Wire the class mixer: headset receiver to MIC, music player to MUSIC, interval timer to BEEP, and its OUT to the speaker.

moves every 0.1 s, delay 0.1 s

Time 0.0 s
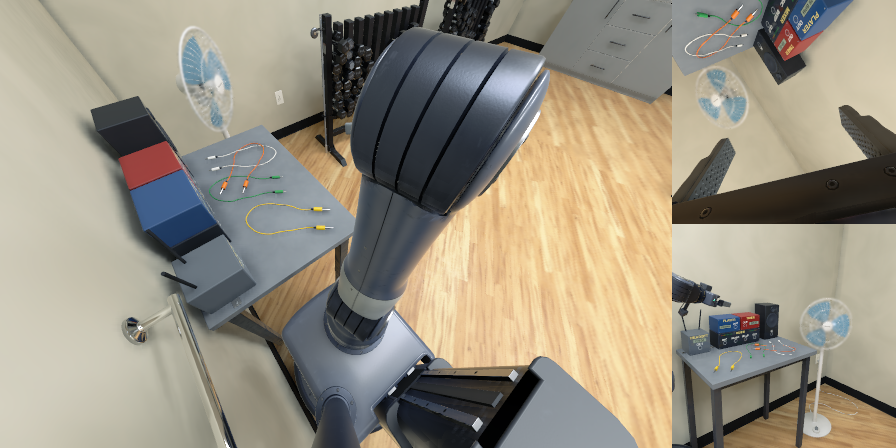C556 R511572371407524529465471411110e518524292

hold
B499497500
B498489500
B495478500
B493468499
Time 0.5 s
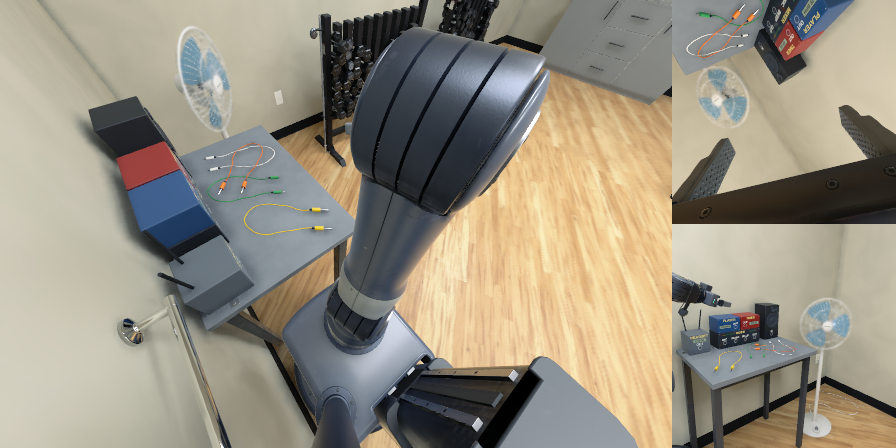C556 R511572371407524529465472411110e517524291

B491458499
B489450499
B488444500
B487440500
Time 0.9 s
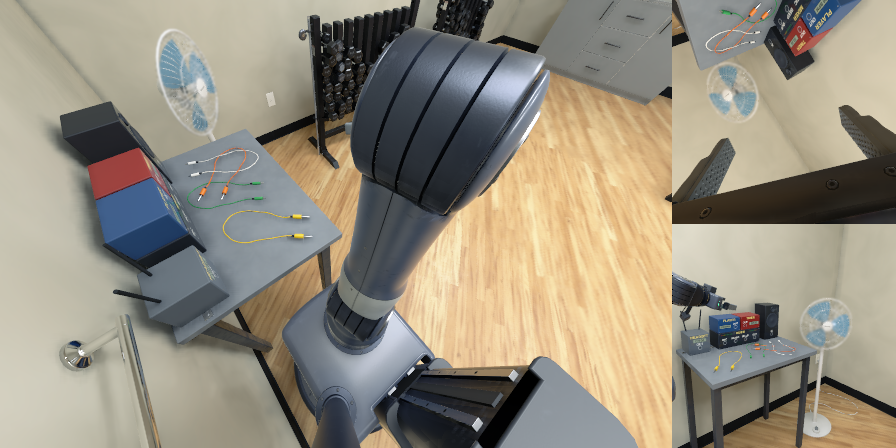C556 R511572371407524529465471411110e515524290

B486436499
B486436499
B486437499
B487439499
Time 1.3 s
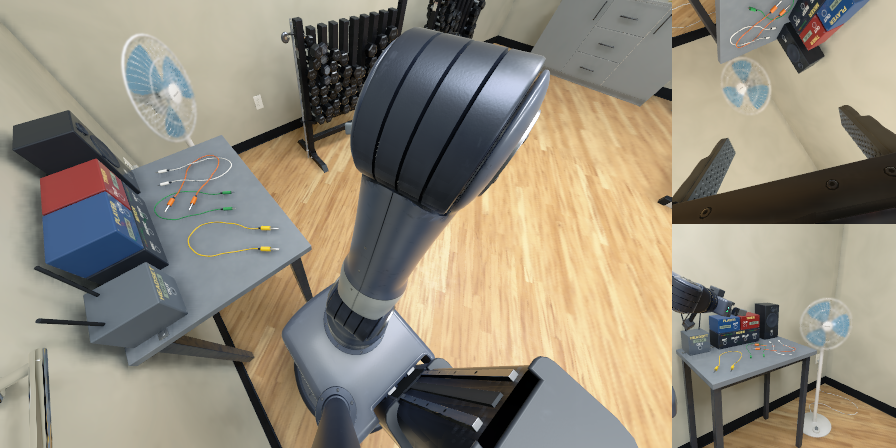C556 R511572371407524529465471411110e514524290

B488444499
B489450499
B490458500
B493467500
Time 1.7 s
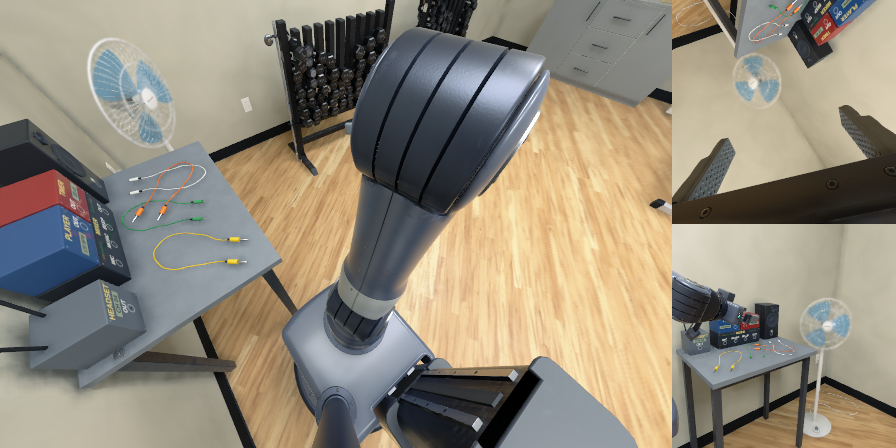C556 R511572371407524529465471411110e515524290

B495476500
B497486499
B499495501
B502496505
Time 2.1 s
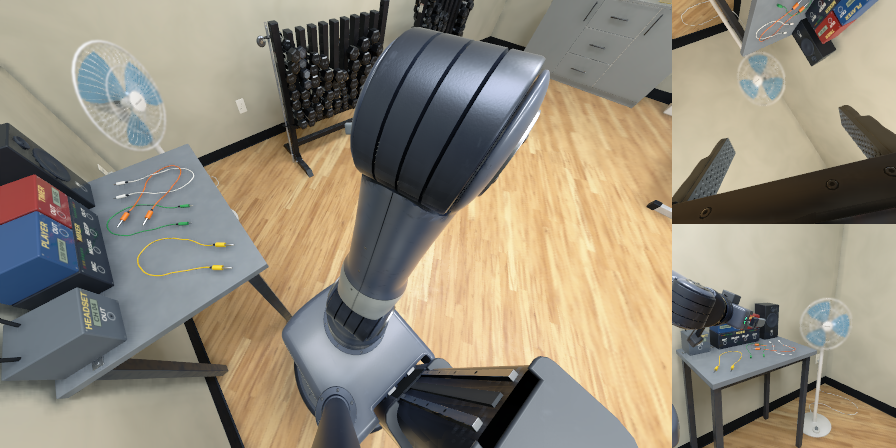C556 R511572371407524529465471411110e517524291

B505492510
B507486516
B509481522
B511476527
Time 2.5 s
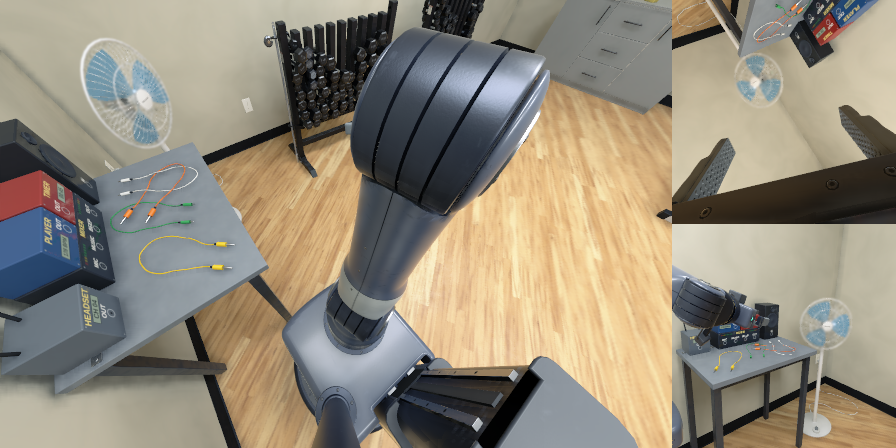C556 R511572371407524529465471411110e518524291

B514472532
B516468537
B519464543
B521460548
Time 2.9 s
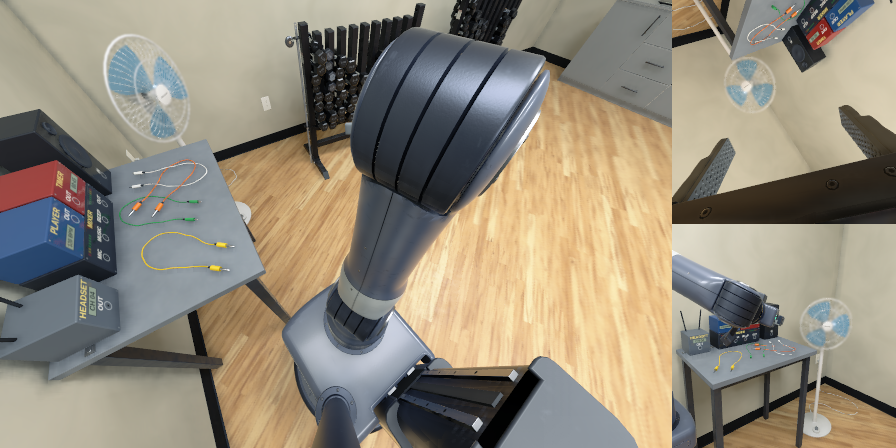C556 R511572371407524529465471411110e517524290

B523456551
B525452556
B527450559
B528448563
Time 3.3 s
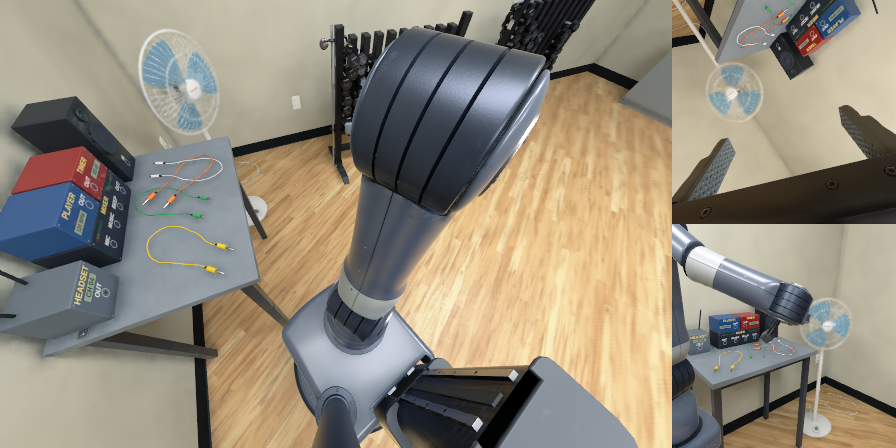C556 R511572371407524529465471411110e516524289

B530445566
B532442569
B533440571
B533438573
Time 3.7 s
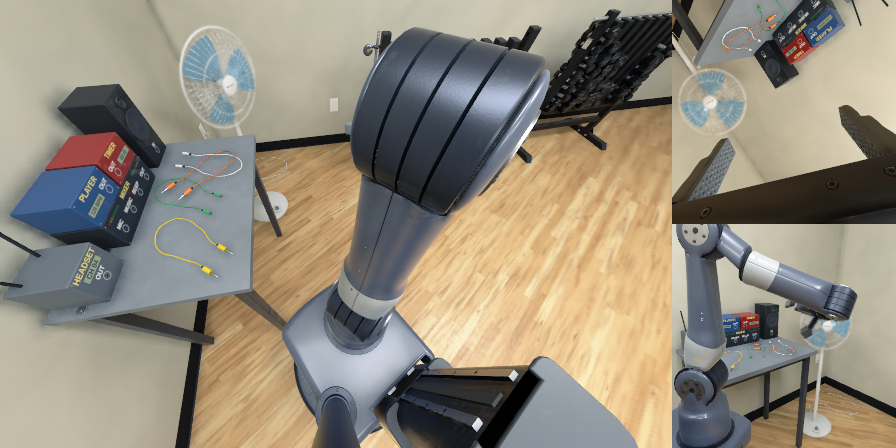C556 R511572371407524529465471411110e516524288

B534437575
B535437576
B536435578
B536436576
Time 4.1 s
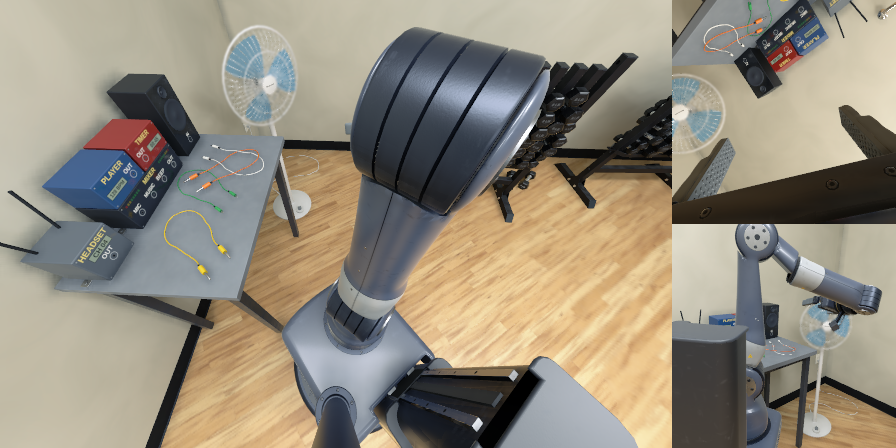C556 R511572371407524529465471411110e516524288

B536436576
B536436577
B534437576
B533438574
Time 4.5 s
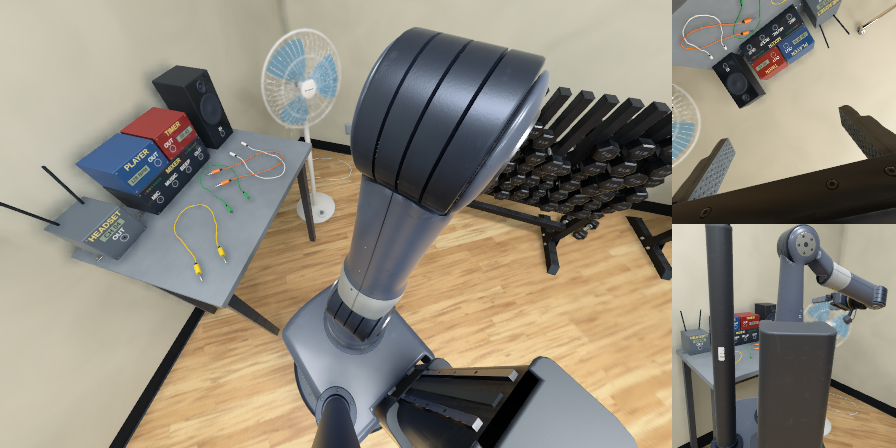C556 R511572371407524529465471411110e516524288

B533439573
B533441569
B531443567
B529446564
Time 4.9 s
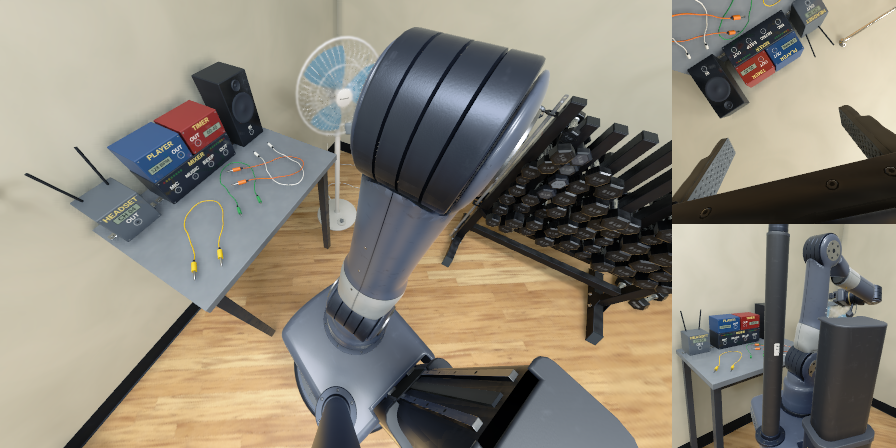C556 R511572371407524529465471411110e516524288

B527449561
B526452557
B524456553
B522458549
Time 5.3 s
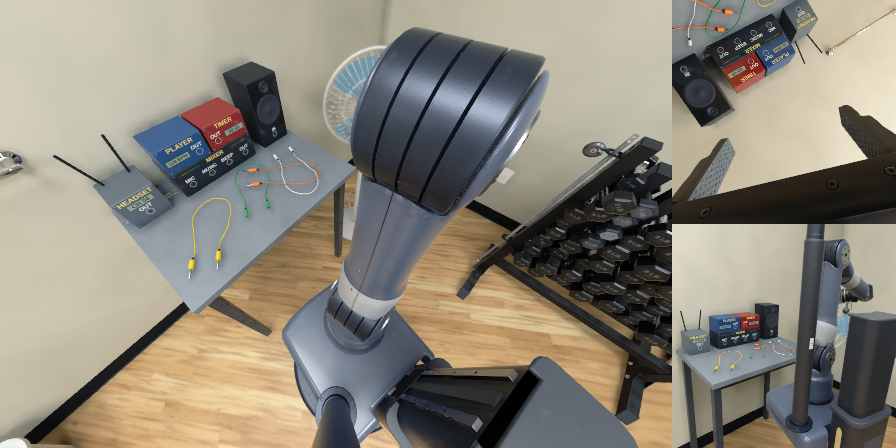C556 R511572371407524529465471411110e517524289

B519462544
B517466540
B515471535
B513475530
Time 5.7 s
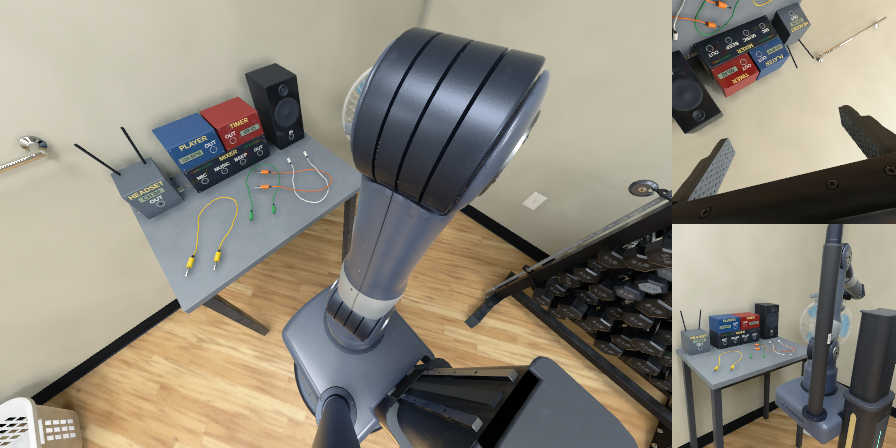C556 R511572371407524529465471411110e517524290

B510480524
B507484518
B505489512
B503494507
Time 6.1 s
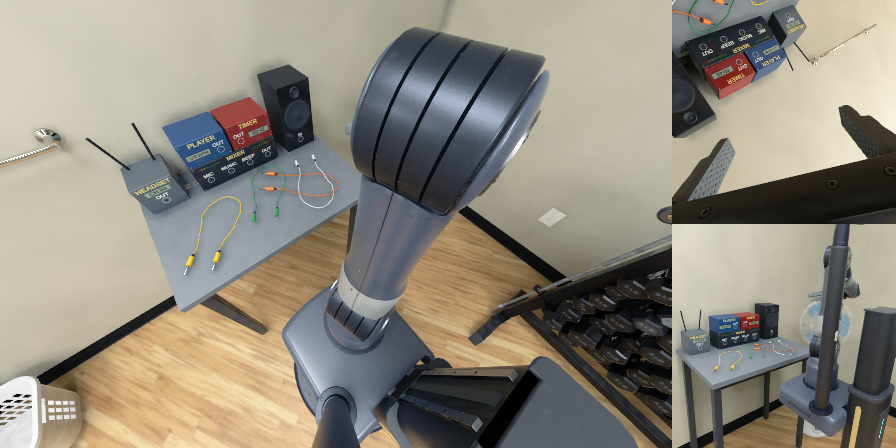C556 R511572371407524529465471411110e517524291

hold
hold
hold
hold
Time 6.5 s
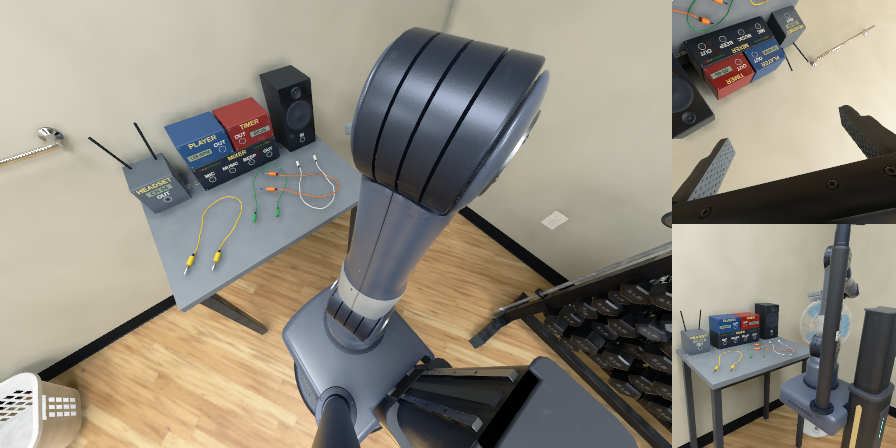C556 R511572371407524529465471411110e518524292

R488507496508494496460
R476514493517487492460
R469517491521483490460
R469517490522481490460
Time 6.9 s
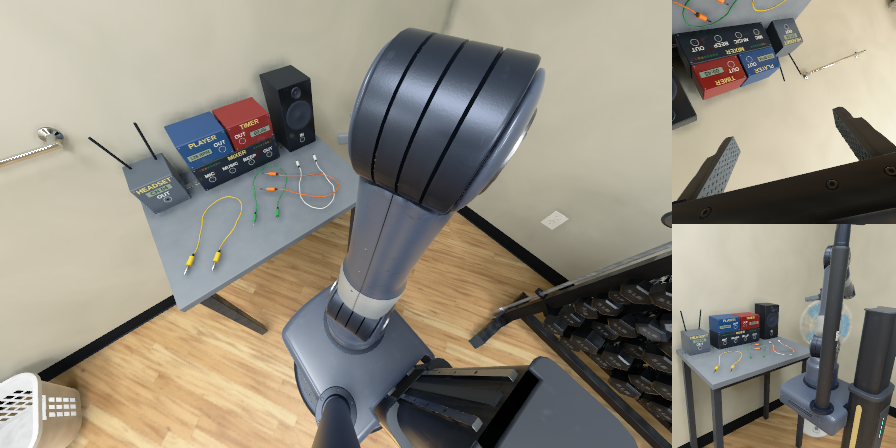C556 R504576369406527521475489404094e517524291

R470517490523480491460
R471518490523479493460
R470518490523478494460
R470518490523477495466
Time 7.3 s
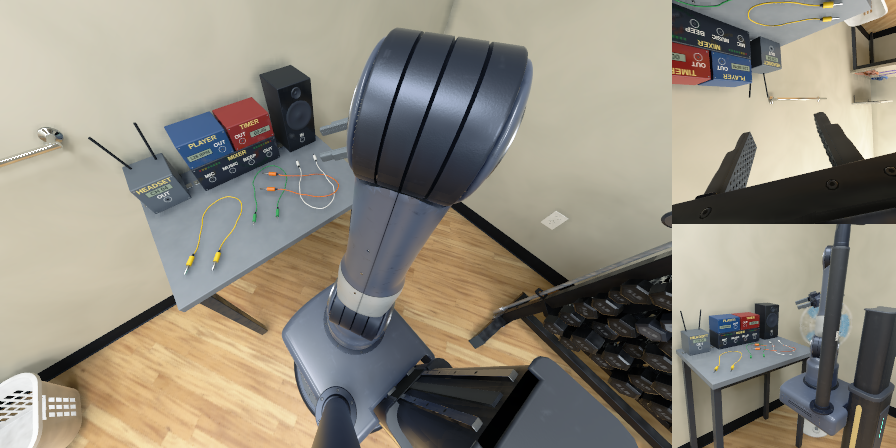C556 R490584364406534502507525403058e516524293

R471517490524476497500
R471517490524475498500
R472517490523475499500
R472517490523474500500
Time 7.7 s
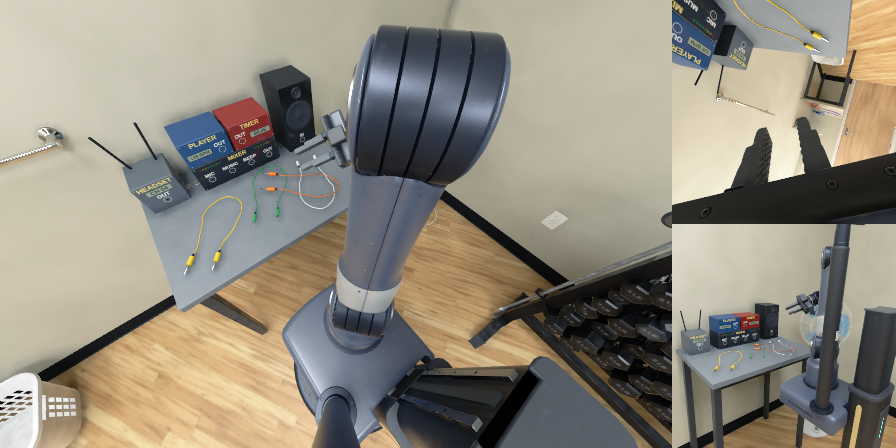C556 R477592360411541482541555427029e516525297

R472517490524473502500
R473517490523472504500
R473518490522472505500
R473519490522471506500
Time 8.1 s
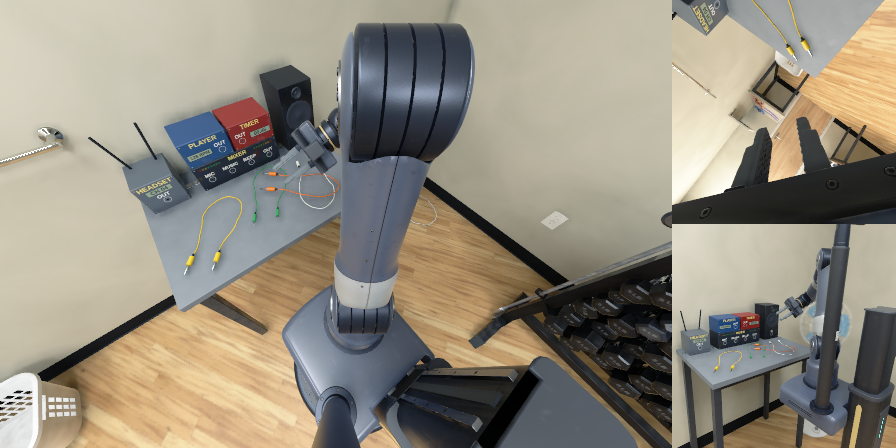C556 R465600355421548462560575472029e513526304

R473519491522471507500
R474518492521471508500
R474519491521471510500
R475520491520471511500
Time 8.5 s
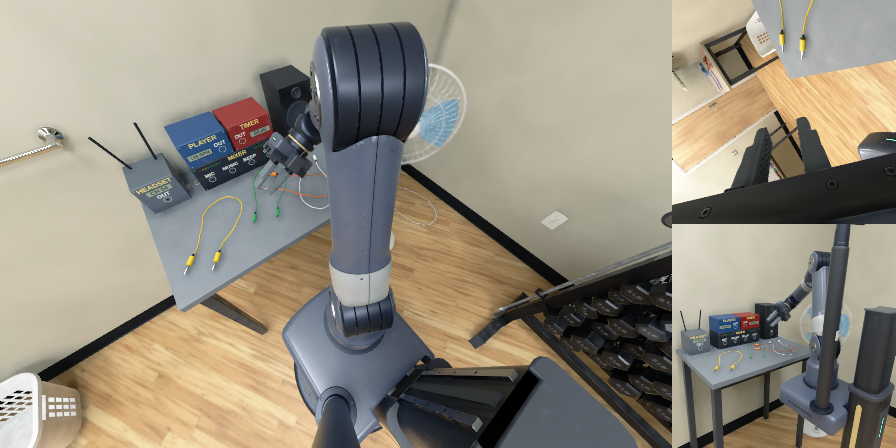C556 R453608351436556446551582524029e508528312

R475520492519470511500
R475521492518469512500
R475521493517470513500
R476520493516470514500
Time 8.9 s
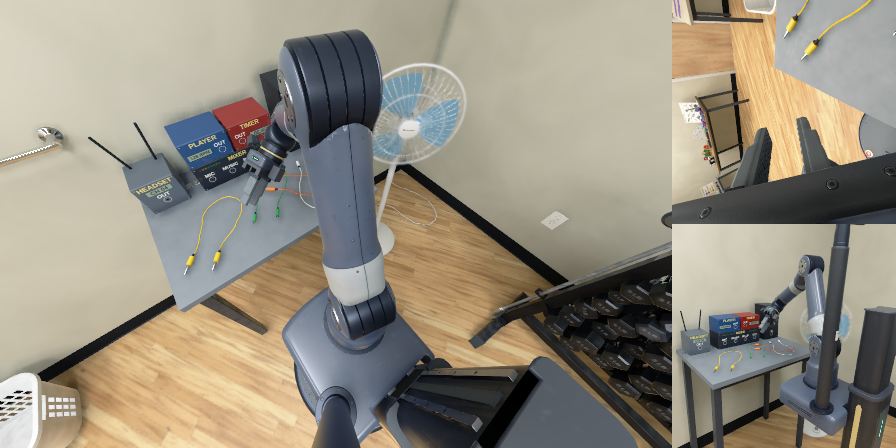C556 R442618347453562437516576563029e499532319

R475520493516469515500
R475521493515469516500
R475521493514469516500
R475521494514469516500
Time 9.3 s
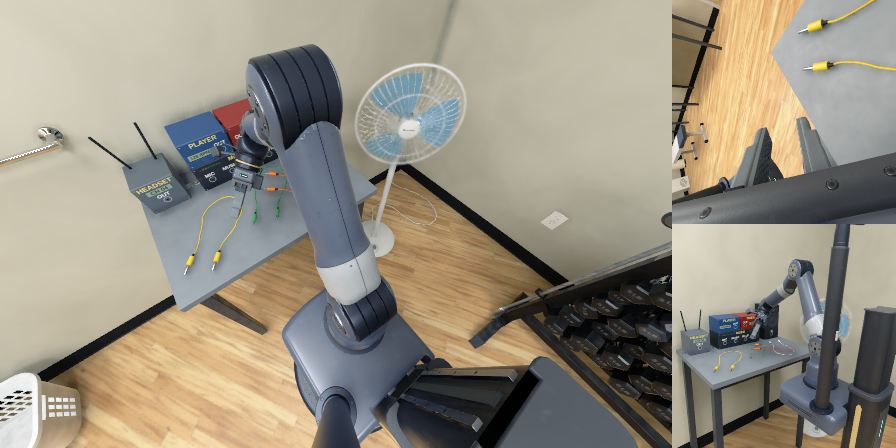C556 R430627344469568434466558575029e488537325

R475520494513469516500
R475521494512469517500
R475521494511468517500
R475521494511468517500
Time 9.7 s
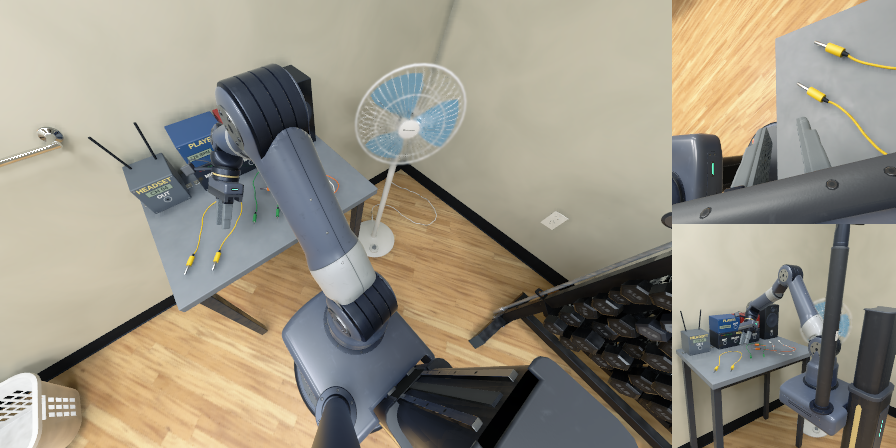C556 R419637341483575436423531556029e477543327

R476522494510468517500
R478522494508469515500
R483519494506476511500
R489515495503483508500
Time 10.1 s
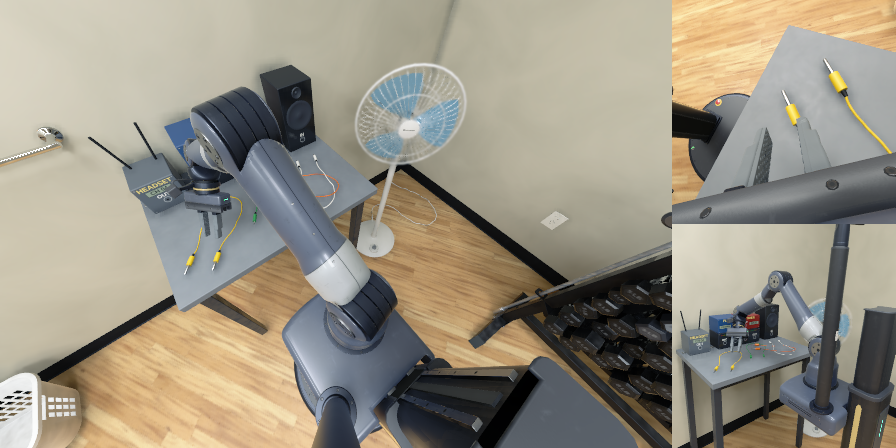C556 R409647339495580441401505515029e466550328

R496509497501492504500
R500504499
hold
R501500500500500500500
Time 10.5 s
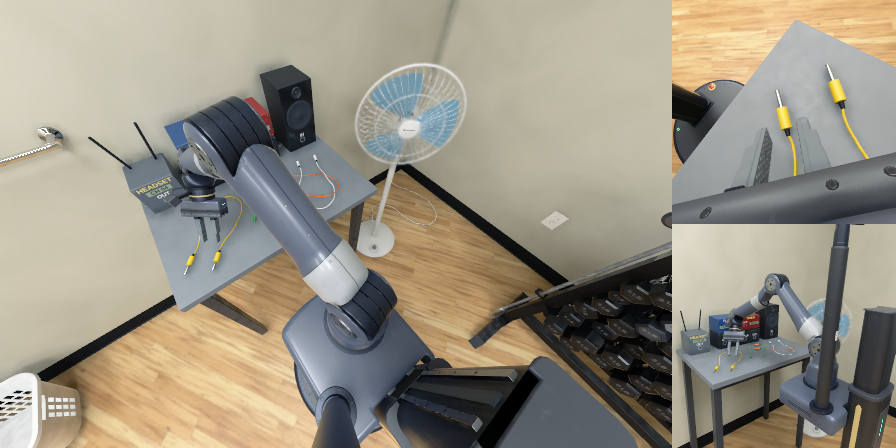C556 R406650338498581442400500504029e462553328

hold
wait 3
R502498499
R503498499
hold
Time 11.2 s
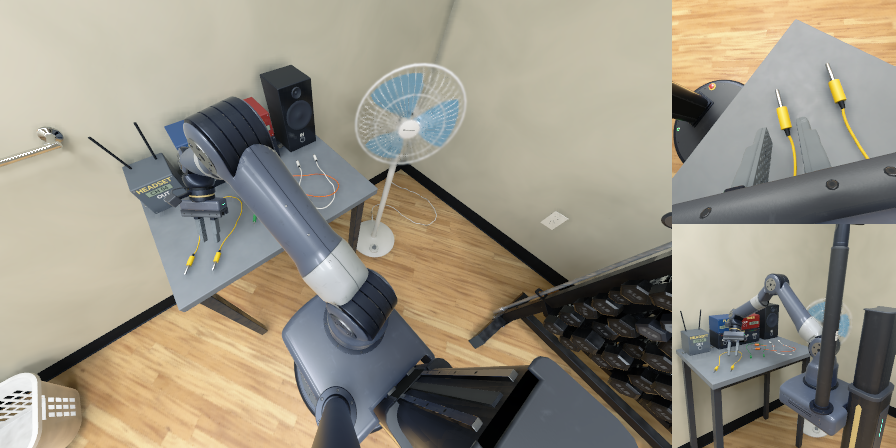C556 R406650338498581442400500504029e462553328

hold
R501499500
hold
R501505497
R501517491
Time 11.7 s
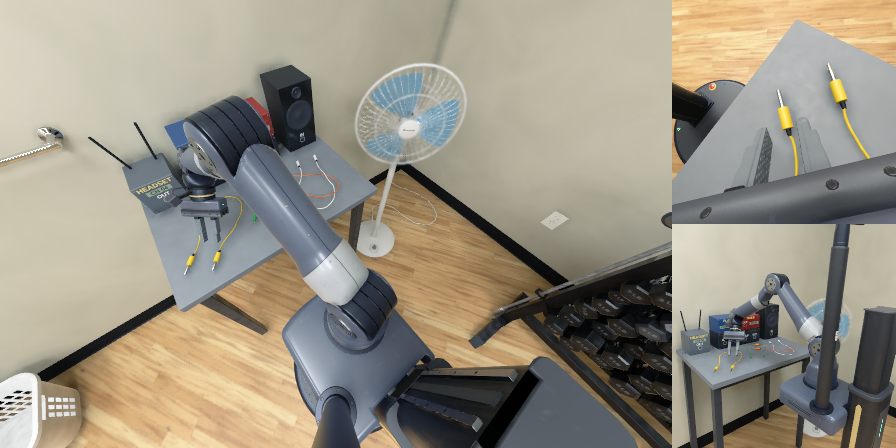C556 R407650338498581442400500504029e462553328

R502525488501500501500
R502526488
R501521490
R500516492
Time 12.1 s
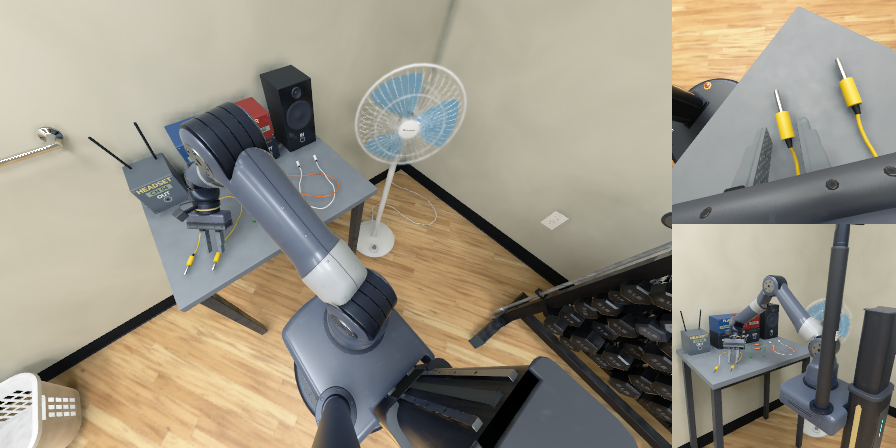C556 R407661333497582442400500504029e460555328

R501510495
hold
hold
R501499500500500500472
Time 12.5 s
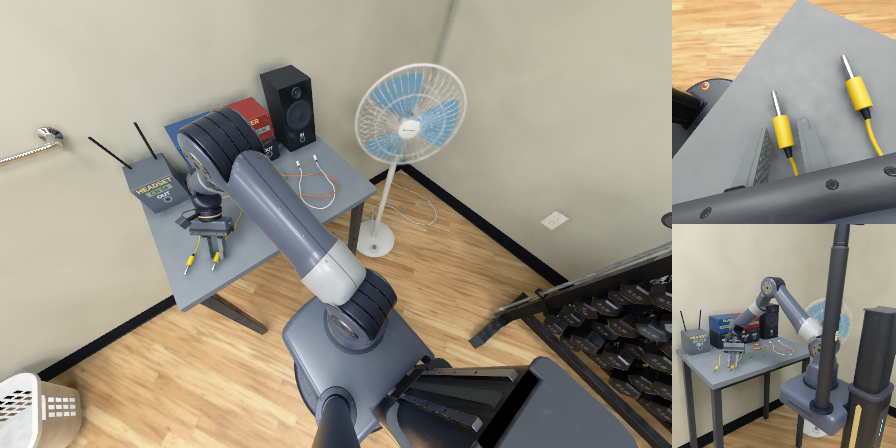C556 R407665331497582442400500504029e458557328

R501499500
hold
hold
R501497500
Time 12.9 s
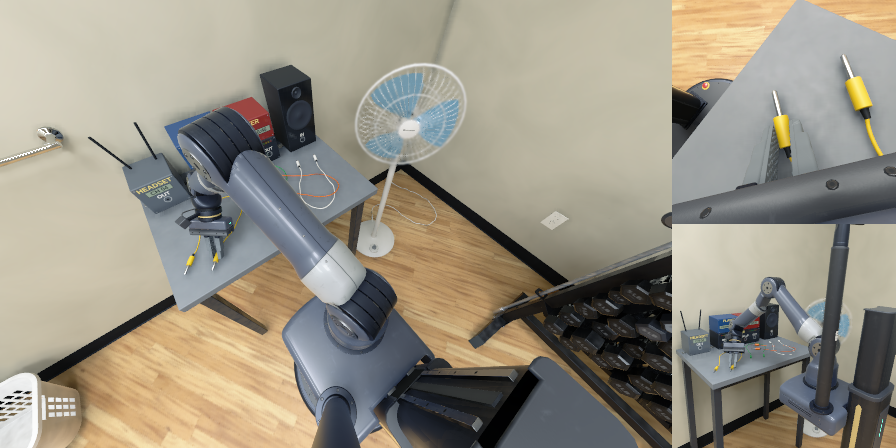C556 R407665331497582442400500504014e458557328

R501489500
R500479501
R497475504
R494477506
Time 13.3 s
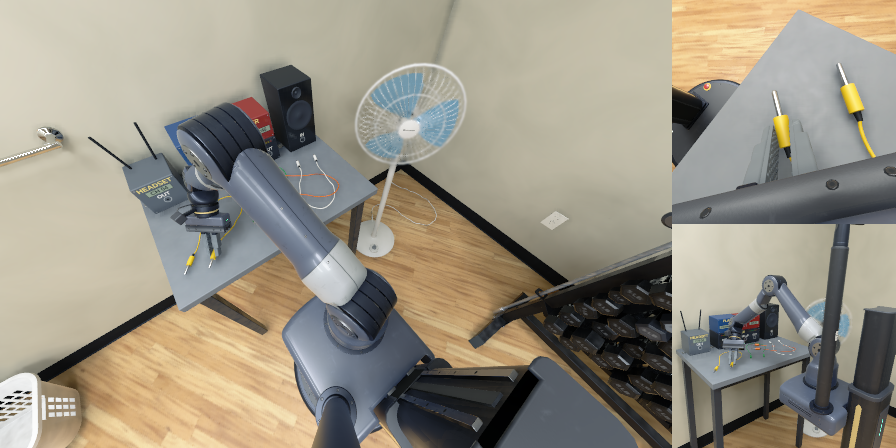C556 R406659332497582442400500504014e459555327

R496486504
hold
hold
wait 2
R489498504499514507500
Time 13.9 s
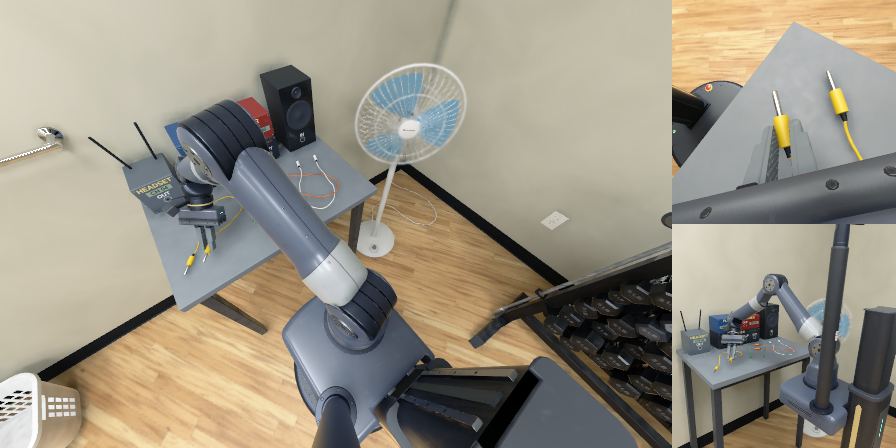C556 R405654333497582442400500504014e460554326

R477495509498529515500
R474493513498535516500
R475494514498535514500
R475495515499534511500
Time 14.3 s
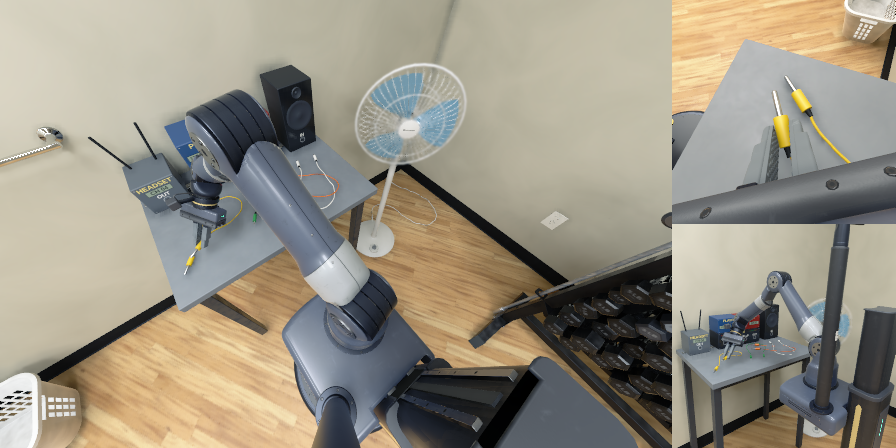C556 R397653337465577447408485537014e465550327

R476495516499534509500
R477496516499533507500
R479497517500532505500
R480498516500531503500
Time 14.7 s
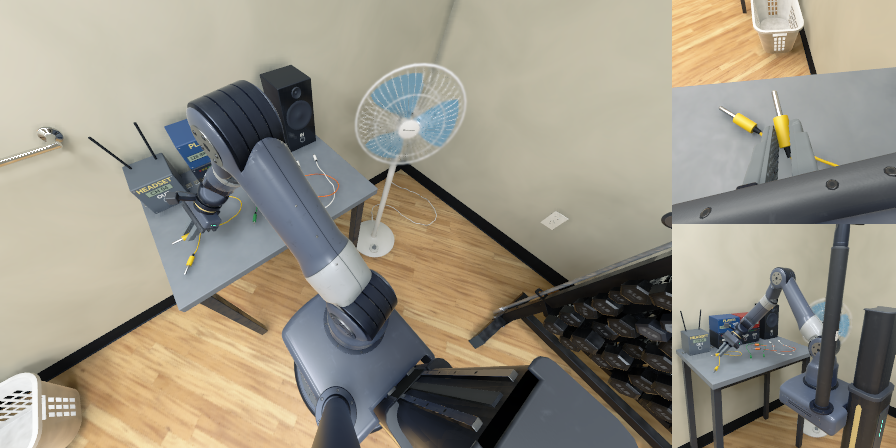C556 R386651344434570472441475577014e468546324

R481498516500530503500
R481499516499530502500
R482501516499529500500
R482502516498529499500
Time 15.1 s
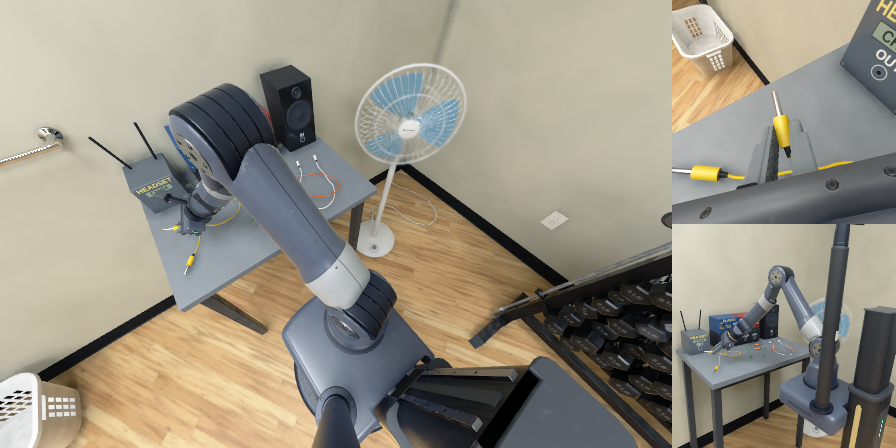C556 R377651351426567505483474595014e465545318

R483502515497528500500
R486502512497524500500
R490502510497520500500
R491501510496518499500
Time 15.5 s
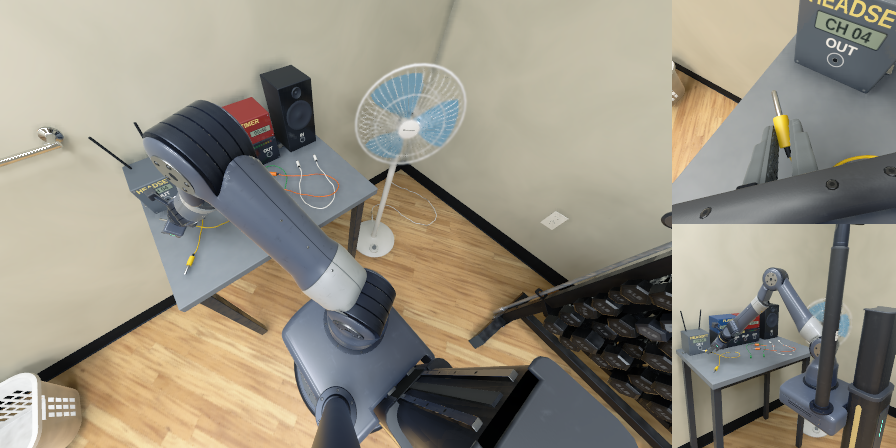C556 R370653357435569531522478595014e459548314

R490502511494520499500
R487503512492525499500
R486504513489528500500
R486504513487528500500
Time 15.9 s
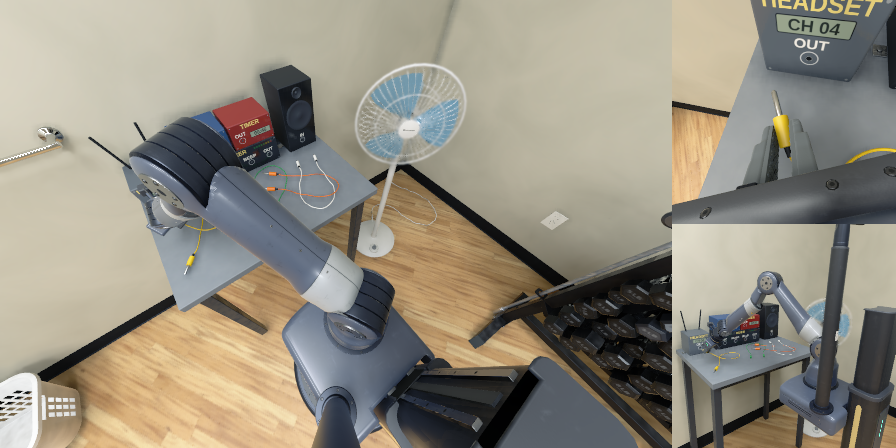C556 R365654362448573545551485585014e453553312

R487504512488524501500
R489503509490518502500
R493501506494510502500
R497499503
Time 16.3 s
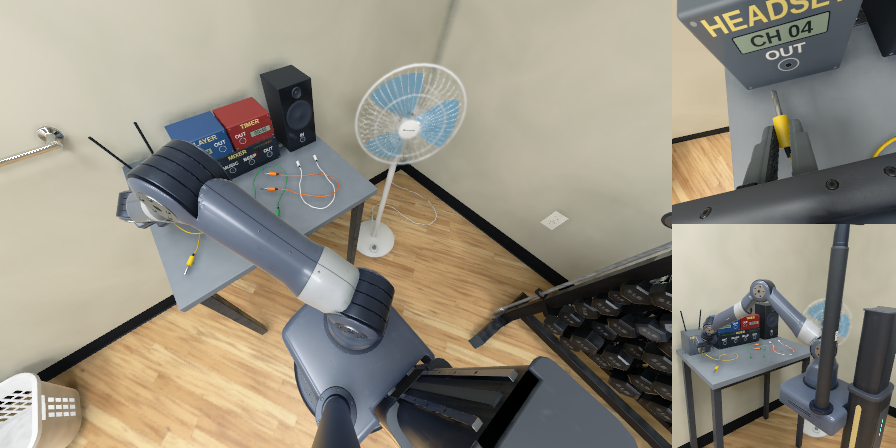C556 R359657367464581547578498563014e446561313

R500499501
R501499500500500500500
hold
hold
R503498504
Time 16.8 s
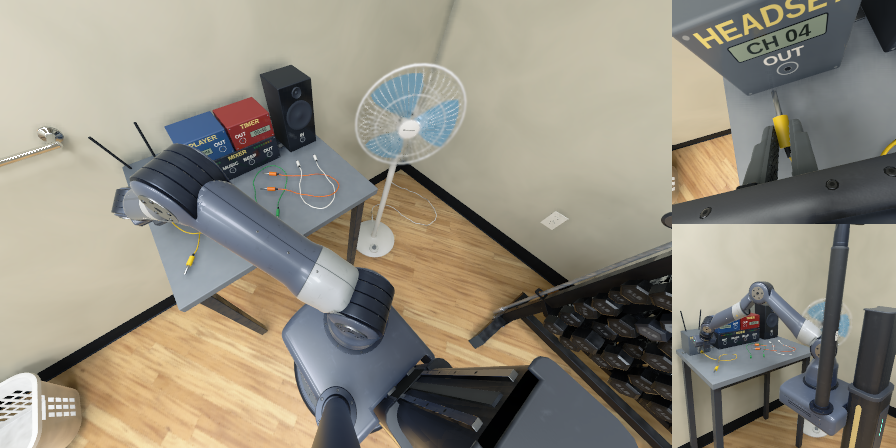C556 R358657368466582546580500560014e445562314

R506499509500501500500
R507499511
R506499510
R504499508
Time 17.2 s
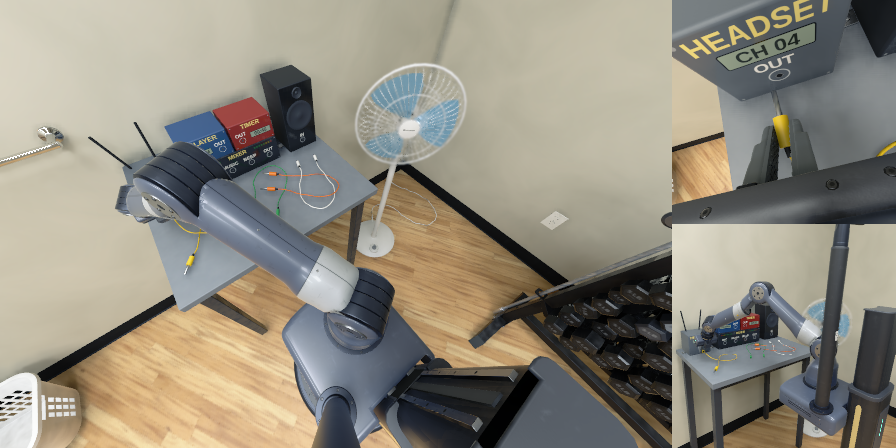C556 R359657371466582546581500559014e445562315

R501499506
R499499505
R498499505
R497499506
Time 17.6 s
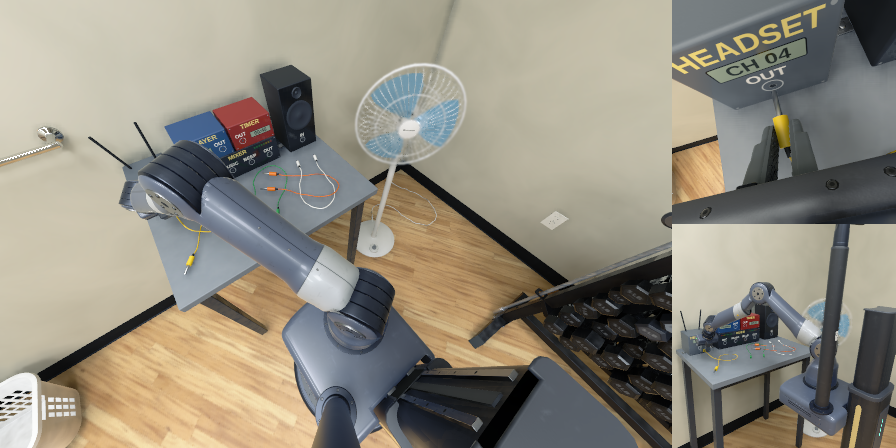C556 R359657374466582546581500559014e445563317

R497499506
R496498508
R493498511
R492498513
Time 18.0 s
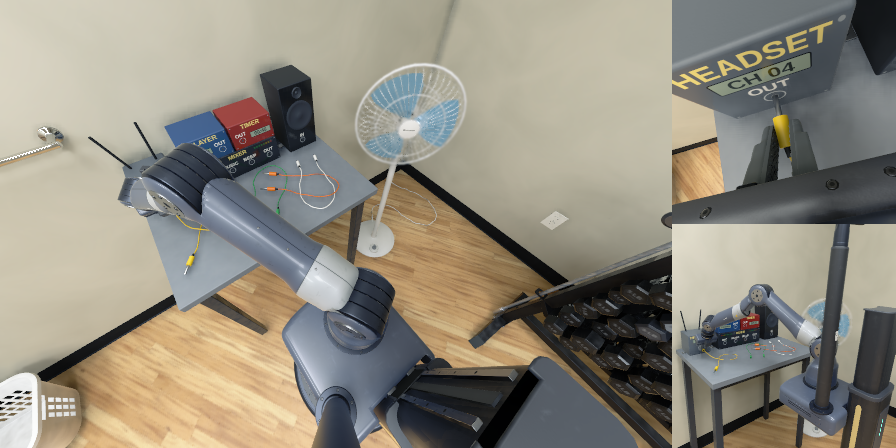C556 R357657376466582546581500559014e444566318

R492498513
R491498515
R490498515
R493498512
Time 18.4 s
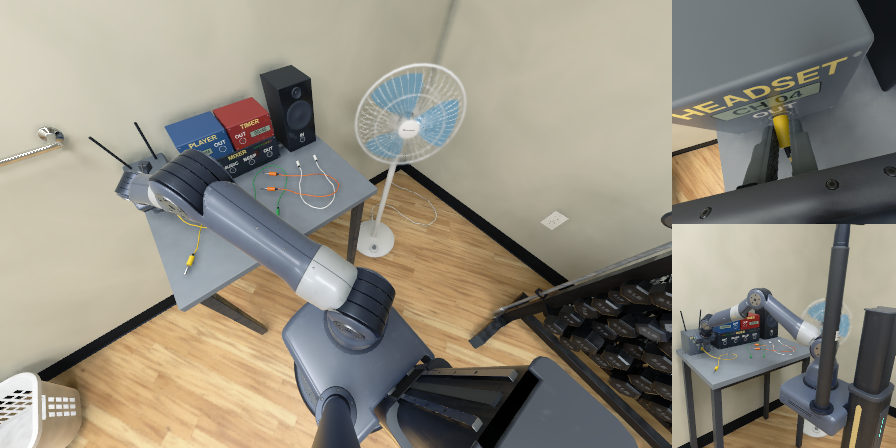C556 R354657381467583545581500559014e442571321

hold
hold
R497498505
R501498500
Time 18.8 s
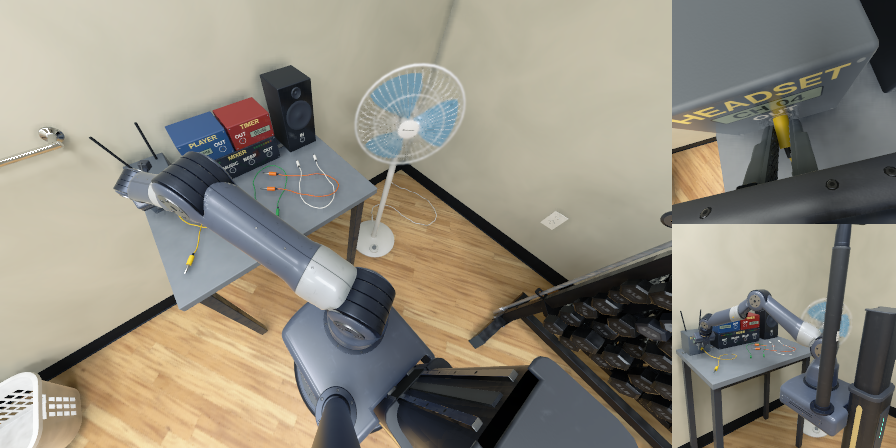C556 R353657382468584544580499559014e441572322

R502498500
R502498500501501501514
hold
hold
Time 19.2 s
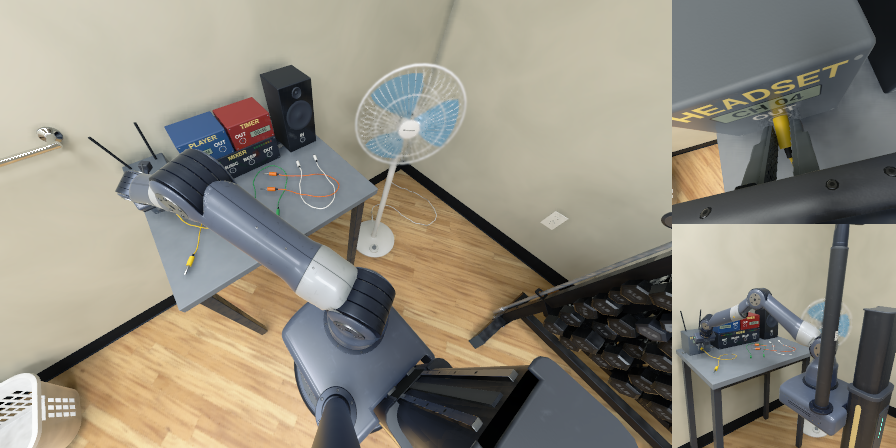C556 R354657381466582546581500559020e443570321

hold
R502497498
R507488492501497499500
R511479486503493497500
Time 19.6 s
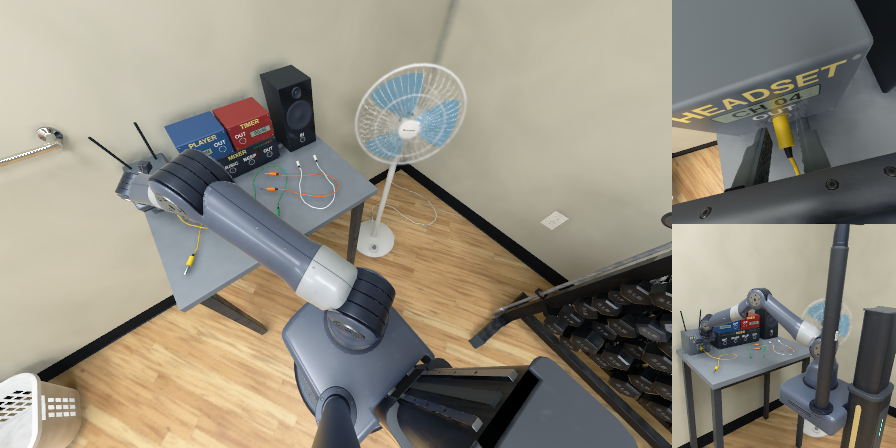C556 R354657380467582546581500559028e443570320

R512478485510486498500
R509483487517480501500
R509486487518476502500
R509488484515474503500
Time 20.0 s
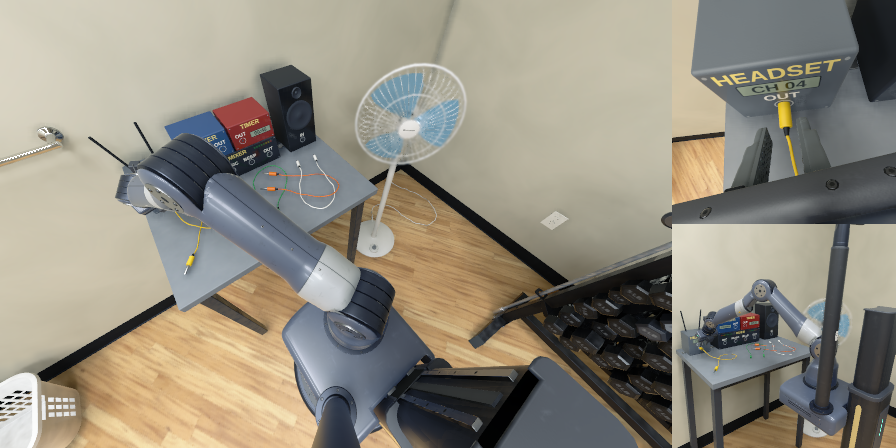C556 R358649375458576550567489573028e449559316

R510490482513473503500
R510492481511473503500
R511495480508472503500
R512496479506471503500
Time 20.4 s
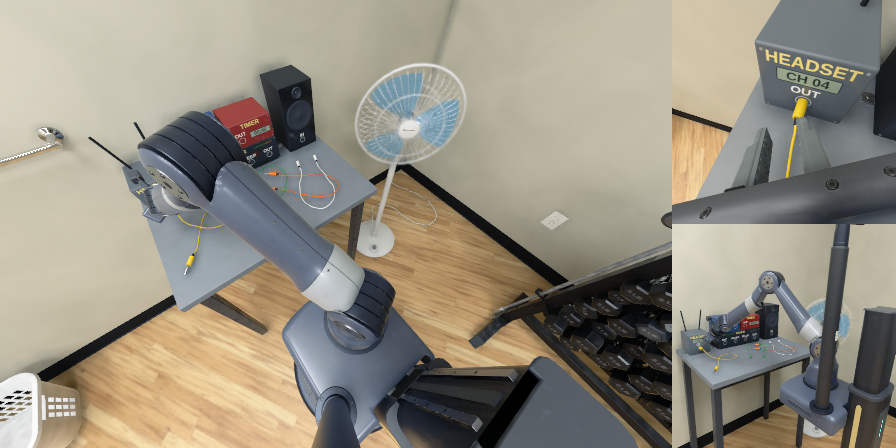C556 R362645368436564543534474590028e457550314

R512496479504471503500
R512498478503471501500
R513500478502471500500
R514500477500470500500
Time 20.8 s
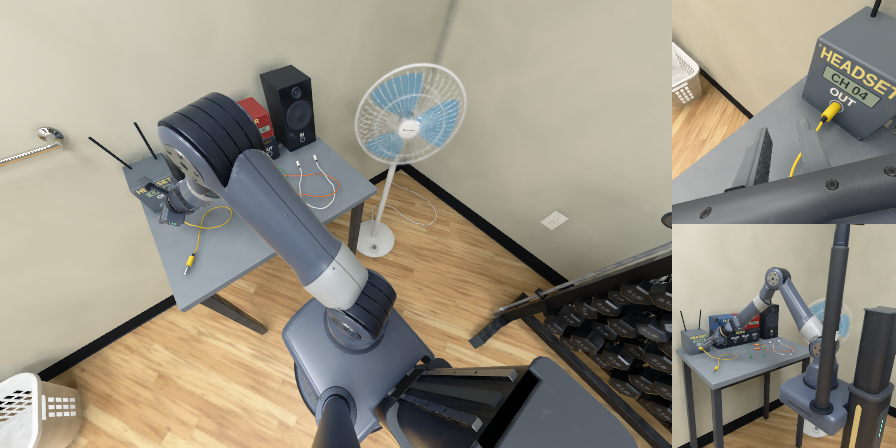C556 R366643358421559515494468595028e463547318

R515501477500468498500
R516503477500468497500
R516504478500468495500
R517504479501467493500
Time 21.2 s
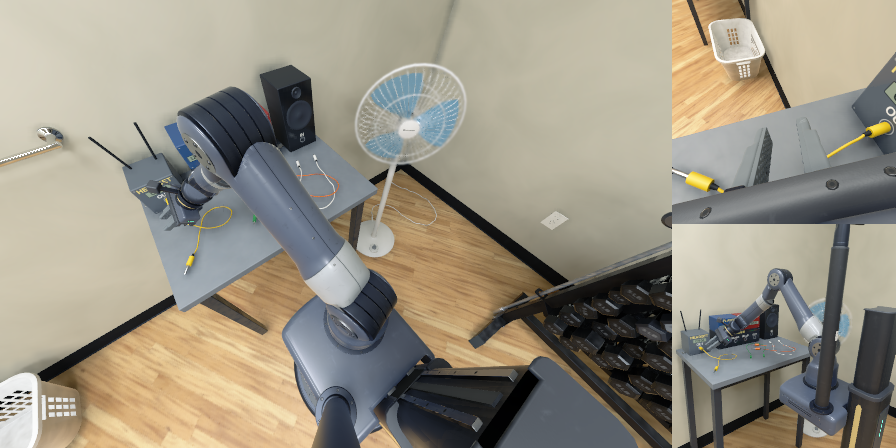C556 R372644348424561478451469582028e465548324

R518506479502466491500
R520507480503466488500
R521508481504466485500
R521509483505467484500
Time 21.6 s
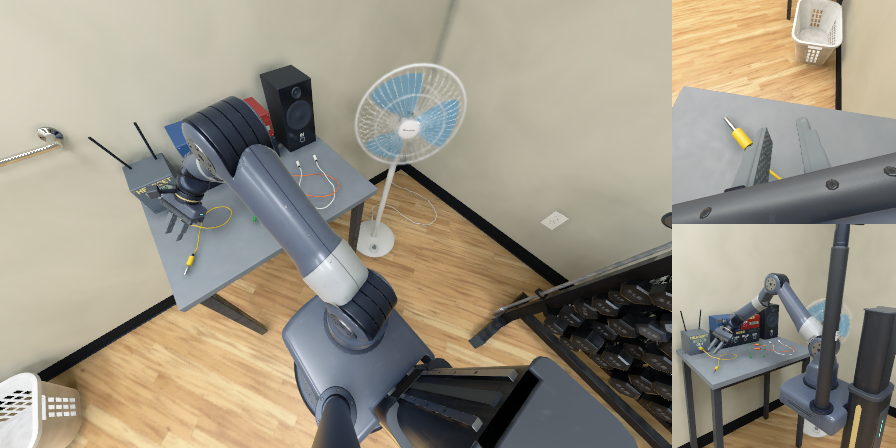C556 R380647339453571447414477546028e461554328

R517510486505472484500
R513510489504479486500
R508507493502488492500
R503504497
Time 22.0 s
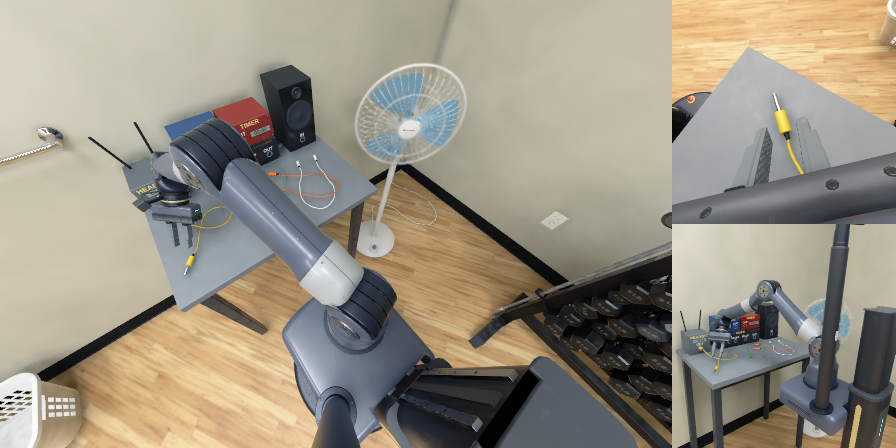C556 R387651333495581441400498505028e452562327

hold
hold
R501499499500500500500
hold
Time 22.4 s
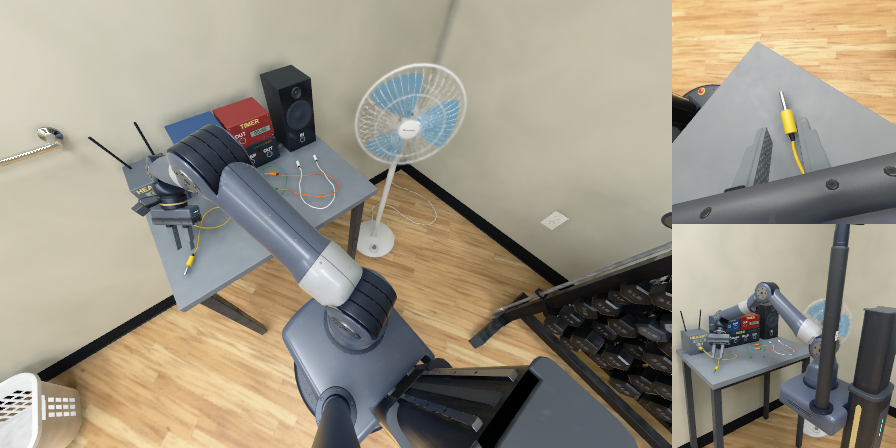C556 R388653332499581441400500502028e451563327

R501500499
R500509497
R499518494501501500500
R499522492
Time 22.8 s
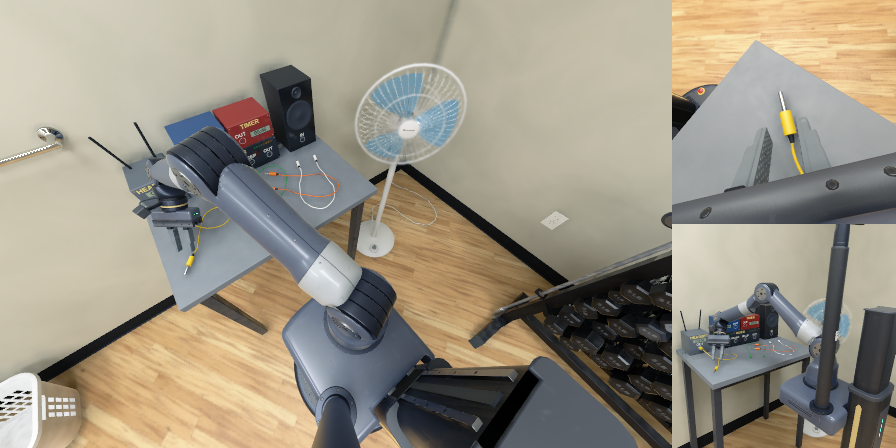C556 R387656331499581441400500502028e450564327

R501519492501500500500
R501515494
R501510496
R501505498
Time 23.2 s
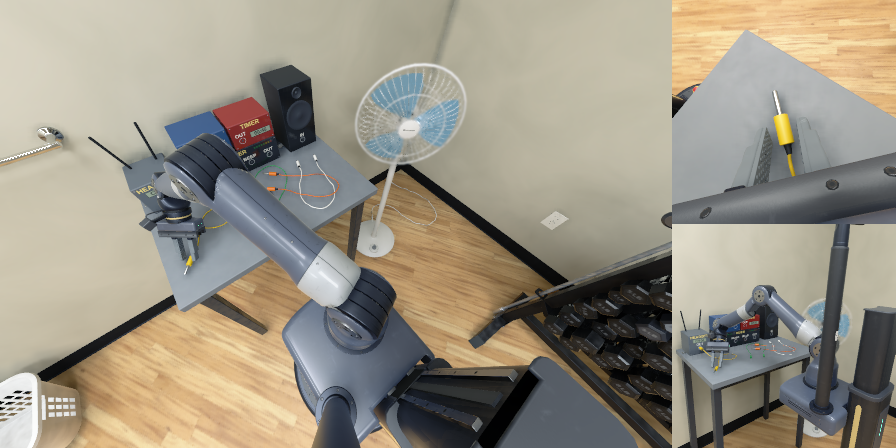C556 R387664329499582442400500502028e448567326

hold
R501499499
R501498499500500500472
hold
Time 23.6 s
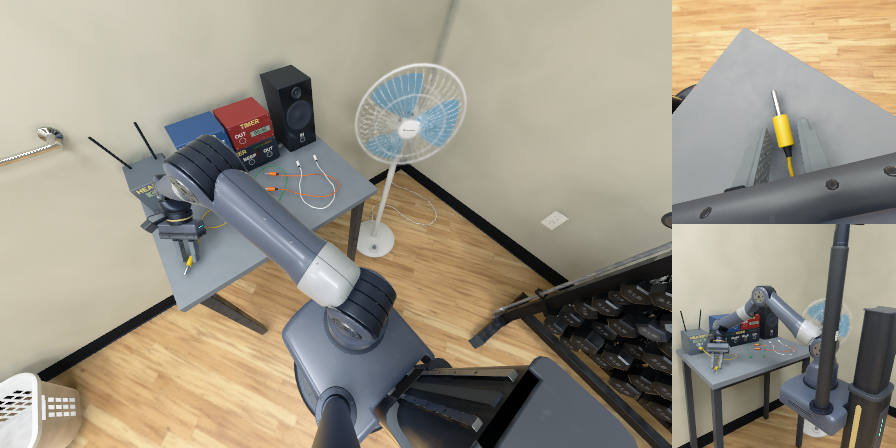C556 R387665328499582442400500502028e447567326

R501499500
hold
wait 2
R502498500
R502489501
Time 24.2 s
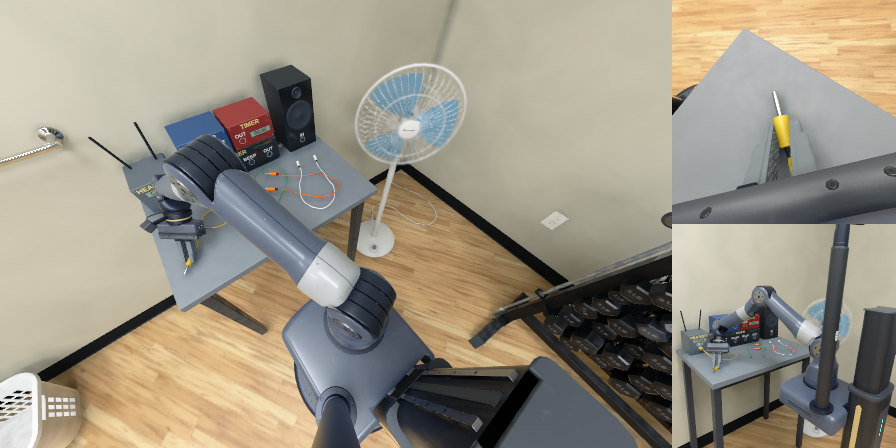C556 R387664328499582442400501502014e447567326

R501479502
R501475506
R501477509
R502485507
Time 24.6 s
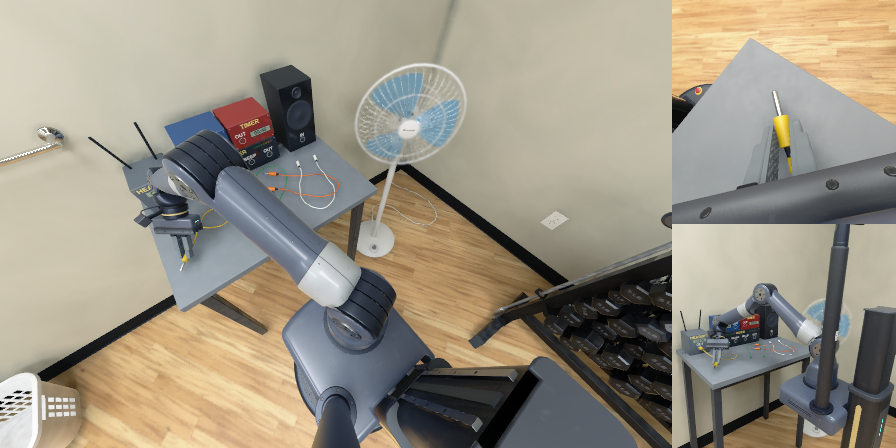C556 R387658329499582443400500502014e449564325

R502495502
hold
hold
hold
R502498511508514494500
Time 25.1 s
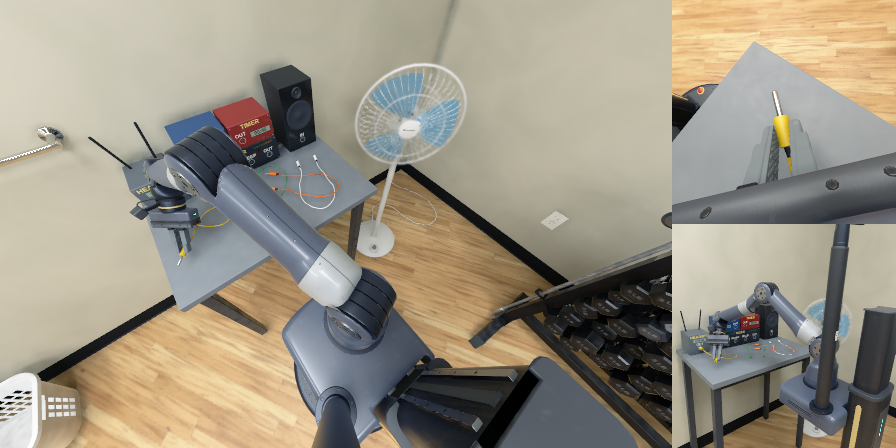C556 R387654331499582442400501502014e450563326

R504498522515527488500
R505497526517532488500
R505498527516533489500
R504497527515533491500
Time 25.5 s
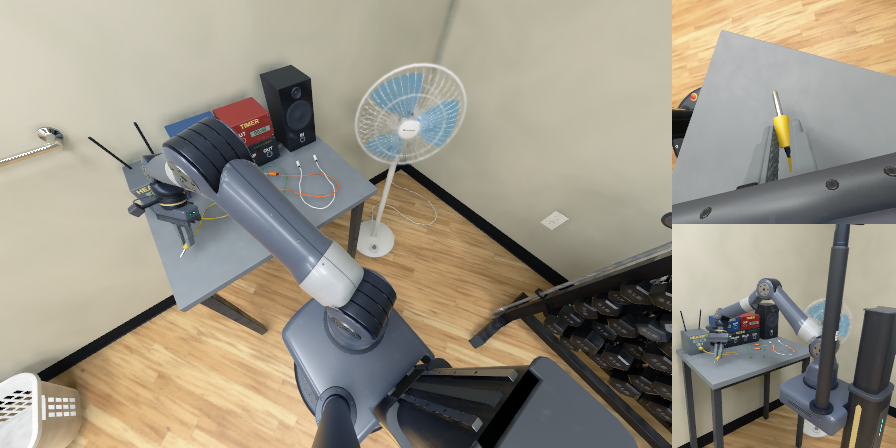C556 R388654339494591459407510535014e454558324

R504497526515533494500
R505498526514533496500
R505499526513533498500
R505499527512533500500
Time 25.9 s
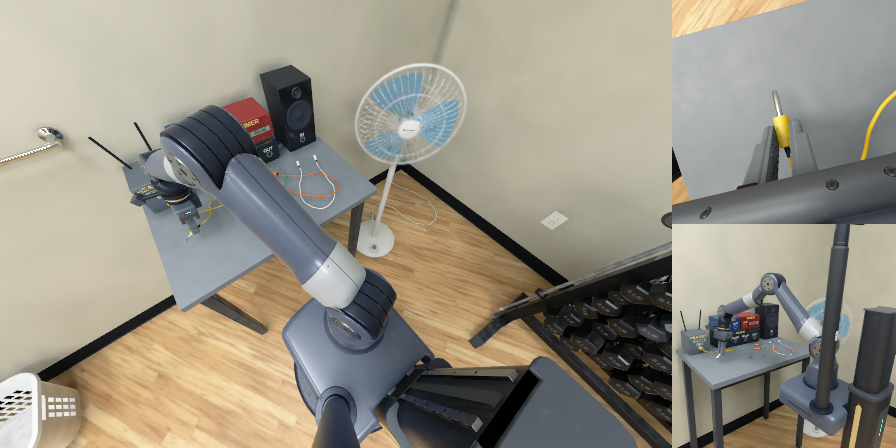C556 R389653351489598484437506577014e458552321

R504499526511533502500
R505500526510532504500
R505501526509532506500
R504501526508531508500
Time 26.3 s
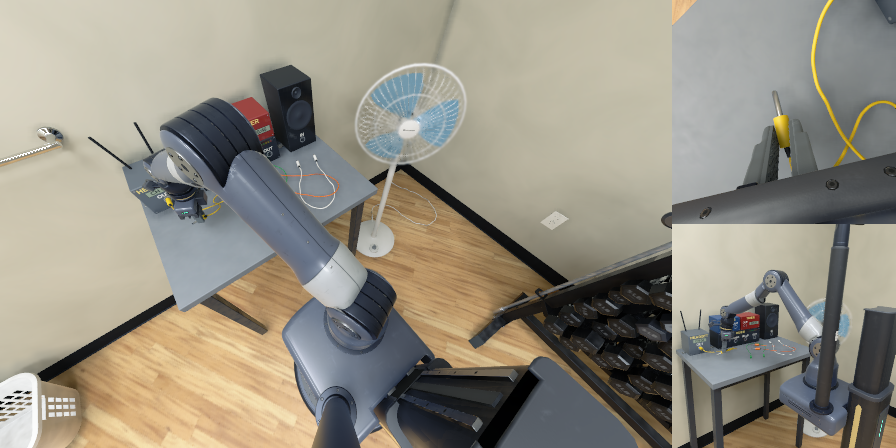C556 R390653362485599507481490598014e461549320

R504502525507530509500
R504503525506529510500
R503503525505528512500
R502503525504527514500
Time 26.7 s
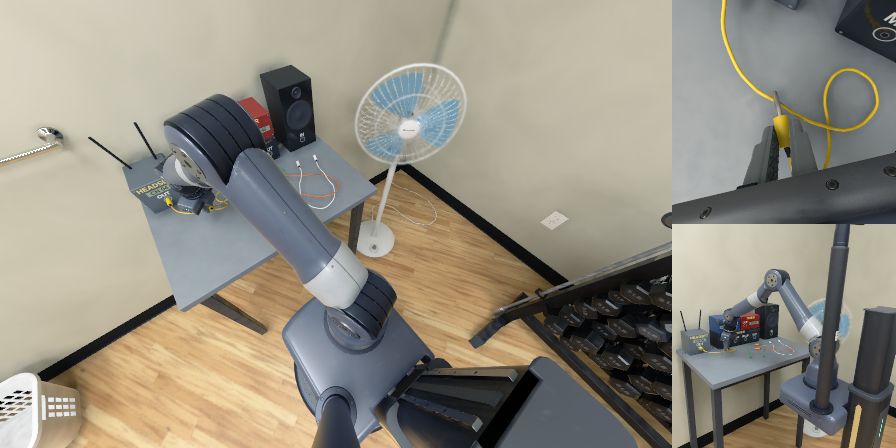C556 R392654374479594526528481594014e462549320

R502502525503526515500
R501502525502525517500
R500501524502523517500
R499501521501518514500
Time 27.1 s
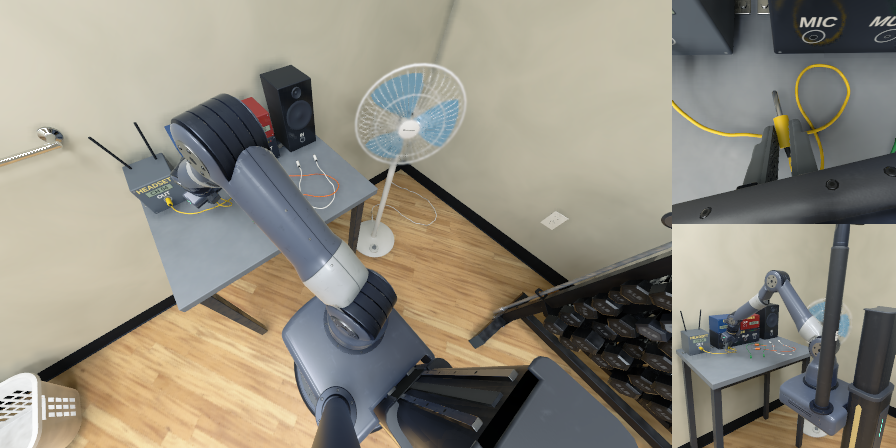C556 R392656385471587539565488575014e462550323

R499501516500513511500
R500500510500507507500
R501498504
R501499501
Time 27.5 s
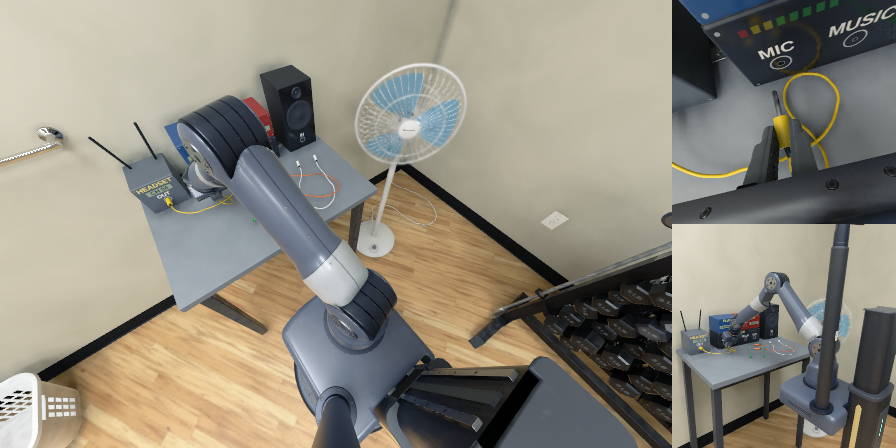C556 R391657392466582546580500560014e462552326

hold
R501499500
hold
R501498501
R502498506
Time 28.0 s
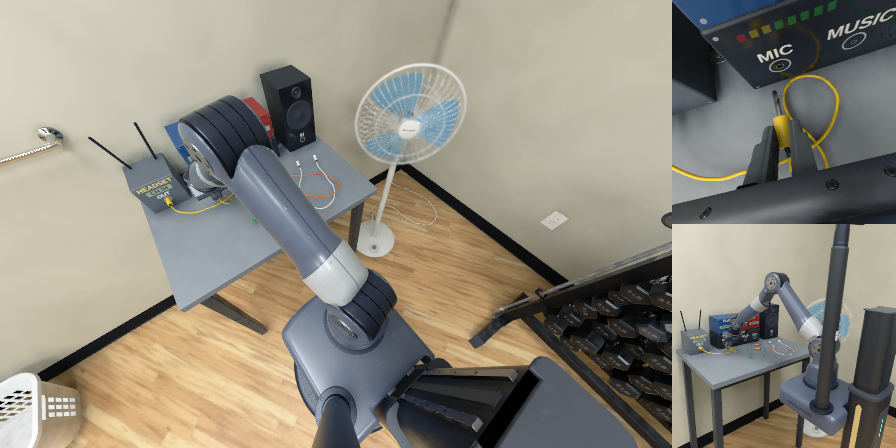C556 R391657392466582546580500560014e462552326

R503498511
R501498512
R499498511
R498498509
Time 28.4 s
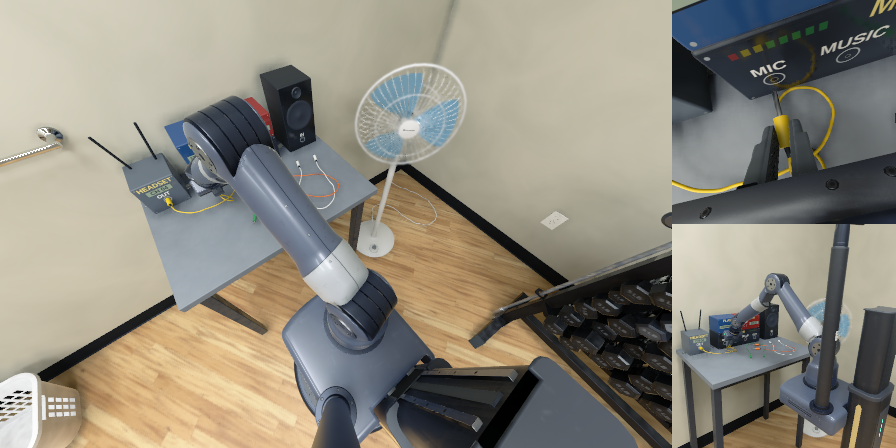C556 R391656397466582546580500560014e462553328

R498498507
R497499505
R496499505
R494499508500500500500
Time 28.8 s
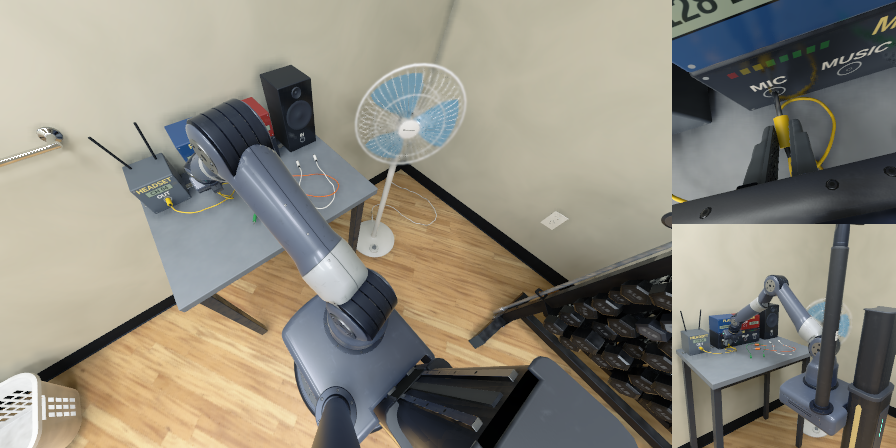C556 R389656400466582546580500560014e461555330

R492499511
R492499512
R490498514
R489497515
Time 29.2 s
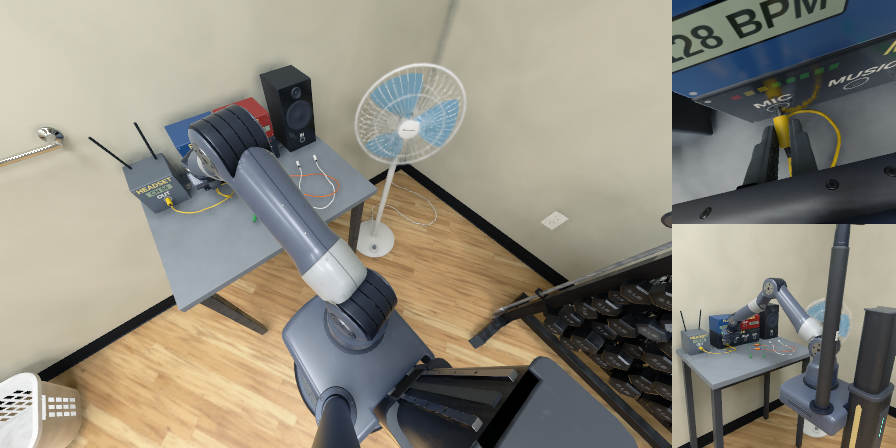C556 R387656404467583545580499560014e459558332

R486497518
R489498515
hold
hold
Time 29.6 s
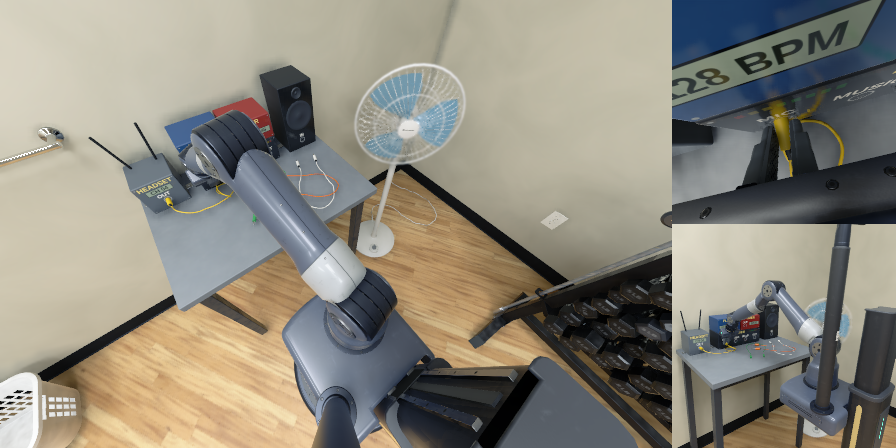C556 R384656407468584544580499560014e457561334

R493497509
hold
R497497504
R500497500
R500497499
R500497499501500501512
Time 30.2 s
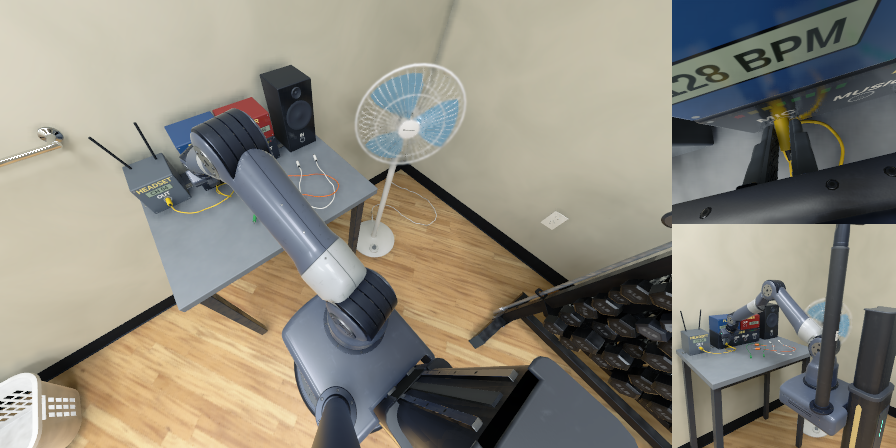C556 R385656406467583545580499560014e459560333

hold
hold
R502499500
R503498499
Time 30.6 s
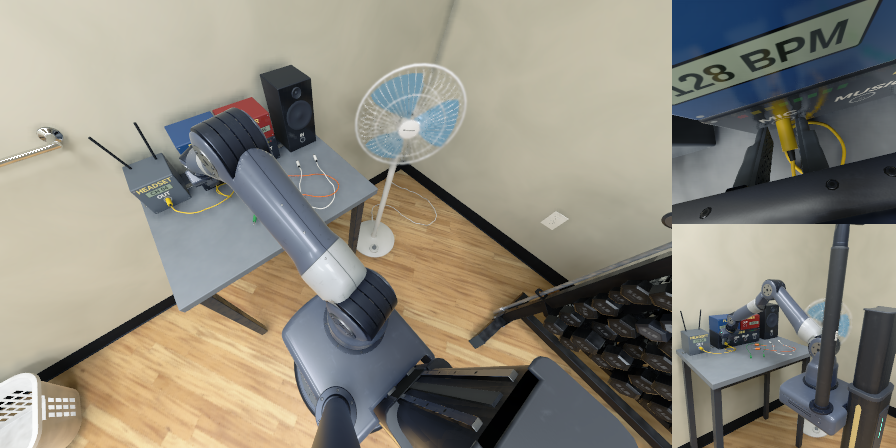C556 R385656406466582546580499560026e459560333

R508489493499498497500
R513481486498494493500
R515481485499486488500
R515487487500478483500
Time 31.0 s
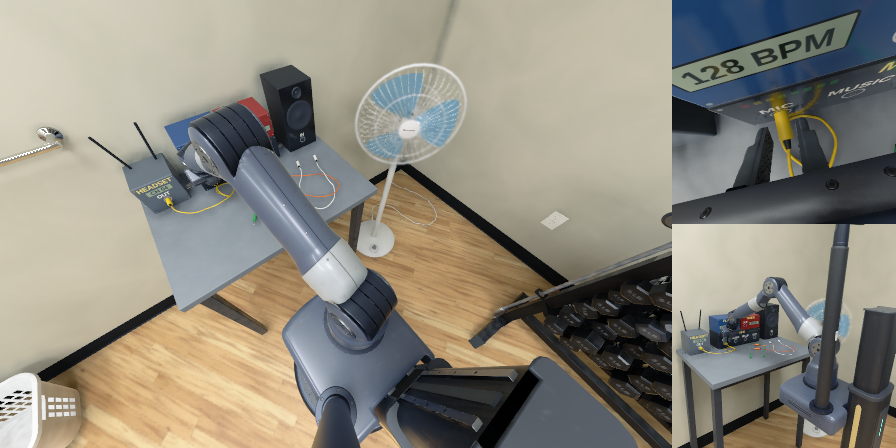C556 R388652403469584544578496563026e461556331

R516491488500474482500
R517492488498473483500
R519494488497472484500
R520496489496471485500
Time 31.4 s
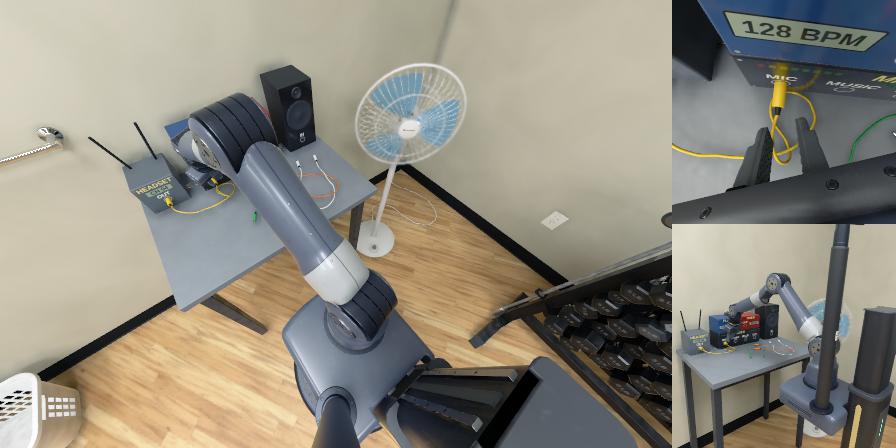C556 R394647398477592533547481586026e464552329

R520497488495470486500
R519497488494470487500
R520498488492469489500
R520499488491468491500
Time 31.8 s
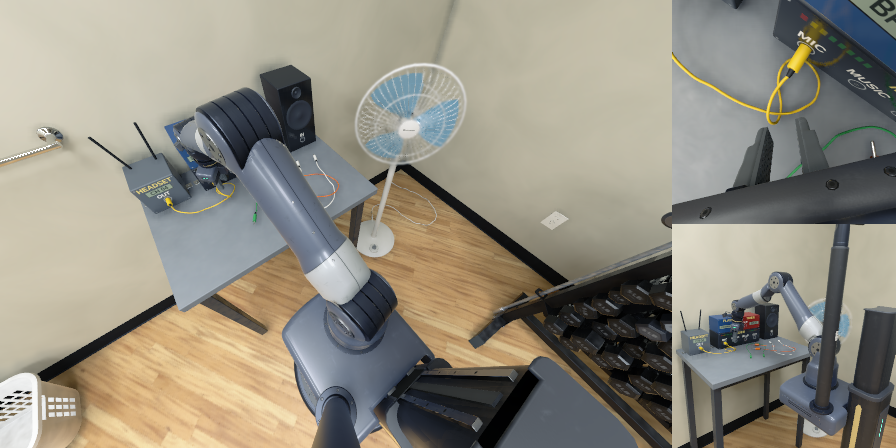C556 R402646393486597518501482598026e466551330

R520501488490468493500
R520501488489469495500
R519501488488468497500
R519501487488468499500
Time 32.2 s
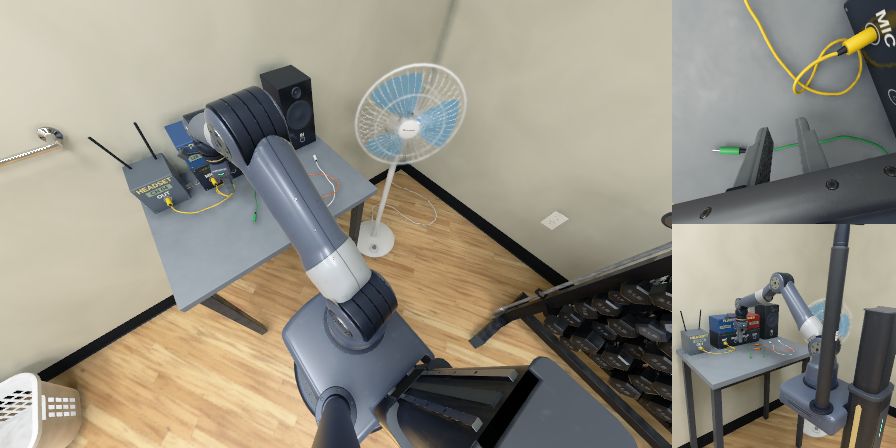C556 R411646388493600498454499589026e468552333

R519503487486467501500
R519503488485468503500
R519503488485468506500
R518503487484468508500
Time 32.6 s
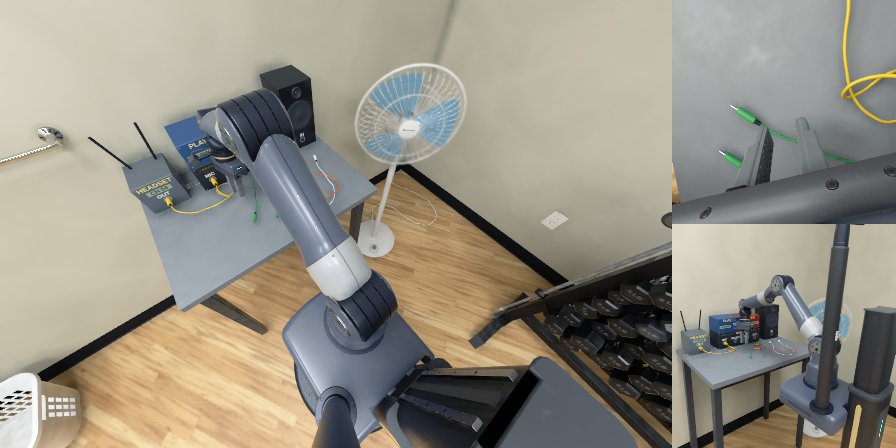C556 R419648382499597475418513555026e470555338

R517504487483469510500
R516506488482470512500
R513507490484476511500
R510507491487483508500
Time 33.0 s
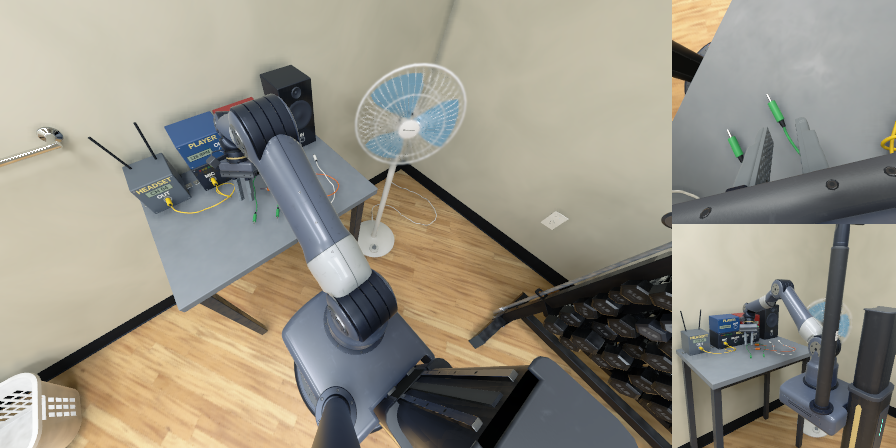C556 R426650377503588452401508508026e470561344

R506505494493491505500
R503503497
hold
hold
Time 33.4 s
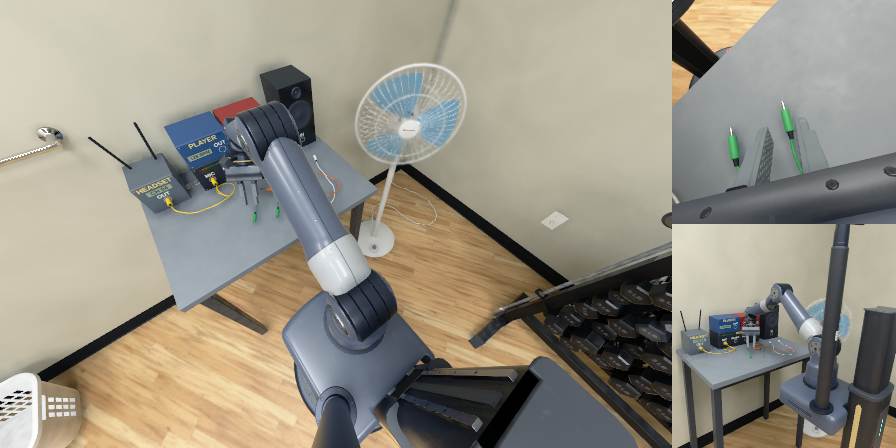C556 R428653374504581442400499492026e470565347

hold
hold
hold
R500500499
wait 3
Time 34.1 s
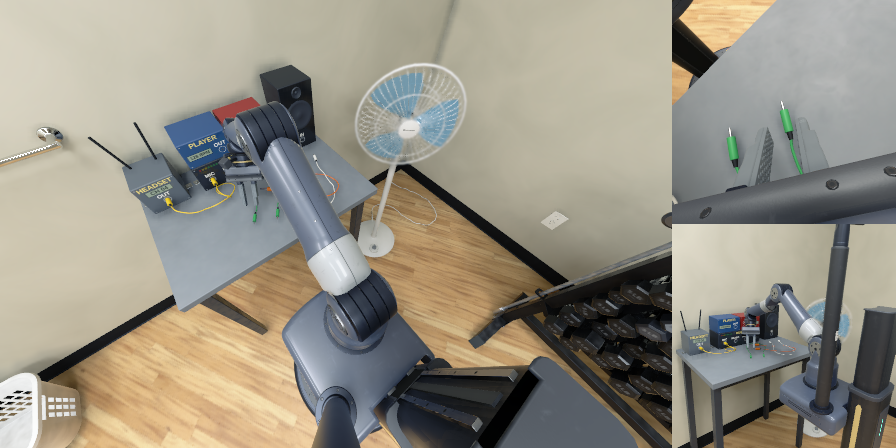C556 R428653374504581442400500492026e470565347

R501509495
R501519492
R500522491501499500500
R501520491
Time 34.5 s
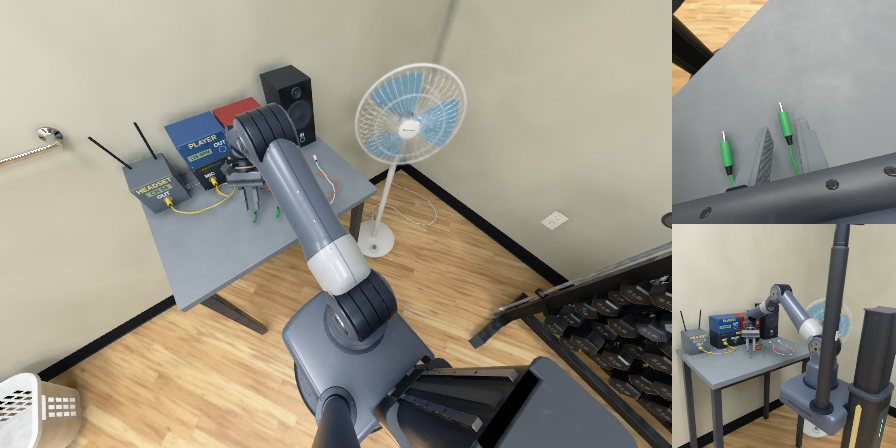C556 R428658372505581442400500492026e469566347

R501515493
R501511495
R501505497
hold
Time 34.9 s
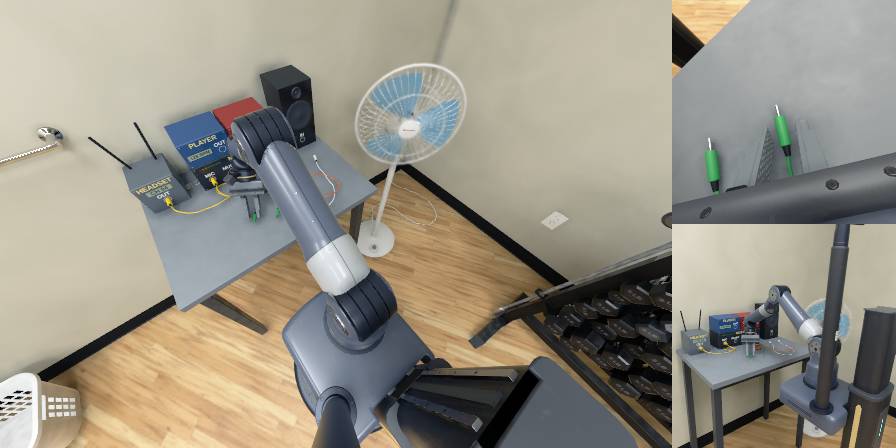C556 R428665369505582443400500491026e467567347

R501499500
R501499500500500500474
hold
hold
hold
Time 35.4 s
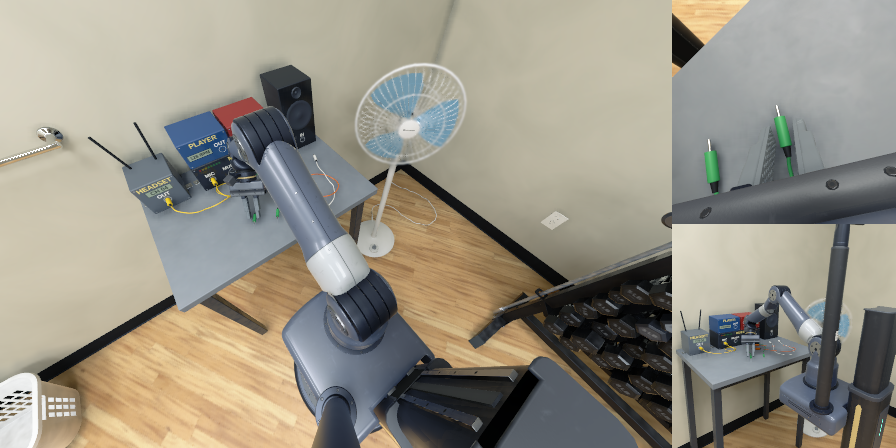C556 R428665369505582443400500491017e467567347

hold
hold
R501498500
R500489500
R500479501
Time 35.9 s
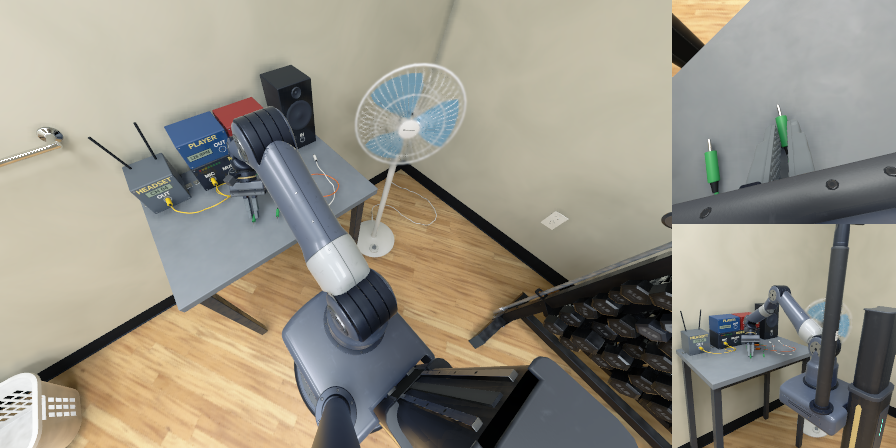C556 R428664369505582443400500491010e467567347

R498475504
R496478507
R497486506
hold
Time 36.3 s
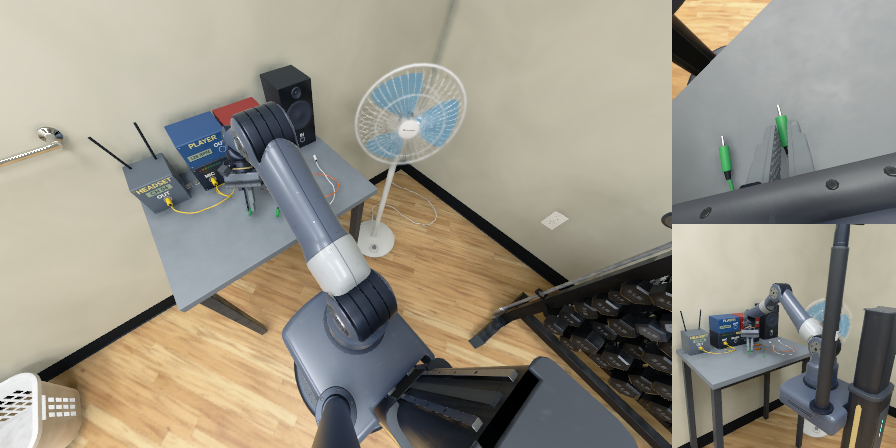C556 R427655372505582443400500491010e468564346

hold
hold
R501499499
R500499500501503499500
R497500505508513494500
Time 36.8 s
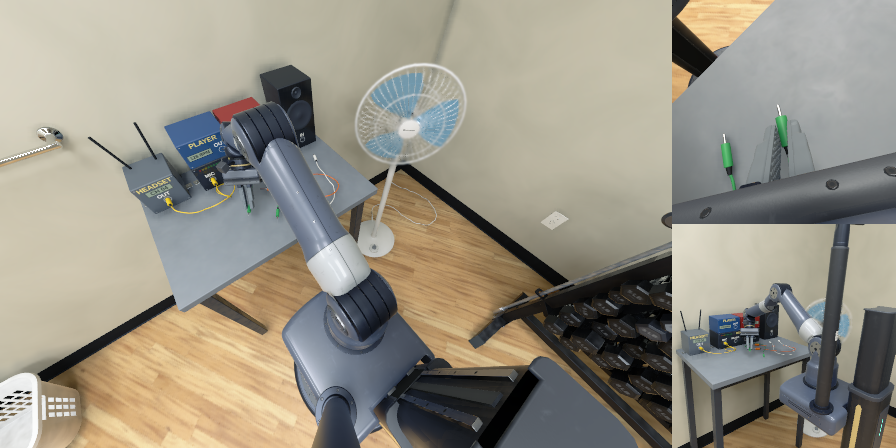C556 R427654372505582443400500491010e469564346

R495500511515524488500
R493499513518530487500
R492499514519532489500
R493499514518533491500
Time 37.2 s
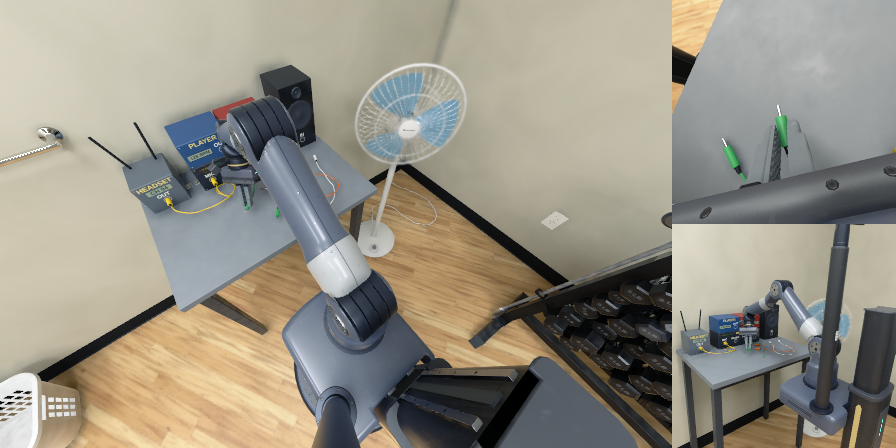C556 R424654376502591458404513523010e469559342

R493500514516533493500
R493500514515533496500
R493499514515533498500
R493499513513533500500
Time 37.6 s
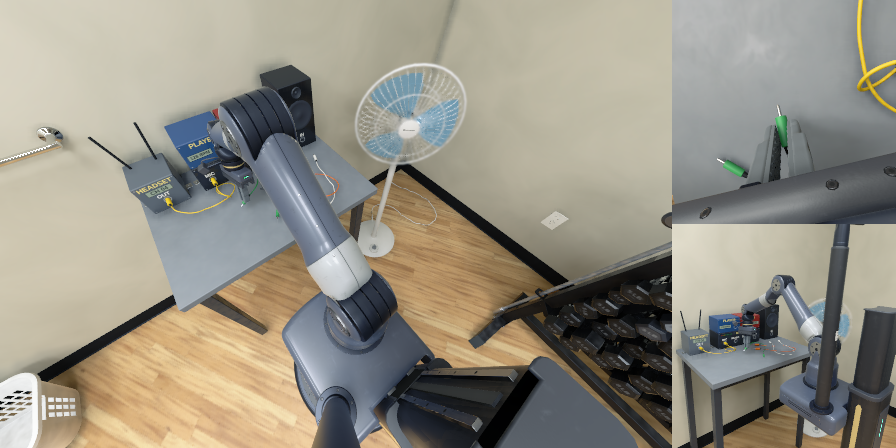C556 R421655382497598482428510569010e470554337

R493500513512533502500
R493501513512532504500
R493501513511532506500
R492501513509532509500
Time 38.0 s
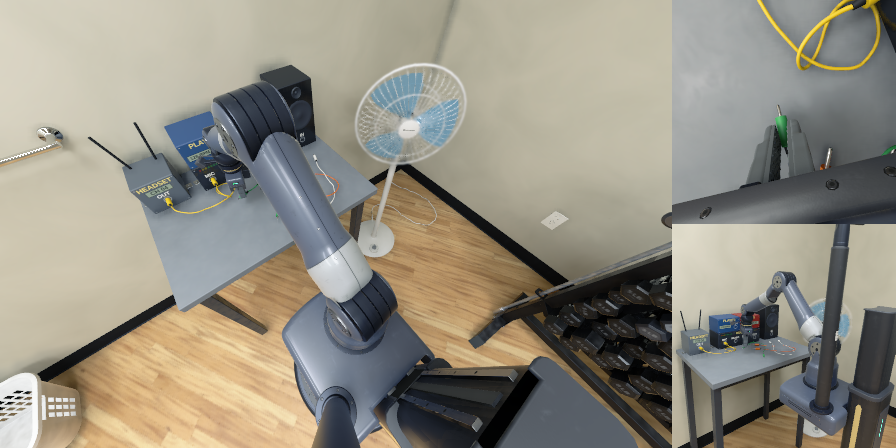C556 R417655389491599504470493595010e471550333

R492501513508531510500
R493500512507531512500
R493500512506530514500
R493500512505529515500
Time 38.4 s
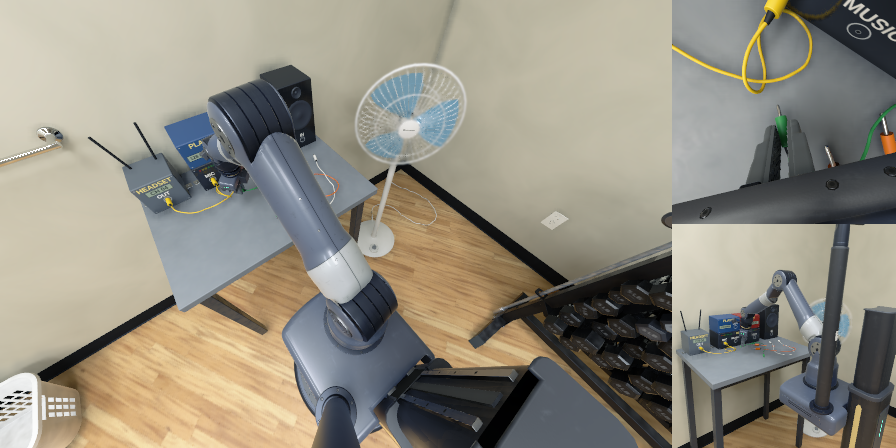C556 R413656394483596523519480596010e471549331

R492501512504528517500
R492500512503527519500
R492500512501526519500
R493500511500521517500
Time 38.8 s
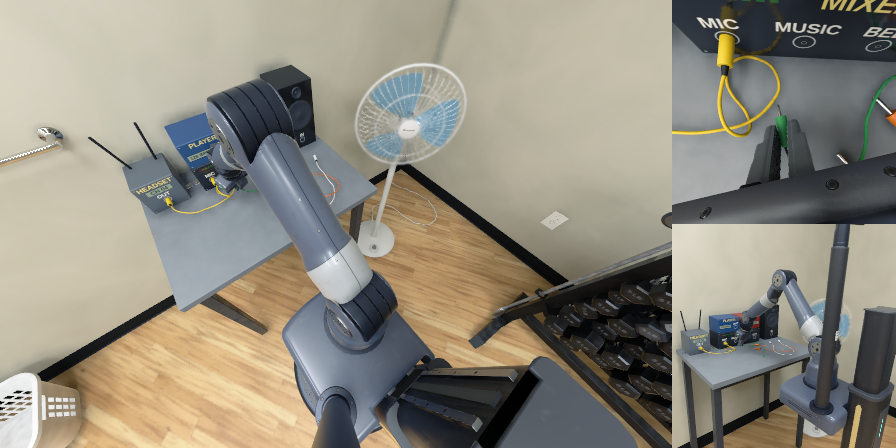C556 R409656400472588538561485578010e471549330

R494500510500516514500
R496499507500509508500
R498499503
R500499501
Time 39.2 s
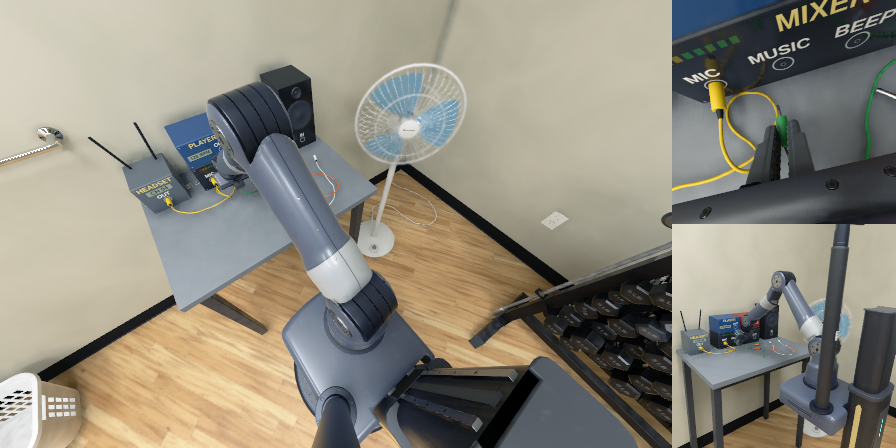C556 R406656404466582546580500560010e470550332

hold
hold
hold
R501499506
R501498512
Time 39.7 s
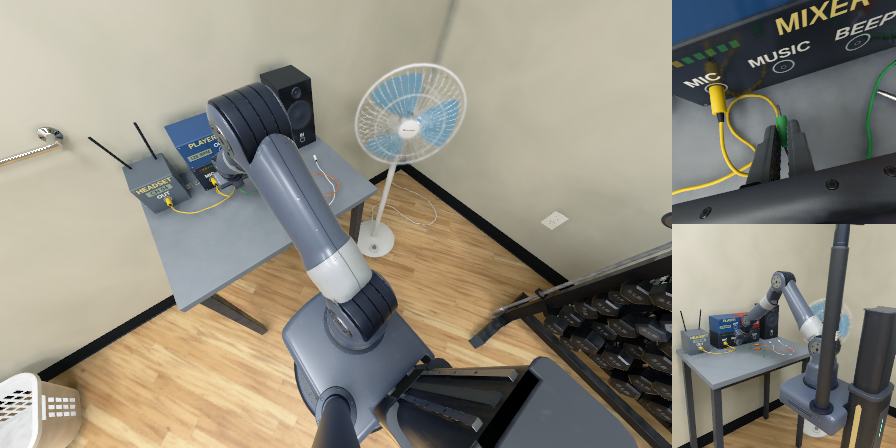C556 R406656405466582546580500560010e470550332

R500498515500501500500
R499498514
R498498513
R497498511
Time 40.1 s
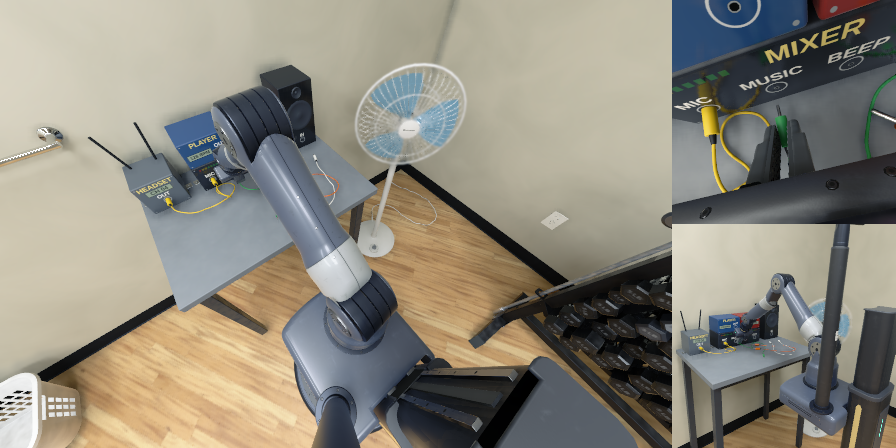C556 R405656411466582546580500560010e469553335

R496498508
R496499506
R497499505
R497499506
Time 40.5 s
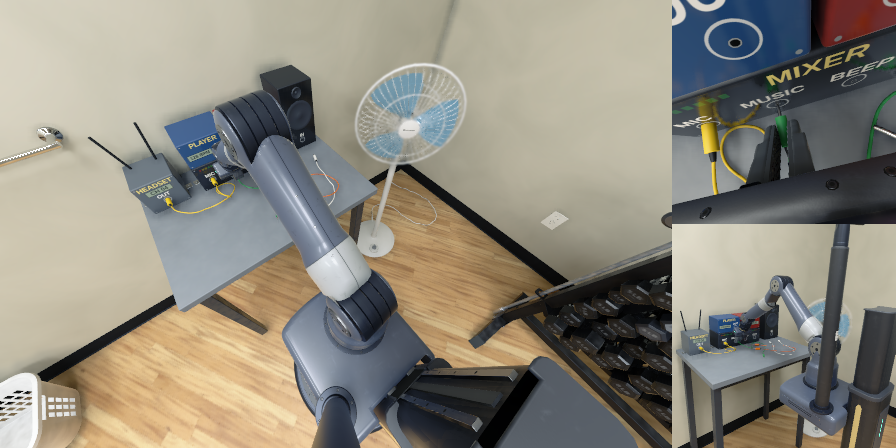C556 R403656415466582546580500560010e468555337

R495498508
R493498510501500501500
R491498512
R491498513
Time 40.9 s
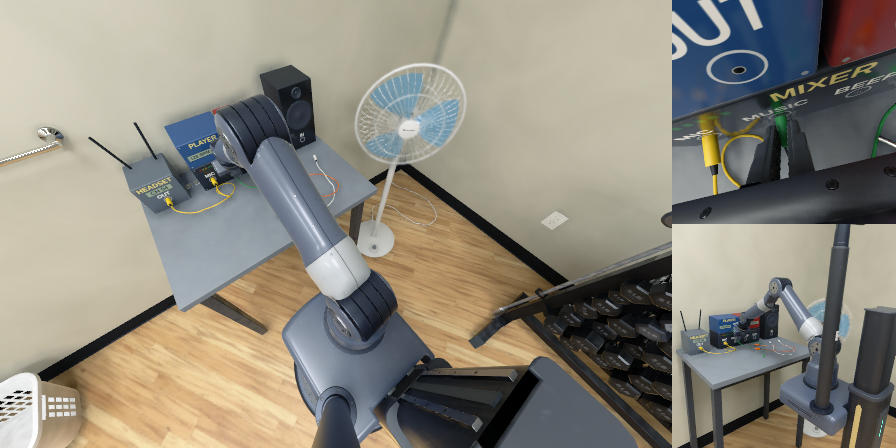C556 R401656418467582546580500559010e467557339

R491498512
hold
hold
hold
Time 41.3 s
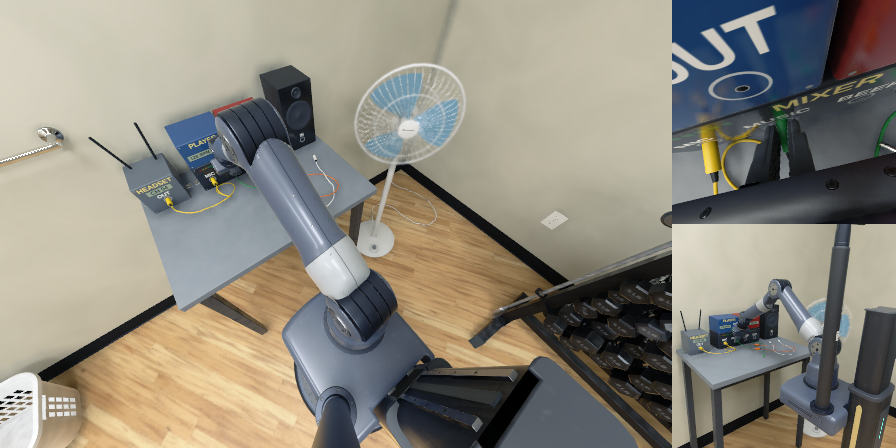C556 R400656419467583545580499560011e466559340

R498498503
R501498499
R501498498
R501498499501500501514
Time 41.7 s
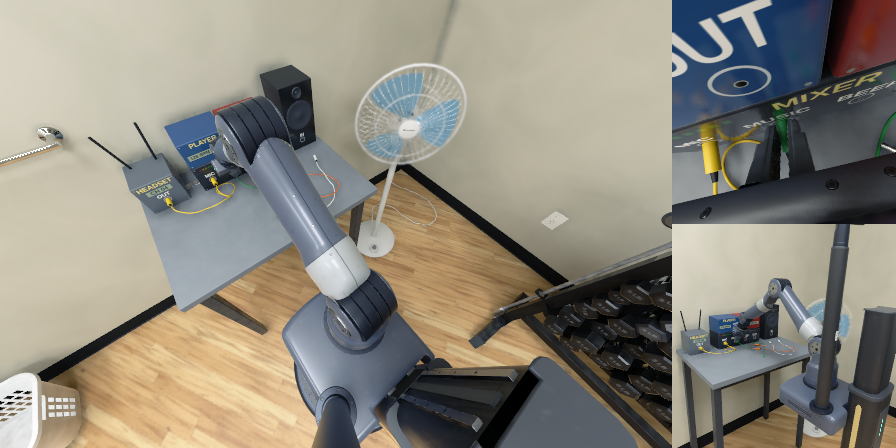C556 R401656418466582546580500560011e467558339

hold
hold
hold
R502497498
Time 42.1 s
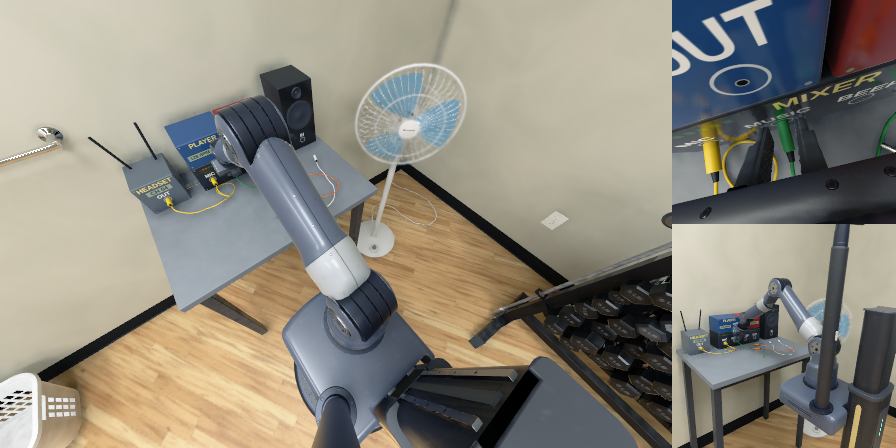C556 R401656418466582547580500560025e467558339

R507489492499498497500
R513481486498494493500
R516481484499485488500
R517487485500477484500
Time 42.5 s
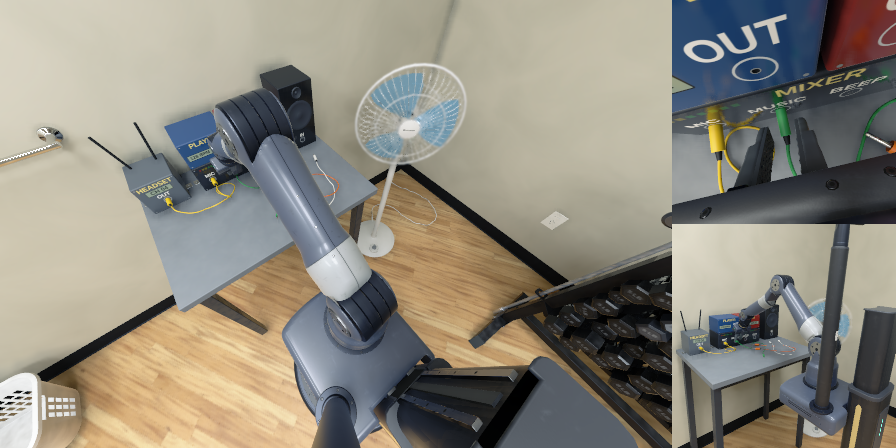C556 R404651414469585543576495565025e469554336

R517490485500473482500
R518492485499472483500
R520494485497471484500
R521495485496471485500
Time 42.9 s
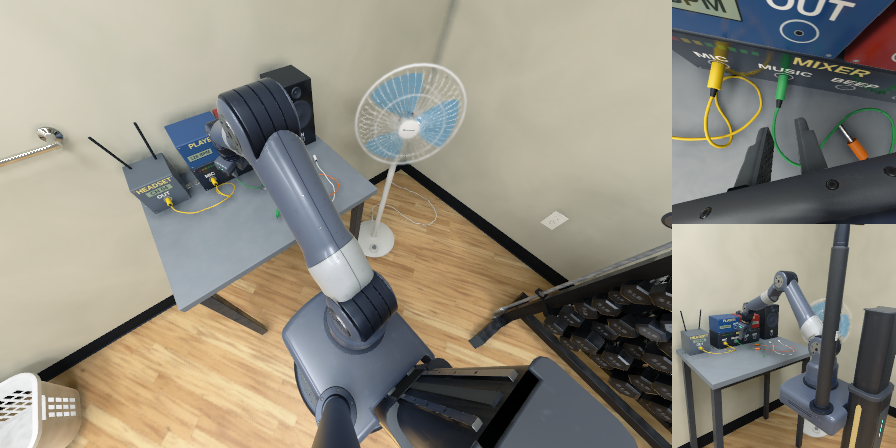C556 R412647408476592531540480590025e473550334

R521496486496470486500
R520498485495469488500
R521499485493468489500
R521499485492468491500
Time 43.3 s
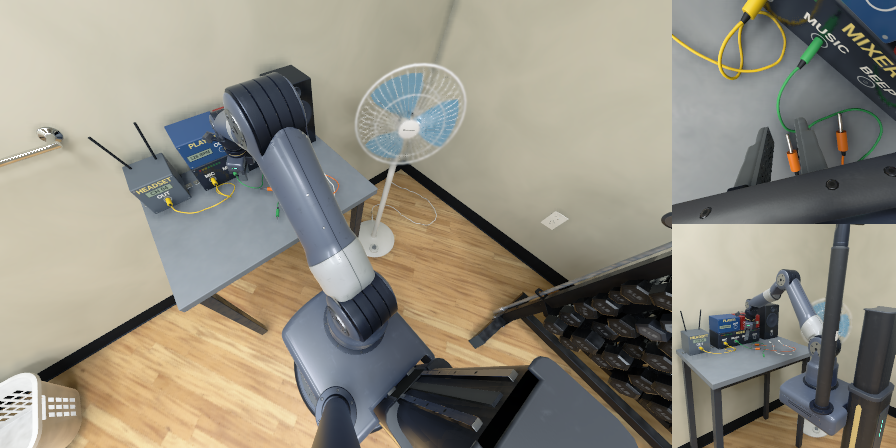C556 R420646402485598515492484598025e476548334

R521500485491468493500
R521501484490468494500
R521502485489468496500
R521502485487468498500
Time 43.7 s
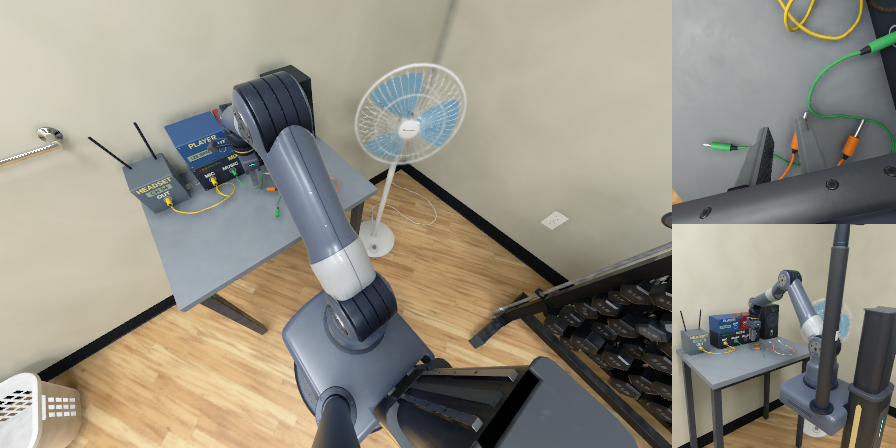C556 R429646395493600495446500584025e478548336

R521503484486468501500
R520503484486468503500
R520504484485468505500
R520505484484468507500
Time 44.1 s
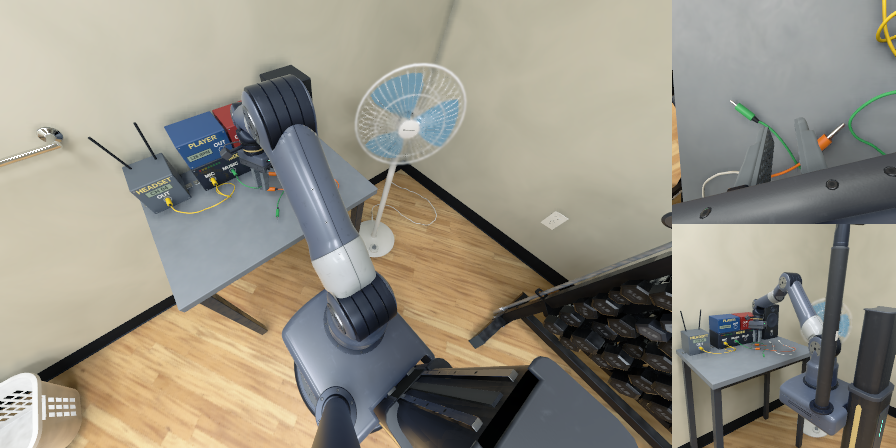C556 R438648389499596473413512548025e479551340

R519505485483469509500
R518506485482471511500
R514507487484477510500
R510507490488484508500
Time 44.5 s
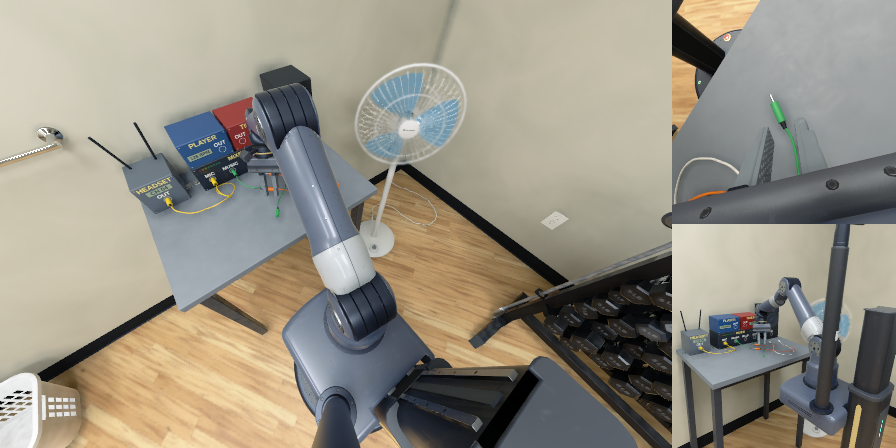C556 R446650382503586449400505502025e480557346

R505505493494492504500
R502503497498497501500
R501501499
hold
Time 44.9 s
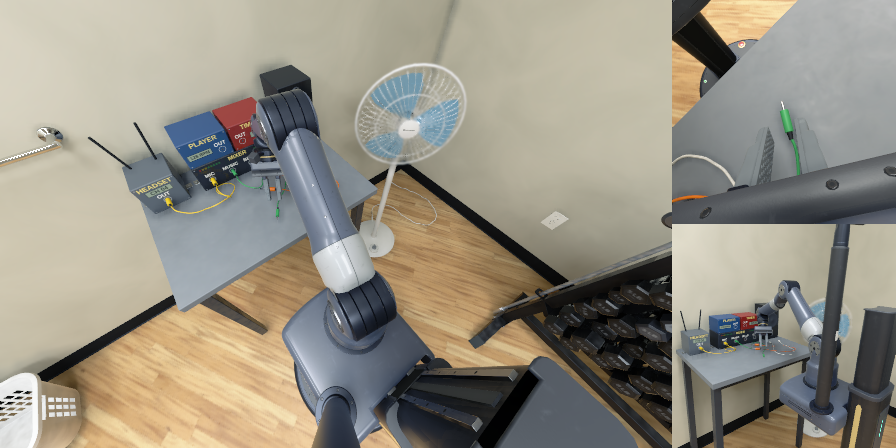C556 R448653380505581442400500491025e479560350

hold
R501509495
R501519491501500500500
R501522490
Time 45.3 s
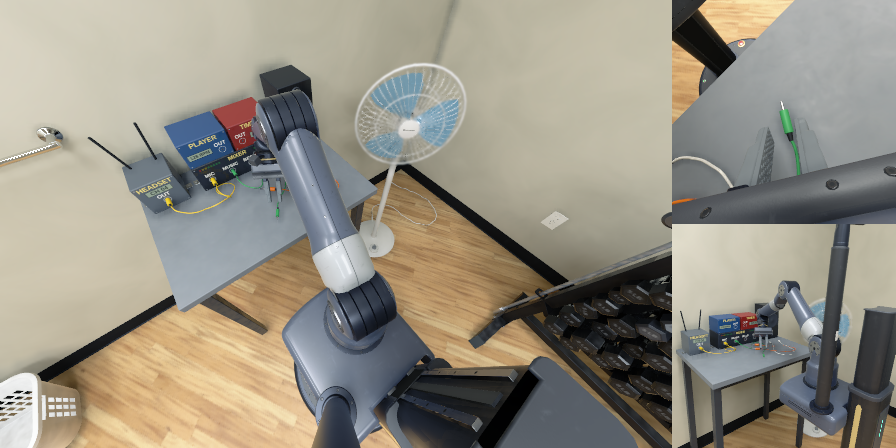C556 R448656379505581442400500491025e479561350

R501520491
R502515493
R502510495
R501505498
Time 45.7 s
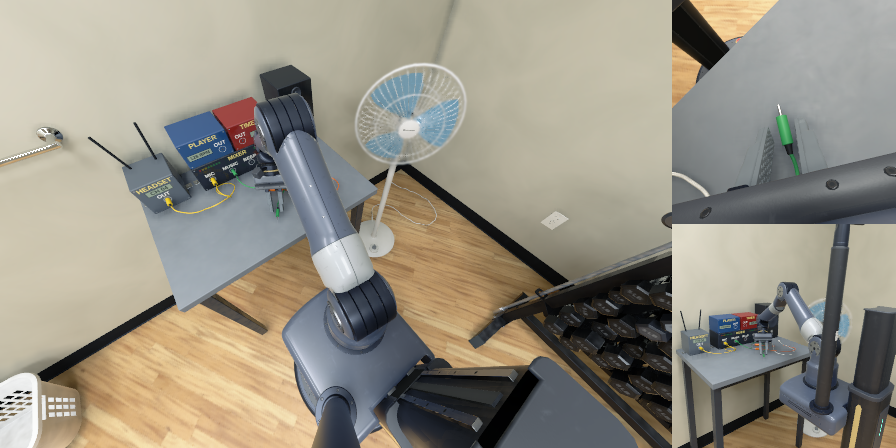C556 R448664375505582443400500491025e478563351

hold
hold
R501499499500500500475
hold
hold
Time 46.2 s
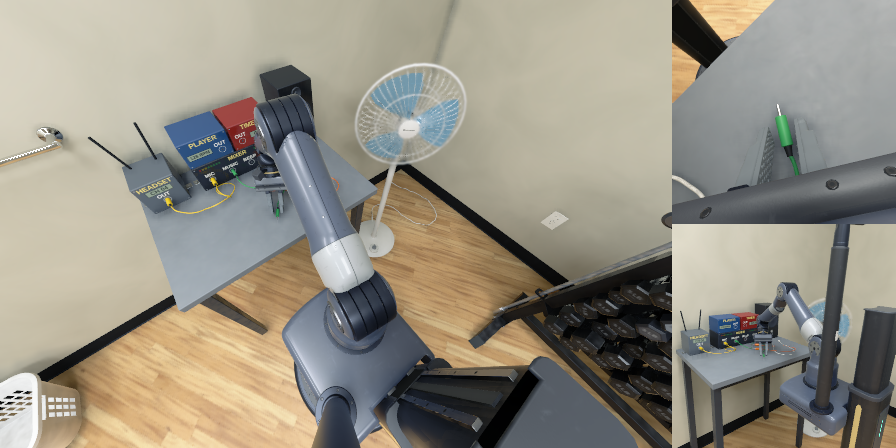C556 R448665375505582443400500491020e478563351

hold
hold
hold
R501498499
R500489500
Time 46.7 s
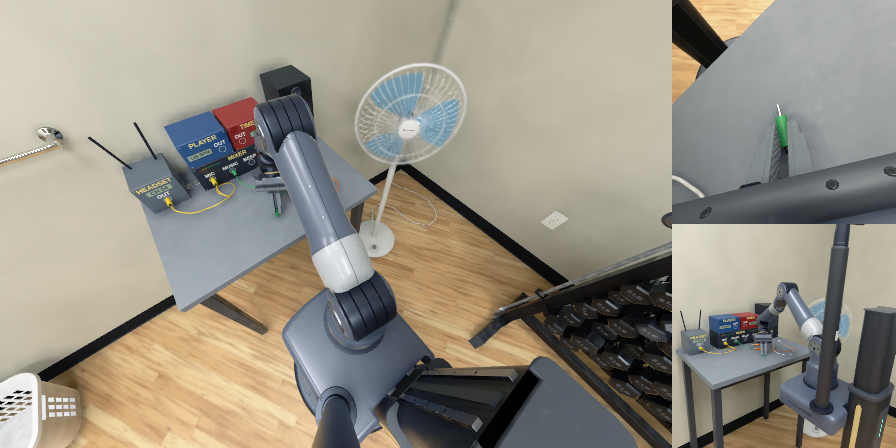C556 R448665375505582443400500491010e478563351

R499479501
R496475503
R494477505
R496486504
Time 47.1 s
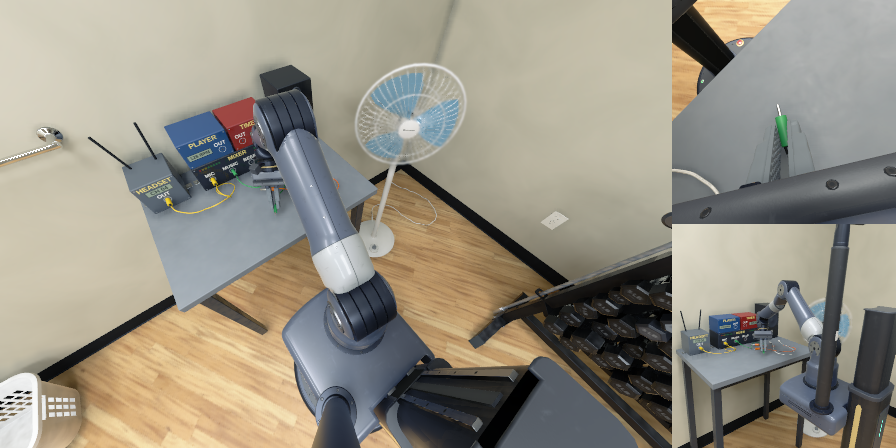C556 R447658376505582443400500491010e478560349

hold
R500499499
hold
hold
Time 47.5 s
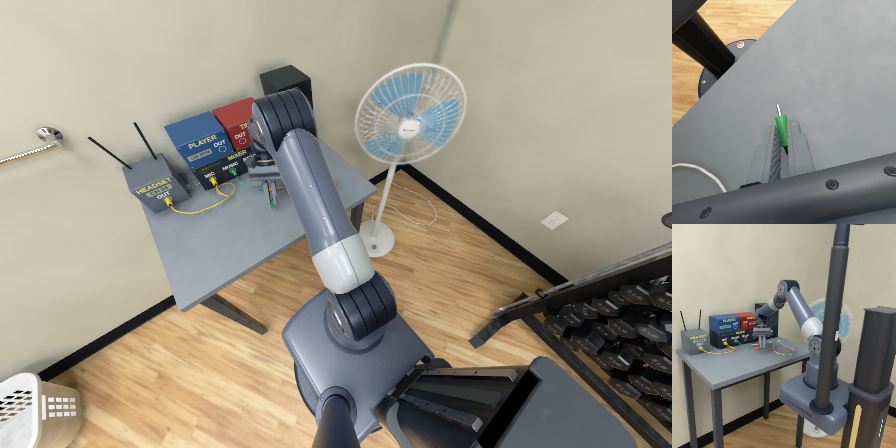C556 R446654377505582443400500491010e478560348

hold
R495495504508512494500
R489491508516524487500
R486488509519529486500
R486489510518530489500
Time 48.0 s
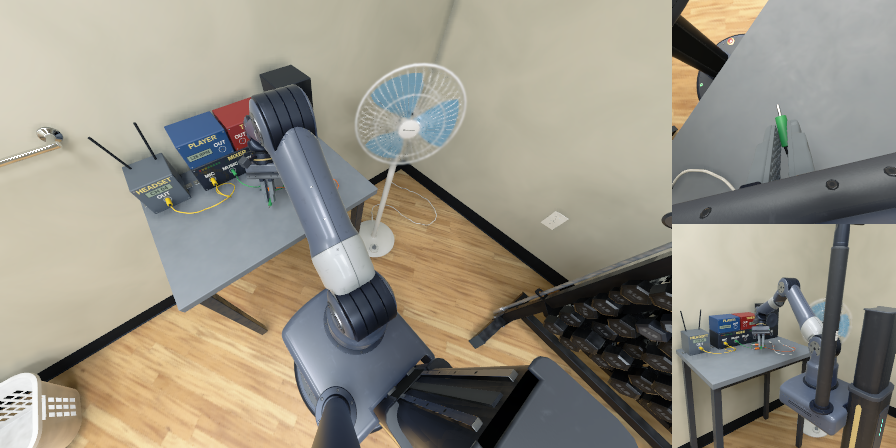C556 R443652379504588452401510509010e478556345

R486488511517531492500
R486488511516532494500
R486488510516532496500
R485488510515533498500
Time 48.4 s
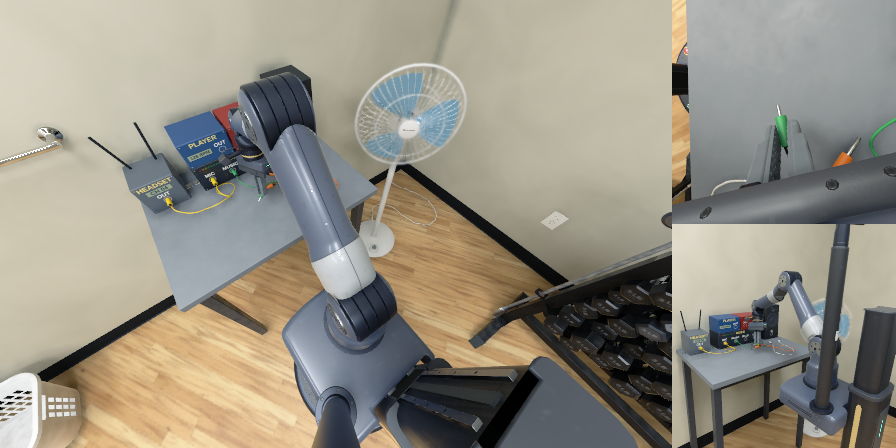C556 R437648384500597475418514556010e479549337

R485488510513533500500
R485489511512533502500
R485489511512533505500
R484489510511532507500
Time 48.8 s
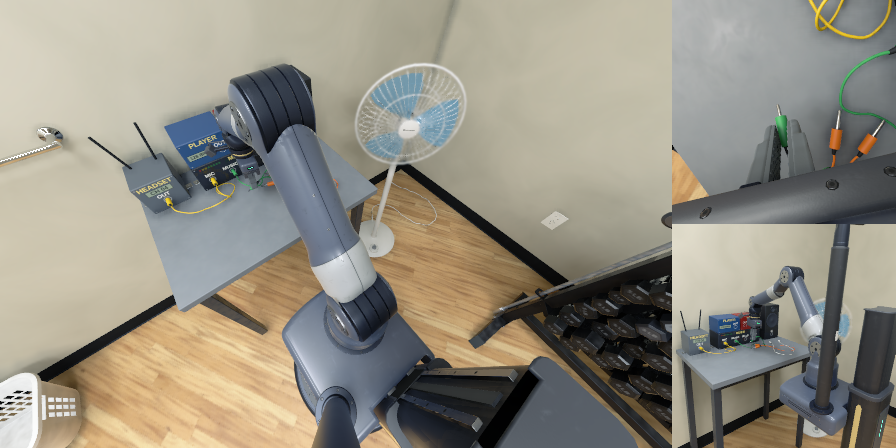C556 R430643389493600498455499590010e479544330

R484489510509532509500
R484489511508532511500
R484490511507531512500
R483491511506531514500
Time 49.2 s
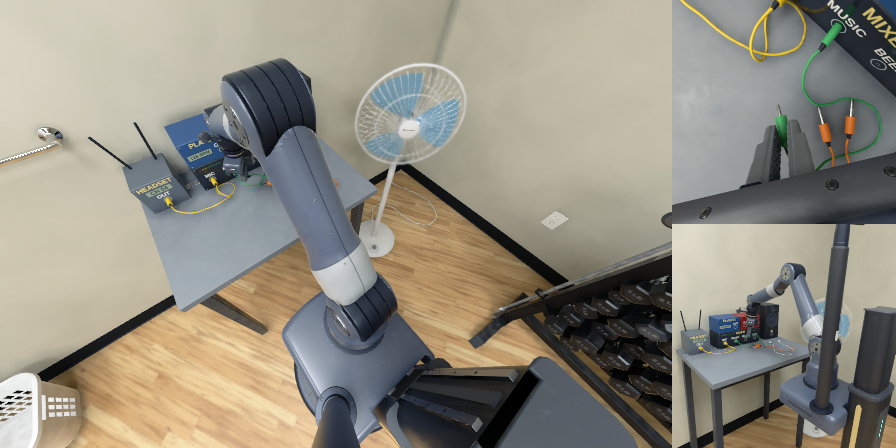C556 R422638394484597518503483598010e480541326

R482491512504531516500
R483491512503530517500
R484492512502529518500
R484492512502527519500
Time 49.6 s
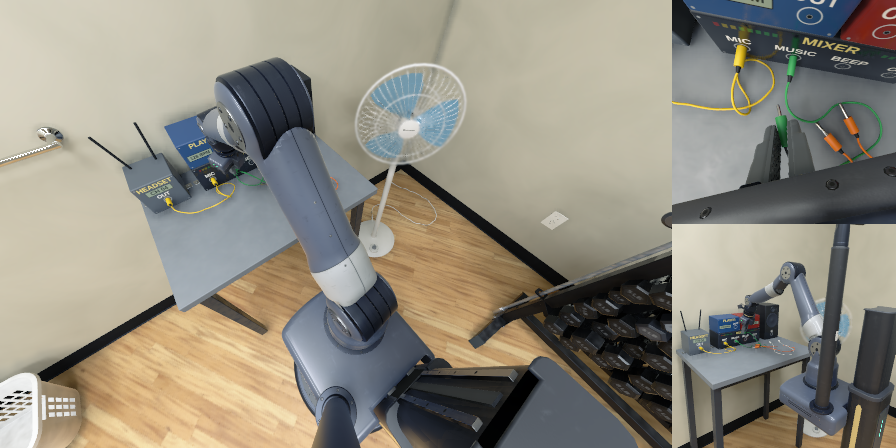C556 R414635399475591534551483584010e479540324

R485493511501523518500
R488494509500516514500
R493495506500508508500
R498497503
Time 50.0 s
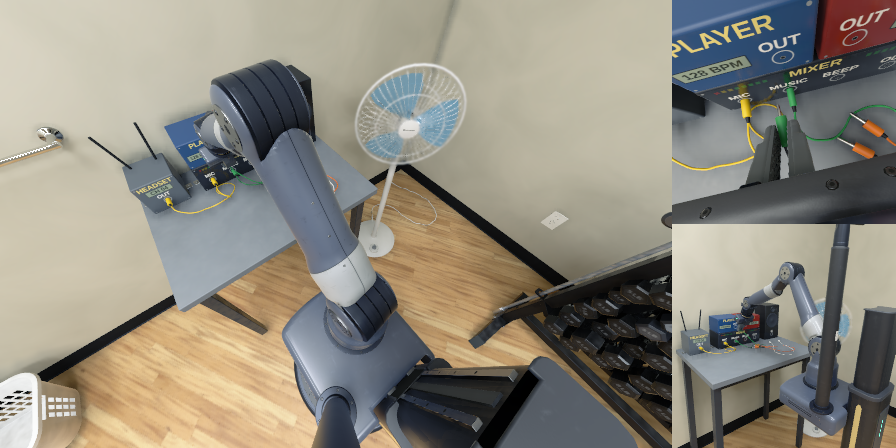C556 R407632404466583545578498562010e478540324

R500498501
hold
hold
R501499506
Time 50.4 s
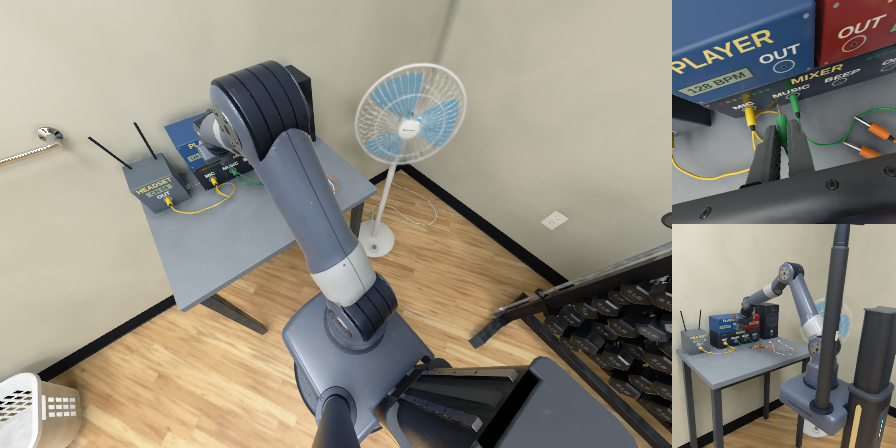C556 R406631405465582546580500560010e478541324

R500499512
R500499515
R500499514500501500500
R498498513
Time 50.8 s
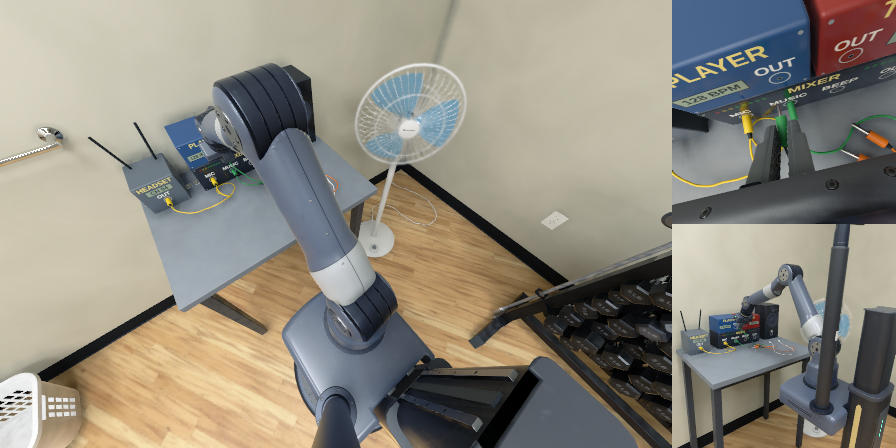C556 R406631409465582546580500560010e477543326

R496499511500500500500
R496499508
R497499506
R497498506
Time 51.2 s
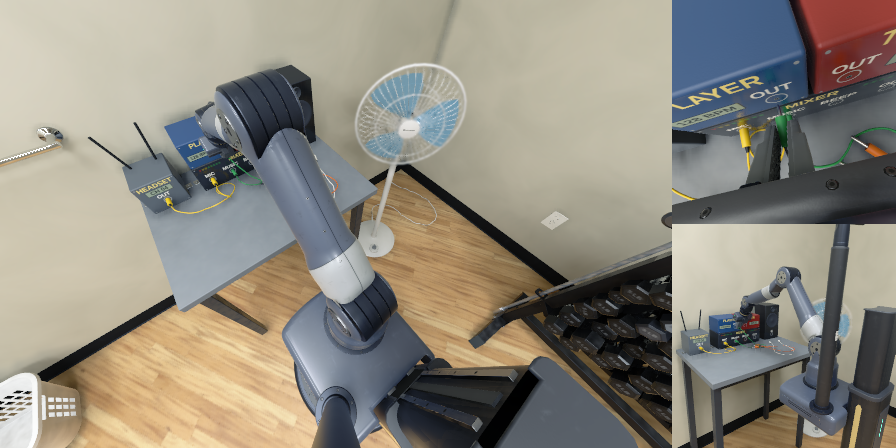C556 R404631414466582546580500560010e475545330

R496499506
R495499507
R493499510
R491498512
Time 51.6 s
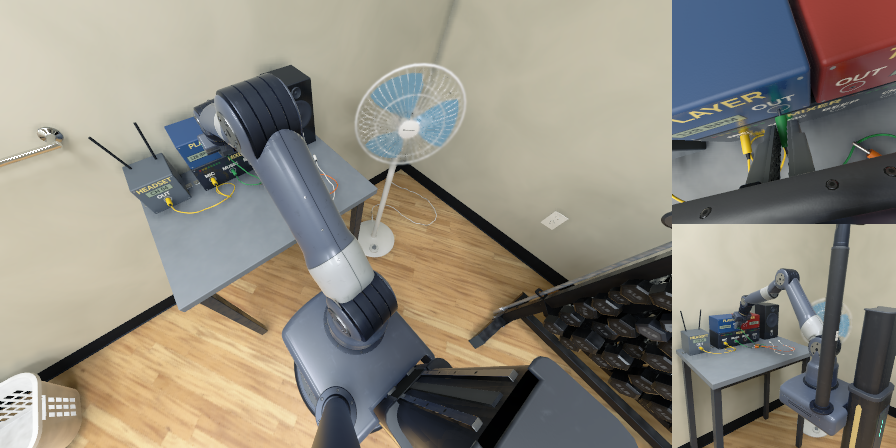C556 R402631417466582545580500560010e473548332

R489498515
R490498514
hold
hold
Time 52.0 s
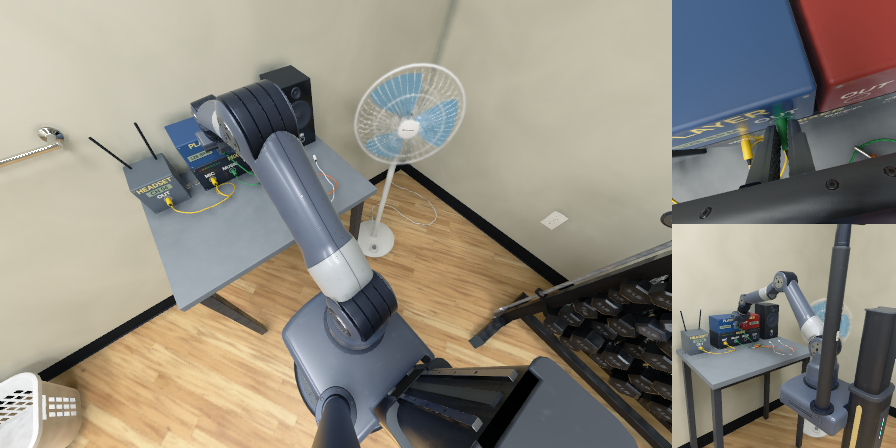C556 R400631419467584543580500560011e471550335

R497498504
R500498499
R501498499
R501498499501500501515
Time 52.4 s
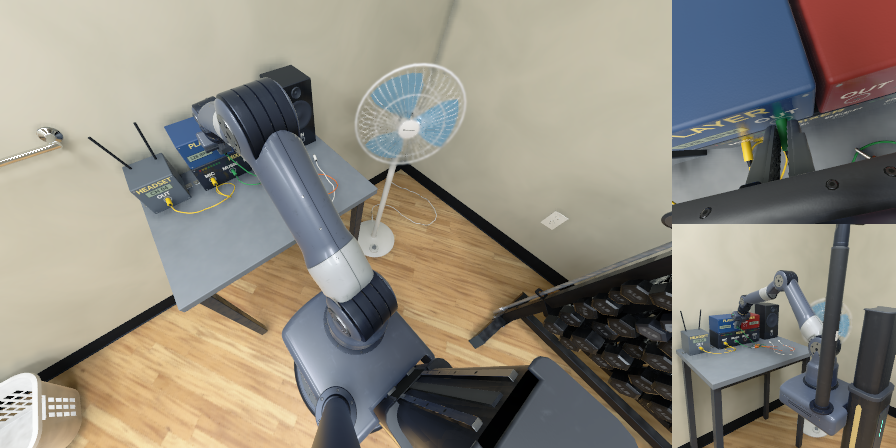C556 R401631418466582545580500560010e473549333

hold
R501499499500500500500
hold
R503498498
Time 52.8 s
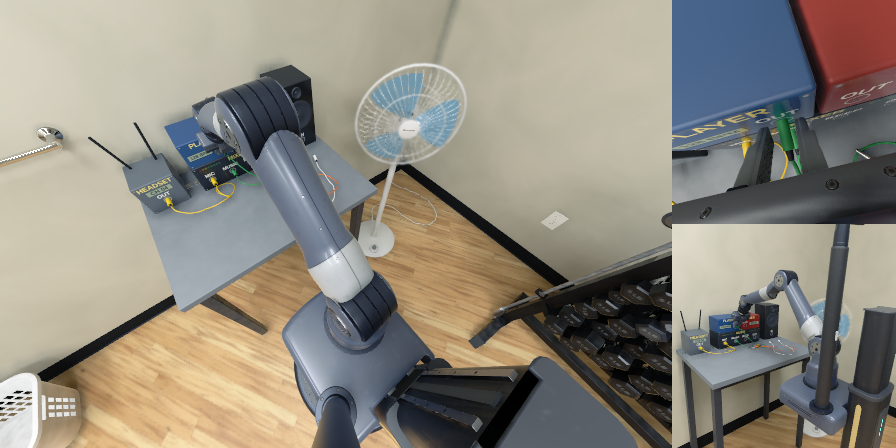C556 R401631418466582546580500560025e473549333

R512488494500501500500
R523479490500502500500
R538484496500504500500
R549498507500507500500
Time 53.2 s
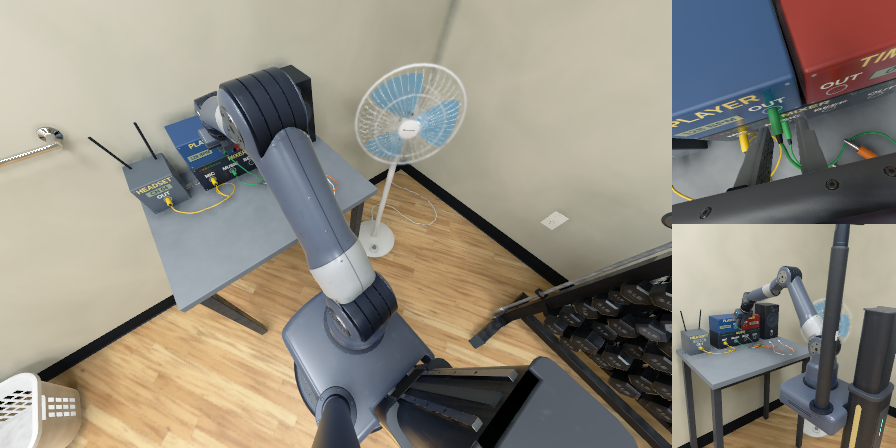C556 R408625416467582546581500559025e477544329

R554510514500508500500
R552515516500508500500
R551520517500508500500
R550523517500508500500
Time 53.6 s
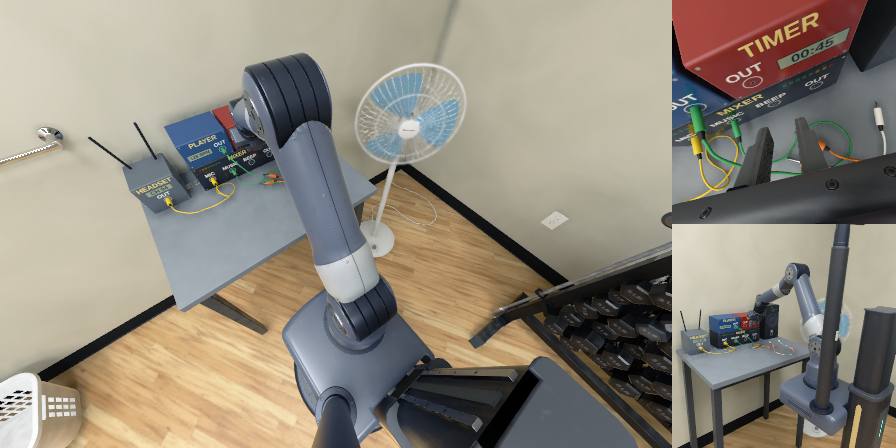C556 R430630422472582550587500549025e485540329

R548525516500508499500
R546527516500508499500
R545530516500508500500
R542530515500508500500
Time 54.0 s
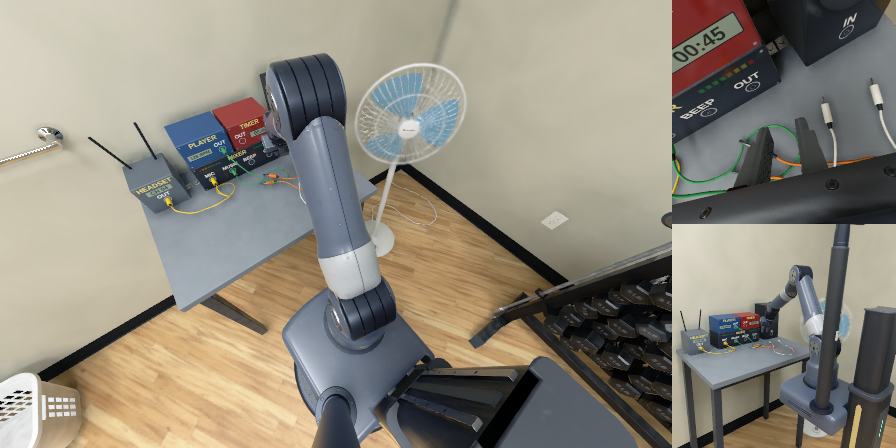C556 R451642430479582553593500538025e491542335

R530524512500506500500
R517517507500504500500
R507509503
R502504501
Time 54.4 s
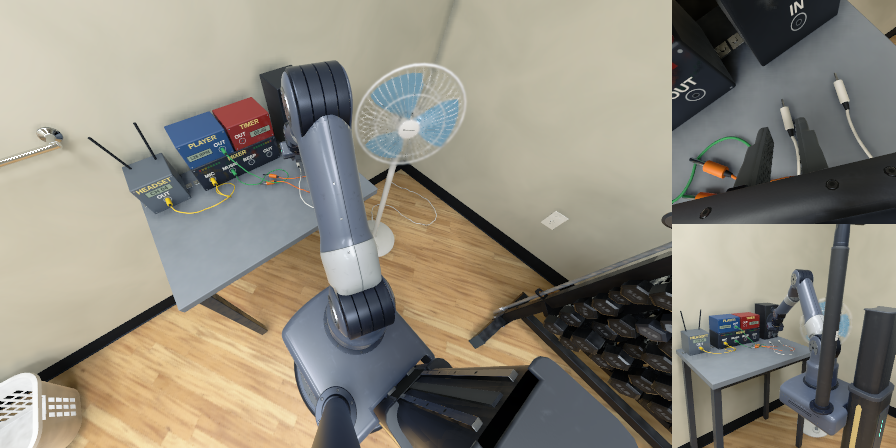C556 R462652434483582554595500530025e494547342

R500501500
hold
hold
R499509504
R497519508500499500500
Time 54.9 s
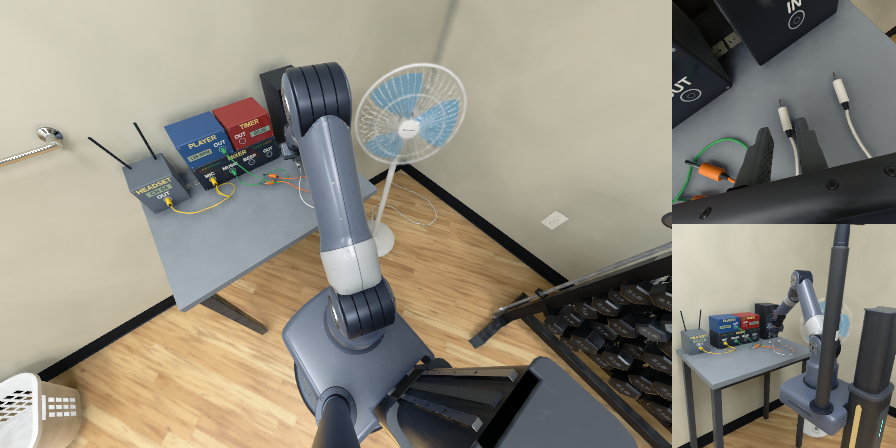C556 R462653434483582554595500530025e493547343

R497522510
R497519509500499500500
R498515506
R499511504
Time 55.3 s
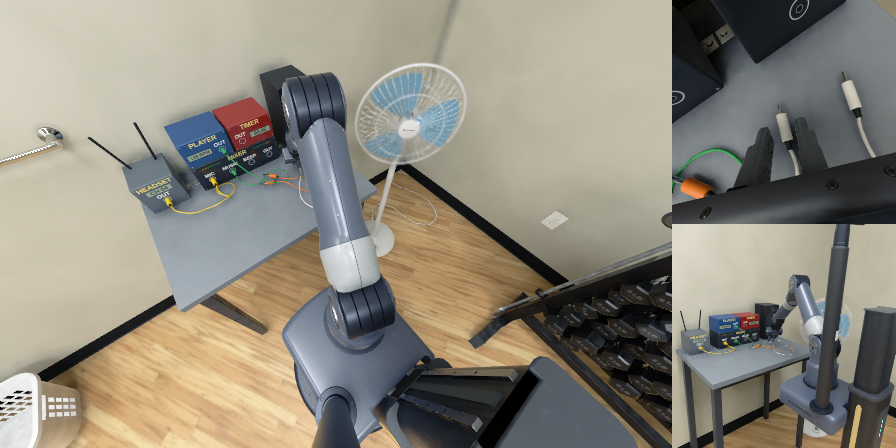C556 R460661438482583553595500532025e492554349

R500505502
hold
hold
R501499499500500500475
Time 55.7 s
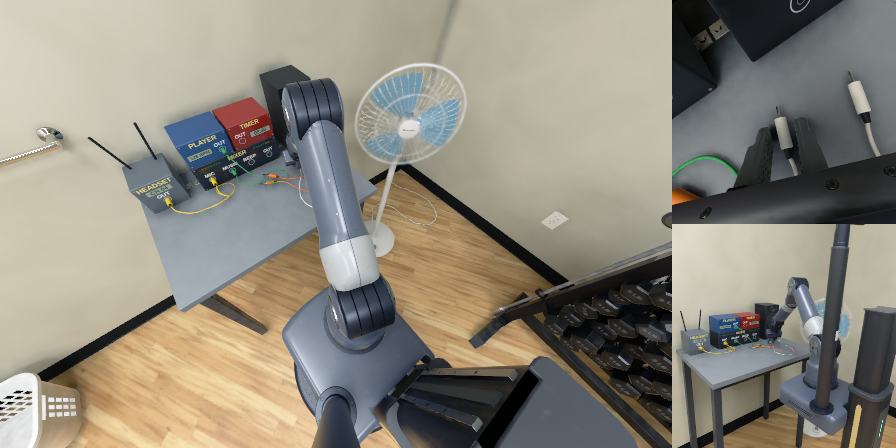C556 R460665440482583553595500532025e491556351

hold
R500499499
hold
hold
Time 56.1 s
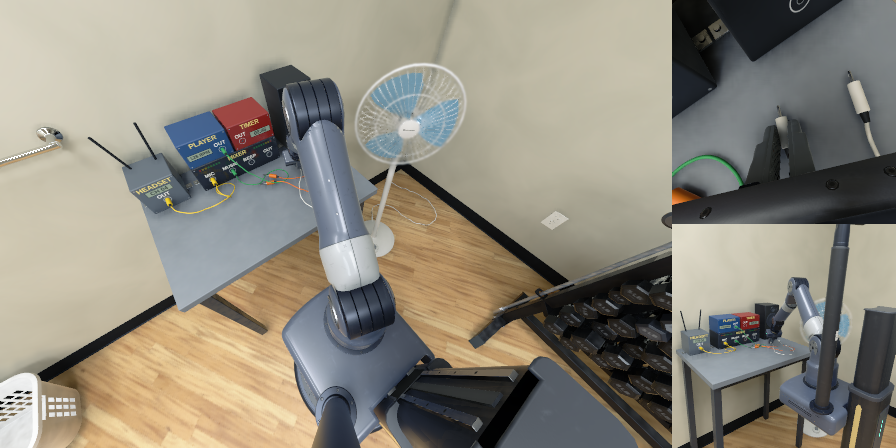C556 R460665440482583553595500532011e491556351

hold
R500494499
R500484499
R497476499
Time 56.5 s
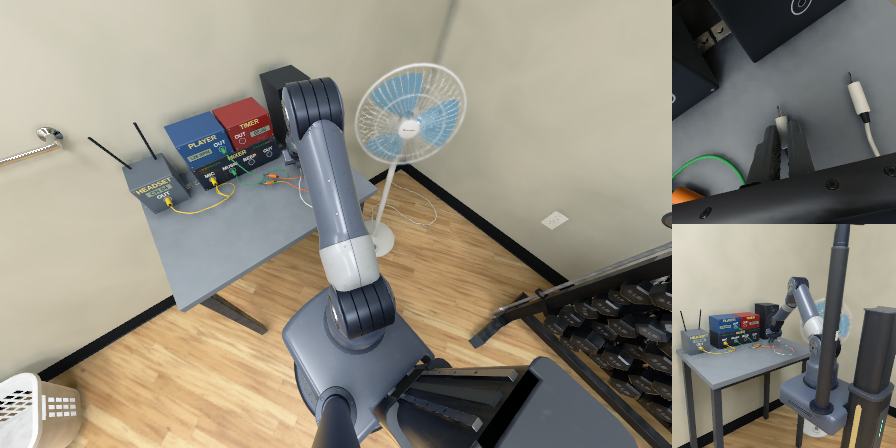C556 R460663439482583553595500532010e491556350

R492475498
R492481498
R497491499
hold
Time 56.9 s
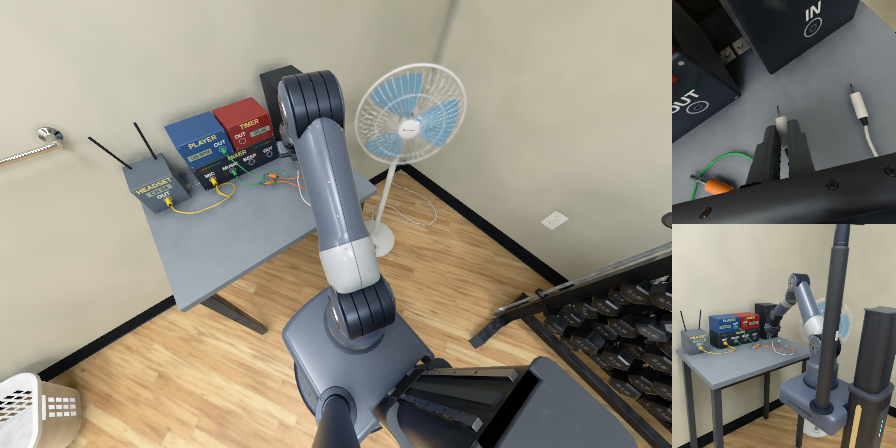C556 R457654439482583553595500532011e491551346

hold
hold
hold
R487497490500496500500
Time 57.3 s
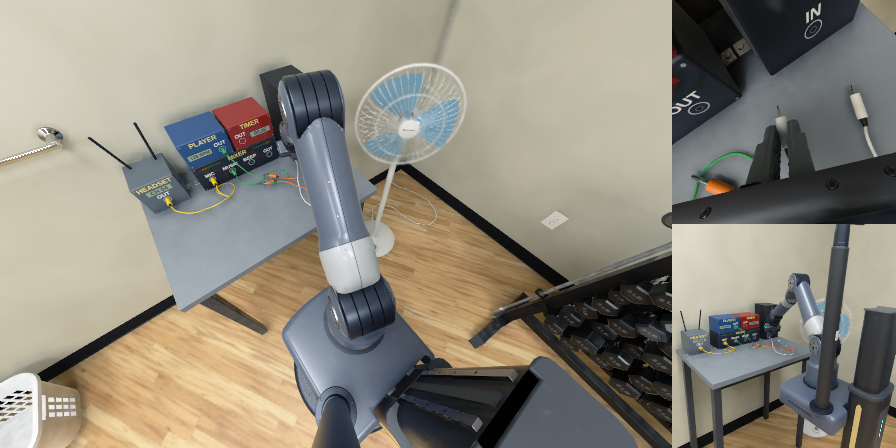C556 R457654439482583553595500532011e491551346

R472494479500492500500
R463494473500490500500
R461497471500489500500
R461501471500489500500
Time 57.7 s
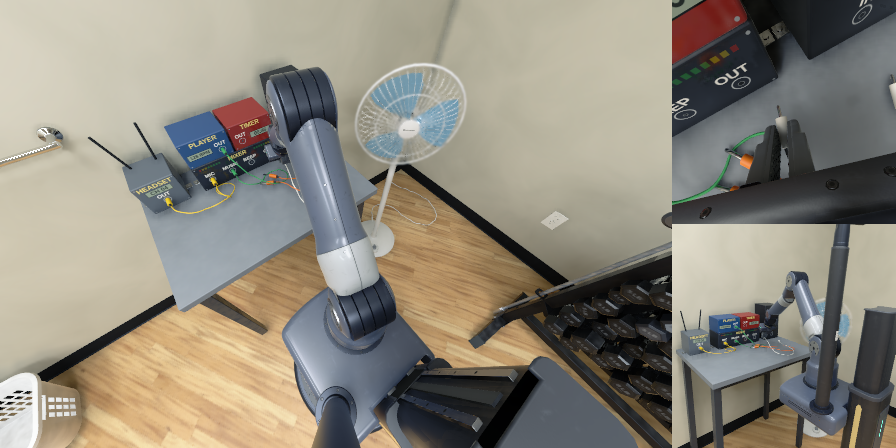C556 R445652431476583551590500543011e488549343

R461504471500489501500
R462507474500489501500
R465508479500490500500
R475506487500493500500
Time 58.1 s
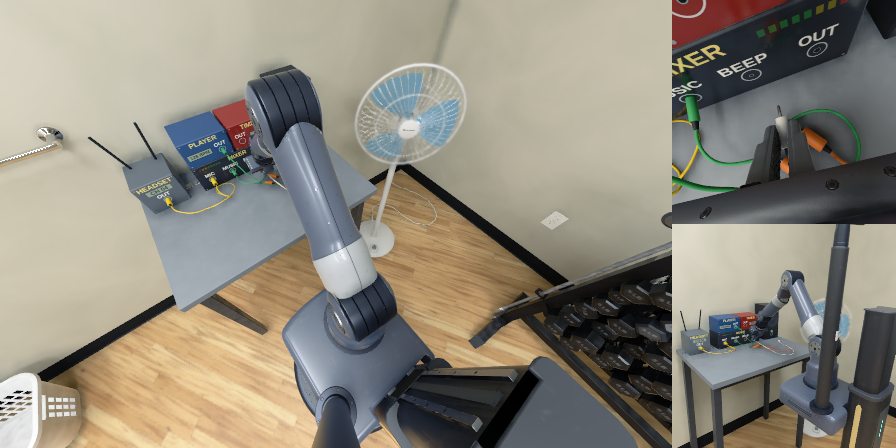C556 R428655419468583546582500557011e481548339

R486503494
R493501498
hold
hold
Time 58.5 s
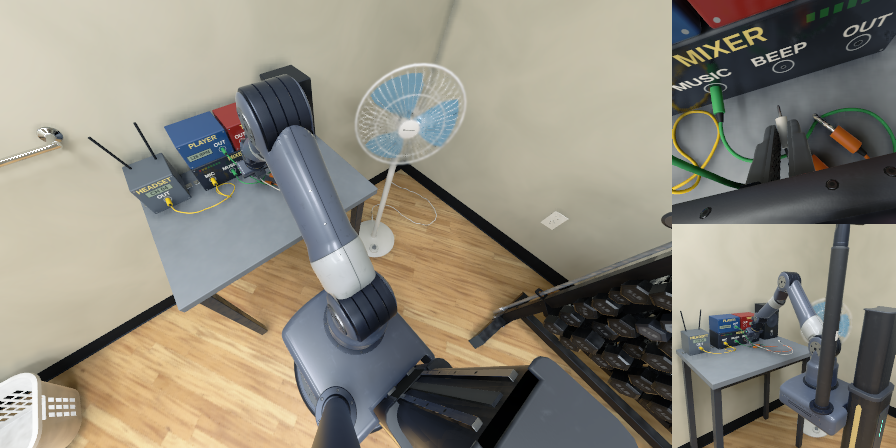C556 R422657417466583545580500560011e478550338

hold
hold
R500499506
R500498512
R500498515
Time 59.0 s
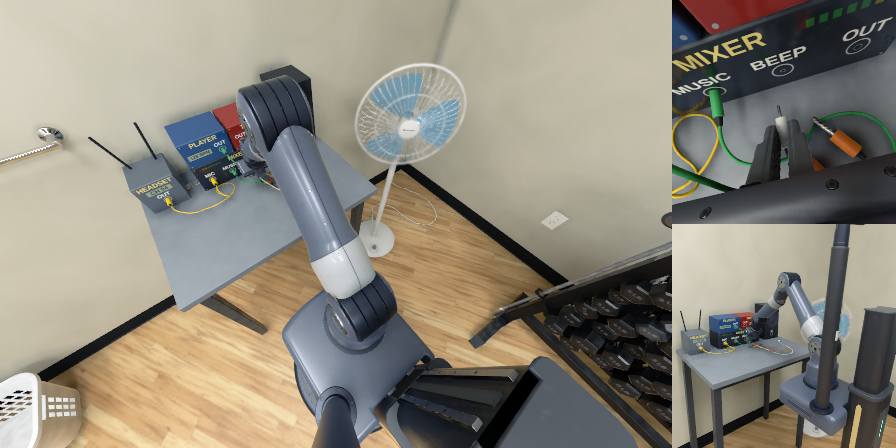C556 R422656419466583545580500560011e477551339

R500498515
R498498513500499500500
R496498511
R496498508
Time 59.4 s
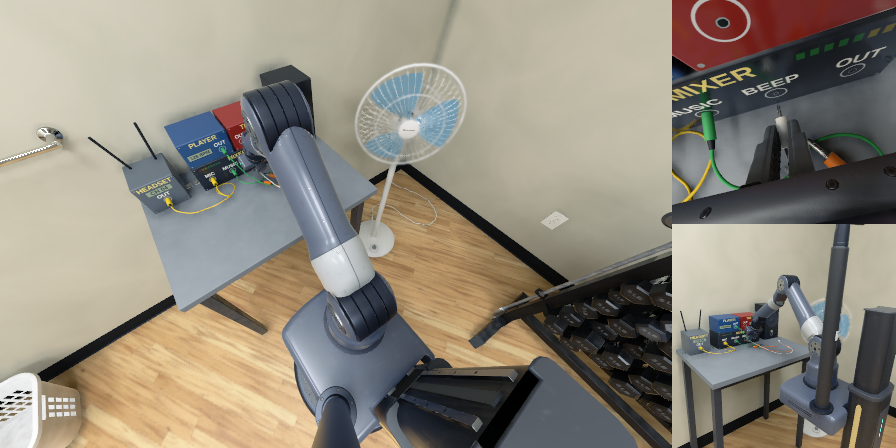C556 R421656425466583545579500561011e477554342

R496499506
R496499505
R496499505
R495499507
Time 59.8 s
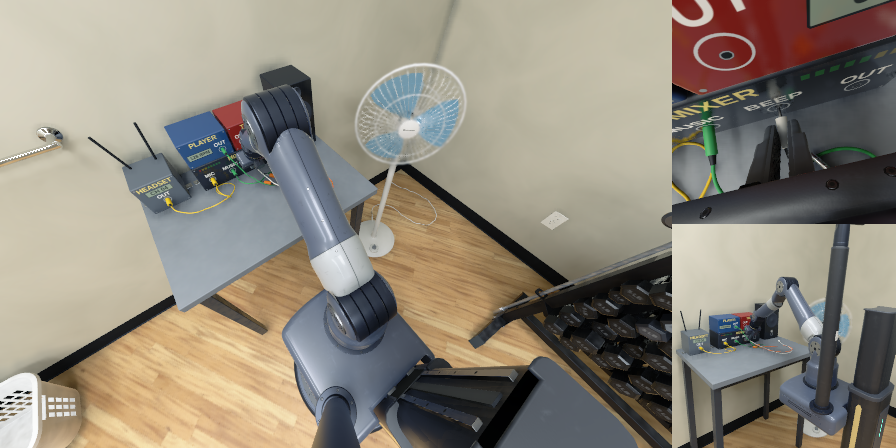C556 R419656428466583545579500561011e476556344

R493499510
R492498512
R491498513
R491498512
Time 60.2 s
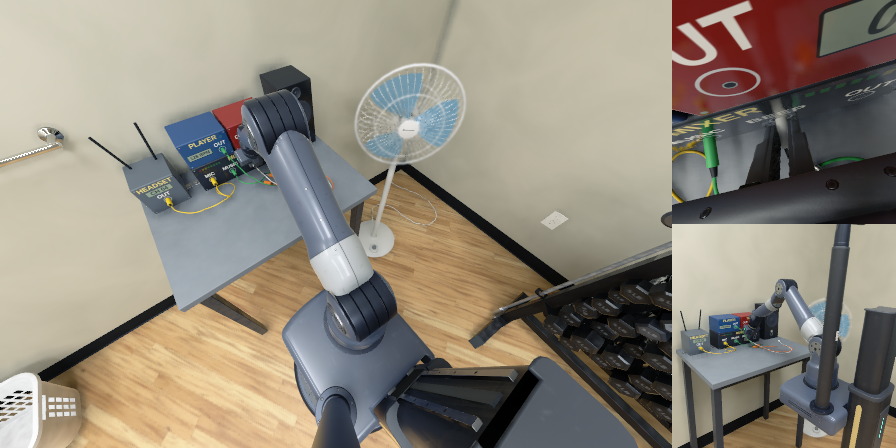C556 R417656431467584543579500561011e474559346

hold
hold
hold
R497498504
R500498500
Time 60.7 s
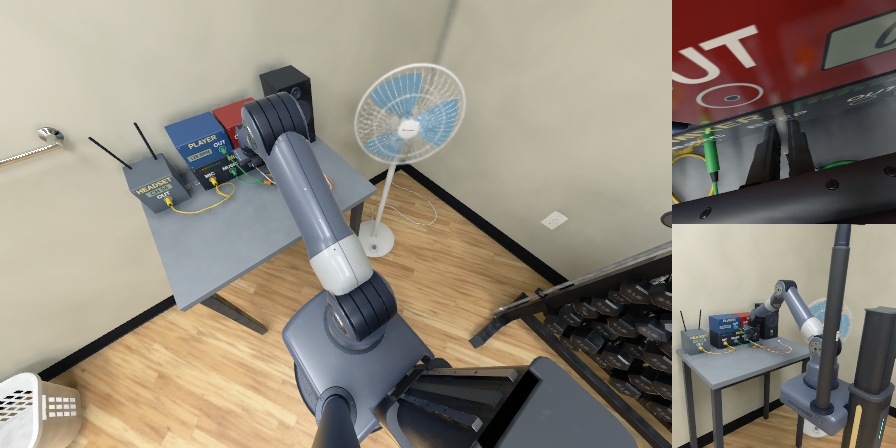C556 R416656431467584543579500561011e474560347

R501498499
R501498499501500501514
hold
hold
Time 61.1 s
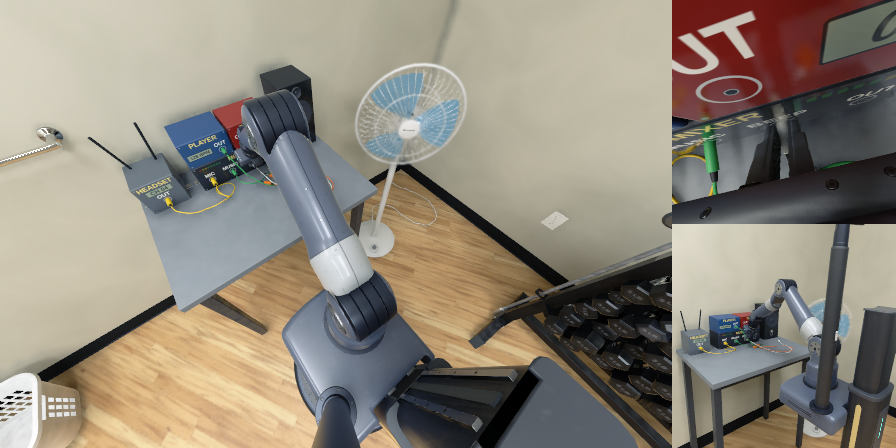C556 R416656431466583544579500561015e475559346

hold
R502497498
R509487494
R519477491500502501500
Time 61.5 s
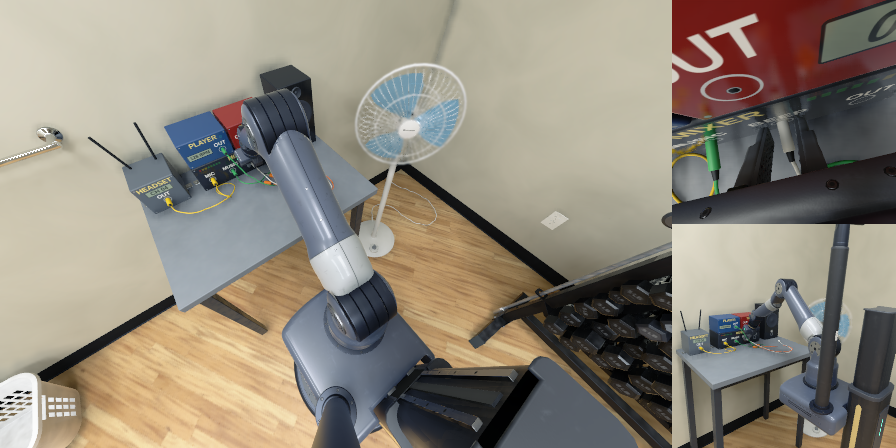C556 R417655430466583544579500561025e475559345

R534474495500505501500
R546479501501507500500
R552486508501509500500
R552492513500509500500
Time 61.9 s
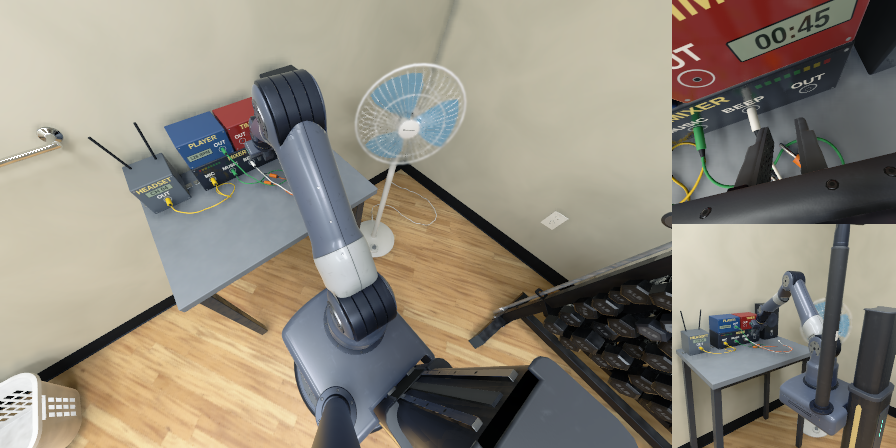C556 R433646429469582548584500554025e483549340

R553497515500509500500
R554500515500509500500
R553504515500509500500
R553507515501509500500
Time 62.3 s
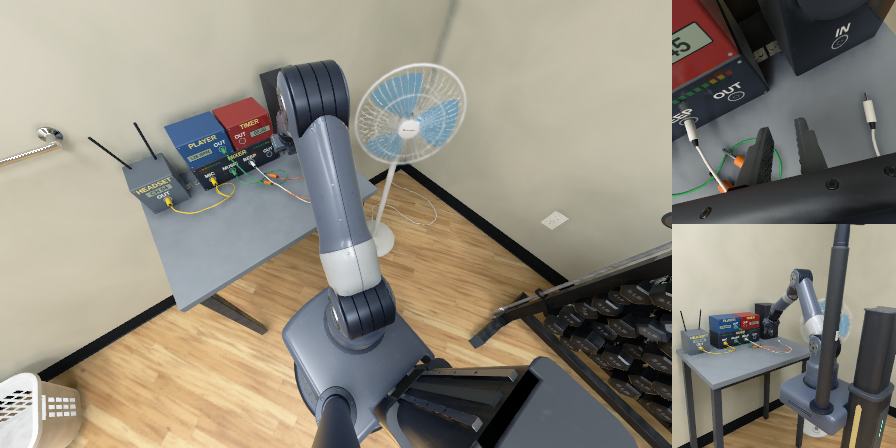C556 R456645436476582552591500542025e492546341

R551511514501508500500
R547513514501508500500
R533513511500506500500
R517510507500503500500
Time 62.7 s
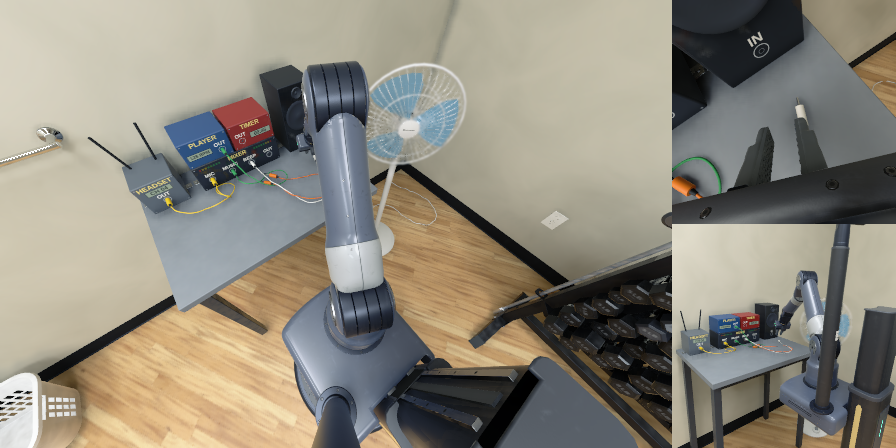C556 R476650443482581555595500531025e500548345

R507507503
hold
R500500499
hold
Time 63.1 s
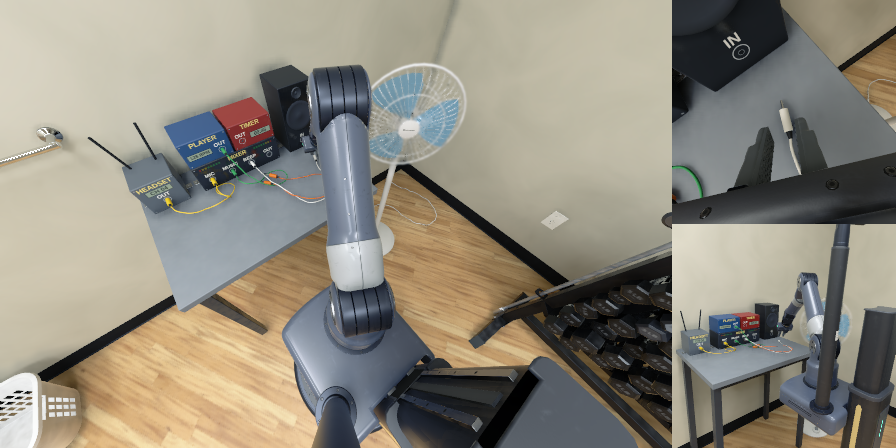C556 R479653444483582555595500530025e502550347

hold
hold
R499509504
R498519509
R498523510
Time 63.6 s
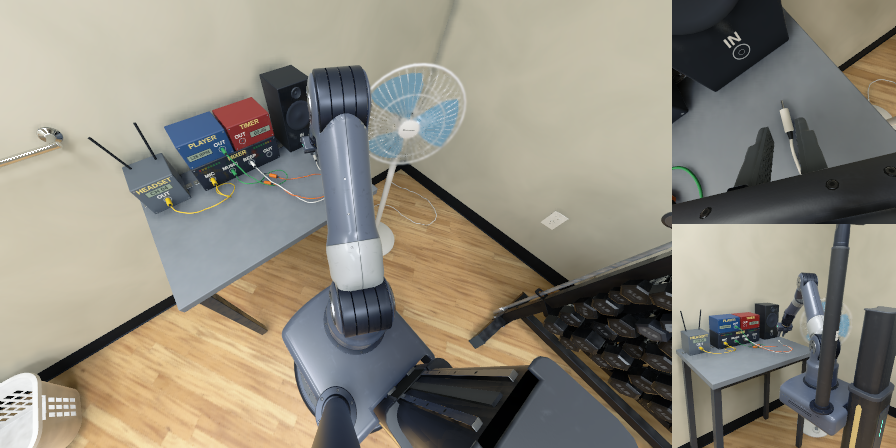C556 R479654445483582555595500530025e502551349

R498520508
R498514506
R499510504
R500505502
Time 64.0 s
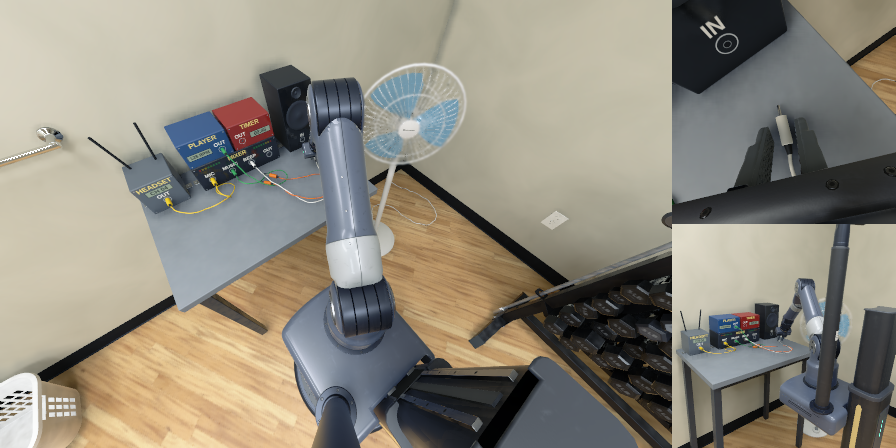C556 R478663449483582555595500530025e500557354

hold
hold
R500499498500500500475
hold
hold
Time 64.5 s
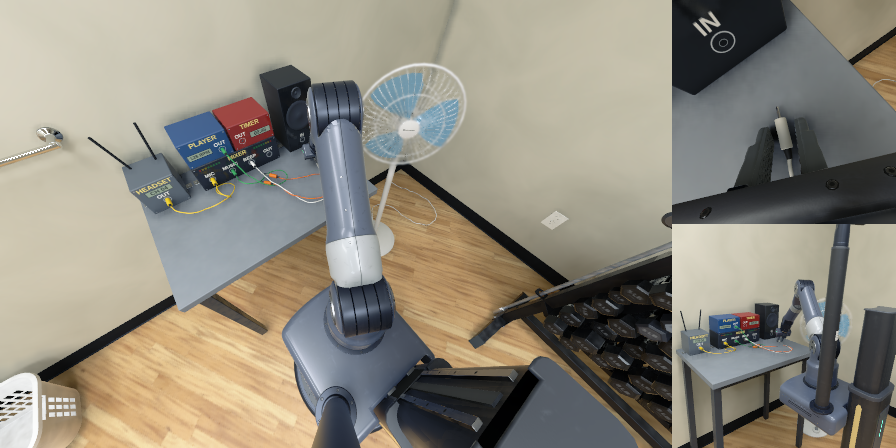C556 R478665449483582555595500530024e500559355

hold
hold
hold
R501498500
R500489499
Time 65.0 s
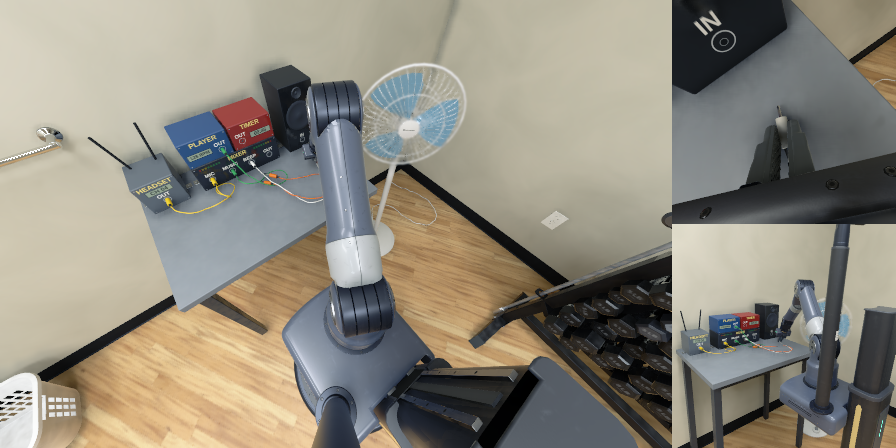C556 R478665449483582555595500530010e500559355

R498479499
R494475498
R492477497
R494485498
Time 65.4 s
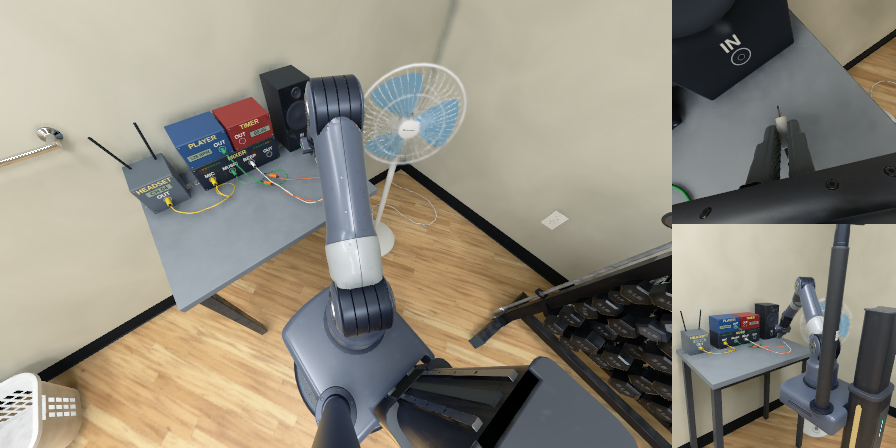C556 R476656449483581555595500530011e500555352

hold
R500499499
hold
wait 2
R487490491500497500500
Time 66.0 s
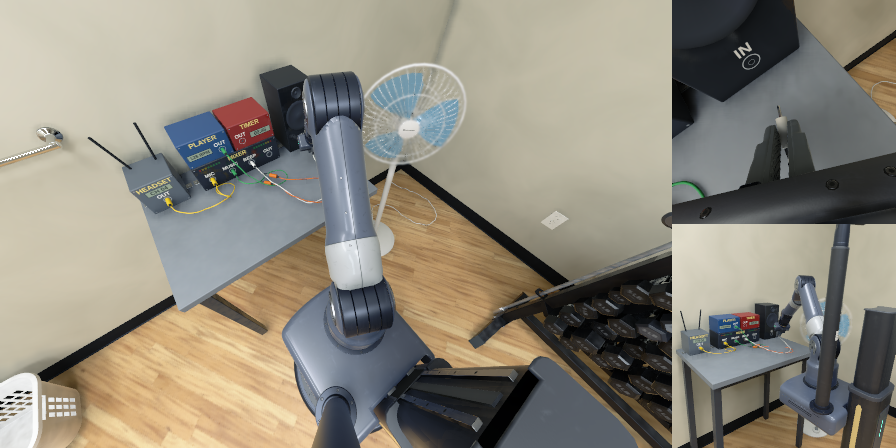C556 R475654449483582555595500530011e500553351

R474481482500495500500
R467475477500493499500
R465475476500492500500
R463475476500492500500
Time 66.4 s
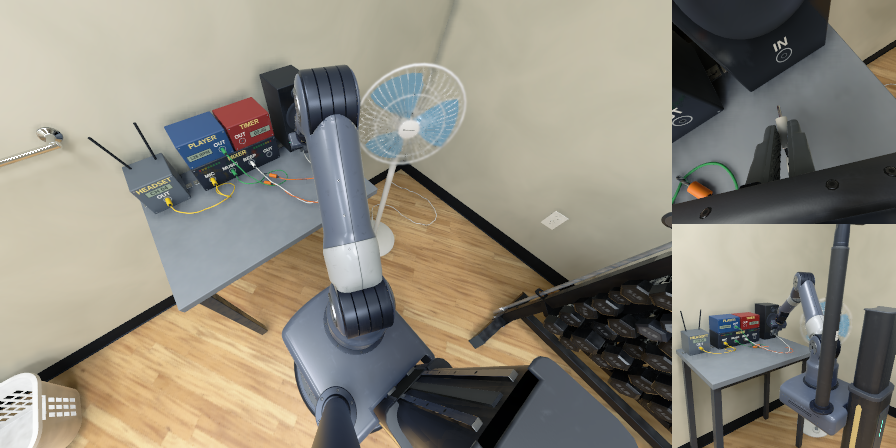C556 R465648442479582554593500536011e497549345

R462476474500492500500
R461478474500492500500
R460481473500492501500
R460484473500493500500
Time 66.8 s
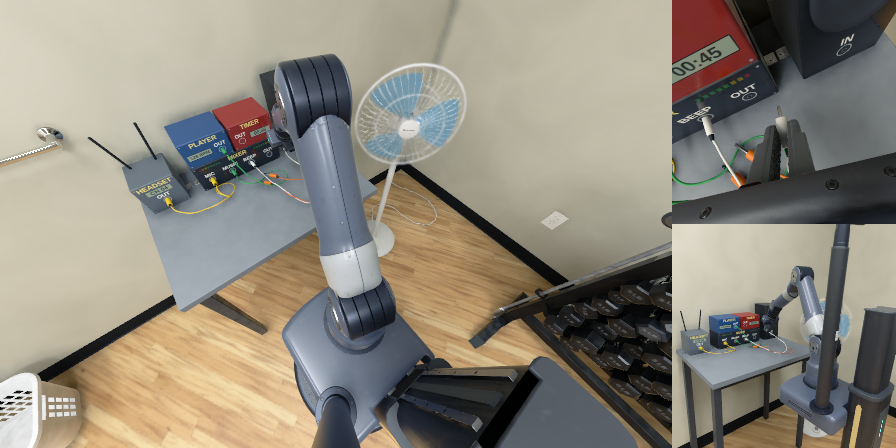C556 R448637432473581551588499547011e492542336

R459486473500492500500
R459490476499492500500
R462493479499493501500
R472497486500495501500
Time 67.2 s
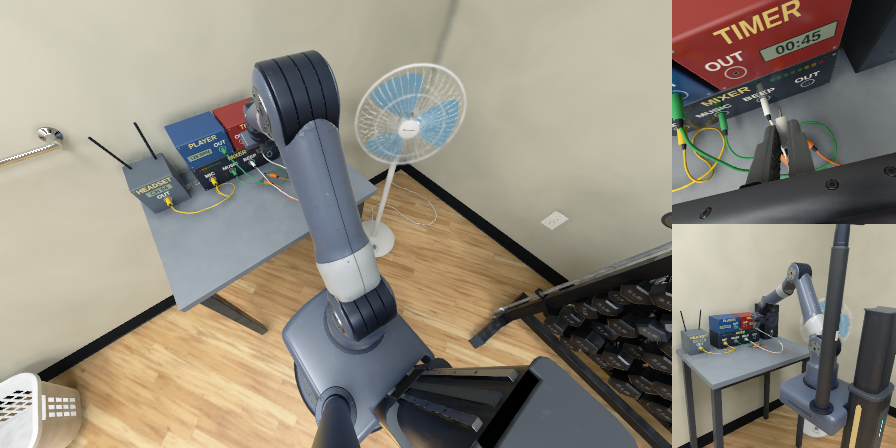C556 R431632421468582548582499557011e487540330

R483500493
R492500498500499500500
R497500499
hold
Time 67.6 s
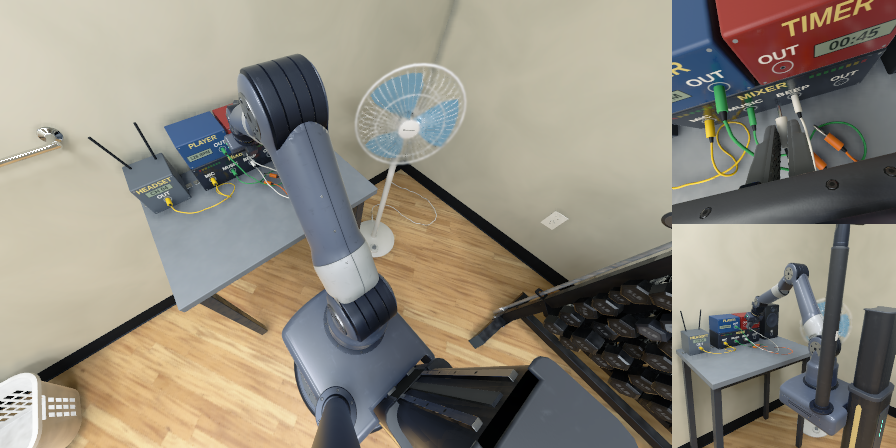C556 R421631417465582546579500561011e484541329

hold
hold
hold
R501498506
R500498512
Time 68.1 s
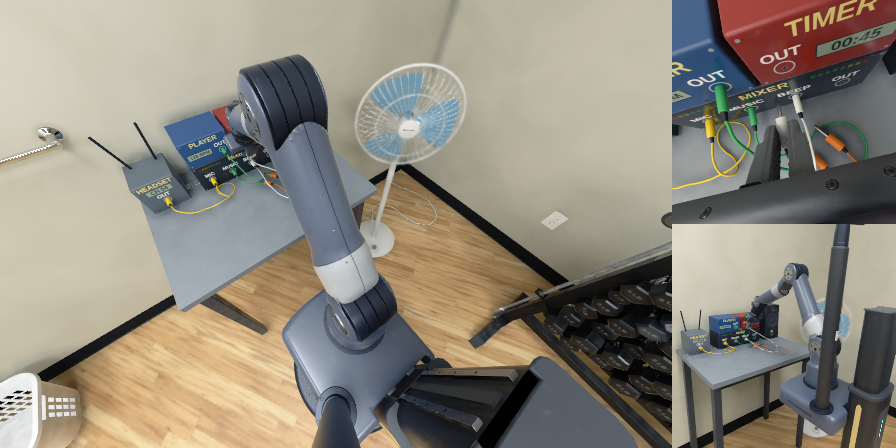C556 R421631417465582546579500561011e484541329

R500499515
R500499515
R498498513
R496498511
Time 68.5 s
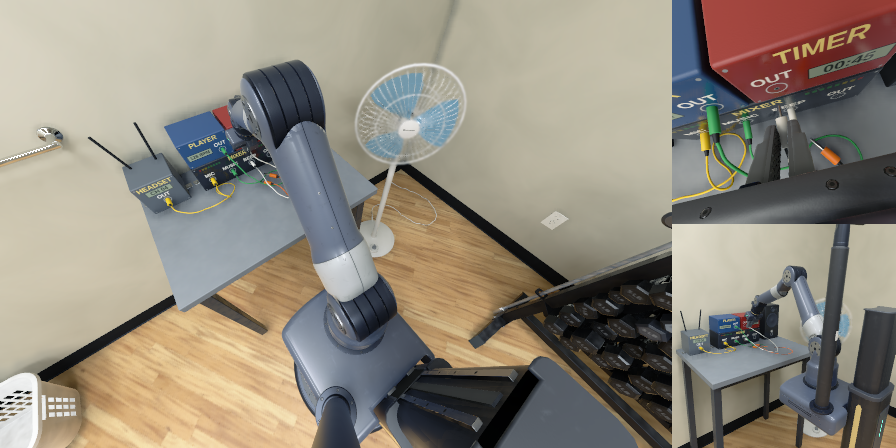C556 R421631424465582546579500561011e483543333

R496498508
R496499506
R496499505
R496499505
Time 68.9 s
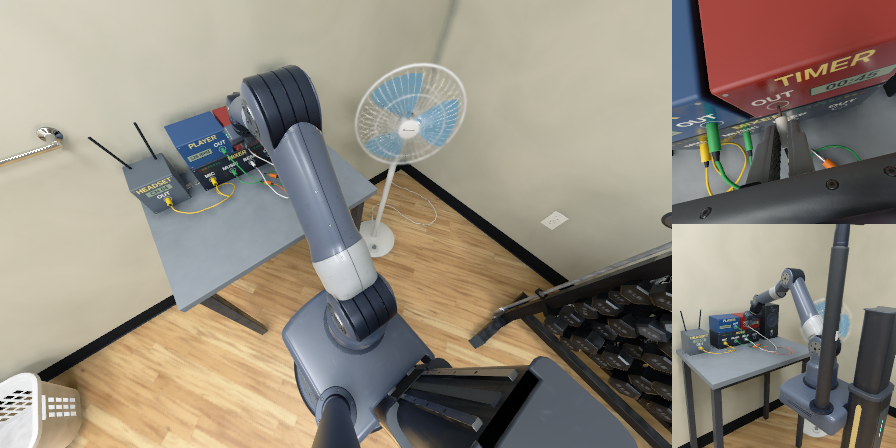C556 R418631427465582546579500561011e481546335

R495499508
R493499511
R491499512
R489499515
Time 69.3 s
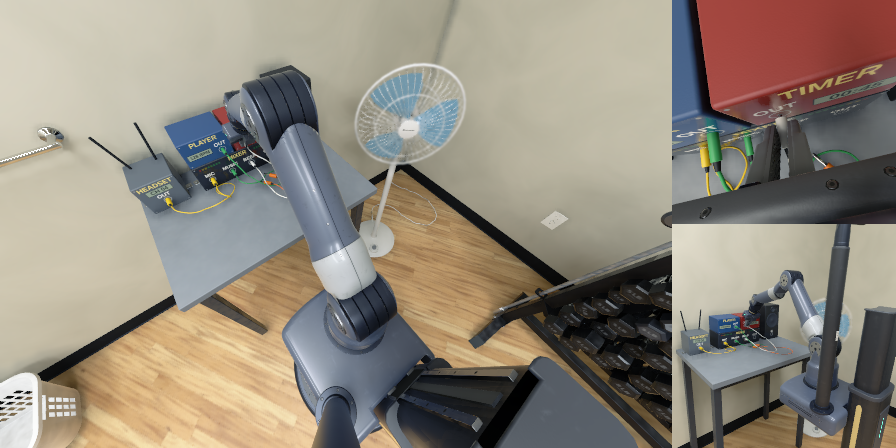C556 R417631430466583544579500561011e479549338

R491499512
R493498510
hold
hold
R498498503
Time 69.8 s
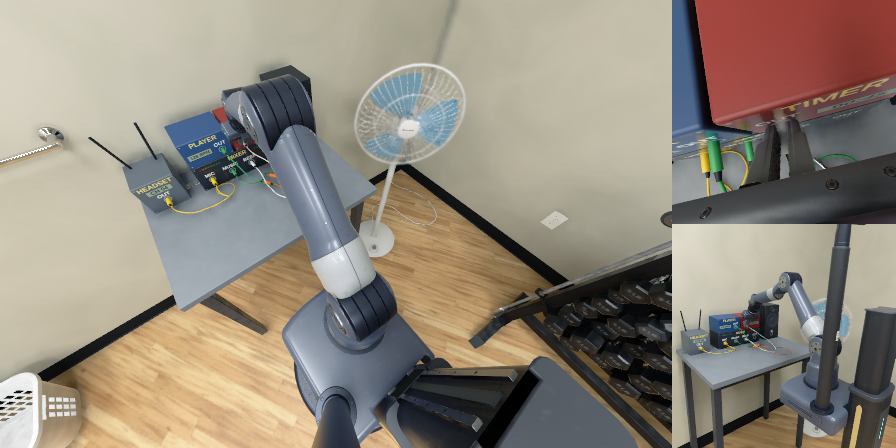C556 R415631432467583544579500561011e478551340

R501498499
hold
R501498499501500501518
hold
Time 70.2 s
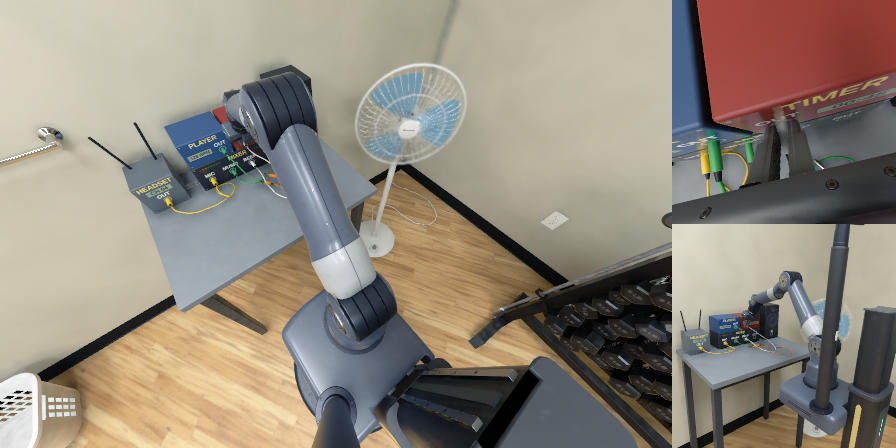C556 R416631431465582545579500561011e479549338

hold
hold
R502498498
R509488493500499500500
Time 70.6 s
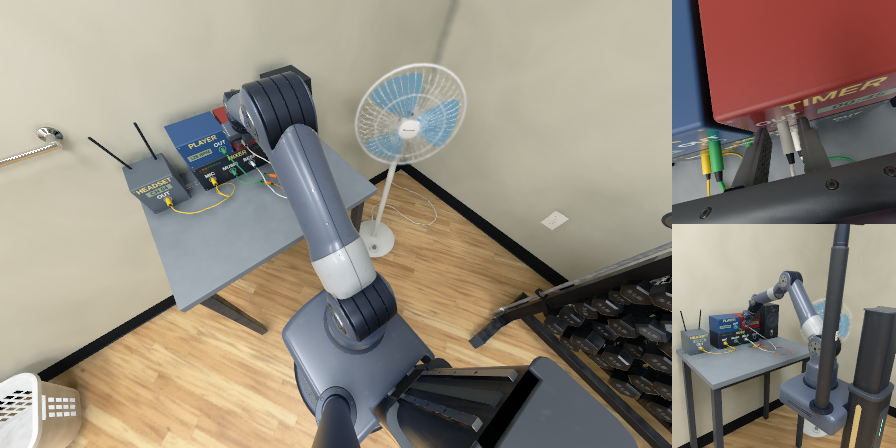C556 R416631431465582546579500561029e479549338

R518479488500497500500
R532481491500491500500
R543491498500484500500
R548504504500481500500
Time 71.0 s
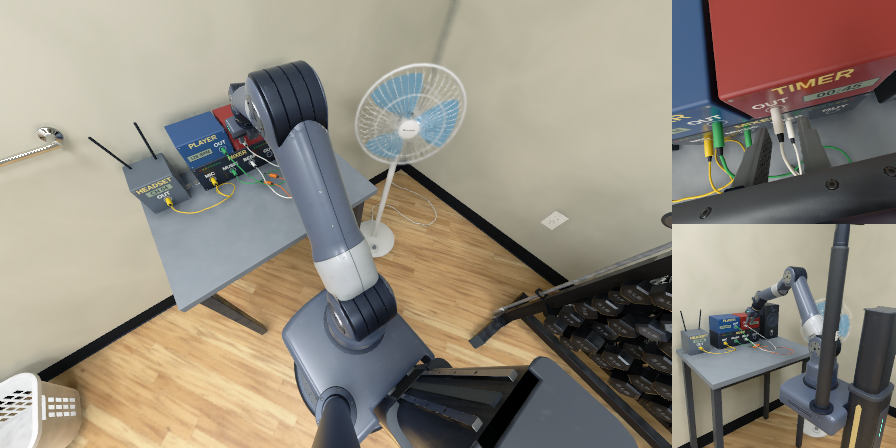C556 R423625428462582544575500566029e486543334

R546515507500481499500
R536528505500481499500
R525540501500481500500
R513547497500481500500
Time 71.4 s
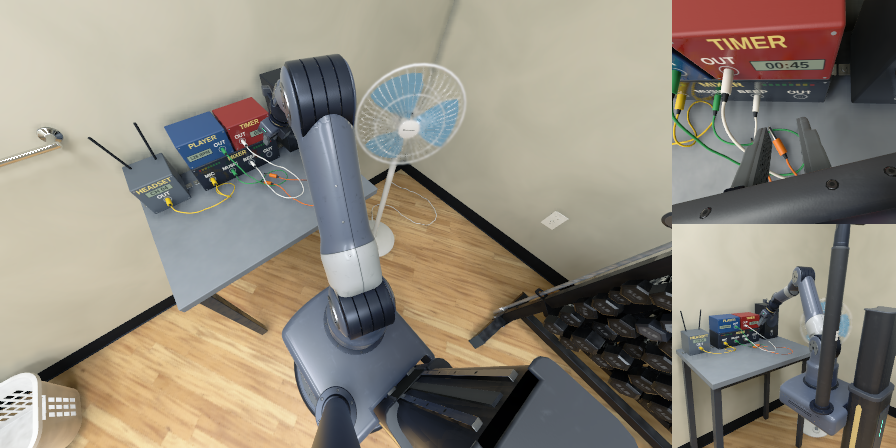C556 R442631430452582531554500584029e495544339

R503546495500483499500
R499535495500488499500
R498521497500493500500
R499509499
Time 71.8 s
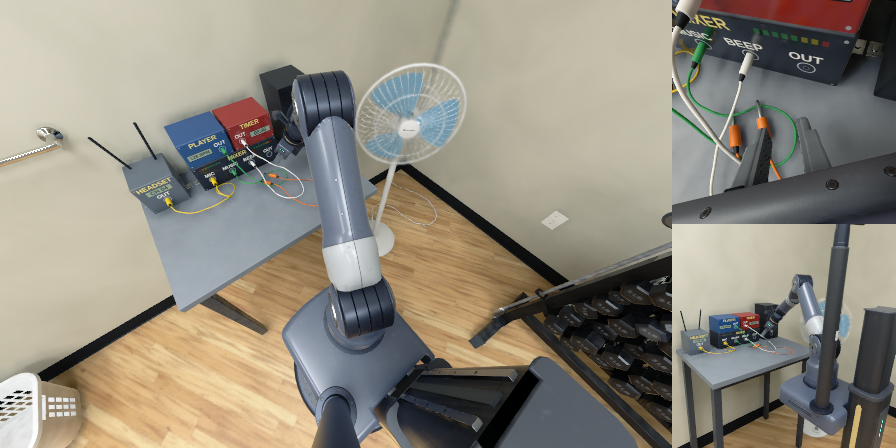C556 R445650428447583518533500594029e496553349

R499503500
R500500499
hold
hold
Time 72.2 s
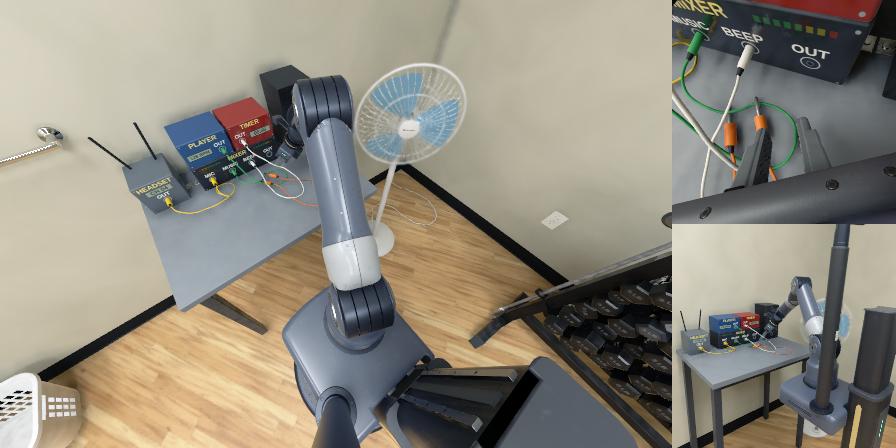C556 R444653428446582517530500595029e495555351

hold
R503496497499504496500
R505494495498508493500
R503496496499506495500
R501501499499502498500
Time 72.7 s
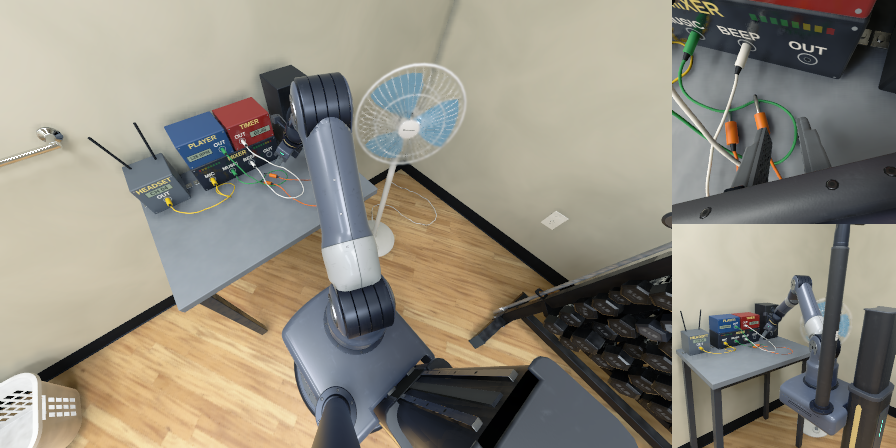C556 R445651427452585519536500593029e494553349

R500503500
R500502499
hold
hold
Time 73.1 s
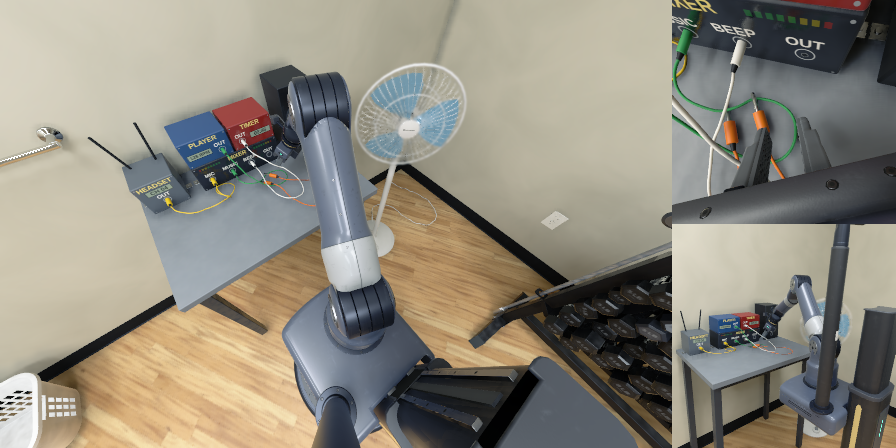C556 R445652427453586519538500593029e494553349

hold
R501498500
R501497500
R501499499
R500501499
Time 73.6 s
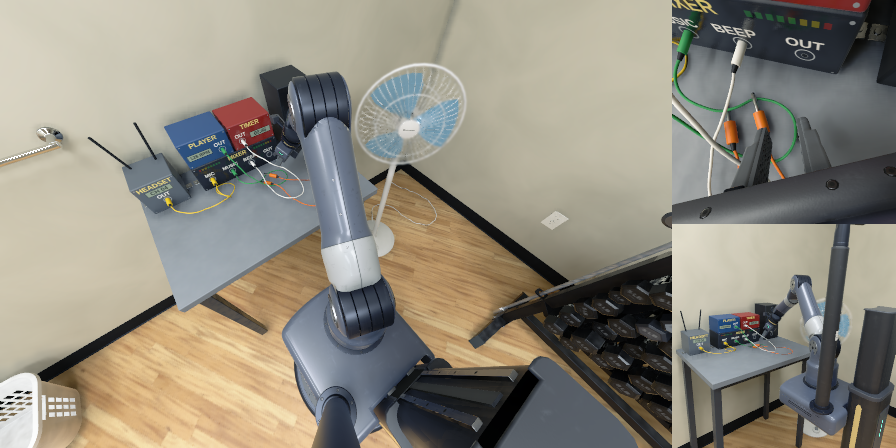C556 R445652427453586519537500593029e494553349

hold
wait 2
R501498499
R501497499
R501498499
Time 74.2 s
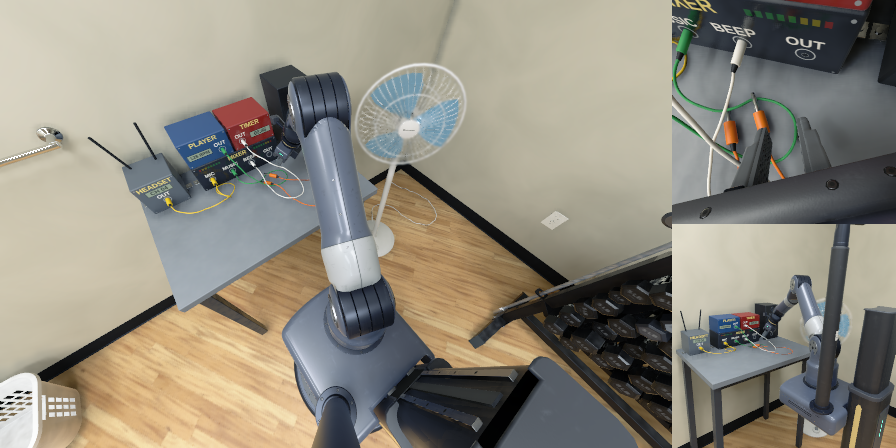C556 R445652427453586519537500593029e494553349

R501501499
hold
hold
hold
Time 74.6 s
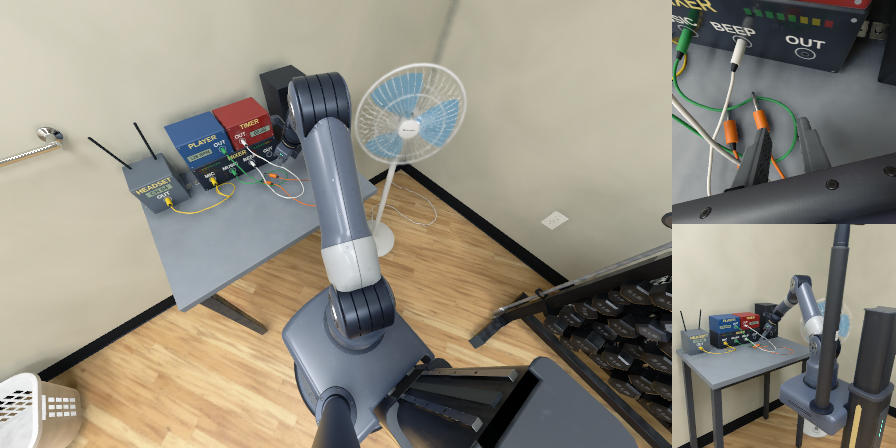C556 R446652427453586519537500593029e494553349

R491504504502496503500
R483510508503493506500
R486516506502495505500
R493517502
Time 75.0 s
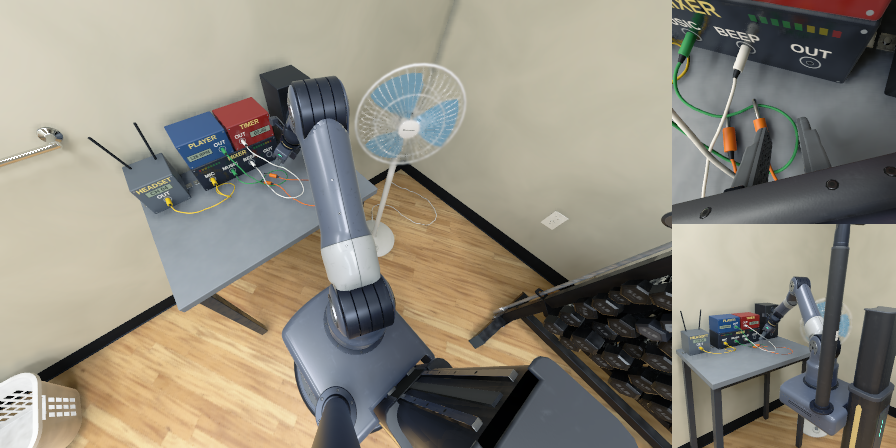C556 R442655429449584518533500595029e493556352

R497511497
R498505492
R497501487
R495500484
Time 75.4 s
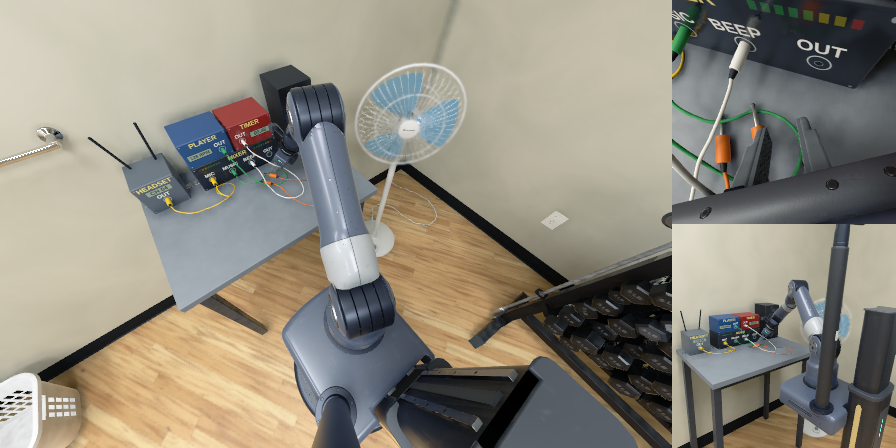C556 R439660428447583518531499595029e492559353

R496499485
R498498489
R499499494
hold
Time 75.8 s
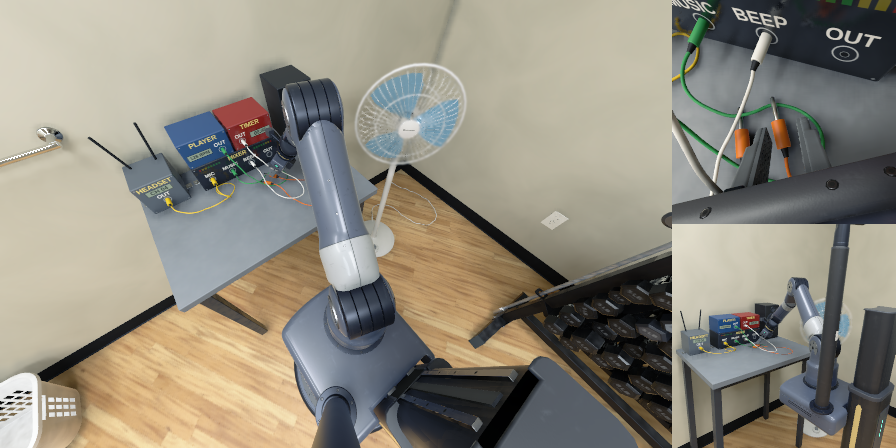C556 R438660422447583518531499595029e491556351

hold
hold
R500504499
R500508498
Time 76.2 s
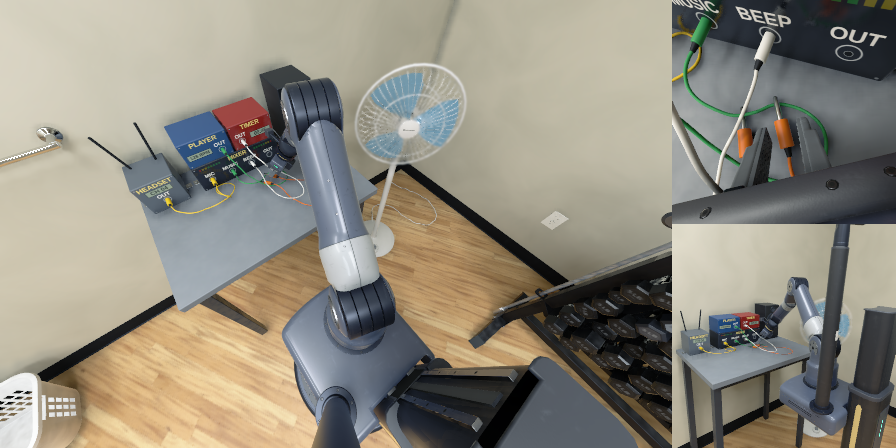C556 R437661422447583518531499595029e491556351

R500509498
R501507499
R501504499
R501500499500499500500
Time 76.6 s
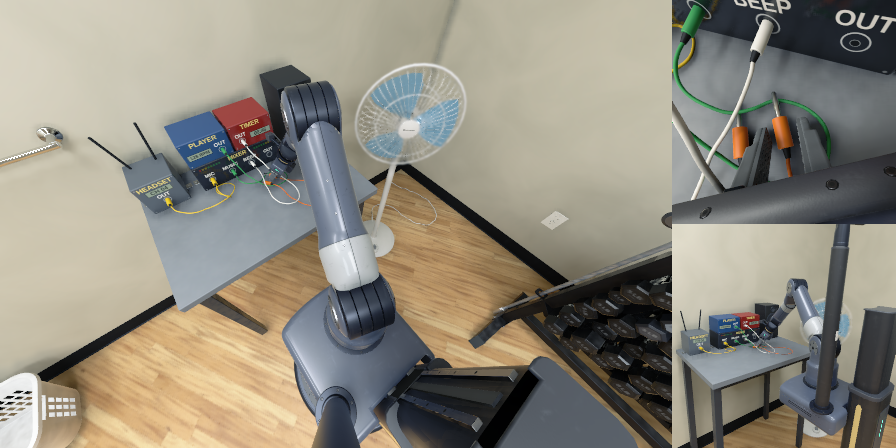C556 R437664422447583518531500595029e490558352

hold
R500499500500500500471
hold
hold
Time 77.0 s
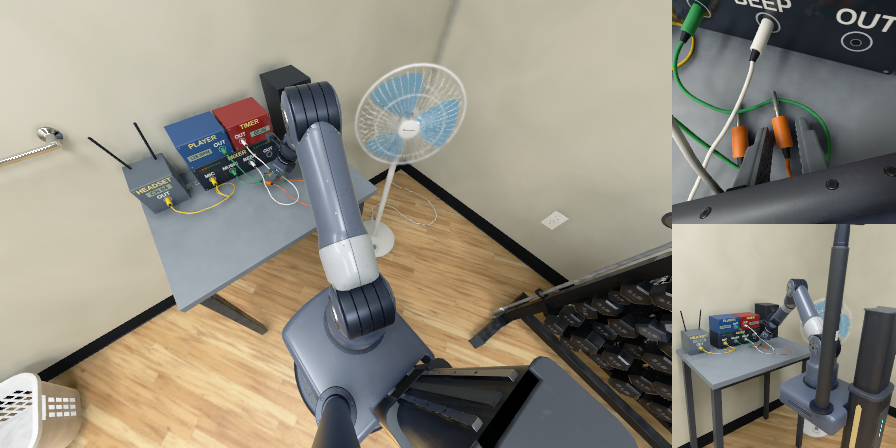C556 R437664422447583517531500595022e490558352

R501499499
hold
hold
R501497500
R502487503
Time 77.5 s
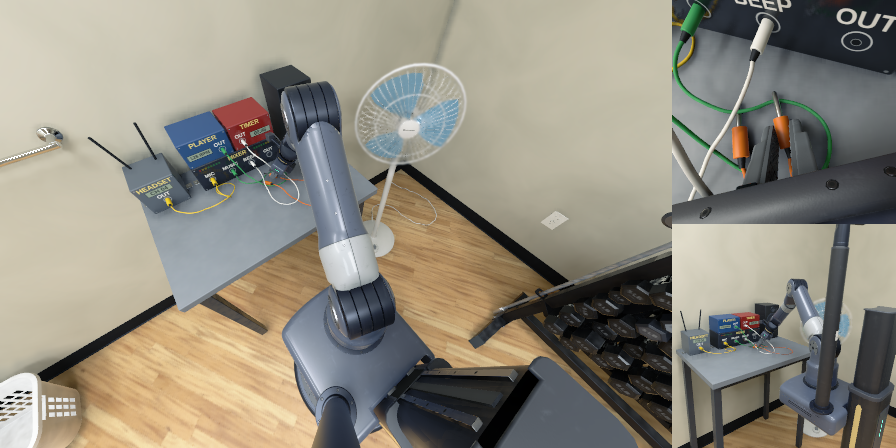C556 R437664422447583517531500595014e490558352

R503477506
R505475512
R507479517
R505487512
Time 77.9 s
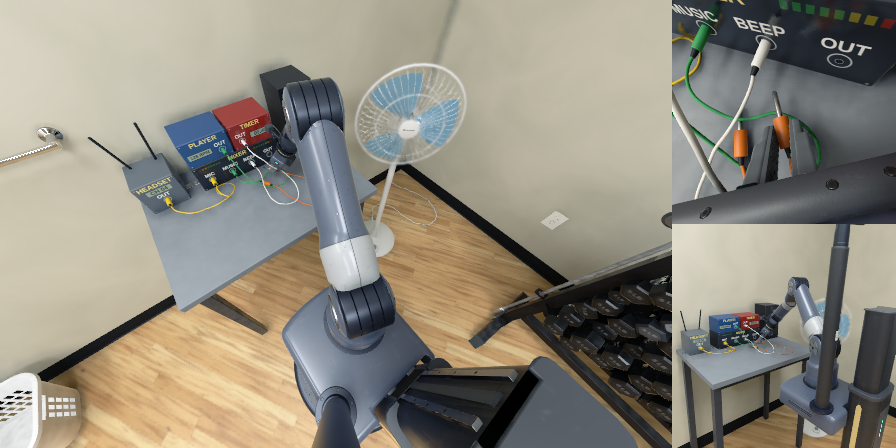C556 R438657425447583517531500595014e491556351

R502495504
hold
hold
R517497511500509501500
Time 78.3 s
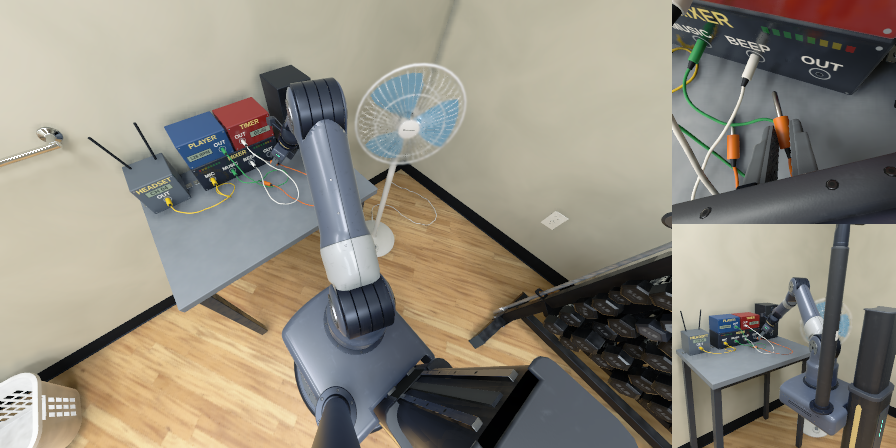C556 R439654428447583517531500595014e492556351

R534495523500519501500
R544495529500524501500
R546499531500526500500
R546504534501527500500
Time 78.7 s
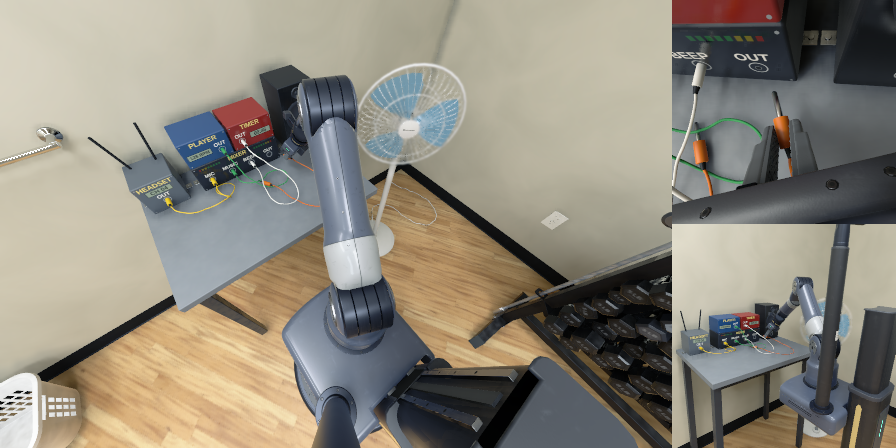C556 R454653438453582531556501583014e497555352

R542509533501525500500
R530508525501518500500
R517505517501510500500
R507502509500504500500
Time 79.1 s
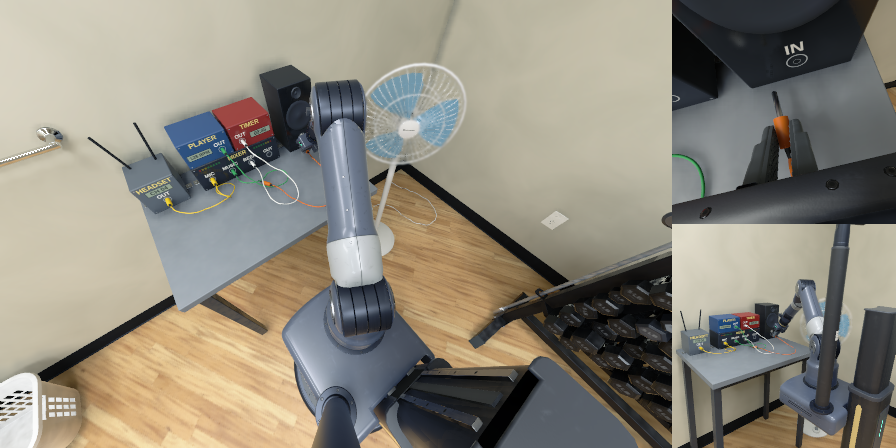C556 R469656451465582545579500562014e502558355

R503501504
hold
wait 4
R500498499
hold
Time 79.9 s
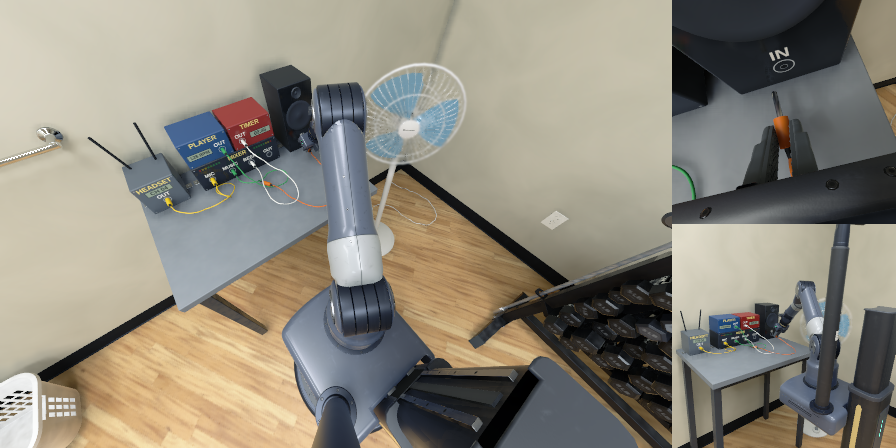C556 R470657453466582546580500560014e502560357

R500499499
hold
hold
R502499503
R503499507
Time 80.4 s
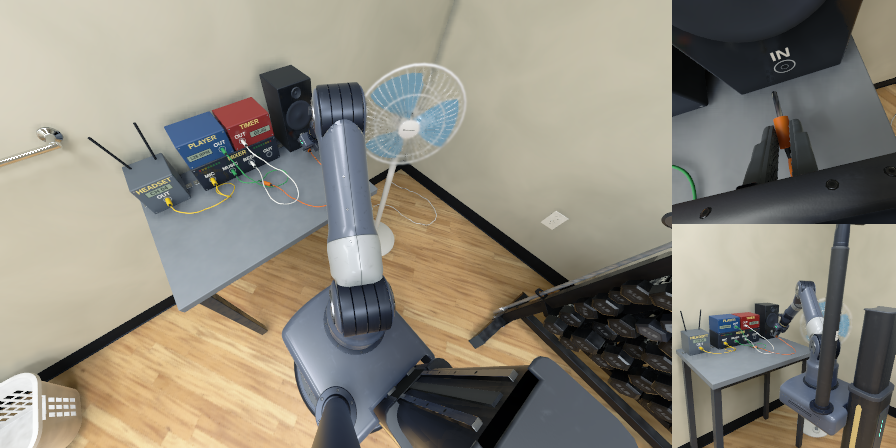C556 R470656453465582546580500560014e502560357

R504499510
R503499509501501500500
R501499508
R499499506
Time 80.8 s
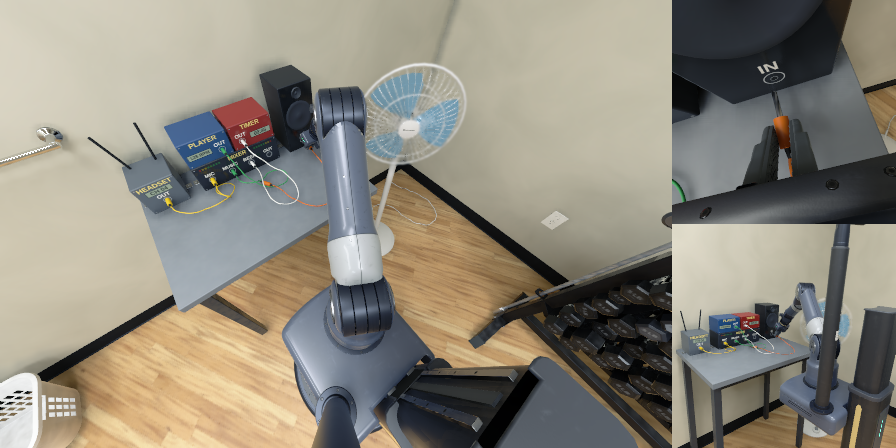C556 R471656457466582546580500559014e503563359

R497499505
R496499504
R496499505
R496499505
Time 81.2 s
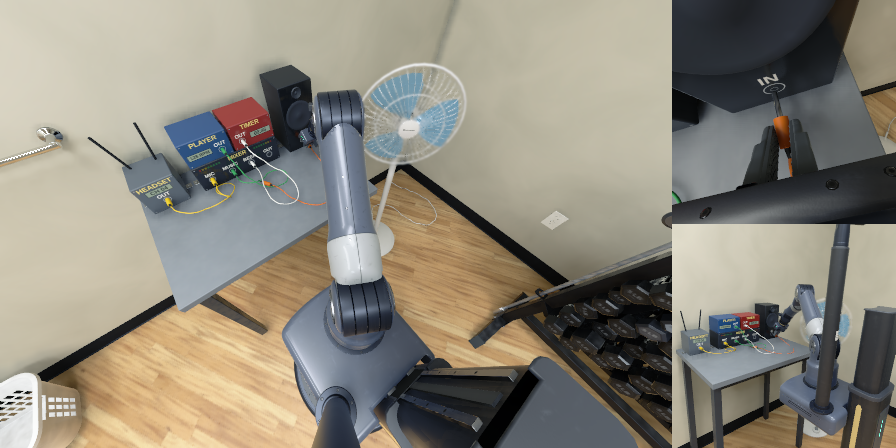C556 R470657460466582546581500559014e502565360

R494498508
R492498510
R491499511
R491499512
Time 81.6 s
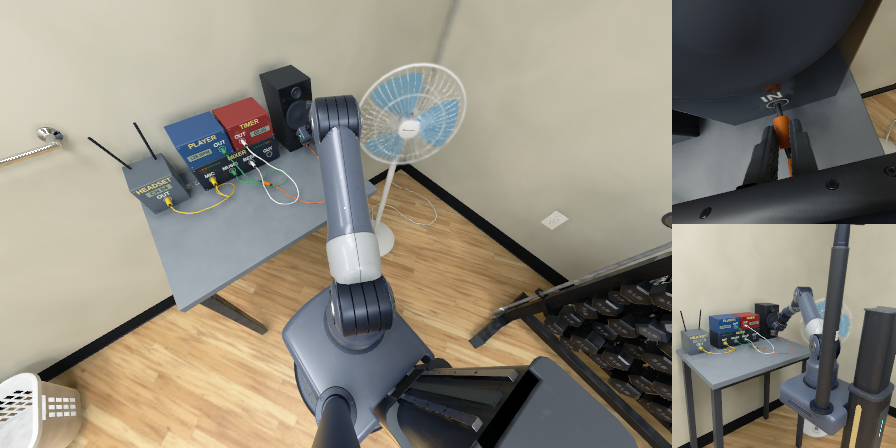C556 R467656464466582546580500559014e501568362

R490499513
R489498514
R492498510
hold
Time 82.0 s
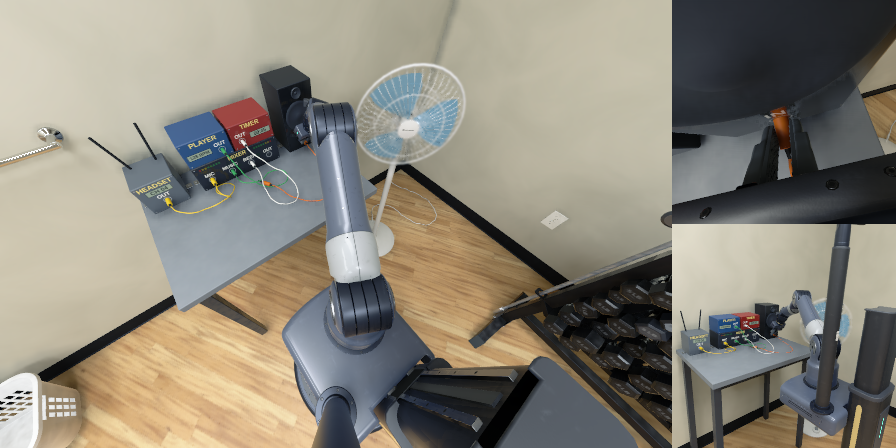C556 R465657467467583544580500560014e499573365

R493498509
hold
R493498508
R496498504
R500498499
R500498498
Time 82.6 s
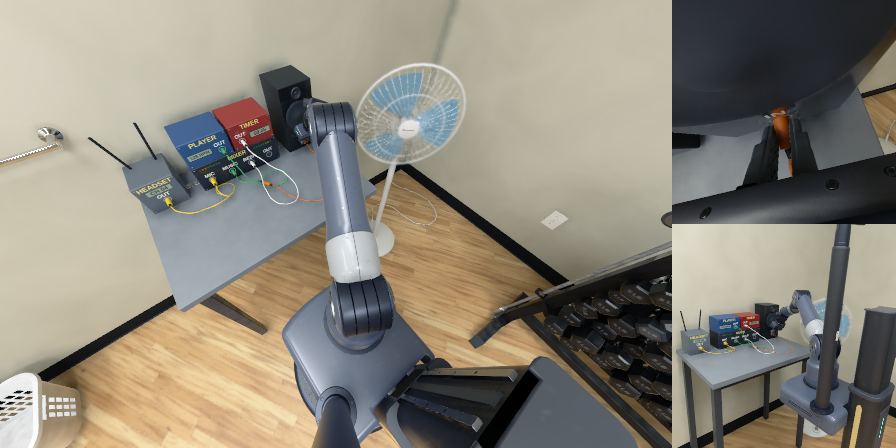C556 R465657467467583545580500560014e499573365

R500498498501500501514
hold
hold
hold
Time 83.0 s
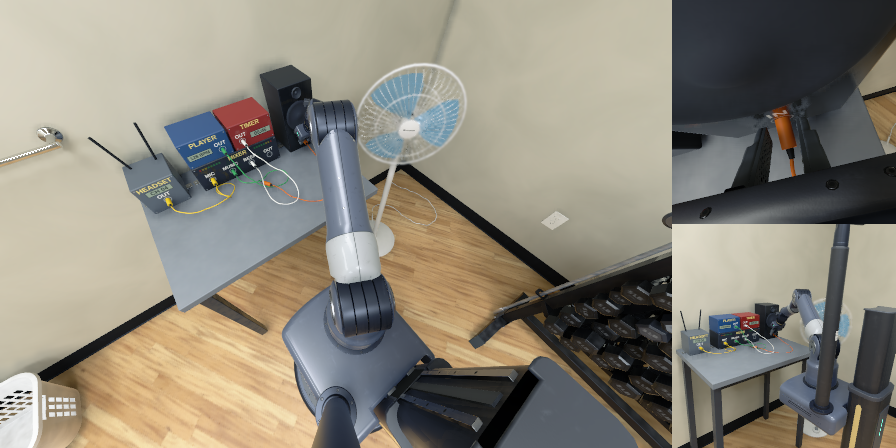C556 R465656466466582546580500559028e499571364

R501497498
R504488491500499500500
R505479482500498500500
R499475471499493499500
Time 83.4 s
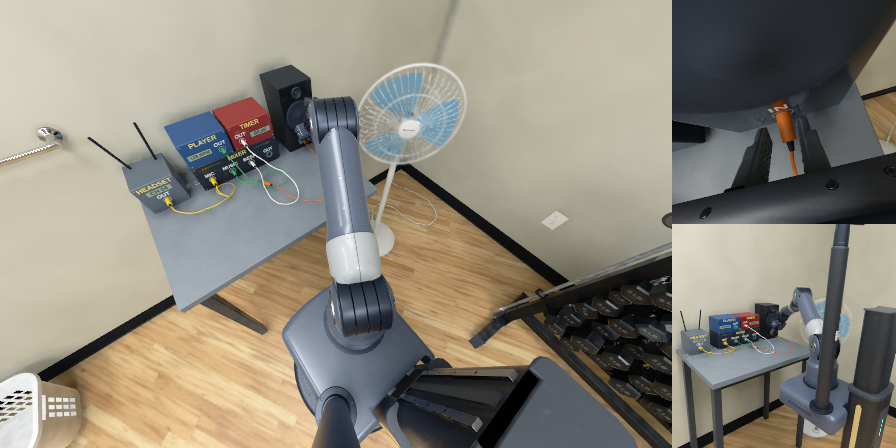C557 R466653464465582546580500560028e500569362

R490479461498489498500
R482488456498487498500
R476496455498486498500
R475503456497486498500
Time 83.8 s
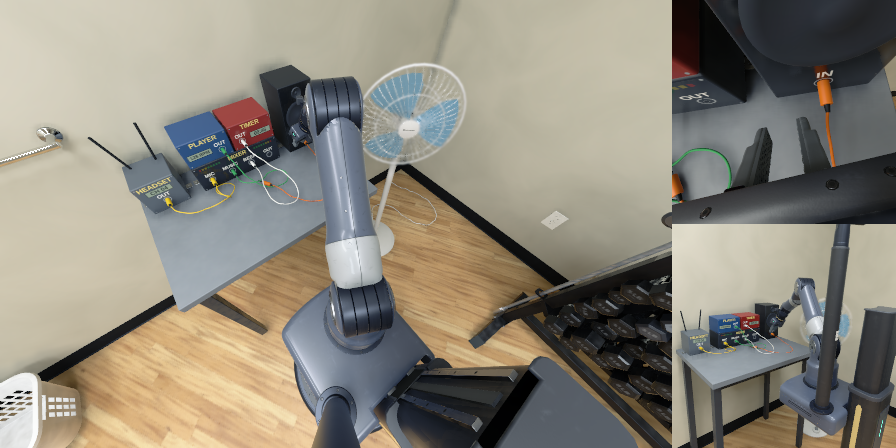C556 R461646447461584538569500572028e500556353

R475508457497486497500
R476512460498487497500
R478515465499488498500
R486513478499492499500
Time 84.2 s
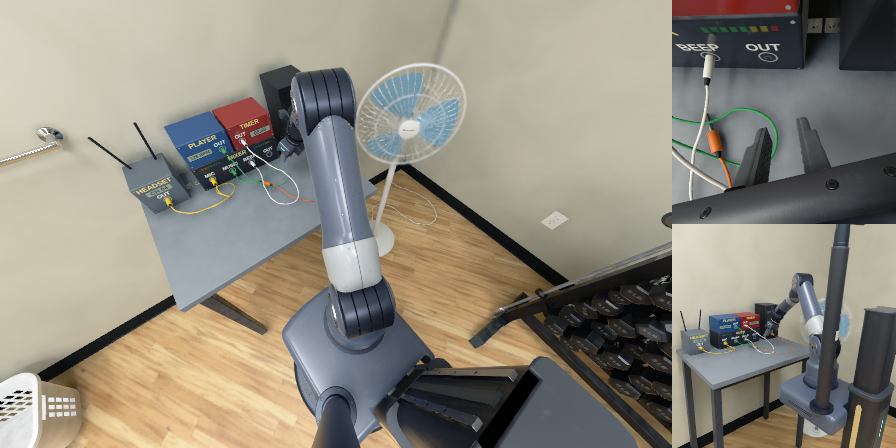C556 R450650430458587527553499585028e496551347

R493510490499496500500
R497506497
R499503499
hold
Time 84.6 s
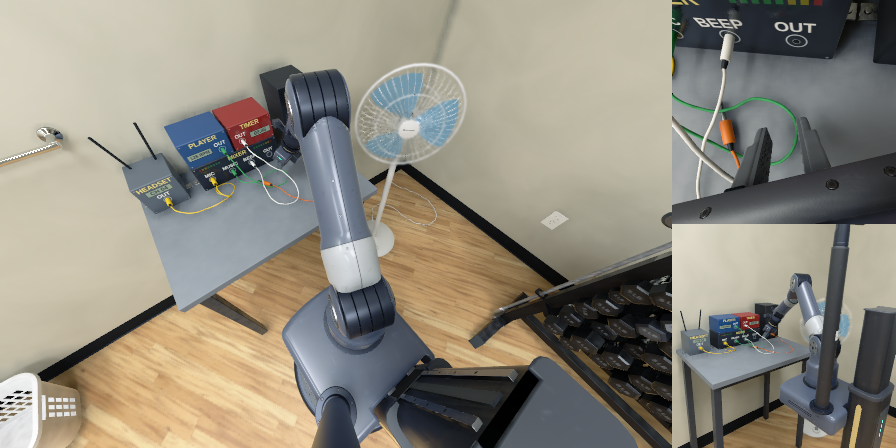C556 R447655425457587524548500588028e494551347

hold
hold
hold
R501499500
hold
R501499500
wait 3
R487507494501499501493
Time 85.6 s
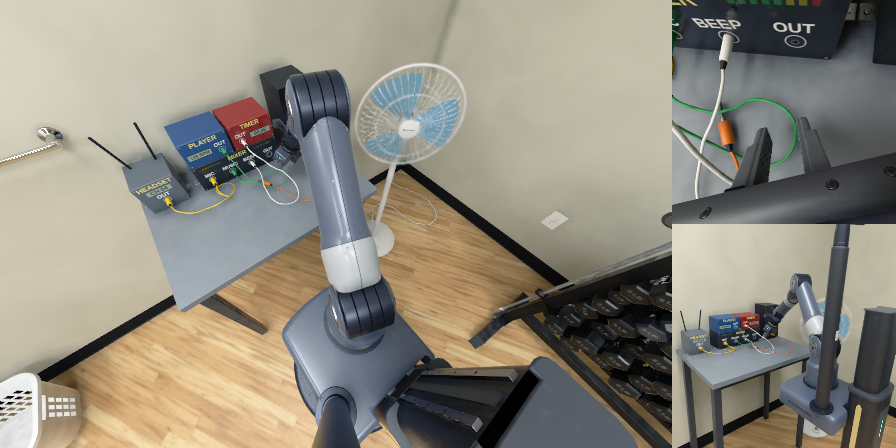C556 R447655426457587524548500588028e494552347

R473513488501497502500
R469513479501496502500
R472509473501497502500
R479504473501498502500
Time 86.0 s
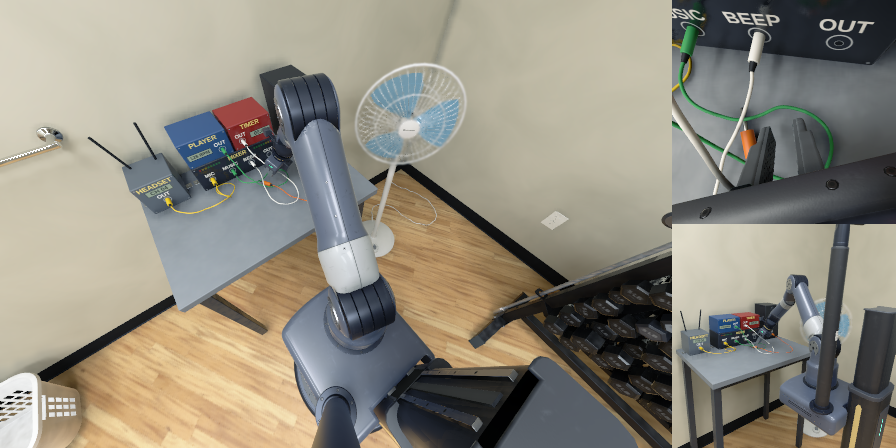C556 R436660419454586523545500590021e489553347

R487501478
R495499488
hold
hold
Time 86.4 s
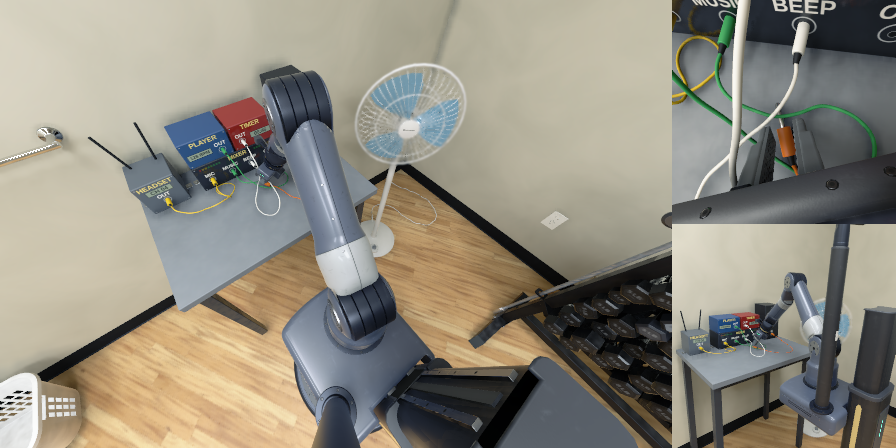C556 R431660412453585523544500590021e486551343

R501504499501500502500
R501508498502501504500
R502509498
R503506498
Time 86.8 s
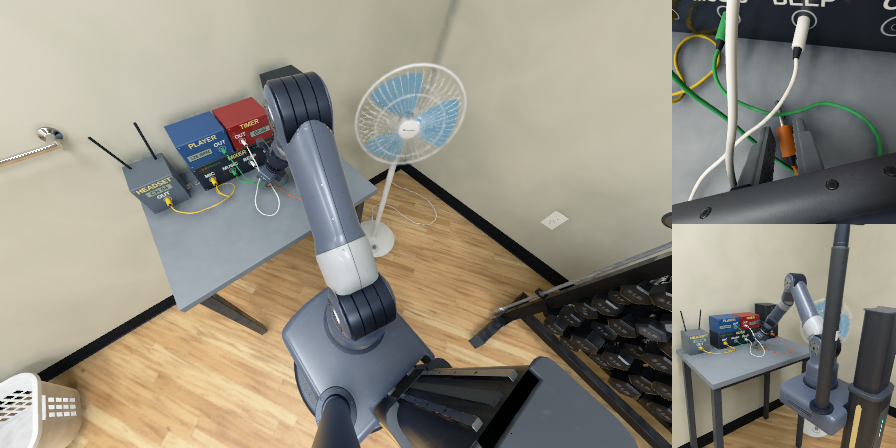C556 R431663411450583525544500590021e486551344

R505503497
R506501496
hold
hold
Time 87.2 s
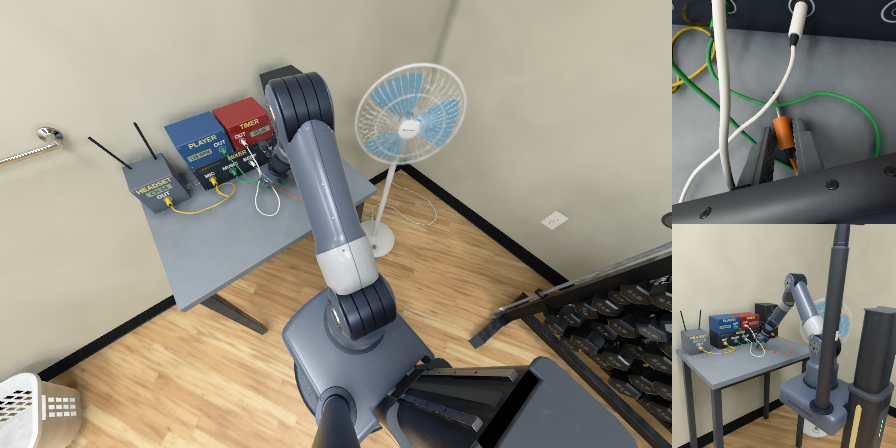C556 R433664410450583525544500590021e486552345

hold
R501499499500500500479
hold
hold
hold
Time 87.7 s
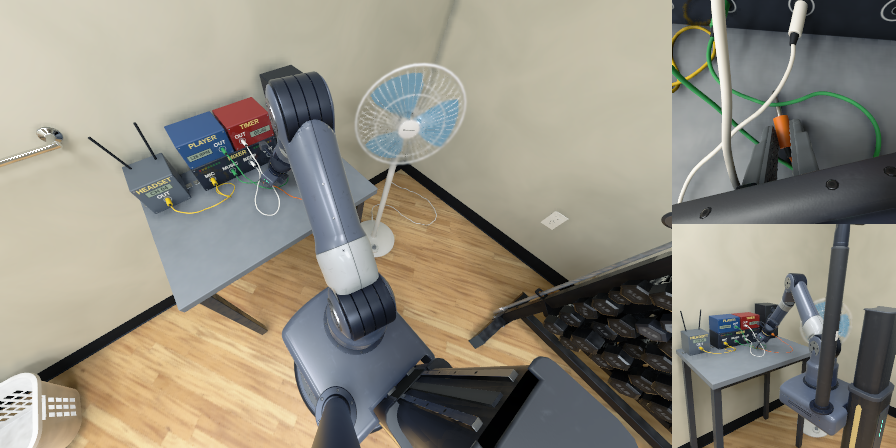C556 R433664410450583525544500590015e486551345

R506497500
R515493499
R521487504
R521480515
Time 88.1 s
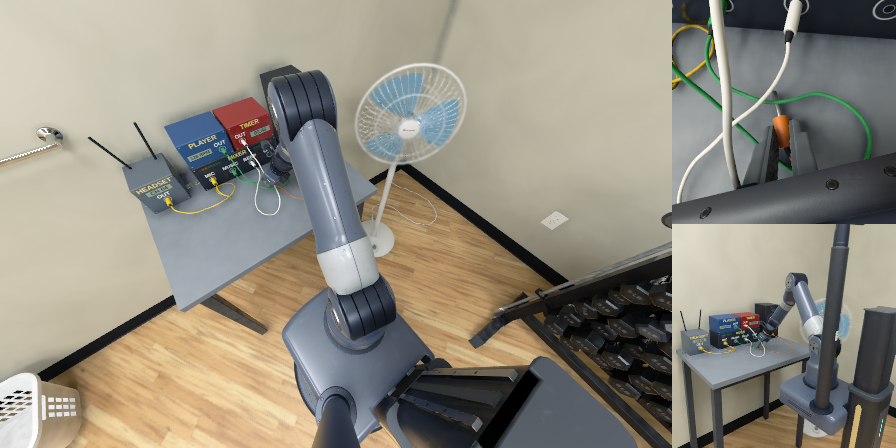C556 R436663410450583525544500590014e488550344

R516478522
R511482523
R506489517
R502495508
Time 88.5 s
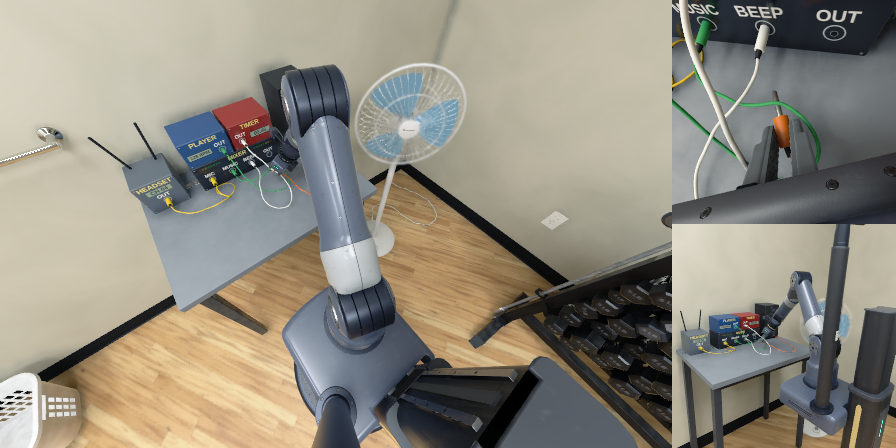C556 R443655419450583525544500590014e493549344

hold
hold
R501499499
hold
R506499497497503494500
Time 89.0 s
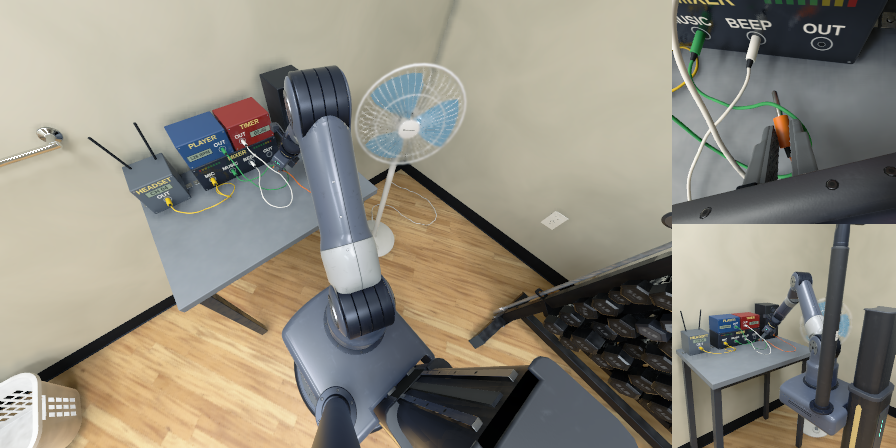C556 R443654421450583525544500590014e494549345

R517498494490508485500
R522497492488511481500
R520498494490510482500
R515498495493507487500
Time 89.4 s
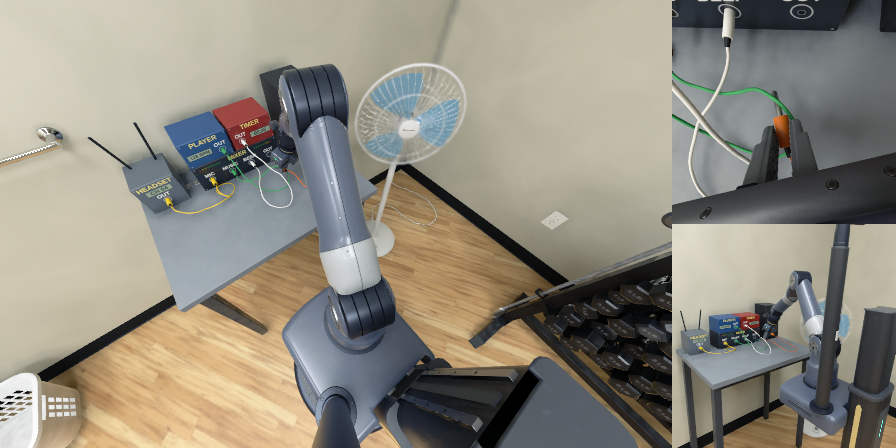C556 R450653419470594518554501584014e492548343

R509498497496504493500
R504499498498502497500
hold
hold
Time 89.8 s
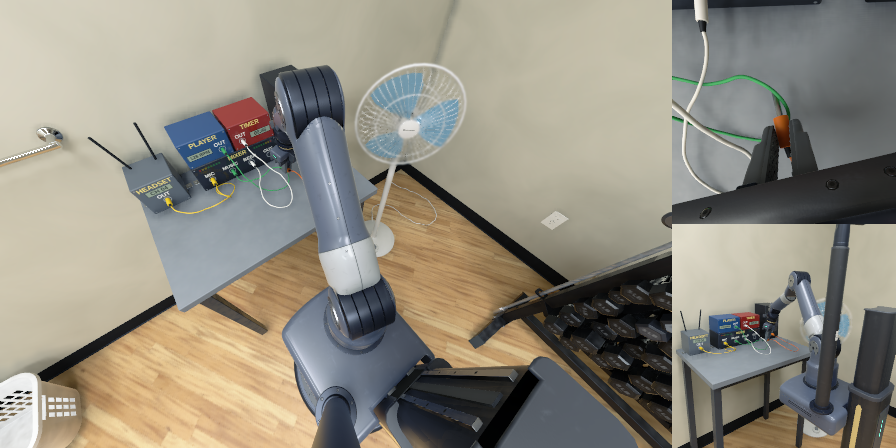C556 R453653418481597514559500581014e491549343

hold
R487494508508509508500
R475491517516517516500
R470498518518519518500
R471507518516517516500
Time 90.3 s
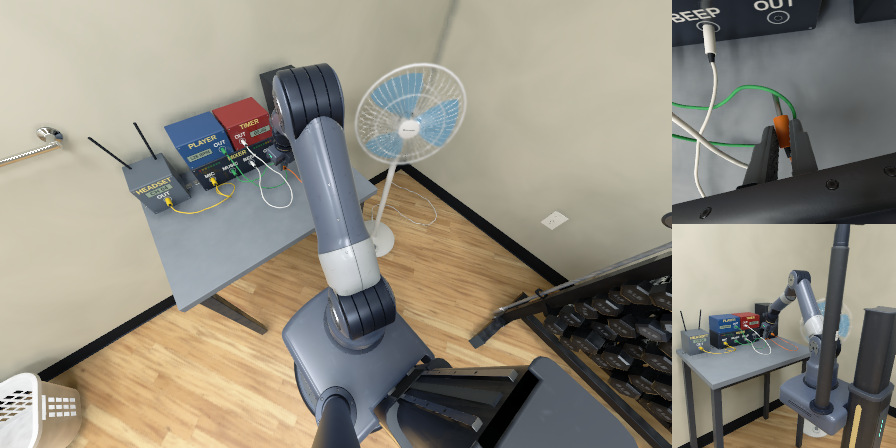C556 R447651421473592527569499573014e490547341

R479511514510511510500
R489510510
R495507506
hold
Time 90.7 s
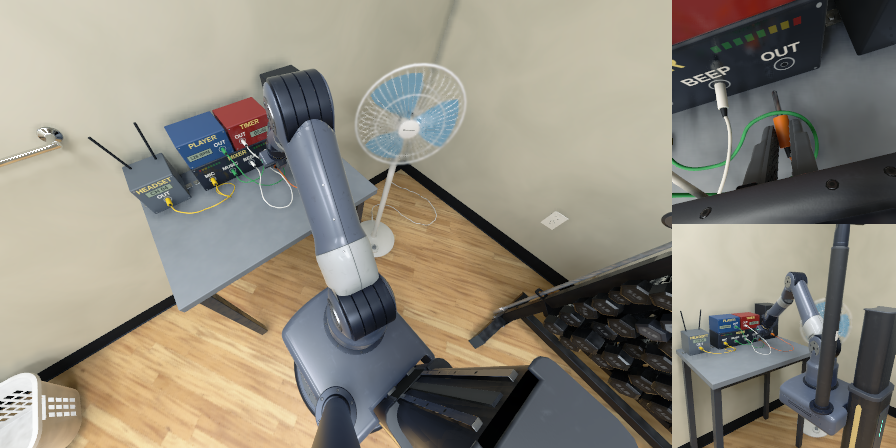C556 R438655428466582546580500560014e486550343

R500500500
hold
hold
hold
R511498491494498495500
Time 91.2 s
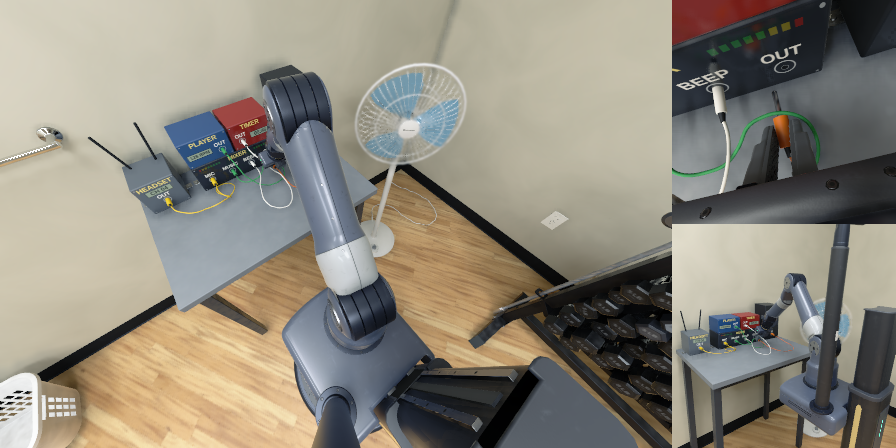C556 R438656429466582546580500560014e486551344

R521497482487495488500
R526494479482493483500
R527492479478493479500
R527488481476492478500
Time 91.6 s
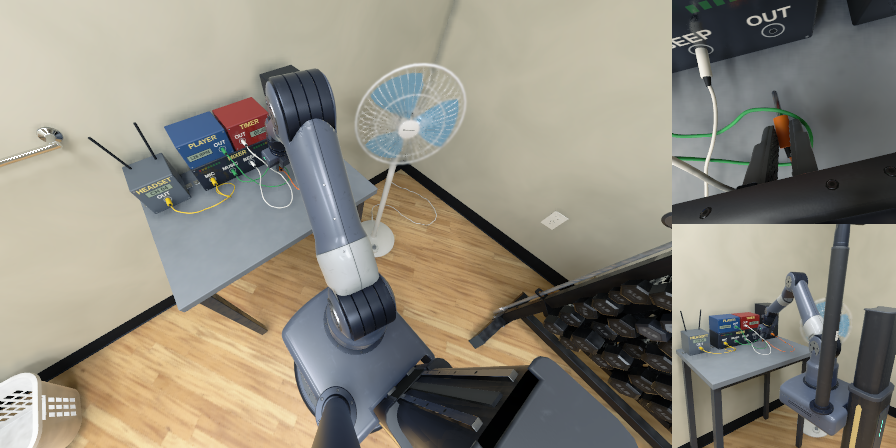C556 R446655422480595525575498567014e487550343

R526485483477492478500
R521485486481494482500
R515488490486495487500
R509493494491497492500
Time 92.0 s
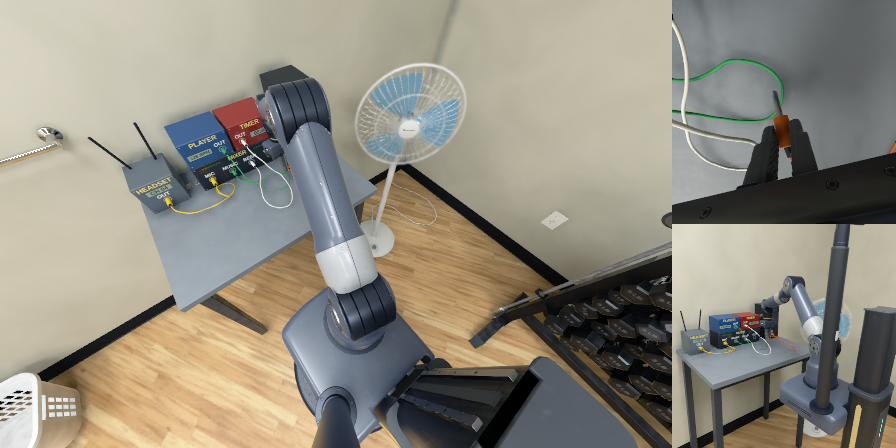C556 R456649415507600495567499574014e485555347

R505496497496499496500
hold
hold
hold
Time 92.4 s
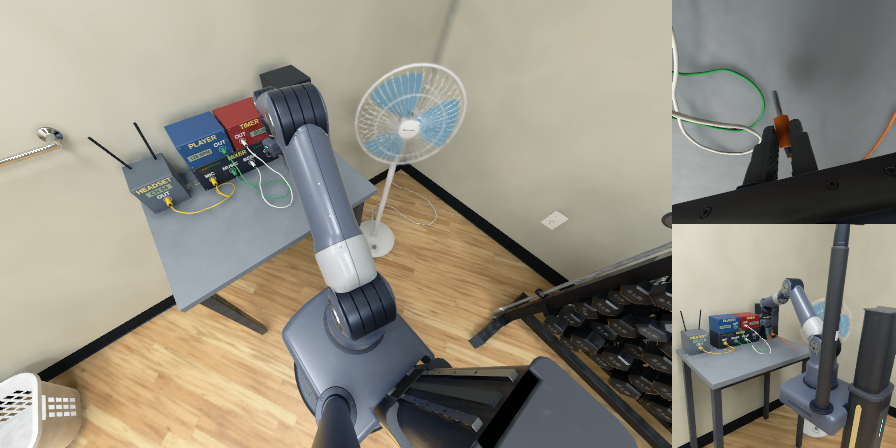C556 R457648415513599489566500575014e484558349

hold
hold
R490506506510503509500
R479513514520506518500
R475513517524508522500
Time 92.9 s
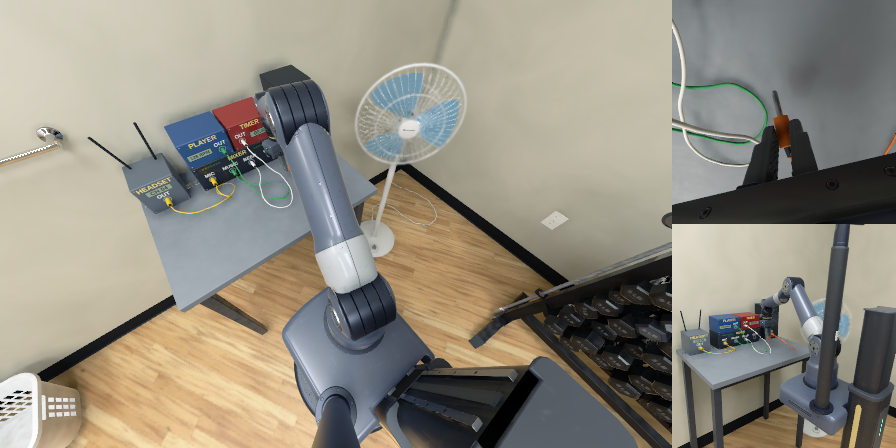C556 R454650416504600499568498573014e485556348

R475511519524509523500
R474509519525509524500
R475506519524508522500
R481503515517505515500
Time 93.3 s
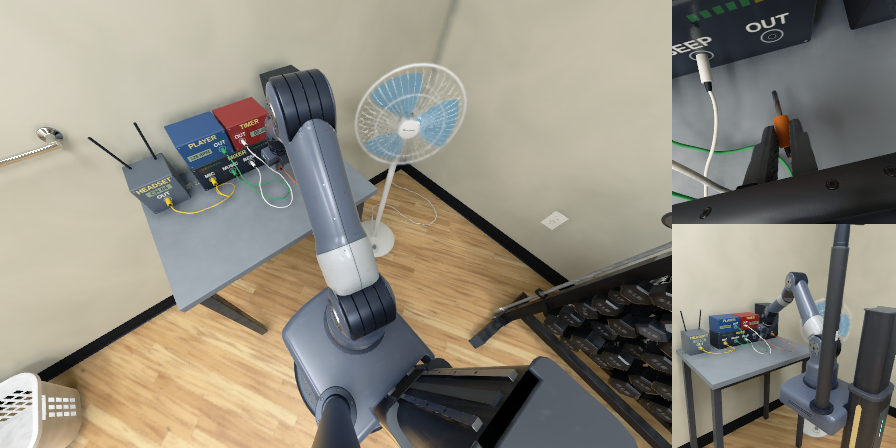C556 R443655425473590535577499563014e487550343

R487501511508503508500
R493501506503501503500
R497500502
hold
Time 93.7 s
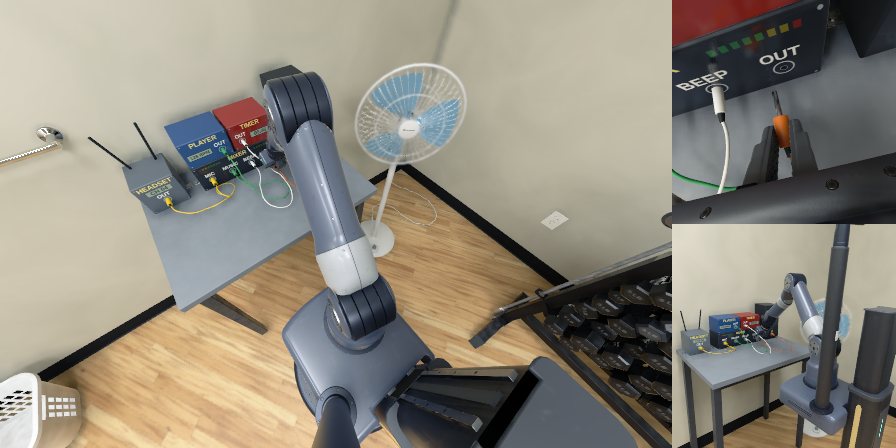C556 R438656429465582546580500560014e486551344

hold
hold
R502499504
R504499508
R505500510
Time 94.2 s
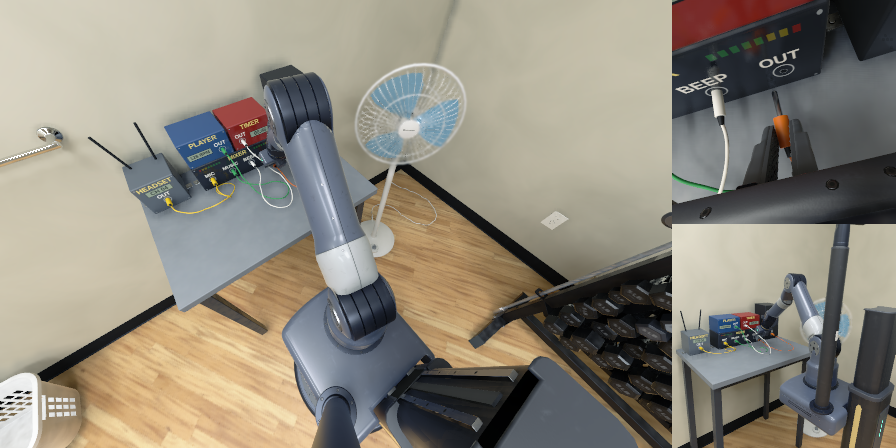C556 R438656430465582546580500560014e486552345

R504500509
R502499507
R500499505
R498499505
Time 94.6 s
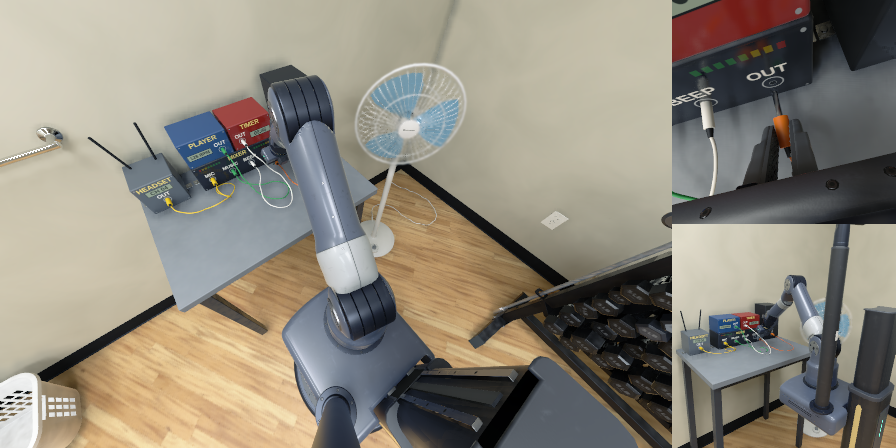C556 R439656434465582546580500560014e486554347

R497499505
R496499505
R496499506
R494499508
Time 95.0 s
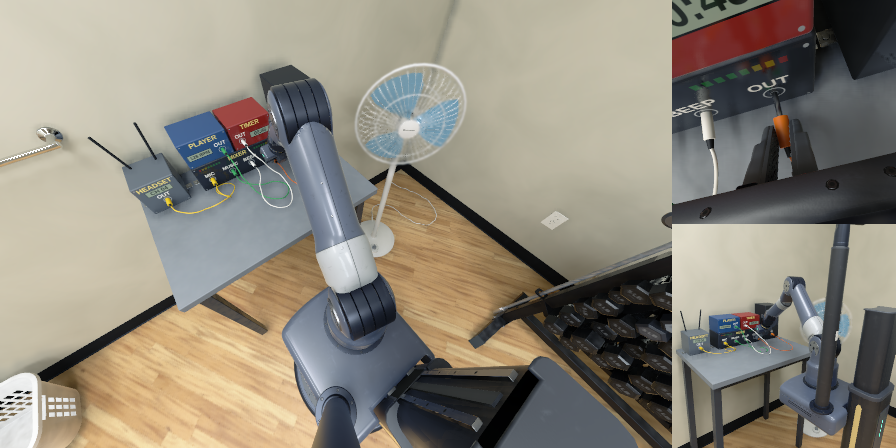C556 R437656437465582546580500560014e486555348

R492498510
R491498511501501500500
R490498513
R489498515
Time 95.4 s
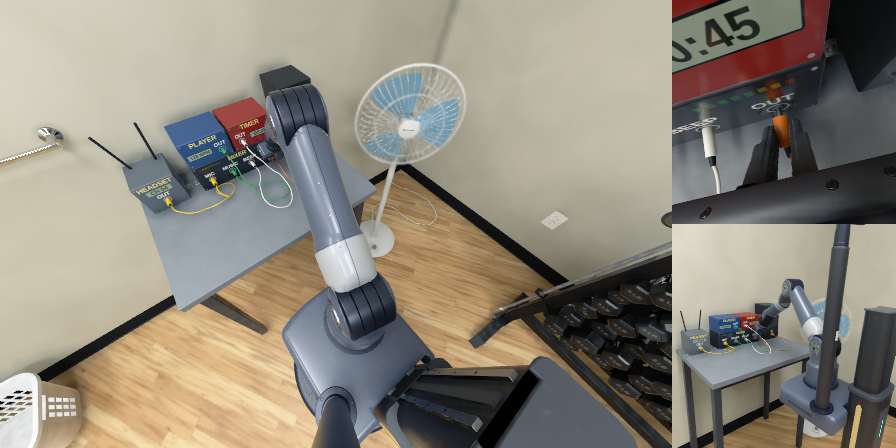C556 R434656440467583545580500560014e484558350

R488499517
R491498512
hold
R493498511
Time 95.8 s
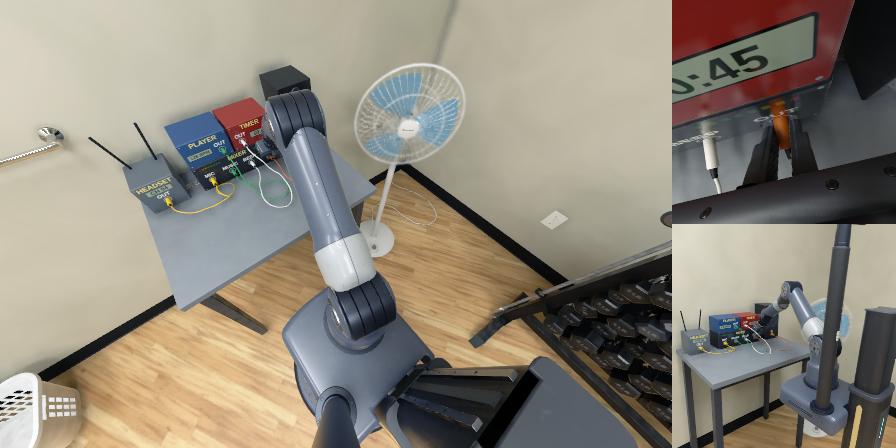C556 R432656443467584544580500560014e482561353

hold
R494498510
R497498505
R500498500
R501498499
R501498499501500502526
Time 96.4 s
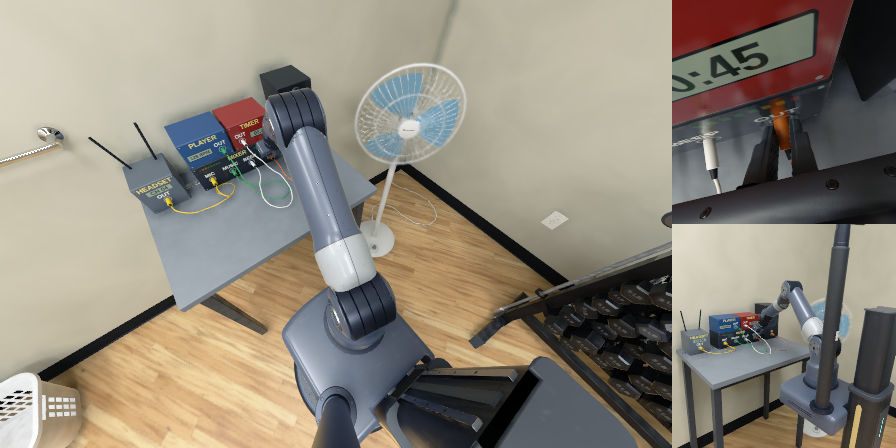C556 R433656442466583545580500560014e483560351

hold
hold
hold
hold
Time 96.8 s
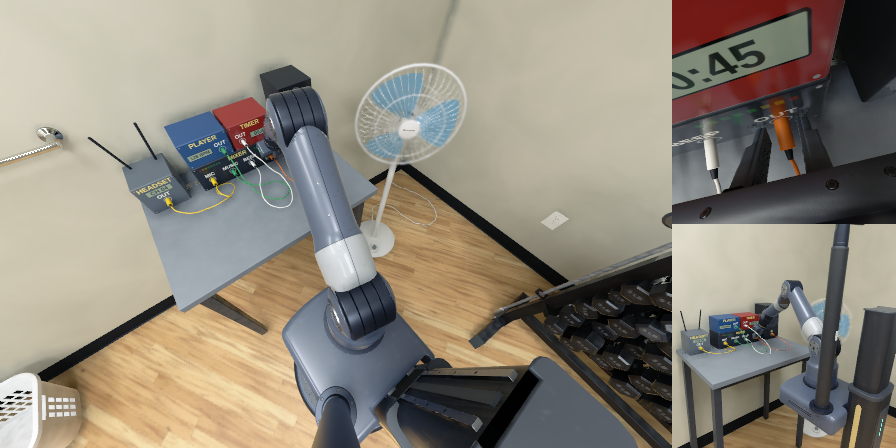C556 R433656442465582546580500560035e483560351

hold
R501497498
R505488493
R510478487
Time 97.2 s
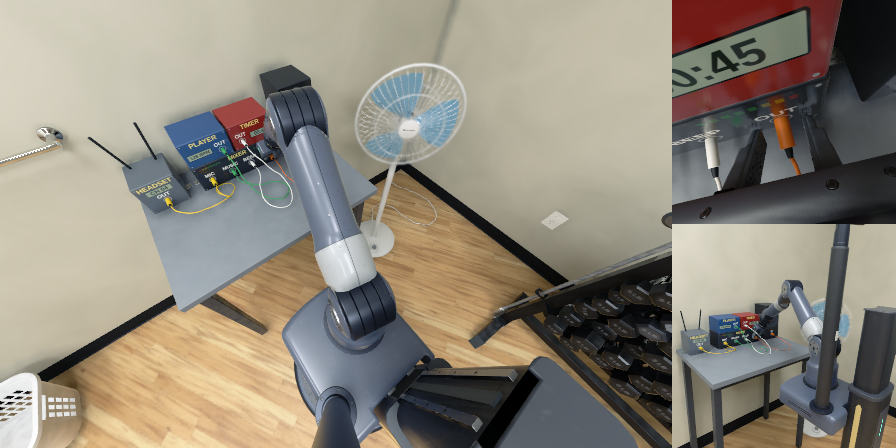C556 R433655442465582546580500560040e484560351

R515469481
R517464478
R518462477
R518463476
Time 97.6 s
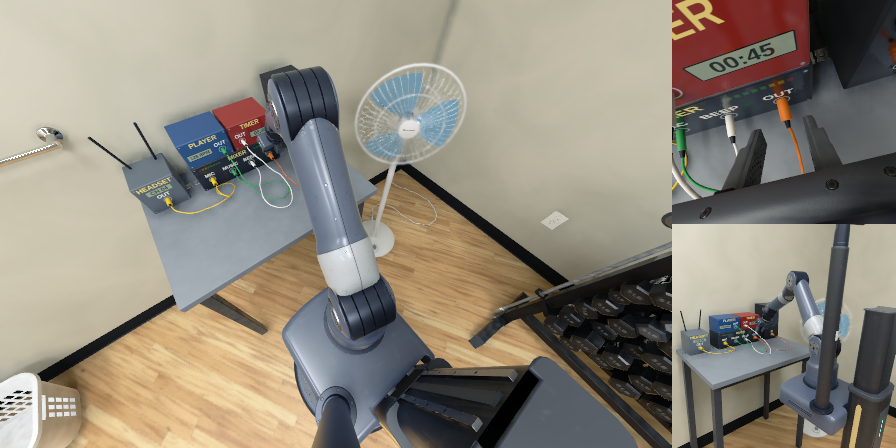C556 R439641434465582546580500560040e488549342

R516467478
R514471481
R511478486
R508484490
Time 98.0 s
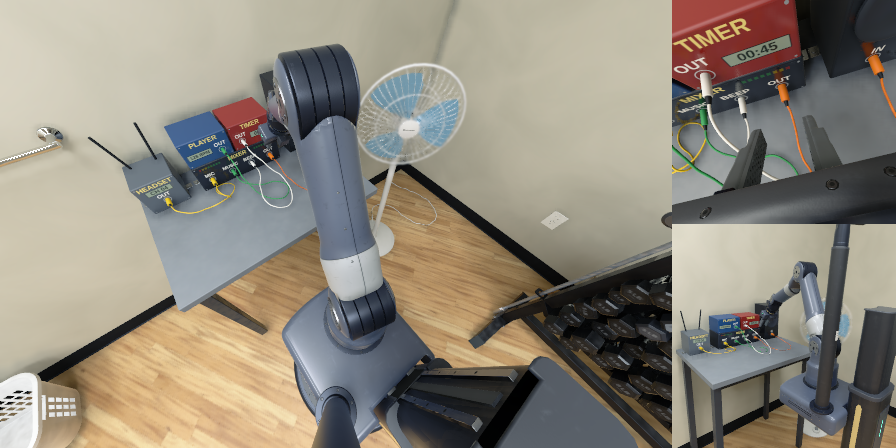C556 R446628425465581546580500560040e495538330

R504492495
hold
hold
hold
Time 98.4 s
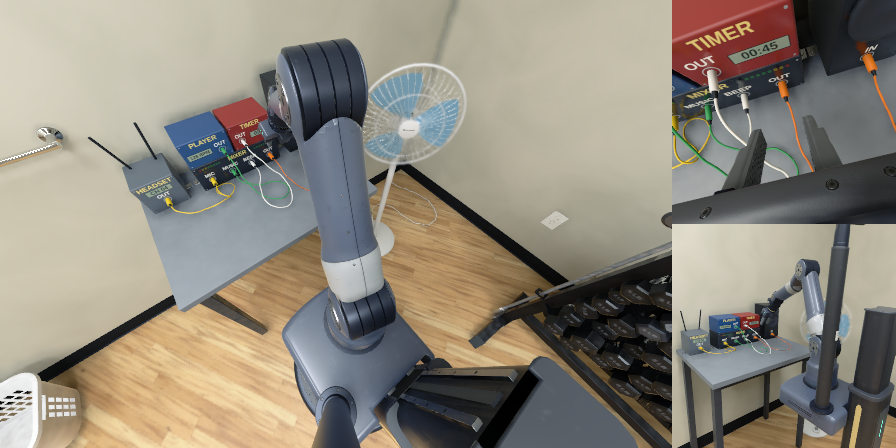C556 R447625423465582546580500560040e496536327

hold
hold
hold
hold
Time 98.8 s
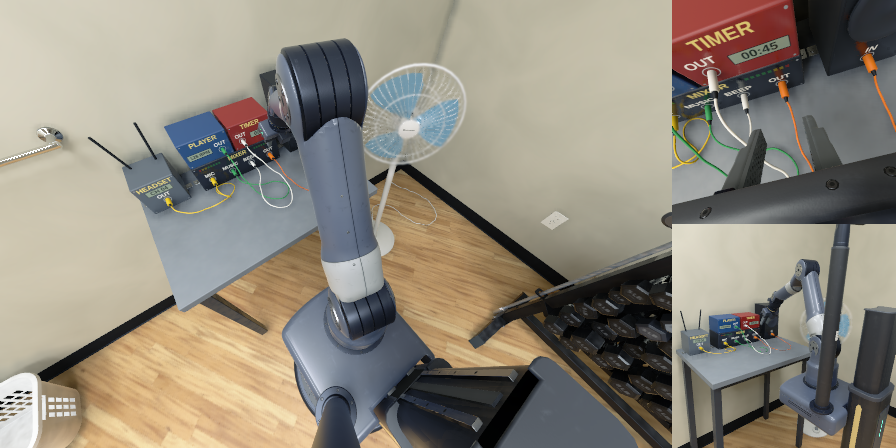C556 R447625423465582546580500560040e496536327

hold
hold
hold
hold
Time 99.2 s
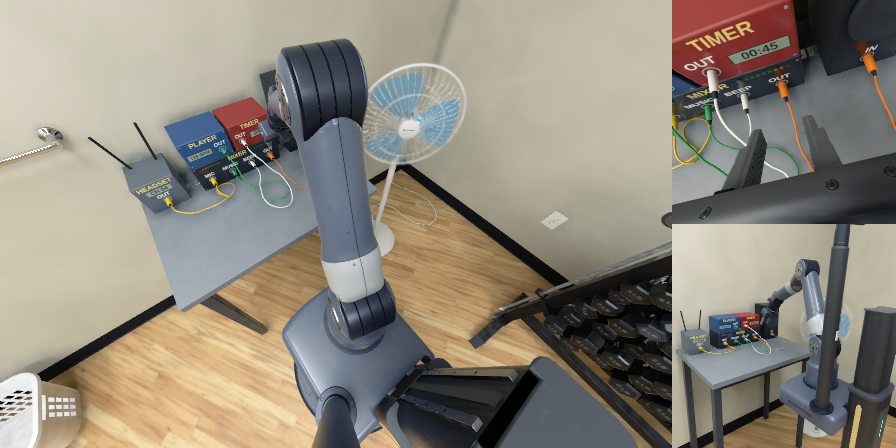C556 R447625423465582546580500560040e496536327

done
